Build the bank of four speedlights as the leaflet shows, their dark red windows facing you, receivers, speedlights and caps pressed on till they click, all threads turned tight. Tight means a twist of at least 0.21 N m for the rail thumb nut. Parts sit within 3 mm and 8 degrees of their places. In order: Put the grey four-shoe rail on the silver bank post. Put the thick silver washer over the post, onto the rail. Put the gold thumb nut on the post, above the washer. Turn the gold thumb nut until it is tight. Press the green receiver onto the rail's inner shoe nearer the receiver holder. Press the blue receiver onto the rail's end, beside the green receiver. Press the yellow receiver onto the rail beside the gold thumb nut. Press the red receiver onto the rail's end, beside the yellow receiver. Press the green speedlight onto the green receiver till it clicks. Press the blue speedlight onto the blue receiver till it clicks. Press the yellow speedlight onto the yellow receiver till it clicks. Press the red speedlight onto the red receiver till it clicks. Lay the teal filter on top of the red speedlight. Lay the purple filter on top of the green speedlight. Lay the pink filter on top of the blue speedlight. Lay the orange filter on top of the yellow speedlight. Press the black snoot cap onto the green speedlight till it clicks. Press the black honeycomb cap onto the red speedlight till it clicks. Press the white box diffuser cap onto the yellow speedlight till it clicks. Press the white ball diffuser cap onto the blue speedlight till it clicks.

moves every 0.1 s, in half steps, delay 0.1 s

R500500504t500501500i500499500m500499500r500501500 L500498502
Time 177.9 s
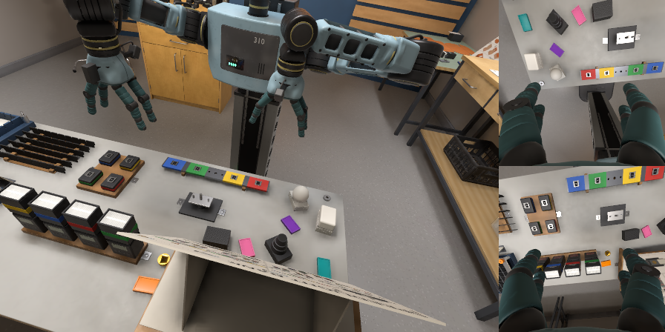C543 R436581374500600500594500466112t519434631i519566631m481566631r481434631e414538447 L529587389500600500406500534112t519566631i519434631m481434631r481566631e603545400

R506510508500494500500t500512500i500488500m500488500r500512500
R518526518500482500500
R535550531500466500500t500511500i500489500m500489500r500511500
R551572545500450500500t500510499i500490499m500490499r500510499
R565590552500436500500t500511500i500490500m500490500r500510500 L500500504
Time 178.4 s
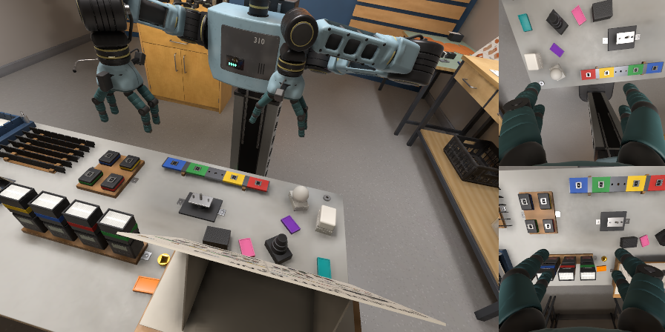C543 R440587377500600500598500480091t519447631i519554632m481554632r481446632e412540448 L529587389500600500406500534112t519566631i519434631m481434631r481566631e603545400

R572600558500430500500t500511500i500489500m500489500r500511500
R574606560502428498500t500505500
R576606562502426498500t500517498i500474497m500474497r500526497
R576606562502426498500t500506500i500492500m500492500r500508500
R576606562500426498500t500517498i500474495m500474495r500526495
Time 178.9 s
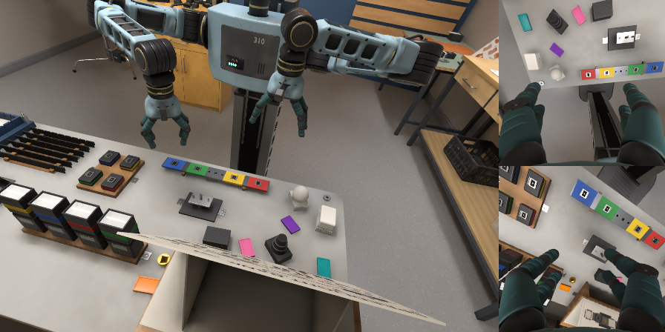C543 R457610390499600500594501535053t519464631i519534631m481534631r481466631e407548448 L529587389500600500406500534112t519566631i519434631m481434631r481566631e603546400

R576606562500426498500t500492500i500510500m500510500r500490500
R576606562500426498500t500491500e523542471
R574604562500428498500e529540469
R572604560500430500500
R566594556500434500500
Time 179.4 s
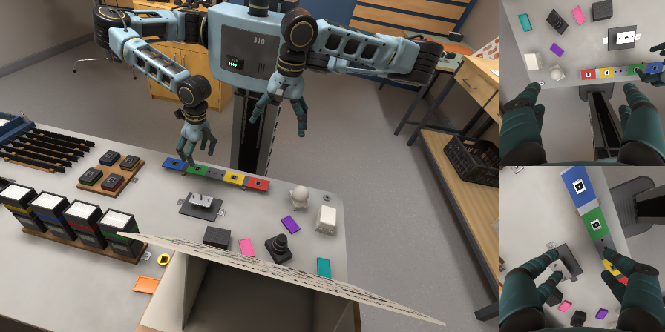C543 R474635403500600500559500580063t519459631i519539631m481539631r481461631e411557443 L529587389500600500406500534112t519566631i519434631m481434631r481566631e603545400

R557582548500442498500
R545564539500456498500
R533546529500468498500
R520528517498480498500
hold
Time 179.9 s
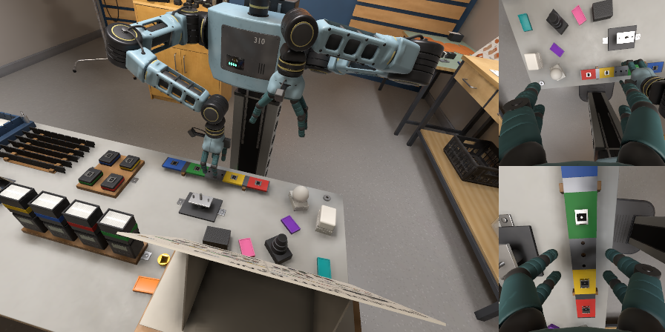C543 R486651412500600500525500597066t519459631i519541631m481541631r481459631e419566437 L529587389500600500406500534112t519566631i519434631m481434631r481566631e603545400

R500504504500498500500
hold
hold
R500498502
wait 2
R500498504
hold
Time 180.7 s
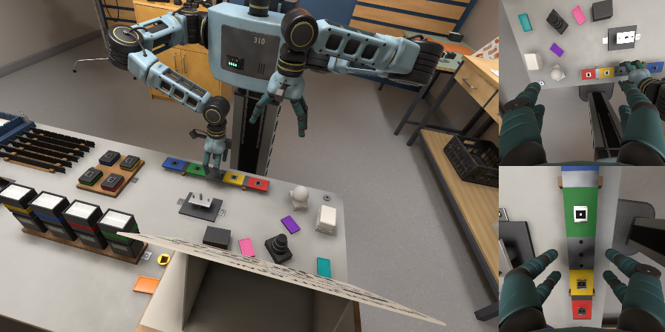C543 R486652413500600500523500597066t519459631i519541631m481541631r481459631e420567436 L529587389500600500406500534112t519566631i519434631m481434631r481566631e603545400

hold
hold
R498514502
R498532500
R498542500
R498540500
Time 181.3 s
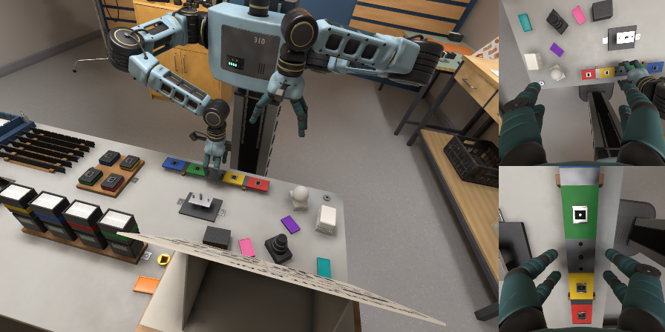C543 R486655413500600500523500597066t519459631i519541631m481541631r481459631e420568436 L529587389500600500406500534112t519566631i519434631m481434631r481566631e603545400

R498534502
R498526502t500507500i500493500m500493500r500507500
R500516502t500513500i500487500m500487500r500513500
R500508502
Rt500504500i500494500m500494500r500506500
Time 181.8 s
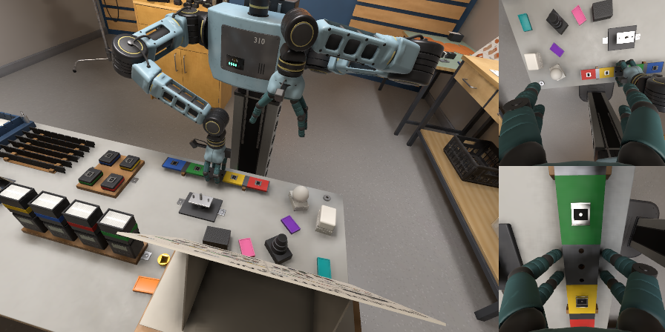C543 R486662413500600500523500597050t519467631i519533631m481533631r481467631e422572436 L529587389500600500406500534112t519566631i519434631m481434631r481566631e603545400

Rt500514497i500478495m500478495r500522495
Rt500527491i500460484m500460484r500540484
Rt500534486i500452474m500452474r500549474
Rr500548473
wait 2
R498478500498498500500r500547474
R496456488
R489438454498500500500
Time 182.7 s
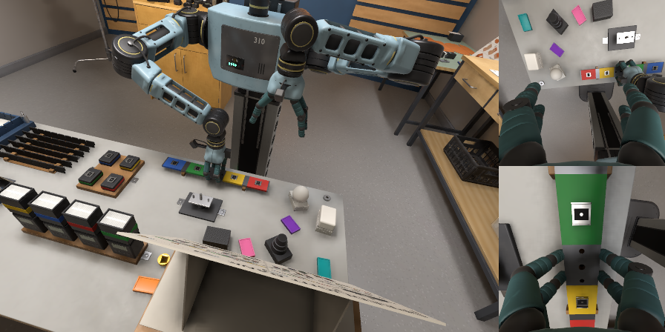C543 R486662413500600500522500597043t519471630i519530631m481530631r481471631e422572436 L529587389500600500406500534112t519566631i519434631m481434631r481566631e603546400

R482432418
R475434391e512472492
R473442381e528478483
R475458387500500500500
R477474403
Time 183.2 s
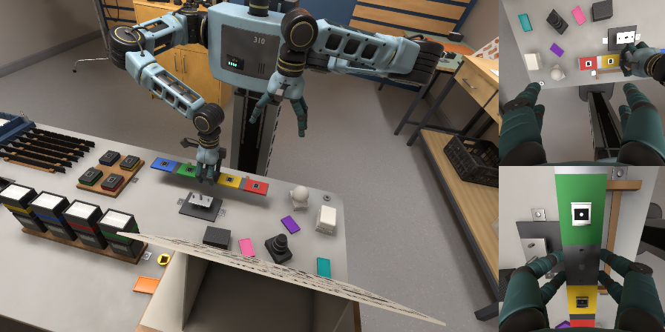C543 R482648394500600500522500597043t519471630i519530631m481530631r481471631e423566435 L529587389500600500406500534112t519566631i519434631m481434631r481566631e603545400

R482490426
R487498448
R493500472
hold
hold
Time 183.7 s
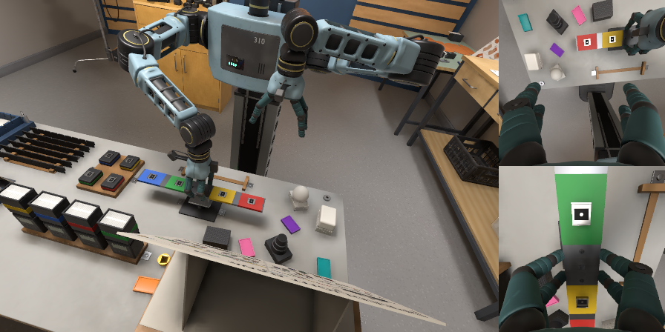C543 R478646378500600501522499598043t519471630i519530631m481530631r481471631e429567432 L529587389500600500406500534112t519566631i519434631m481434631r481566631e603545400

hold
hold
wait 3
R498498504
hold
hold
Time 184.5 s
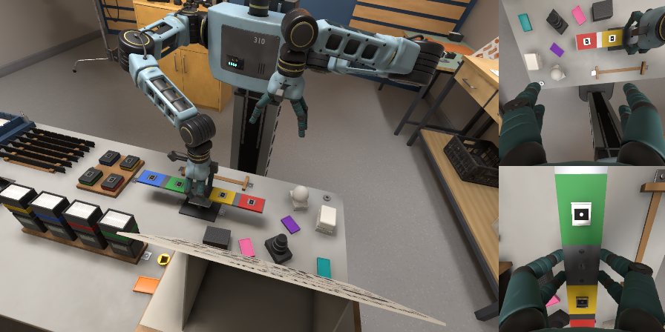C543 R478646377500600500522500597043t519471630i519530631m481530631r481471631e429567432 L529587389500600500406500534112t519566631i519434631m481434631r481566631e604545400

R498496502
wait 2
R500502502
R500510502502500500500
R498516502
R498520502
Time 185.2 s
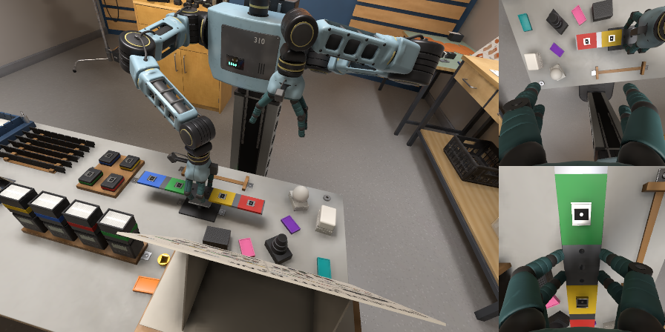C543 R478647377500600501522499597043t519471630i519530631m481530631r481471631e429568431 L529587389500600500406500534112t519566631i519434631m481434631r481566631e604545400

R498522502
R500522502
R500520504
R500516502498500498500
R500514502
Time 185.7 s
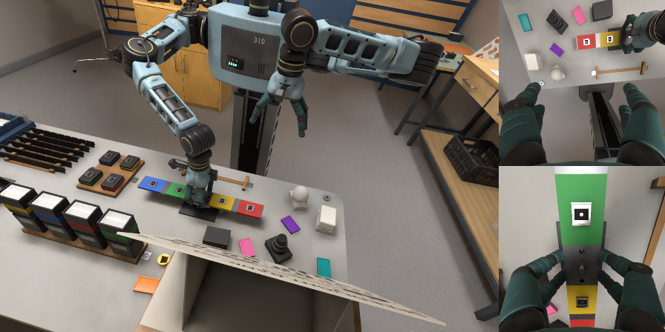C543 R478653377500600501522499597043t519471630i519530631m481530631r481471631e431571431 L529587389500600500406500534112t519566631i519434631m481434631r481566631e604545400

R498512502
R498508504
R500502504500500500500
hold
Rt500531488i500453473m500453473
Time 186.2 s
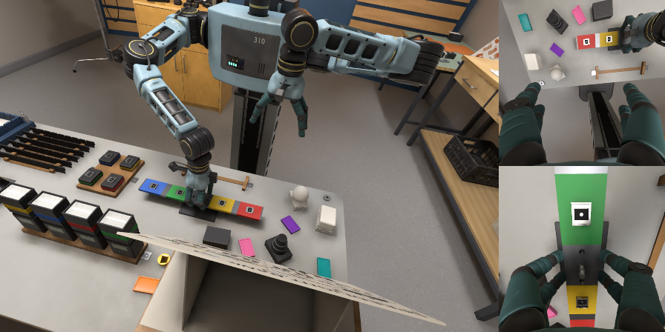C543 R478655377500600501522499597043t519471630i519530631m481529631r481471631e431573431 L529587389500600500406500534112t519566631i519434631m481434631r481566631e604545400

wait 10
R498502502t500524492i500462483m500462483r500538483
R498504502t500509499i500486497m500486497r500514497
Rt500499500i500501500m500501500r500499500
R498502502t500497500i500503500m500503500r500497500
R498500502t500495500i500505500m500505500r500495500
R498494502t500492500i500508500m500508500r500492500
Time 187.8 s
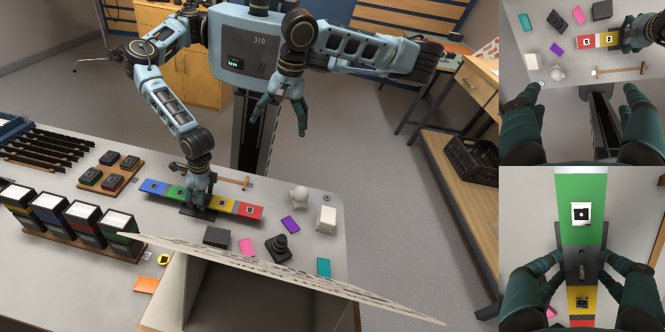C543 R478656377501600501522499597048t519468630i519532631m481532631r481467631e431573431 L529587389500600500406500534112t519566631i519434631m481434631r481566631e603545400

R496474504t500493501
R488454506t500496501r500496500
R455444519i500502500m500502500
R417444532
R385452543
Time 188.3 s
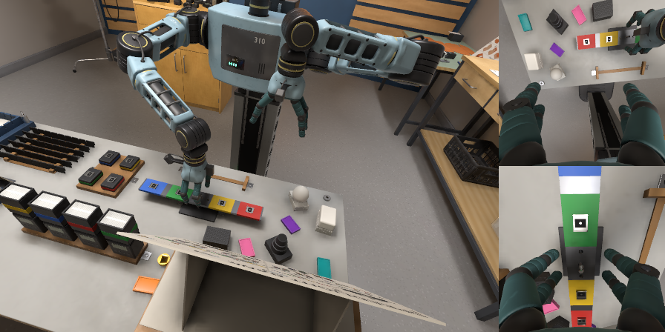C543 R473648379500600500522499597062t519461631i519539631m481539631r481461631e427569433 L529587389500600500406500534112t519566631i519434631m481434631r481566631e604545400

R369458550
R361460552
R361460552
R361462552502500502500e424474586
R363462552
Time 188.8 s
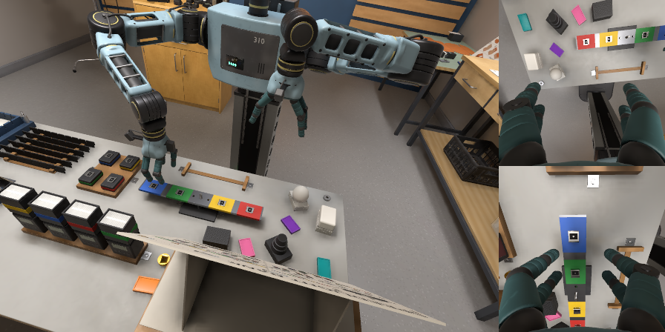C543 R444638389501600500522500597062t519461631i519539631m481539631r481461631e404562449 L529587389500600500406500534112t519566631i519434631m481434631r481566631e604545400

R363462552
R367462552
R381468545
R399472539500500502500
R425480530
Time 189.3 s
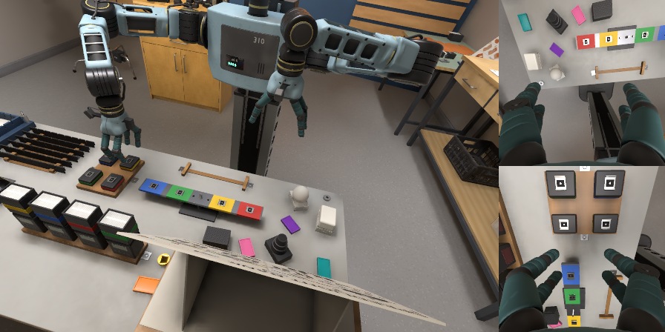C543 R415630400501600500522500597062t519461631i519539631m481539631r481461631e391559470 L529587390500600500406500534112t519566631i519434631m481434631r481566631e604545400

R447484521
R472490513
R488496506
hold
hold
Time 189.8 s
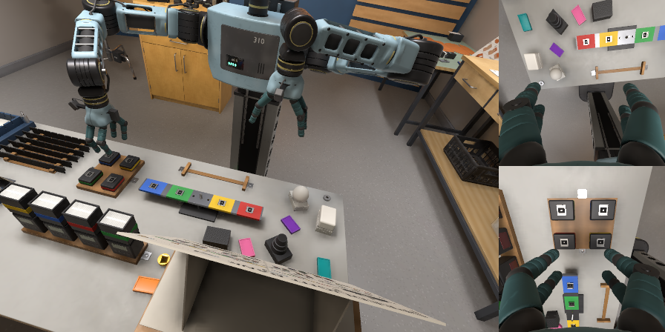C543 R406628404500600500522500597062t519461631i519539631m481539631r481461631e389559478 L529587390500600500406500534112t519566631i519434631m481434631r481566631e603545400

hold
hold
hold
R502498500
R504498500
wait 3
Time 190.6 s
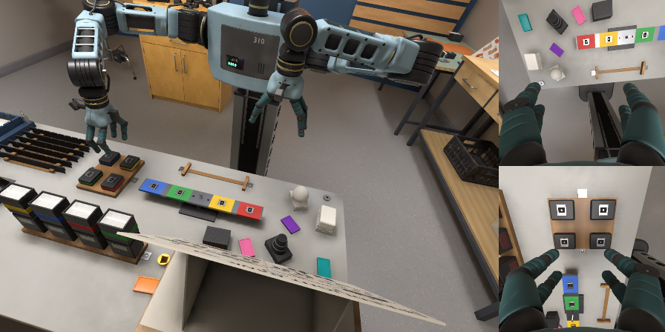C543 R406628404500600500522500597062t519461631i519539631m481539631r481461631e389559477 L529587390500600500406500534112t519566631i519434631m481434631r481566631e603545400

B500500501
B501497509
B501493523
B502489539
B504485552
B505481562
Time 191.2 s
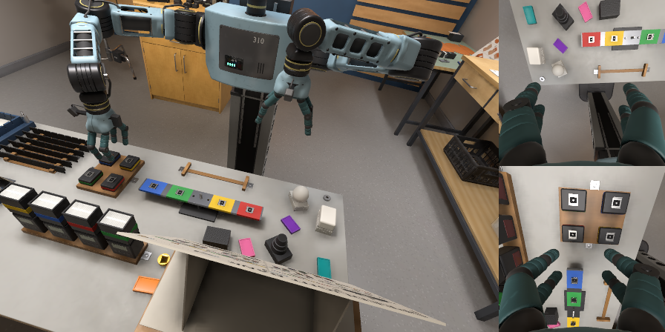C543 R411628395500600500514500599062t519461631i519539631m481539631r481461631e388559469 L534587391500600500403500525112t519566631i519434631m481434631r481566631e607545407

B505480568
B505480569
B505480566
B504482559
B503486549
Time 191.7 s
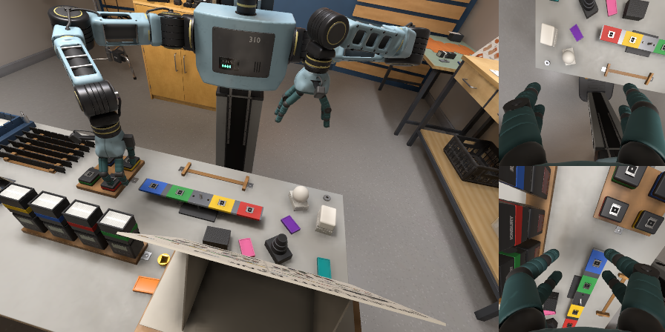C543 R427628372500600500489500599062t519461631i519539631m481539631r481461631e386559439 L547587399500600500400500501112t519566631i519434631m481434631r481566631e614545431

B502490534
B501495518
hold
hold
hold
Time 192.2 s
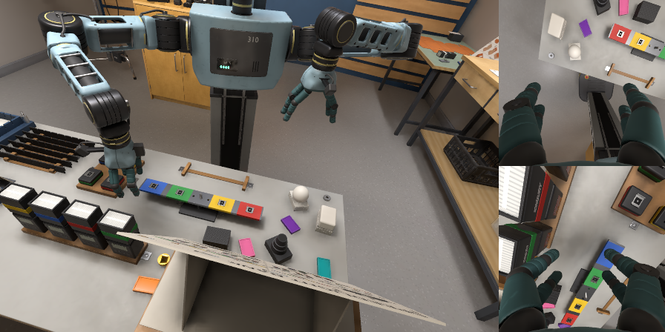C543 R434628365500600500480500598062t519461631i519539631m481539631r481461631e388559425 L551587403500600500400500492112t519566631i519434631m481434631r481566631e615545443

hold
L502502502500502500500t500499500i500501500m500501500r500499500
L510518500500512500500t500488500i500512500m500512500r500488500
L524542499500524500500
L542572497500542500500t500489500i500511500m500511500r500489500
L558596494500556500500t500489500i500511500m500511500r500489500
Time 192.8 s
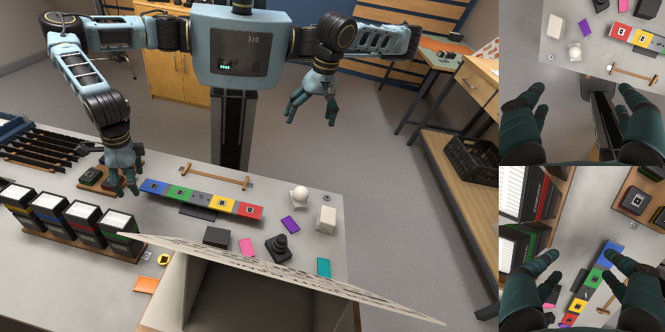C543 R434628365500600500480500598062t519461631i519539631m481539631r481461631e388559425 L553591402500600500400500499099t519557631i519442632m481442632r481558632e616547444

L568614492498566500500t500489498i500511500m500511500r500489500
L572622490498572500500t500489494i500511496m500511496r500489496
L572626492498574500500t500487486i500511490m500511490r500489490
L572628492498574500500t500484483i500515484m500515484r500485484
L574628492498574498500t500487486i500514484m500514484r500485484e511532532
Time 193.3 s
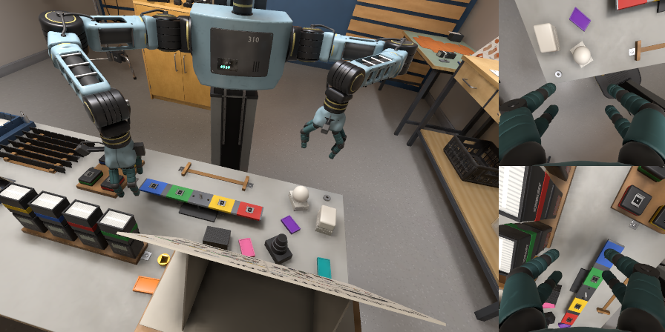C543 R434628365500600500480500598062t519461631i519539631m481539631r481461631e388559425 L567616400499600501412499547066t519540625i519458628m481458628r481542628e623559453

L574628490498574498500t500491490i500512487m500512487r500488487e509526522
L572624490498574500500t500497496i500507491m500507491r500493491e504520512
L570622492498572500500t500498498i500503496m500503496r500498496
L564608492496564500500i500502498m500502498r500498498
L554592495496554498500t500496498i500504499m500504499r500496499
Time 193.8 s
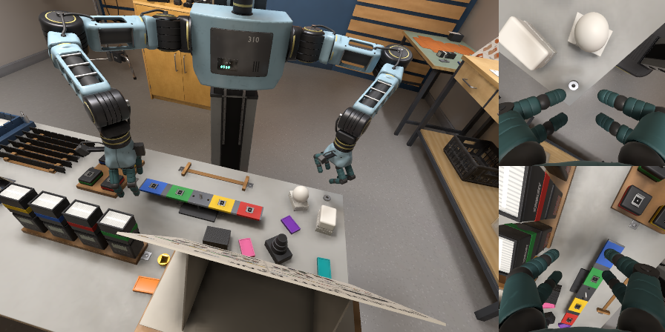C543 R434628365500600500480500598062t519461631i519539631m481539631r481461631e388559425 L584645397499600501452499588036t519526610i519474611m481474611r481526611e624566457

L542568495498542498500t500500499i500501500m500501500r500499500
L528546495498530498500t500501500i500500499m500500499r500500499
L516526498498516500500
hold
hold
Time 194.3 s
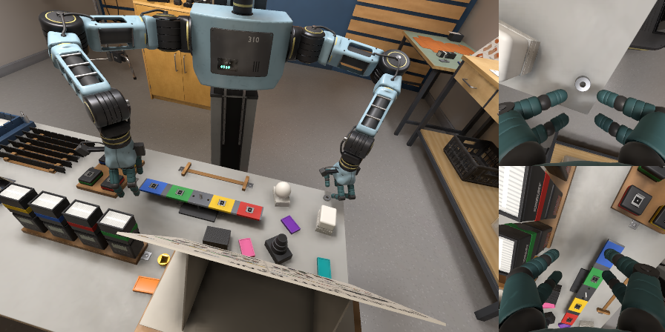C543 R434628365500600500480500598062t519461631i519539631m481539631r481461631e388559425 L593660396500600500482500598034t519525609i519475610m481475610r481525610e624569456

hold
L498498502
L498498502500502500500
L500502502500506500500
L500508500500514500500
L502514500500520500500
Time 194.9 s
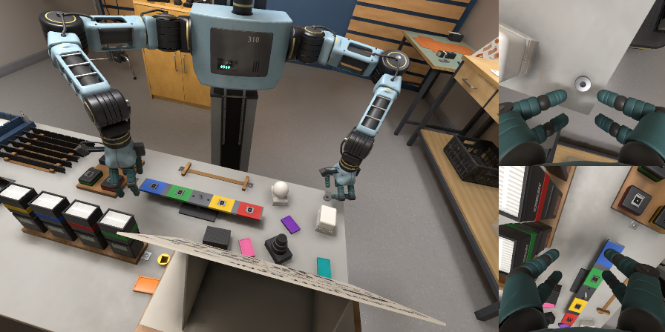C543 R434628365500600500480500598062t519461631i519539631m481539631r481461631e388559425 L593661396500600500484500599034t519525610i519475609m481475609r481525609e624569456

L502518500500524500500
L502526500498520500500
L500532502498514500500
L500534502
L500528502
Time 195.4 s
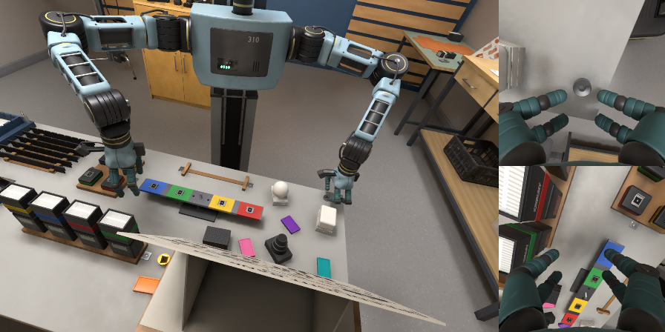C543 R434628365500600500480500598062t519461631i519539631m481539631r481461631e388559425 L593666395500600500499500600034t519525610i519475609m481475609r481525609e623571454

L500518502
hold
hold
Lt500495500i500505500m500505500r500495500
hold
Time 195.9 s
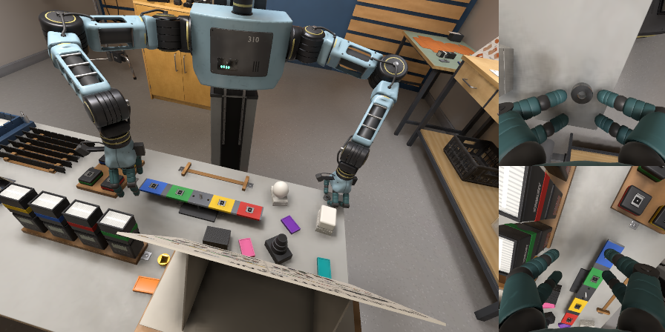C543 R434628365500600500480500598062t519461631i519539631m481539631r481461631e388559425 L593670395500600500500500600034t519525609i519475609m481475609r481525609e622572453

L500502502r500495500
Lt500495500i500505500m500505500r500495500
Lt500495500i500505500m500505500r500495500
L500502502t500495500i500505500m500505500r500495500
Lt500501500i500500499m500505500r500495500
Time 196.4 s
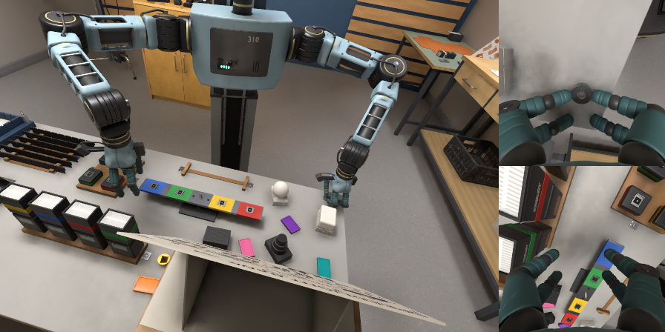C543 R434628365500600500480500598062t519461631i519539631m481539631r481461631e388559425 L593670396500600500500500600021t519518609i519481610m481482609r481517609e622572453

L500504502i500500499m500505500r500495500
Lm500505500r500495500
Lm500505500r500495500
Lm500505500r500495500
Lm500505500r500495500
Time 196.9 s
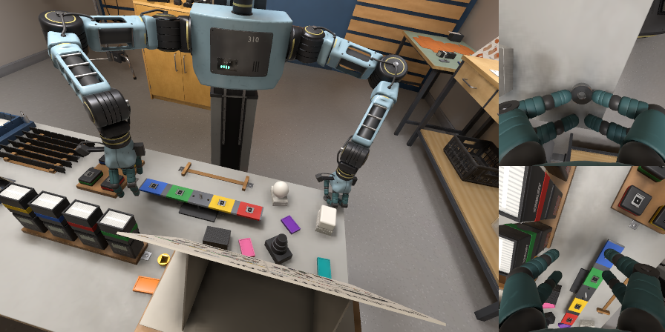C543 R434628365500600500480500598062t519461631i519539631m481539631r481461631e388559425 L593670395500600499500501600022t519519609i519480609m481489609r481510609e622572453

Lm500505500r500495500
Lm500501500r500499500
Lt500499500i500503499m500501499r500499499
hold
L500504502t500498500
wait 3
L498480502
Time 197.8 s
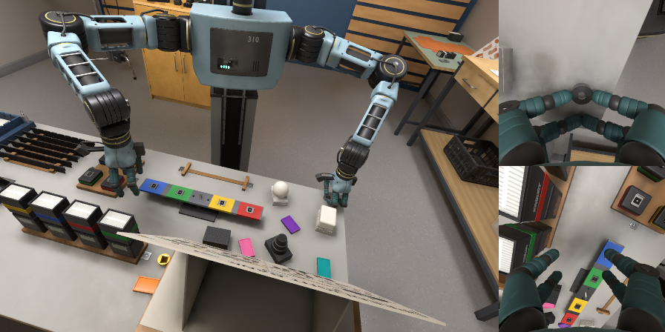C543 R434628365500600500480500598062t519461631i519539631m481539631r481461631e388559425 L593670396499600500500500600021t519518608i519481609m481493609r481507608e622572453

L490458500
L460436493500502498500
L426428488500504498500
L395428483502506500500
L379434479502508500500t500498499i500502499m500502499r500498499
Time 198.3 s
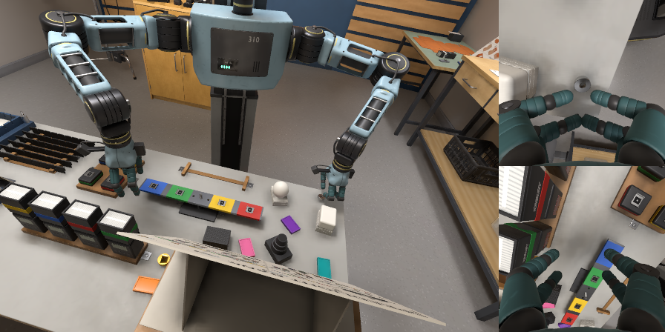C543 R434628365500600500480500598062t519461631i519539631m481539631r481461631e388559425 L585659394500600499501501600018t519517609i519483608m481493608r481507608e622570453

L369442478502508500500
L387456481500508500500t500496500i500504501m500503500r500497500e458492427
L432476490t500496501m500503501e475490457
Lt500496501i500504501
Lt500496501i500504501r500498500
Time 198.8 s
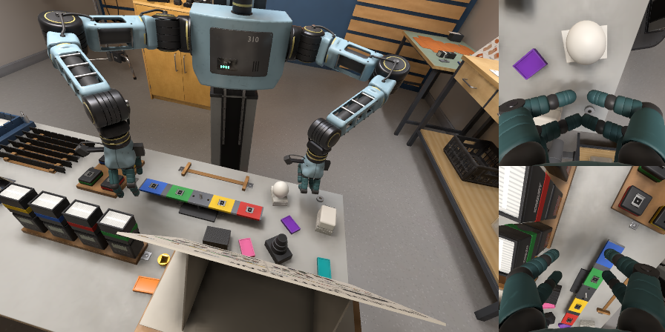C543 R434628365500600500480500598062t519461631i519539631m481539631r481461631e388558425 L562649390501600500507500600011t519513609i519486609m481494610r481506610e615568439

L502498502t500495500i500505500
Lt500495500
Lt500499500i500501500m500498499r500502499
L508504504500494500500t500515500i500487500m500483498r500516498
L522510507500484500500t500518500i500484501m500481499r500518499
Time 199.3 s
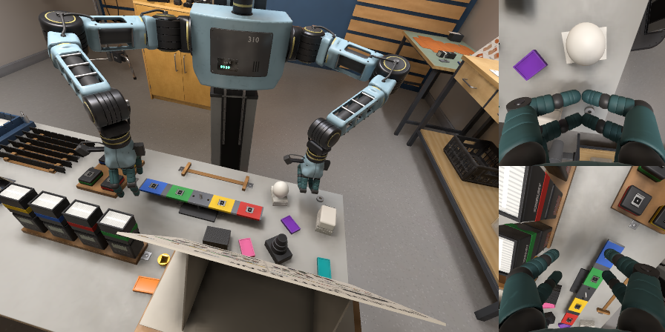C543 R434628365500600500480500598062t519461631i519539631m481539631r481461631e388559425 L562649390500600500506500600001t519508609i519491609m481493610r481508610e615568439

L542520513500472500500
L561528518500460500500
L573534522500450500500t500502500
L577536522500446500500
L573534520500450500500i500499500r500501500
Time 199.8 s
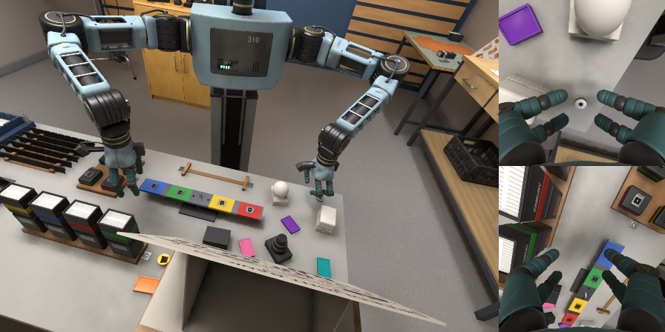C543 R434628365500600500480500598062t519461631i519539631m481539631r481461631e388559425 L572654392500600500483500599033t519525609i519475610m481475610r481524610e619569445

L563528518500456500500
L548522515500466498500
L534516511498476498500
L520508505498486500500
hold
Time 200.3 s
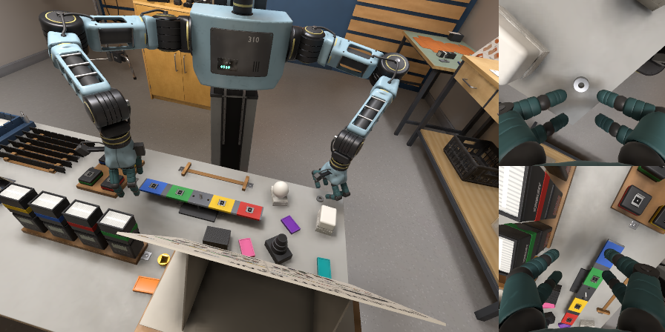C543 R434628365500600500480500598062t519461631i519539631m481539631r481461631e388559425 L585660396500600500452500588034t519525609i519475610m481475610r481525610e622571453

L502500502500498500500
hold
hold
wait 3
L500498504
hold
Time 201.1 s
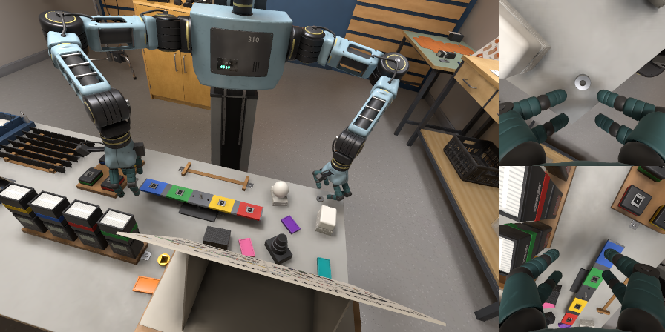C543 R434628365500600500480500598062t519461631i519539631m481539631r481461631e388559425 L586661396500600500450500587034t519525609i519475610m481475610r481525610e623571454

hold
L498498502
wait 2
L498514500
L498530500
L498538502500498500500
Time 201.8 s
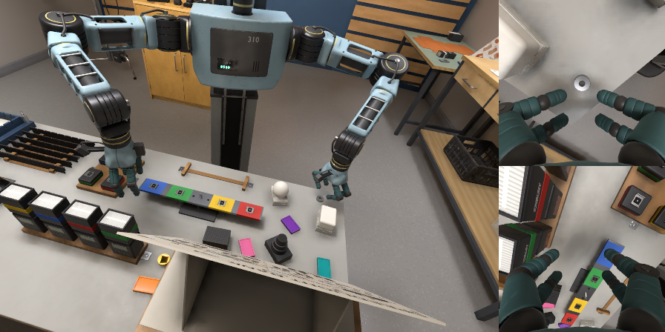C543 R434628365500600500480500598062t519461631i519539631m481539631r481461631e388559425 L586662396500600500450500587034t519525609i519475610m481475610r481525610e623571454

L500536502
L500530502
L500524502
L500514502
hold
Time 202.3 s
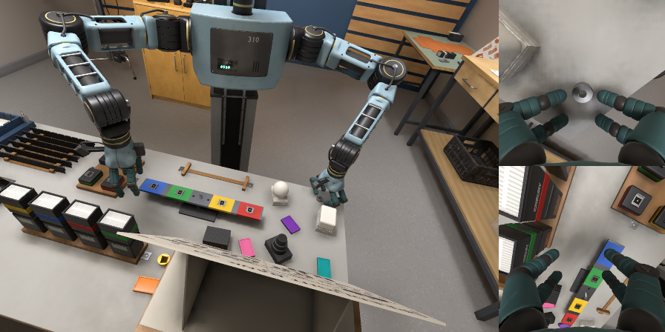C543 R434628365500600500480500598062t519461631i519539631m481539631r481461631e388559425 L586669396500600500449500586034t519525609i519475610m481475610r481525610e621574451

hold
Lt500495500i500504500m500504500r500496500
hold
Lt500495500i500504500m500504500r500496500
Lt500495500i500505500m500505500r500495500
Lt500495500i500505500m500505500r500495500
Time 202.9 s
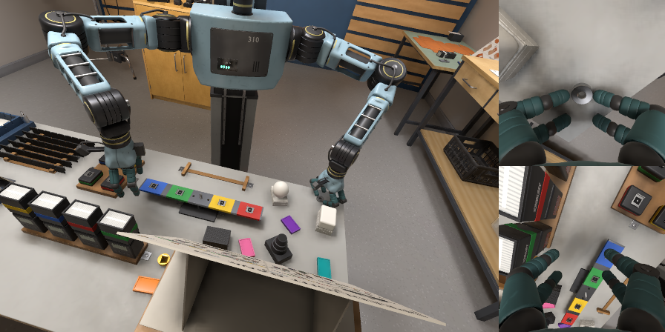C543 R434628365500600500480500598062t519461631i519539631m481539631r481461631e388559425 L586670396500600500449500586025t519520609i519478609m481478609r481522609e621574451

Lt500495500i500505500m500505500r500495500
L500502502t500501500i500500499m500505500r500495500
Lt500501499m500505500r500495500
Lm500505500r500495500
Lm500505500r500495500
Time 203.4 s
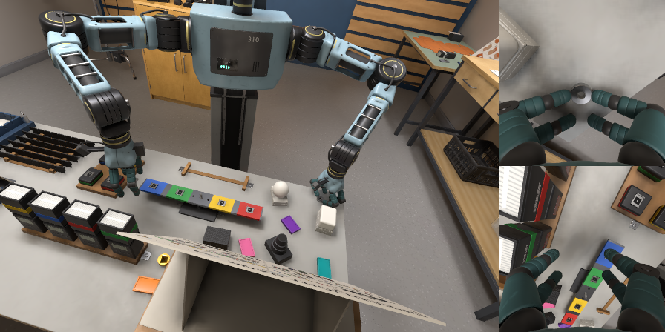C543 R434628365500600500480500598062t519461631i519539631m481539631r481461631e388559425 L586670396500600500449500586023t519518609i519479609m481486609r481514609e621574451

L498502502m500505500r500495500
Lm500505500r500495500
Lm500505500r500495500
L500502502m500505500r500495500
Lt500499500i500502500m500501499r500499499
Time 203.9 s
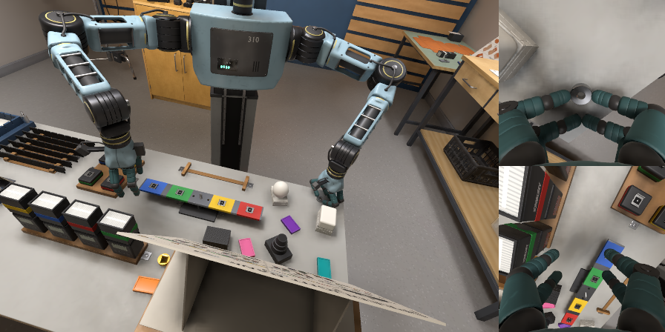C543 R434628365500600500480500598062t519461631i519539631m481539631r481461631e388559425 L586670396500600500449500586023t519518609i519479609m481493609r481507609e621574451

L500504502t500498499i500503499
Lm500501498r500499498
L500502502
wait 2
L500496502
L500492502
L500484502
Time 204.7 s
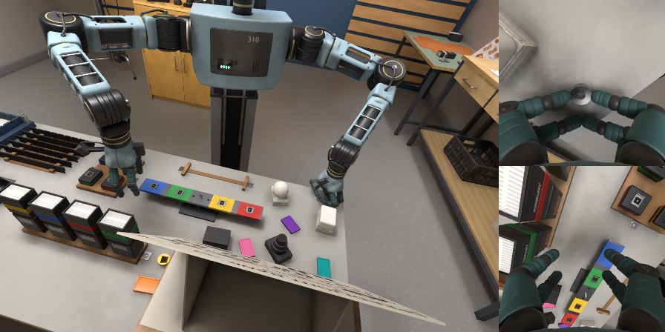C543 R434628365500600500480500598062t519461631i519539631m481539631r481461631e388559425 L586670396500600500449500586022t519518608i519480608m481493608r481507608e621574451

L500476502
L496460500
L488444498500502500500t500499500
L462434493500508500500t500496501i500504501m500503501r500497501
L460450493500510500500
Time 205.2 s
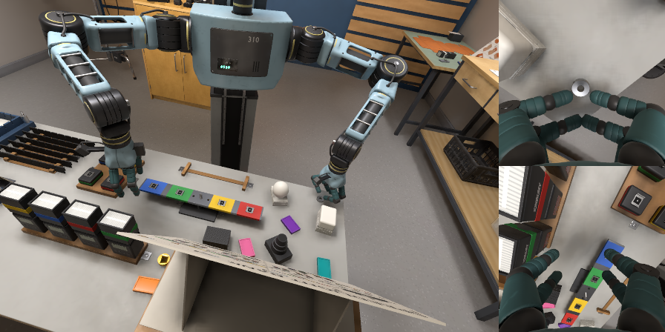C543 R434628365500600500480500598062t519461631i519539631m481539631r481461631e388559425 L585663396500600500450500586018t519516608i519482608m481493608r481507608e622572453

L472474497t500496501i500504501
Lt500495501i500504501
Lt500495500i500505500
Lt500495500i500505500
L504502502t500508500i500495500m500489499r500511499
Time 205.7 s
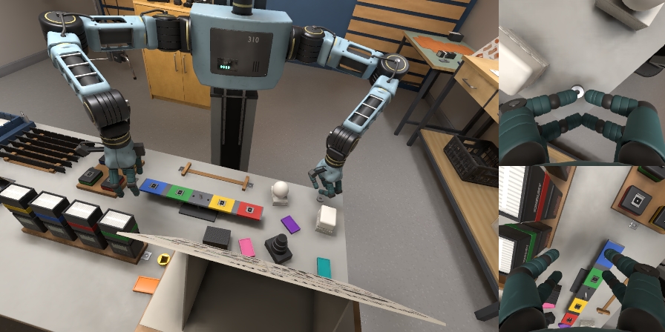C543 R434628365500600500480500598062t519461631i519539631m481539631r481461631e388559425 L580657395500600500453500589006t519510609i519488609m481494610r481506610e622571451

L516508506502498496500t500517500i500486500m500482499r500518499
L528514507504494494500t500516500m500483499r500517499
L532516507504494492500
L528514507504494494500i500496500
L516506506
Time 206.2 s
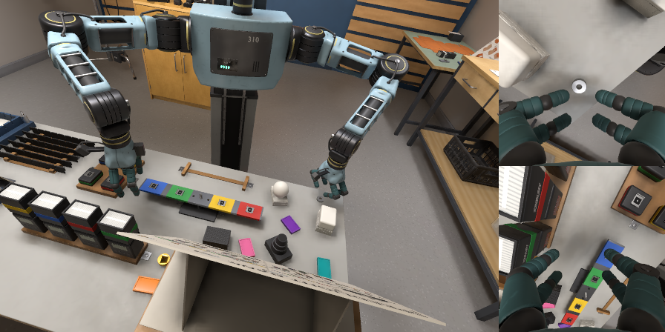C543 R434628365500600500480500598062t519461631i519539631m481539631r481461631e388559425 L584659396503600502451500587031t519524609i519477609m481477610r481523610e622571452

hold
hold
L500500500
hold
hold
L500516502
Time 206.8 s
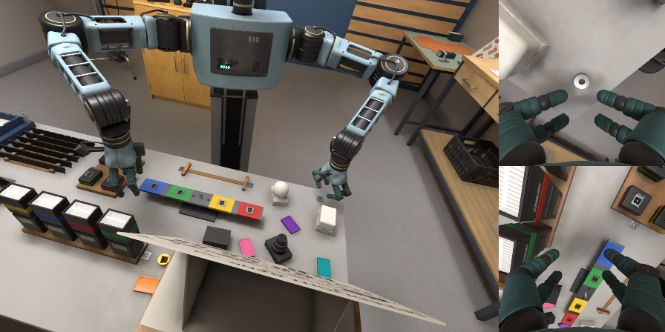C543 R434628365500600500480500598062t519461631i519539631m481539631r481461631e388559425 L586660396504600503450500587033t519525609i519476609m481476609r481524609e622571452

L500534502
L500542502500502500500
L500538502
L500528500
L500522502
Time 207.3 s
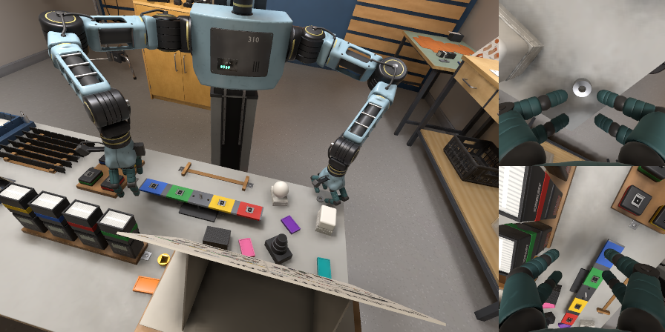C543 R434628365500600500480500598062t519461631i519539631m481539631r481461631e388559425 L586666396504600503451500587033t519525609i519476609m481476609r481524609e621574450

L500512502
L500506502
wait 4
Li500499501
L500502502
Lt500500501
hold
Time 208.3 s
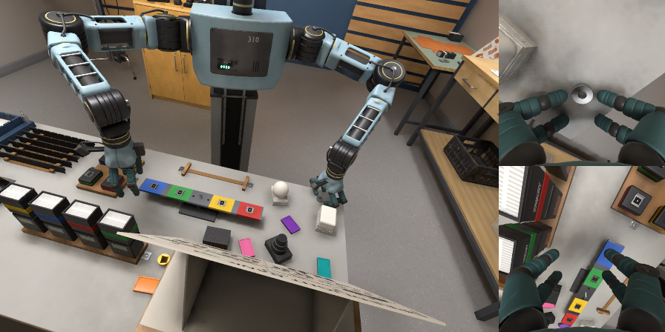C543 R434628365500600500480500598062t519461631i519539631m481539631r481461631e388559425 L586670396504600503451500587033t519525609i519476609m481476609r481524609e620575449

hold
L500488502
L500474502i500499501
L500458502
L498452502
L500458502t500500499i500500499
L500468500
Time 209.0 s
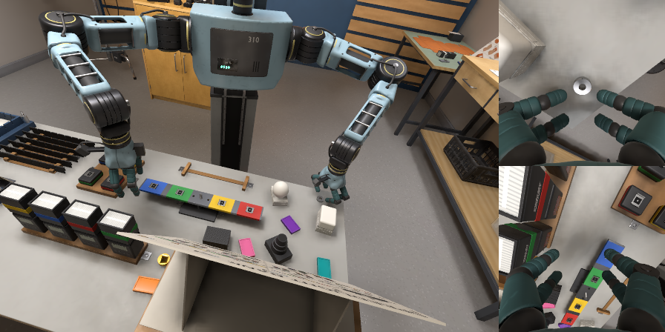C543 R434628365500600500480500598062t519461631i519539631m481539631r481461631e388559425 L586665396504600503451500587034t519525610i519475610m481476609r481525609e621573451

L500482500
hold
hold
hold
Lt500502503i500498503m500498503r500502503
L500498502t500510512i500490512m500489512r500511512
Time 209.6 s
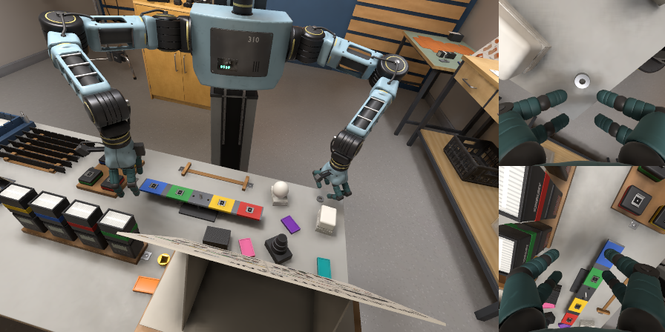C543 R434628365500600500480500598062t519461631i519539631m481539631r481461631e388559425 L586659396504600503451500587033t519525609i519475609m481476609r481525609e622571452

Lt500524520i500475521m500474521r500526521
Lt500532519i500465519m500465519r500535519
Lt500530510i500469511m500470511r500530511
Li500481504m500481503r500519503
Lt500508500i500491500m500491500r500509500
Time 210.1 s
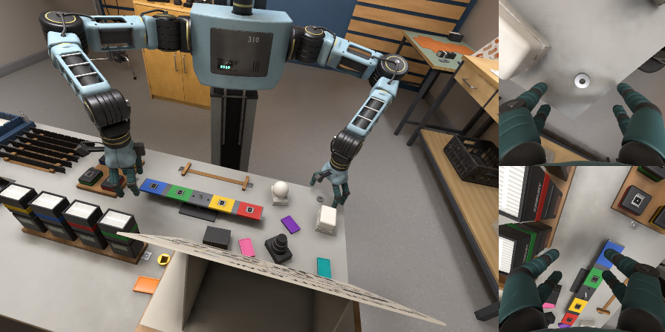C543 R434628365500600500480500598062t519461631i519539631m481539631r481461631e388559425 L586659396504600503451500587098t519558631i519443631m481443631r481557631e622571452

Lt500503500i500496500
Lm500498500r500502500
L500494502498500500500t500488500i500512500m500512500r500488500
L498486502i500512500m500512500r500488500
L498480502498500502500i500511500m500511500r500489500
L498478502498500504500t500490499i500510499m500510499r500490499
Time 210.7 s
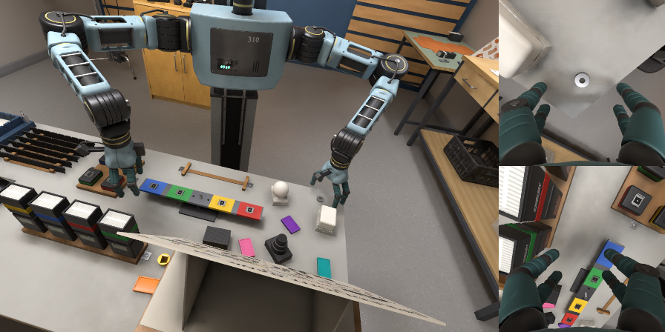C543 R434628365500600500480500598062t519461631i519539631m481539631r481461631e388559425 L586658396504600502451500587095t519555632i519444632m481444632r481556632e622571453

L500482502t500489500i500510500m500510500r500490500
L500490502t500489500i500511500m500511500r500489500
Lt500488500i500511500m500511500r500489500
Lt500489500i500511500m500511500r500489500
Lt500489500i500511500m500511500r500489500
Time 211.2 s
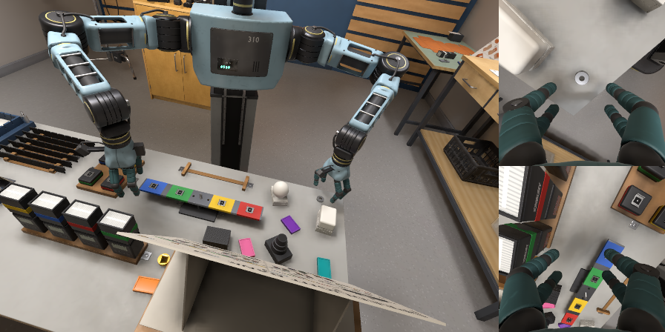C543 R434628365500600500480500598062t519461631i519539631m481539631r481461631e388559425 L586655396503600501451500587065t519540631i519458631m481458631r481542631e623570454

Lt500488500i500511500m500511500r500489500
Lt500495500i500511500m500511500r500489500
Lt500495500i500505500m500505500r500495500
Lt500499500
Lt500494499i500505499m500505499r500495499
Lt500498499i500503499m500503499r500497499
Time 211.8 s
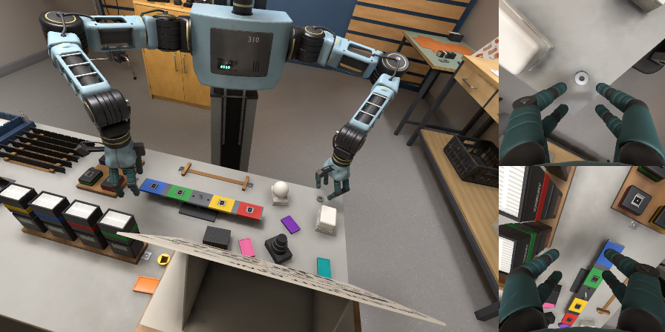C543 R434628365500600500480500598062t519461631i519539631m481539631r481461631e388559425 L586655396503600501451500587037t519525631i519473631m481473631r481527631e623570454

Lt500499500
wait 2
L500516502498498500500
L500532502
L500538502
L500532502
L500526502
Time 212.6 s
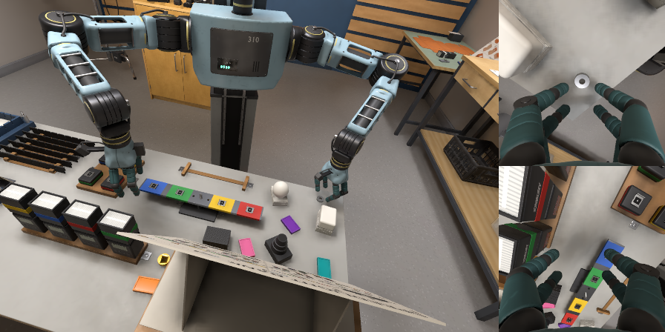C543 R434628365500600500480500598062t519461631i519539631m481539631r481461631e388559425 L586660396503600501450500587035t519526631i519474631m481474631r481526631e622572453

L500520502
L498514502
hold
hold
Lt500495500i500504500m500504500r500496500
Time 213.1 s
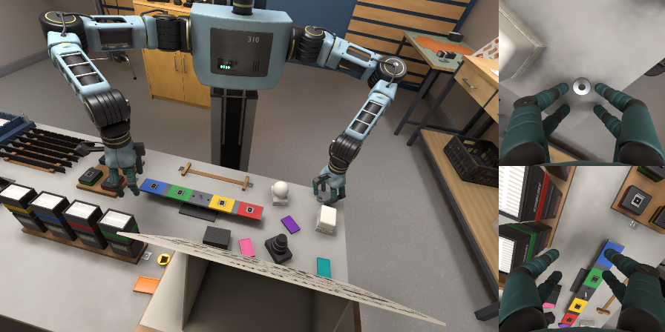C543 R434628365500600500480500598062t519461631i519539631m481539631r481461631e388559425 L586664396502600501450501587035t519526631i519474631m481474631r481526631e622573452

hold
Lt500495500
Lt500495500i500504501m500504501r500496501
Lt500495500i500504501m500504501r500496501
Lt500495500i500504500m500504500r500496500
Lt500495500i500505500m500505500r500495500
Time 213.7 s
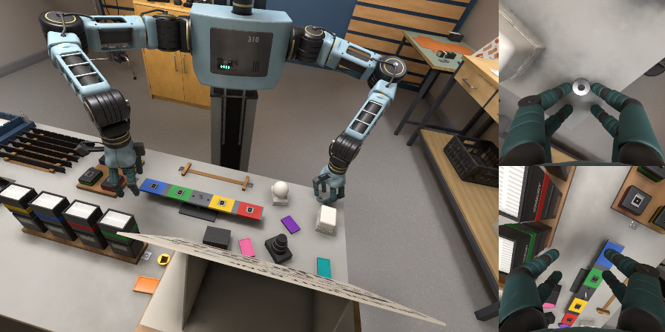C543 R434628365500600500480500598062t519461631i519539631m481539631r481461631e388559425 L586664396502600501450500587026t518521631i519479631m481479631r481521631e622573452

Lt500499500i500503500m500506500r500494500
Li500501500
Lm500505500r500495500
L502500502m500506500r500494500
Lr500494500
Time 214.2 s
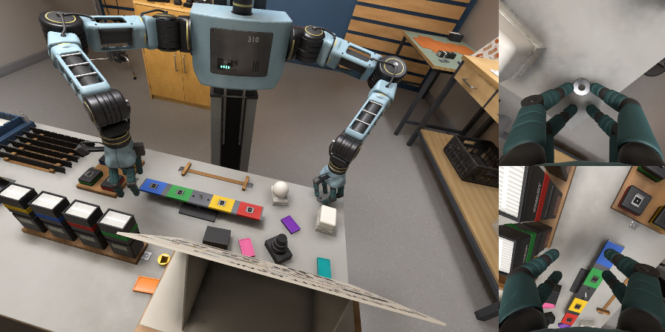C543 R434628365500600500480500598062t519461631i519539631m481539631r481461631e388559425 L586664396502600501450501587022t518519631i519481632m481486631r481514631e622573452

Lm500505500r500494500
L500502502m500506500r500494500
Li500502499m500502499r500499499
Lt500496499i500507498m500504498r500496498
hold
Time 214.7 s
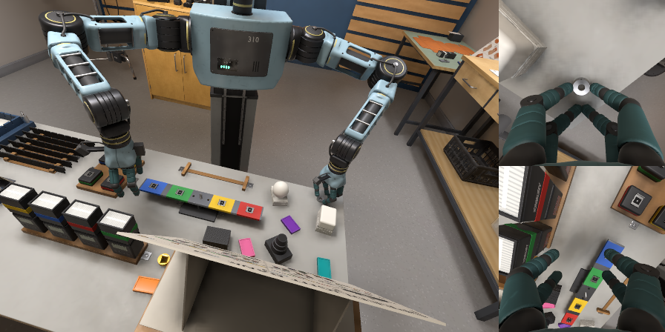C543 R434628365500600500480500598062t519461631i519539631m481539631r481461631e388559425 L586664396502600501450501587022t519518631i519480631m481493631r481507631e622573452

Lt500495499m500504498
Lr500496498
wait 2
L514500504500498500500
L526500505
L536500509
L540502511500498500500
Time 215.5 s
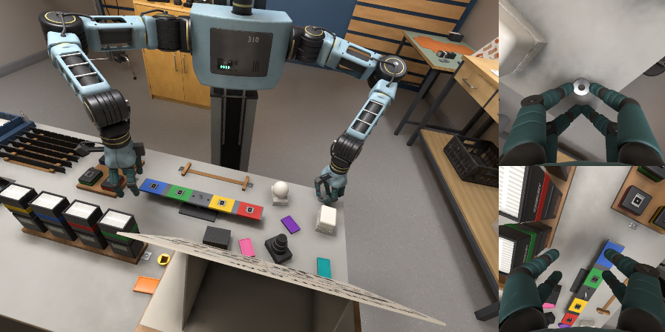C543 R434628365500600500480500598062t519461631i519539631m481539631r481461631e388559425 L588664396502600501449500586020t519517631i519481631m481493630r481506630e622573453

L540502511
L540502511500496498500
L540502511
L540502511
L538502509500498500500
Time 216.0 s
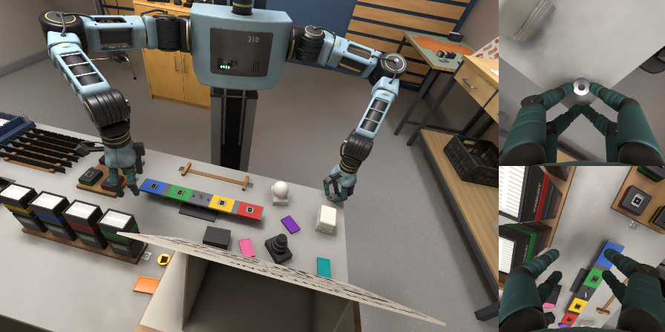C543 R434628365500600500480500598062t519461631i519539631m481539631r481461631e388559425 L596664398502600501448500585020t519517631i519481631m481493630r481506630e624572459

L532502509
L522502507
hold
hold
hold
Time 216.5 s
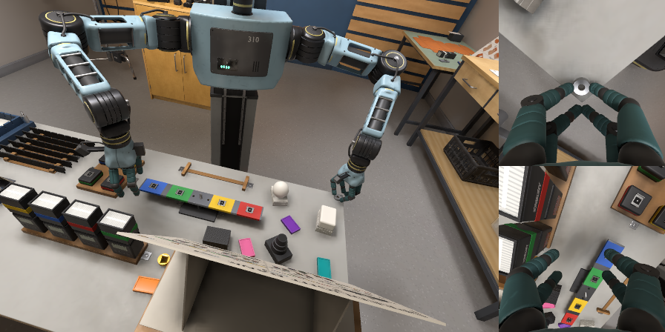C543 R434628365500600500480500598062t519461631i519539631m481539631r481461631e388559425 L603664399502600501447500585020t519517631i519481631m481493630r481506630e625571462

L506502506
L512502512
L518502516
L518502516
L514502512
L508502510
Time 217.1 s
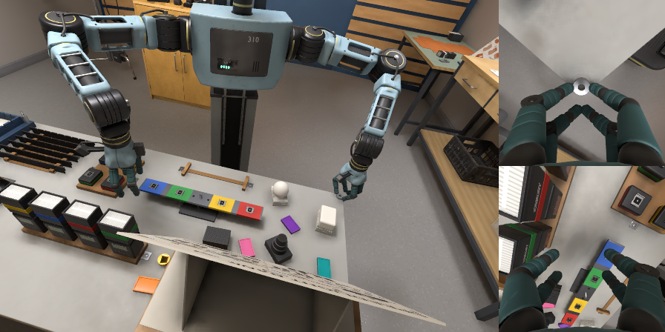C543 R434628365500600500480500598062t519461631i519539631m481539631r481461631e388559425 L605664401502600501447500585020t519517631i519481631m481493630r481506630e626571464

L504504506
hold
L500506502
L500508502
hold
L500508502
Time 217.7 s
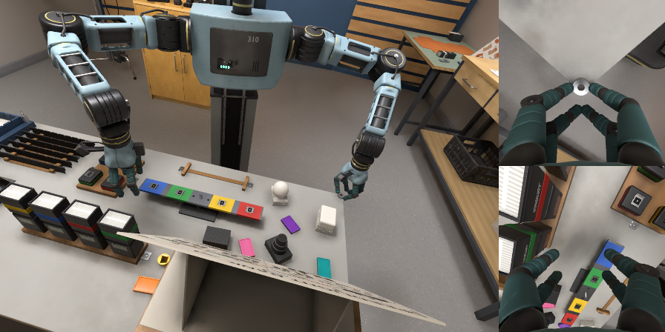C543 R434628365500600500480500598062t519461631i519539631m481539631r481461631e388559425 L606664402502600501447500585020t519517631i519481631m481493630r481506630e626571465

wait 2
L502504504
L502502504
L502500506
L502502506
hold
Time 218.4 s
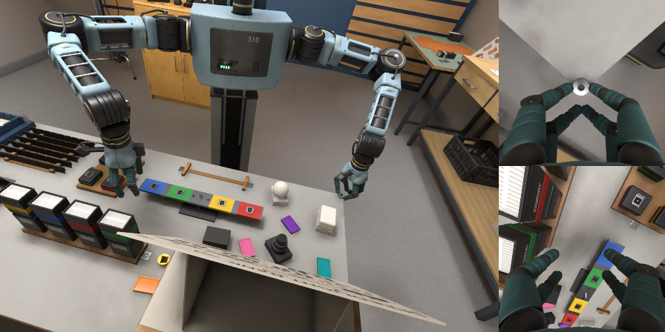C543 R434628365500600500480500598062t519461631i519539631m481539631r481461631e388559425 L607664402502600501447500585020t519517631i519481631m481493630r481506630e626571465

L500504504
L500504504
L500506504
hold
hold
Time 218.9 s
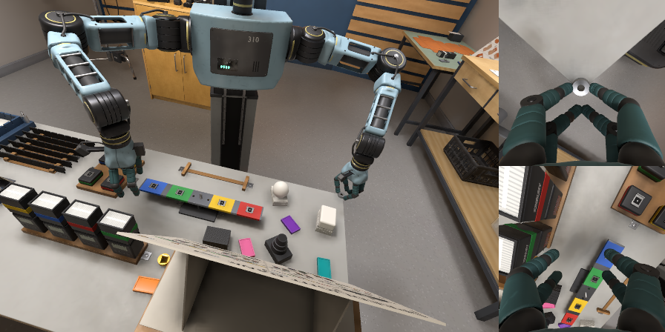C543 R434628365500600500480500598062t519461631i519539631m481539631r481461631e388559425 L607665403502600501447501585020t519517631i519481631m481493630r481506630e626571466

L498502502
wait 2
L498496502
L498490502
L496480500
L492472498
L488458496
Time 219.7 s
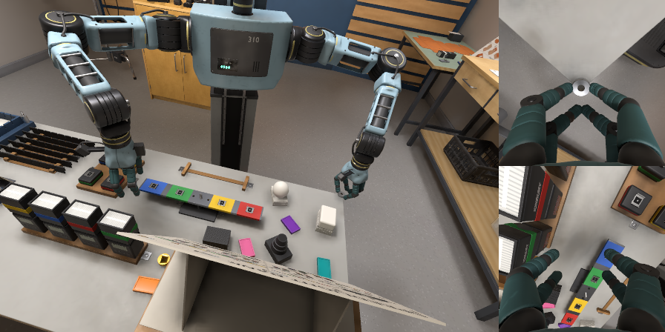C543 R434628365500600500480500598062t519461631i519539631m481539631r481461631e388559425 L607664403502600501447500585020t519517631i519481631m481493630r481506630e626570466

L476446497500502500500
L440444488500510500500
L399450479500518500500
L367456472500524500500e484498426
L355458468500526500500e476500411
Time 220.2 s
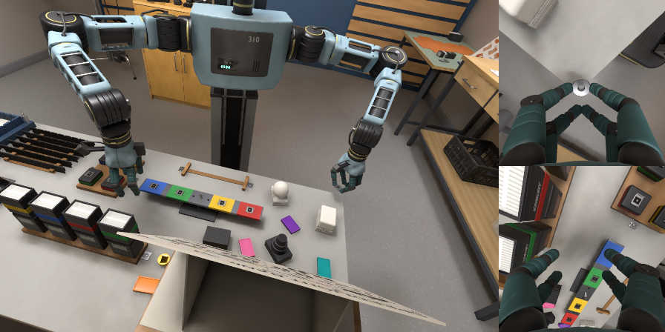C543 R434628365500600500480500598062t519461631i519539631m481539631r481461631e388559425 L597653401502600500452501588020t519517631i519481631m481493630r481506630e626569465

L351460468500528500500e465500399
L351462470500528500500
L349466470500528500500
L347472468500528502500
L347482468500528502500
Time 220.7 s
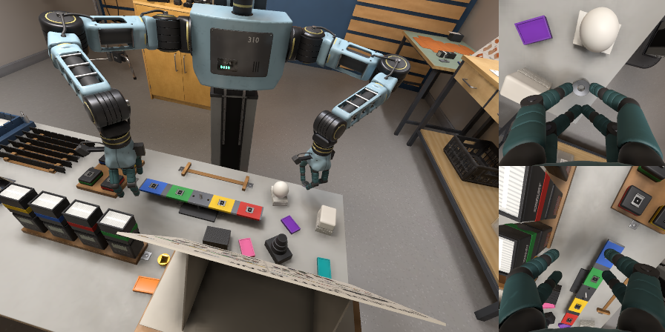C543 R434628365500600500480500598062t519461631i519539631m481539631r481461631e388559425 L564644393503600500471501596020t519517631i519481631m481493630r481506630e617569442

L347490468500528502500
L347496468500528502500
L347500468500528502500e378508415
L347502466498528502500
L347502466498528502500
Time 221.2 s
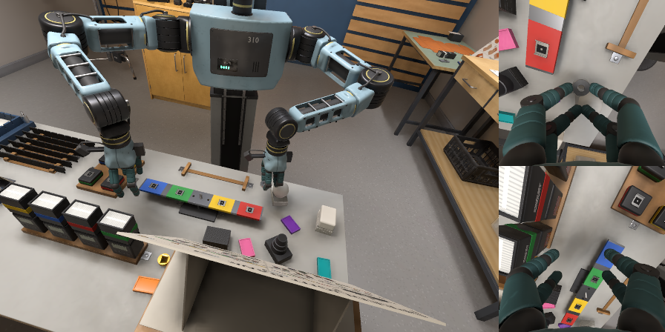C543 R434628365500600500480500598062t519461631i519539631m481539631r481461631e388559425 L528642386503600501493500600020t519517631i519481631m481493630r481506630e594572419

L347504468498528502500
L353504468498528502500
L367502472498526502500
L387502475498522502500
L422510484496514502500
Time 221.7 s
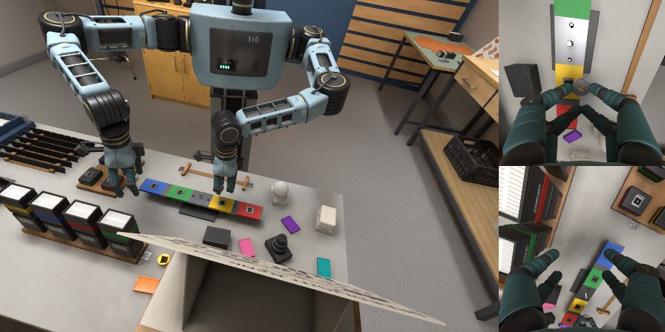C543 R433628365500600500480500598062t519461631i519539631m481539631r481461631e388559425 L494643378504600501515499599020t519517631i519481631m481493630r481506630e561574410

L454518489496510502500
L482516494
hold
L502502500
hold
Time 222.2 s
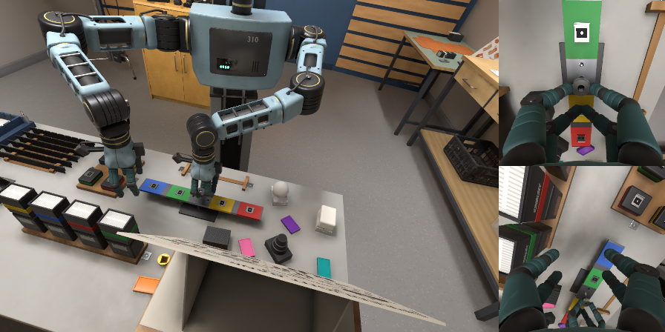C543 R434628365500600500480500598062t519461631i519539631m481539631r481461631e388558425 L483645376503600500523500597020t519517631i519481631m481493630r481506630e548576411

hold
hold
hold
L504498502
L506498502
hold
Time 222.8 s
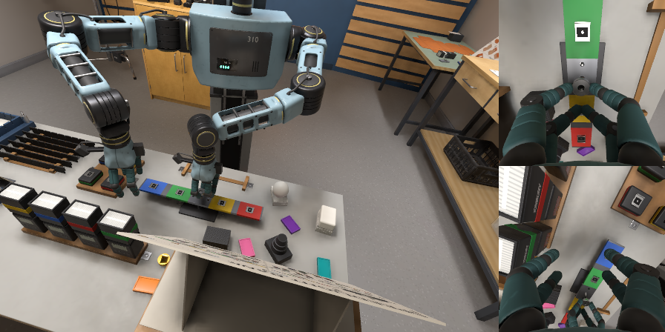C543 R434628365500600500480500598062t519461631i519539631m481539631r481461631e388559425 L483646376503600499522500597020t519517631i519481631m481493630r481506630e548576411

hold
hold
L500506504
L498514506500500502500
L498522506
L500526506
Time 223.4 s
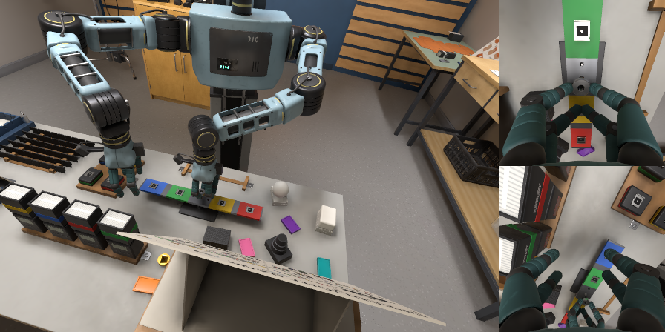C543 R434628365500600500480500598062t519461631i519539631m481539631r481461631e388559425 L483647376503600499522500597020t519517631i519481631m481493630r481506630e548576411

L502524504
L502520502500500500500t500498499i501505499m500503499r500497499
Lt500499500i500502500m500501500r500499500
L502504502t500501500i500499500m500499500r500501500
Lt500503500i500496500m500497500r500503500
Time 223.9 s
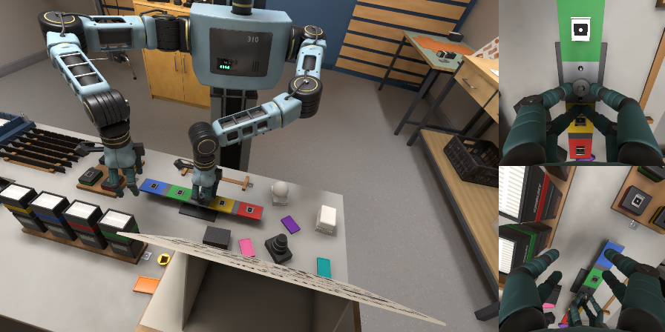C543 R434628365500600500480500598062t519461631i519539631m481539631r481461631e388558425 L483652376502600500522500597021t519518631i519481631m481493631r481507631e547579412

Lt500505500i500494500m500495500r500505500
Lt500511500i500489500m500484500r500516500
Lt500512499i500488499m500485500r500516500
Lt500507499i500489499m500488500
Lt500499500i500498500m500494500
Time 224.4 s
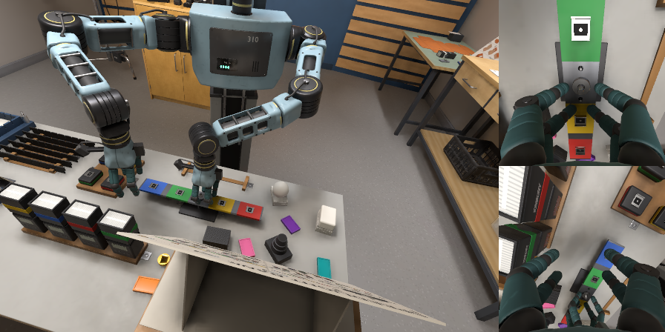C543 R434628365500600500480500598062t519461631i519539631m481539631r481461631e388559425 L483652376502600499522500597039t519527631i519472631m481481631r481519631e548579412

Lt500496500i500506500m500497500
hold
Lt500498500
hold
hold
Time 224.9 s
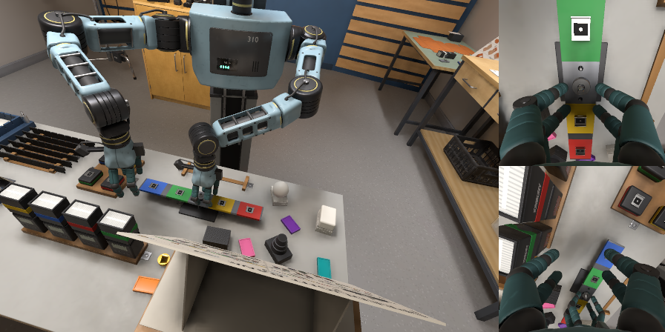C543 R434628365500600500480500598062t519461631i519539631m481539631r481461631e388559425 L483652376502600499522500597036t519526631i519474631m481475631r481525631e548579412

hold
R522506497492502500500t500505500i500495500m500495500r500505500 L506478502
R546514491482506502500 L518460502
R576528482468512505500t500505500i500495500m500495500r500505500 L552450501
R597538471456516509500t500505500i500495500m500495500r500505500 L590452500
R603550451446520511500t500505500i500495500m500495500r500505500 L620454499502500502500
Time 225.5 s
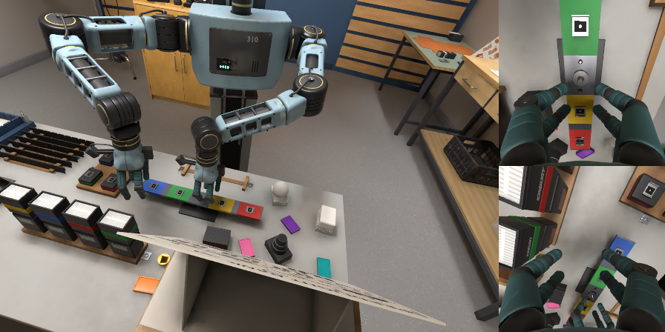C543 R440631363498600490484509598054t519465631i519535631m481535631r481465631e390559423 L486647376502600499522500597035t519525631i519474631m481475631r481525631e552576411

R594558431440522514500t500505500i500495500m500495500r500505500 L634456498
R566562410438520516500t500505500i500495500m500495500r500505500 L638456496
R537562399440520516500t500505500i500495500m500495500r500505500 L638458496502500500500
R513554404448516515500t500505500i500495500m500495500r500505500e579542460 L636458498
R500544416458514513500t500505500i500495500m500495500r500505500 L630460498502500500500
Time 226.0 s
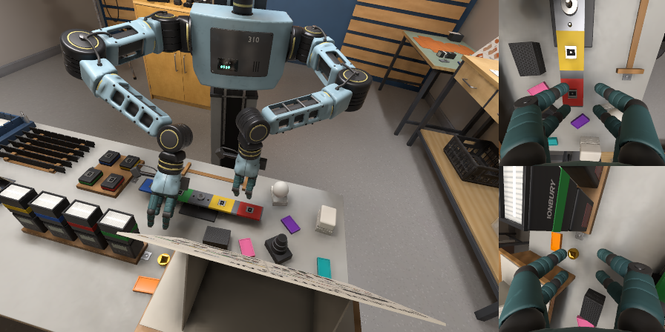C543 R457644345482586452496548588040t519472631i519529631m481528631r481472631e407565409 L515637375501600499523501597035t519525631i519474631m481475631r481525631e580570413

R492530436468510511500t500506500i500495500m500495500r500505500 L616464499502500500500
R493520454478506509500t500506500i500495500m500495500r500505500 L598470499
R493510474486504506500t500506500i500495500m500495500r500505500 L574476500
Rt500506500i500495500m500495500r500505500 L550482501
Rt500506500i500495500m500495500r500505500 L528490501
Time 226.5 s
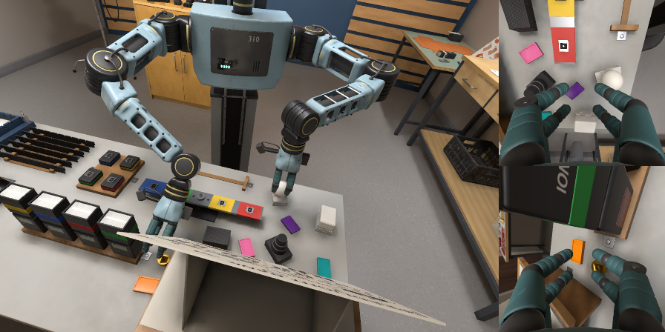C543 R456651331471572437497565576024t519481631i519522631m481522631r481479631e418572404 L539629374500600499523501597035t519525631i519474631m481475631r481525631e599566422

R498500502t500506500i500495500m500495500r500505500
Rt500506500i500495500m500495500r500505500
Rt500506500i500495500m500495500r500505500
Rt500506500i500495500m500495500r500505500 L500500502
Rt500506500i500495500m500495500r500505500
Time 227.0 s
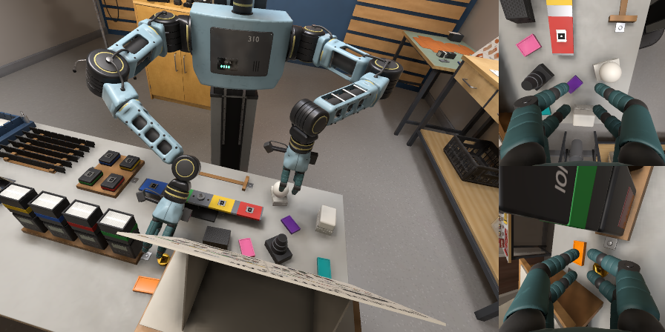C543 R456651330470571436497566575009t519490631i519515631m481515631r481486631e419573404 L543628374500600500522500597035t519525631i519474631m481475631r481525631e601565424

Ri500495500m500495500r500505500
Ri500495500m500495500r500505500 L498500502
Ri500495500m500495500r500505500
Ri500495500m500495500r500505500
Rt500505497i500493497m500494497r500506497
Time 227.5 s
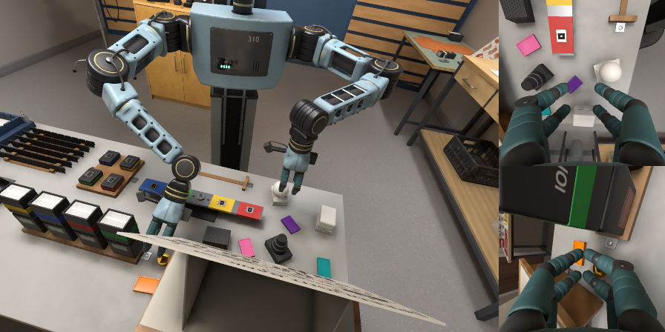C543 R456651330470571436497566575000t519495632i519509631m481508631r481492631e419573404 L543628374500600500522500597035t519525631i519474631m481475631r481525631e601565423

Rt500504498i500494497m500495498r500505498
Rr500504498
Rr500504498
R500506502
R500520500500498500500i500495498m500496498
R498530500
R498532500
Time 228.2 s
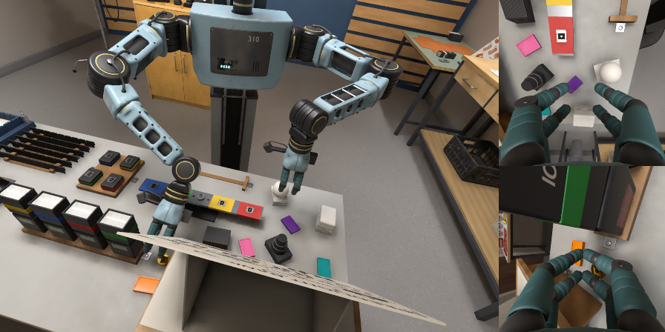C543 R456652330470571436497566575000t519495631i519508631m481507631r481494631e419573404 L543628374500600500522500597035t519525631i519474631m481475631r481525631e601565423

R498530502
R500526502t500503498
R502518512i500496498
R505508532
R507502550t500502499
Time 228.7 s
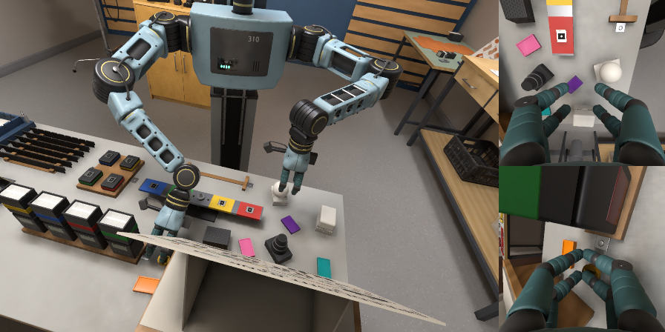C543 R456659331471571436496566575000t519495631i519508631m481506630r481493631e421577404 L543628374500600500522500597035t519525631i519474631m481475631r481525631e601565423

R510500560r500504498e486494502
R508500560e488494502
R507500554m500497499e490496502
R505500542m500498499r500504498e494500502
hold
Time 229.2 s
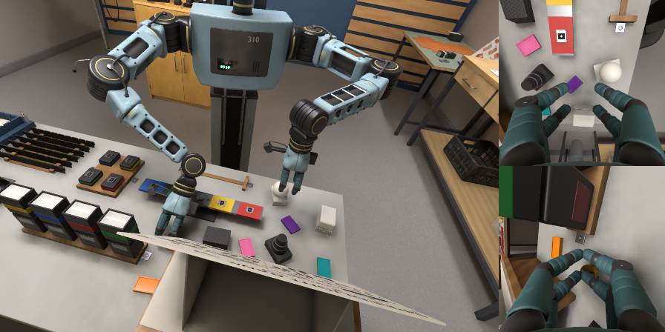C543 R458659343471571435496567574000t519495631i519508631m481505630r481493631e418576405 L543628374500600500522500597035t519525631i519474631m481475631r481525631e601565423

Rr500504498
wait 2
Rr500503498 Lt500502501i500498501m500498501r500502501
Ri500497498m500499499 Lt500512503i500489503m500488503r500512503
Rt500502499 Lt500526503i500474503m500473503r500527503
Lt500535500i500465500m500464500r500536500
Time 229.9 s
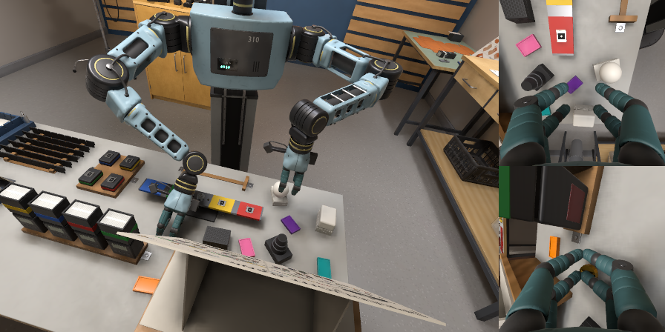C543 R458659345471571436496566575000t519495631i519508631m481505630r481492630e417576406 L543628374500600500522500597040t519528632i519472632m481473632r481527632e601565423

Lt500529497i500469497m500469497r500531497
Li500480497r500520497
hold
Rr500503499 Li500496499m500496499
Lt500501500
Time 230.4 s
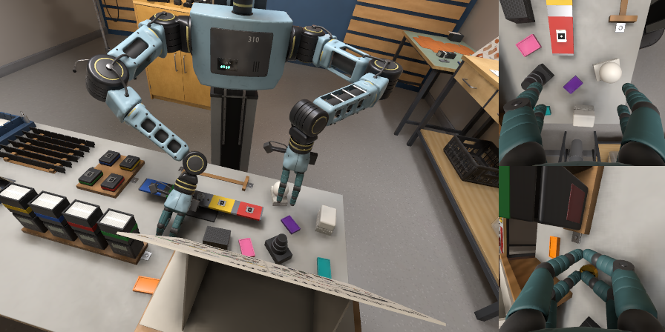C543 R458659345471571436496566575000t519495631i519508630m481505630r481492630e417576406 L543628374500600500522500597112t519565631i519435632m481436631r481565631e601565423

R500488504
R500470506502500498500
R496450514512502494500
R489436530530504485500r500503499
R483426546545506479500t500498500i500500499m500502500r500499500
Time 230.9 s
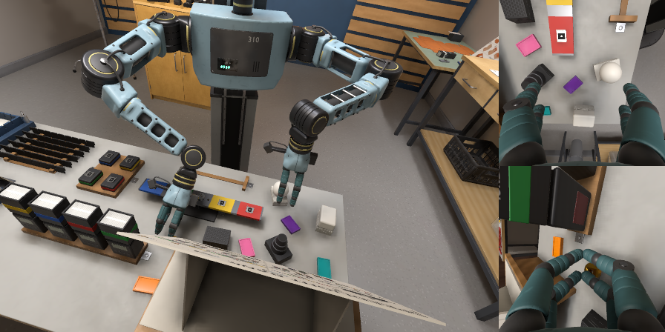C543 R458654346472574439498563578000t519495631i519508630m481506630r481493630e415574406 L543628374500600500522500597112t519566631i519434631m481434631r481566631e601565423

R482420557555508473500t500482502i500515502m500517502r500484502
R482418561557508470500t500470502i500532502m500533502r500468502
R484420560557508470500t500464501i500535501m500536501r500464501
R485428554553506473500t500474498i500526499r500474499e463468527 Le498502498
R487438546547506477500t500486498
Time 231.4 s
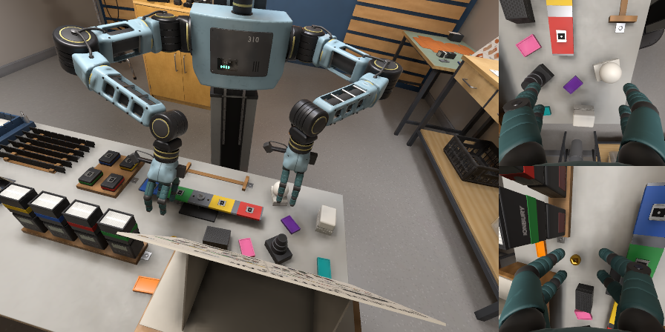C543 R454637360488596475513526596057t519463633i519537633m481536632r481464632e400563413 L542628374500600500522500597112t519566631i519434631m481434631r481566631e601565423

R491450538538504481500i500505499m500505499r500495499
R493464530530504487500t500499500
R497476520520502491500
Rt500501500i500499500
hold
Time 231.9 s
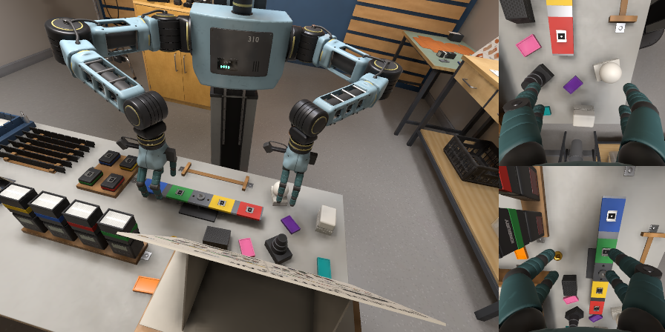C543 R453628367500600499517501598074t519455631i519545631m481545631r481456631e396560417 L542628374500600500522500597112t519566631i519434631m481434631r481566631e601566423

hold
hold
B500499499
B501493490
B503481474
L492498502500500500500 B505468457
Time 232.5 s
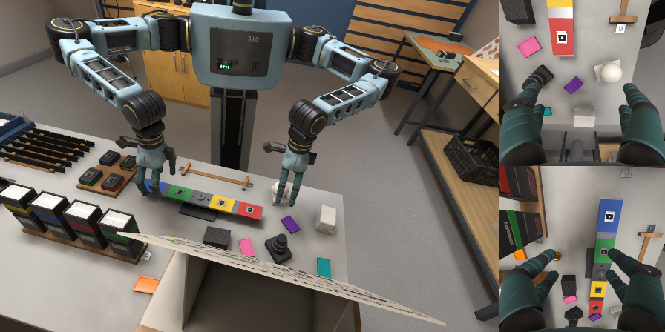C543 R451628367499600500518500598072t519456631i519544631m481545631r481456631e394560418 L541628373500600500524500597112t519566631i519434631m481434631r481566631e599566422

L486498500 B506459444
B506454437
B506455438
B505460446
B504470459
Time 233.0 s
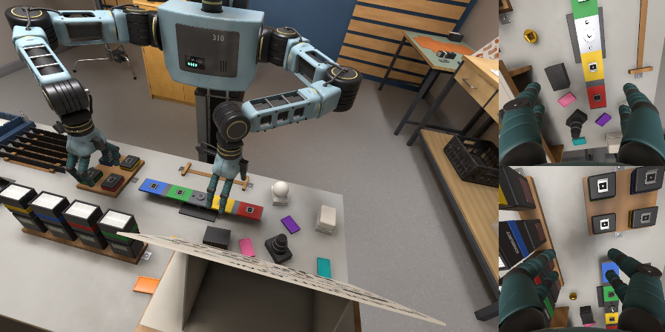C543 R404629376500600500538500592072t519456631i519544631m481545631r481456631e360560437 L493628363500600500543500590112t519566631i519434631m481434631r481566631e562566400

B502483475
hold
hold
hold
hold
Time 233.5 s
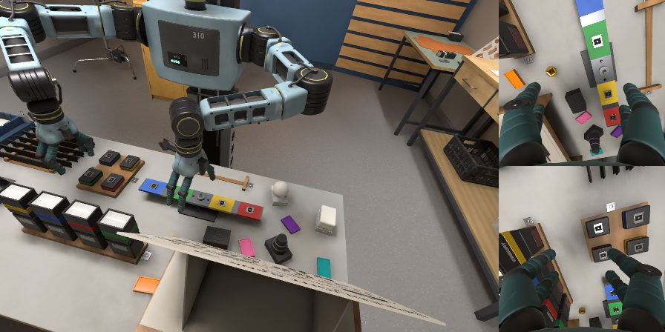C543 R388628382500600500545500589072t519456631i519544631m481545631r481456631e348560447 L476628363500600500550500587112t519566631i519434631m481434631r481566631e546566393

hold
hold
R500498502
hold
R502498502
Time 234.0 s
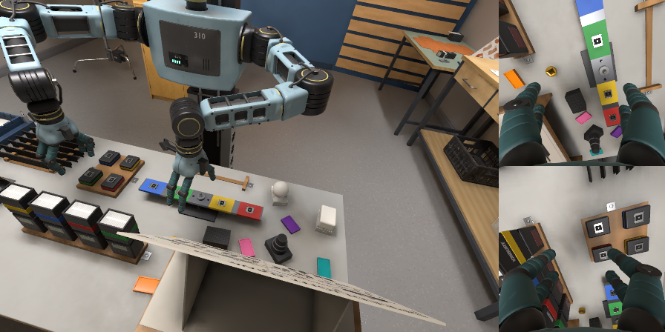C543 R387628382500600500545500589072t519456631i519544631m481545631r481456631e348560447 L475628363500600500550500587112t519566631i519434631m481434631r481566631e546566393

hold
hold
L498498500500488500500t500489500i500511500m500511500r500489500
L498496496500474500500t500488500i500512500m500512500r500488500
L496494494500454500500t500489500i500511500m500512500
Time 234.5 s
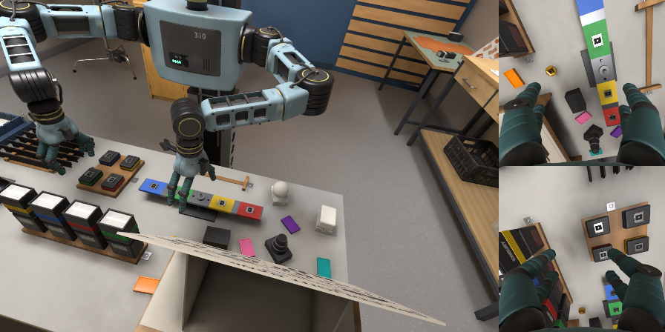C543 R388628382500600500545500589072t519456631i519544631m481545631r481456631e348560447 L476628363500600500548500588112t519564631i519436631m481436631r481565632e546566393

L494494490500440500500t500489499i500511499m500511499r500490499
L492494488500430500500t500489499i500511500m500511500r500490500
L492492488498424500500t500489494i500511496m500511495r500489498
L492492488498422500500t500486486i500512488m500512488r500489491
L492492488498422500500t500484483i500515484m500517483r500487486
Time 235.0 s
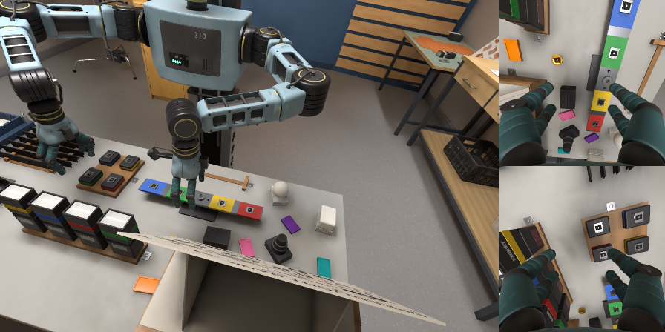C543 R388628382500600500545500589072t519456631i519544631m481545631r481456631e348560447 L474627360500600500504500600074t519544630i519454631m481454631r481547631e543566392

L492492488500422500500t500487486i500515484m500515484r500484483
L492492486500424500500t500491490i500512488m500511488r500487486
L492492486498424500500t500492494i500509491m500509492r500490489
L492492488498422500500t500498498i500507495m500507496r500492494
L492492488498422502500t500497499i500502498m500503498r500498497
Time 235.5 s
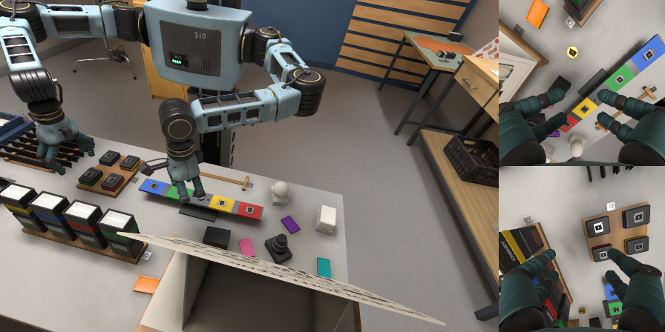C543 R388628382500600500545500589072t519456631i519544631m481545631r481456631e348560447 L472626357501600500445500584036t519525610i519473612m481473611r481528612e540566391

L492492488500422502500i500503499m500502499r500497499
L492492488500424500500t500497499i500502499m500503498r500499499e480494495
L492492486500422500500i500503498m500504498r500498499e480492495
L492492486498422500500t500499500i500501500m500501500r500498500
L492492488498422500500m500499501
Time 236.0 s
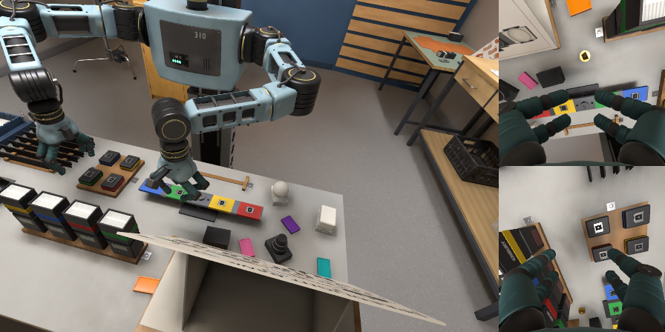C543 R388628382500600500545500589072t519456631i519544631m481545631r481456631e348560447 L470624353500600500407500536028t519522609i519478609m481479608r481523609e537565390

L492490488498424500500t500501501r500499500
L492492488500424500500t500501500
L492494486500422500500
L492496486500422500500
L492506486498422500500
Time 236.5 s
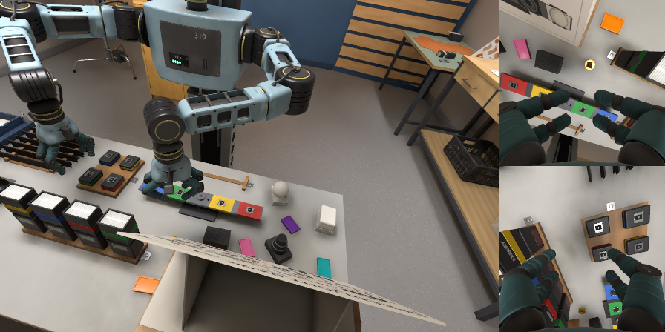C543 R388628382500600500545500589072t519456631i519544631m481545631r481456631e348560447 L467622350500600500403500476028t519522609i519478609m481478609r481522609e533564390

L492524488498422500500
L492556488498422500500
L492584488500424500500
L492612488500424500500
L494626488498426500500
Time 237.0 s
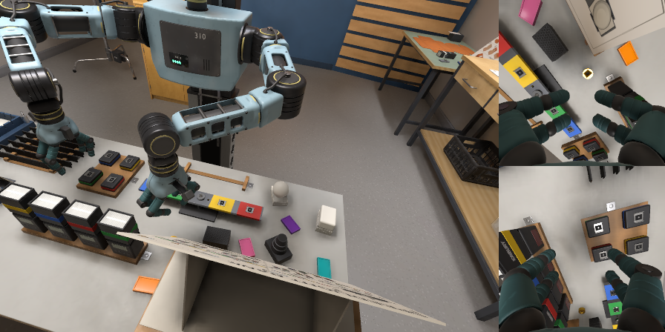C543 R388628382500600500545500589072t519456631i519544631m481545631r481456631e348560447 L465631347501600500435501424028t519522609i519478609m481478609r481522609e528568389

L494622488498432500500
L496606492498442502500
L496580494498456502500
L498556498496470500500
L500530498496484500500
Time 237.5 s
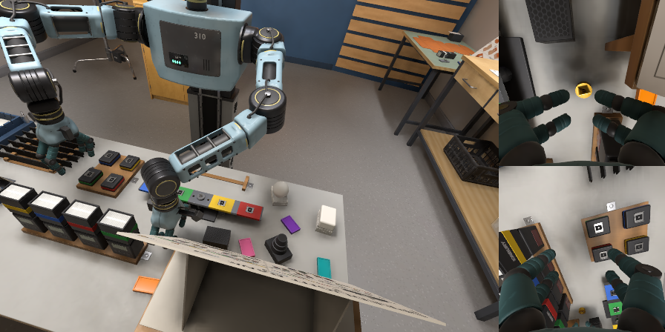C543 R388628382500600500545500589072t519456631i519544631m481545631r481456631e348560447 L463656344500600501480501402028t519522609i519478609m481478609r481522609e520580391

hold
hold
hold
L502498502500500500500
hold
L500504502500502500500
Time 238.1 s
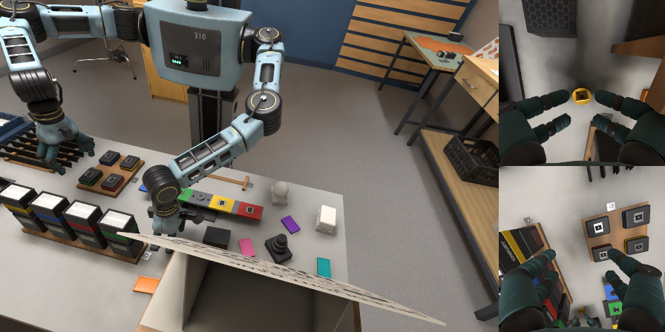C543 R388628382500600500545500589072t519456631i519544631m481545631r481456631e348560447 L463660343500600500487500401028t519522609i519478609m481478609r481522609e519582391

L500512504500510500500
L498524504500514502500
L498536502500512502500
L500538502
L502534502500504500500
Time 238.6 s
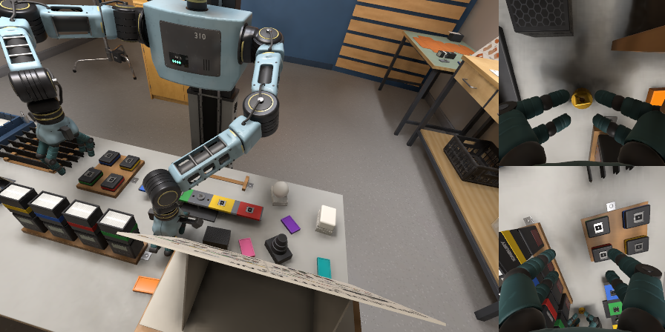C543 R388628382500600500545500589072t519456631i519544631m481545631r481456631e348560447 L462664343500600500480500402028t519522609i519478609m481478609r481522609e517584392

L502524502t500489500i500511500m500511500r500489500
L500514502t500496498i500507497m500507497r500493497
Lt500497500i500504500m500504500r500496500
Lt500495500i500505500m500505500r500495500
Lt500496501i500504501r500496501
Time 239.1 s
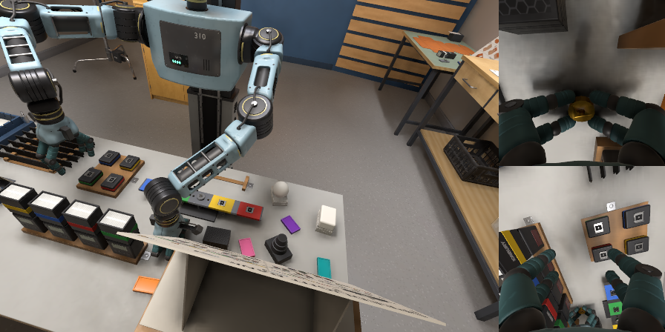C543 R388628382500600500545500589072t519456631i519544631m481545631r481456631e348560447 L462670343500600500479500402016t519517608i519485608m481485608r481515608e514587393

Lt500496501
Lt500497497i500506496m500506496r500494496
Lt500492493i500513489m500513489r500487489
Lt500490491i500516486m500516486r500484486
Lt500493495i500512491m500511491r500488491
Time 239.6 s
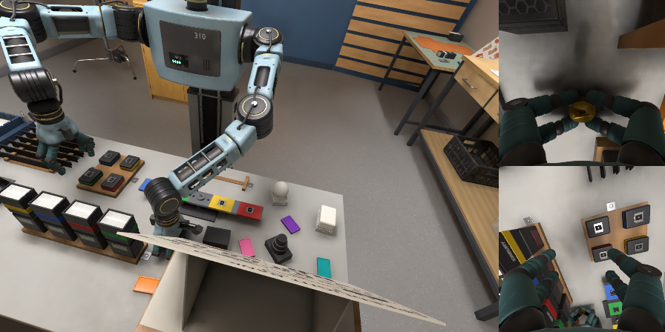C543 R387628382500600500545500589072t519456631i519544631m481545631r481456631e348560447 L462670343500600500479500402006t519511607i519490607m481490607r481510607e514587393

Lt500494497i500510494m500508495r500491495
Lt500495498i500508495m500506498r500493497
L504496504i500507496m500505499r500494498
Lt500496498i500506496m500504498r500495497
Lt500498499i500504497m500503498r500497498
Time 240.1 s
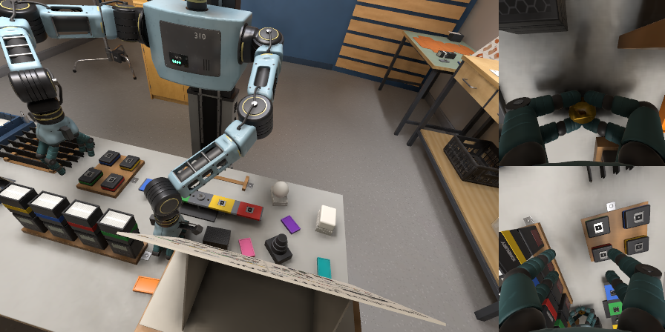C543 R388628382500600500545500589072t519456631i519544631m481545631r481456631e348560447 L462670343500600500479500402002t519510607i519491607m481492607r481508607e514587393

Lt500499500i500503499m500501499r500498499
Lt500500501i500502499m500500499r500500499
Li500501499m500499500r500500499
L502494502i500500499m500499500r500501500
L502476502t500500499
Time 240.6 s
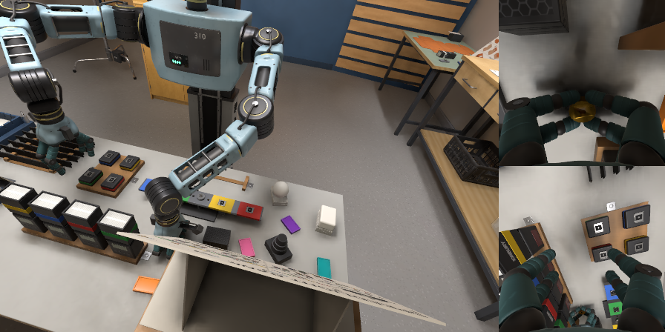C543 R388628382500600500545500589072t519456631i519544631m481545631r481456631e348560447 L463669344500600500479500402005t519511608i519490608m481491608r481510608e515587393

L502450504500496500500i500501499
L504416510500490500500t500499499i500502499m500501500r500499499
L508388518500484500500t500498499i500504498m500502499r500497498
L511368524500478500500t500496498i500506496m500504497r500495497
L515366530502470500500
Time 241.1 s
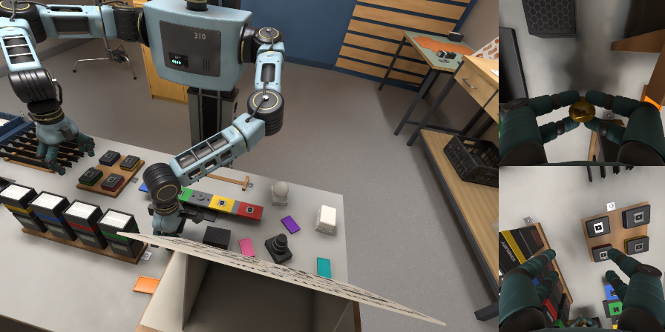C543 R387628382500600500545500589072t519456631i519544631m481545631r481456631e348560447 L463656345500600500484500401006t519511608i519489608m481490608r481510608e521580391

L519408543502456500500i500505497m500504498
L525460555502440500500t500498499i500504498m500503499r500497499e552478505
L530502565502430500500i500503499m500502500r500498500e552492509
L532518567502426500500t500499500m500501500r500499500e548502511
L532526569504426500500i500502499
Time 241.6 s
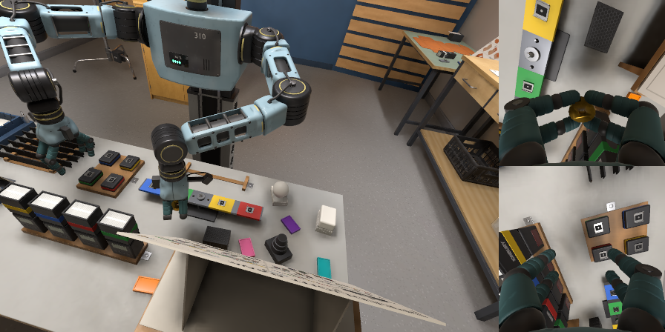C543 R388628382500600500545500589072t519456631i519544631m481545631r481456631e348560447 L467640354500600499521499402004t519510608i519490608m481491608r481509608e535572391

L532528569504426500500t500499500m500500499r500500499
L532526569502428500500t499500500i500501499m500499500
L530526567502430500500
L526522559502438500500r500500501
L521518549502448500500t500500499
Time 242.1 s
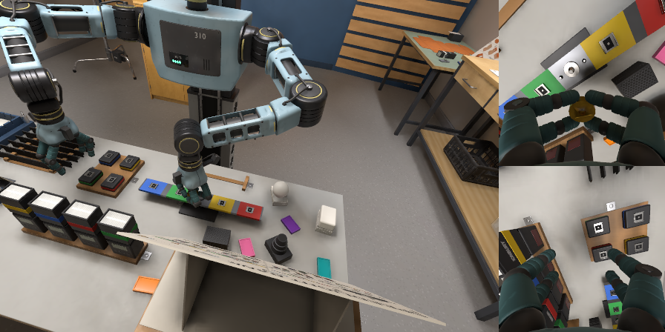C543 R388628382500600500545500589072t519456631i519544631m481545631r481456631e348560447 L474645369500600499570499429006t518511609i519489609m481490608r481510608e546575394

L517514538502460500500t501499499m500501500r500499500
L513508526502472500500r500499499
L506504516502484500500i500502499r500498498
Lm500502499
L502500504m500501499
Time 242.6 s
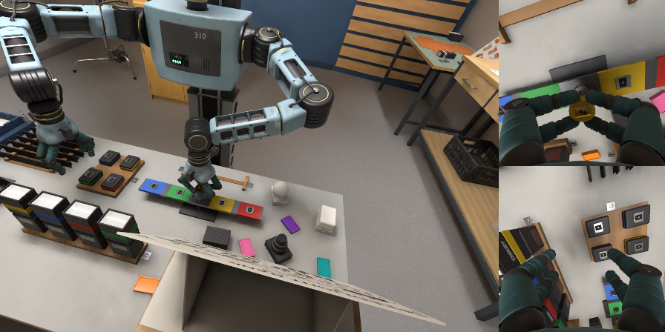C543 R388628382500600500545500589072t519456631i519544631m481545631r481456631e348560447 L478649377500600500588500453006t519511608i519489609m481490609r481510609e550577396

hold
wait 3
L500500500
hold
hold
hold
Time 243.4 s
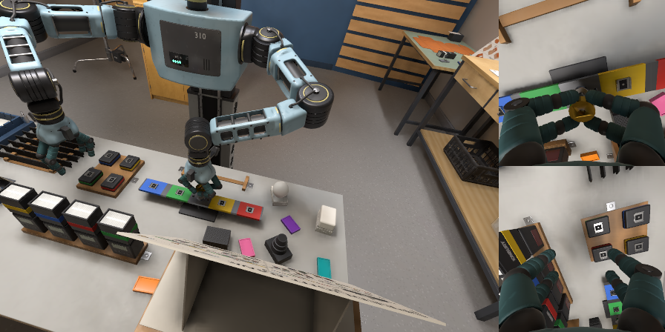C543 R388628382500600500545500589072t519456631i519544631m481545631r481456631e348560447 L478649377500600500589500454006t519511608i519489609m481490609r481510608e550577396

L500508502
L500518502
L500522502498502500500
L500518502
L500514502
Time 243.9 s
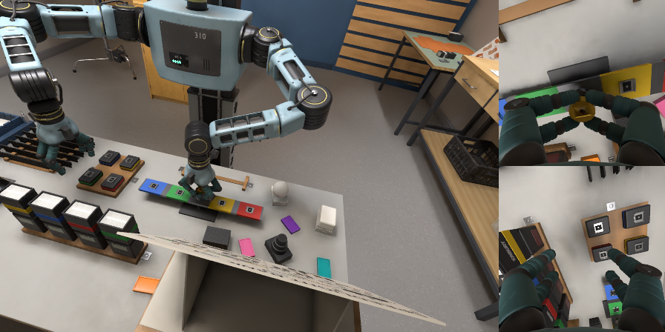C543 R388628382500600500545500589072t519456631i519544631m481545631r481456631e348560447 L478652377500600500588500453006t519511608i519489609m481490609r481510608e550578396

L500512502
hold
hold
hold
L500500502500544500500
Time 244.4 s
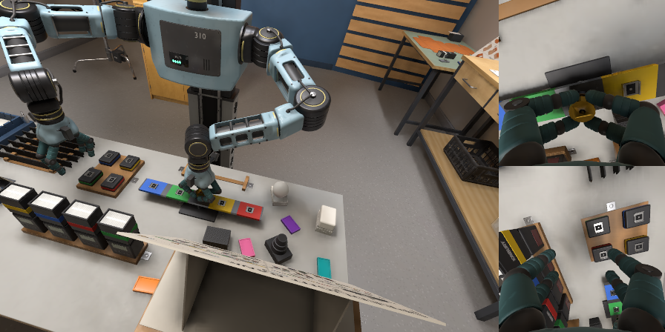C543 R388628382500600500545500589072t519456631i519544631m481545631r481456631e348560447 L478654377500600500588500453006t519511608i519489609m481490608r481510608e549579396

L500500502500590500500
L500500502500622500500e496484494
L500498502500630500500
L500498502500630498500m500502499
L500500502498630498500i500503498
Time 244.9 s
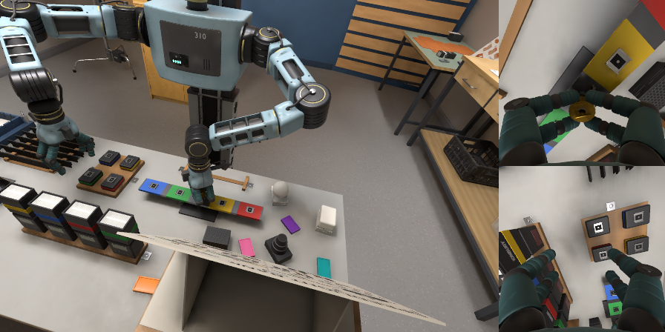C543 R388628382500600500545500589072t519456631i519544631m481545631r481456631e348560447 L478654377500600500532500405006t519511608i519489609m481490608r481510608e549577396

L500498502498630500500
L500498500500630500500e492486494
L500500500500630498500
L500498500500630498500
L500498500500632500500
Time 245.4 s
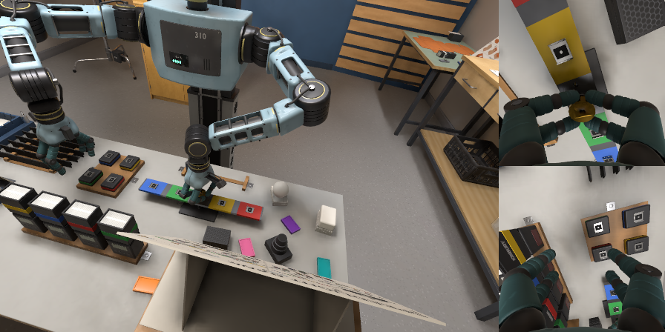C543 R388628382500600500545500589072t519456631i519544631m481545631r481456631e348560447 L478654377500600500436500423006t519511608i519489609m481491608r481510608e548574395

L500500500500632500500
L500500500500630500500e496486496
L500498500500630500500
L500498502500630500500
L500498502500630500500
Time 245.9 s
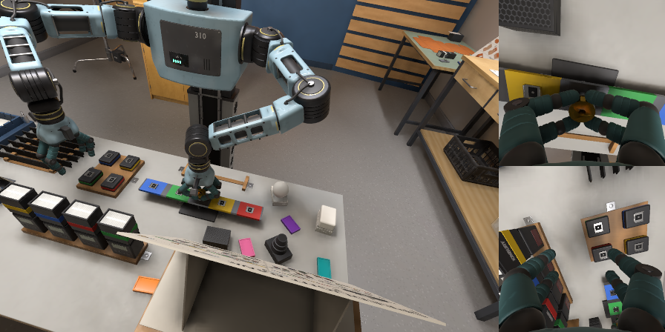C543 R388628382500600500545500589072t519456631i519544631m481545631r481456631e348560447 L478654377500600500401500516006t519511608i519489609m481491608r481510608e547572394

L498498502500630500500
L498500502500630500500
L498500502500632500500e494488496
L500498502500632498500
L500498502500630498500
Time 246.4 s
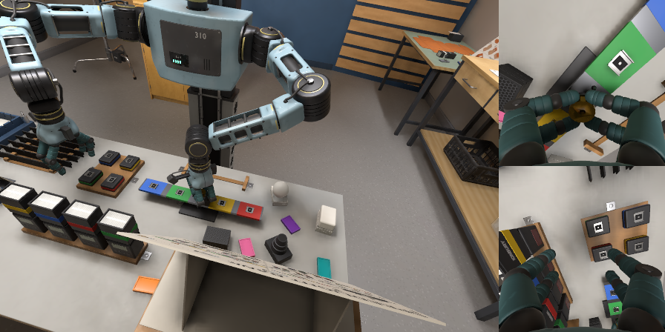C543 R388628382500600500545500589072t519456631i519544631m481545631r481456631e348560447 L478654377500600500463500593006t519511608i519489609m481491608r481510608e547570394

L498500502500630498500
L498498502500630500500
L500500502500630500500i500502499m500501499
L500500502500630500500t500501500i500500499m500499500r500501500e492488496
L500500502500624498500t500504500i500496500m500495500r500504500
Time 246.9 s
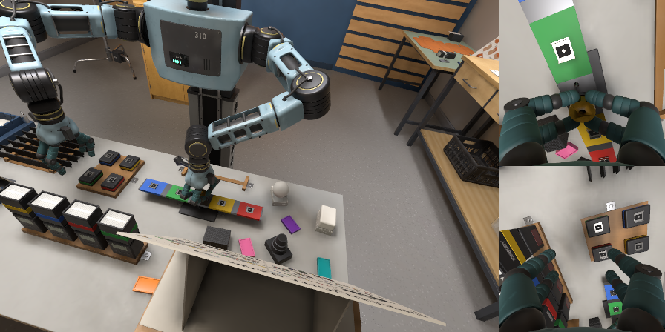C543 R388628382500600500545500589072t519456631i519544631m481545631r481456631e348560447 L478654377500600499552501586006t519511608i519489608m481491608r481510608e546568393

L500498502500586498500t500506501i500494501m500492501r500507501
L500498502500536500500t500506501i500494501m500492501
L500500502500468500500i500495501m500494501r500506501
L500500502500414500500i500497500m500498500r500503500
L502500502500382500500i500499500r500501500
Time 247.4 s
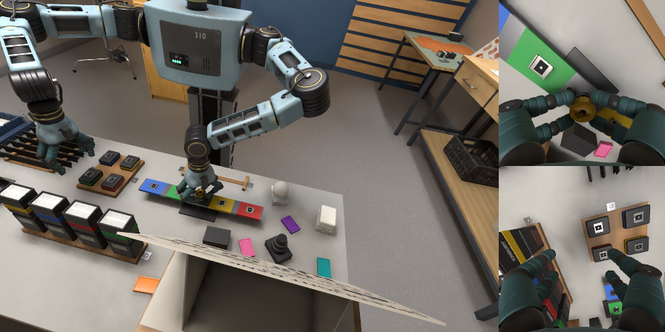C543 R388628382500600500545500589072t519456631i519544631m481545631r481456631e348560447 L478655377500600499583500556019t519518609i519483609m481482609r481518609e545566393

L502498502500372502500
L502498502500370502500t500499500r500499500
L502500502500370500500e498508500
L500500502500370500500
L500500502498370500500
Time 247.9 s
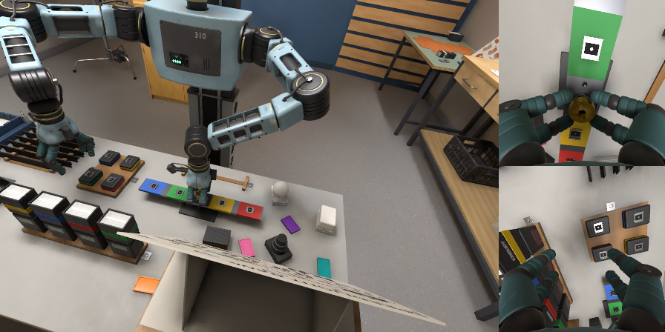C543 R388628382500600500545500589072t519456631i519544631m481545631r481456631e348560447 L478655377500600500508500600019t519518609i519482609m481482609r481518609e546569393

L500498502498370500500
L502498502498370500500e504506502
L502498502500370502500
L500500502500372502500
L500500502500372500500
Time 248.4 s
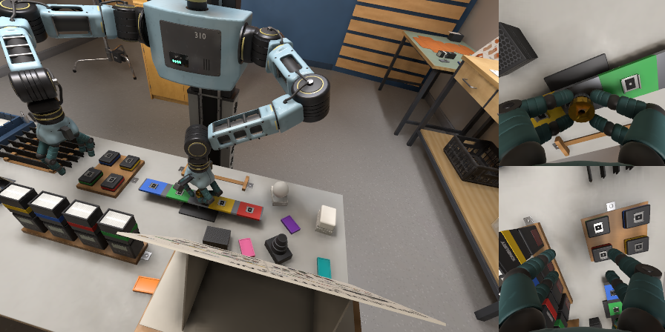C543 R388628382500600500545500589072t519456631i519544631m481545631r481456631e348560447 L478654377500600500413500549019t519517609i519482609m481482609r481517609e547571394

L500500502500370500500
L502498502498370500500e502508502
L502500502498370500500
L500498502500370500500
L500500502500370500500
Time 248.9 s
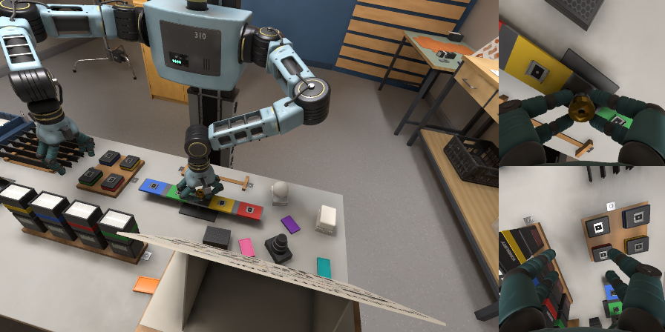C543 R388628382500600500545500589072t519456631i519544631m481545631r481456631e348560447 L478654377500600499412500452019t519517609i519482609m481482609r481517609e548573395

L502500502500370500500e502508502
L502500502500370500500
L500498502500370500500
L500498502500370500500
L500500502500372500500
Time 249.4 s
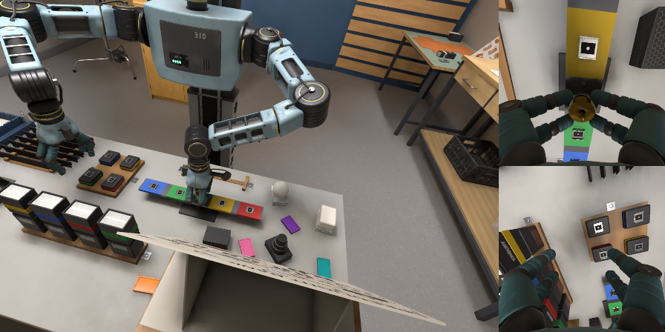C543 R388628382500600500545500589072t519456631i519544631m481545631r481456631e348560447 L478654377500600500496500400019t519517609i519482609m481482609r481517609e548576395

L502500500498372500500e502506502
L502500502498370500500
L500498502500370502500t500495500i500505500m500505500r500495500
L500498502500370502500
L500500502500378502500t500495500i500505500m500505500r500495500
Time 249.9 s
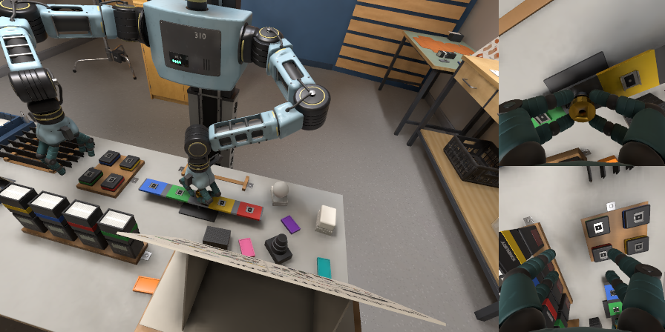C543 R388628382500600500545500589072t519456631i519544631m481545631r481456631e348560447 L478654377500600500583500445015t519515609i519484609m481484609r481516609e549578396

L502500502500416500500t500498499i500502499m500502499r500498499
Lt500494495i500509493m500509493r500491493
L500498502500488500500t500490491i500515487m500515488r500485488
L500498502t500493494i500512491m500511492r500489492
Lt500495498i500508496m500507496r500493496
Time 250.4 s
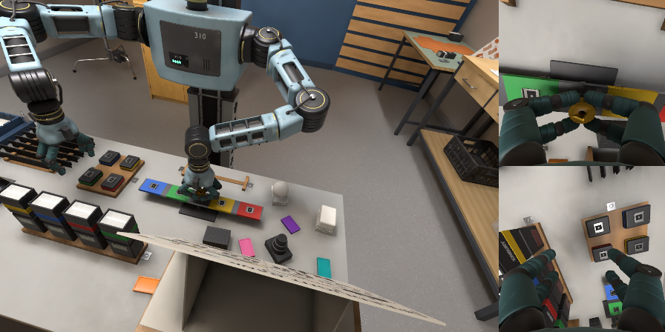C543 R388628382500600500545500589072t519456631i519544631m481545631r481456631e348560447 L478655377500600500599500489002t519509606i519491606m481491606r481509606e549580397

L500494502500508500500t500497500i500504499m500504499r500496499
L500496502500546500500t500498500i500503499m500503499r500497499
L500498502500588500500i500502499m500502499r500498499e496486494
L500498502500618500500t500499500i500502499m500501499
L500498502500628500500i500501499r500499499
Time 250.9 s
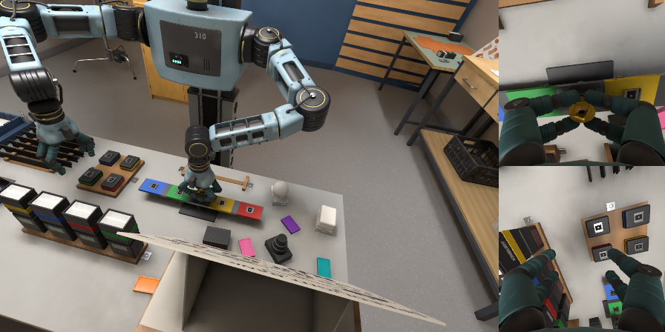C543 R388628382500600500545500589072t519456631i519544631m481545631r481456631e348560447 L478655377500600500590500456004t519510608i519490608m481490608r481510608e549580397

L500498502500630500500m500500499
L500500502500630500500t500500499i500501500r500499500
L500500502498630500500t499500500i500501500m500499500r500499500e494484494
L500500502498630500500i500501500r500501500
L500498502498630498500t500499500i500501499m500501500r500499499
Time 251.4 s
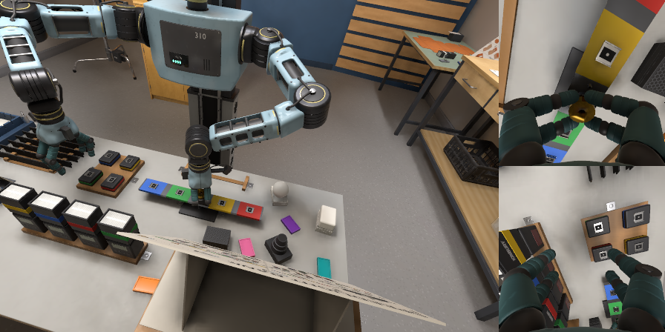C543 R388628382500600500545500589072t519456631i519544631m481545631r481456631e348560447 L478655377500600500520500402005t519510608i519489608m481489608r481510608e549577396

L500500502500630498500i500502499m500502499r500498499
L500500502500630498500
L500500502500630500500t500499499
L500500502500630500500r500499499e496488496
L500500502500628500500m500501500
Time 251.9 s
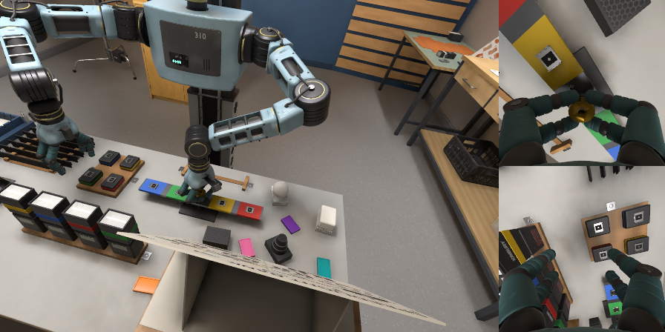C543 R388628382500600500545500589072t519456631i519544631m481545631r481456631e348560447 L478655377500600500420500440005t519510608i519489608m481489608r481510608e548574395

L500500502500628500500i500501500
L500500502500630500500i500501499
L500500502500630500500m500501499
L500500502500630500500e490484494
L500498502500630500500i500502499
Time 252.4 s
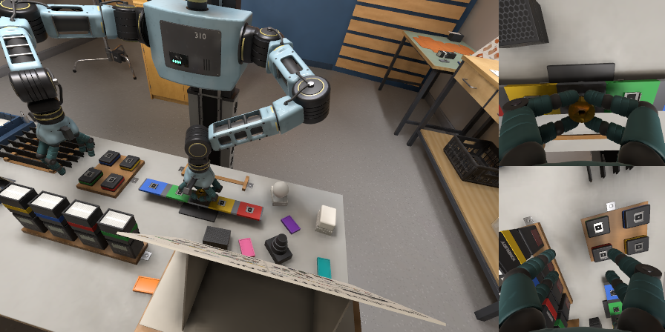C543 R388628382500600500545500589072t519456631i519544631m481545631r481456631e348560447 L478655377500600500407500537005t519510608i519489608m481489608r481511608e547572394

L500498502500630500500m500502499r500498499
L500500502500630500500i500503499
L500500502500630500500
L500500502500630500500
L500498502500630500500
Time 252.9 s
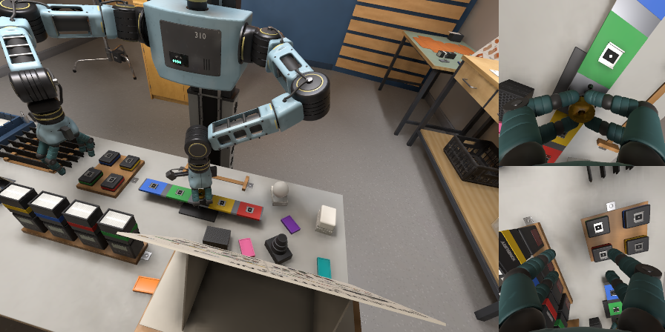C543 R388628382500600500545500589072t519456631i519544631m481545631r481456631e348560447 L478655377500600500483500599005t519510608i519489608m481489608r481511608e546569394

L500498502500628500500
L500500502498628500500i500501499m500501499r500499499e492490496
L500500502498630500500r500499500
L500500502500624498500t500501500i500499500m500499500r500501500
L500498502500586498500t500503500i500497500m500497500r500503500
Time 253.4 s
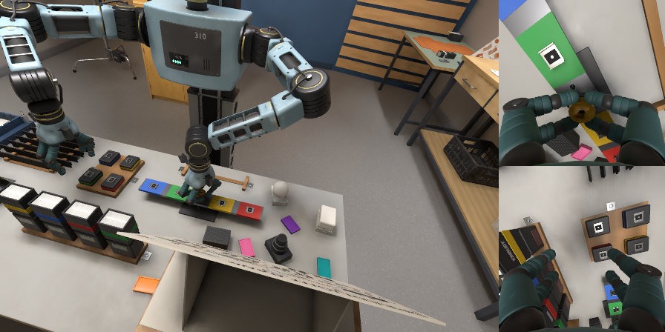C543 R388628382500600500545500589072t519456631i519544631m481545631r481456631e348560447 L478655377500600499568501573005t519510608i519489608m481489608r481511608e546567393

L500498502500536498500t500506500i500495500m500494500r500505500
L500500502500468500500t500507500i500494500m500493500r500506500
L500500502500414500500t500506501i500495501m500493501r500506501
L502500502500382500500t500503501i500497501m500497501r500505501e498508500
L502498502500372500500t500500501m500500501r500502501
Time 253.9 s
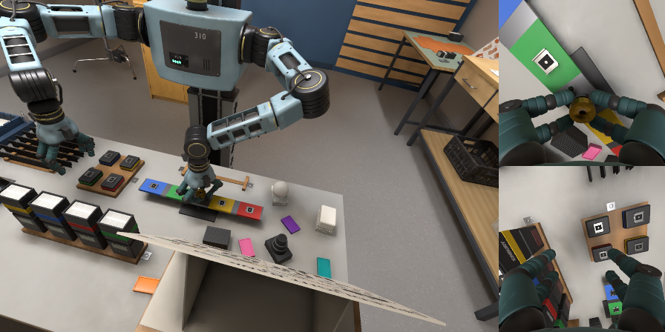C543 R388628382500600500545500589072t519456631i519544631m481545631r481456631e348560447 L478655377500600500571500570019t519518609i519483609m481482608r481518608e545567393

L502498502500370502500r500500501
L500500502498370502500r500499500
L502500502498370500500e500504500
L500498500500370500500
L500498502500370500500r500499500
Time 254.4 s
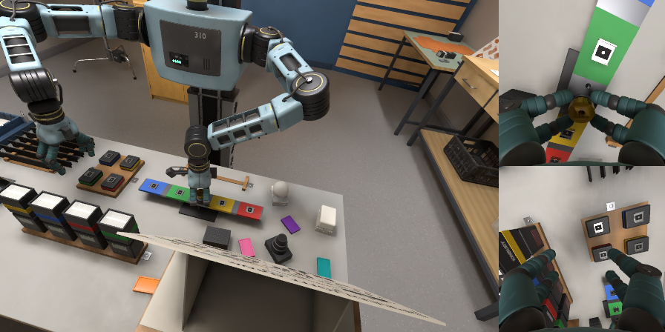C543 R388628382500600500545500589072t519456631i519544631m481545631r481456631e348560447 L478655377500600500477500597019t519517609i519482609m481482609r481518609e546569393

L500498502500370500500
L502500502498370500500
L502500502498370500500
L502500502498370502500
L500500502500370502500e502508502
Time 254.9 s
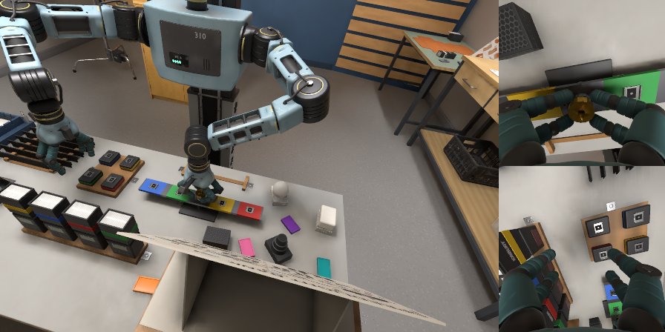C543 R388628382500600500545500589072t519456631i519544631m481545631r481456631e348560447 L478655377500600500405501531019t519517609i519482609m481482609r481517609e547571394

L500498502500370500500
L500500502500370500500
L502500502500372500500
L500498502500372500500
L502498502500370500500e502508502
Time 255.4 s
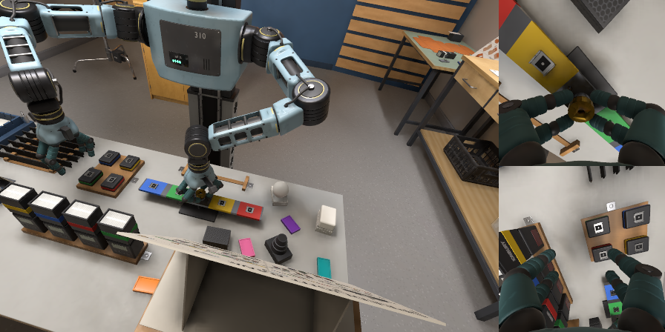C543 R388628382500600500545500589072t519456631i519544631m481545631r481456631e348560447 L478655377500600500424500435019t519517609i519482609m481482609r481517609e548574395

L502498502500370500500
L502500502498370500500
L500500502500370500500
L500500502500370500500
L500500500500370500500e500510502
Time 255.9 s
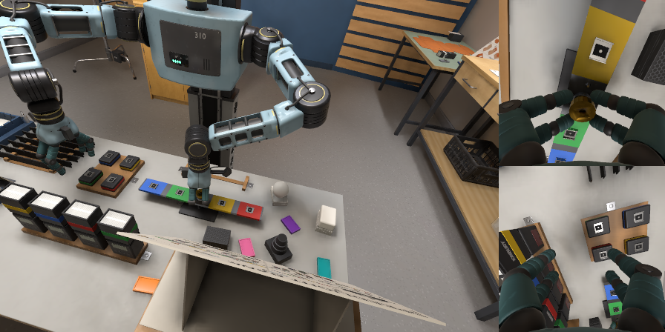C543 R388628382500600500545500589072t519456631i519544631m481545631r481456631e348560447 L478655377500600500517500401019t519517609i519482609m481482609r481517609e548576395

L500500500500370500500
L500498502500370502500t500495500i500505500m500505500r500495500
L500498502500370502500
L502500502500378500500t500495500i500505500m500505500r500495500
L502500502500416500500t500499499i500502499m500502499r500498499
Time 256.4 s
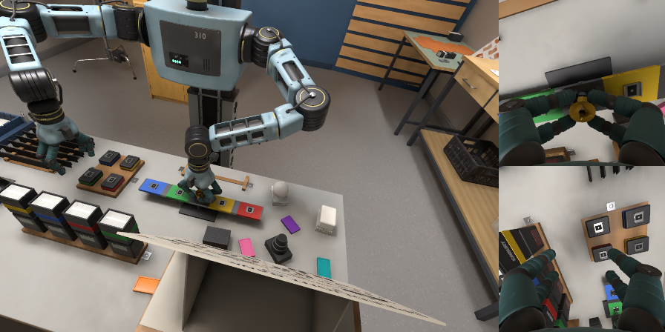C543 R388628382500600500545500589072t519456631i519544631m481545631r481456631e348560447 L478655377500600500593500463012t519514610i519486609m481486609r481514609e549579396

L500500502t500494494i500508493m500508493r500492493
Lt500490491i500514488m500514488r500486488
Lt500493494i500510491m500511491r500490491
Lt500494498i500508495m500508496r500492495
L500494502498508500500m500506497e498490496
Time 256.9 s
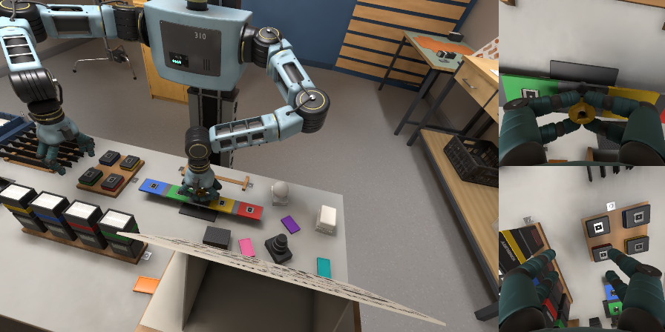C543 R388628382500600500545500589072t519456631i519544631m481545631r481456631e348560447 L478655377500600500599500489003t519510606i519490606m481492605r481509606e549581397

L500494502498546500500t500497499i500505497m500504498r500495497
L500496502500588500500i500505497m500504498r500495497
L500496502500618500500t500498499i500504498m500503498r500496498
L500498502500628498500t500498499m500502498
L500498502500630498500i500503498r500497498
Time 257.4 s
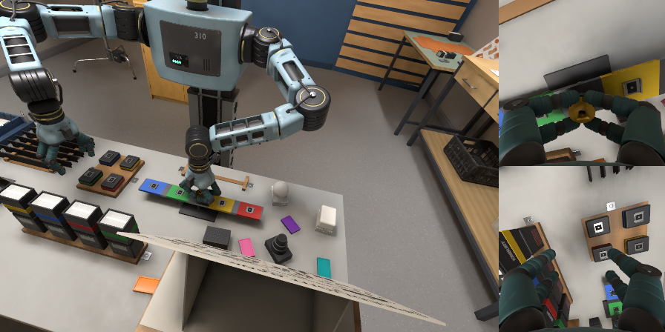C543 R388628382500600500545500589072t519456631i519544631m481545631r481456631e348560447 L478655377500600500579500439004t519510608i519490608m481491607r481510608e549579396

L500498502500630498500t500499499m500502499e492482492
L500498502500628500500i500502498m500502499r500498498
L500498502500628500500m500501499
L500498502500630500500
L500498502500630500500i500504498m500502499r500497498
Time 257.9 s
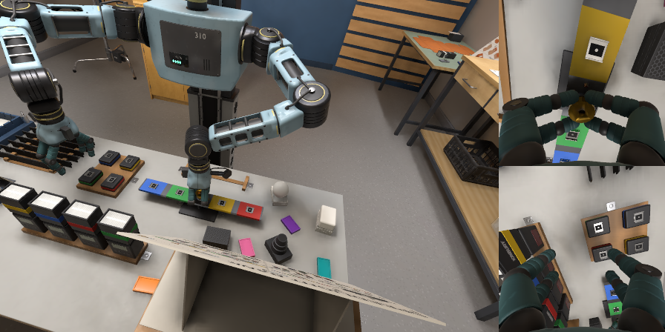C543 R388628382500600500545500589072t519456631i519544631m481545631r481456631e348560447 L478655377500600500490500401006t519511608i519489608m481490607r481510608e548576395

L500498502500630500500t500498498i500504497m500503498r500496497
L500498502500630500500i500505497m500504497e492484494
L500498502498630500500
L500498502498630500500r500496497
L500498502500628500500t500497499
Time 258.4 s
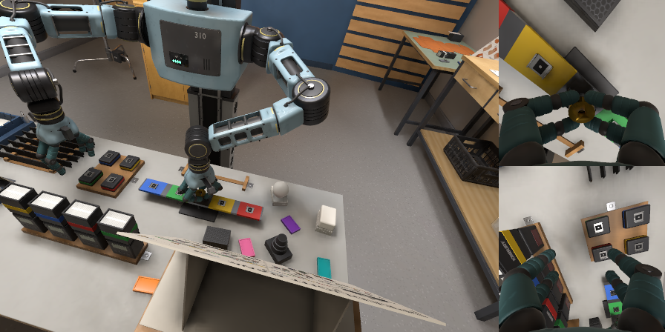C543 R388628382500600500545500589072t519456631i519544631m481545631r481456631e348560447 L478655377500600500410500457005t519510607i519489608m481490607r481510607e548573395

L500498502500628498500
L500498502500630498500
L500498502500630500500
L500498502500630500500e496484496
L500498502500630500500t500499499i500503498m500502499r500497498
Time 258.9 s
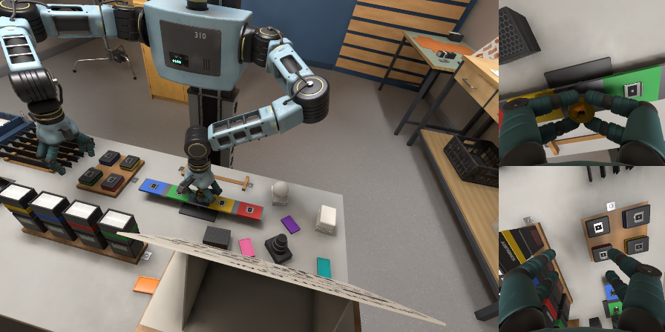C543 R388628382500600500545500589072t519456631i519544631m481545631r481456631e348560447 L478655377500600500416500555004t519510608i519489608m481490607r481510607e547571394

L500498502500630500500
L500498500500630500500i500502498r500498498
L500498500500628500500m500502499r500498499
L500498502500628498500i500503498r500497498
L500498502500630498500i500504498m500503499
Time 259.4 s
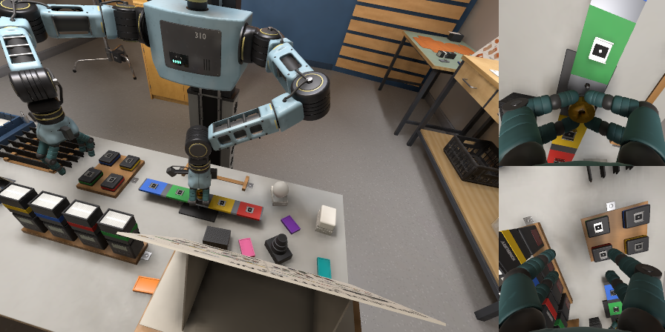C543 R388628382500600500545500589072t519456631i519544631m481545631r481456631e348560447 L478655377500600499503501600005t519510608i519489608m481490607r481510608e546569394

L500498502500630498500m500503498e492490496
L500498502500630500500t500500499i500502499m500501499r500499499
L500498502500622500500t500504501i500497501m500496501r500504501
L500498502500586500500t500507501i500494501m500493501r500507501
L500498502500536498500i500493501m500492502r500507501
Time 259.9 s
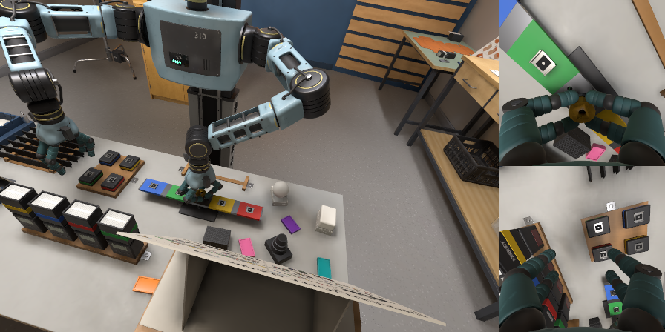C543 R388628382500600500545500589072t519456631i519544631m481545631r481456631e348560447 L478655377500600499585501552008t519512608i519488608m481489608r481512608e546567393

L500498502500468498500t500505501i500494501m500493502r500506501
L500500502500414500500t500502501i500497501m500497501r500503501e494504498
L500500502500382500500i500499500r500501500
L502500502500372500500m500501500r500499500
L502498502500370502500t500499500r500499500
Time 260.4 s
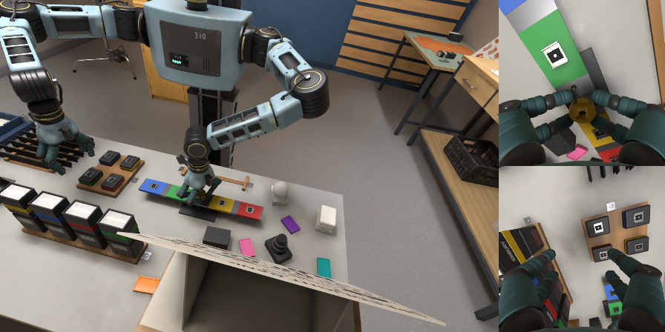C543 R388628382500600500545500589072t519456631i519544631m481545631r481456631e348560447 L478655377501600500555500583020t519518609i519482609m481482609r481518609e545567393

L502498502498370502500
L502498502498370500500e504506502
L502500500500370500500
L500500500500370500500
L500500502500370502500
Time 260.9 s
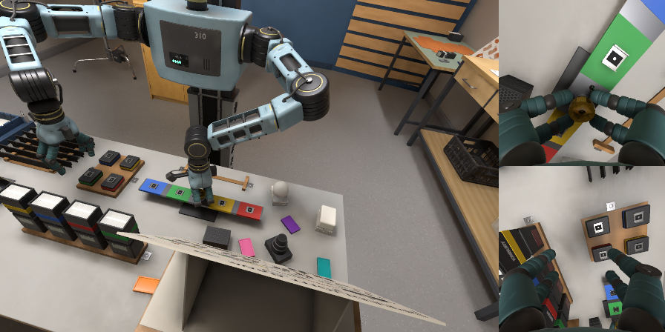C543 R388628382500600500545500589072t519456631i519544631m481545631r481456631e348560447 L478655377500600500457500590019t519517609i519482609m481483609r481517609e546569394

L500500502498370500500e504506502
L502498502498370500500
L500498502500370500500
L500500502500370502500
L500500502500370500500
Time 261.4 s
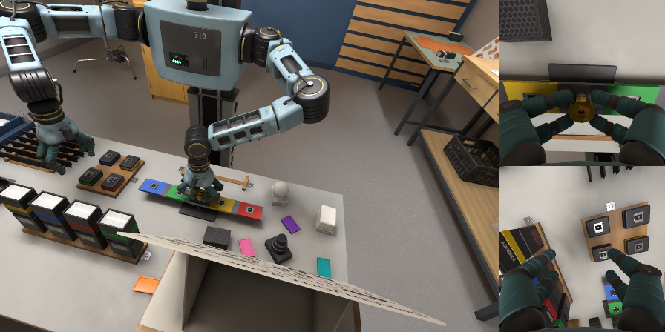C543 R388628382500600500545500589072t519456631i519544631m481545631r481456631e348560447 L478655377500600500402500520019t519517609i519482609m481483609r481517609e547572394

L502500502500372500500e502508502
L502498502500370500500
L500498502498370500500
L500500502498370500500
L500500502500372500500
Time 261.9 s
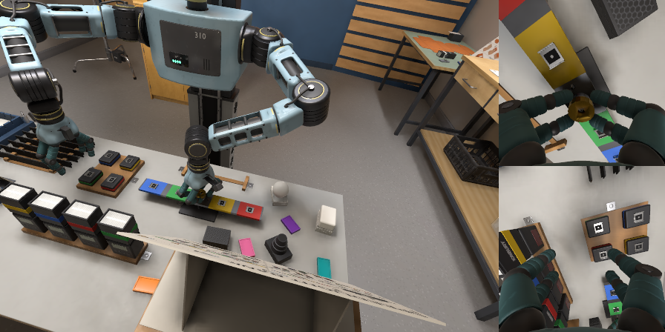C543 R388628382500600500545500589072t519456631i519544631m481545631r481456631e348560447 L478655377500600500432500427019t519517609i519482609m481483609r481517609e548574395

L502498502500370500500e500510502
L502500502500370500500
L502500502500370500500
L500500502500370502500
L500498502500370502500e500508502
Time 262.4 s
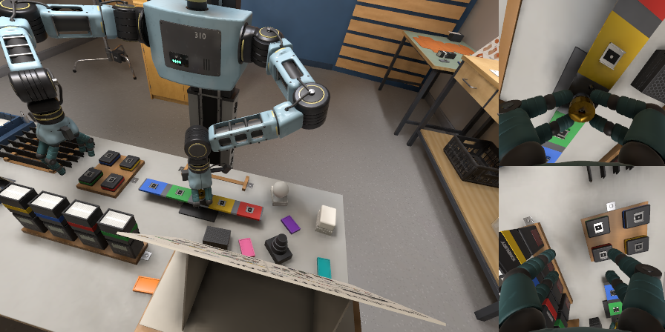C543 R388628382500600500545500589072t519456631i519544631m481545631r481456631e348560447 L478655377501600500537500407019t519517609i519482609m481483609r481517609e548577396

L500498502500370500500t500495500i500505500m500505500r500495500
L500498502500372500500
L500500502500378500500t500495500i500505500m500505500r500495500
L502500502498416500500t500498499i500502499m500503499r500498499
Lt500494495i500509494m500509494r500491494
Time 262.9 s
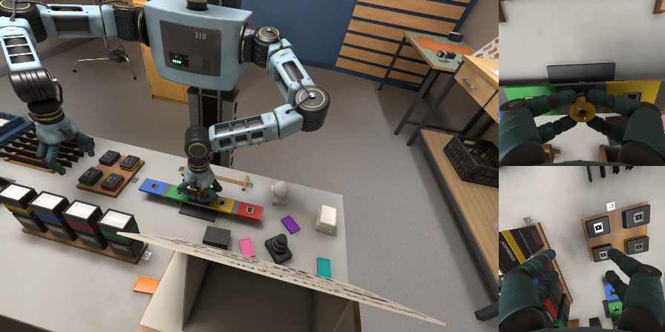C543 R388628382500600500545500589072t519456631i519544631m481545631r481456631e348560447 L478655377500600500598500480010t519513610i519486609m481487609r481513609e549580396

L500500502500488500500t500490491i500514488m500514488r500486488
L500498502
Lt500492495i500510493m500511492r500489492
L500494502500508500500t500495498i500506497m500507496r500494497
L500494502500546500500t500496499i500505498m500506497r500495498
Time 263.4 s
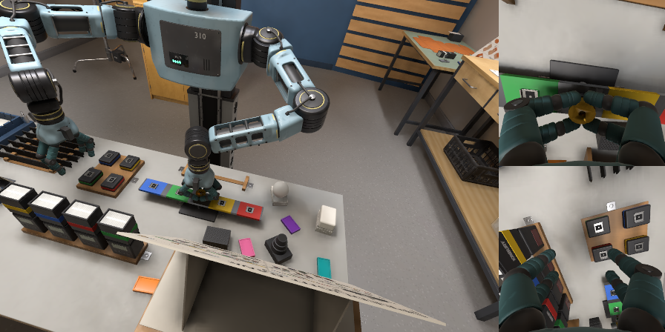C543 R388628382500600500545500589072t519456631i519544631m481545631r481456631e348560447 L478656377501600500599499490002t519509606i519491606m481491606r481508606e549581397

L500496502500590500500t500497499i500504498m500505497r500496498
L500498502500618500500t500498499i500503499m500503498r500497498e496484494
L500498502500628500500t500499500i500501500m500502499r500498499
L500498502500630500500m500501500r500499500
L500498502500630500500t500499500i500500499m500500499r500499500
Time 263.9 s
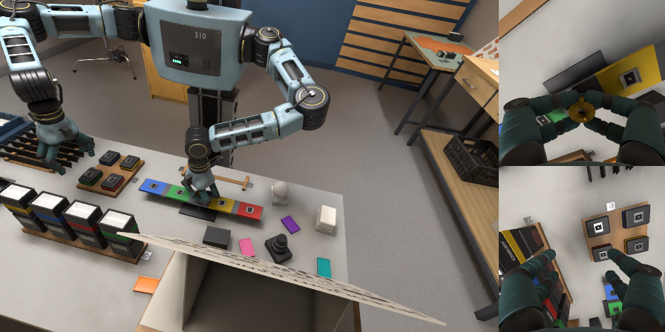C543 R388628382500600500545500589072t519456631i519544631m481545631r481456631e348560447 L478655377500600500566500425005t519510608i519489608m481490608r481510608e549578396

L500498502500630500500t500500499i500500499r500501500
L500500502500630500500t500500499i500499500m500500499e494486494
L500500502500630500500
L500498502498630500500i500501500r500499500
L500498502498630500500t500498499i500504498m500503498r500497498
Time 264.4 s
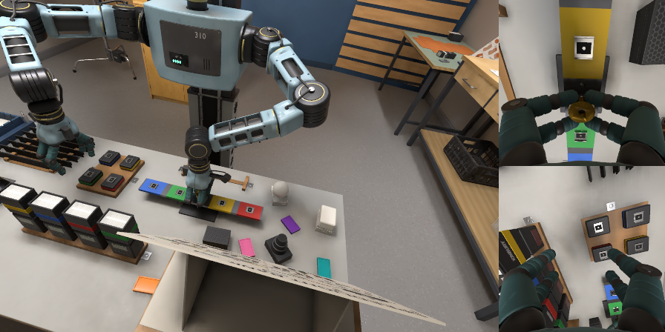C543 R388628382500600500545500589072t519456631i519544631m481545631r481456631e348560447 L478655377500600500470500405007t519511608i519488608m481489608r481511608e548575395

L500498502500630498500i500505497m500504497r500496497
L500498502500630498500t500497499e492486494
L500498502500630500500t500498499i500503498m500503498r500497498
L500498502500630500500i500503499r500498499
L500498502500630500500t500499500i500502500m500502499r500499500
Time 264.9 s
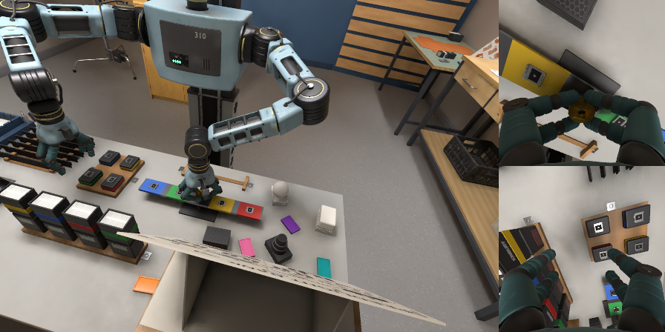C543 R388628382500600500545500589072t519456631i519544631m481545631r481456631e348560447 L478655377500600500406500467005t519510608i519489608m481490608r481510607e547573394

L500498502500630500500i500501500m500501499
L500498502500630500500t499500500e496484496
L500498502500630500500m500500499r500500501
L500500500500630500500i500500499
L500500502500630500500m500501500r500501500
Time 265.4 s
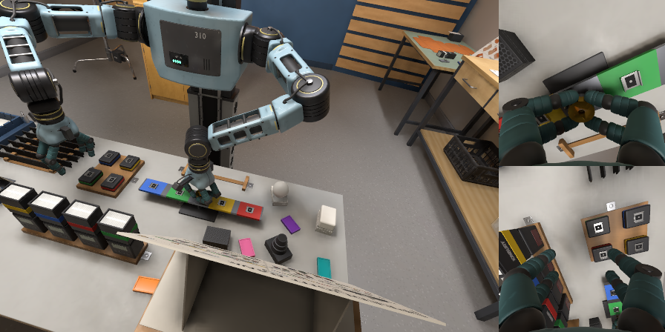C543 R388628382500600500545500589072t519456631i519544631m481545631r481456631e348560447 L478655377500600500430500571006t518510609i519489608m481489608r481510608e547570394

L500500502500630500500t501500500m500501500
L500500502500630500500i500501500
L500500500500630498500m500502499r500499500
L500500500500630498500i500502499r500498499e488488494
L500500502500630498500
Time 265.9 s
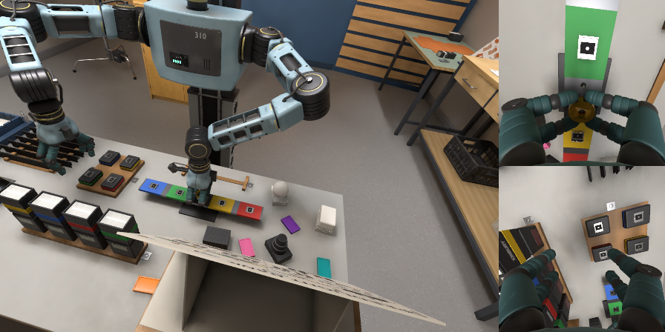C543 R388628382500600500545500589072t519456631i519544631m481545631r481456631e348560447 L478655377500600500524500597006t519511609i519488608m481490608r481511608e546569393

L500498502500630500500i500501500m500500499r500499500
L500498502500622500500t500501500i500498500m500498500r500502500
L500498502500584500500t500503500i500496500m500496500r500504500
L500500502500536498500t500505500i500494500m500494500r500506500
L500500502500468500500t500507500i500493500m500493500r500506500
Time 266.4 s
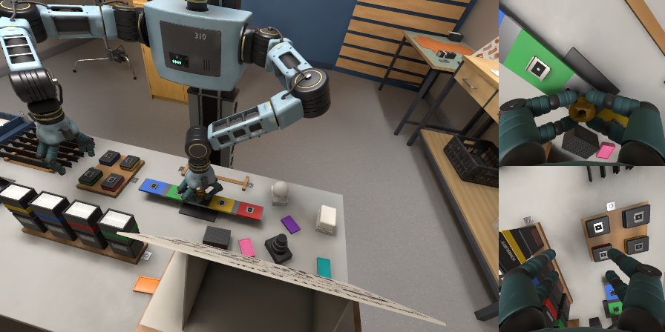C543 R388628382500600500545500589072t519456631i519544631m481545631r481456631e348560447 L478655377500600500589500545010t519513609i519486608m481487608r481513608e545567393

L500500502500414500500t500506500i500497501m500494501r500505501
L500498502500382500500t500503500m500497501r500502501e500502500
L502498502500372500500t499500500m500500501
L502498502500370500500t500499500m500501500
L502500502500370500500t500499500
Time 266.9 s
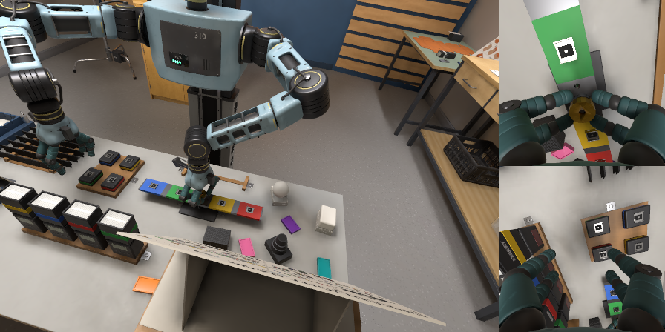C543 R388628382500600500545500589072t519456631i519544631m481545631r481456631e348560447 L478655377500600500538500593020t518518609i519482609m481482609r481518609e545567393

L500500502498370500500
L500500502498370500500
L500500502498370502500e504504502
L502498502500370502500
L502498502500370500500
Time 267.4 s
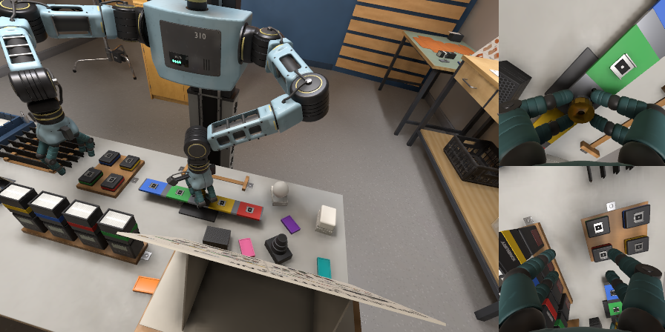C543 R388628382500600500545500589072t519456631i519544631m481545631r481456631e348560447 L478655377500600500440500580019t519518609i519482609m481482609r481518609e546570394

L502498502500370500500
L500500502498372500500
L500500502498372500500
L500500502500370500500
L502498502500370500500e502508502
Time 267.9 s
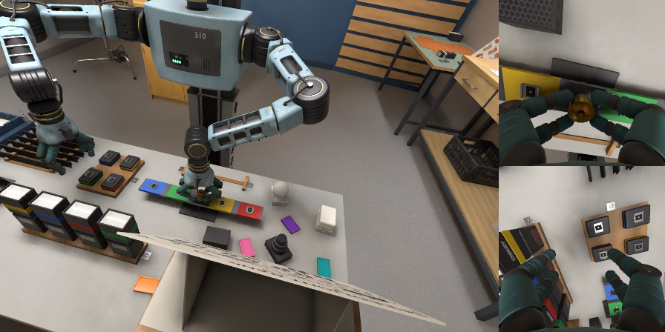C543 R388628382500600500545500589072t519456631i519544631m481545631r481456631e348560447 L478655377500600500400500491019t519518609i519482609m481482609r481518609e547572394

L502500502500370500500
L500498500498370500500
L500500502498370500500
L500500502500370500500
L502500502500370502500e502508502
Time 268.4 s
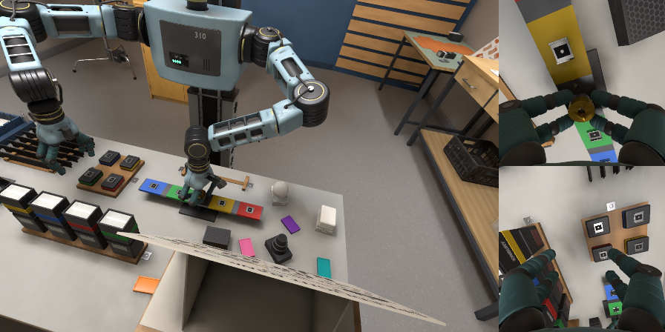C543 R388628382500600500545500589072t519456631i519544631m481545631r481456631e348560447 L478655377501600499456500410019t519518609i519482609m481482609r481518609e548575395

L502500502500370502500
L502498502500372500500
L500498502500372500500
L500500500500370500500
L500500502500370500500t500495500i500505500m500505500r500495500
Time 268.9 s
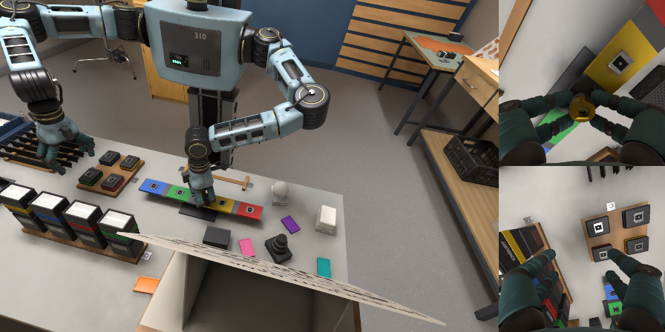C543 R388628382500600500545500589072t519456631i519544631m481545631r481456631e348560447 L478655377500600500545500411019t519518609i519482609m481482609r481518609e549577396

L500500502500370500500e498510502
L502498502500378500500t500495500i500505500m500505500r500495500
L500498500498416502500t500499499i500503498m500502498r500497498
Lt500494495i500510493m500510493r500490492
L500500502500488500500t500489491i500516486m500516486r500484486
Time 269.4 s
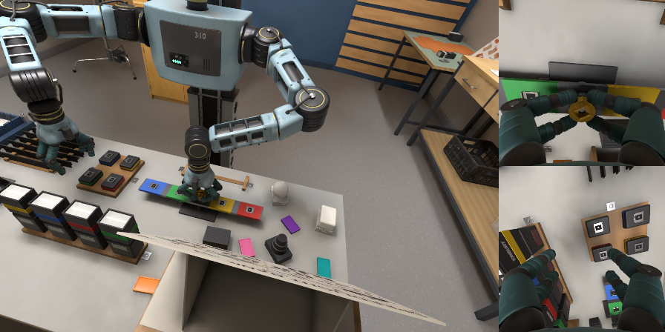C543 R388628382500600500545500589072t519456631i519544631m481545631r481456631e348560447 L478655377500600500599500484010t519513609i519487609m481487609r481513609e549580397

Lt500490492i500513489m500514489r500487489
Lt500493495m500510492r500489491
L500494502500508500500t500498498i500506495m500504497r500494495
L500494502500544500500t500499499i500505496m500503498r500495496
L500494502500586500500
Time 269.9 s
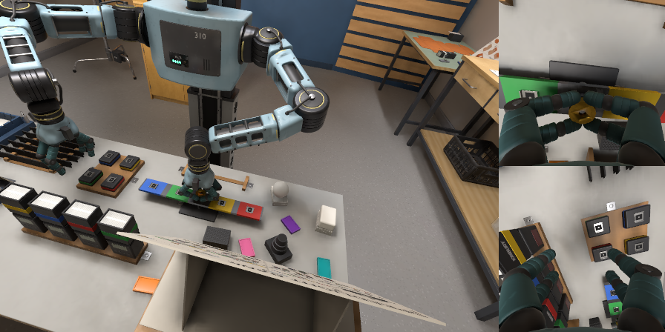C543 R388628382500600500545500589072t519456631i519544631m481545631r481456631e348560447 L478656377501600500599499486003t519510606i519491606m481492605r481509606e549580397

L500496502500614500500t500497498i500506495r500494495
L500496502500622500500t500495497i500509493m500507495r500491493e496484494
L500496502500624500500t500494496i500511491m500509493r500489491
L500496502500624500500t500493495i500512490m500510492r500488490
L500496502500626500500i500511490
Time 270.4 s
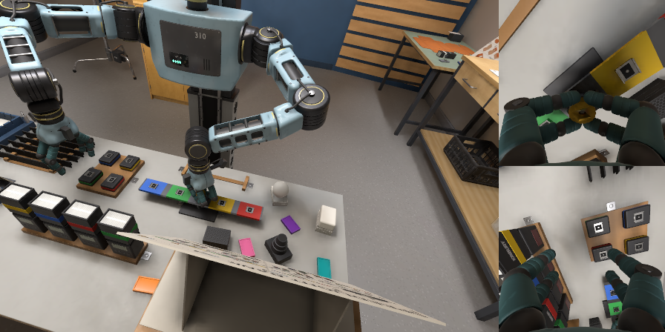C543 R388628382500600500545500589072t519456631i519544631m481545631r481456631e348560447 L478656377500600500552500414002t519509606i519491606m481493605r481509606e549578396

L500496502500626500500t500495496i500510491m500508493r500490491
L500496500500624500500i500509492m500507494r500491493e494484494
L500496500498624500500t500496497i500509493m500506495r500492493
L500496500498624500500i500508493
L500496502500624498500t500497498r500492494
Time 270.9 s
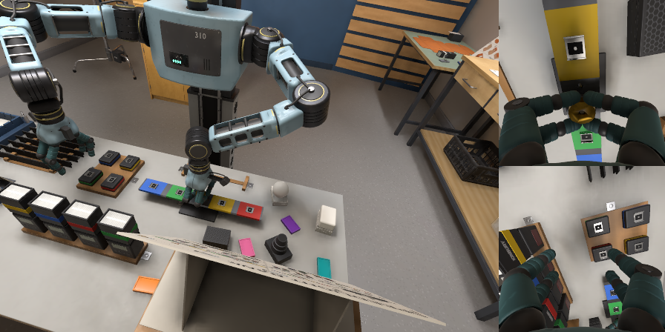C543 R388628382500600500545500589072t519456631i519544631m481545631r481456631e348560447 L478656377500600500457500410002t519509606i519491606m481493605r481509606e548575395

L500496500500624498500m500506495
L500496500500624500500
L500496500500624500500e492484494
L500496500500626500500
L500496500500626500500
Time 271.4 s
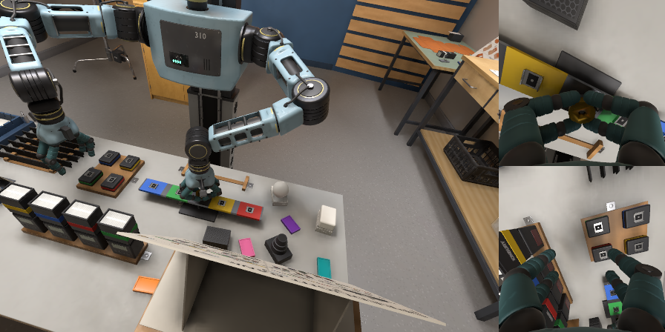C543 R388628382500600500545500589072t519456631i519544631m481545631r481456631e348560447 L478656377500600500401500485002t519509606i519491606m481492605r481509606e547573394

L500496502500624500500
L500496502500624500500
L500496502500624500500
L498496502500624500500
L498496502500624500500e494488496
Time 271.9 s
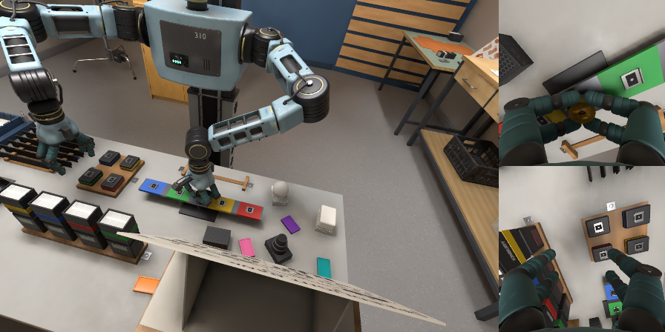C543 R388628382500600500545500589072t519456631i519544631m481545631r481456631e348560447 L478656377500600500433500574003t519509606i519491606m481492605r481509606e547571394

L498496502500626500500
L498496502500622500500
L500496502500600500500
L500496502500576498500
L500496502498560498500
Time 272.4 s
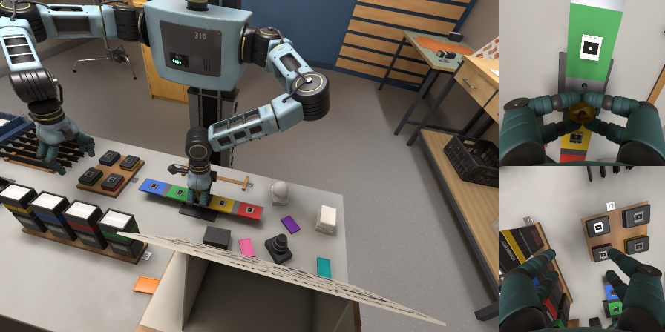C543 R388628382500600500545500589072t519456631i519544631m481545631r481456631e348560447 L478656377500600500516500599003t519509606i519490607m481493605r481509606e546569393

L498496502500556500500
L498496502500556500500e492488496
L498496502500554500500
L500496504500554500500
L500496504500552500500
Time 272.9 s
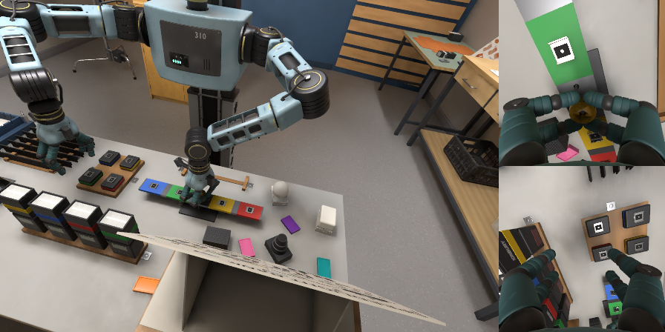C543 R388628382500600500545500589072t519456631i519544631m481545631r481456631e348560447 L478656377500600500556500583003t519509606i519490607m481494605r481509606e545567393

L500496504500544500500i500508494m500504497r500493494
L500496504500532500500
L500496504500524500500t499495498i500510494m500506497r500491494
L500498502500494500500m500505497
Lm500505497
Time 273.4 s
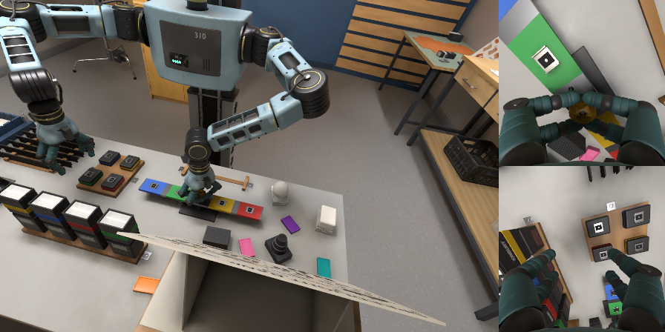C543 R388628382500600500545500589072t519456631i519544631m481545631r481456631e348560447 L478656377500600500576500565001t519508605i519491607m481495605r481509606e545567393

Lt500495498i500510494m500506496r500490494
hold
hold
R496516512500494500500 L500500502r500491494
R493534526500488500500 L500502502t500501500i500503497m500500499r500498498
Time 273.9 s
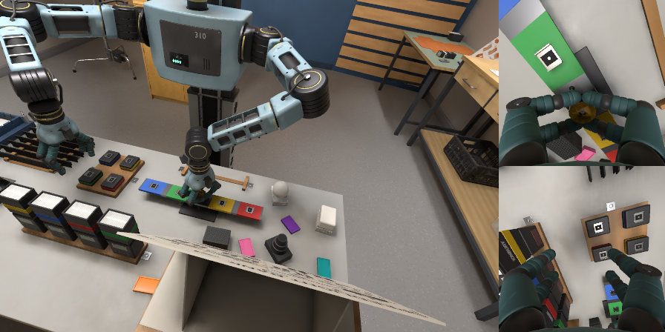C543 R388628382500600500545500589072t519456631i519544631m481545631r481456631e348560447 L478656377500600500571500570000t519508606i519492607m481494605r481508607e545567393

R489558542500480500500 Lt500509502i500493500m500490502r500508501
R485574552500476500500 L500500502t500514503i500487502m500484504r500514503
R485578552500474500500 L500498502t500514503i500487502m500483504r500514502
R487572550500476500500 L502494504t500511502i500489502m500486503r500513502
R491554540500482500500 L504472502498498500500t500503500i500495500m500495500r500506500
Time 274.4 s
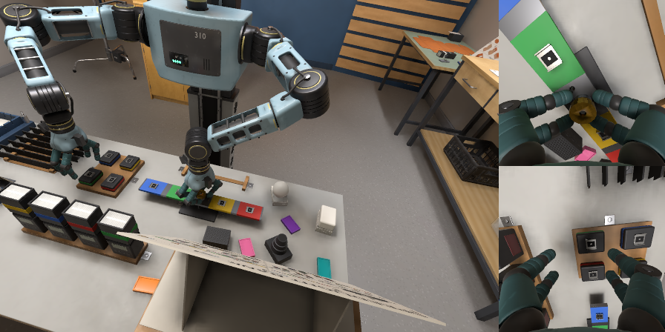C543 R385643392500600500530500595072t519456631i519544631m481545631r481456631e345564452 L478656377500600500572500570025t519521609i519480609m481480609r481520609e545567393

R493538528500486500500 L508454500500492500500i500499500m500499500r500501500
R496520516 L518450492500472500500t500498500
L532462485500450500500m500501500
L541472479500432500500r500499500
L547478477500426500500
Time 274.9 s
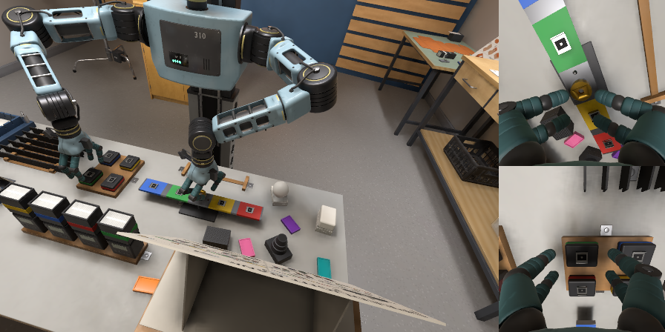C543 R383650397500600500522500598072t519456631i519544631m481545631r481456631e343567456 L481647375499600500556501583029t519522609i519478609m481477609r481523609e549564395

L549480477500424500500
L547482477500424500500e528490517
Re502498496 L547482477500422500500
L547482477500422498500
L547480477500424498500
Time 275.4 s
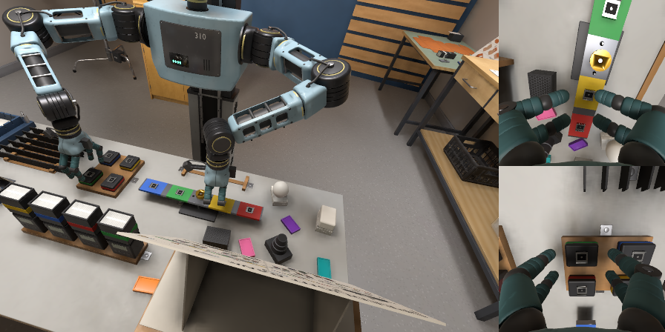C543 R384649397500600500522500597072t519456631i519544631m481545631r481456631e343567456 L492643369499600499498501600028t519522609i519478609m481478609r481522609e557562399

L547482477500424500500
L547482477500424500500
L545482477500424500500
L545482477500424500500
L547480477500424500500
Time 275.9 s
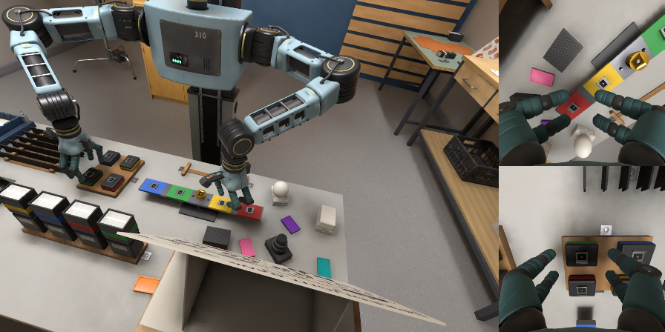C543 R384649397500600500522500597072t519456631i519544631m481545631r481456631e343567456 L503639363500600500441500581028t519522609i519478609m481478609r481522609e564561403

L547480479500424498500
L545480479500424498500
L547482477500424498500
L545482477498424500500
L547482477498424500500
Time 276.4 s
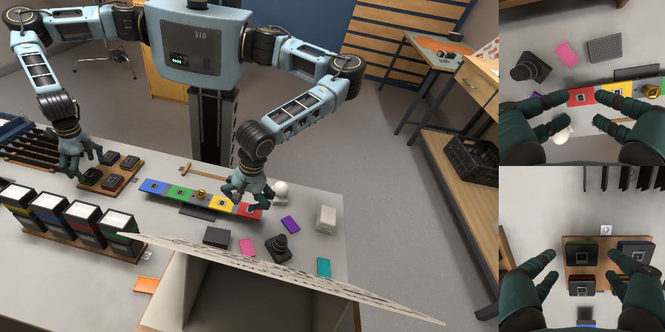C543 R384649396500600500522500597072t519456631i519544631m481545631r481456631e343567456 L513635358500600500405500533028t519522609i519478609m481478609r481522609e568560407

L545482479500424500500e508490510
L547482477500424500500
L545480477500424498500
L545480477500424498500
L545480477500424500500
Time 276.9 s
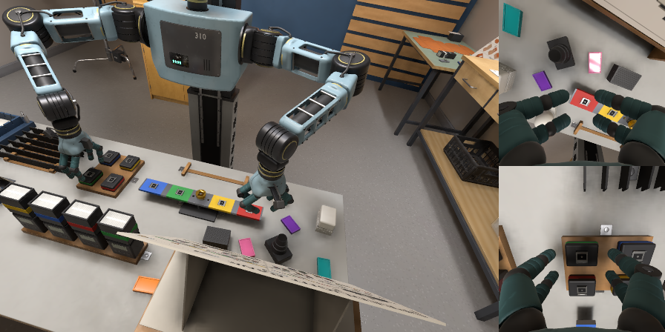C543 R384649396500600500522500597072t519456631i519544631m481545631r481456631e343567456 L524631352500600500404500473028t519522609i519478609m481478609r481522609e571559410

L547480477500424500500
L547480477500424500500
L547482477500424498500
L545482477498424498500
L545480477498424498500
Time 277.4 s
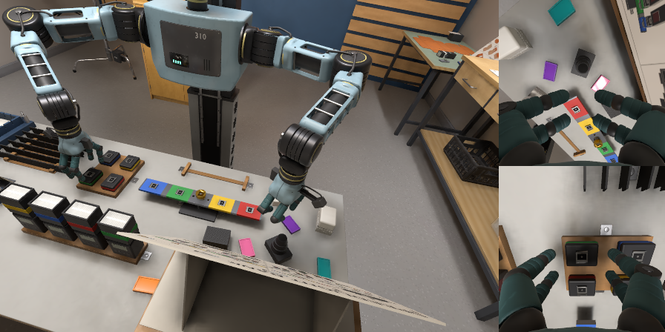C543 R384649396500600500522500597072t519456631i519544631m481545631r481456631e343567456 L535627346500600500437500423028t519522609i519478609m481478609r481522609e573559411

L545480479498424500500e498488498
L545480479500424500500e496490496
L545482479500422500500
L545482477500422498500
L545482477500424498500
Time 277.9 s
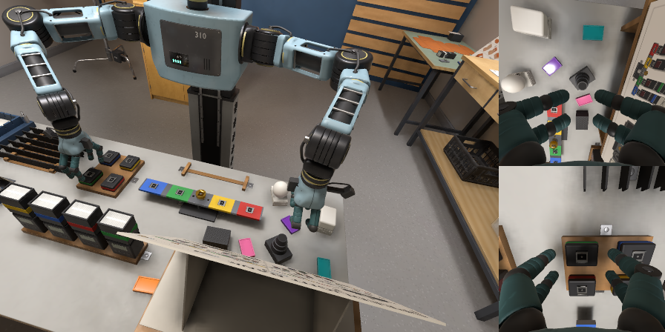C543 R384649396500600500522500597072t519456631i519544631m481545631r481456631e343567456 L544623341500600500487500401028t519522609i519478609m481478609r481522609e573558412

L545480477500424500500
L545480479500424500500
L545480479498424500500
L545482479498424498500
L545482477500424498500
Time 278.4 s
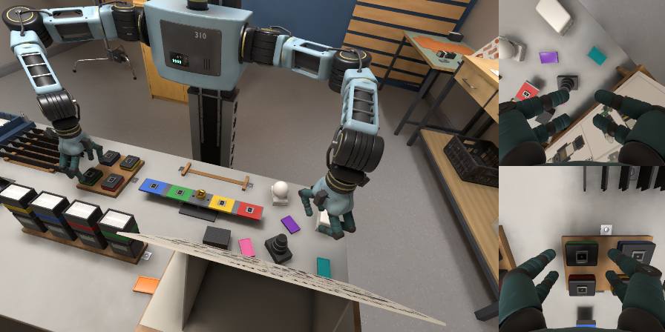C543 R384649396500600500522500597072t519456631i519544631m481545631r481456631e343567456 L555619334499600500551500414028t519522609i519478609m481478609r481522609e571557410

L545480477500424498500
L545480477500424500500
L543480479498426500500
L540484481498434498500
L534486485498444498500
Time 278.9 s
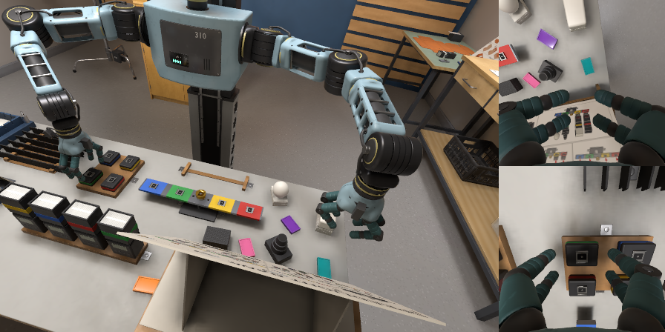C543 R384649396500600500522500597072t519456631i519544631m481545631r481456631e343567456 L566615329499600500591501458028t519522609i519478609m481478609r481522609e567557406

L526488489500458498500
L516490494500470498500
L508494498
hold
hold
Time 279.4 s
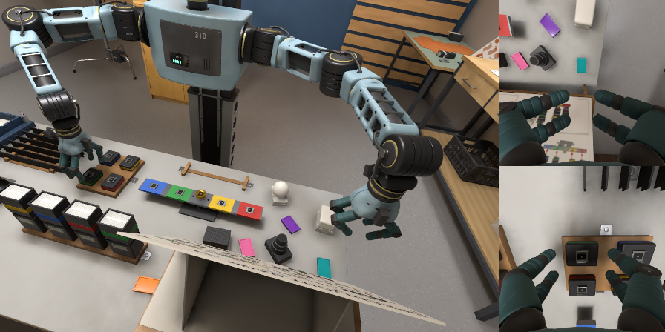C543 R384649396500600500522500597072t519456631i519544631m481545631r481456631e343567456 L571613326500600500599500484028t519522609i519478609m481478609r481522609e563557403

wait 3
R498500502
L498498504
hold
hold
R500516502 L498498504
R500532504
R500542504
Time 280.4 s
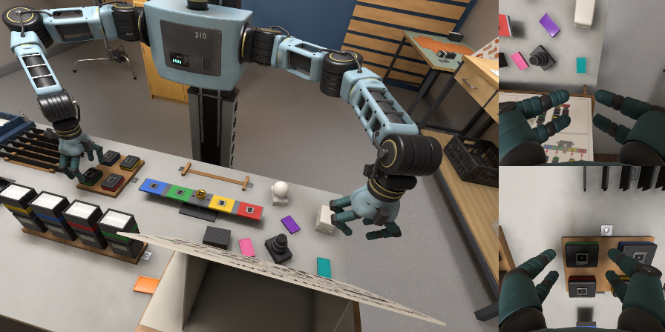C543 R384651397500600500522500597072t519456631i519544631m481545631r481456631e343567456 L571613326501600500599499484028t519522609i519478609m481478609r481522609e563557403

R500542502
R498536502
R500528502t500506500i500494500m500494500r500506500
R500516502t500512500i500488500m500488500r500512500
R500508502t500512500r500512500
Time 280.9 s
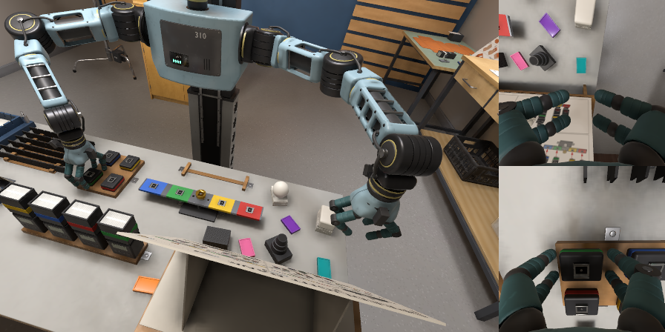C543 R384660397500600500522500597067t519458631i519542631m481542631r481458631e345571454 L570613326501600500599499484028t519522609i519478609m481478609r481522609e563557403

Rt500504500i500493500m500493500r500507500
Rt500514497i500477495m500477495r500522495
Rt500527492i500458485m500459485r500541485
Rt500535487i500449475m500450476r500551476
Rt500534488i500450476
Rt500532489i500451477m500452478r500548478
Rt500531490i500452479m500453479r500546480
R500496502t500529491i500454481m500455481r500544482
R500476502i500455481
R508450500t500528491m500456482r500543482
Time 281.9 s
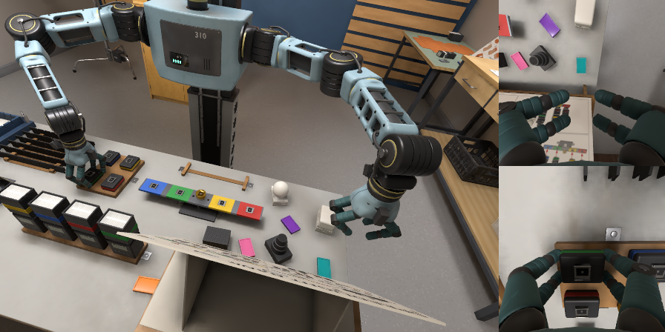C543 R384660397500600500522500597053t519466630i519535631m481535631r481466631e345571453 L570613326501600500599499484028t519522609i519478609m481478609r481522609e563557403

R534424495i500455482r500543483e502468490
R568412488 Le494494496
R606430481
R633458474
R647482472
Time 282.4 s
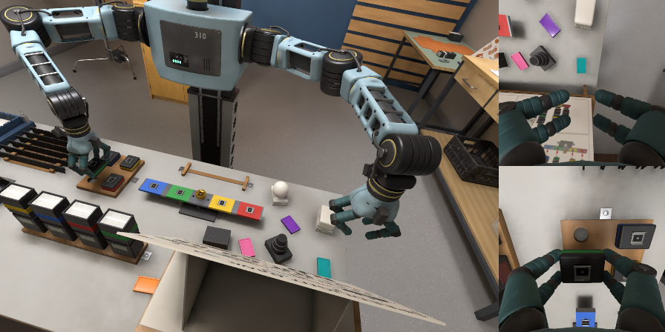C543 R394645395500600500522500597053t519466630i519535631m481535631r481466631e347565449 L570613326501600500599499484028t519522609i519478609m481478609r481522609e563556403

R653492474500500498500
R651498476
R651498474
R651500474t500528492i500456482m500457483r500542483
R647500474
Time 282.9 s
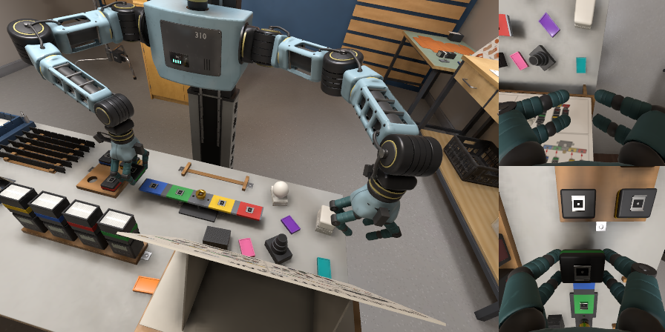C543 R428643387499600501523500597053t519466630i519535631m481535631r481466631e366567427 L571613326501600500599499484028t519522609i519478609m481478609r481522609e563556403

R633498478e617512451
R614498481e603506465
R584498486
R558498490
R530498495
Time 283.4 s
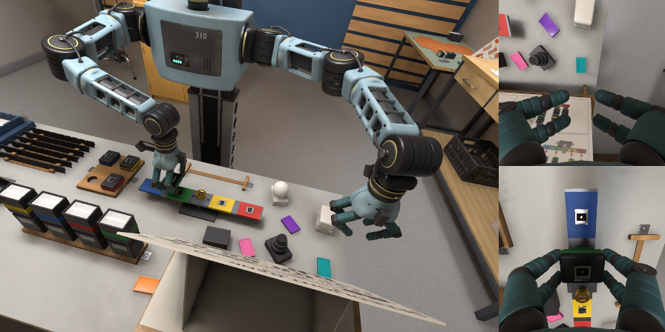C543 R455643382499600501522499597053t519466630i519535631m481535631r481466631e391570416 L571613326501600500599499484028t519522609i519478609m481478609r481522609e563556403

hold
hold
hold
R498506502
R498514500
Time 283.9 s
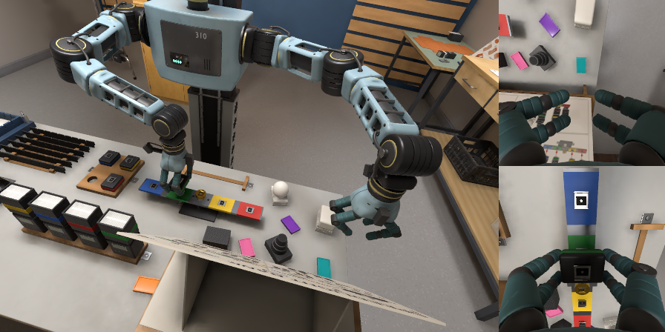C543 R461643381500600500522500597053t519466630i519535631m481535631r481466631e394570416 L571613326501600500599499484028t519522609i519478609m481478609r481522609e563556403

R498518500
R498516502
R498512502
R498510502
R498512502
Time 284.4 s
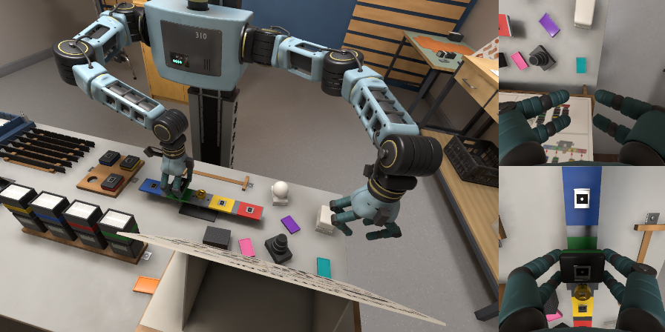C543 R461647381500600500522500597053t519466630i519535631m481535631r481466631e395572416 L571613326500600500599500484028t519522609i519478609m481478609r481522609e563556403

R498514502
R498514502
R498520502
hold
hold
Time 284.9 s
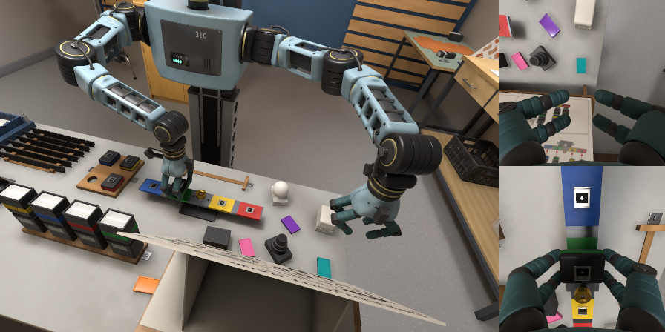C543 R461648381500600500522500597053t519466630i519535631m481535631r481466631e396573416 L571613327500600500599499484028t519522609i519478609m481478609r481522609e563556403

R498510502
R498504502
R498498502
R498492502
R498492502
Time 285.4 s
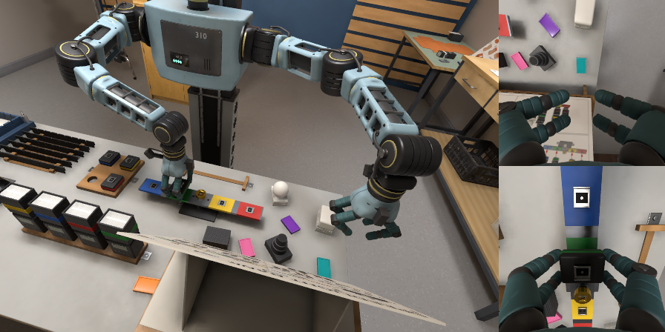C543 R461648381500600500522500597053t519466630i519535631m481535631r481466631e395573416 L571613326500600500599500484028t519522609i519478609m481478609r481522609e563556403

hold
R498492502
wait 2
R498494502t500514497i500476495m500477495r500523495
Rt500499500i500499500m500499500r500499500
Rt500498500i500502500m500502500r500498500
R498494502t500496500i500504500m500504500r500496500
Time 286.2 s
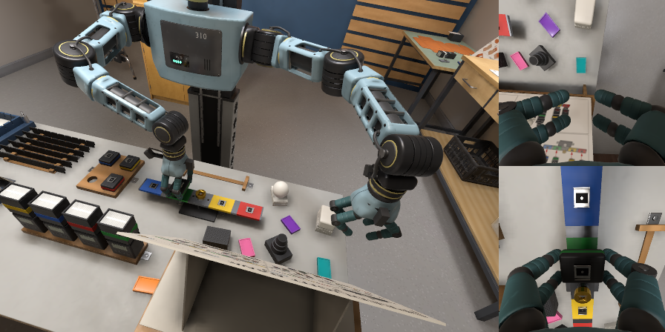C543 R461648381500600500522500597055t519465630i519536631m481536631r481465631e395573416 L571613326500600500599500484028t519522609i519478609m481478609r481522609e563556403

R498494502t500491500i500508500m500508500r500492500
R498492502i500508500m500509500r500492500
R496474504i500505500m500505500r500494500
R488454508t500499501i500501500
R453452527m500499500r500499500
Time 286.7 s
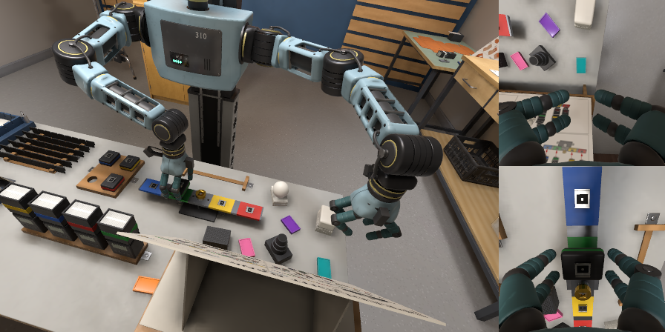C543 R461646381500600500522500597073t519456630i519545631m481545631r481457631e395571416 L571613326500600500599500484028t519522609i519478609m481478609r481522609e563556403

R413464548
R382488567
R368506574
R364520578
R364524578
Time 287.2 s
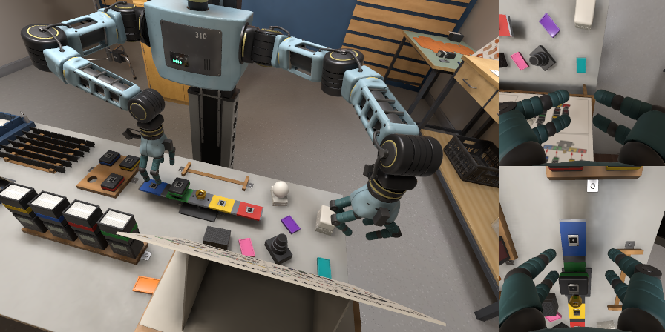C543 R442640391501600499522501597072t519456631i519544631m481544631r481456631e374566423 L570613326500600500599500484028t519522609i519478609m481478609r481522609e563556403

R364526578
R364526578e399494607
R364528578
R368526576
R382524569
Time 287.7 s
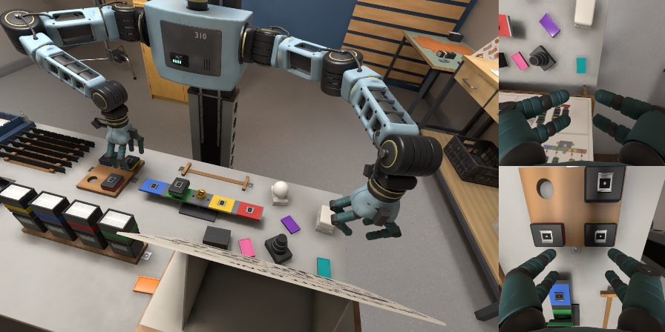C543 R412645408501600499522501597072t519456631i519544631m481544631r481456631e349566446 L571613326500600500599500484028t519522609i519478609m481478609r481522609e563556403

R400520561
R423516546
R447510533
R470506519
hold
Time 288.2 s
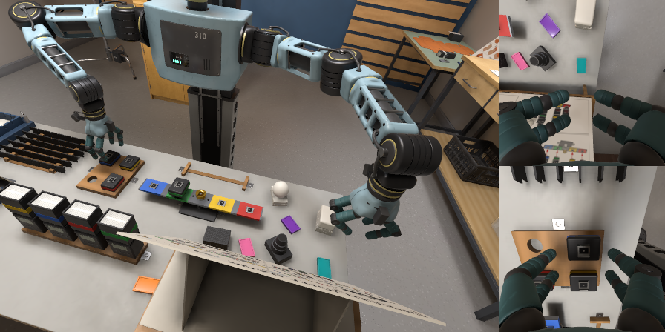C543 R391649420501600499522500597072t519456631i519544631m481544631r481456631e339567470 L570613326500600500599500484028t519522609i519478609m481478609r481522609e563556403

hold
R498500502
hold
R498502502
R500516502
R500532502
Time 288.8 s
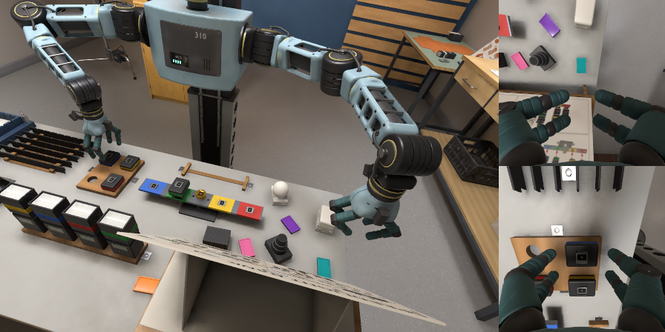C543 R389650421500600500522500597072t519456631i519544631m481544631r481456631e339567472 L570613326501600500599499484028t519522609i519478609m481478609r481522609e563556403

R500542502
R500542502
R500534502
R500526502t500505500i500495500m500494500r500506500e504500484
R500516502t500511500i500489500m500488500r500512500e504498486
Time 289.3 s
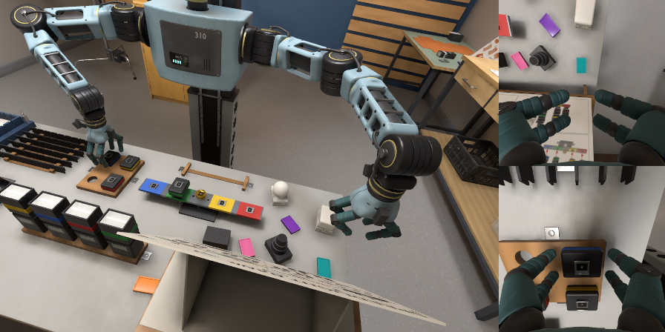C543 R389658421500600500522500597072t519456631i519544631m481544631r481456631e339569469 L570613326501600500599499484028t519522609i519478609m481478609r481522609e563556403

R500508502t500511500i500489500r500512500e504500490
Rt500504500i500493500m500494500r500507500
Rt500514497i500477495m500476495r500523495
Rt500527492i500458485m500458485r500542485
R498500502t500535487i500449476m500449475r500551476
hold
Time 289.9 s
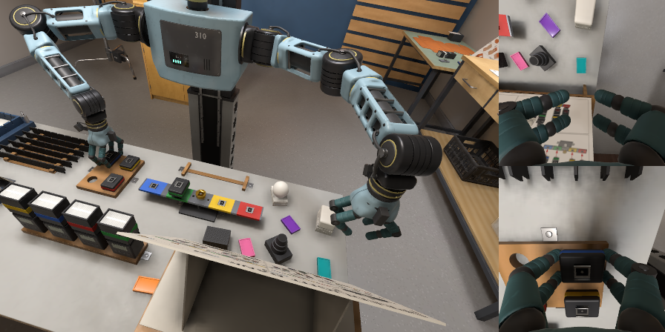C543 R389660421500600500522500597053t519466631i519535631m481535631r481466631e340569467 L570613326501600500599499484028t519522609i519478609m481478609r481522609e563556403

Rt500532489i500451478m500451477r500548478
Rt500530490i500452479m500452479r500546479
R500496502t500529491i500454481m500454481r500545481
R502478500t500528491i500455481m500455481r500544481
R508456496i500455482r500543482
R532436481
R559426462
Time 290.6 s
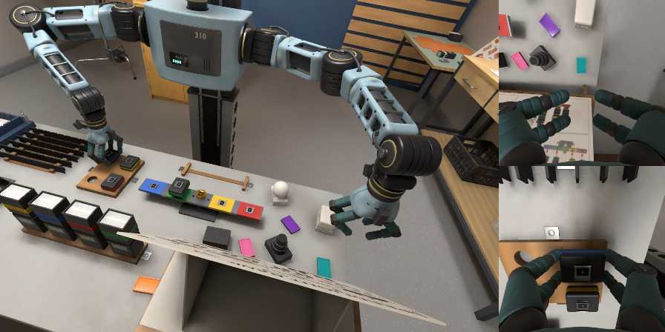C543 R390657420500600500523500597053t519466630i519536631m481535631r481466631e339568468 L570613326501600500599499484028t519522609i519478609m481478609r481522609e563556403

R586438442
R604458427
R616478421e572494366
R620488421e589498372
R618492423
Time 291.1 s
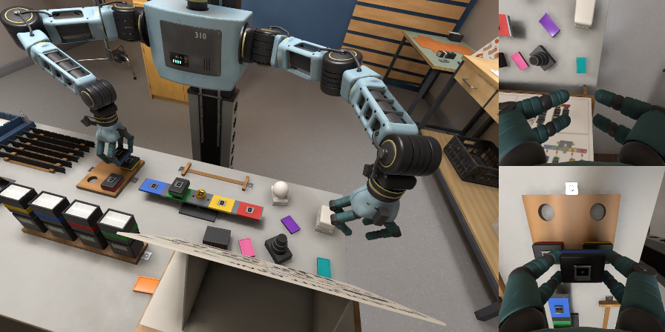C543 R408645407500600501522500597053t519466630i519536631m481535631r481466631e348566447 L570613326501600500599499484028t519522609i519478609m481478609r481522609e563556403

R614494427
R602494435
R585496444
R563496458
R543498471
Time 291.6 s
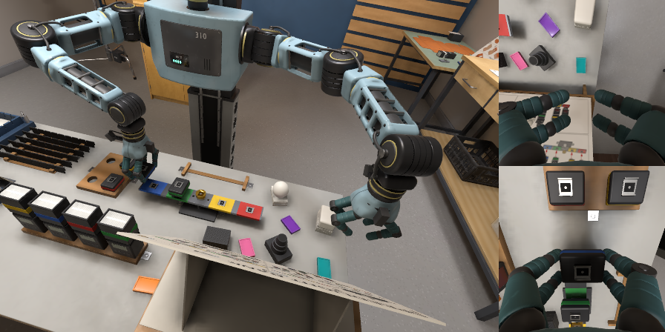C543 R433644390499600501522499597053t519466630i519536631m481535631r481466631e369567426 L571613326501600500599499484028t519522609i519478609m481478609r481522609e563556403

R522498483t499527492i500456483m500456482
hold
hold
hold
hold
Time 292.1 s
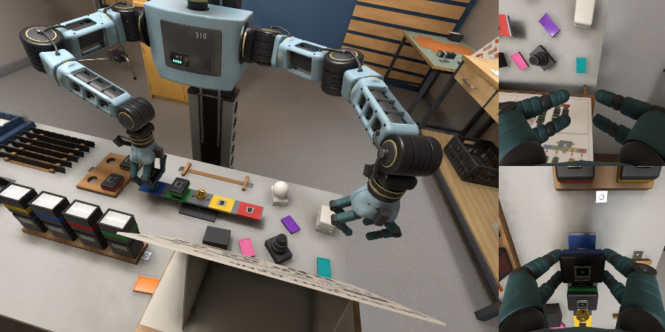C543 R439644386500600500522500597053t518466630i519535631m481535631r481466631e374568422 L571613326501600500599499484028t519522609i519478609m481478609r481522609e563556403

hold
R498506502500500498500
R498512502
R498516504
R500516504
R500514502
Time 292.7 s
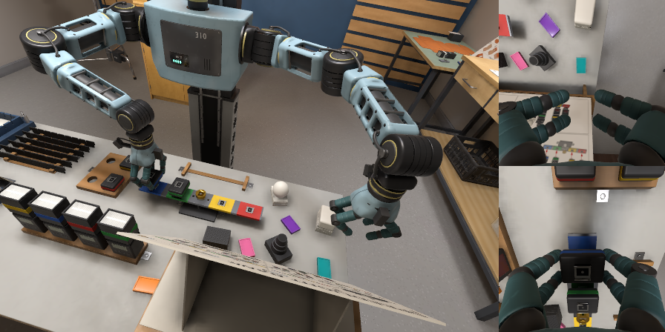C543 R439645386501600500522500597053t518466630i519535631m481535631r481466631e374569423 L571613326500600500599500484028t519522609i519478609m481478609r481522609e563556403

R498512502
R498512502
R498512502
R498516502
R498520502
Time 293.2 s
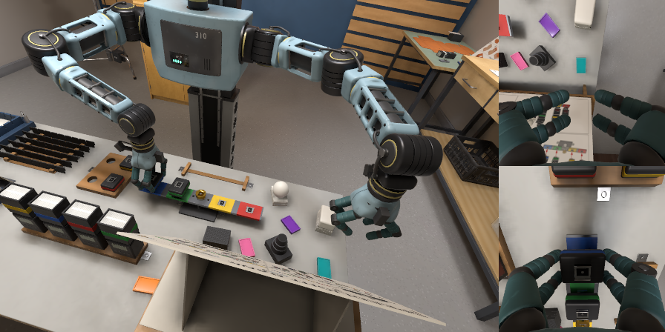C543 R439648386501600500522500597053t518466630i519535631m481535631r481466631e375571423 L571613326500600500599500484028t519522609i519478609m481478609r481522609e563556403

hold
hold
R498510502
R498504502
R498498502
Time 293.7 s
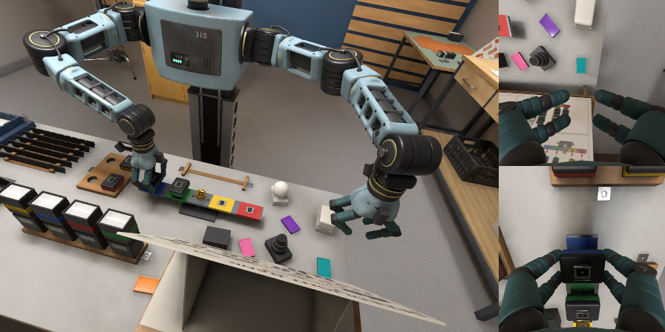C543 R439648386501600500522500597053t518466630i519535631m481535631r481466631e375571423 L571613326500600500599500484028t519522609i519478609m481478609r481522609e563556403

R498492502
hold
R498492502
hold
hold
R498494502t500521495i500465489m500465489r500534489
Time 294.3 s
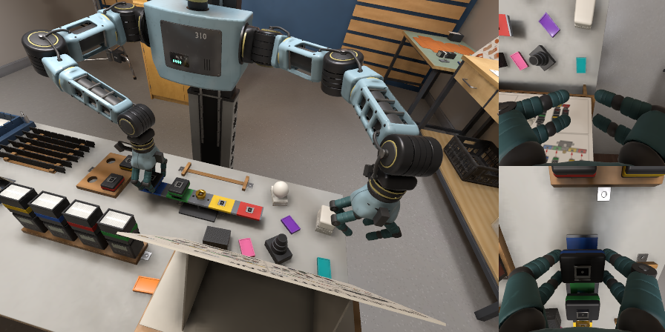C543 R439648386501600500522499597053t518466630i519536631m481536631r481466631e375571423 L571613326500600500599500484028t519522609i519478609m481478609r481522609e563556403

Rt500507499i500488498m500488498r500512498
Rt500499500i500501500m500501500r500499500
Rt500497500i500503500m500503500r500497500
R498492504t500495500i500504500m500504500r500495500
R498490504t500490500i500508500m500508500r500490500
R498476504t500492500r500492500
R494460508t500495500i500504500m500504500r500495500
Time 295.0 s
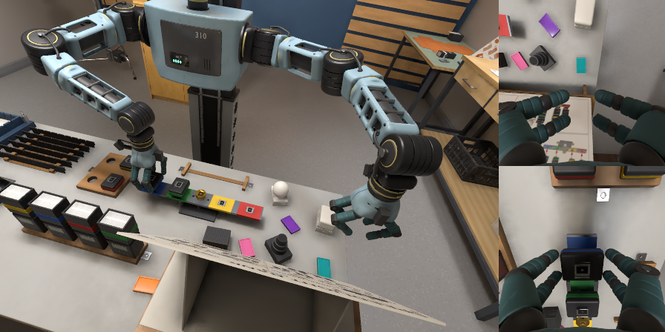C543 R439647386501600500523500597068t518458631i519542631m481542631r481459631e374570423 L571613326500600500599500484028t519522609i519478609m481478609r481522609e563556403

R473452529
R447456553t500500501i500499500e439468536
R424482576
R410510588
R408534592502500502500
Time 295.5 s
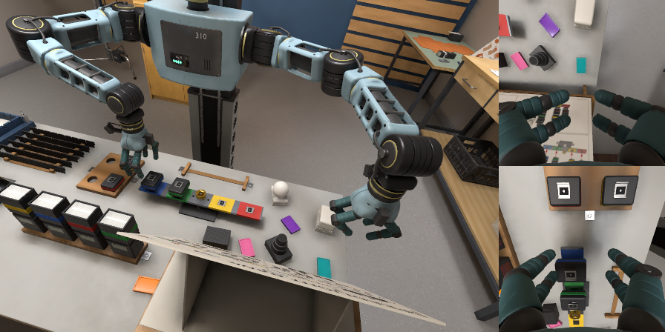C543 R429639396501600499522501597073t518455631i519544631m481545631r481456631e364565429 L571613326500600500599500484028t519522609i519478609m481478609r481522609e563556403

R412544588
R424544578
R438538568
R453526549
R467518537
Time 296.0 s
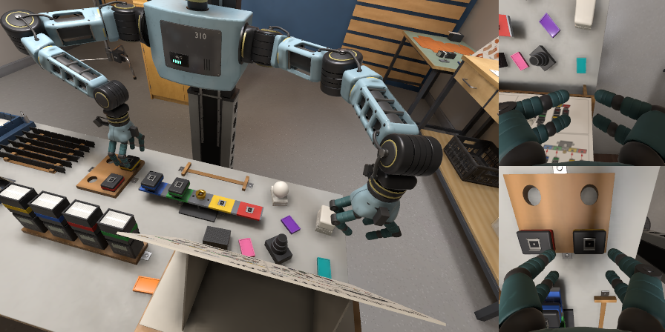C543 R412648413501600499522501597072t518456631i519544631m481545631r481456631e348567446 L571613326500600500599500484028t519522609i519478609m481478609r481522609e563556403

R481510521
hold
hold
hold
R500516502
R500534502500500502500e510508484
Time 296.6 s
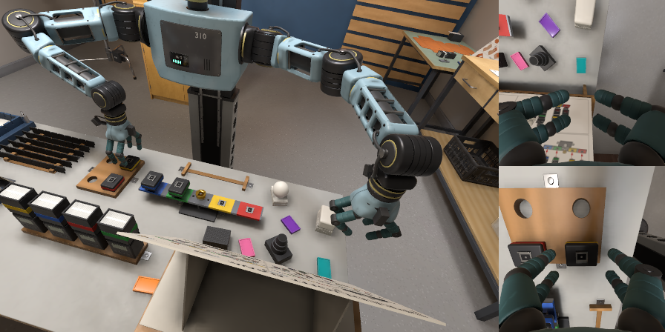C543 R409649416500600500522500597072t518455631i519544631m481545631r481456631e346568451 L571613326501600500599499484028t519522609i519478609m481478609r481522609e563556403

R500544502
R498542502
R498534502
R498528502t500505500i500494500m500495500r500506500
R500518502t500511500i500488500m500488500r500512500
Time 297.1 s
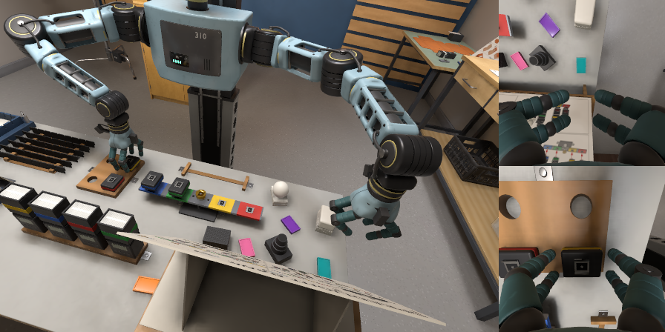C543 R409658416499600500522500597072t518455631i519544631m481545631r481456631e347571449 L571613326501600500599499484028t519522609i519478609m481478609r481522609e563556403

Rt500511500i500488500r500512500
Rt500503500i500495500m500495500r500506500
R498500502t500514497i500477495m500478495r500523495
Rt500527492i500458485m500459485r500541485
Rt500535487i500448475m500449476r500551475
hold
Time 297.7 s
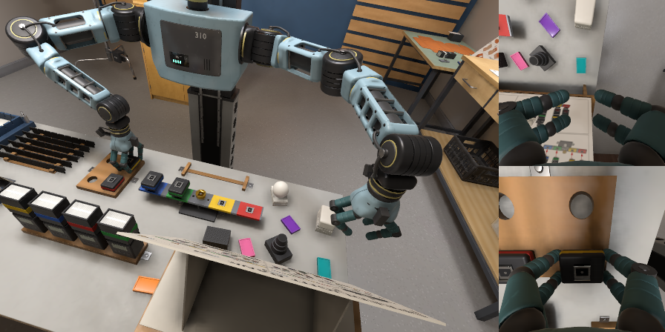C543 R409660416499600500522500597054t518465631i519535631m481535631r481465631e348572448 L571613326501600500599499484028t519522609i519478609m481478609r481522609e563556403

Rt500532489i500450476m500451477r500549477
Rt501530490i500452478m500452479r500547479
R500496502t501529491i500453480m500454481r500545481
R502478502t500528491i500454480r500544481
R508456498i500454481m500455482
R532434485t500528492r500544482
R559420474
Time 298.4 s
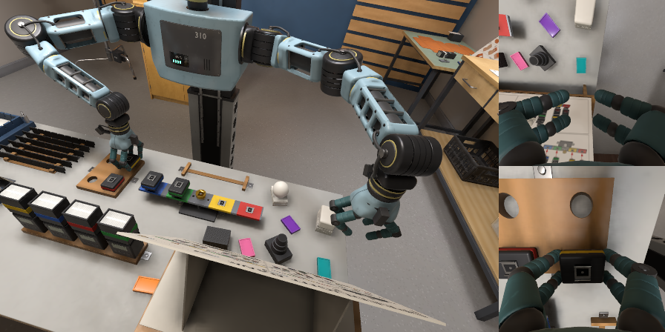C543 R409657416500600500522500597053t518466630i519535631m481535631r481466631e347571449 L570613326501600500599499484028t519522609i519478609m481478609r481522609e563556403

R583412462e550470429
R597414457e566466418
R605422453500498500500e578468416
R607434453
R599450457
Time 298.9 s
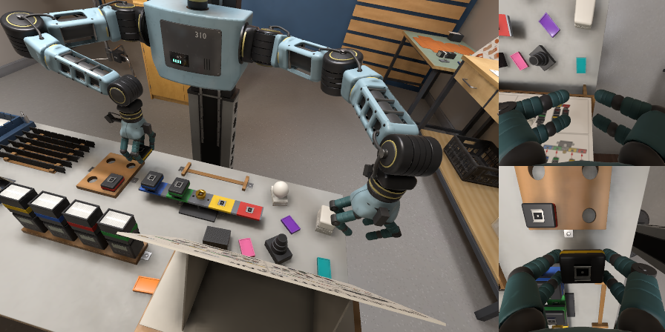C543 R427638407499600500522500598053t519466630i519535631m481535631r481466631e359564434 L571613326501600500599499484028t519522609i519478609m481478609r481522609e563556403

R585464464
R563478472
R543486481
R524494491
R508496498
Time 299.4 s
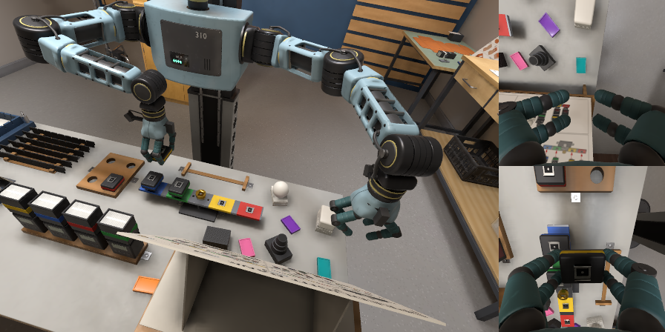C543 R445631399499600500522500598053t519466630i519535631m481535631r481466631e374562422 L571613326501600500599499484028t519522609i519478609m481478609r481522609e563556403

hold
hold
hold
B500501500
B502507500
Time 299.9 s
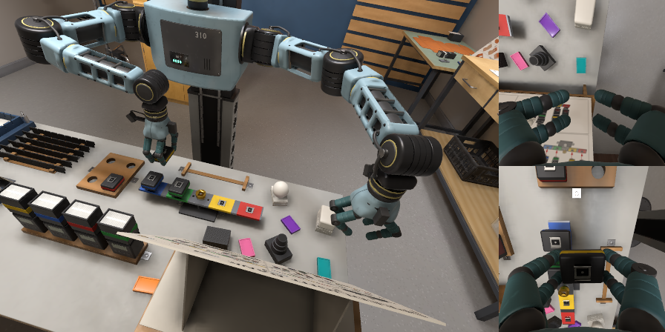C543 R447630398499600500522500598053t519466630i519535631m481535631r481466631e375562422 L571613326501600500599499484028t519522609i519478609m481478609r481522609e563556403

B505518499
B508531499
R508500498 L508504498500498502500 B511542499
B513548499
B514551498
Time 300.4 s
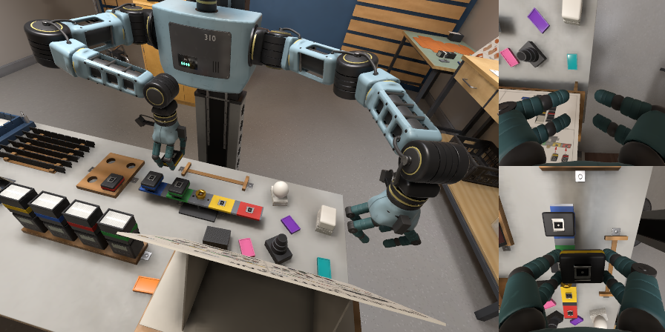C543 R457630393500600500522500598053t519466630i519535631m481535631r481466631e386562416 L581612320501600500599499484028t519522609i519478609m481478609r481522609e574556397

L498498504 B513550498
B512544499
B509535499
B506525499
B503512500
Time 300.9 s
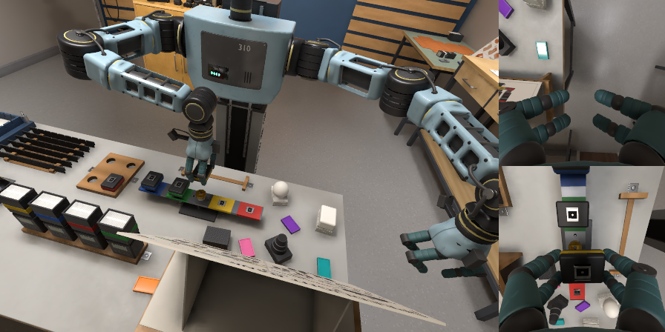C543 R480630380499600500522500597053t519466630i519535631m481535631r481466631e408562405 L604613307500600500599500484028t519522609i519478609m481478609r481522609e596556385

hold
hold
hold
hold
hold
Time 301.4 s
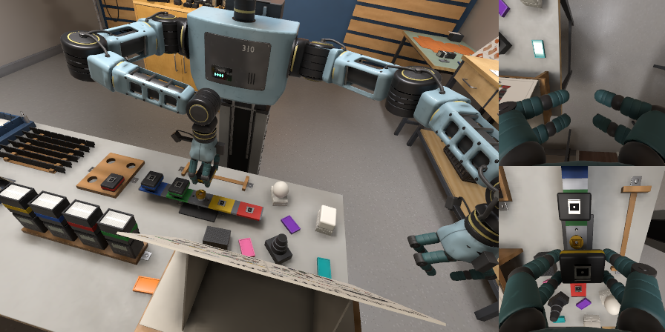C543 R482630379500600500523500597053t519466630i519535631m481535631r481466631e411562404 L605612307500600500599500484028t519522609i519478609m481478609r481522609e599556383

hold
hold
Rt500527492i500455481m500456482r500543482
L496496504
hold
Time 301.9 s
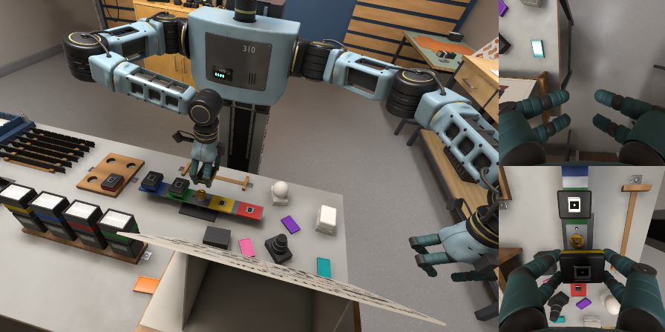C543 R482630379499600500522500597053t518466630i519535631m481535631r481466631e411562403 L606613306500600500599500484028t519522609i519478609m481478609r481522609e599556383

hold
R514516496
R530532487
R547550481
R553558477
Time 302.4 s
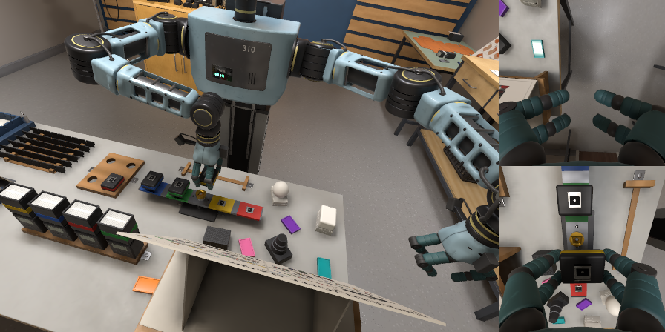C543 R485633378499600500523500597053t518466630i519535631m481535631r481466631e414564402 L606613306500600500599500484028t519522609i519478609m481478609r481522609e599556383

R549554479
R536540485498500498500
R520520493
hold
hold
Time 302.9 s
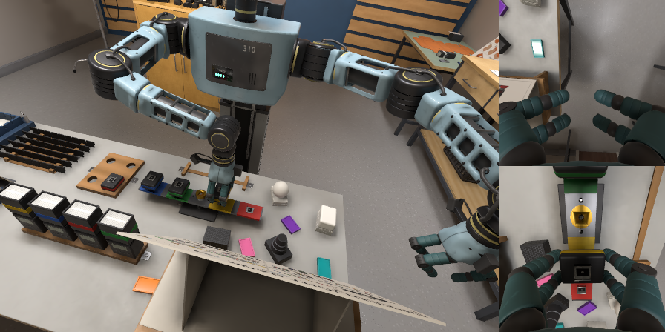C543 R495644373499600501522500597053t518466630i519535631m481535631r481466631e425570399 L606613306500600500599500484028t519522609i519478609m481478609r481522609e599556383

hold
hold
R498506498500500498500
R500514496502500498500
R500518498
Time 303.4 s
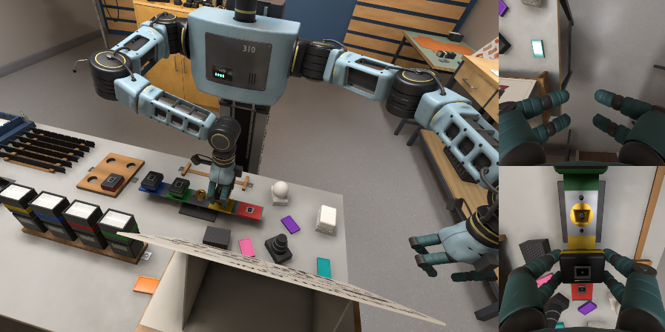C543 R495644373500600500522500597053t518466630i519535631m481535631r481466631e425570399 L606613306500600500599500484028t519522609i519478609m481478609r481522609e599556383

R500516502
R498512502
R498510502
R498512502
R498514502
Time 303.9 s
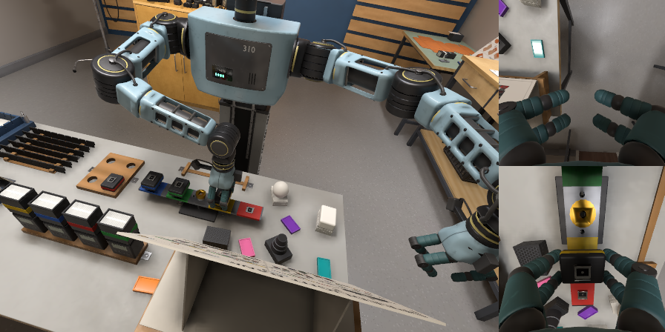C543 R495648373500600501522499597053t518466630i519535631m481535631r481466631e425572399 L606613306500600500599500484028t519522609i519478609m481478609r481522609e599556383

R498516502
R498520502
hold
hold
R498510500
R498504500
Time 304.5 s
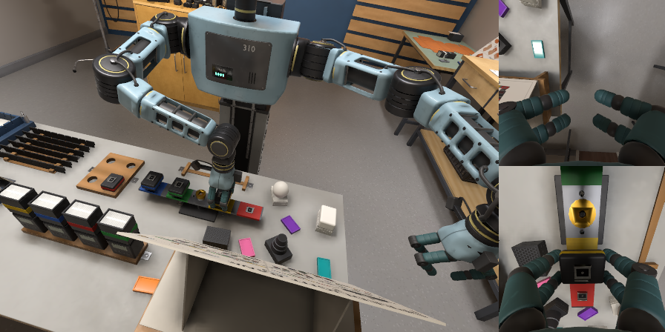C543 R495649373501600501522499597053t518466630i519535631m481535631r481466631e426573399 L606613307500600500599500484028t519522609i519478609m481478609r481522609e598556383

R498498500
R498492500
hold
R498492500
hold
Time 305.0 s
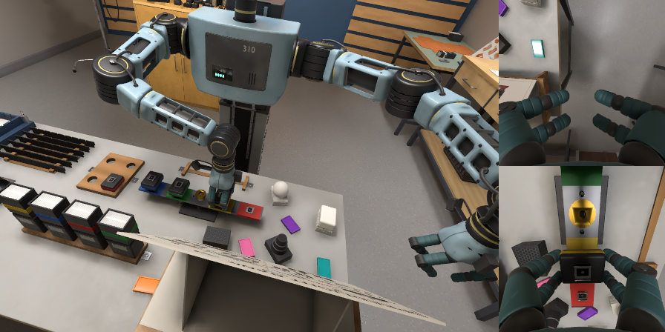C543 R495648373500600501522499597053t518466630i519535631m481535631r481466631e426573399 L606613306500600500599500484028t519522609i519478609m481478609r481522609e599556383

hold
R498494500t500521495i500465489m500465489r500534489
Rt500507499i500487498m500488498r500512498
Rt500499500i500501500m500501500r500499500
R498492500t500497500i500503500m500503500r500497500
R498492502t500495500i500504500m500504500r500495500
R498490502t500490500i500508500m500508500r500490500
R496472502t500492501r500492500
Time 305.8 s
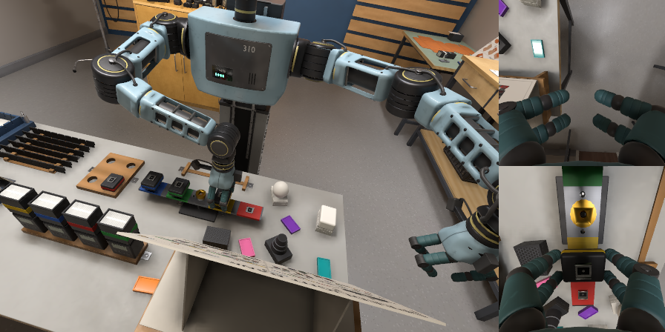C543 R495648373500600501522499597059t518464630i519539631m481539631r481464631e425572399 L606613306500600500599500484028t519522609i519478609m481478609r481522609e599556383

R488452504t500495501i500504500m500504500
R454442511m500501500
R413450520i500499500m500499500
R375468527
R355484532
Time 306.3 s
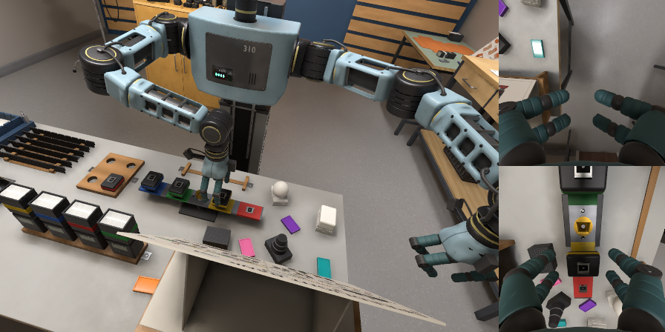C543 R490639374501600501522499597073t518455631i519545631m481545631r481456631e417567401 L606613306500600500599500484028t519522609i519478609m481478609r481522609e599556383

R347496534
R345500534e386484593
R345500534
R345502534500500502500
R345508534
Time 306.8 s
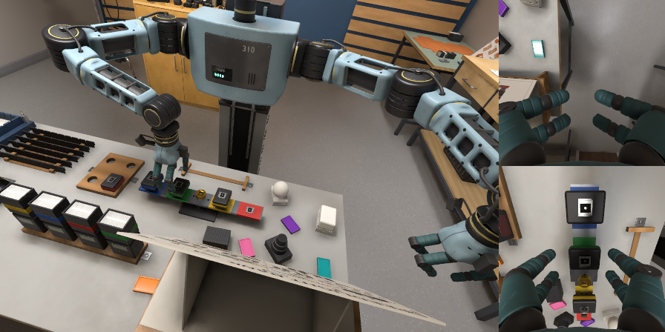C543 R454636381501600500522500597073t518455631i519545631m481545631r481456631e390563420 L606613306500600500599500484028t519522609i519478609m481478609r481522609e599556383

R347516534
R351530532
R357542532
R373550527
R393550525
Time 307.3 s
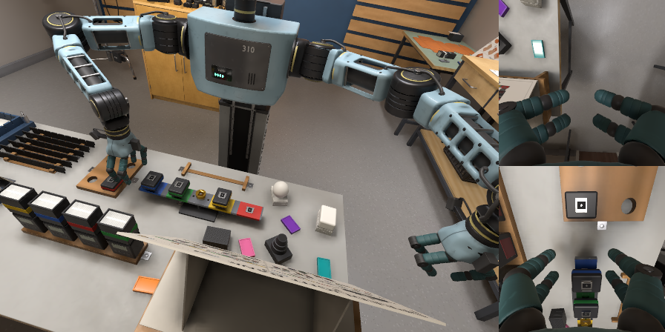C543 R421641388501600500522500597073t518455631i519544631m481545631r481456631e376565448 L606613306500600500599500484028t519522609i519478609m481478609r481522609e599556383

R421542520
R444528514
R470516509
R486506504
hold
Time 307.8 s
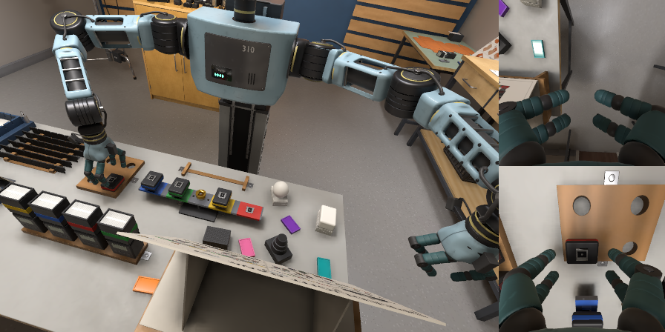C543 R403649392501600500522500597073t518455631i519544631m481545631r481456631e375567458 L606613306500600500599500484028t519522609i519478609m481478609r481522609e599556383

hold
hold
R502516502500500502500e502496484
R502532502
R500542502
R500542502
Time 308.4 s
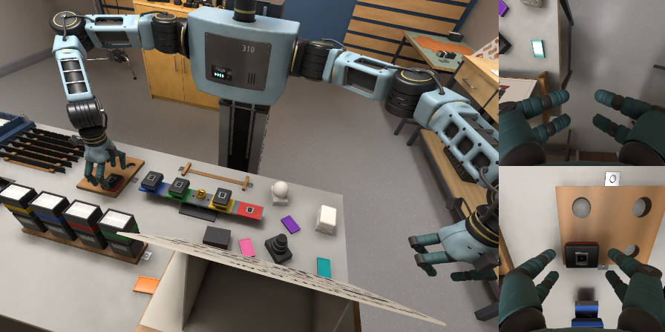C543 R403652392500600500522500597073t518455631i519544631m481545631r481456631e375567456 L606613306500600500599500484028t519522609i519478609m481478609r481522609e599556383

R500536502
R500528502t500506500i500494500m500494500r500507500
R500516502t500512500i500488500m500488500r500513500
R500508502i500488500m500488500
Rt500504500i500493500m500493500r500507500
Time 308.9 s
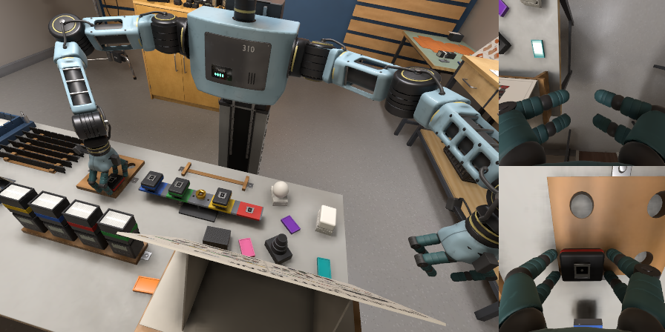C543 R403660392500600500522500597063t518461631i519540631m481540631r481461631e375569453 L606613306500600500599500484028t519522609i519478609m481478609r481522609e599556383

Rt500514497i500476495m500476495r500524495
Rt500527492i500458485m500458485r500542485
Rt500535487i500449475m500449475r500551475
hold
Rt500532489i500450477m500451477r500549477
Rt500530490i500452479m500452479r500547479
R500496502t500529491i500453480m500454480r500546480
R502476502i500454481m500454481r500545481
R510448500t500528491
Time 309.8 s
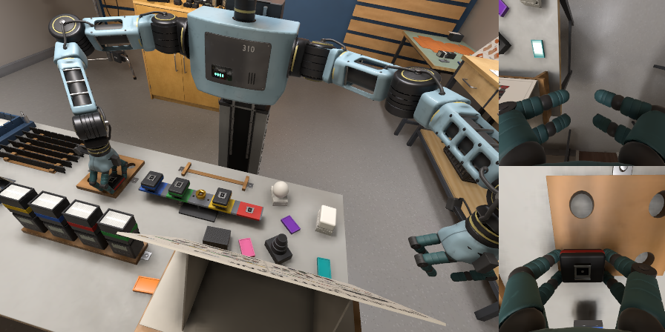C543 R403660392500600500522500597053t518466630i519535631m481535631r481466631e375569453 L606613306500600500599500484028t519522609i519478609m481478609r481522609e599556383

R536420495m500455481r500544481
R568402488
R598398481
R619406477e516474426 Le496502496
R635424474t500528492i500455482m500455482r500544482e527476401
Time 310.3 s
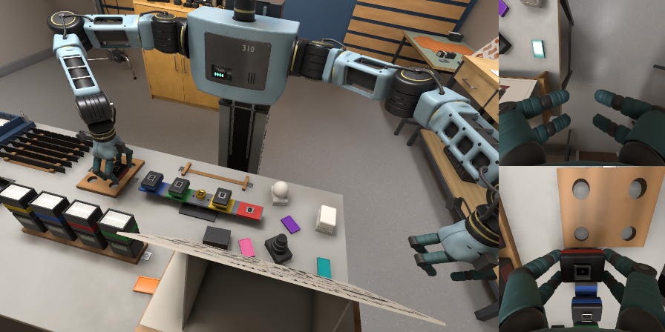C543 R413643390499600500523501597053t518466630i519535631m481535631r481466631e375565452 L606612306500600500599500484028t519522609i519478609m481478609r481522609e599556383

R643444474e545476383
R651466472
R655484472
R657494472
R659498472
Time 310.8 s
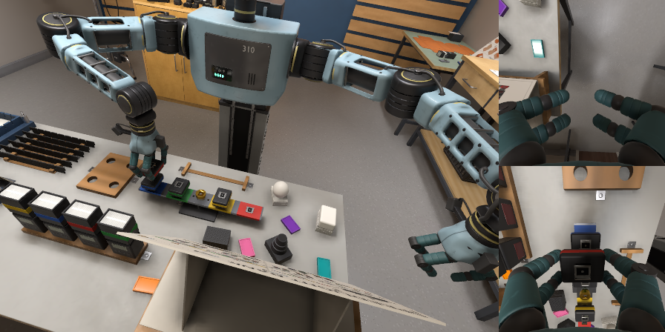C543 R445631383499600500523500597053t518466630i519535631m481535631r481466631e385561427 L606613306500600500599500484028t519522609i519478609m481478609r481522609e599556383

R659498472
R659500472e628506407
R659498472e632506422
R657500474e640508436
R655506474
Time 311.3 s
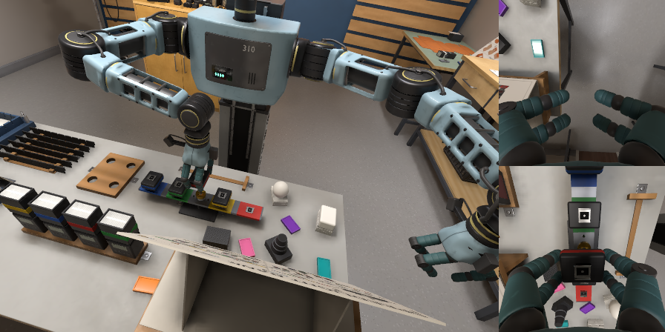C543 R481631375499600501522499597053t518466630i519535631m481535631r481466631e412562403 L606613306500600500599500484028t519522609i519478609m481478609r481522609e599556383

R647516474
R623538479
R596556485
R564556490
R542544493
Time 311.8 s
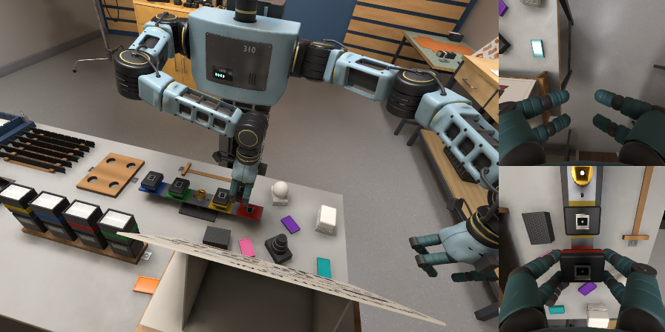C543 R511638369498600502522499597053t518466630i519535631m481535631r481466631e442568396 L606613306500600500599500484028t519522609i519478609m481478609r481522609e599556383

R522526497
hold
hold
hold
hold
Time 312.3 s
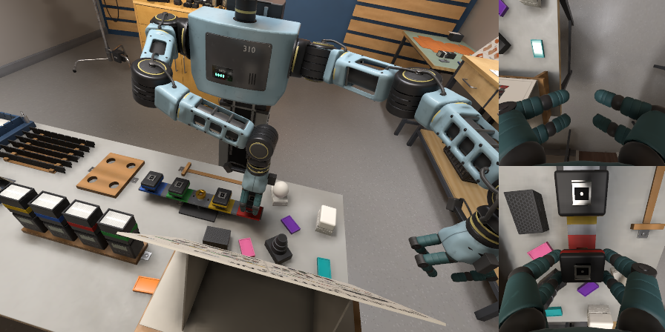C543 R517644368499600501522500597053t518466630i519535631m481535631r481466631e448571396 L606613306500600500599500484028t519522609i519478609m481478609r481522609e599556383

R498506502498500498500
R496512502498500496500
R496514502
R496514502
R498512502
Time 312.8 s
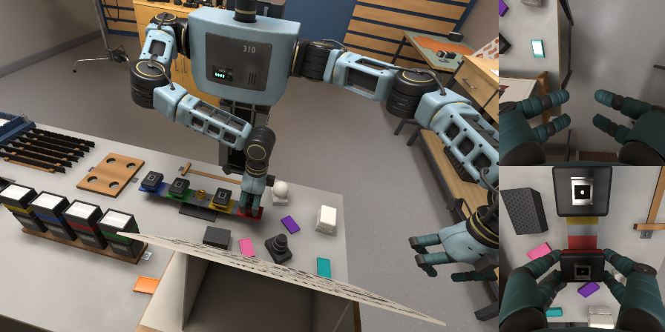C543 R517646368501600499522500597053t518466630i519535631m481535631r481466631e447572396 L606613306500600500599500484028t519522609i519478609m481478609r481522609e599556383

R498512502
R498512502
R498512502
R498516502
R498520502
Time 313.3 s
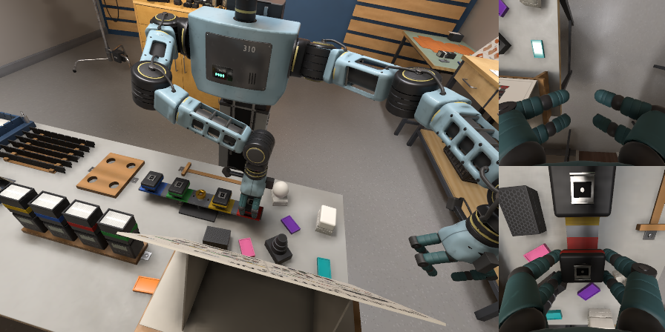C543 R517648368501600499522500597053t518466630i519535631m481535631r481466631e447574397 L606613306500600500599500484028t519522609i519478609m481478609r481522609e599556383

hold
hold
R498510502
R498504502
R498498502
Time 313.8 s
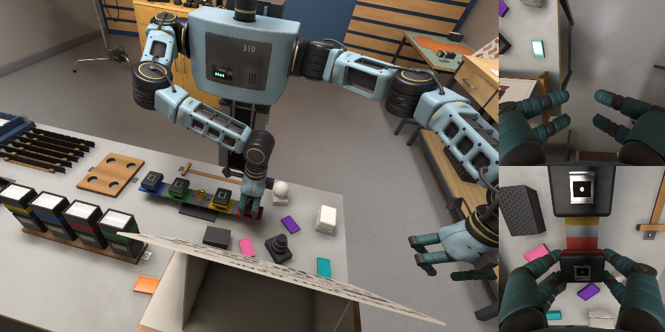C543 R517648368501600500522500597053t518466630i519535631m481535631r481466631e448574397 L606613306500600500599500484028t519522609i519478609m481478609r481522609e598556383

R498492502
hold
R498492502
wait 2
R498494502t500521495i500465489m500465489r500534489
Rt500507499i500487498m500487498r500512498
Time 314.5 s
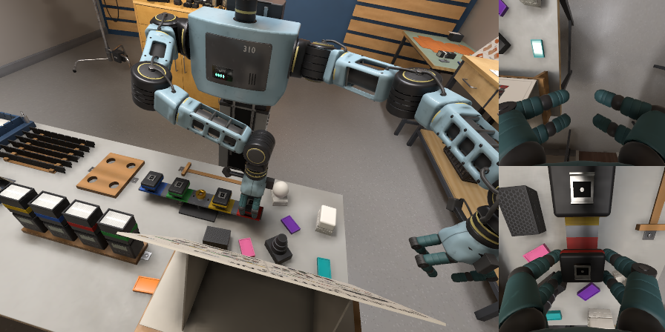C543 R517648368501600500522500597054t518466630i519536631m481536631r481466631e447574397 L606613306500600500599500484028t519522609i519478609m481478609r481522609e599556383

Rt500499500i500501500m500501500r500499500
Rt500497500i500503500m500503500r500497500
R498492502t500495500i500505500m500505500r500495500
R498490502t500490500i500508500m500508500r500490500
R498474502t500492500r500492500
R492454500t500496500i500504500m500504500r500495500
R464436489i500501500m500501500
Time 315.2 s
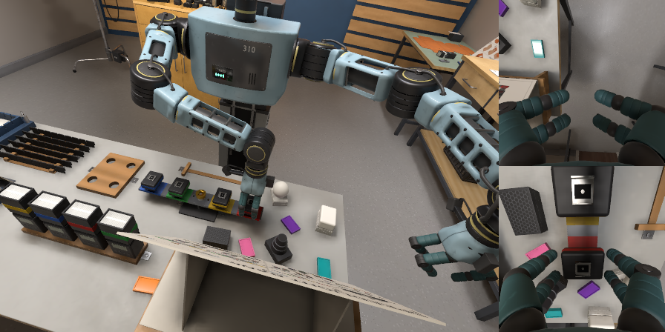C543 R517646368501600499522500597071t518456631i519544631m481544631r481457631e447572396 L606613306500600500599500484028t519522609i519478609m481478609r481522609e599556383

R429430476i500499500m500499500
R397438461
R377450453t500506501i500495500m500495500r500505500
R367460450502500502500
R363462450i500495500r500505500
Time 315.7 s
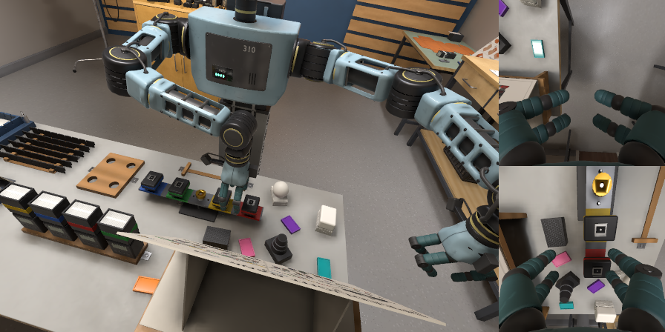C543 R501632361502600499522501597071t518457631i519544631m481544631r481457631e432565397 L606613306500600500599500484028t519522609i519478609m481478609r481522609e599556383

R363462450t500503500i500495500m500495500r500505500
R363462450t500512498i500481498m500481498r500519498
R363466450t500504500i500494500m500494500r500507500
R363470450t500498500i500502500m500502500r500497500
R365478448
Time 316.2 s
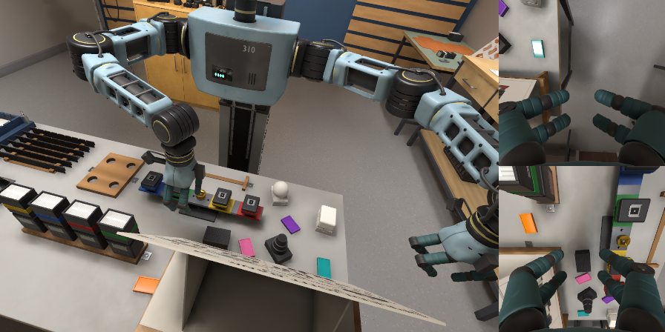C543 R470624350501600500522500597045t518469630i519530631m481530631r481471630e414561402 L606613306500600500599500484028t519522609i519478609m481478609r481522609e599556383

R369484450
R381494455
R399498463498500504500
R423502474
R446502483
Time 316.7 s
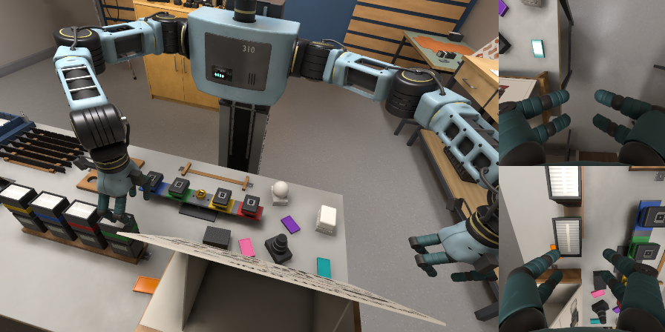C543 R442621339501600500522500598059t518463631i519537631m481538631r481462631e406561407 L606613306500600500599500484028t519522609i519478609m481478609r481522609e599556383

R470502493
hold
hold
hold
R500516500
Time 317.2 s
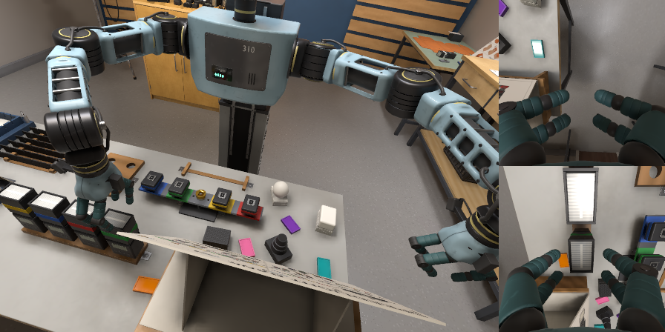C543 R435621336500600500522500597059t518463631i519537631m481538631r481462631e405561407 L606613306500600500599500484028t519522609i519478609m481478609r481522609e599556383

R500534500500502500500
R500554500
R498564502
R498560502
R498550504
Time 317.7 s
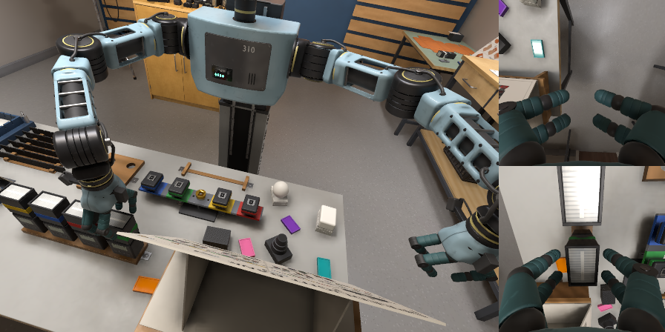C543 R435631336500600500523500597059t518463631i519538631m481538631r481462631e406565406 L606613306500600500599500484028t519522609i519478609m481478609r481522609e599556383

R500536504
R500526504t500506500i500494500m500494500r500506500
R500516502t500512500i500488500m500488500r500512500
R498508502t500512500i500488500m500488500r500512500
Rt500501500i500498500m500498500r500502500
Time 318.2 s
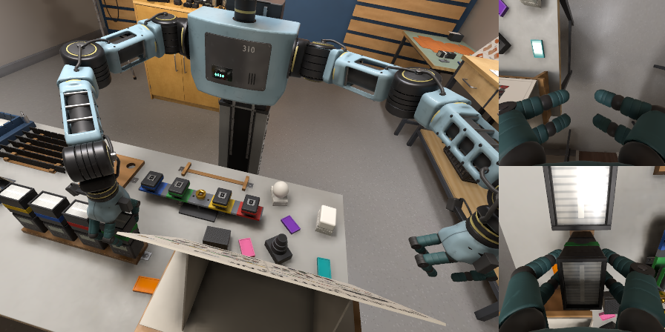C543 R435638336500600500523500597045t518470631i519531631m481531631r481468631e407569406 L606613306500600500599500484028t519522609i519478609m481478609r481522609e599556383

Rt500510497i500484496m500484496r500515496
Rt500523492i500465486m500465486r500533487
Rt500534485i500451472m500451472r500548473
Rt500533485
Ri500453472r500546473
hold
Rm500453472
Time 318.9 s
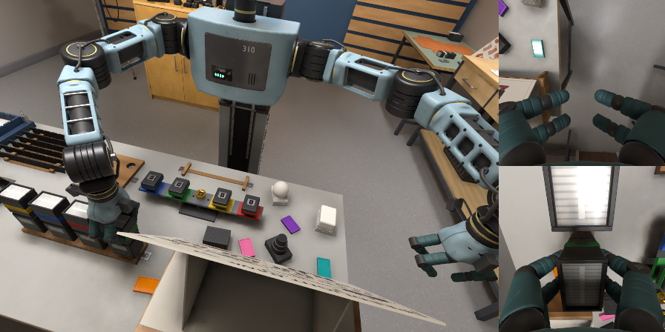C543 R435639336500600500523500597037t518474630i519527631m481527631r481474630e407569406 L606613306500600500599500484028t519522609i519478609m481478609r481522609e599556383

hold
hold
R498496504
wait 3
R500478504
R502456510
R513432530
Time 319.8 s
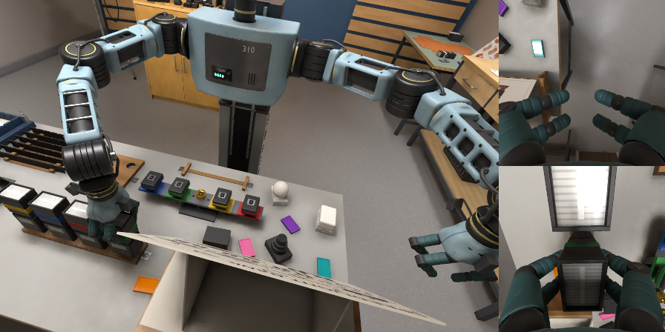C543 R435637336500600500523500597037t518474630i519527631m481527631r481474630e407569406 L606613306500600500599500484028t519522609i519478609m481478609r481522609e599556383

R527418553
R540418579e461454529
R551424597
R557434609
R559442612
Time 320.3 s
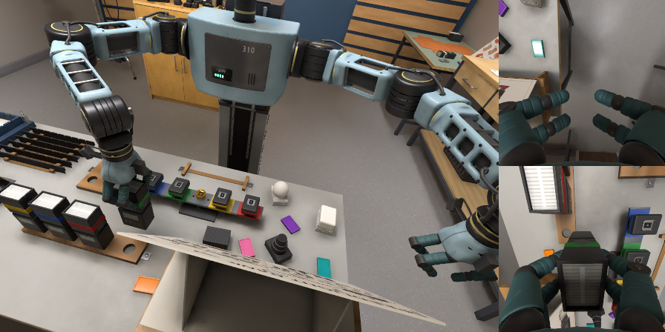C543 R443620350499600498523502597037t518474630i519527631m481527631r481474630e399560412 L606613306500600500599500484028t519522609i519478609m481478609r481522609e599556383

R559454612
R559464610
R553480601
R544490587
R534496565
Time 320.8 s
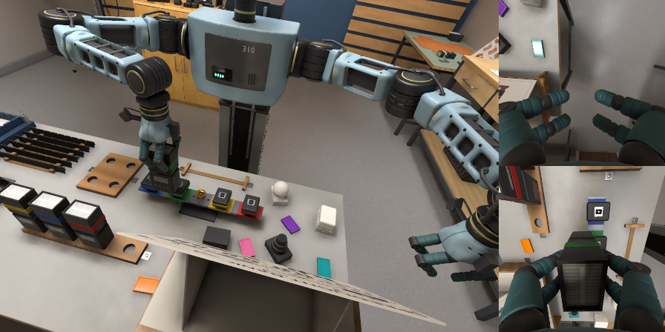C543 R456612372499600498523502597037t518474630i519527631m481527631r481474630e394555417 L606613306500600500599500484028t519522609i519478609m481478609r481522609e599556383

R523500547
R513500528
hold
hold
hold
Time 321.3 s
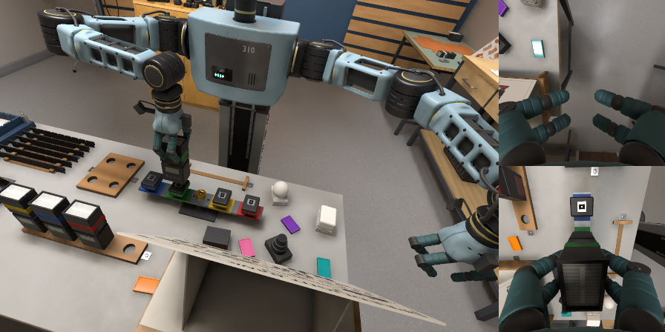C543 R461612381499600499523501597037t518474630i519527631m481527631r481474630e393555418 L606613306500600500599500484028t519522609i519478609m481478609r481522609e599556383

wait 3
R500498502
hold
hold
R498498504
hold
Rt501531486i500453471
R498502502500500498500
R498508500502498498500
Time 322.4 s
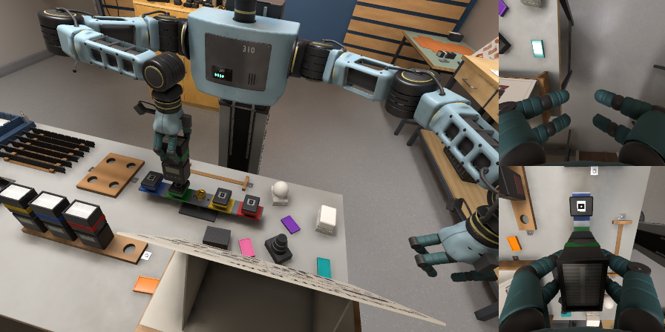C543 R461612381500600500523500597037t518474630i519527631m481527631r481474630e394555417 L606613306500600500599500484028t519522609i519478609m481478609r481522609e599556383

R498514500
R498514502
R498512502
R500510504
R500510504
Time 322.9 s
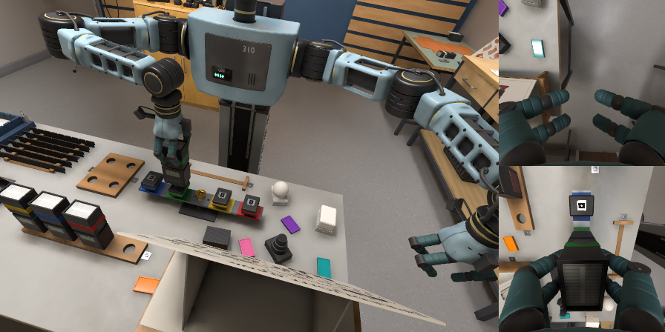C543 R461616381500600501522499597037t519474630i519527631m481527631r481474630e393557417 L606613306500600500599500484028t519522609i519478609m481478609r481522609e599556383

R498510504
R498512502
R498518502
R498520502
R496520502
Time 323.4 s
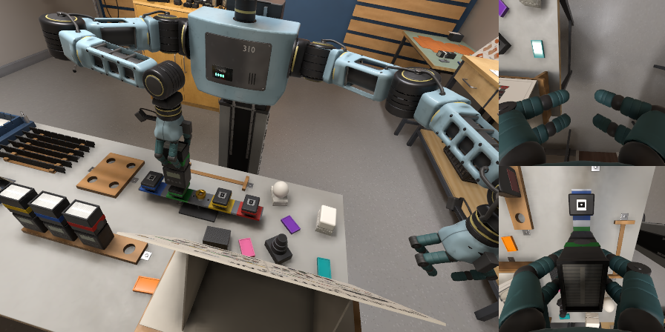C543 R461617381501600500522500597037t519474630i519527631m481527631r481474630e393557417 L606613307500600500599500484028t519522609i519478609m481478609r481522609e599556383

R496514502
R496506502
R496500502e500494500
R496494502e498490502
R498490504
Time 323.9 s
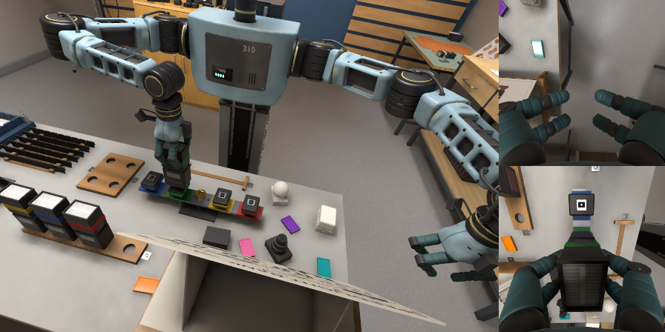C543 R461617381501600501522499597037t519474630i519527631m481527631r481474630e393557417 L606613306500600500599500484028t519522609i519478609m481478609r481522609e598556383

hold
hold
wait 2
R498494502t500517494i500473490m500473490r500526490
Rt500501500i500501500m500501500r500501500
Rt500498500i500502500m500502500r500498500
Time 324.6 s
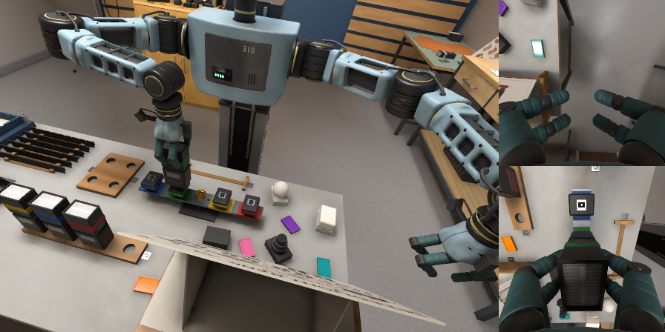C543 R461617381501600501522499597038t519474630i519528631m481527631r481474630e393556417 L606613306500600500599500484028t519522609i519478609m481478609r481522609e599556383

Rt500496500i500504500m500504500r500496500
R498494504t500490500i500508500m500509500r500490500
R498492504t500489501i500509500m500510500r500489500
R498476502t500493501i500506500m500507500r500492500
R496454500m500502500r500497500
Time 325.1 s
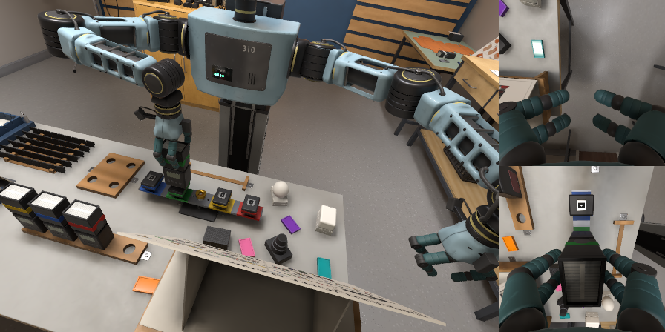C543 R461616381501600501522499597054t519465630i519535631m481536631r481465631e393556417 L606613306500600500599500484028t519522609i519478609m481478609r481522609e599556383

R484422494
R466406487
R431422470
R399456453
R376494441
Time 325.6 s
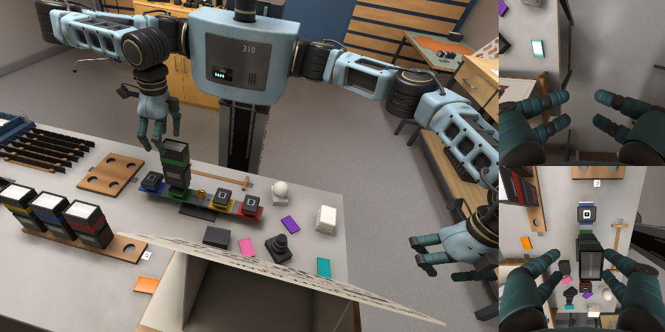C543 R453599377501600500522499597059t519462631i519538631m481538631r481462631e391551421 L606613306500600500599500484028t519522609i519478609m481478609r481522609e599556383

R370518437
R370538439498502502500
R374550439e484518518
R376558441
R376560441
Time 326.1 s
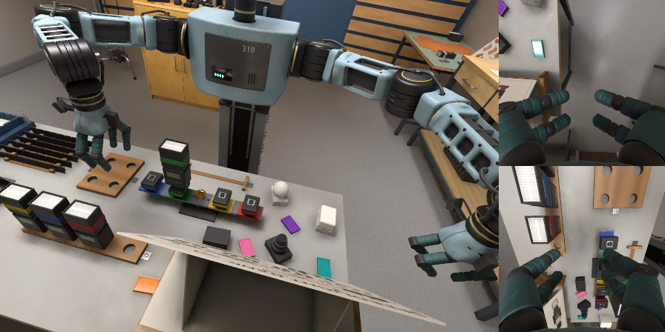C543 R425605363501600501523499597059t519462631i519538631m481538631r481462631e385555428 L606613306500600500599500484028t519522609i519478609m481478609r481522609e599556383

R376560441
R380558445
R395552451
R413544460
R433534470
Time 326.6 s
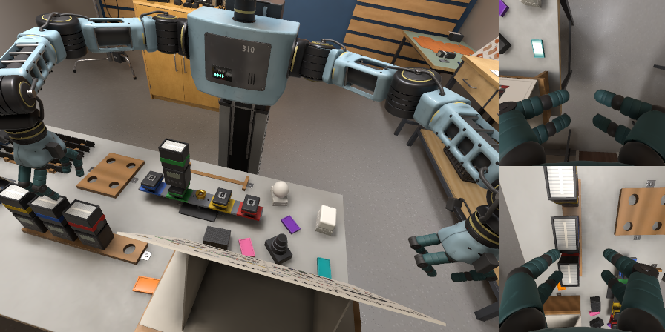C543 R399617350502600501523499597059t519462631i519538631m481538631r481462631e386560426 L606613306500600500599500484028t519522609i519478609m481478609r481522609e599556383

R453524479
R472514489
hold
R496502502
hold
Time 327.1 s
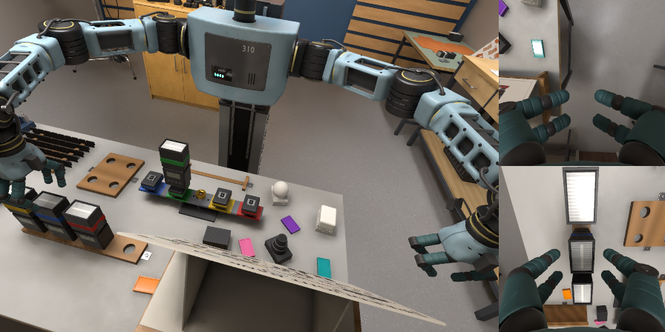C543 R391621346501600500523500597059t519462631i519538631m481538631r481462631e388562423 L606613306500600500599500484028t519522609i519478609m481478609r481522609e599556383

hold
R502516502
R502534502500500502500
R502554502
R500562502
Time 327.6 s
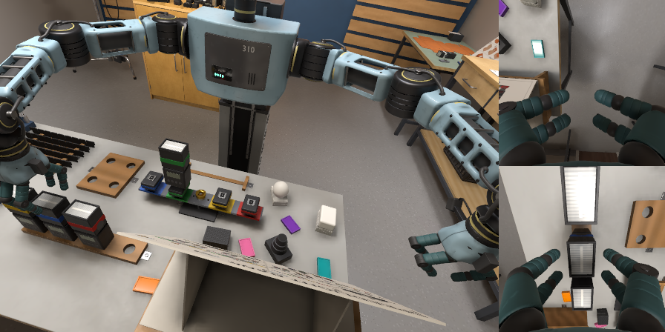C543 R391626346500600500523500597059t519462631i519538631m481538631r481462631e388563423 L606613306500600500599500484028t519522609i519478609m481478609r481522609e599556383

R500558502
R500546502
R502534504
R500526504t500506500i500494500m500494500r500506500
R500516504t500512500i500488500m500488500r500512500
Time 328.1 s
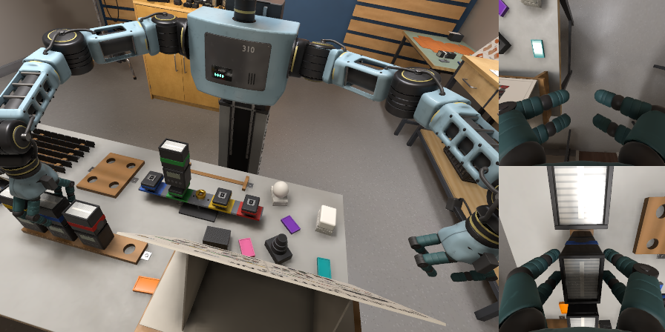C543 R391637346500600500523500597059t519462631i519538631m481538631r481462631e389568422 L606613306500600500599500484028t519522609i519478609m481478609r481522609e599556383

R498508502t500512500i500488500m500488500r500512500
Rt500501500i500498500m500498500r500502500
Rt500508498i500487497m500487497r500513497
Rt500521493i500468488m500468487r500531488
R500500502t500533485i500453474m500453473r500546474
Rt500532485i500453472m500453472r500547472
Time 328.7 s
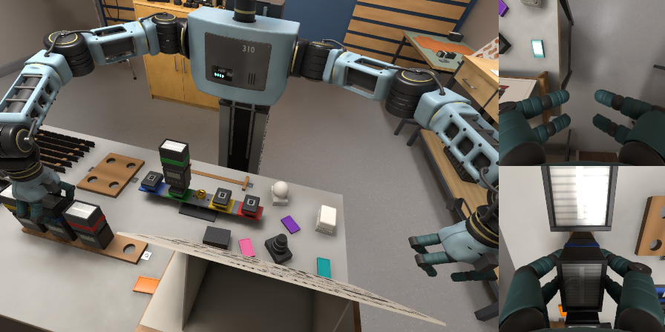C543 R391639346499600500523500597038t519473630i519527631m481527631r481473630e390569422 L606613306500600500599500484028t519522609i519478609m481478609r481522609e599556383

Rr500546473
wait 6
R502478504
R504456512
R513440542
R524436575
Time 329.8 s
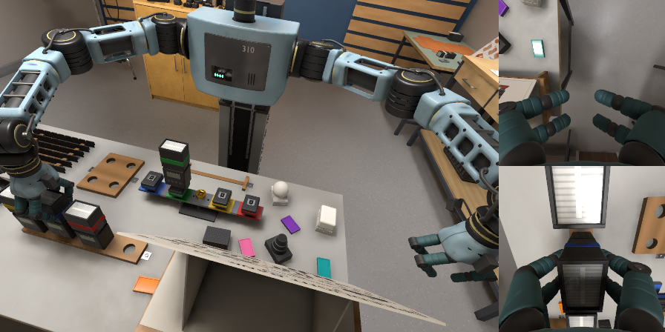C543 R392634347499600500523500597037t519474630i519527631m481527631r481474630e389567422 L606613306500600500599500484028t519522609i519478609m481478609r481522609e599556383

R537440603
R547444615e456476589
R561448614e466480579
R575448608e476480567
R589448596
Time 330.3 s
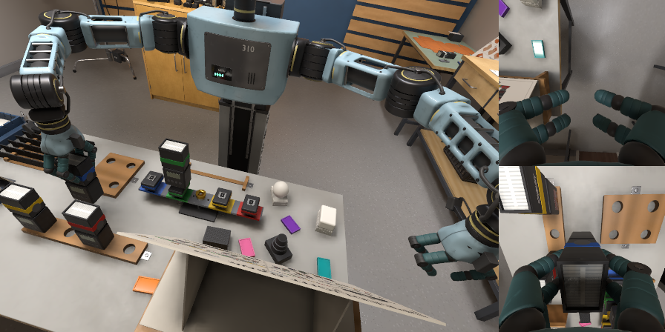C543 R402622369499600499523502597037t519474630i519527631m481527631r481474630e378562441 L606613306500600500599500484028t519522609i519478609m481478609r481522609e599556383

R600448583
R610456561
R617466543
R609480527
R597492519
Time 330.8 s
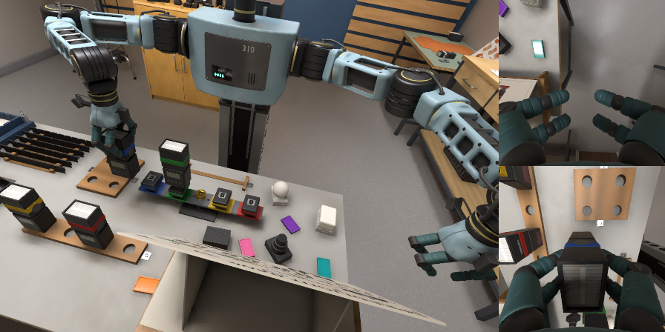C543 R426613384499600499523501597037t519474630i519527631m481527631r481474630e377559445 L606613306500600500599500484028t519522609i519478609m481478609r481522609e599556383

R572498514
R552500511
R528498507
R512498506
hold
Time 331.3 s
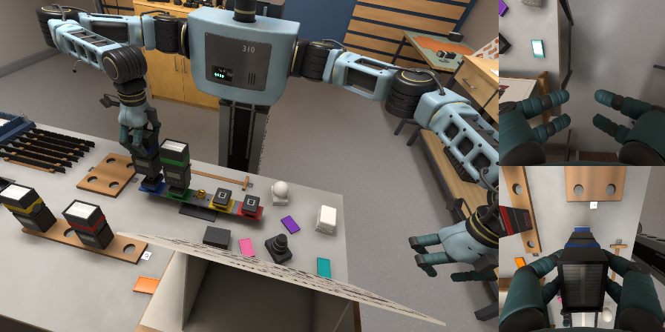C543 R439612386499600500523500597037t519474630i519527631m481527631r481474630e381558436 L606613306500600500599500484028t519522609i519478609m481478609r481522609e599556383

Rt500530487
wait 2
R498504502502498498500
R498512502
R498516502502498498500
R498514502
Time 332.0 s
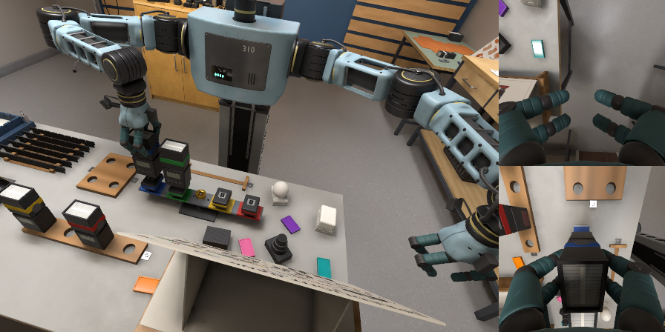C543 R439613386500600501522499597037t519474630i519527631m481527631r481474630e381558436 L606613306500600500599500484028t519522609i519478609m481478609r481522609e599556383

R498510502
R500510502
R500510502
R500512502
R498514502
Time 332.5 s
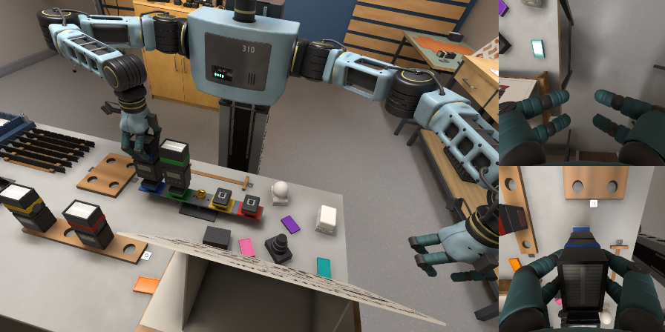C543 R439617386501600501522499598037t519474630i519527631m481527631r481474630e381560435 L606613306500600500599500484028t519522609i519478609m481478609r481522609e599556383

R498520502
hold
hold
R498510502
R498502502
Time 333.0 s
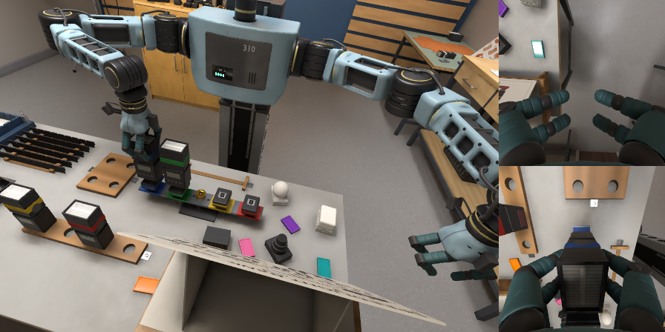C543 R439617386500600501522499598037t519474630i519527630m481527631r481474630e381560435 L606613307500600500599500484028t519522609i519478609m481478609r481522609e598556383

R498496502
R498492502
R498490502
hold
hold
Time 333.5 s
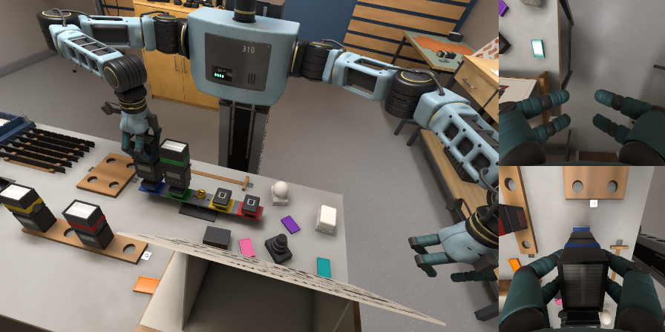C543 R439617386501600501522498598037t519474630i519527631m481527631r481474630e381560435 L606613306500600500599500484028t519522609i519478609m481478609r481522609e599556383

R500494502t500524491i500462482m500463482r500536483
Rt500508498i500486497m500486497r500513497
Rt500499500i500501500m500501500r500499500
Rt500497500i500503500m500503500r500497500
R498494502t500495500i500504500m500504500r500495500
R498490502t500490501i500509500m500509500r500490500
R498474502e502482500
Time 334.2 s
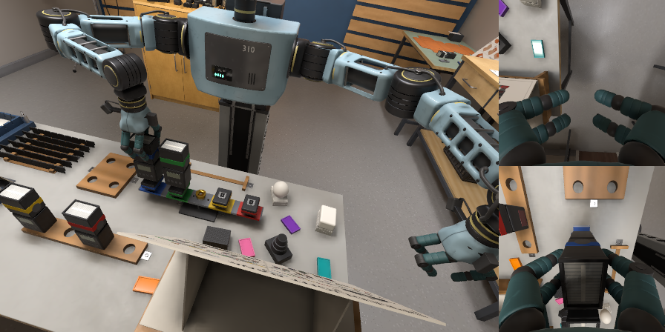C543 R439616386501600501522499598045t519470630i519531631m481531631r481470630e381560435 L606613306500600500599500484028t519522609i519478609m481478609r481522609e599556383

R498452502i500506500m500506500e502476500
R486422496i500502500
R468406487t499499500
R431422468
R399456451500500500500
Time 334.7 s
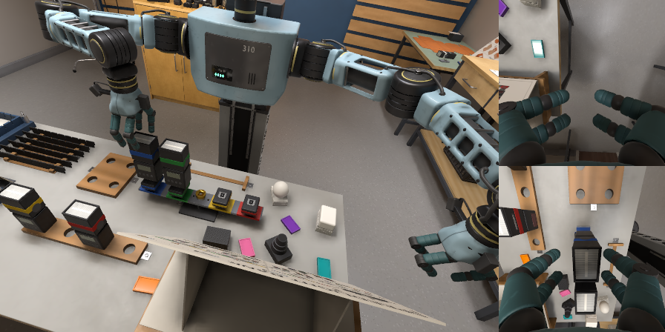C543 R435602384501600501522499598059t519462631i519538631m481538631r481462631e381555437 L606613306500600500599500484028t519522609i519478609m481478609r481522609e599556383

R376492441
R370518437
R372538439
R374550441
R374558441496502504500
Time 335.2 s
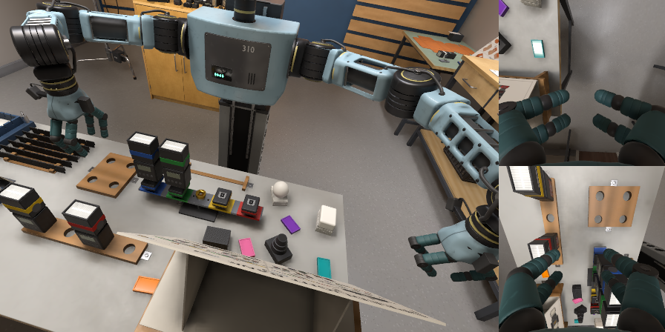C543 R411601372502600502522498598060t518462631i519538631m481538631r481462631e379556440 L606613306500600500599500484028t519522609i519478609m481478609r481522609e599556383

R376560441e507514480
R378558441e513512470
R382556445e519514459
R395550451e525512453
R411544460e527512449
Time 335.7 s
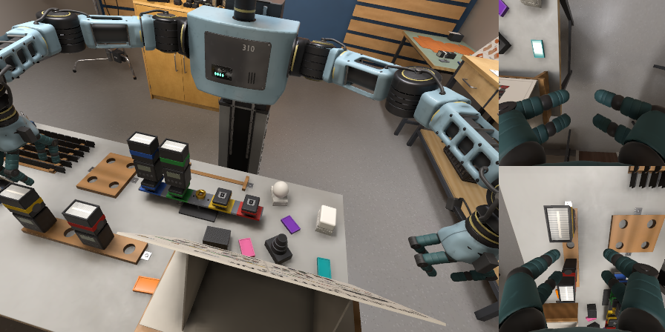C543 R382615357502600501523498597060t518462631i519538631m481538631r481462631e381560435 L606613306500600500599500484028t519522609i519478609m481478609r481522609e599556383

R433532470e525514459
R453522479
R474514491
hold
hold
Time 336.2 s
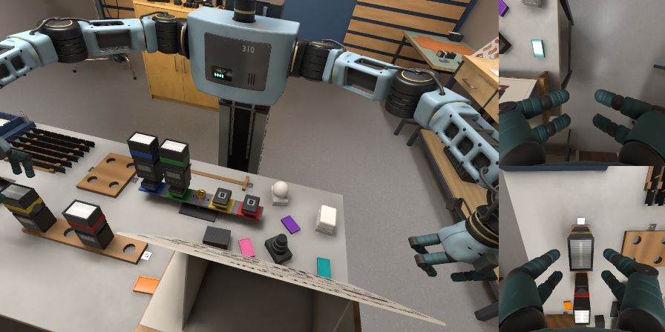C543 R370621351501600500523499597060t518462631i519538631m481538631r481462631e386562426 L606613306500600500599500484028t519522609i519478609m481478609r481522609e599556383

hold
hold
hold
R500516502
R500534500
R500554500
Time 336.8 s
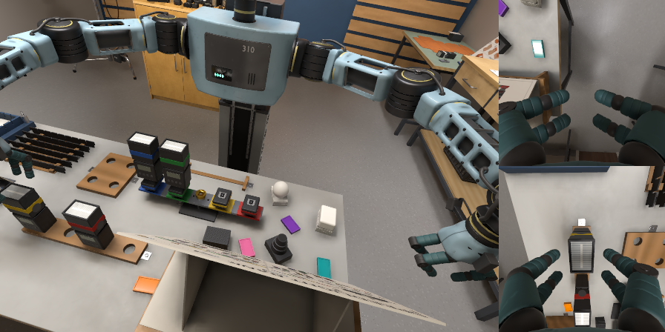C543 R369622351500600500523500597060t518462631i519538631m481538631r481462631e386563426 L606613306500600500599500484028t519522609i519478609m481478609r481522609e599556383

R500562502
R500558502
R500548504
R500534504
R500526504t500506500i500494500m500494500r500506501
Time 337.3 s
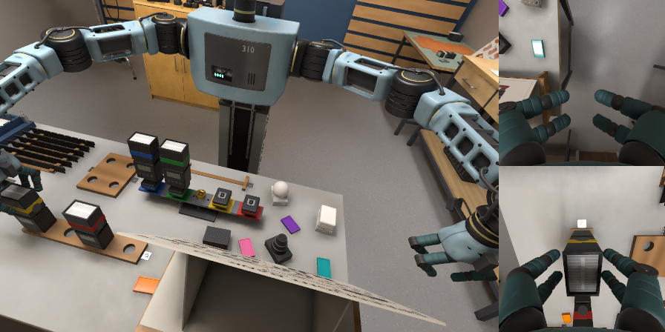C543 R369634351500600500523500597060t518462631i519538631m481538631r481462631e387568425 L606613306500600500599500484028t519522609i519478609m481478609r481522609e599556383

R500516502t500512500i500488500m500488500r500512501
Rt500512500i500488500m500488500r500512500
R502502502t500501500i500498500m500498500r500502500
Rt500509498i500486497m500486497r500514497
Rt500521492i500467487m500467487r500532487
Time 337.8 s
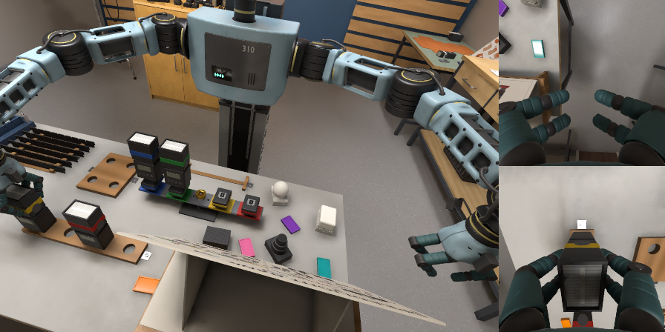C543 R369638351500600500523500597041t518472631i519529631m481529631r481471631e387569424 L606613306500600500599500484028t519522609i519478609m481478609r481522609e599556383

Rt500533485i500453473m500453473r500547473
Rt500533485i500452472m500452472r500547472
R500498502t500531486m500453472
Ri500453472
hold
R500494502
R502474502
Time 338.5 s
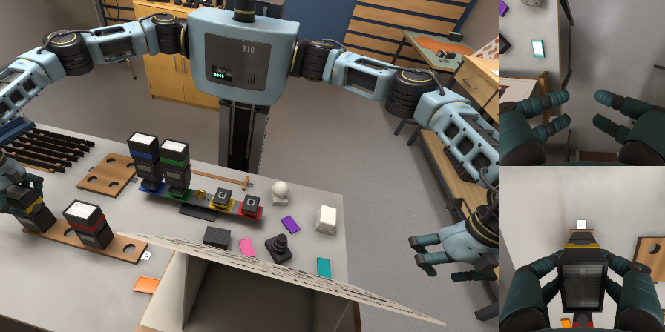C543 R369639351500600500523500597037t518474630i519527631m481527631r481474630e387569424 L606613306500600500599500484028t519522609i519478609m481478609r481522609e599556383

R506448502
R524416495
R544390489
R567378480
R581378474
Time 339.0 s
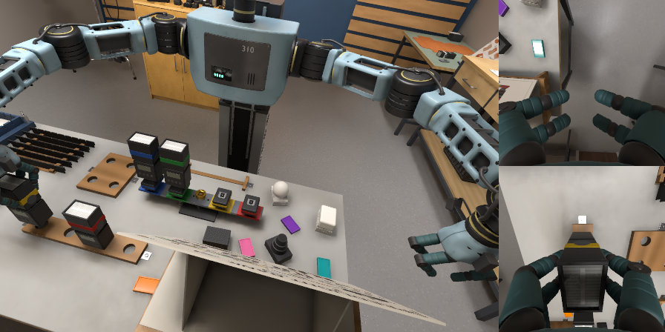C543 R373626350500600500523500597037t518474630i519527631m481527631r481474630e386564425 L605612306500600500599500484028t519522609i519478609m481478609r481522609e599556383

R591380470500500500500
R593382469
R601390467
R609404465
R625436463
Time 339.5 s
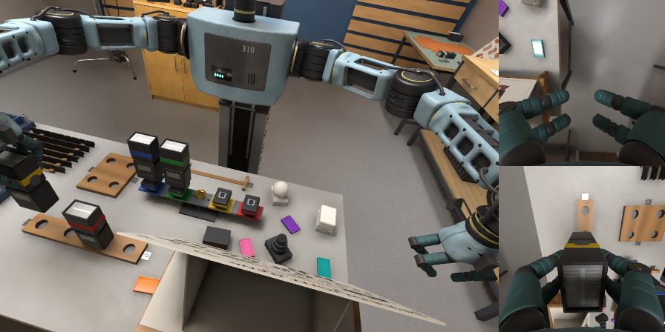C543 R392600342500600500523500597037t518474630i519527631m481527631r481474630e392554419 L606613306500600500599500484028t519522609i519478609m481478609r481522609e599556383

R635464464
R644486480e557486458
R646496500e543490471
R647506518e532496481
R645516528
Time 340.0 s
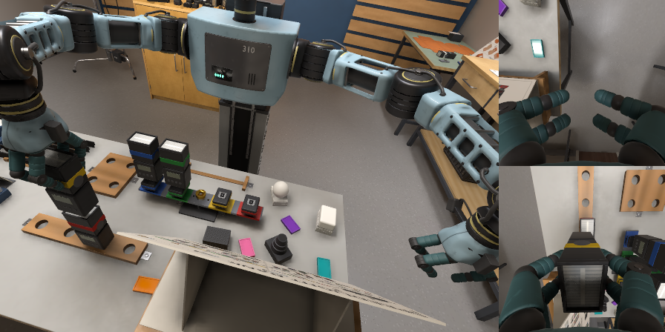C543 R419592335499600500523500597037t518474630i519527631m481527631r481474630e404549409 L606613306500600500599500484028t519522609i519478609m481478609r481522609e599556383

R643524536
R641530540
R634534554
R626538569
R618540583
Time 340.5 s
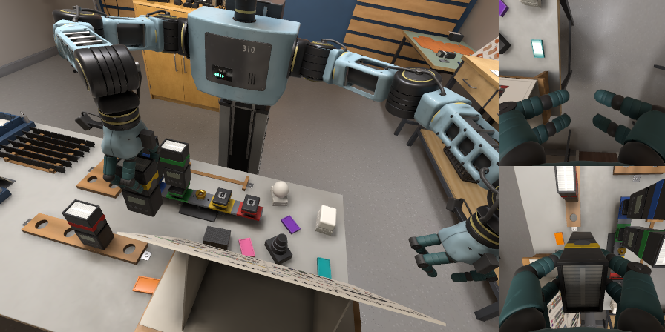C543 R455597342499600500523501597037t518474630i519527631m481527631r481474630e411550405 L606613306500600500599500484028t519522609i519478609m481478609r481522609e599556383

R611540593
R607540597
R603540595
R592536586
R578530572
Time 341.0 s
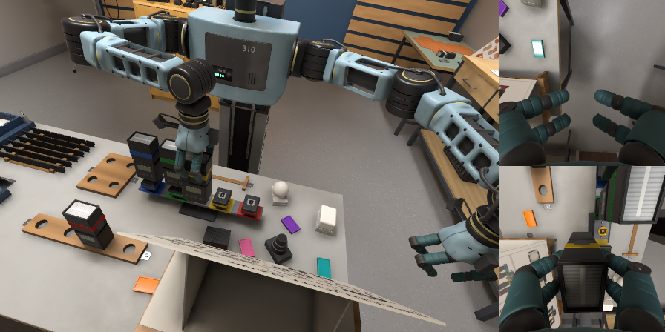C543 R482607361499600499523501597037t518474630i519527631m481527631r481474630e416553402 L606613306500600500599500484028t519522609i519478609m481478609r481522609e599556383

R558522556
R539514541
R521506523502500498500
hold
hold
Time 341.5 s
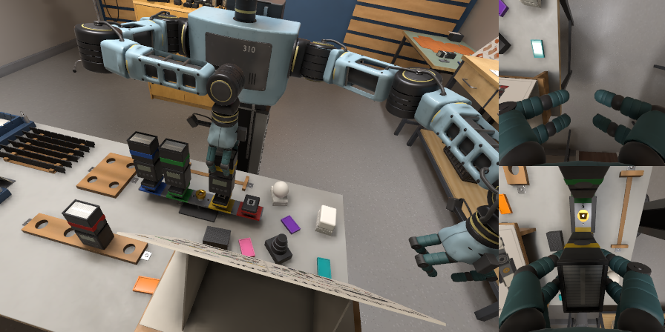C543 R495612373500600500523500597037t518474630i519527631m481527631r481474630e423555399 L606613306500600500599500484028t519522609i519478609m481478609r481522609e599556383

hold
hold
hold
R496498504
hold
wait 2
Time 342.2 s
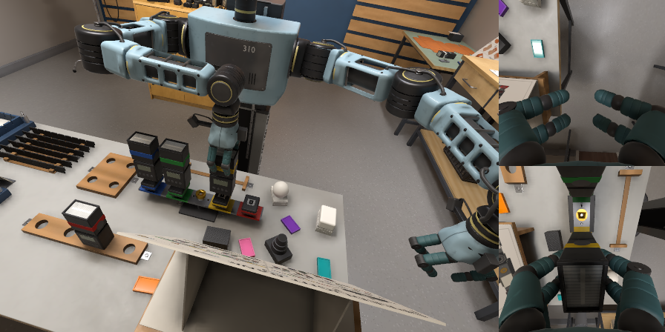C543 R495613373500600500523500597037t518474630i519527631m481527631r481474630e423555399 L606613306500600500599500484028t519522609i519478609m481478609r481522609e599556383

R498502502
R498508502500498498500
R498512502
R498512502
R498510502
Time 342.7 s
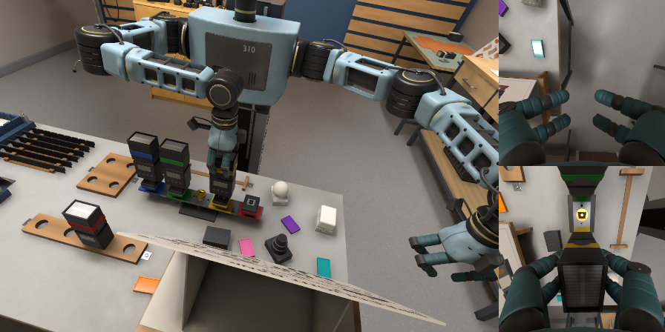C543 R495615373501600501522499598037t518474630i519527631m481527631r481474630e422556399 L606613306500600500599500484028t519522609i519478609m481478609r481522609e599556383

R500510504
R500510504
R498512504
R498514502
R498518502
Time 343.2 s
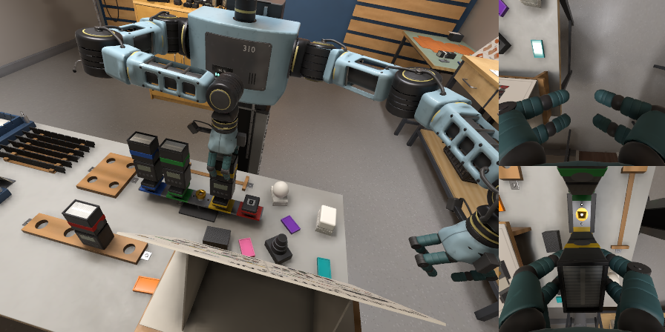C543 R495617373501600500522499598037t518474630i519527631m481527631r481474630e422557399 L606613306500600500599500484028t519522609i519478609m481478609r481522609e599556383

hold
hold
R498508502
R498500502
R498494502
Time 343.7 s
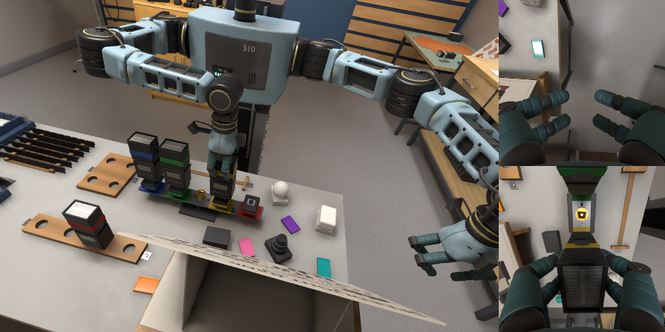C543 R495617373501600501522499598037t518474630i519527631m481527631r481474630e422558399 L606613306500600500599500484028t519522609i519478609m481478609r481522609e599556383

R498490502
R498488502
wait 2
R498492502t500517495i500473490m500473490r500526490
R498494502t500501500i500501500m500500499r500501500
R498492502t500498500i500502500m500502500r500498500
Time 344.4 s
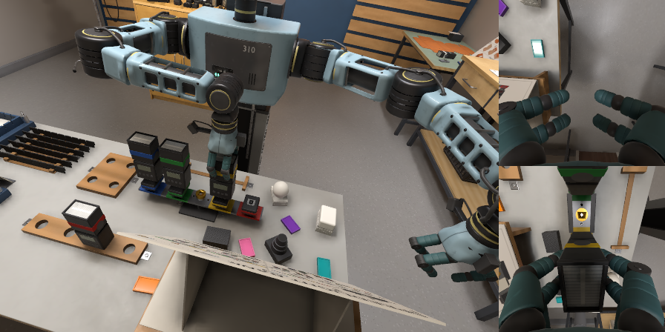C543 R495617373501600501522499598038t518474630i519528631m481528631r481474630e422557399 L606613306500600500599500484028t519522609i519478609m481478609r481522609e599556383

Rt500496500i500504500m500504500r500496500
R498492504t500490500i500508500m500508500r500490500
R498492504t500489501i500509500m500509500r500489500
R498476502t500493501i500506500m500506500r500492500
R496454502e504474502
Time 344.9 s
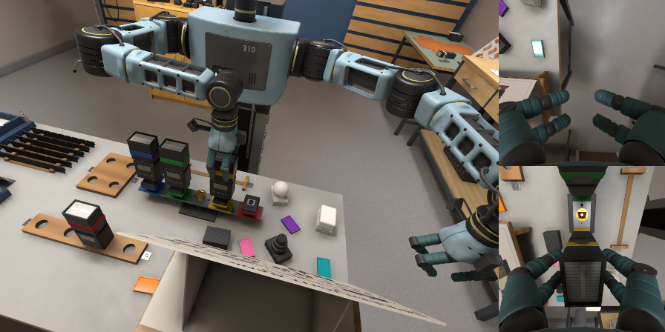C543 R495615373501600500522499598057t518463631i519537631m481537631r481464631e422557399 L606613306500600500599500484028t519522609i519478609m481478609r481522609e599556383

R486422498
R468404491
R433412478
R401438463
R377470453
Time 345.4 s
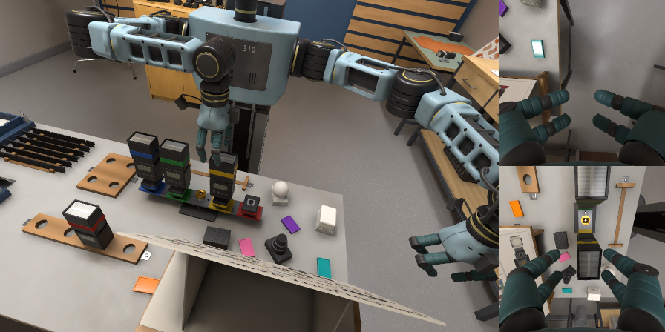C543 R487598370501600500522500598059t518462631i519538631m481538631r481462631e418549402 L606613306500600500599500484028t519522609i519478609m481478609r481522609e599556383

R367494450
R365516450500502502500
R367530450
R371544451
R373554453
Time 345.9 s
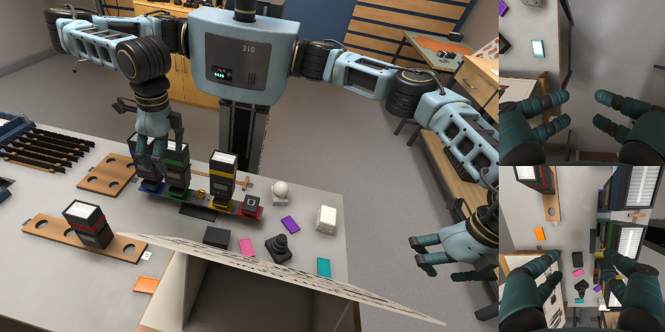C543 R458599358502600501522499597059t518462631i519538631m481538631r481462631e403551410 L606613306500600500599500484028t519522609i519478609m481478609r481522609e599556383

R373560453
R375562453
R377562455
R383560455
R395554461
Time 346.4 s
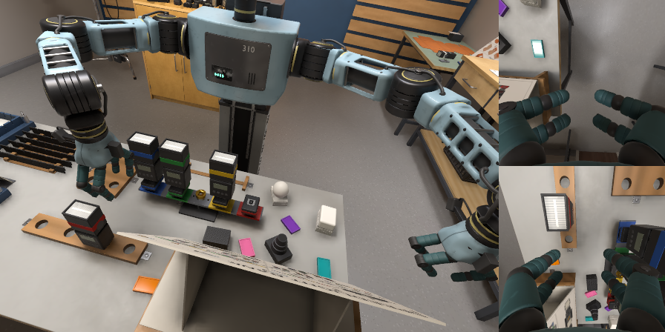C543 R430612348502600501523499597059t518462631i519538631m481538631r481462631e395558415 L606613306500600500599500484028t519522609i519478609m481478609r481522609e599556383

R409546468496500504500
R431534478
R452524485
R474514493
R488506498
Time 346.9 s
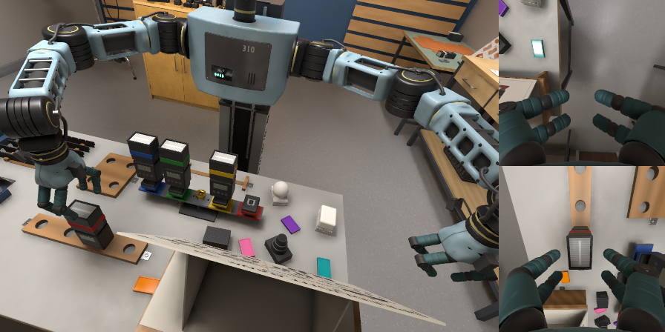C543 R414620341500600500522500597059t518462631i519538631m481538631r481462631e394562416 L606613306500600500599500484028t519522609i519478609m481478609r481522609e599556383

hold
R498500502500500500500
hold
hold
R502516504
R502534504
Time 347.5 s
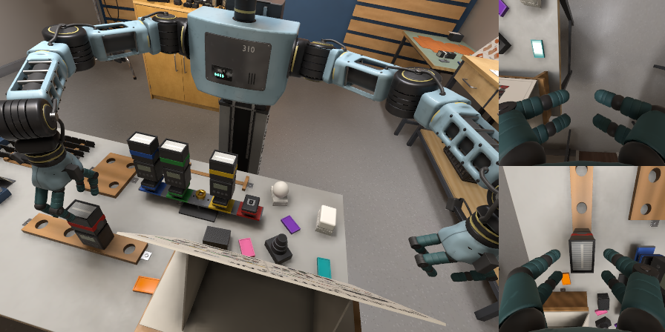C543 R413621341500600500523500597059t518462631i519538631m481538631r481462631e394563416 L606613306500600500599500484028t519522609i519478609m481478609r481522609e599556383

R502554504
R500564502
R498560502
R498550502
R498536504
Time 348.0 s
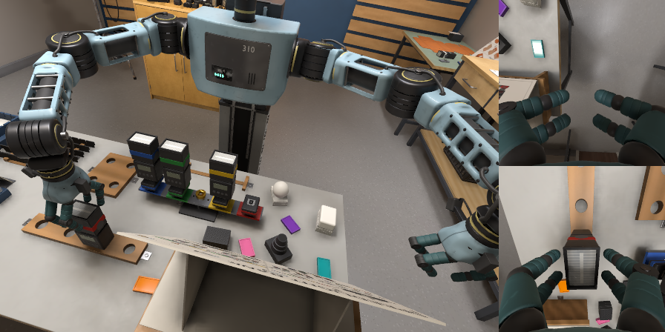C543 R413632341500600500522500597059t518462631i519538631m481538631r481462631e395567415 L606613306500600500599500484028t519522609i519478609m481478609r481522609e599556383

R500526504t501506500i500494500m500494500r500506500
R500516504t501512500i500488500m500488500r500512500
R498508502t500512500i500488500m500488500r500512500
R498502502t500501500i500498500m500498500r500502500
Rt500509498i500485497m500486497r500514497
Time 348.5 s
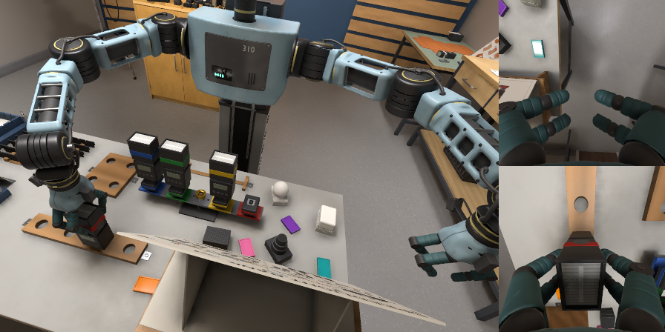C543 R413638341500600500523500597042t519471631i519530631m481529631r481470631e396570415 L606613306500600500599500484028t519522609i519478609m481478609r481522609e599556383

Rt500522492i500466487m500467487r500533487
Rt500533485i500452473m500453473r500547473
Rm500454473r500546473
hold
Rr500545474
R500494502i500454472
R502476502
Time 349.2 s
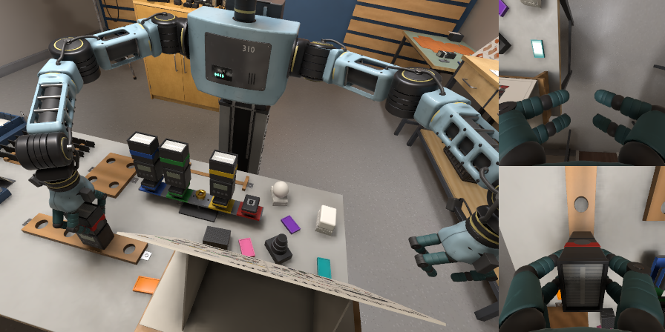C543 R413639341500600500523500597037t519474630i519527631m481527630r481474630e396570415 L606613306500600500599500484028t519522609i519478609m481478609r481522609e599556383

R508452502
R536426501e508462488
R568410498e519456479
R600406497
R618412495
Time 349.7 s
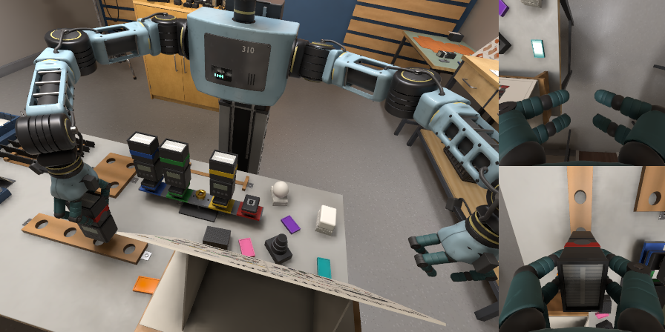C543 R421625340500600500523500597037t519474630i519527631m481527631r481474630e396564414 L606612306500600500599500484028t519522609i519478609m481478609r481522609e599556383

R626418497
R626418499
R626418505
R626416513
R625418521
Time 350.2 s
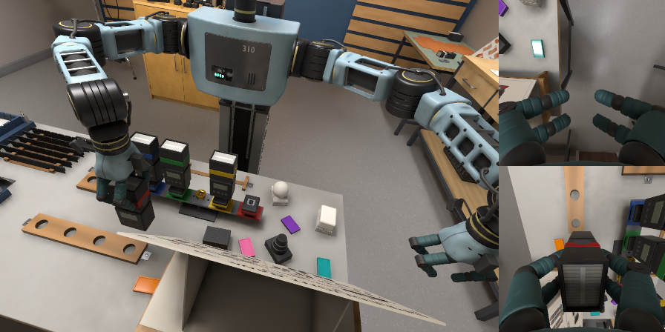C543 R450607339500600500523500597037t519474630i519527631m481527631r481474630e408556406 L606613306500600500599500484028t519522609i519478609m481478609r481522609e599556383

R623416529
R619416533
R619416537
R617418545
R615418553
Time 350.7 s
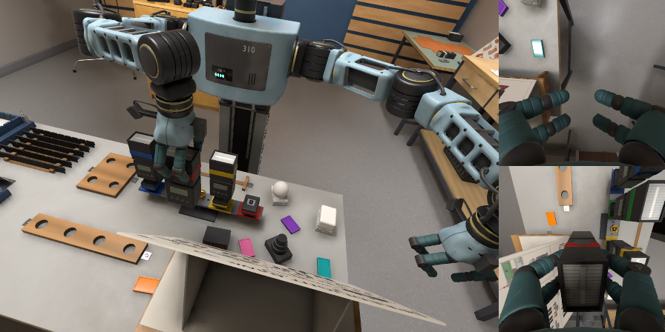C543 R478588345500600500523500597037t519474630i519527631m481527631r481474630e424547400 L606613306500600500599500484028t519522609i519478609m481478609r481522609e599556383

R610420561
R608426569
R608450577
R606486579
R584546564
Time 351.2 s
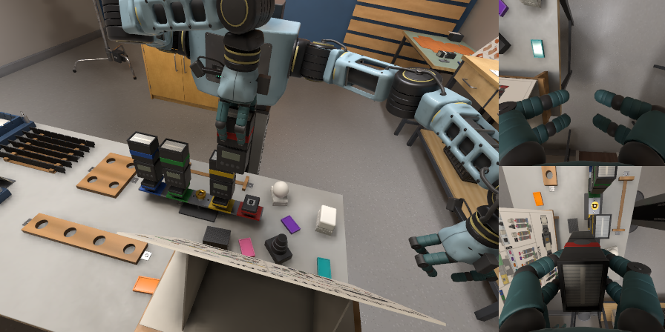C543 R504574359500600500523500597037t519474630i519527631m481527631r481474630e441538400 L606613306500600500599500484028t519522609i519478609m481478609r481522609e599556383

R555598541
R529630523
R516636518
R512624516
R510606514
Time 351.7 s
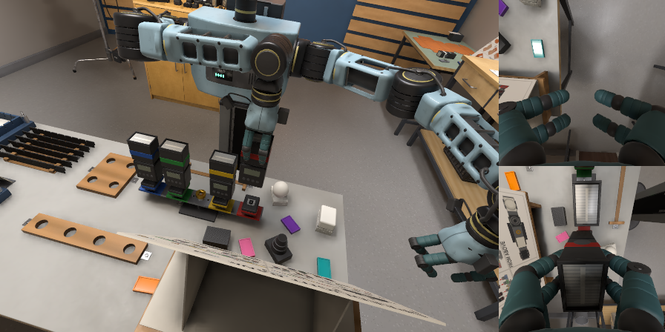C543 R515597366500600500523500597037t519474630i519527631m481527631r481474630e445546398 L606613306500600500599500484028t519522609i519478609m481478609r481522609e599556383

R508580512
R504556508
R500530504
hold
hold
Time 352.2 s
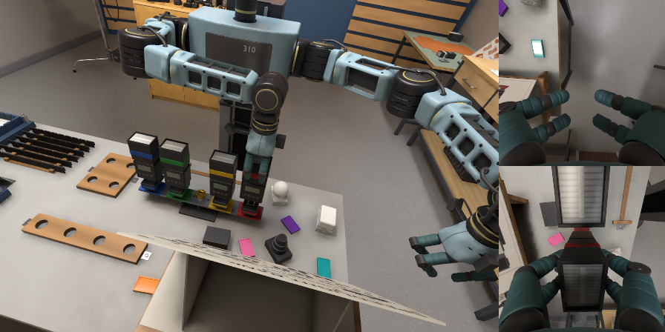C543 R517612368500600500523500597037t519474630i519527631m481527631r481474630e446554396 L606613306500600500599500484028t519522609i519478609m481478609r481522609e599556383

hold
R500502504500500498500
R498508502502498498500
R498514502t500530487
R498514502
R498512504
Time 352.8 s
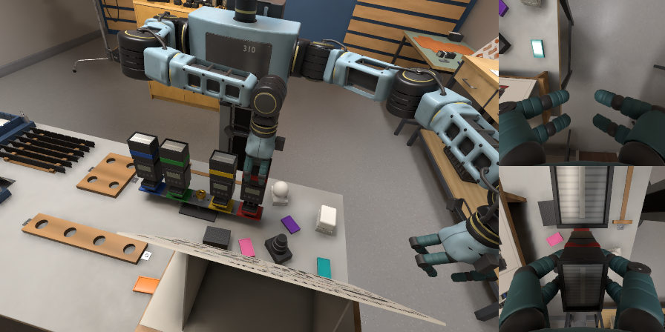C543 R517614368501600501522499598037t519474630i519527631m481527631r481474630e445555396 L606613306500600500599500484028t519522609i519478609m481478609r481522609e599556383

R498508504
R498508502
R498510502
R498512502
R498516504
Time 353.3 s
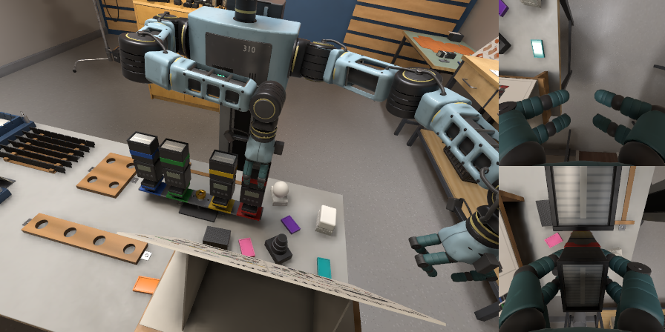C543 R517617368501600501522499598037t519474630i519527631m481527630r481474630e445557396 L606613306500600500599500484028t519522609i519478609m481478609r481522609e599556383

R498518502
R498516502
R498508502
R498500502
R498494502
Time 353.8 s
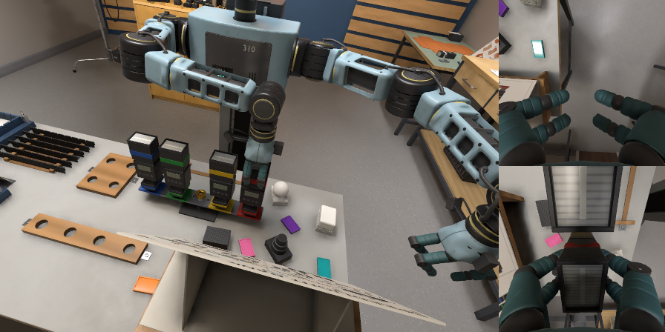C543 R517617368501600501522499598037t519474630i519527631m481527630r481474630e445557396 L606613306500600500599500484028t519522609i519478609m481478609r481522609e599556383

R498488504
hold
hold
hold
hold
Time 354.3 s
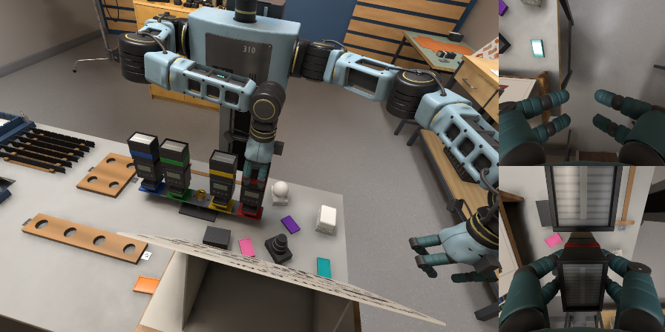C543 R517617368501600501522499598037t519474630i519527631m481527630r481474630e445557396 L606613306500600500599500484028t519522609i519478609m481478609r481522609e599556383

Lt500505507i500495507m500495507r500505507
Lt500518517i500482518m500482518r500518518
Lt500532521i500466522m500466522r500534522
Lt500536514i500465516m500466516r500535516
Lt499524506i500471506m500471506r500529506
Lt500514500
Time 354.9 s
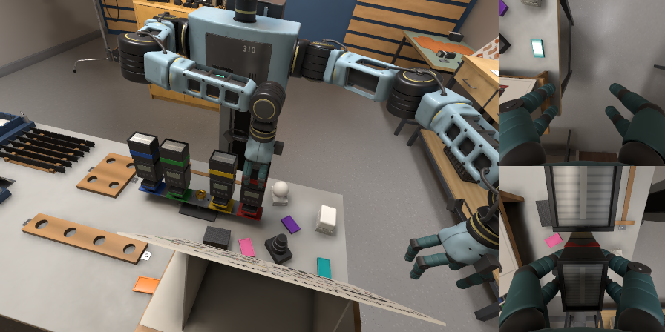C543 R517617368501600501522499598037t519474630i519527631m481527630r481474630e445557396 L606613306500600500599500484086t519552631i519450631m481450631r481550631e599556383

hold
hold
R498492504t500524491i500463483m500463483r500536483 L482510516t500494500i500507500m500507500r500493500
Rt500508498i500486497m500486497r500513497 L463528529t500488500i500513500m500513500r500487500
Rt500499500i500501500m500501500r500499500 L437552546t500488500r500487500
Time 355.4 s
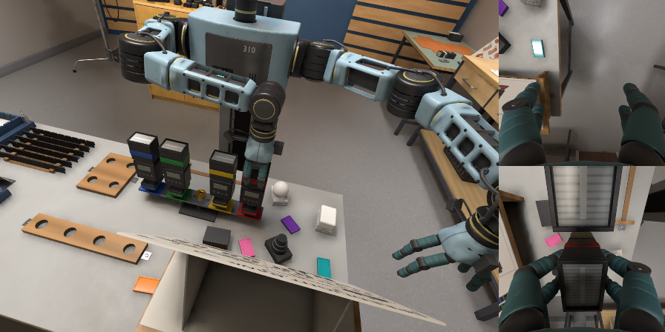C543 R517617368501600501522499598037t519474630i519527631m481527630r481474630e445557396 L605613306500600500599500484112t519565631i519435631m481435631r481565631e600556384

Rt500497500i500503500m500503500r500497500 L420570558t500489500i500511500m500512500r500488500
R498492502t500495500i500505500m500505500r500495500 L408588565t500489500i500512500m500512500r500488500
R498490502t500490501i500510500m500510500r500490500 L406600565t500488500i500512500m500512500r500488500
R498472502t500490501i500508500m500508500 L410608560t500489500i500512500m500512500r500488500
R494450500t500494501r500494500 L415610556t500489500i500512500m500512500r500488500
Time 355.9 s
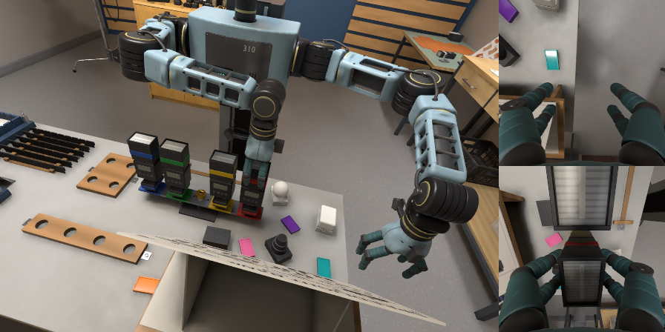C543 R517615368501600501522499598049t519468630i519533631m481532631r481468631e445556396 L588630318501600499599499484076t519546631i519454631m481454631r481546631e608560391

R476420495i500502500 L427602550t500489500i500512500m500512500r500489500
R452404489 L437588544t500491499i500514499m500514499r500486499e488518486
R411422476 L453566533t500496500i500504500m500504500r500496500
R377456465t500505500i500495500m500495500r500505500 L467546523t500489498i500516497m500516497r500484497
R355488458 L480524515t500500501i500499500m500498500r500502500
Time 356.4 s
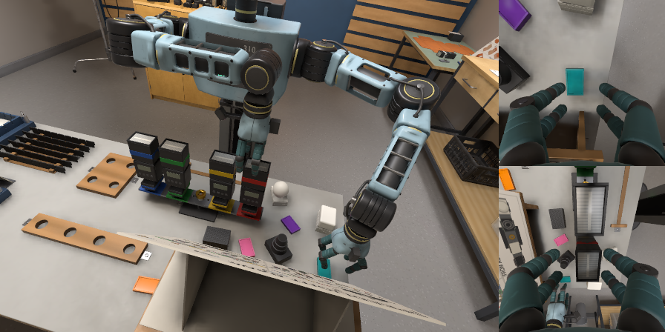C543 R510600366501600500522499598060t519462631i519538631m481538631r481462631e439549397 L573652328501600500599499484045t519531631i519470631m481470631r481530631e607564389

R351506456t500505500i500495500m500495500r500505500 Lt500502500
R353526458500500502500t500504500i500494500m500494500r500506500 Li500493501m500493501
R357544460t500514497i500479496m500479496r500521496
R365564464t500506499i500491499m500491499r500509499
R371578463t500498500i500503500m500503500r500497500 L498498502
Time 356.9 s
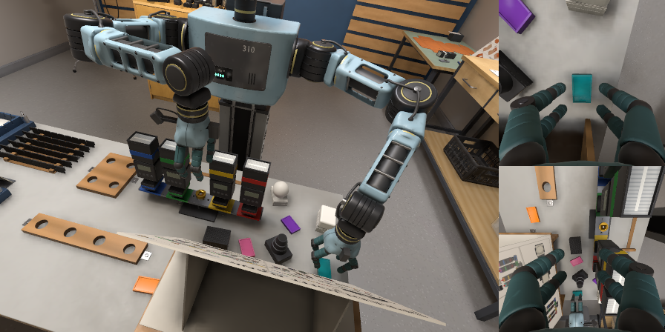C543 R480600357502600500522499598047t519468631i519532631m481531631r481469631e416551402 L571655330500600500599500484045t519531631i519470631m481469631r481530631e606565389

R375586465r500490502
R381588467498500502500
R395580471m500504501
R411568476
R434552484
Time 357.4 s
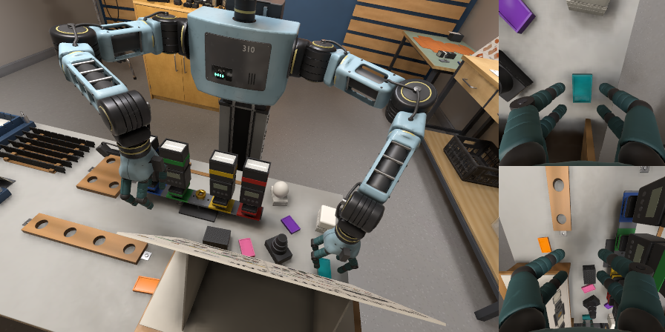C543 R450620348501600501522499598046t519469631i519531631m481531631r481469631e403561409 L571655330500600500599500484047t519532631i519469631m481469631r481531631e606565389

R452536489
R472520495
hold
hold
hold
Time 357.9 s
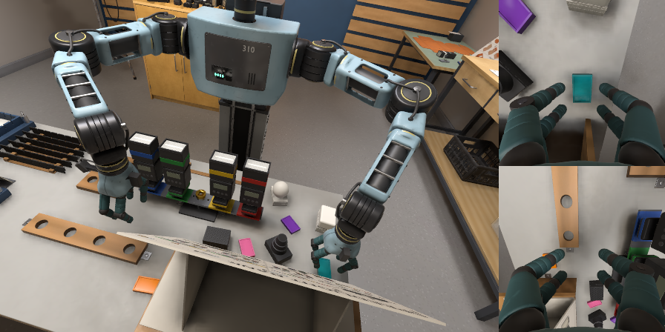C543 R440628345501600500522500598046t519468631i519531631m481531631r481469631e400564410 L571655330500600500599500484047t519532631i519469631m481469631r481531631e606565389

L500512500
L500526498
L500534498
L498532500
L498526502
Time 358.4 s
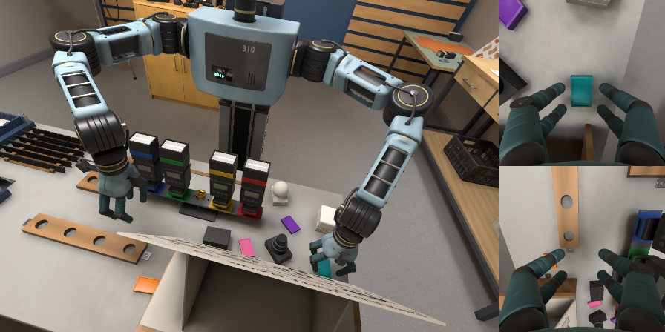C543 R440628345500600500522500598046t519468631i519531631m481531631r481469631e400564410 L571660329500600500599500484047t519532631i519469631m481469631r481531631e605567388

L500520504t500494500i500506500m500506500r500494500
L500514504t500488500i500512500m500512500r500488500
Lt500491500i500508500m500508500r500492500
L498502502t500497499i500506499m500506499r500494499
Lt500495498i500510497m500510497r500491497
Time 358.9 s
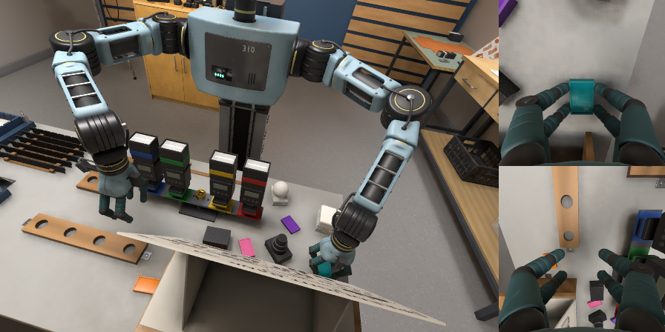C543 R440628345501600500522500598046t519468631i519531631m481531631r481469631e400564410 L571664329500600500599500484033t519525631i519475631m481476631r481525631e603569387

Lt500492497i500514496m500513496r500487496
Lt500492498i500512496
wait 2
L498476502
L494450506500504500500
L478418517500518500500
L461398531500534500500
L441386542500548500500
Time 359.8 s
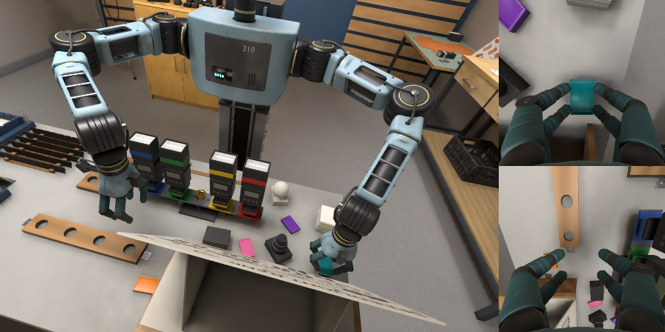C543 R440628345501600500522500598046t519468631i519531631m481531631r481469631e400564410 L570657330500600500598500480031t519524630i519476631m481477631r481524631e606566389

L429382550502558500500e510458514
Re502496496 L425380554502564498500e504462506
L425380554502566498500e498466500
L425380554502566498500e494466496
L423380556502564500500e486462490
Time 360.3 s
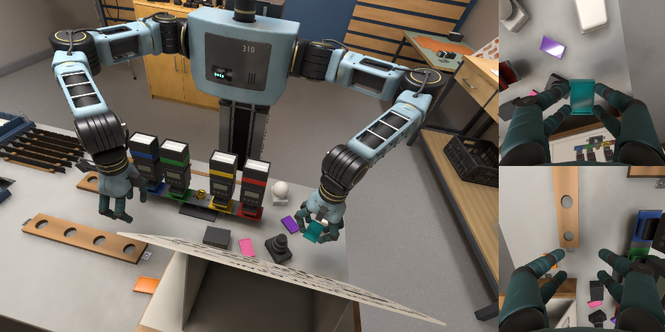C543 R440628345501600500522500598046t519468631i519531631m481531631r481469631e401563410 L555631341500600499580499440031t519524630i519477631m481477631r481524631e609558393

L423380556502564500500e478460485
L423382556502566500500e471456481
L422392558502568500500
L420410558502570500500
L418448560502570500500
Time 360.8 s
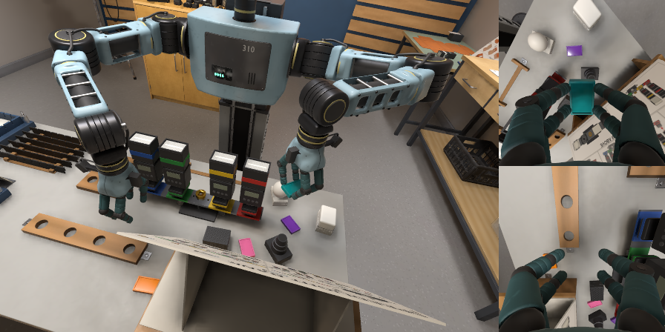C543 R440628345501600500522500598046t519468631i519531631m481531631r481469631e401563410 L538604353500600498541498409031t519524630i519477631m481477631r481524631e605549390

L420484558502570500500
L425506554502564500500
L437512546500554500500
L453510537500542500500
L467506527500530502500
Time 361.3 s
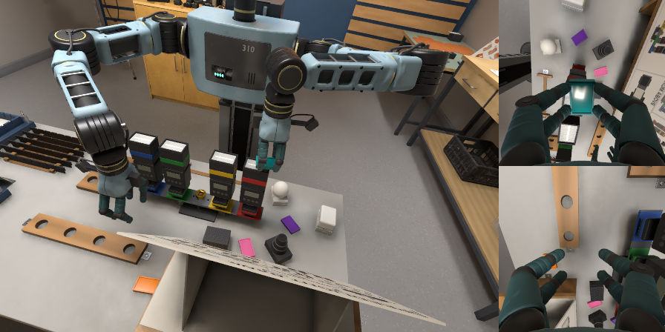C543 R440628345501600500522500598046t519468631i519531631m481531631r481469631e401563410 L521599365501600499491499400031t519524630i519477631m481477631r481524631e595544383

L482502516
L492500508
hold
hold
hold
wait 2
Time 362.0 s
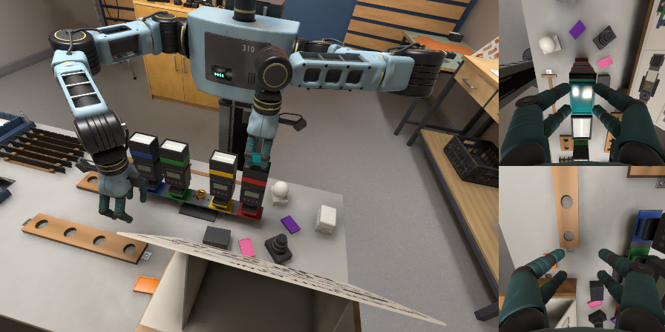C543 R440628345501600500522500598046t519468631i519531631m481531631r481469631e400563410 L517600368500600499478499402031t519524630i519477631m481477631r481524631e592544381

L502500502
hold
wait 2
L500504500496502506500
L500510500492502512500
L500512500490502512500e518506512
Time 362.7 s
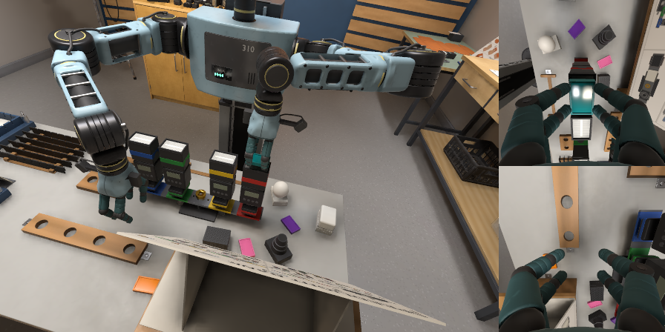C543 R440628345501600500522500598046t519468631i519531631m481531631r481469631e400563410 L517601368498600498478497403031t519524630i519477631m481477631r481524631e593545382

L502510502492502508500
L500506502
L500506504
L502504504
L504502504
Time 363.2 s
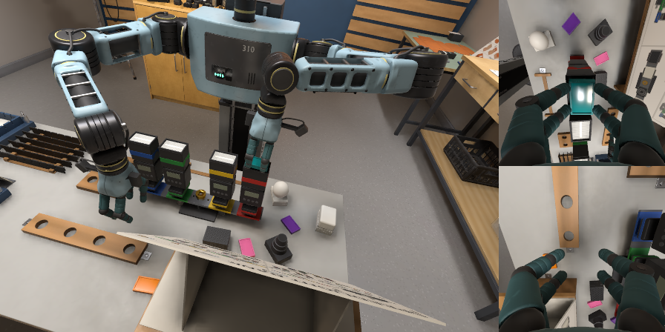C543 R440628345501600500522500598046t519468631i519531631m481531631r481469631e400564410 L517603368493600494477492403031t519524630i519477631m481477631r481524631e596546383

L506500506
L506500506
L502500504504500498500
L500502502508500494500
L500502500510500490500
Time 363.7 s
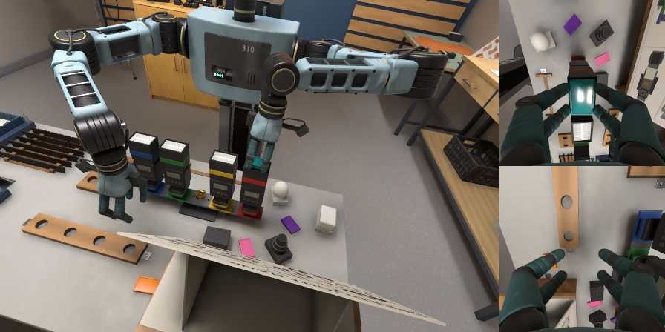C543 R440628345501600500522500598046t519468631i519531631m481531631r481469631e400564410 L517603368494600495477494403031t519524630i519477630m481477631r481524631e597546384

L498502500508500490500
L498502500506500492500
L498502500t500495499i500509498m500509498r500490498
Lt500498499i500503499m500503499r500497499
Lt500501500i500499500m500499500r500501500
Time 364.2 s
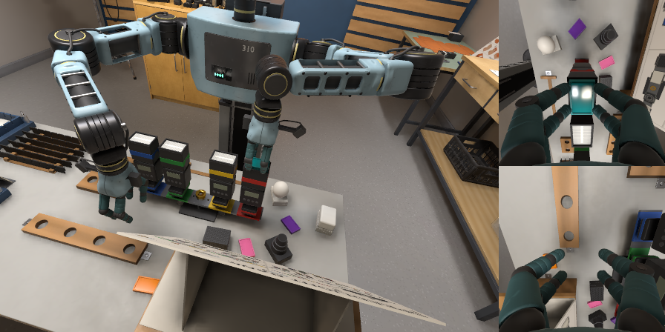C543 R440628345501600500522500598046t519468631i519531631m481531631r481469631e400564410 L517604368500600500477500403031t519524630i519477630m481477631r481524631e593546381

Lt500503500i500497500m500497500r500503500
Lt500505500i500495500m500495500r500505500
Lt500507500i500493500m500493500r500506500
Lt500505500
Li500497500
Lm500499500
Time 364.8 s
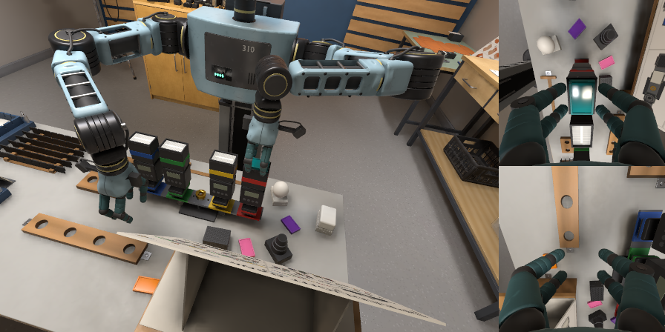C543 R440628345501600500522500598046t519468631i519531631m481531631r481469631e400564410 L517604368500600500477500403045t519531630i519470631m481470631r481530631e593546381

hold
hold
L500478502t500500501
L508458502500504500500
L534452499500522500500
L564460496500544500500
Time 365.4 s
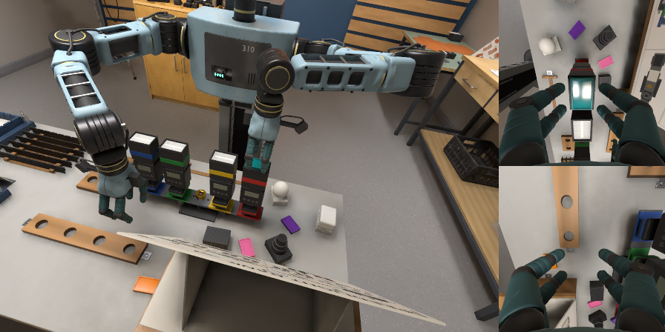C543 R440628345501600500522500598046t519468631i519531631m481531631r481469631e400564410 L518600368499600500475500403047t519532631i519469631m481469631r481531631e593545382

L588476494500560500500
L598496493500566498500
L588540494500558498500
L572582494500548498500e547544541
L552616497500536498500e535542531
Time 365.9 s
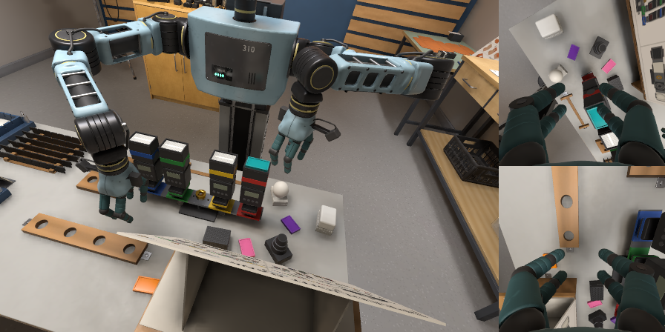C543 R440628345501600500522500598046t519468631i519531631m481531631r481469631e400564410 L536600366499600500436499423047t519532631i519469631m481469631r481531631e607550392

L538630499500528498500
L532636501498522498500
L532638501498520498500
L530636501498520500500
L530630501498520500500
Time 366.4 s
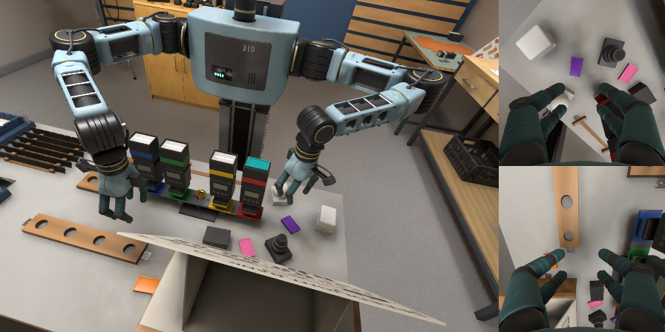C543 R440628345501600500522500598046t519468631i519531631m481531631r481469631e400564410 L545627365500600501423501437047t519532631i519469631m481469631r481531631e613560397

L526616501498518500500
L522598501498514500500
L516572502498510500500e492514490
L510550500498508500500
L506526500
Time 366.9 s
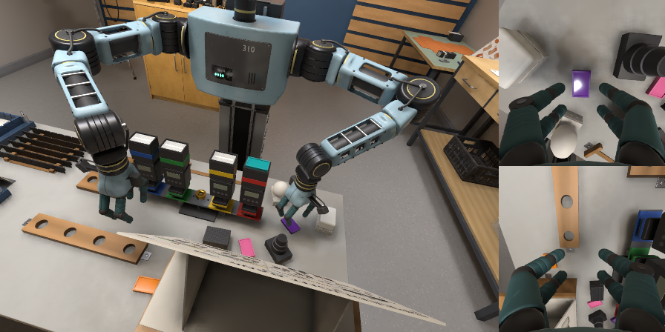C543 R440628345500600500522500598046t519468631i519531631m481531631r481469631e401564410 L551653364500600501415501448047t519532631i519469631m481469631r481531631e613566396

hold
L500502504
hold
hold
L498512502
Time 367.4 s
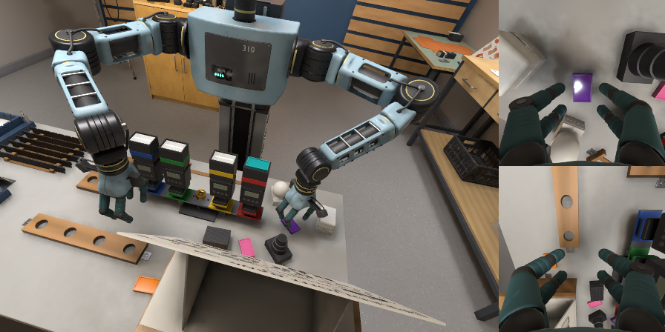C543 R440628345501600500522500598046t519468631i519531631m481531631r481469631e401564410 L551655364500600500414500449047t519532631i519469631m481469631r481531631e612567396

L498526502498500500500
L498534502
L498534502
L498528502
L500522502t500494500i500505501m500505501r500495501
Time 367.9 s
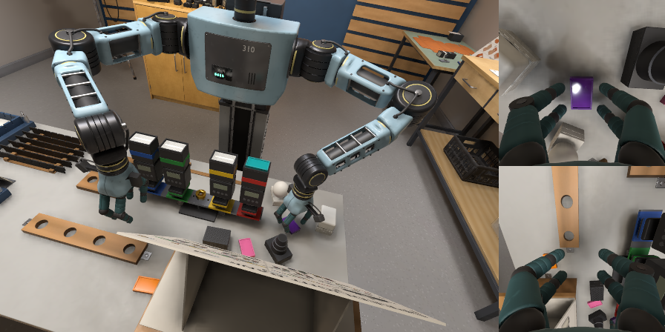C543 R440628345500600500522500598046t519468631i519531631m481531631r481469631e401564410 L551662364500600500414500449047t519532631i519469631m481469631r481531631e611568394

L500514502t500488500i500511501m500512501r500489501
Lt500491500i500508500m500508500r500492500
L500502502t500496499i500507499m500507499r500493499
Lt500494498i500511497m500510497r500490497
Lt500492497i500514496m500514496r500487496
Lm500513496
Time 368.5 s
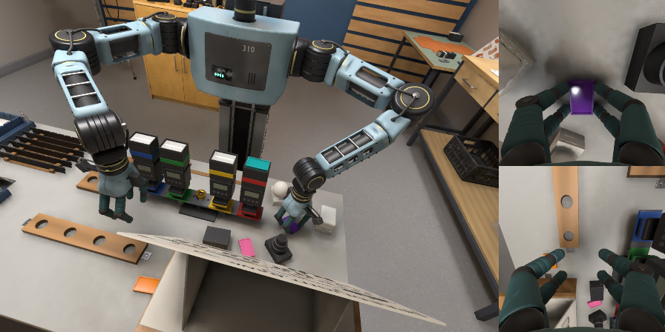C543 R440628345501600500522500598046t519468631i519531631m481531631r481469631e401564410 L551664364500600500414500449033t519524631i519475631m481476631r481525631e610570393

hold
hold
L498474502
L496446502
L490406504500498500500
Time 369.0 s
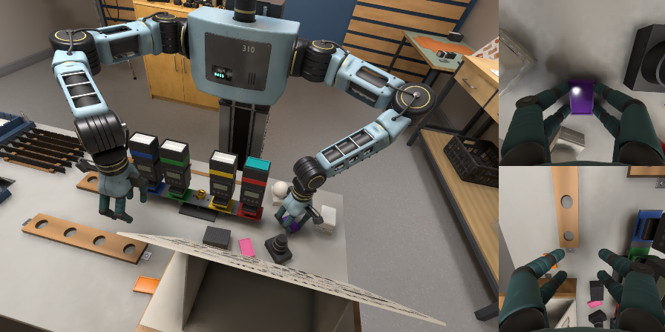C543 R440628345501600500522500598046t519468631i519531631m481531631r481469631e401564410 L551662364500600500414500449031t519523631i519476631m481476631r481524631e610569394

L484376504500496500500
L476356507500494500500e512462512
Re500498498 L470348507500492500500e502458504
L466346507502492498500e494458492
L466346507502492498500e488456486
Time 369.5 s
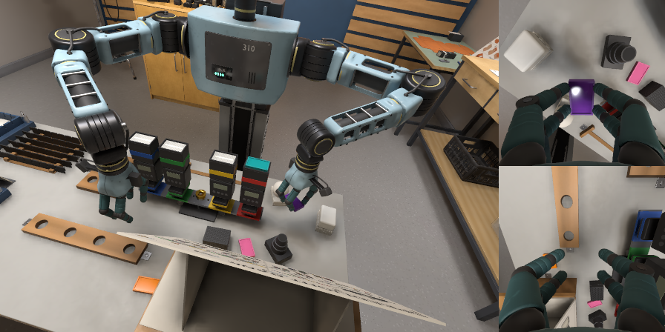C543 R440628345501600500522500598046t519468631i519531631m481531631r481469631e401563410 L546633365500600498416499445031t519523631i519476631m481476631r481524631e614562398

L466346509502492498500e484454482
L460348511502490500500e473450475
L440366514502486500500e455442459
L414390516502480500500
L385436523502472500500
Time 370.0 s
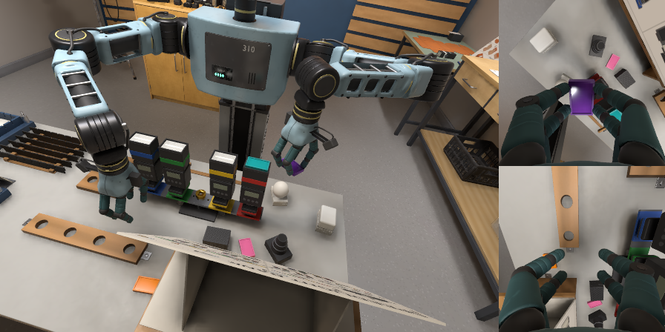C543 R440628345500600500522500598046t519468631i519531631m481531631r481469631e401563410 L538602367500600499420499439031t519523631i519476631m481476631r481524631e610552394

L359478526502466500500
L345504530500462500500e366456426
L341514530500460500500e354462438
L343514532500460502500e351470454
L343514532498460504500
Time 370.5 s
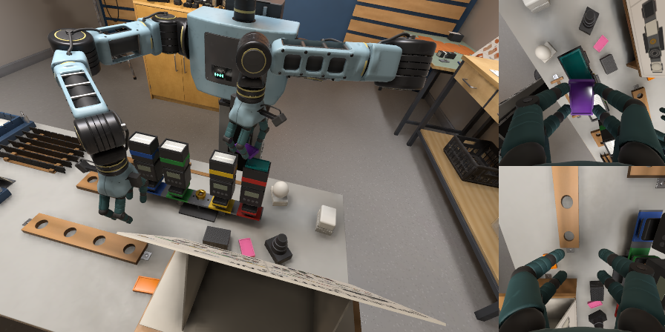C543 R440628345501600500522500598046t519468631i519531631m481531631r481469631e401563410 L505596373502600499441501419031t519523631i519476631m481476631r481524631e583540378

L345514532498460504500
L349514530498462502500
L363512528500464504500
L383510525498470504500
L410508518498476504500
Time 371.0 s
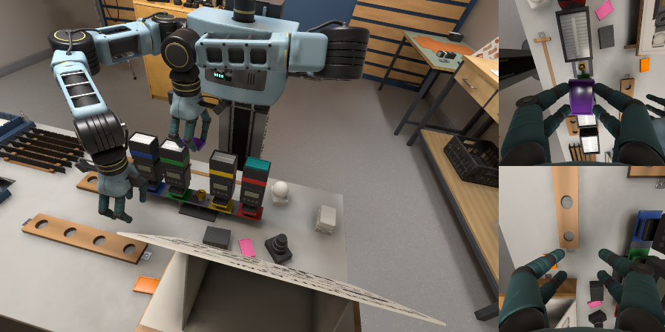C543 R439628345501600500522500598046t519468631i519531631m481531631r481469631e401563410 L471599379503600500467501406031t519523631i519476631m481476631r481524631e549537375

L438506514498484504500
L466502509
L488500504500496502500
hold
hold
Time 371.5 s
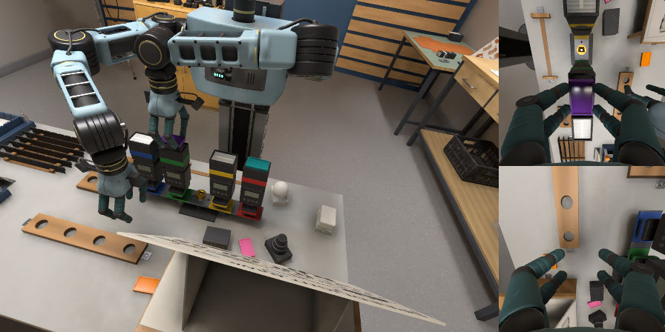C543 R439628345501600500522500598046t519468631i519531631m481531631r481469631e400563410 L460600381502600500476500403031t519523631i519476631m481476631r481524631e536539378

hold
L502500502498500502500
R502498502
L502502502496500504500
L504506502494500512500
L504510502492500514500
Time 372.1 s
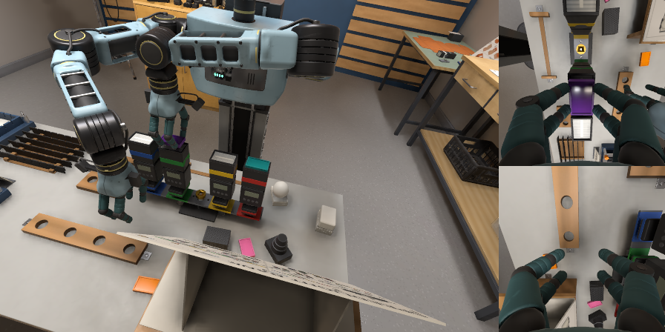C543 R439628345501600500522500598046t519468631i519531631m481531631r481469631e400563410 L460601381500600498476499403031t519523631i519476631m481476631r481524631e536538378

L504510502492500512500
L504508502
L502506502
L504506502
hold
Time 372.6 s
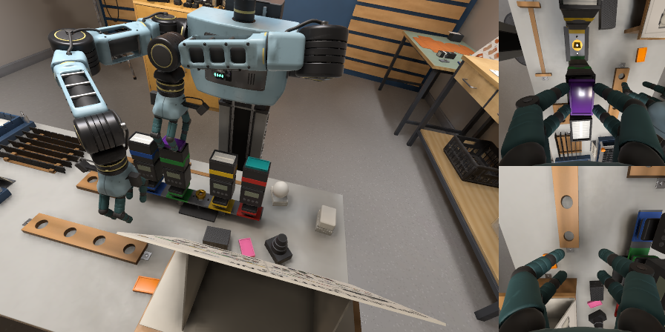C543 R440628345501600500522500598046t519468631i519531631m481531631r481469631e400563410 L460603381493600494476493403031t519523631i519476631m481476631r481524631e540538377

L508502504
L508500506
L508500504
L504500502504500496500
L502502502508500492500
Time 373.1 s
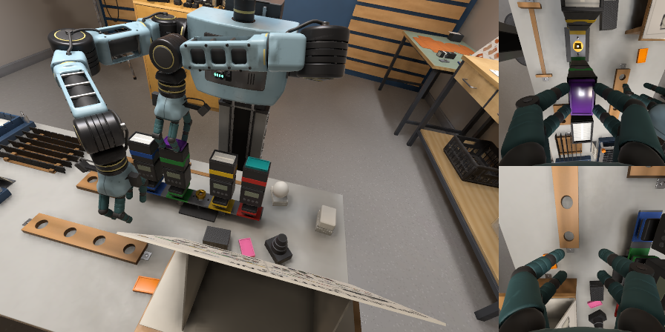C543 R440628345501600500522500598046t519468631i519531631m481531631r481469631e400563410 L461604381493600494476493403031t519523631i519476631m481476631r481524631e541538376

L500502502510500488500
L500502500508500490500
L498502500
L500502500t500496499i500507498m500506498r500494498
Lt500501500i500501500m500501500r500501500
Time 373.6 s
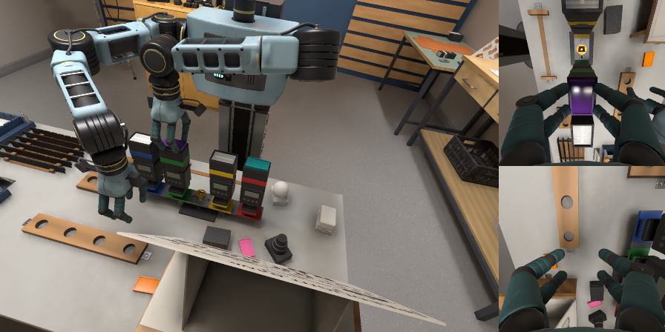C543 R439628345501600500522500598046t519468631i519531631m481531631r481469631e400563410 L461604381500600500476500403031t519523631i519476631m481476631r481524631e537540377

Lt500502500i500498500m500498500r500502500
Lt500504500i500496500m500496500r500504500
Lt500507500i500493500m500493500r500506500
Lt500507500i500493500m500492500r500507500
Lt500504500r500505500
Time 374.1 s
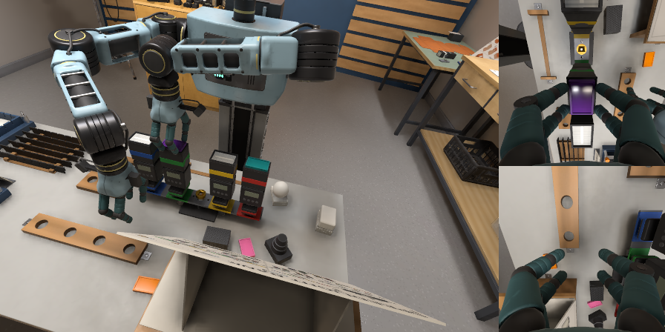C543 R440628345501600500522500598046t519468631i519531631m481531631r481469631e401563410 L461604381500600500476500403039t519528631i519472631m481473631r481528631e537540377

Li500498500m500498500r500502500
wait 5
L504498502
hold
hold
hold
L508480500500496500500
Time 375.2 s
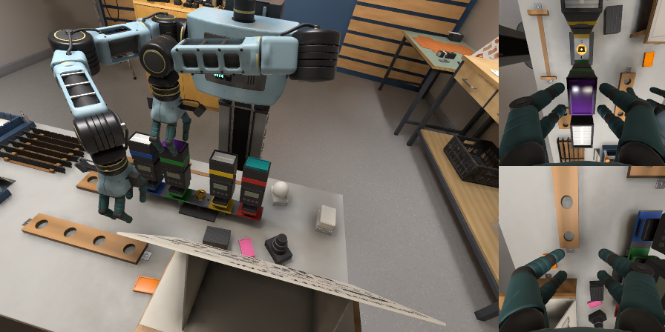C543 R440628345501600500522500598046t519468631i519531631m481531631r481469631e400563410 L461604381500600500476500403048t519532631i519468631m481468631r481532631e537540377

L518462498500488500500
L542458493500468500500
L566468490500450500500t500506500i500494500m500494500r500506500
L576476488500444500500t500511500i500489500m500489500r500511500
L572482488500446500500i500490500m500490500
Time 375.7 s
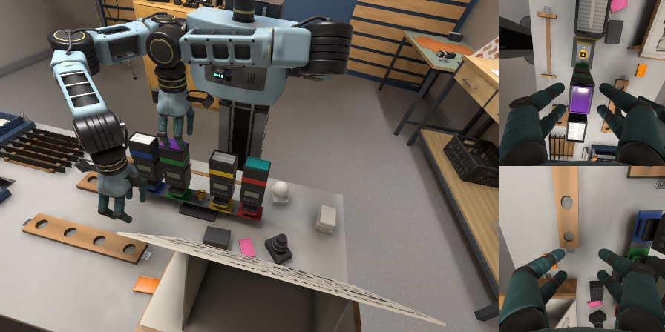C543 R439628345501600500522500598046t519468631i519531631m481531631r481469631e400563410 L467598380500600499493499400049t519533631i519467631m481467631r481532631e543536377

L556486492502458500500
L540490495502470500500
L522494497500484498500
hold
L504500502500498498500
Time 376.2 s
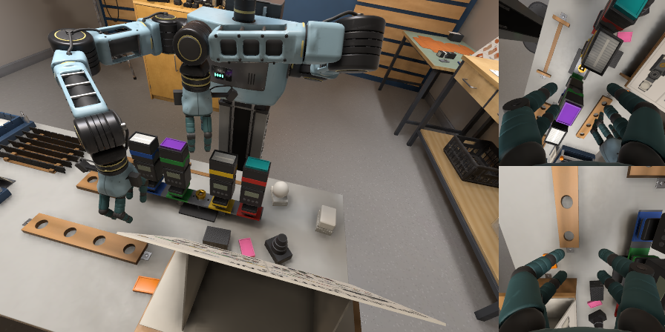C543 R440628345501600500522500598046t519468631i519531631m481531631r481469631e400563410 L478595377499600500523500403068t519543631i519458631m481458631r481542631e555533376

hold
hold
B503499500
B512495500
B525490501
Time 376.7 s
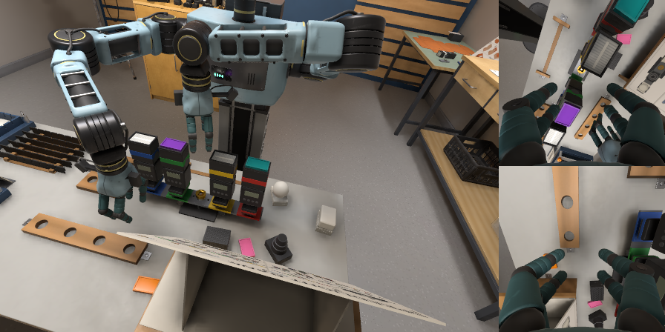C543 R439628344500600500522500598046t519468631i519531631m481531631r481469631e400563410 L479595377500600499524499403069t519543631i519458631m481458631r481542631e555533376

B535487501
B541485501
B542484501
B538485501
B530488501
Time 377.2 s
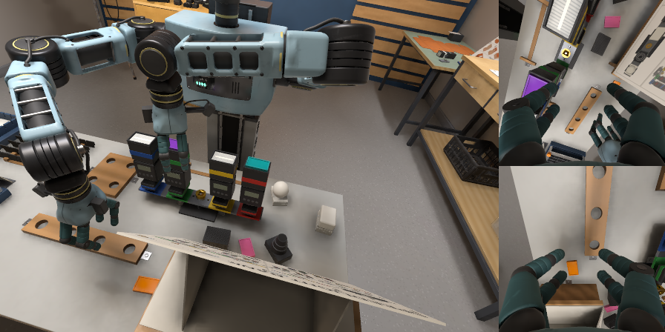C543 R427629325501600500521499598046t519468631i519531631m481531631r481469631e390564393 L466596358500600500524500403069t519543631i519458631m481458631r481542631e544533360

B518493501
hold
hold
hold
hold
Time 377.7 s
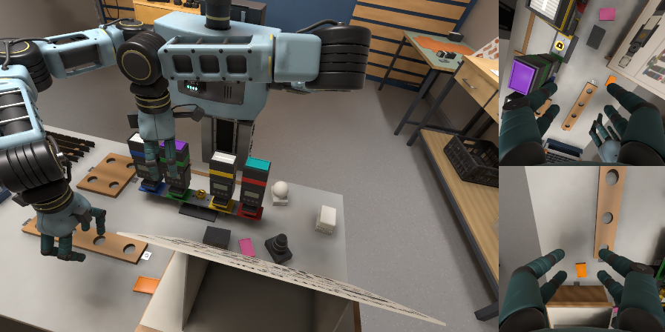C543 R424628321500600500521500598046t519468631i519531631m481531631r481469631e384563386 L463595354500600499524499403069t519543631i519458631m481458631r481542631e539533353

hold
hold
hold
hold
hold
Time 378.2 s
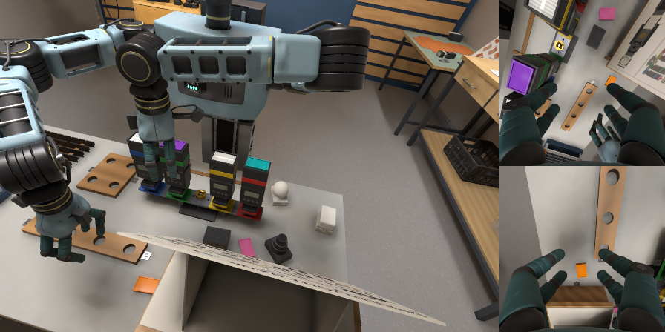C543 R424628320501600500521500598046t519468631i519531631m481531631r481469631e385563386 L463595353500600500524500403069t519543631i519458631m481458631r481542631e539533353

hold
hold
L522510497
L546520495
L580536488
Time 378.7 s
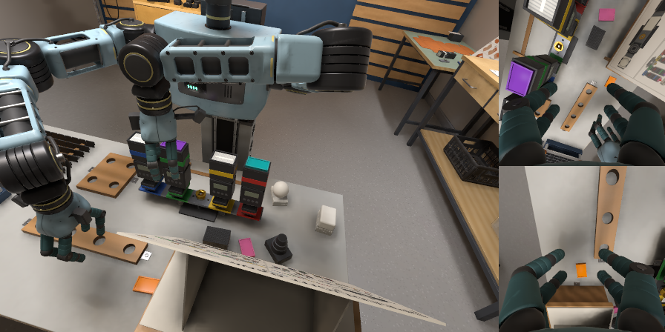C543 R424628320501600500521500598046t519468631i519531631m481531631r481469631e385563386 L465596353500600500524500403069t519543631i519458631m481458631r481542631e540533352

L606548481
L621560477
L627566477
L621580479
L612594481
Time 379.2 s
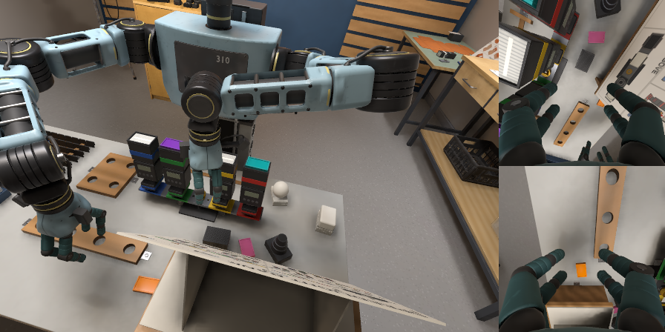C543 R424628320501600500521500598046t519468631i519531631m481531631r481469631e385563386 L489609347499600500524500403069t519543631i519458631m481458631r481542631e562539353

L594610483e567552518
L578622488e546552513
L564630490e528552505
L554630491e520554501
L546618493e512552500
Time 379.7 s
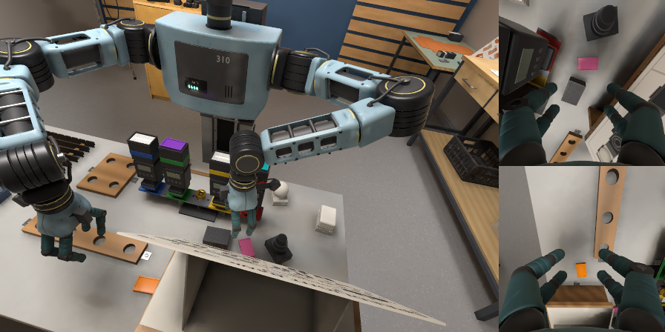C543 R424628320501600500521500598046t519468631i519531631m481531631r481469631e385563386 L508635344500600500524501403069t519543631i519458631m481458631r481543631e578551357

L538602495e512554502
L528576497e508546502
L520554497e508538502
L512528498e504518502
hold
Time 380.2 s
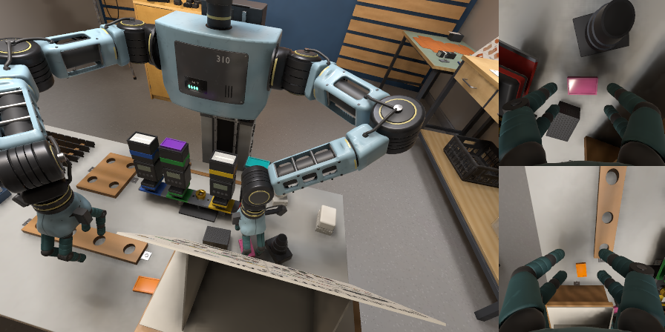C543 R424628320501600500521500598046t519468631i519531631m481531631r481469631e385563386 L515654342500600500524500403069t519543631i519458631m481458631r481543631e581562357

hold
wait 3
L498500502
L496500502
hold
L498498502
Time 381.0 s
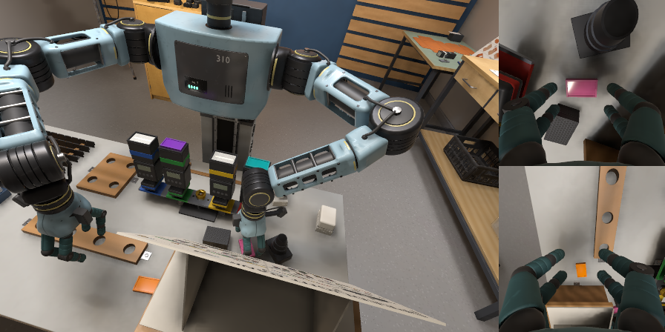C543 R424628320501600500521500598046t519468631i519531631m481531631r481469631e385563386 L515656342500600500524500403069t519543631i519458631m481458631r481543631e581563357

hold
hold
L502512502
L502526504
L502534504
L502534504
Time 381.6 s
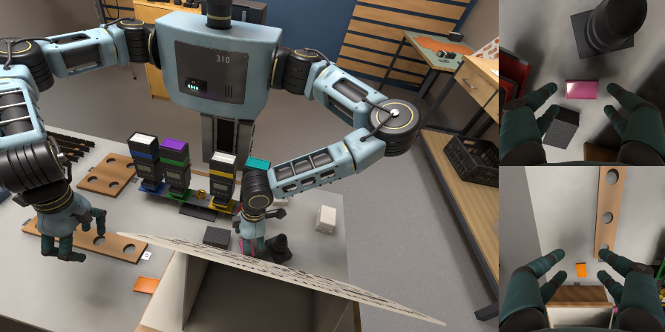C543 R424628320501600500521500598046t519468631i519531631m481531631r481469631e385563386 L515659342500600500524500403069t519543631i519458631m481458631r481543631e580564357

L500528502500500502500
L500522502t500493500i500506500m500506500r500494500
L500512502t500498500i500502500m500502500r500497500
L500506502500500500500t500494500i500508500m500508500r500492500
Lt500495500i500505500m500505500r500495500
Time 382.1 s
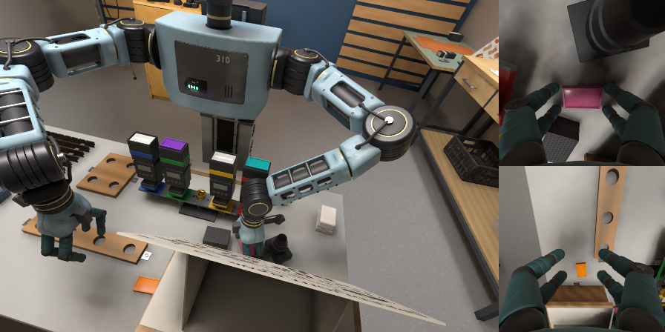C543 R424628320501600500521500598046t519468631i519531631m481531631r481469631e385563386 L516664342500600500524500403062t519539631i519460631m481460631r481539631e579567356

Li500505500m500505500r500495500
Lt500495500i500505500m500505500r500495500
Lt500498500
Lt500494500i500510499m500510499r500491499
Lt500491499i500515498m500515498r500486498
hold
L500496502
L500478502
L498452502
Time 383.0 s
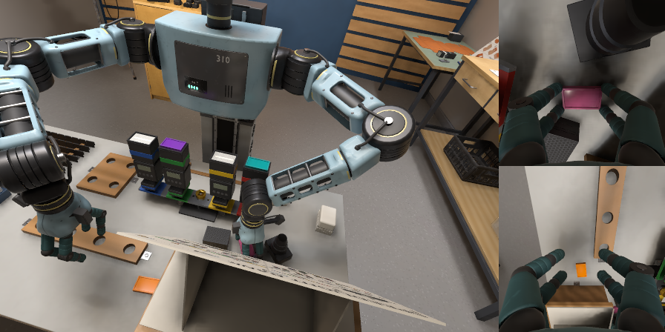C543 R424628320501600500521500598046t519468631i519531631m481531631r481469631e385563386 L516664342500600500524500403053t519534631i519465631m481465631r481535631e579567356

L494416504500504500500
L490386508500508500500e516452514
L486366510500512500500e516444516
L482358512500514498500e512442514
L480354513502516498500e504444512
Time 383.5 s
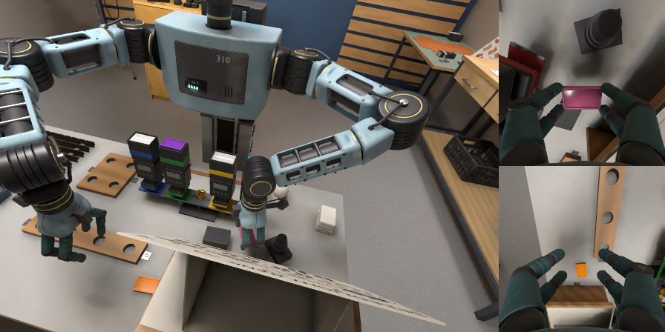C543 R424628320501600500521500598046t519468631i519531631m481531631r481469631e385563386 L514645343499600500521500402053t519534631i519465631m481465631r481535631e583559359

L478354515502516498500e500444510
L474354517502520498500e492446506
L467360521502526498500e482446500
L447384533502542500500e460448487
L425412544502556500500
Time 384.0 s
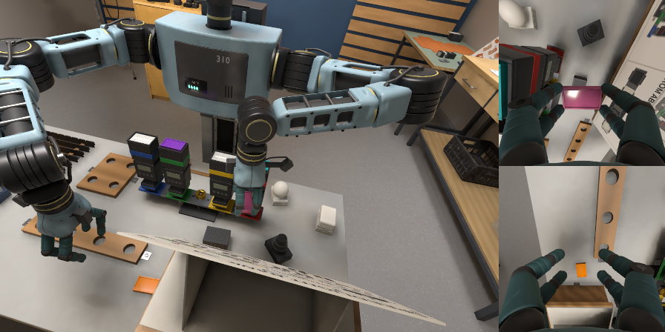C543 R424628320501600500521500598046t519468631i519531631m481531631r481469631e385564386 L509612346500600499506499400053t519534631i519465631m481465631r481535631e583547362

L409440552502568498500
L401458557502574500500
L399472557502576500500
L402480559500574502500
L404488559500574502500
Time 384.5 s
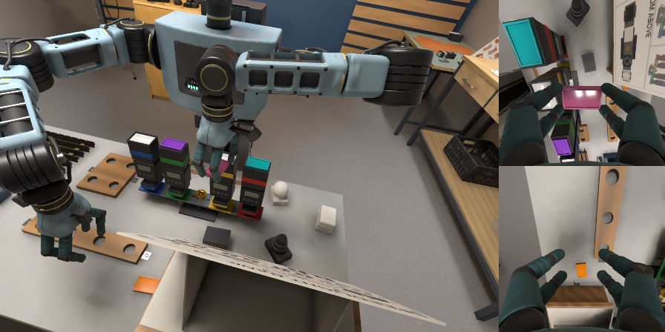C543 R424628320501600500521500598046t519468631i519531631m481531631r481469631e385563386 L490598357501600500457500410053t519534631i519465631m481465631r481535631e566538355

L404492559500574502500
L402496559502576502500
L402496559502576502500e390500495
L402498559500574502500
L402498559500574502500
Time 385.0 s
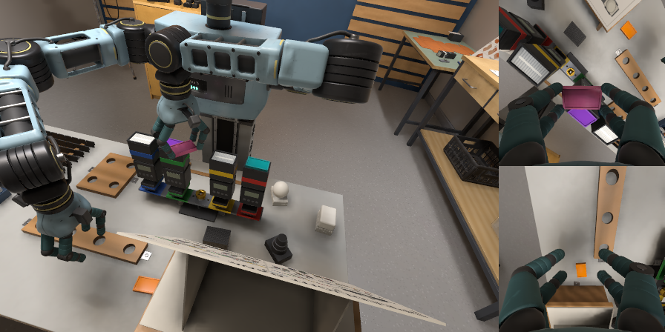C543 R424628320501600500521500598046t519468631i519531631m481531631r481469631e385563386 L470596368501600500418501443053t519534631i519465631m481465631r481535631e541536351

L403500557500574502500
L407502555500572502500
L419512550500564502500
L431520544500554504500
L449522533500540504500
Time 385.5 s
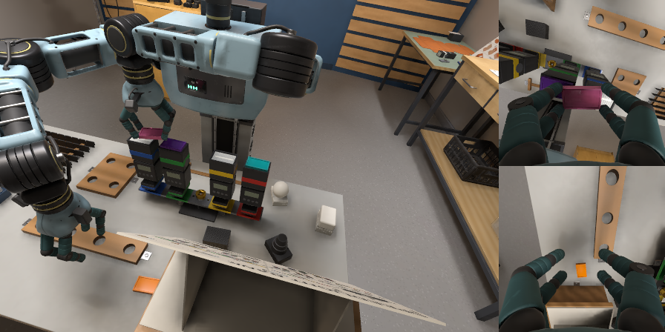C543 R424628320501600500521500598046t519468631i519531631m481531631r481469631e385563386 L448596380502600500400502497053t519534631i519465631m481465631r481535631e517538355

L465520523500528504500
L480514515500516502500
hold
hold
hold
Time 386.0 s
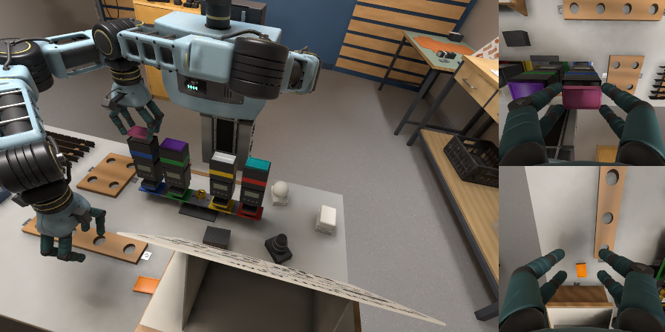C543 R424628320501600500521500598046t519468631i519531631m481531631r481469631e385563386 L439600386501600500403501522053t519534631i519465631m481465631r481535631e509541358

hold
hold
hold
L506498502
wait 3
L502500502
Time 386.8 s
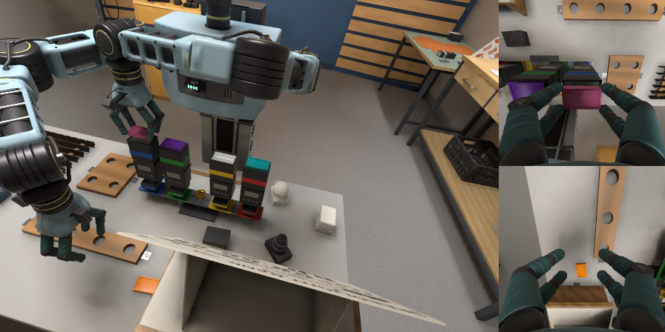C543 R424628320501600500521500598046t519468631i519531631m481531631r481469631e385563386 L439600386500600500403500523053t519534631i519465631m481465631r481535631e510541358

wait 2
L502506502494500506500
L502514500490500512500
L502514502490500512500
L502510502494500508500
L502508502496500504500
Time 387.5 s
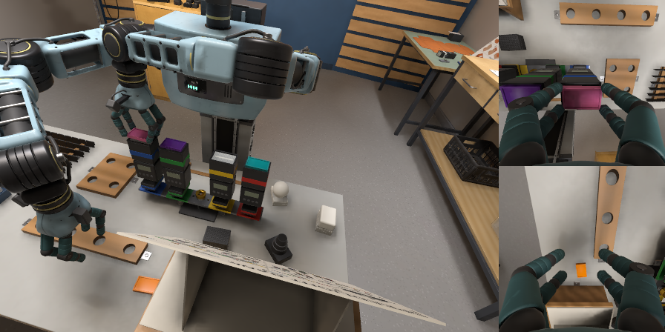C543 R424628320501600500521500598046t519468631i519531631m481531631r481469631e385563386 L439602386494600495403496523053t519534631i519465631m481465631r481535631e511541357

L502506502
L504504502
L506502504
L508502506
L508502506
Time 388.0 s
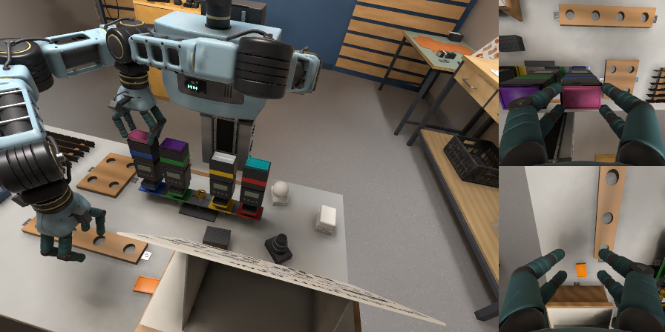C543 R424628320501600500521500598046t519468631i519531631m481531631r481469631e385563386 L439603386493600494403495523053t519535631i519465631m481466631r481535631e511541357

L506502504504500496500
L504502502508500492500
L502504502510500490500
L500502502510500490500
L500502500
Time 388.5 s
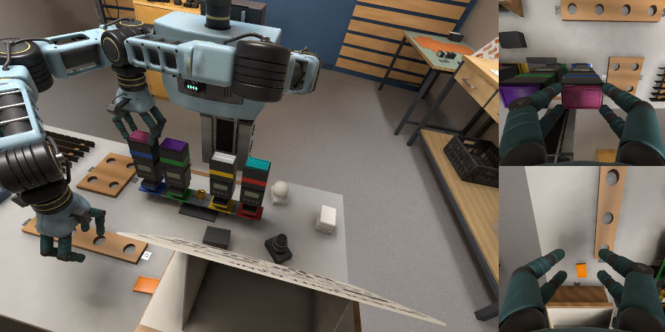C543 R424628320501600500521500598046t519468631i519531631m481531631r481469631e385563386 L439604386498600498403499523053t519535631i519466631m481466631r481535631e510542357

L500502500t500494499i500510498m500510498r500490498
Lt500498500i500503500m500503500r500497500
Lt500501500i500499500m500499500r500501500
Lt500503500i500497500m500497500r500503500
Lt500505500i500495500m500495500r500505500
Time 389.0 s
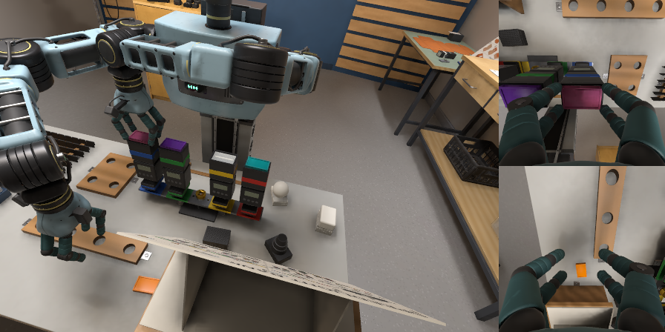C543 R424628320501600500521500598046t519468631i519531631m481531631r481469631e385563386 L439604386500600500403500523056t519536631i519464631m481464631r481536631e509543357

Lt500508500i500493500m500493500r500508500
Lt500507500i500493500r500508500
Lt500503500i500496500r500504500
Li500499500m500499500r500501500
Lr500499500
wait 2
R518512498 L508476498
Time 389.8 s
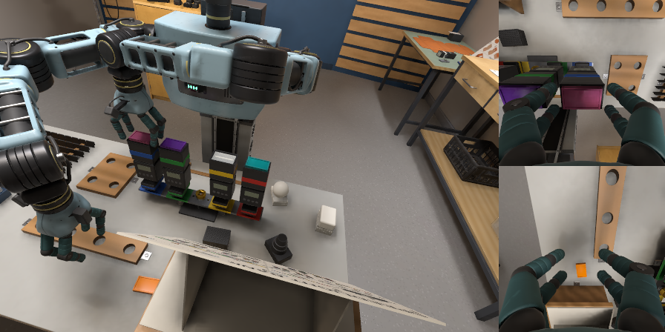C543 R424628320501600500521500598046t519468631i519531631m481531631r481469631e385563386 L439604386500600500403500523070t519543631i519457631m481457631r481543631e509543357

R534530495500498500500 L520458489
R560554488500494500500 L555458465
R578570484500494500500 L590474440t500496500i500504500m500503500r500497500
R591582480498492502500 L618490421i500505500m500505500r500494500
R595584479498492502500 L630500412i500503500m500503500r500497500
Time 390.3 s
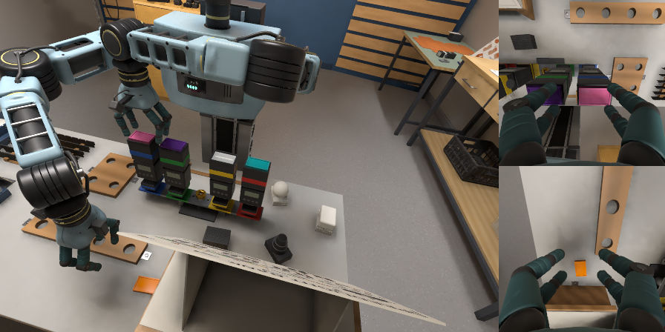C543 R432636318501600501519499598046t519468631i519531631m481531631r481469631e392568381 L447598381500600500403500523069t519542631i519457631m481458631r481542631e519541354

R588578484 L632510412t500497500i500504500m500505500r500495500
R574566486498494500500 L630516414t499500500i500500499m500500499r500501500
R554548491 L628524415m500499500r500501500e640524504
R538534495 L628528415t500501500i500499500
R520518497 L628534415m500499500
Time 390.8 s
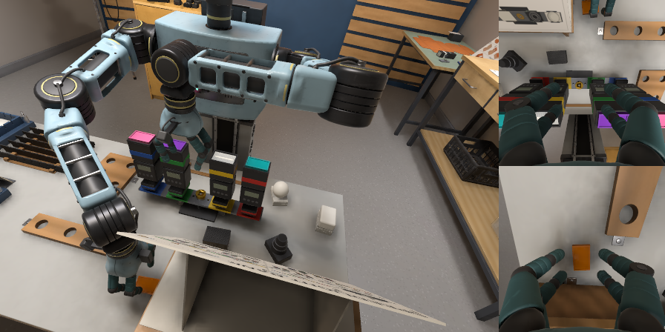C543 R449652314500600501514499599047t519468631i519531631m481531631r481469631e410577375 L472600362499600500403499523061t519539631i519462631m481462631r481538631e551545349

R510508500498498500500 L628536415
L626538415
L624538419
L610534425
L596528437
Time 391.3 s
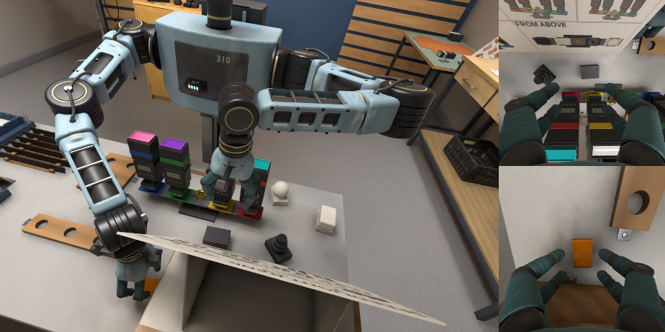C543 R453656313500600500513500599047t519468631i519531631m481531631r481469631e413578374 L504608340499600501403499523063t519539631i519461631m481460631r481540631e579553357

L571520452
L549514467e525506519
L528508481e510496510
Le504496504
hold
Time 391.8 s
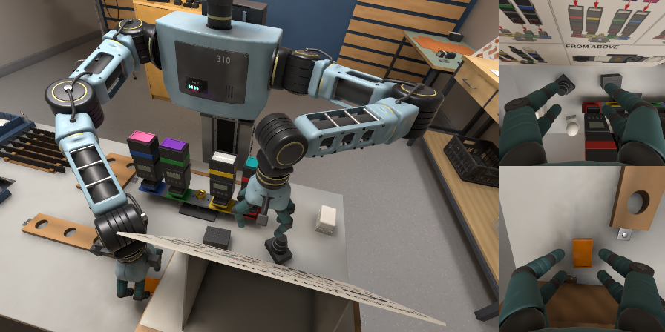C543 R453656313500600500513500599047t519468631i519531631m481531631r481469631e413578374 L519613329500600500403499523063t519539631i519461631m481460631r481540631e588556363

hold
L498500502500500500500
R498500504
R498512504
R496526506500500498500
R498534506
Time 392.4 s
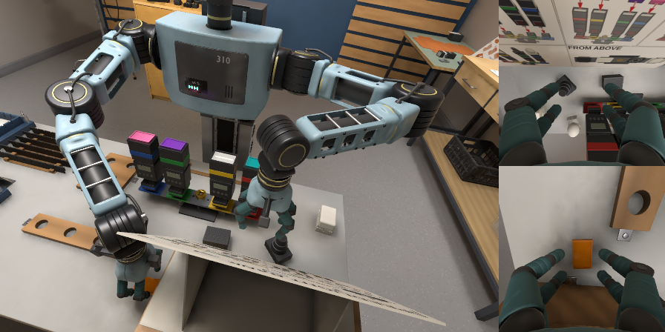C543 R453657313500600500513500599047t519468631i519531631m481531631r481469631e413579374 L520613329500600500403500523063t519539631i519461631m481460631r481540631e588556364

R498532504
R500528504
R498522502t500506500i500494500m500494500r500506500 L500498504
R498514504t500512500i500488500m500488500r500512500
R498506502t500501500i500498500m500497500r500502500
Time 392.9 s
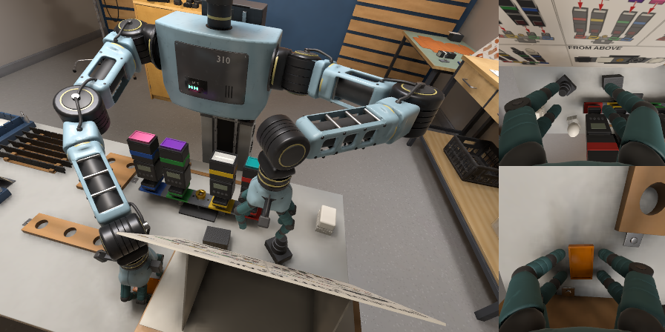C543 R453664313500600501513499599042t519471631i519529631m481529631r481471631e415582375 L520613329500600500403500523063t519539631i519461631m481460631r481540631e588556364

Rt500504499i500492498m500492498r500508498
Rt500506498i500488497m500488497r500511497
Rt500509498i500486496m500486496r500514496
Ri500488497
Ri500489497
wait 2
R500474502
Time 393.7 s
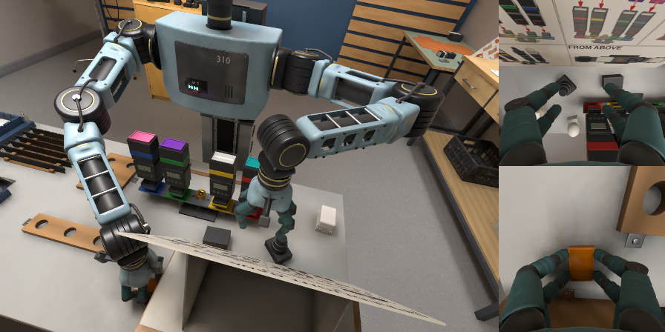C543 R453664313500600500513500599031t519476631i519523630m481523631r481476631e415583375 L520613329500600500403500523063t519539631i519461631m481460631r481540631e588556364

R500444502
R498404502
R496374504
R498352504
R500342504
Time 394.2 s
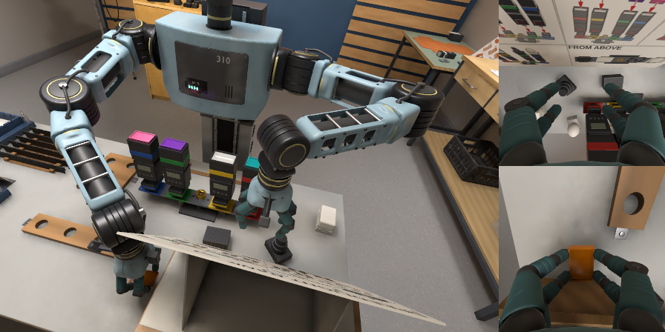C543 R453650313501600500513500599031t519476631i519523630m481523631r481476631e410575374 L520613329500600500403500523063t519539631i519461631m481460631r481540631e588556364

R502340510
R506342516
R515344528
R523348539502502500500
R538360561
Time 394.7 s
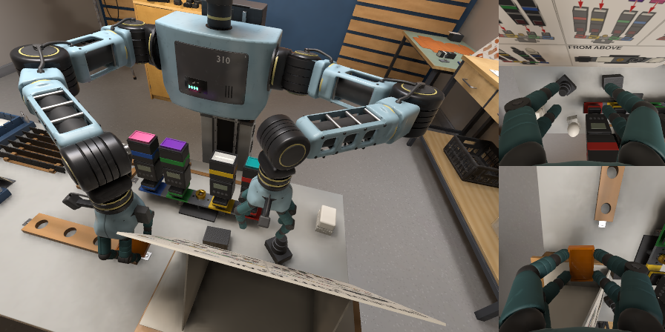C543 R455614315501600499513501599031t519476631i519523630m481523631r481476631e405559375 L520613329500600500403500523063t519539631i519461631m481460631r481540631e588556364

R552382581502504500500
R569426604502504500500
R579468620502506500500e506472504
R584502630504506500500
R586520634504506500500
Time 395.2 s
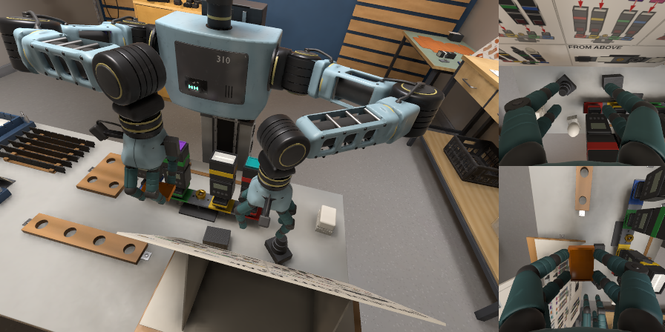C543 R468592334500600498516501599031t519476631i519523630m481523631r481476631e404548377 L520613329500600500403500523063t519539631i519461631m481460631r481540631e588556364

R586530634504506500500
R584530630
R577528618502504498500
R567522602502504498500
R550518579504504498500
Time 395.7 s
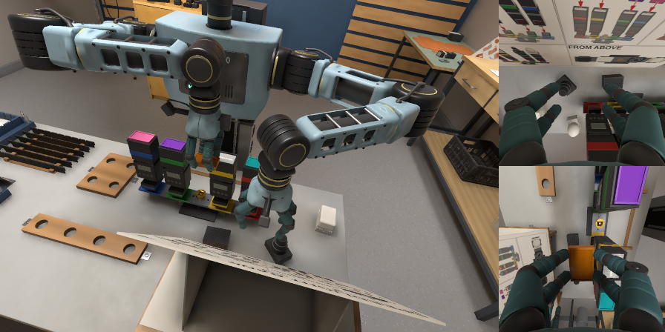C543 R487598362500600499520501598031t519476631i519523630m481523631r481476631e412546375 L520613329500600500403500523063t519539631i519461631m481460631r481540631e588556364

R533512555
R517508532
R506502516
hold
hold
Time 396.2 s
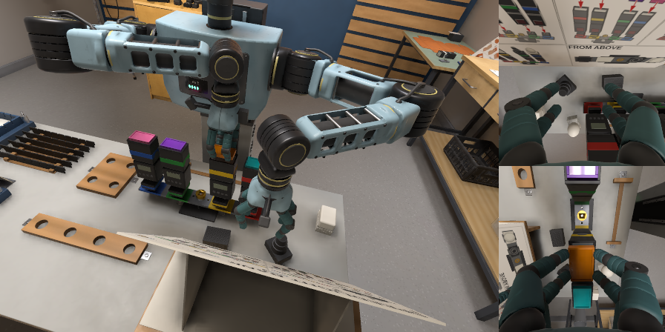C543 R495600373500600500522499598031t519476631i519523630m481523631r481476631e418546374 L520613329500600500403500523063t519539631i519461631m481460631r481540631e588556363

hold
R500506502494500506500
R500512502488502512500
R500514502488502512500
R500510504492500508500
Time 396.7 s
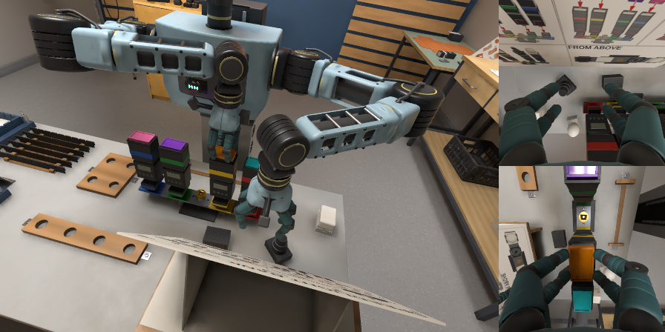C543 R495602373496600497522504597031t519476631i519523630m481523631r481476631e420545374 L520613329500600500403500523063t519539631i519461631m481460631r481540631e588556364

R498508504
R498506504
R500504504
R502502504
R504500506
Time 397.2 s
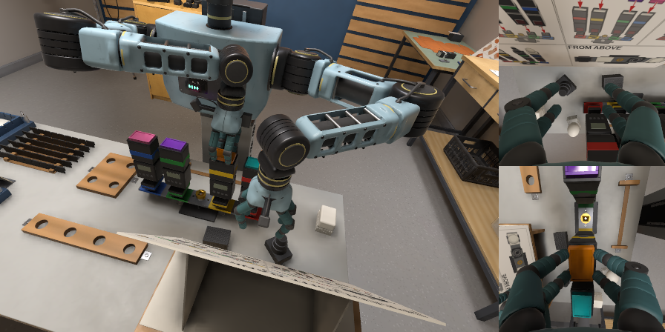C543 R495603373494600495522507597031t519476631i519523630m481523631r481476631e422544374 L520613329500600500403500523063t519539631i519461631m481460631r481540631e588556363

R504500506
R502500504502500496500
R500502502506500492500
R498502502510500490500
R498502502510500490500
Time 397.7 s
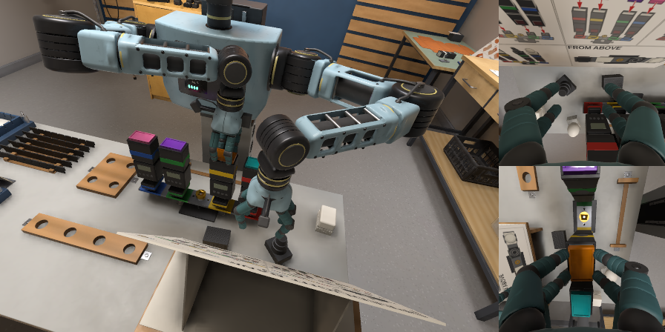C543 R495604373496600497522504597031t519476631i519523630m481523631r481476631e422545374 L520613329500600500403500523063t519539631i519461631m481460631r481540631e588556364

R496502502
R496502500t500505499i500492498m500491498r500510498
R496502502502500498500t500502499i500497499m500497499r500503499
R498502502t500499500i500501500m500501500r500499500
Rt500497500i500503500m500503500r500497500
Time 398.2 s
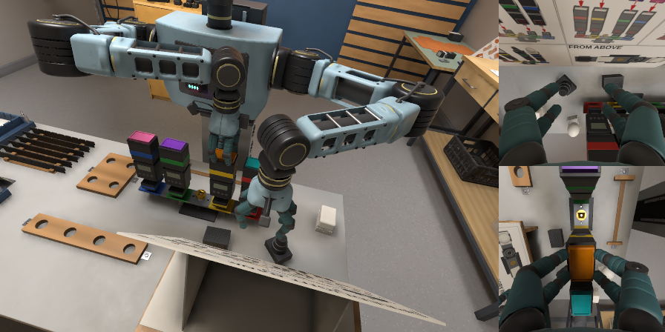C543 R495604373500600500522500597032t519475630i519524630m481524631r481475631e419547374 L520613329500600500403500523063t519539631i519461631m481460631r481540631e588556364

Rt500495500i500505500m500505500r500495500
Rt500493500i500507500m500507500r500493500
Rt500493500r500493500
R498500502t500497500
Rr500499500
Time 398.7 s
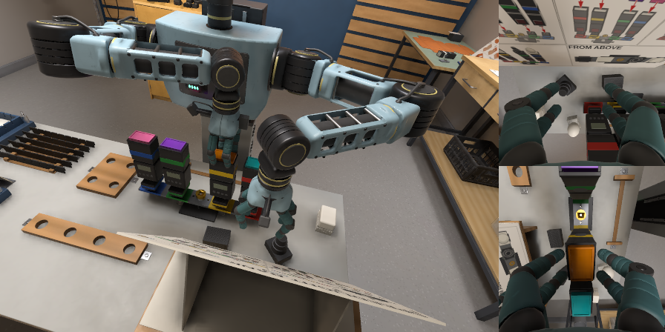C543 R495605373500600501522499597047t519467630i519531630m481531631r481468631e418548374 L520613329500600500403500523063t519539631i519461631m481460631r481540631e588556364

Rt500501500
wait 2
R496478502 L508512508500490500500
R488458498 L518530516500478500500
R460446487 L535554527500460500500
R427444474 L547572535500448500500
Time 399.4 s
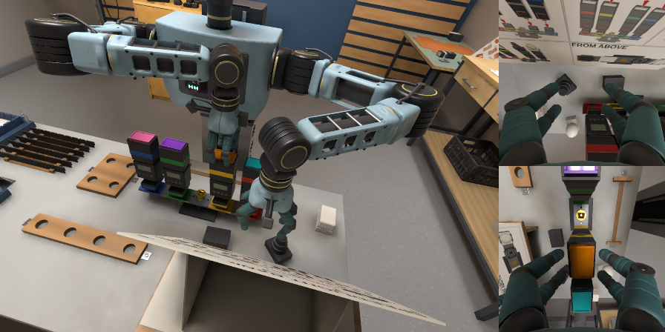C543 R494601373501600501522499597047t519468630i519531630m481532631r481468631e418546374 L521615330500600500401500517063t519539631i519461631m481460631r481540631e589557365

R397446463 L555584541500438500500
R383448457 L557586542500436500500
R377450455498500502500 L551578539500442498500
R375452455 L545566533500452498500
R375452455 L535548525500464500500
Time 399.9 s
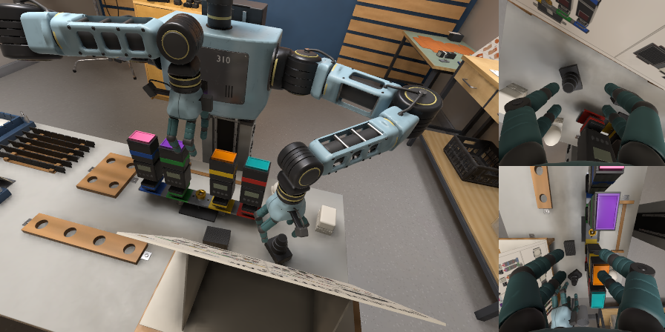C543 R473589365501600501522499597047t519468630i519531630m481532631r481468631e398544380 L533634338499600500404499472063t519539631i519461631m481460631r481540631e599564375

R377452455 L525534519500474500500
R379452455e437490552 L512518512
R383454457e449480551 L504506506500494498500
R395460463e461478547 L500500502
R413466470e473474541
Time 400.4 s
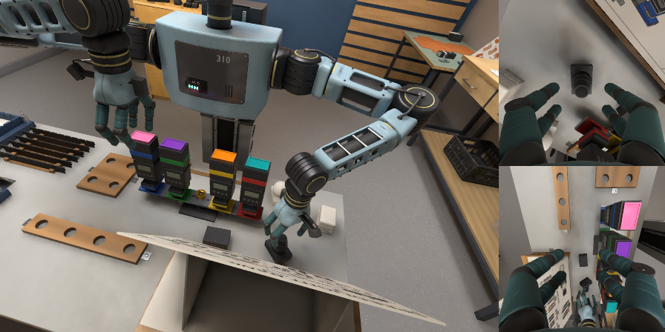C543 R446579354501600500522500597047t519468630i519531630m481532631r481468631e382543392 L539641341500600500411500454063t519539631i519461631m481460631r481540631e602566380

R435474478e483480528
R454480485
R474490493
hold
hold
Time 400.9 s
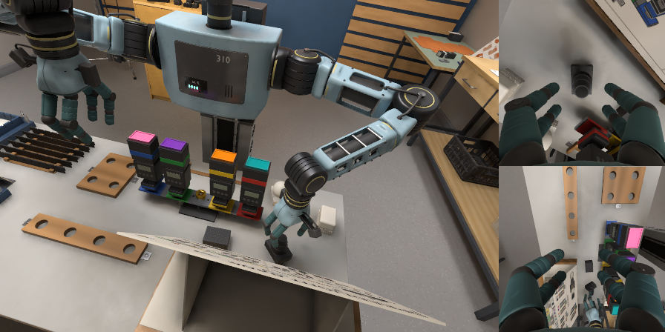C543 R432573349501600500522500597047t519468630i519531630m481532631r481468631e377540399 L539641341500600500411500454063t519539631i519461631m481460631r481540631e601566380

hold
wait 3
L496498502
hold
hold
hold
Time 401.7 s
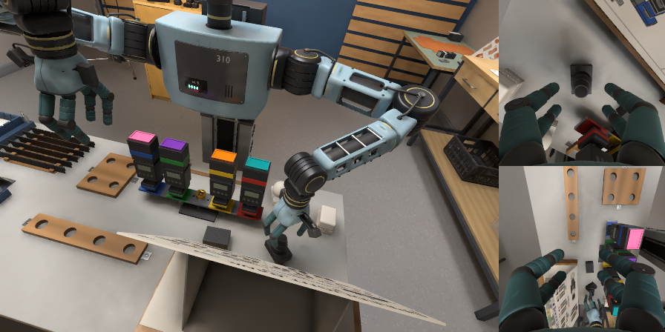C543 R431573349500600500522500597047t519468630i519531630m481532631r481468631e377540399 L538641341500600500411500454063t519539631i519461631m481460631r481540631e601566379

L502520502
L502544502
L502568504
L500580502498498500500
L500576504
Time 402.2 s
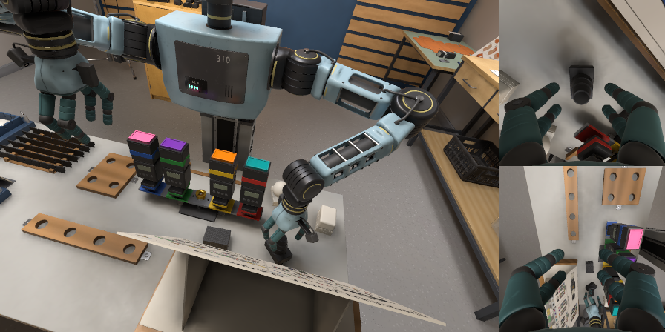C543 R431573349500600500522500597047t519468630i519531630m481532631r481468631e377540399 L538648341500600500411500454063t519539631i519461631m481460631r481540631e600567378

L500564504e485514480
L500546502e488506482
L500532502t500494500i500506500m500506500r500494500
L500518502t500488500i500512500m500512500r500488500
L500510502t500488500i500512500m500512500r500488500
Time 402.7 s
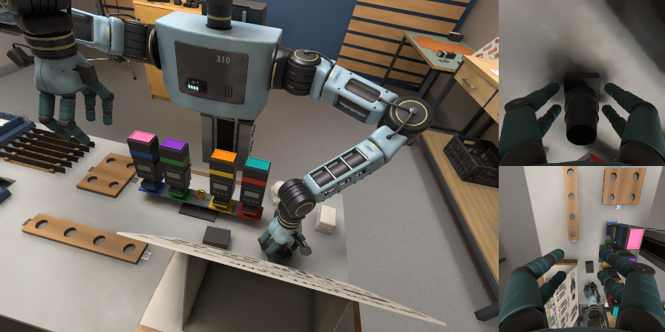C543 R431573349500600500522500597047t519468630i519531630m481532631r481468631e377540399 L538662341500600500411500454061t519538631i519461631m481461631r481539631e597570374

Lt500496499i500507499m500508499r500493499
Lt500485496i500524493m500524493r500477493
Lt500473490i500541481m500541482r500460482
Lt500466486i500549473m500549474r500451474
Lm500548474r500452474
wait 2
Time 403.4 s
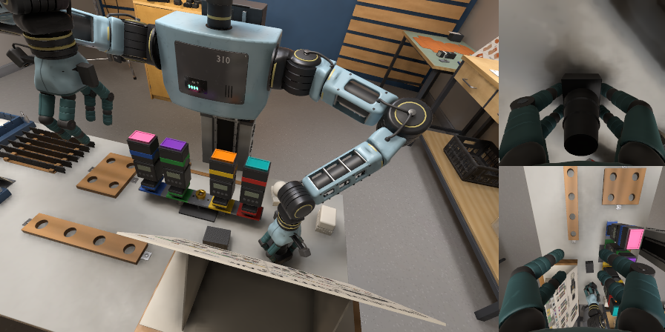C543 R431573349500600500522500597047t519468630i519531630m481532631r481468631e377540399 L539663341500600500411500454042t519529630i519470631m481470631r481529630e597570374

L498476502
L498450502
L494412504
L488388508500498500500
L480368513500494500500
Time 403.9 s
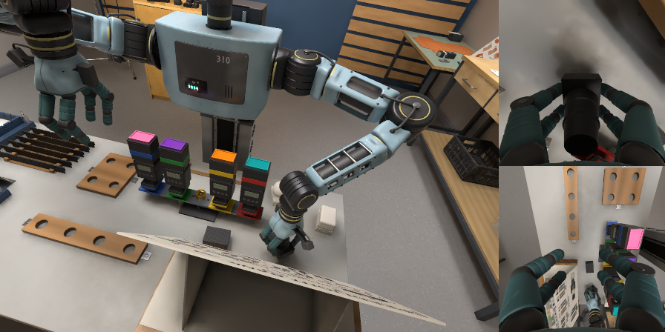C543 R431573349500600500522500597047t519468630i519531630m481532631r481468631e377540399 L538653341500600499412499453042t519529630i519470631m481470631r481529630e599568376

L474360515502492500500
L470356517502490500500
L468356517502490500500
L468356517502490498500e490462482
L468356519502490498500e481456474
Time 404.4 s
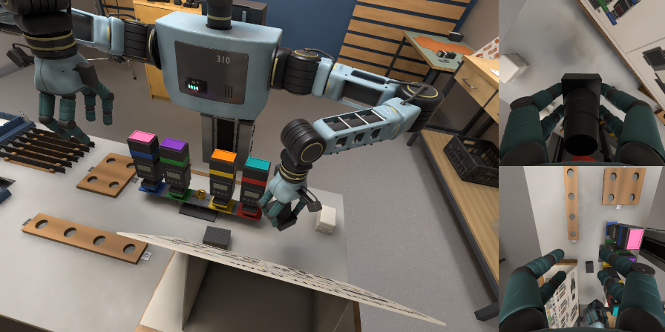C543 R431573349500600500522500597047t519468630i519531630m481532631r481468631e377540399 L532621344499600499415499447042t519529630i519470631m481470631r481529630e601562379

L466354519502490500500e475450471
L461360521502490500500
L435394536504482500500
L405434551504472500500
L380468561502464500500
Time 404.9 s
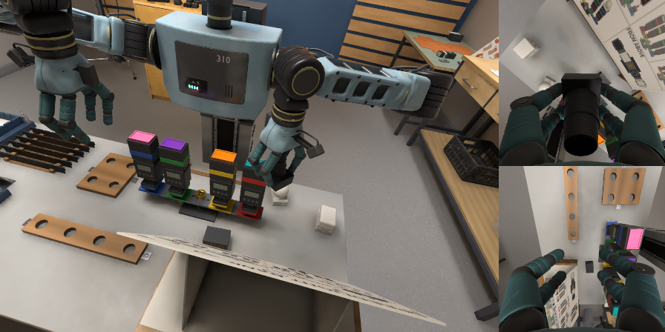C543 R431573349500600500522500597047t519468630i519531630m481532631r481468631e377540399 L522592350500600499421499438042t519529630i519470631m481470631r481529630e596552373

L370488566502460500500e394440427
L366496570502458502500
L366500572502458502500
L366500572502458502500
L366500572502458502500
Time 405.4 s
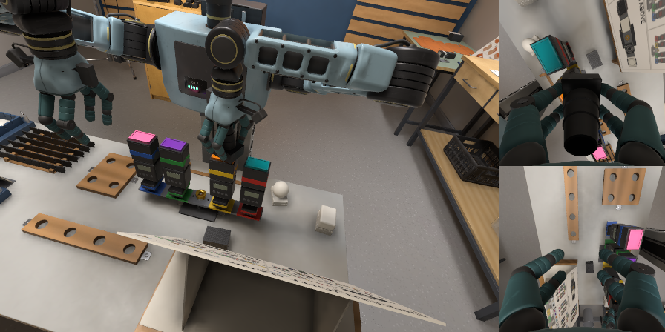C543 R431573349500600500522500597047t519468630i519531630m481532631r481468631e377540399 L493589364501600500444500417042t519529630i519470631m481470631r481529630e571539357

L368502572502458504500
L374504567502460504500e362464502
L392516559500466504500
L415528546500474504500
L451538529500484504500
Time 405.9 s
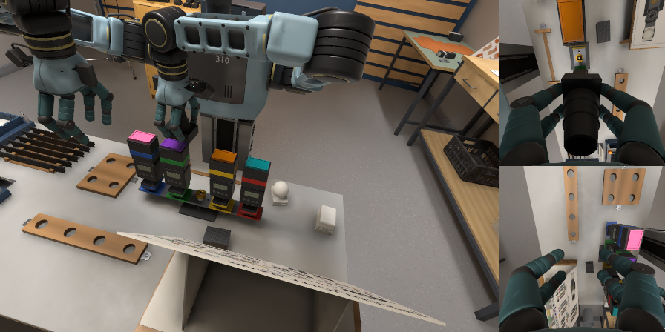C543 R431573349500600500522500597047t519468630i519531630m481532631r481468631e377540399 L465591379501600500471500404042t519529630i519470631m481470631r481529630e539530354

L478538515
L494528506
L500512502
hold
L502500502
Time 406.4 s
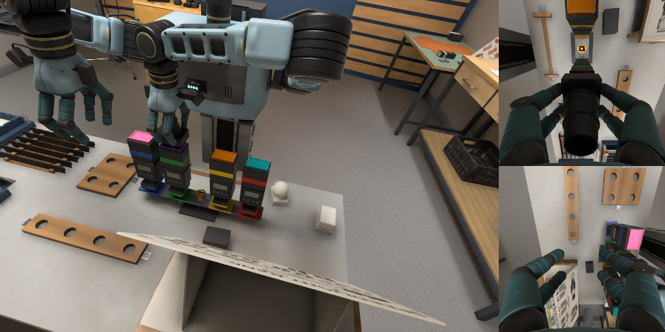C543 R431573349500600500522500597047t519468630i519531630m481532631r481468631e377540399 L460597381500600500476500403042t519529630i519470631m481470631r481529630e531531355

R502498502
hold
hold
hold
L504500502
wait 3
L500504498504498496500
L498510496508498492500
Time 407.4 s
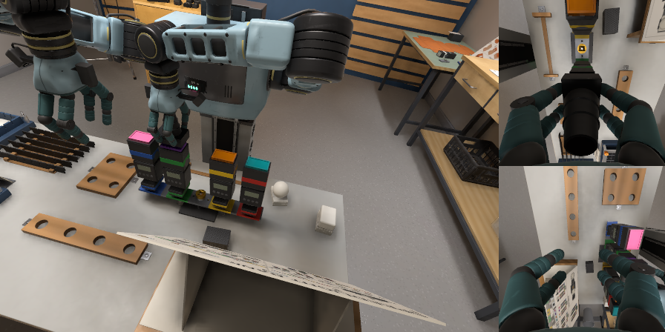C543 R431573349500600500522500597047t519468630i519531630m481532631r481468631e377540399 L461597381500600500476500403042t519529630i519470631m481470631r481529630e532531355

L498514496510500488500
L498516498510500488500
L498516500
L502516502
L506510506
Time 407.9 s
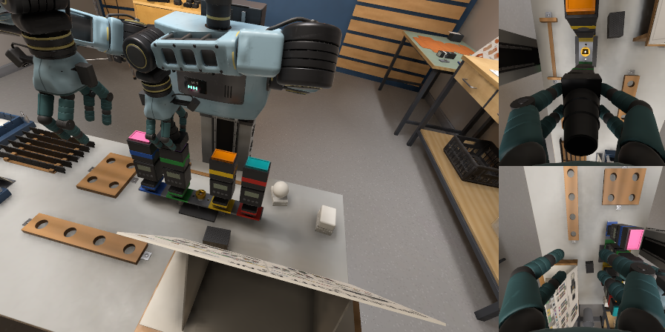C543 R431573349500600500522500597047t519468630i519531630m481532631r481468631e377540399 L460601380507599507477508403042t519529630i519470631m481470631r481529630e528534354

L510506508
L510502506498500502500
L508502504498500504500
L506504506494500506500
L506506506492500510500
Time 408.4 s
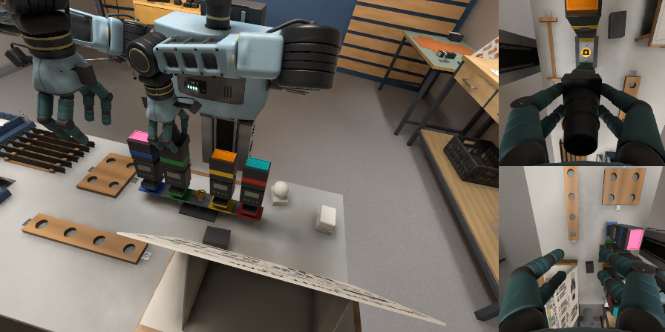C543 R431573349500600500522500597047t519468630i519531630m481532631r481468631e377540399 L461602381506600506477507403042t519529630i519470631m481470631r481529630e529534354

L504510504492500510500
L502514502494500508500
L502518502496500504500
L502520502
L502518500
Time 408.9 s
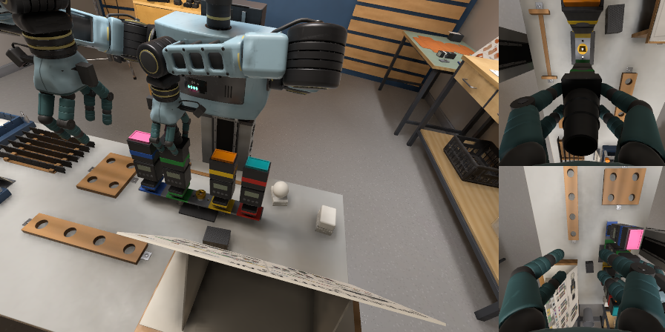C543 R431573349500600500522500597047t519468630i519531630m481532631r481468631e377540399 L461605381500600501477501403042t519529630i519470631m481470631r481529630e530533353

L502522500t500469488m500548473r500453474
L502522500t500468487m500548474
hold
L502512502
L502504502
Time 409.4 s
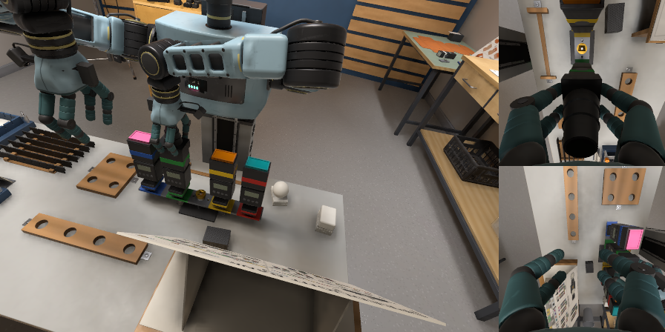C543 R431573349500600500522500597047t519468630i519531630m481532631r481468631e377540399 L461606381500600501477501403042t519529630i519470631m481470630r481529630e530534353

L502498502
L502492502
hold
L502492502
hold
hold
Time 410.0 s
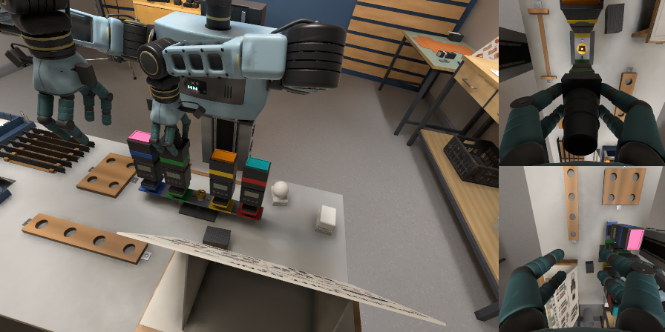C543 R431573349500600500522500597047t519468630i519531630m481532631r481468631e377540399 L461605381500600501477501403042t519529630i519470631m481470631r481529630e530534354

L502494502t500483495i500527491m500527491r500473491
Lt500501500i500501500m500501500r500501500
Lt500502500i500498500m500498500r500502500
Lt500504500i500496500m500496500r500504500
L502494502t500508500i500492500m500492500r500508500
L504492502t500509501i500491500m500492500r500509500
L504474502t500506501i500494500m500494500r500506500
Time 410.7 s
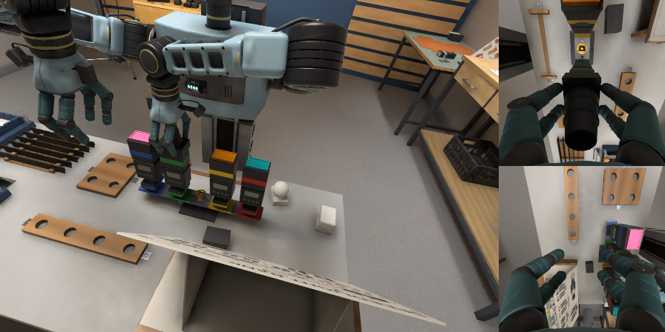C543 R431573349500600500522500597047t519468630i519531630m481532631r481468631e377540399 L461604381500600501477501403055t519535630i519464631m481464631r481535631e530533354

L506450500i500498500
L514416490m500499500
L527396475500498500500
L551406453500496500500
L572436432500494500500
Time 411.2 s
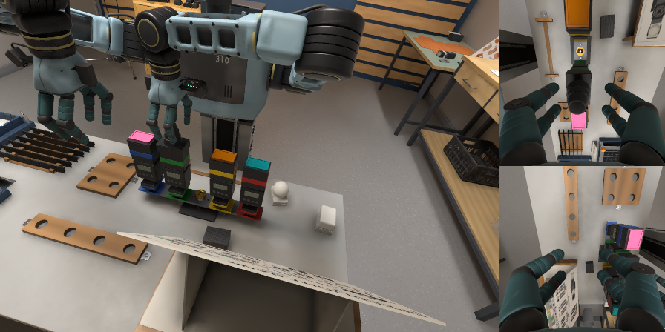C543 R431573349500600500522500597047t519468630i519531630m481532631r481468631e377540399 L463591379500600501477501403063t519540631i519460631m481460631r481539631e535529355

L586494418500494498500
L590544414500494498500
L586584418500494498500
L580600424498494498500
L566618438e560556494
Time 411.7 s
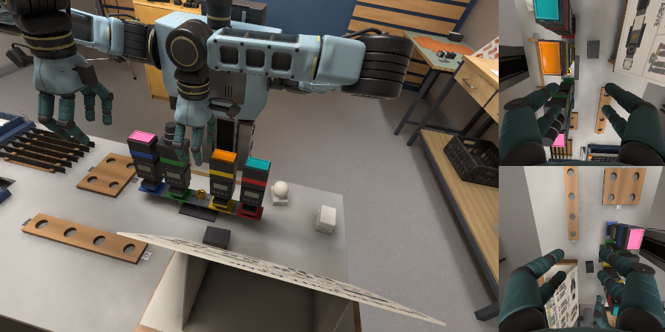C543 R431573349500600500522500597047t519468630i519531630m481532631r481468631e377540399 L482593359499600501482501402063t519540631i519460631m481460631r481539631e556535353

L553630455498496498500e540556493
L535642469e520560487
L523648479e508560486
L518650488
L516644490
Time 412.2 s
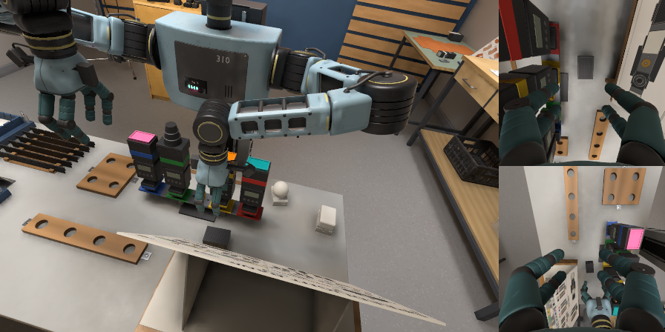C543 R431573349500600500522500597047t519468630i519531630m481532631r481468631e377540399 L491624349500600501484501401063t519540631i519460631m481460631r481539631e565548351

L516628492
L514610494
L510584496498498502500
L506560498
L504534500
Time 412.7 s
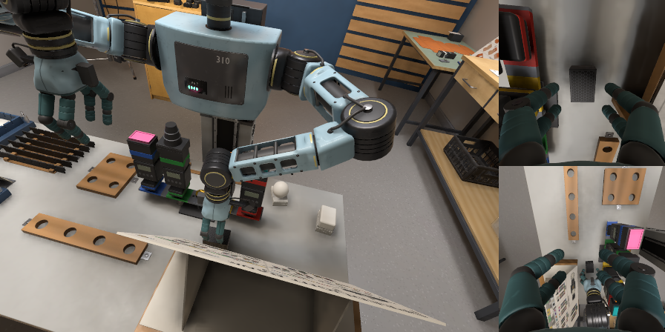C543 R431573349500600500522500597047t519468630i519531630m481532631r481468631e377540399 L493649347500600501485501401063t519540631i519460631m481460631r481539631e563561349

L502514502498500500500
hold
hold
hold
L500516502
L500534500
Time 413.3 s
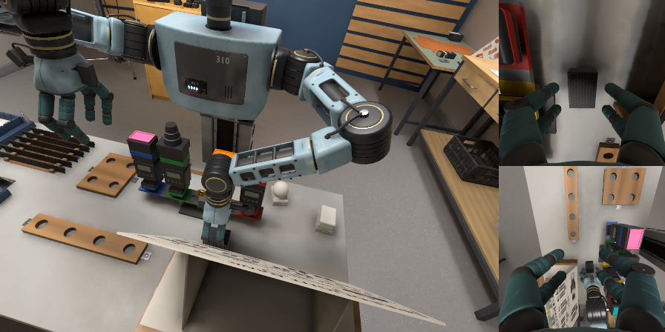C543 R431573349500600500522500597047t519468630i519531630m481532631r481468631e377540399 L494652347500600500485500401063t519540631i519460631m481460631r481539631e562563349

L500544500e480516495
L500544502e486518496
L500536502498500500500
L500528502t500494500i500506500m500506500r500494500
L500518502t500488500i500512500m500512500r500488500
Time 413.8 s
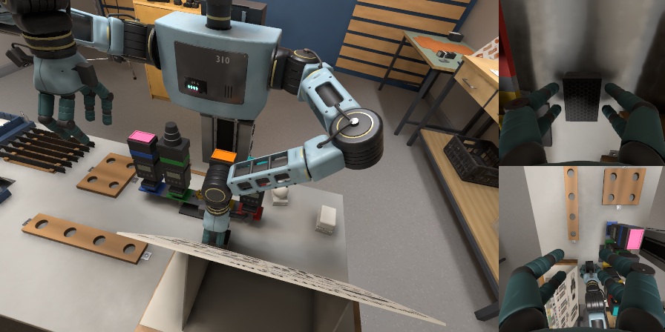C543 R431573349500600500522500597047t519468630i519531630m481532631r481468631e377540399 L494661347500600500485500401063t519540631i519460631m481460631r481539631e560567348

Lt500488500i500512500m500512500r500488500
Lt500496500i500507500m500507500r500493500
L502500502t500486496i500523494m500523494r500477494
Lt500473490i500541482m500541482r500460482
Lt500466485i500550472m500549473r500451473
hold
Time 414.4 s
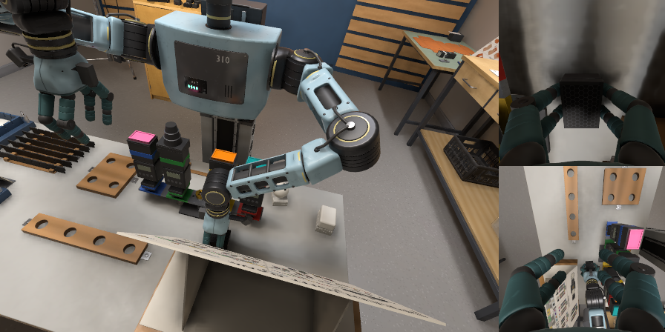C543 R431573349500600500522500597047t519468630i519531630m481532631r481468631e377540399 L494663347500600500485500401043t519529630i519470631m481470631r481529631e559568348

Lt499468487r500453474
hold
L500496502
L500478502
L502456500
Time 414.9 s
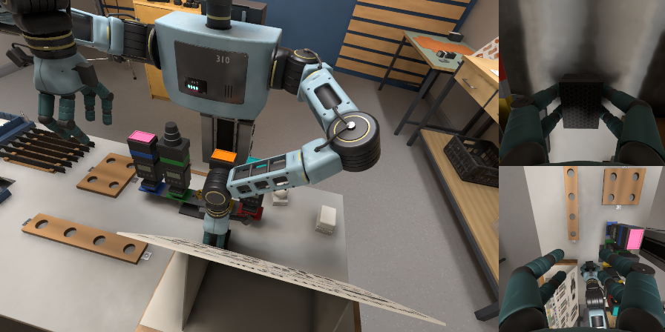C543 R431573349500600500522500597047t519468630i519531630m481532631r481468631e377540399 L494663347500600500485500401042t518528630i519470631m481470631r481528630e559568348

L506422494500502500500
L512398488
L517380478e536438515
L525372467502502500500
L533372457502504500500
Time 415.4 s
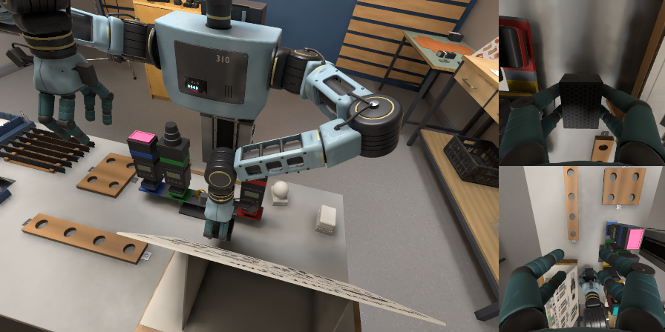C543 R431573349500600500522500597047t519468630i519531630m481532631r481468631e377540399 L496643344500600499484499401042t518528630i519470631m481470631r481528630e565559350

L539376449502506498500
L543378445500506498500
L544380441500506498500
L544382443502506498500
L543388445
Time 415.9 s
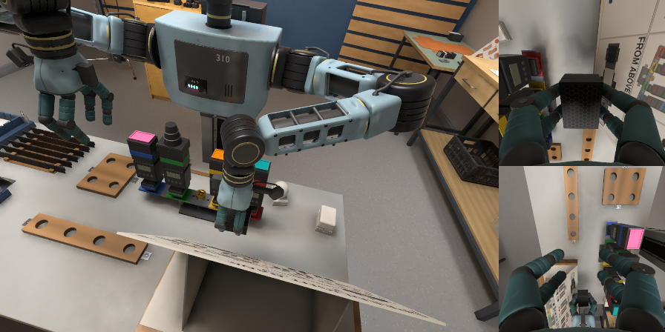C543 R431573349500600500522500597047t519468630i519531630m481532631r481468631e377539399 L505615332500600500480500402042t518528630i519470631m481470631r481528630e576549356

L537400451502504500500
L531416459500504500500e502474512
L523436469
L515454480500502498500
L510474490
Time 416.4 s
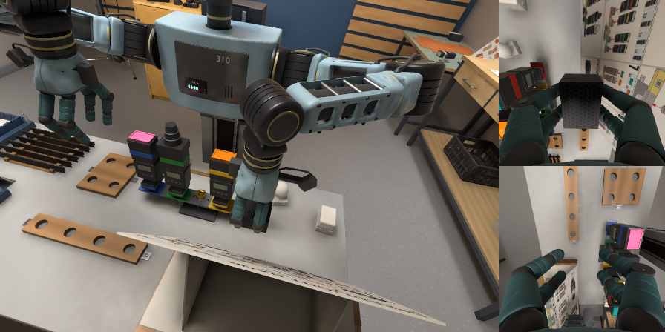C543 R431573349500600500522500597047t519468630i519531630m481532631r481468631e377540399 L512595322499600501477501403042t518528630i519470631m481470631r481528630e579543360

hold
hold
L500498502
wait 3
L498498504
hold
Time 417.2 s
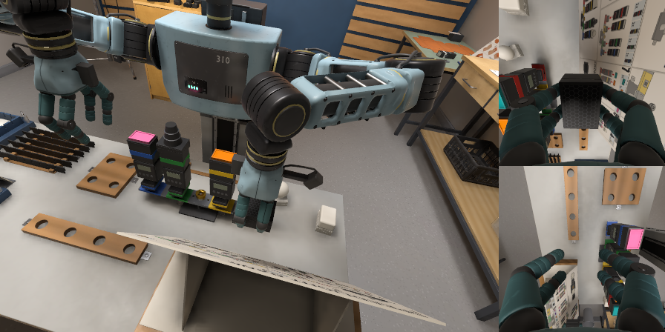C543 R431573349500600500522500597047t519468630i519531630m481532631r481468631e377540399 L513593320500600501477501403042t518528630i519470631m481470631r481528630e578542360

hold
hold
hold
B494498500
B485493500
Lt501469487i499549472m499549472r499453474 B474488500
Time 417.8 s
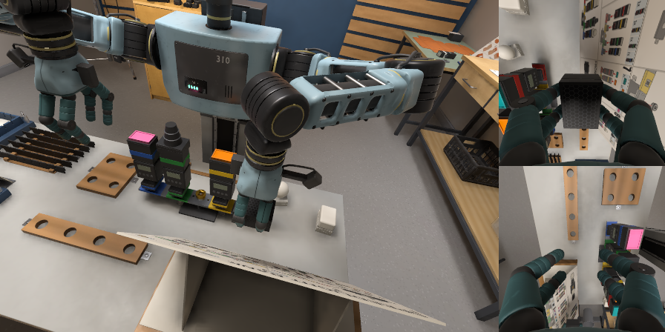C543 R431573350500600500522500597047t519468630i519531630m481532631r481468631e377540400 L512594321500600501477501403042t518528630i519470631m481470631r481528630e578542361

B464484499
B455481499
B449478499
B444475499
B441474499
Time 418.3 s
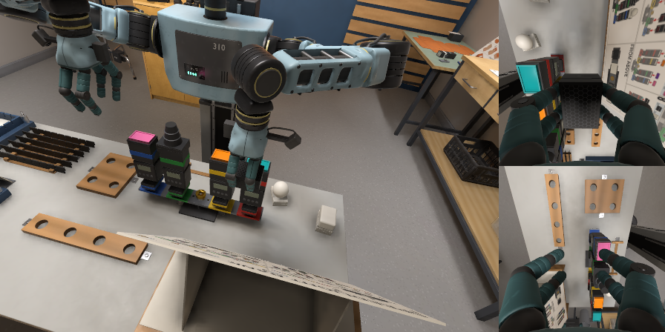C543 R426573376500600500523500597047t519468630i519531630m481532631r481468631e372540422 L507593347500600501476501403042t519528630i519470631m481470631r481529630e574542383

B440473499
B441474499
L498500502 B444475500
B450478500
B457481499
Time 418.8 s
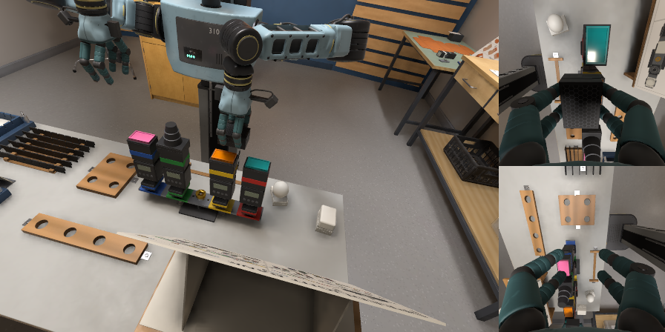C543 R419573410500600500523500597047t519468630i519531630m481532631r481468631e366540456 L500593381500600501476501403042t519528630i519470631m481470631r481529630e566542416

B465485499
B474489500
B485493500
hold
hold
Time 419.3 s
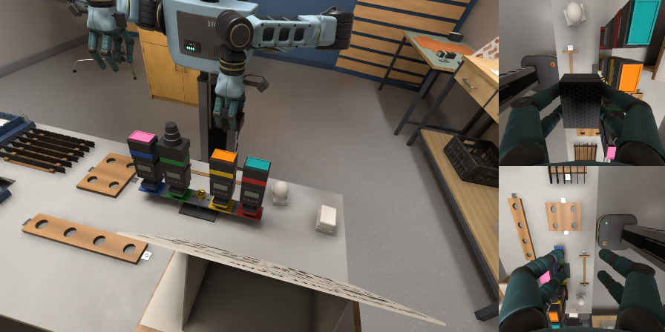C543 R416573426500600500523500597047t519468630i519531630m481532631r481468631e362540475 L496593397500600501476501403042t519528630i519470631m481470631r481529630e562542434

hold
hold
hold
hold
hold
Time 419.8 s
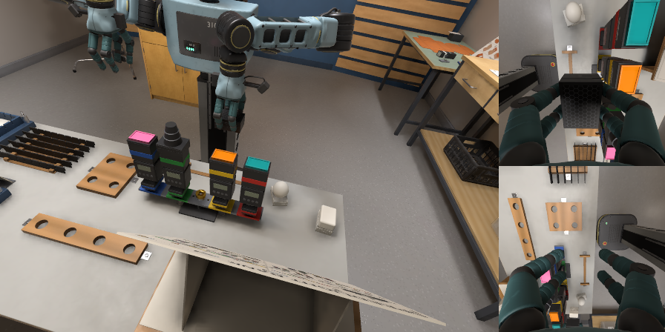C543 R416573425500600500523500597047t519468630i519531630m481532631r481468631e362540475 L497593396500600501476501403042t519528630i519470631m481470631r481529630e563542434

hold
L512502486
L523504469t499469488
L541506447
L552510429
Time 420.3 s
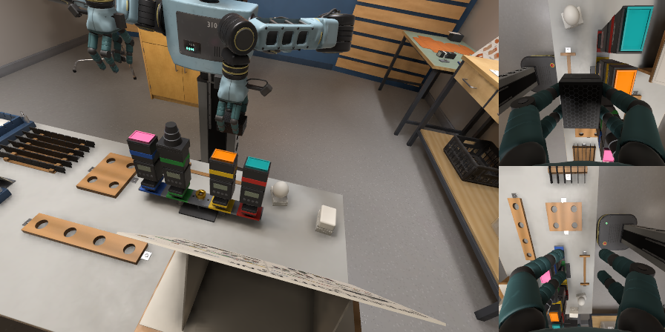C543 R416573425500600500523500597047t519468630i519531630m481532631r481468631e362540475 L499594392500600501476501403042t519528630i519470631m481470631r481529630e563543434

L562512416
L564514412
L558512420
L548510433
L537506451
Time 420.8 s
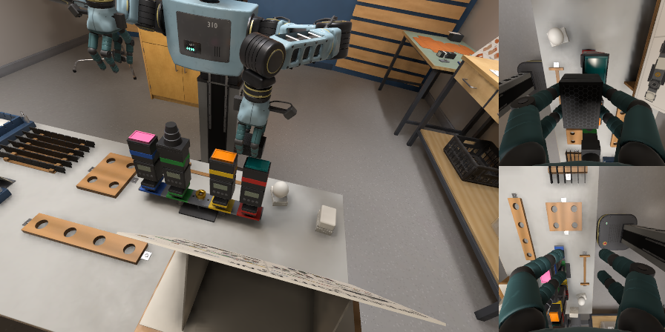C543 R416573424500600500523500597047t519468630i519531630m481532631r481468631e362540475 L512597373500600502476502403042t519528630i519470631m481470631r481528630e561546432

L527504467
L516502482
L506500494
hold
hold
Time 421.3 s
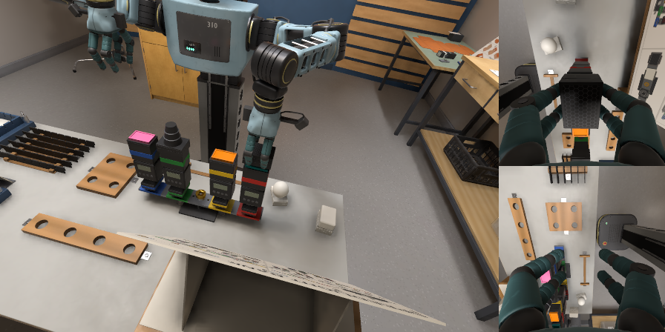C543 R416573425500600500523500597047t519468630i519531630m481532631r481468631e362540475 L517598367500600501476501403042t519528630i519470631m481470631r481528630e559547430

hold
L498502504502498496500
L496506504506498490500
L494512502508498488500
L494514500510500488500
L496516500506500492500
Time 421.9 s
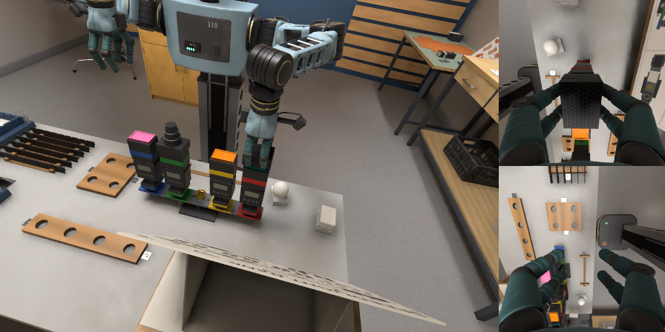C543 R416573425500600500523500597047t519468630i519531630m481532631r481468631e362540475 L516599367505600504477505403042t519528630i519470631m481470631r481528630e556547429

L498516502
L504510506
L508504510
L508502508498500502500
L504502506496500504500
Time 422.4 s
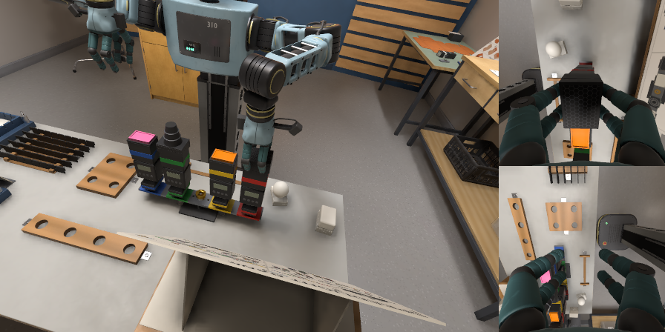C543 R416573425500600500523500597047t519468630i519531630m481532631r481468631e362540475 L516602367508599507477508403042t519528630i519470631m481470631r481528630e555548428

L504504506494500508500
L504506506492500510500
L502510504492500510500
L498512502494500508500
L498516502
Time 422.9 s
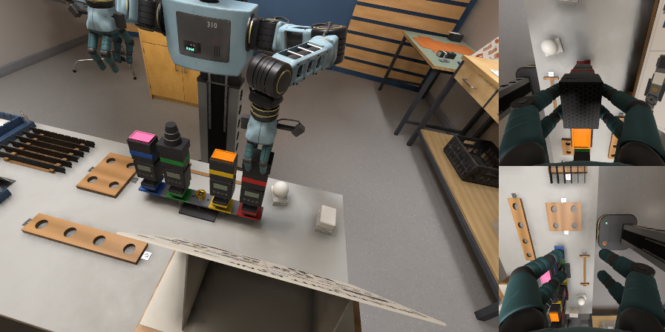C543 R416573425500600500523500597047t519468630i519531630m481532631r481468631e362540475 L517603368502600502477502403042t519528630i519470631m481470631r481528630e560549430

L498518502
L498518502
L500520502
R500500500 L500522500
L500520500t500468486i500548473m500548473
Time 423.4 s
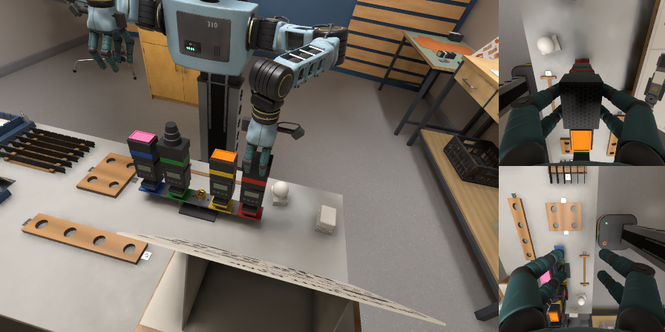C543 R416573425500600500523500597047t519468630i519531630m481532631r481468631e362540475 L517605368500600500477500403042t519528630i519470631m481470631r481529630e560550430

L500512500
L500504502e498496500
L500496502e496494498
L500490502e496490500
hold
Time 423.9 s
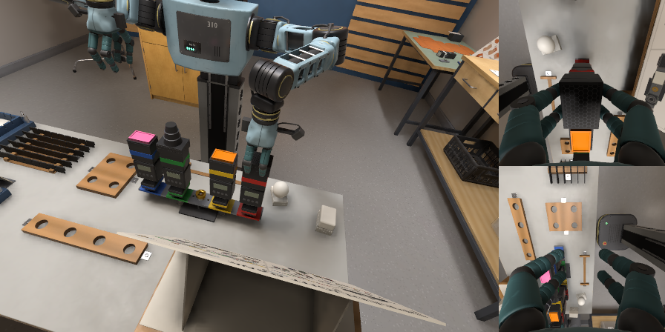C543 R416573425500600500523500597047t519468630i519531630m481532631r481468631e362540475 L517605368500600501477501403042t519528630i519470631m481470631r481529630e560550430

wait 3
Lt500475491i500539483m500539483r500462483
Lt500491498i500514497m500514497r500486497
Lt500501500i500499500m500499500r500501500
Lt500503500i500497500m500497500r500503500
L498492502t500505500i500496500m500496500r500505500
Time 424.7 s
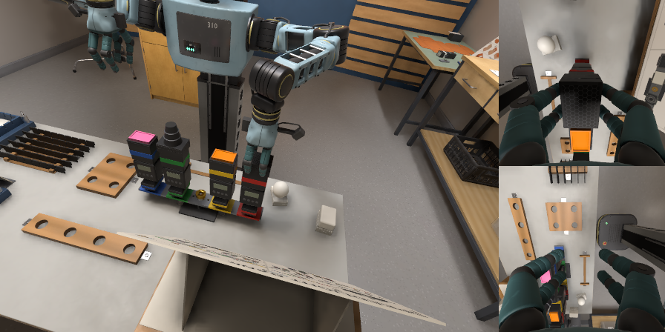C543 R416573425500600500523500597047t519468630i519531630m481532631r481468631e362540475 L517605368500600501477501403045t519529630i519468631m481468631r481529631e560549431

L498488504t500510501i500492500m500492500r500510500
L500472502
L506454502500496500500t500505501i500496500m500495500r500506500
L532442503500476500500m500499500r500502500
L564446504500456500500
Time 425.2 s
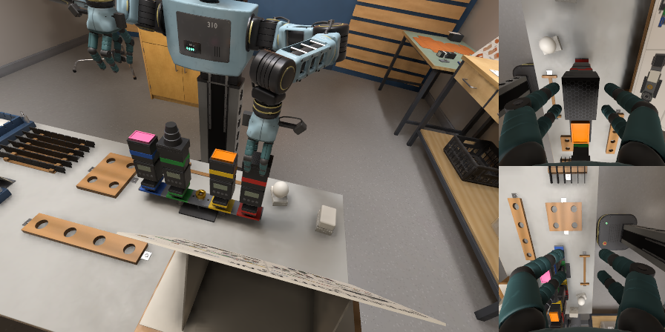C543 R416573425500600500523500597047t519468630i519531630m481532631r481468631e362540475 L517600367500600501478501403063t519539631i519460631m481460631r481539631e560547431

L592468504500438500500
L606498503500428500500
L608536503500424500500
L608566501500426498500
L602594501500430498500
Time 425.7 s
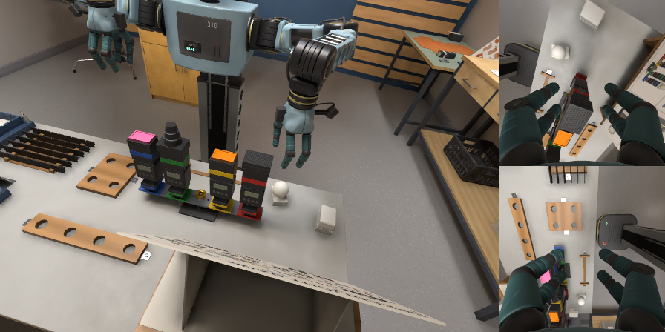C543 R416573425500600500523500597047t519468630i519531630m481532631r481468631e362540475 L536596368499600500524500403063t519539631i519460631m481460631r481539631e569548437

L598610503500432498500
L594618503500434500500
L594620503500434500500e516536512
L594620503498436498500e508532502
L590616504498438498500
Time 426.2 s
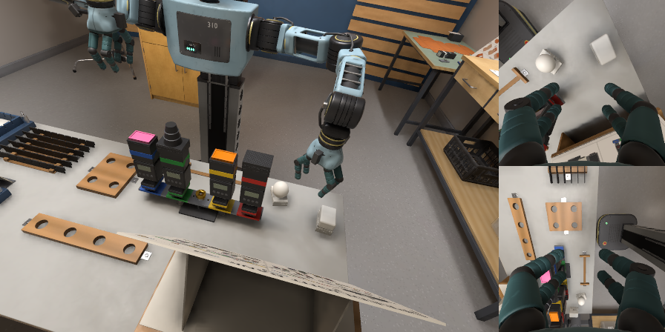C543 R416573425500600500523500597047t519468630i519531630m481532631r481468631e362540475 L559620367499600501571501429063t519539631i519460631m481461631r481539631e576557441

L580604504498444498500
L570588502498452498500
L552566503498462498500
L536546501498474498500
L516524502498486498500
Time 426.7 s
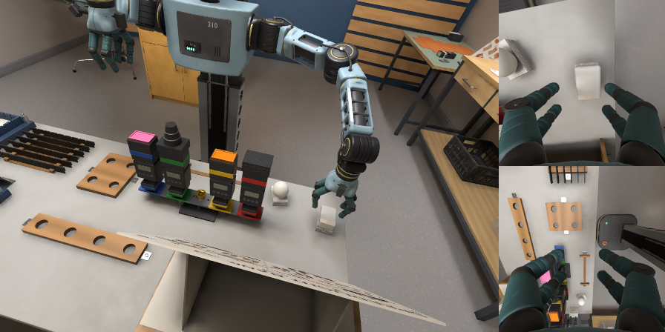C543 R416573425500600500523500597047t519468630i519531630m481532631r481468631e362540475 L577643367500600501594501465063t519539631i519460631m481461631r481539631e575564440

hold
hold
hold
hold
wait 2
L498496502
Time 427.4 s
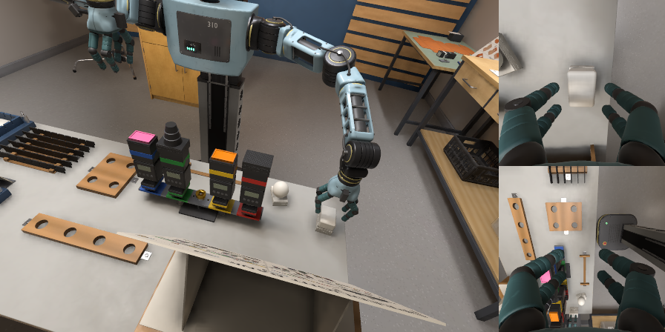C543 R416573425500600500523500597047t519468630i519531630m481532631r481468631e362540475 L579647367500600500596500470063t519539631i519460631m481461631r481539631e575566440

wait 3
L498514504
L498532504500500502500
L498550504
L498558502
L498554502
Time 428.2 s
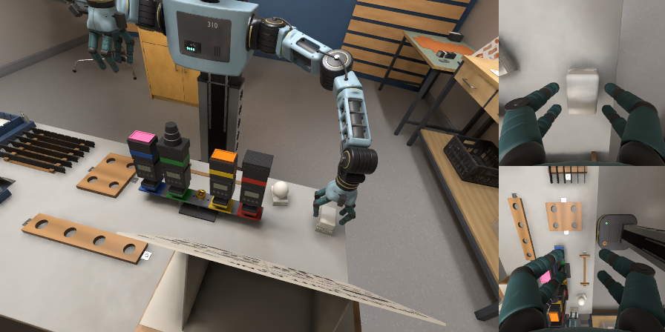C543 R416573425500600500523500597047t519468630i519531630m481532631r481468631e362540475 L579653367499600500596501470063t519539631i519460631m481461631r481539631e573568438

L498544502
L500532504
L498524504t500494500i500506500m500506500r500494500
L498516504t500488500i500512500m500512500r500488500
Lt500488500i500512500m500512500r500488500
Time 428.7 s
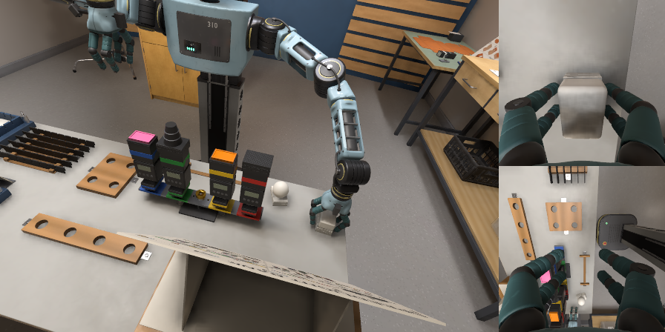C543 R416573425500600500523500597047t519468630i519531630m481532631r481468631e362540475 L579662367499600500596501470058t519537631i519463631m481463631r481537631e570574436

Lt500496499i500507499m500507499r500493499
Lt500486496i500523494m500523494r500477494
Lt500473490i500541482m500541482r500460483
Lt500466485i500549473m500549473r500451473
Lt500467486
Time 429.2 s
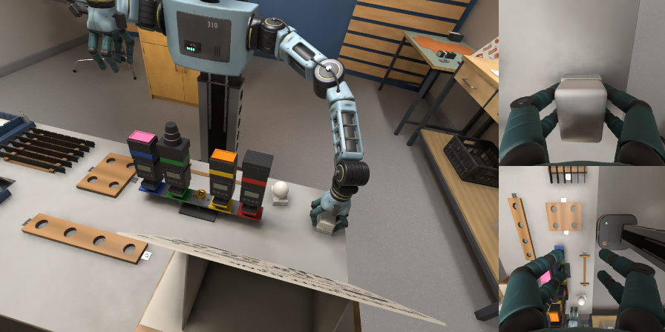C543 R416573425500600500523500597047t519468630i519531630m481532631r481468631e362540475 L579663367499600500596501470043t519529630i519470631m481470631r481529631e569574436

hold
Li500549473r500453474
L498494502
L498474502
L492446502500502500500
L474412505500512500500
L454386507500524500500
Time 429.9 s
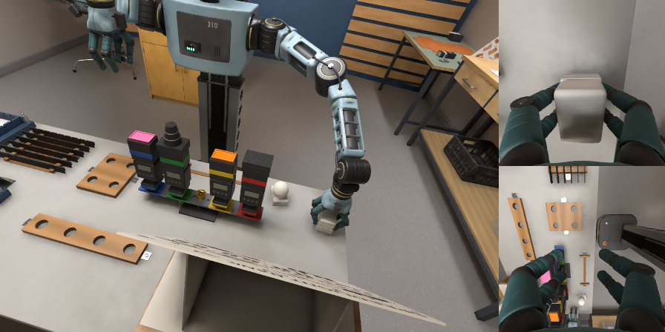C543 R416573425500600500523500597047t519468630i519531630m481532631r481468631e362540475 L579659367499600500595501470042t519528630i519470631m481470631r481529631e571572437

L434370508500534500500
L424364508500538500500
L418362508500540502500e508450510
L418362506502542502500
L418362508502542502500
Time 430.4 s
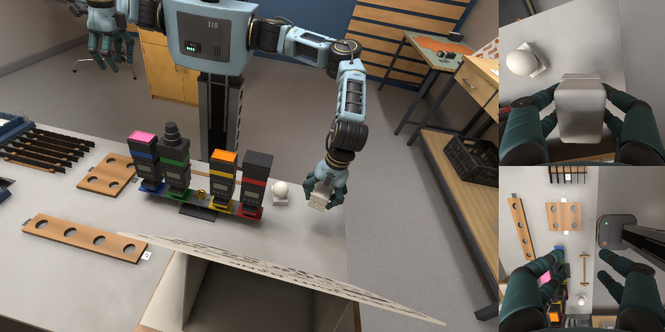C543 R416573425500600500523500597047t519468630i519531630m481532631r481468631e362540475 L567634368500600499587500451042t519528630i519470631m481470631r481529631e578560443

L416362508502542500500
L414364508502544500500
L408370508502546500500
L392390509502556502500
L372414509502564502500e443458462
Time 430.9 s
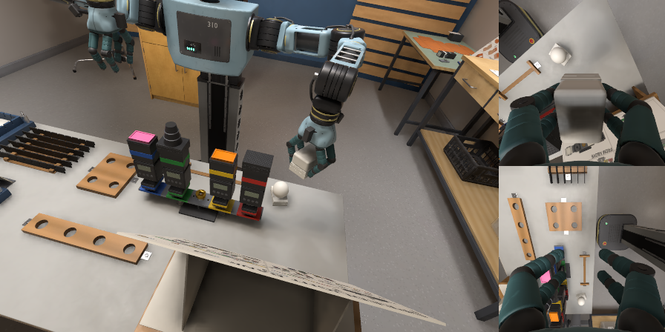C543 R416573425500600500523500597047t519468630i519531630m481532631r481468631e362540475 L549604369499600499566500425042t519528630i519470631m481470631r481529631e575550441

L358448510502572502500e435464458
L350476512502576500500
L348492512502576502500
L352502512502574502500
L370512511500566502500
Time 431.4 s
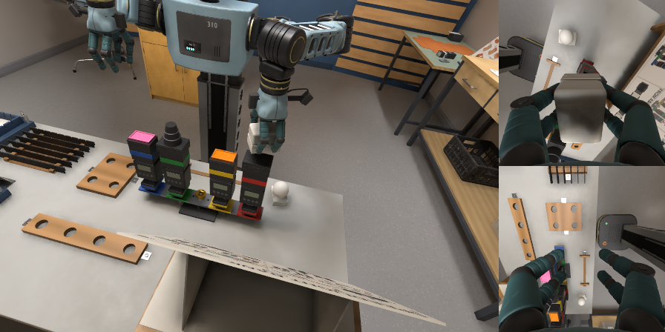C543 R416573425500600500523500597047t519468630i519531630m481532631r481468631e362540475 L515590371500600501514501401042t519528630i519470631m481470631r481529631e561543433

L396524509500554502500
L436534508500534502500t500469488
L470540505
L492528502
L500514502
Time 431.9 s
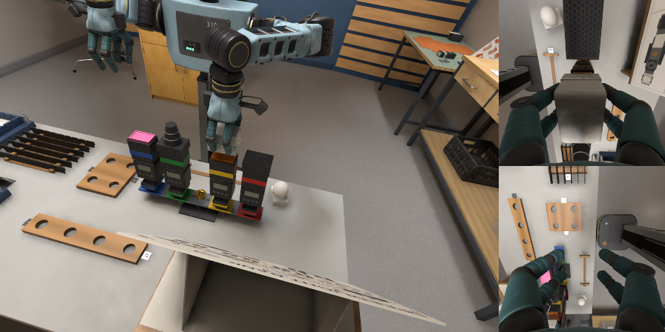C543 R416573425500600500523500597047t519468630i519531630m481532631r481468631e362540475 L495595373500600502477502403042t519528630i519470631m481470631r481529631e549545427

hold
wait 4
L502500502
hold
hold
L502498504
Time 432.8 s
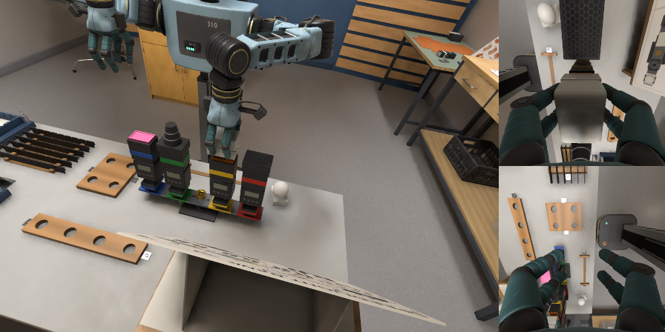C543 R416573425500600500523500597047t519468630i519531630m481532631r481468631e362540475 L495597373499600502477502403042t519528630i519470631m481470631r481529631e549546426

hold
hold
L498506500504502496500
L496512500506502492500
L496516498508502488500
L496516498508500488500
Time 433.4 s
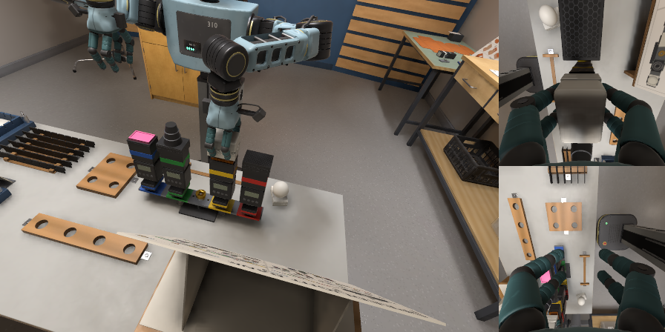C543 R416573425500600500523500597047t519468630i519531630m481532631r481468631e362540475 L495598373502600504476505403042t519528630i519470631m481470631r481529631e547546426

L496516500506500492500
L498516502
L504510506
L510504508
L510502508498500502500
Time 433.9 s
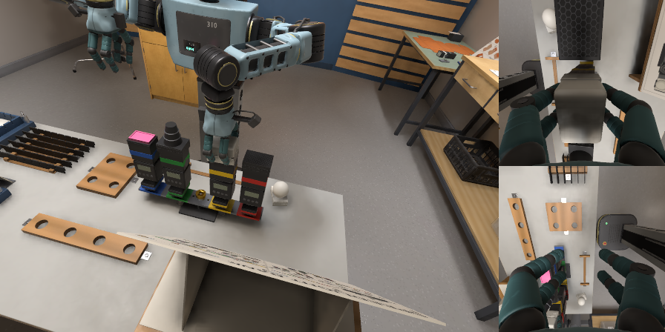C543 R416573425500600500523500597047t519468630i519531630m481532631r481468631e362540475 L494602373507599508477510403042t519528630i519470631m481470631r481529631e543547424

L506502506496500504500
L504504506494500506500
L506506506492500510500
L502510504492500510500
L500514502494500508500
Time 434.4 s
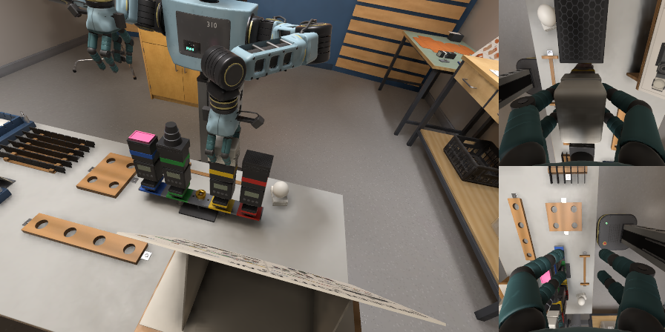C543 R416573425500600500523500597047t519468630i519531630m481532631r481468631e362540475 L495603373502600504476504403042t519528630i519470631m481470631r481529631e548548425

L500518502
L500518502
L500518502
L500522502
L500524502
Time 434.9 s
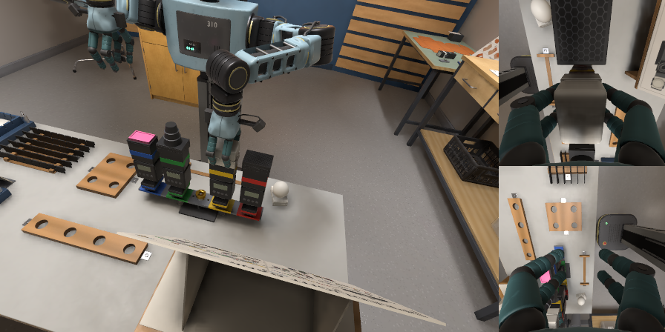C543 R416573425500600500523500597047t519468630i519531630m481532631r481468631e362539475 L495605373499600502476501403042t519528630i519470631m481471631r481529630e550549426

L500522502t499468486
L502514502
L502506502e496494500
L502498502
L500492502
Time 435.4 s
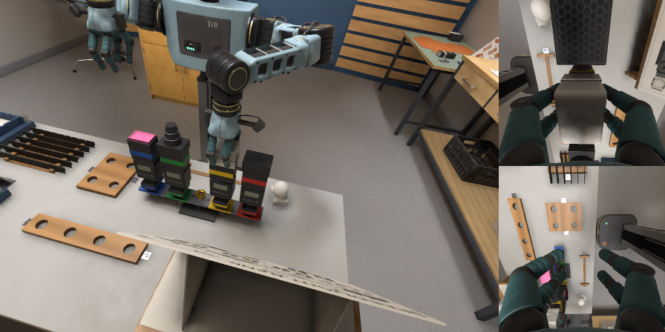C543 R416573425500600500523500597047t519468630i519531630m481532631r481468631e362540475 L495605373500600502476502403042t518528630i519470631m481470631r481529630e550549426

hold
L500492504
hold
hold
L500494504t500483495i500528491m500527491r500473491
Lt500499500i500499500m500499500r500499500
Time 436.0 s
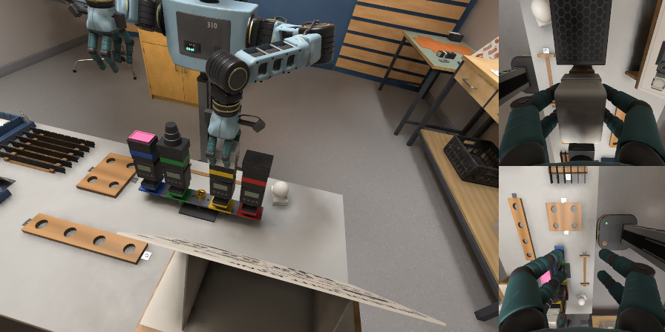C543 R416573425500600500523500597047t519468630i519531630m481532631r481468631e362540475 L495605373500600502476502403042t518528630i519470631m481470631r481529631e550548426

Lt500502500i500498500m500498500r500502500
L500494502t500504500i500496500m500496500r500504500
L500494502t500509500i500492500m500492500r500509500
L500490502t500510501i500492500m500492500r500509500
L500474502t500506501i500495500m500494500r500506500
L504448504500502500500m500498500
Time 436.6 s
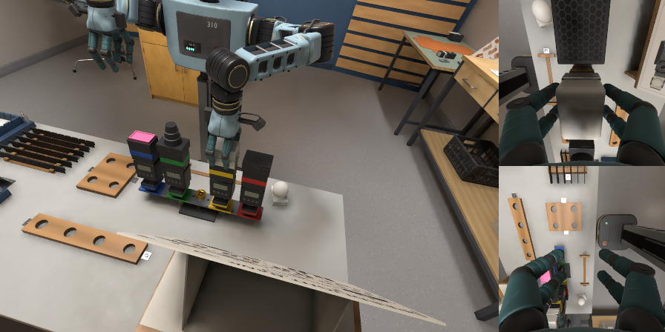C543 R416573425500600500523500597047t519468630i519531630m481532631r481468631e362540475 L495604373500600502476502403059t518537630i519462631m481463631r481537631e550547426

L516416510500512500500
L536396517500526500500
L563414528498546500500
L585448538498564500500
L597480543500574500500
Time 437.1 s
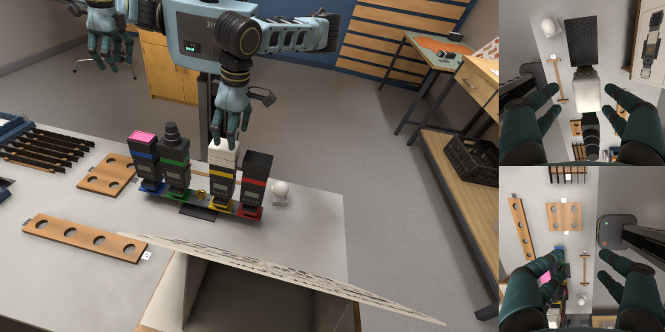C543 R416573425500600500523500597047t519468630i519531630m481532631r481468631e362540475 L500587375500600501462501407063t518539631i519460631m481461631r481539631e554542429

L603498543500576498500
L603518543500578498500
L599540543500576498500
L587578540500568500500
L573610534502556500500e559548552
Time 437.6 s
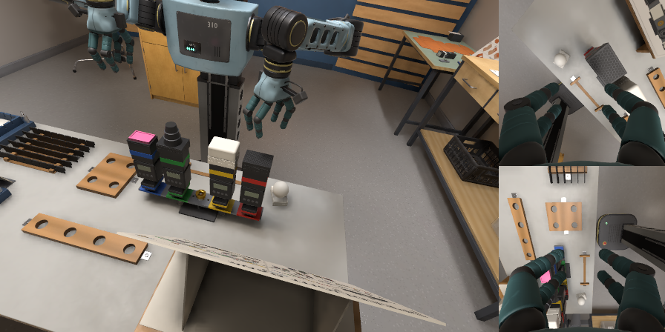C543 R416573425500600500523500597047t519468630i519531630m481532631r481468631e362540475 L521586383500600500421500439063t518539631i519460631m481461631r481539631e573547441

L559634526502544500500e543546541
L547642523500536498500e533540535
L541644521500532500500
L539640521498530500500
L535626519498528500500
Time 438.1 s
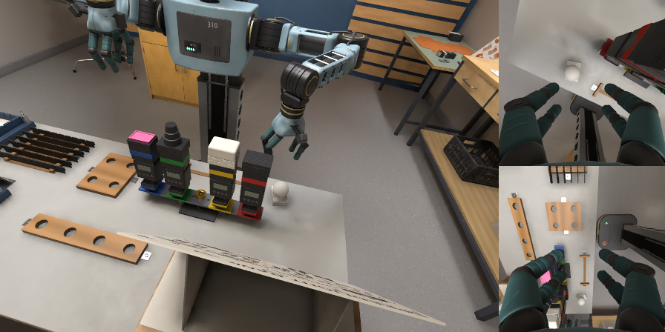C543 R416573425500600500523500597047t519468630i519531630m481532631r481468631e362540475 L537617389500600500403500477063t518539631i519460631m481461631r481539631e583558450

L530608515498524500500
L522580511500516500500
L514556510498510500500
L506530506498506500500
hold
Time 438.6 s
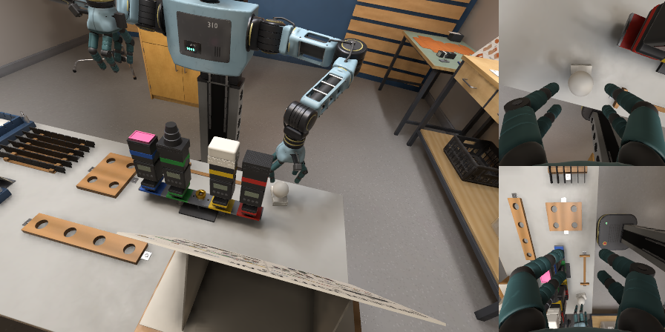C543 R416573425500600500523500597047t519468630i519531630m481532631r481468631e362540475 L543640392500600501400500494063t518539631i519460631m481461631r481539631e585563453

L500500502
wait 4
L498498502
hold
hold
L498518502500502500500
L498542502500504500500
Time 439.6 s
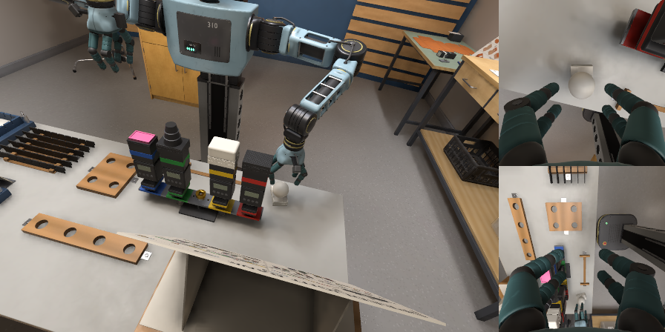C543 R416573425500600500523500597047t519468630i519531630m481532631r481468631e362540475 L544641392500600500400500495063t518539631i519460631m481461631r481539631e585564453

L500566502
L500578502
L500574502
L498562502
L498544504e485506480
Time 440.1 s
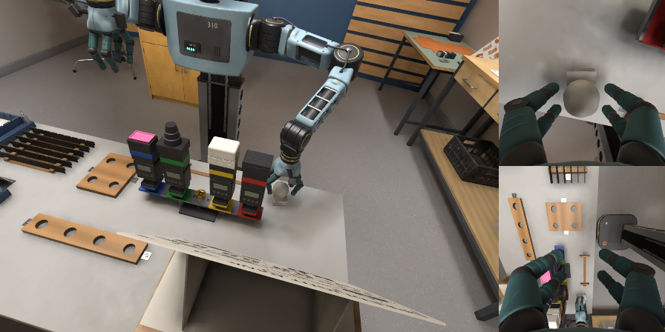C543 R416573425500600500523500597047t519468630i519531630m481532631r481468631e362540475 L543655392500600501400500497063t518539631i519460631m481461631r481539631e583567449

L500532504t500494500i500506500m500506500r500494500
L500518502t500488500i500512500m500512500r500488500
L500508502t500488500i500512500m500512500r500488500
Lt500496499i500507499m500507499r500493499
Lt500486497i500523494m500523494r500477494
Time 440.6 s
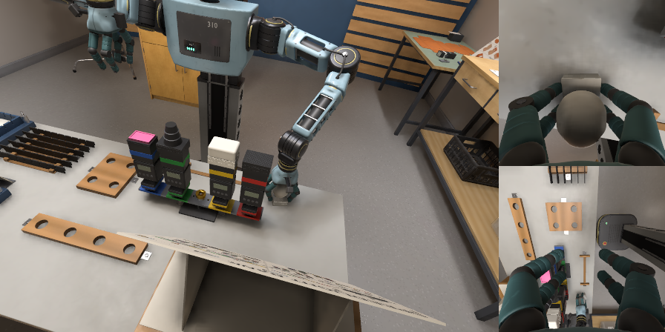C543 R416573425500600500523500597047t519468630i519531630m481532631r481468631e362540475 L543663392500600500400500497046t518531631i519468631m481468631r481531631e581568446

L498500502t500473490i500541482m500540482r500460482
Lt500466485i500549473m500549473r500451473
Lr500452474
Lt501468486
Lt501469487
L500494502
L500476502
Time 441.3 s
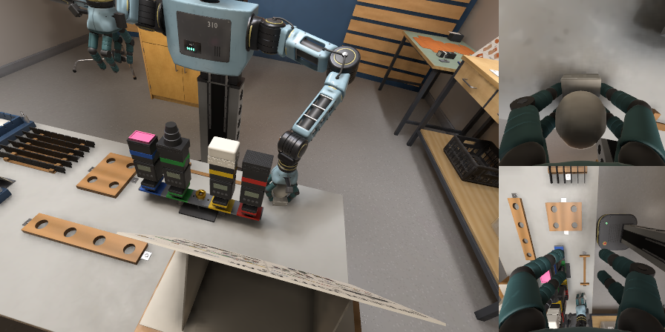C543 R416573425500600500523500597047t519468630i519531630m481532631r481468631e362540475 L543663392500600500400500497042t519528630i519470631m481470631r481529630e581568446

L496450502500498500500
L486414500500496500500
L476386501500492500500
L462368499500486500500
L452362499502482500500
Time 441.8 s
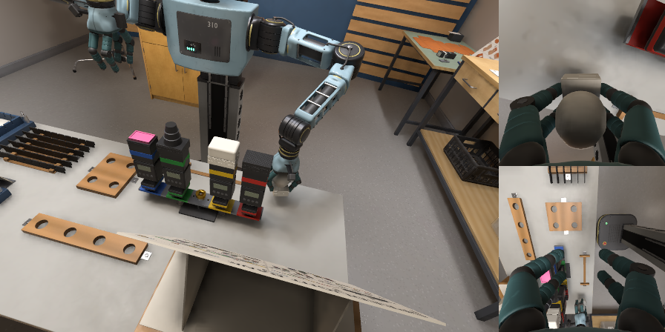C543 R416573425500600500523500597047t519468630i519531630m481532631r481468631e362540475 L541647392500600499400500493042t519528630i519470631m481470631r481529630e583565450

L444362498502480500500
L440362498502480500500e479462475
L436362498502478500500e473456469
L432362498502476500500e465452463
L426366498502474500500
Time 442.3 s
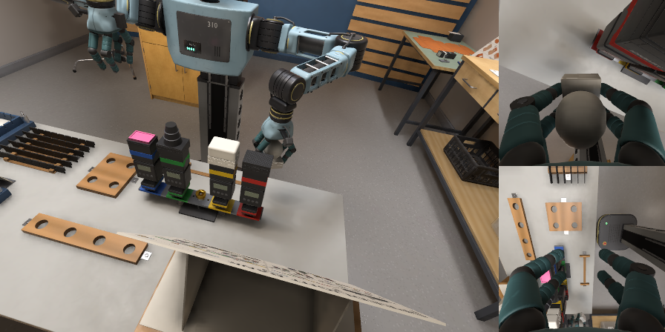C543 R416573425500600500523500597047t519468630i519531630m481532631r481468631e362540475 L528616391500600499403499477042t519528630i519470631m481470631r481529630e582557448

L422370498502472500500
L414374496502470500500
L402384497500466500500
L386404495500460500500
L372426495500454500500e397444449
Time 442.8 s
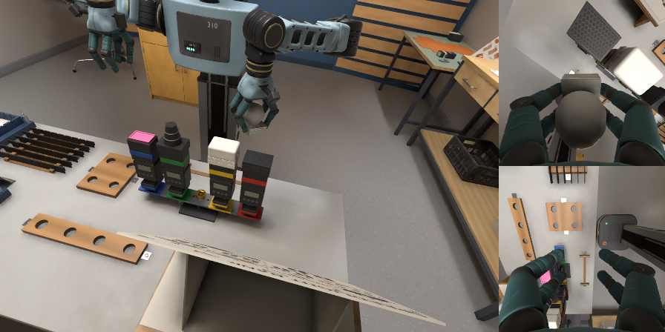C543 R416573425500600500523500597047t519468630i519531630m481532631r481468631e362540475 L509588390500600500411500455042t519528630i519470631m481470631r481529630e570546439

L360448494500450500500e385450453
L354464494500448502500e377458459
L350476494498448502500
L350484492498448502500
L350494492498446502500
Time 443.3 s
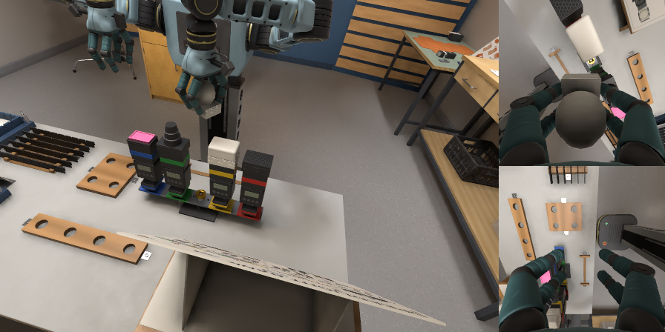C543 R416573425500600500523500597047t519468630i519531630m481532631r481468631e362540475 L477578388500600500435500424042t519528630i519470631m481470631r481529630e544536429

L352508494498446502500
L364536494498450502500
L382562495498458502500
L412582496496468502500
L438584498496476502500
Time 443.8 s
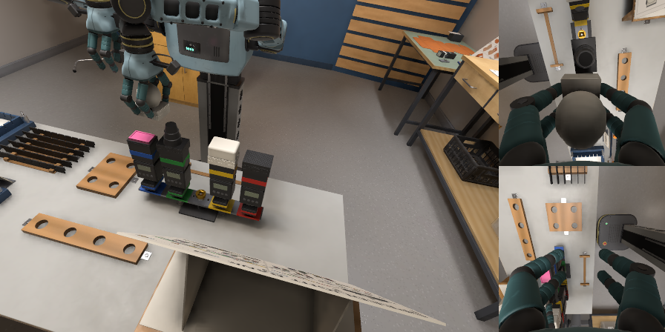C543 R415573425500600500523500597047t519468630i519531630m481532631r481468631e362540475 L446584387501600501468501405042t519528630i519470631m481470631r481529630e513537427

L462570499496486502500
L478552499498490502500
L492530500
L498514500
hold
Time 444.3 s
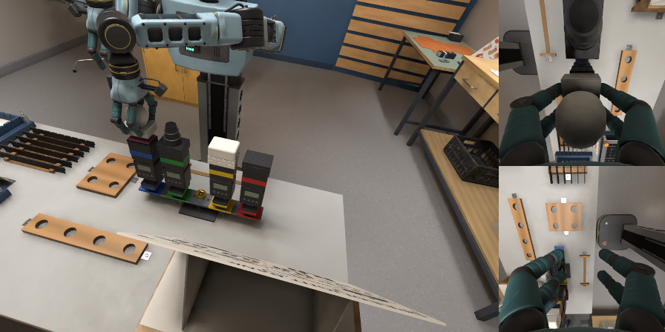C543 R416573425500600500523500597047t519468630i519531630m481532631r481468631e362540475 L438597386500600500478500403042t519528630i519470631m481470631r481529630e504544427

hold
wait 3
L506498504
L508498504
hold
hold
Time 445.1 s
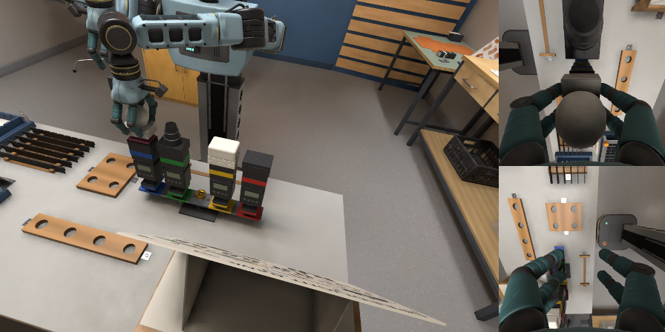C543 R416573425500600500523500597047t519468630i519531630m481532631r481468631e362540475 L439597386500600499478499403042t519528630i519470631m481470631r481529630e505544427

L502500502
hold
Lt499469488i501549473m501548473r501453474
L500504498504502494500i501549473m501548473r501453474
L498510496508502490500i501549473m501548473r501453474
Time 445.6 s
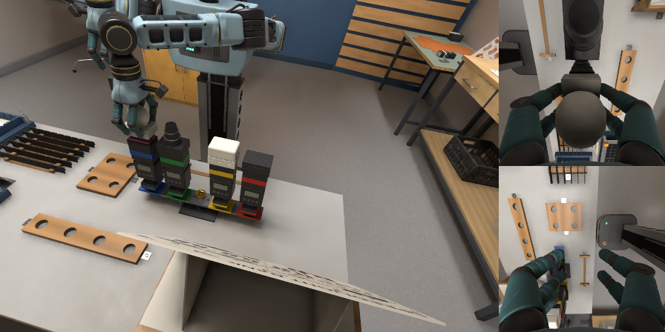C543 R416573425500600500523500597047t519468630i519531630m481532631r481468631e362540475 L439597386500600500478500403042t518528630i519470631m481470631r481529630e505545427

L496516496510502486500i501548473m501548473r501453474
L496518498510502488500i501548473m501548473r501453474
L498518502506500492500i501548473m501548473r501453474
L502516504502500496500i501548473m501548473r501453474
L508510506i501548473m501548473r501453474
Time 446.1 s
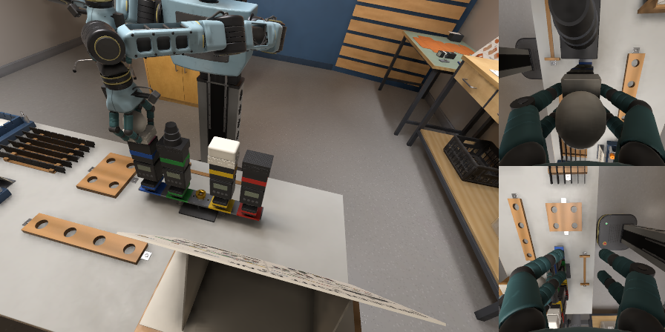C543 R415573425500600500523500597047t519468630i519531630m481532631r481468631e362540475 L438601385509599507477508403042t518528630i519470631m481470631r481529630e492550431

L512506508i501548473m501548473r501453474
L512502508498500502500i501548473m501548473r501453474
L508502508496500504500i501548473m501548473r501453474
L506504504494500508500
L506506506492500510500
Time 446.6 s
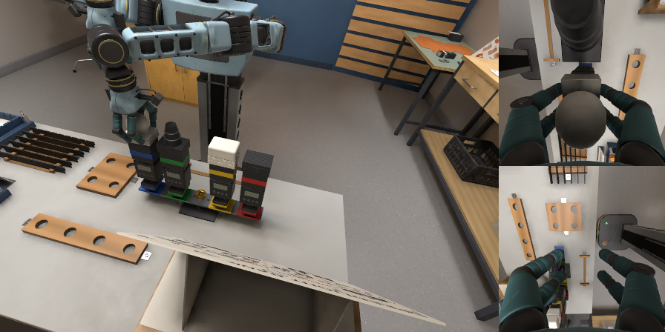C543 R415573425500600500523500597047t519468630i519531630m481532631r481468631e362540475 L439603386508600505477507403042t518528630i519470631m481470631r481529630e496550429

L504508504492500510500
L502510504494500508500
L502516502
L502518502
L502520502
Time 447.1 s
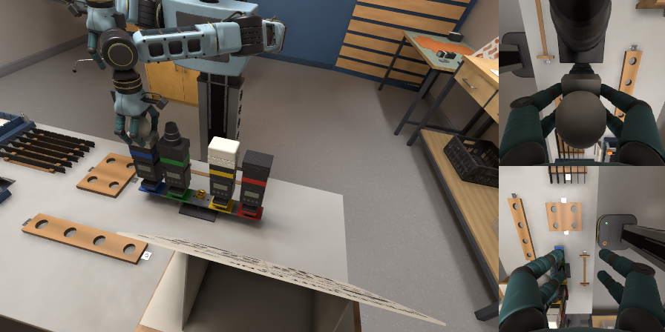C543 R416573425500600500523500597047t519468630i519531630m481532631r481468631e362540475 L439605386501600500476500403042t518528630i519470631m481470631r481529630e503548426

L502524502
L502524500500500500500t501468487i500548474
hold
L502516500
L502508500
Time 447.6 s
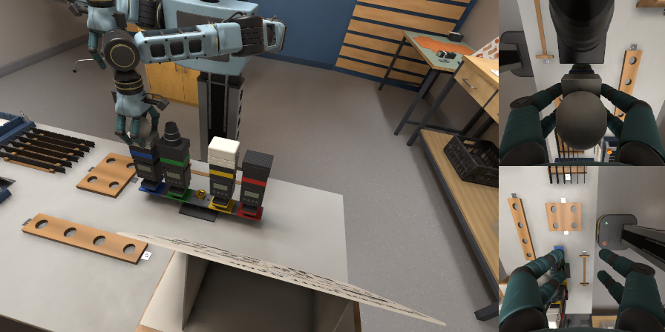C543 R416573425500600500523500597047t519468630i519531630m481532631r481468631e362540475 L439605386501600500476500403042t519528630i519470631m481471631r481529630e504549426

L502500500
L502494502
L502494502
L502494502
hold
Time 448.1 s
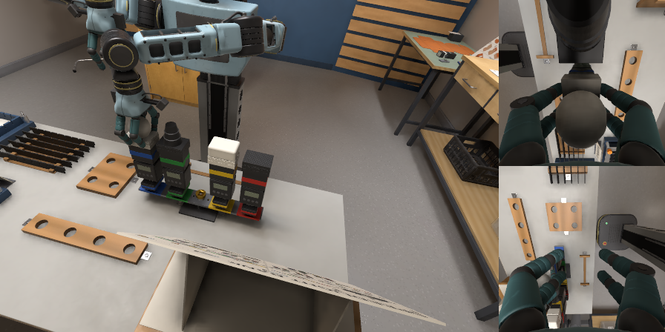C543 R416573425500600500523500597047t519468630i519531630m481532631r481468631e362540475 L439605386501600500476501403042t519528630i519470631m481470631r481529630e504548426

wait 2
Lt500482495i500530490m500530490r500471490
L502496502t500498500i500503500m500503500r500497500
Lt500502500i500498500m500498500r500502500
L502494502t500504500i500497500m500497500r500504500
Lt500509500i500492500m500492500r500509500
L502492504t500510500i500492499m500492499r500509500
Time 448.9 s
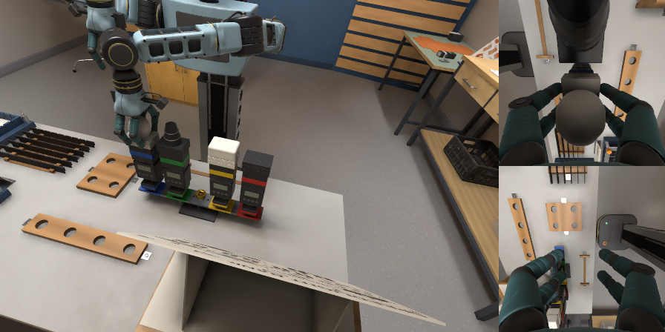C543 R416573425500600500523500597047t519468630i519531630m481532631r481468631e362540475 L439604386501600500476500403049t519532630i519466631m481467631r481532631e504548426

L502478504t500507501i500494500m500494500r500506501
L504456504t500502501i500498500r500503500
L504424508
L506398516
L507382528m500501500
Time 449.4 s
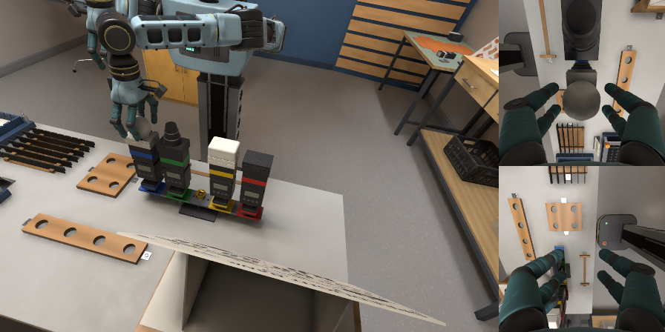C543 R416573425500600500523500597047t519468630i519531630m481532631r481468631e362540475 L439595386501600500477500403063t519539631i519460631m481460631r481539631e503545427

L511380536t500506500i500494500m500495500r500506500
L511392540t500509500i500492500m500492500r500509500
L511410538r500508500e501456522
L509434532
L509454522
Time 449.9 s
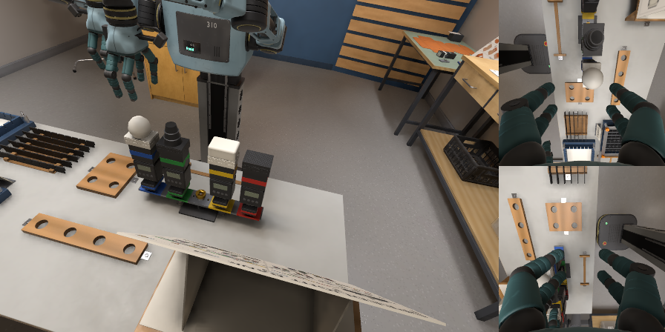C543 R416573425500600500523500597047t519468630i519531630m481532631r481468631e362540475 L441571394501600499477500403078t519547631i519453631m481453631r481547631e505533431

L506474514
hold
hold
hold
hold
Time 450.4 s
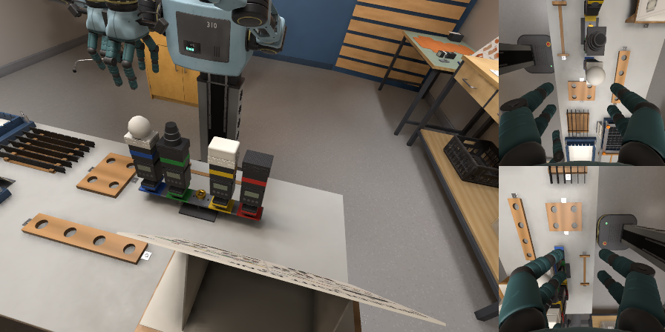C543 R416573425500600500523500597047t519468630i519531630m481532631r481468631e362540475 L441566396501600500476500403079t519548631i519453631m481452631r481548631e505530433

hold
hold
hold
hold
hold
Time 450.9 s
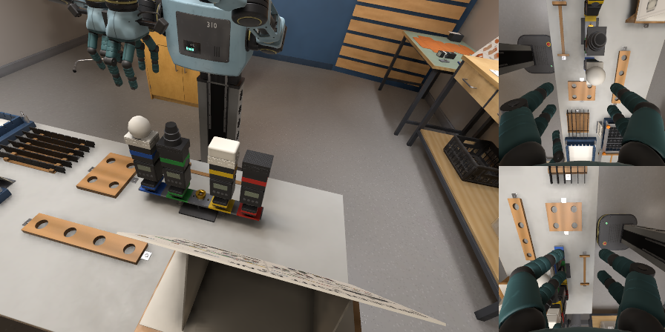C543 R416573425500600500523500597047t519468630i519531630m481532631r481468631e362540475 L441566396501600500476500403079t519548631i519453631m481452631r481548631e505530433

done
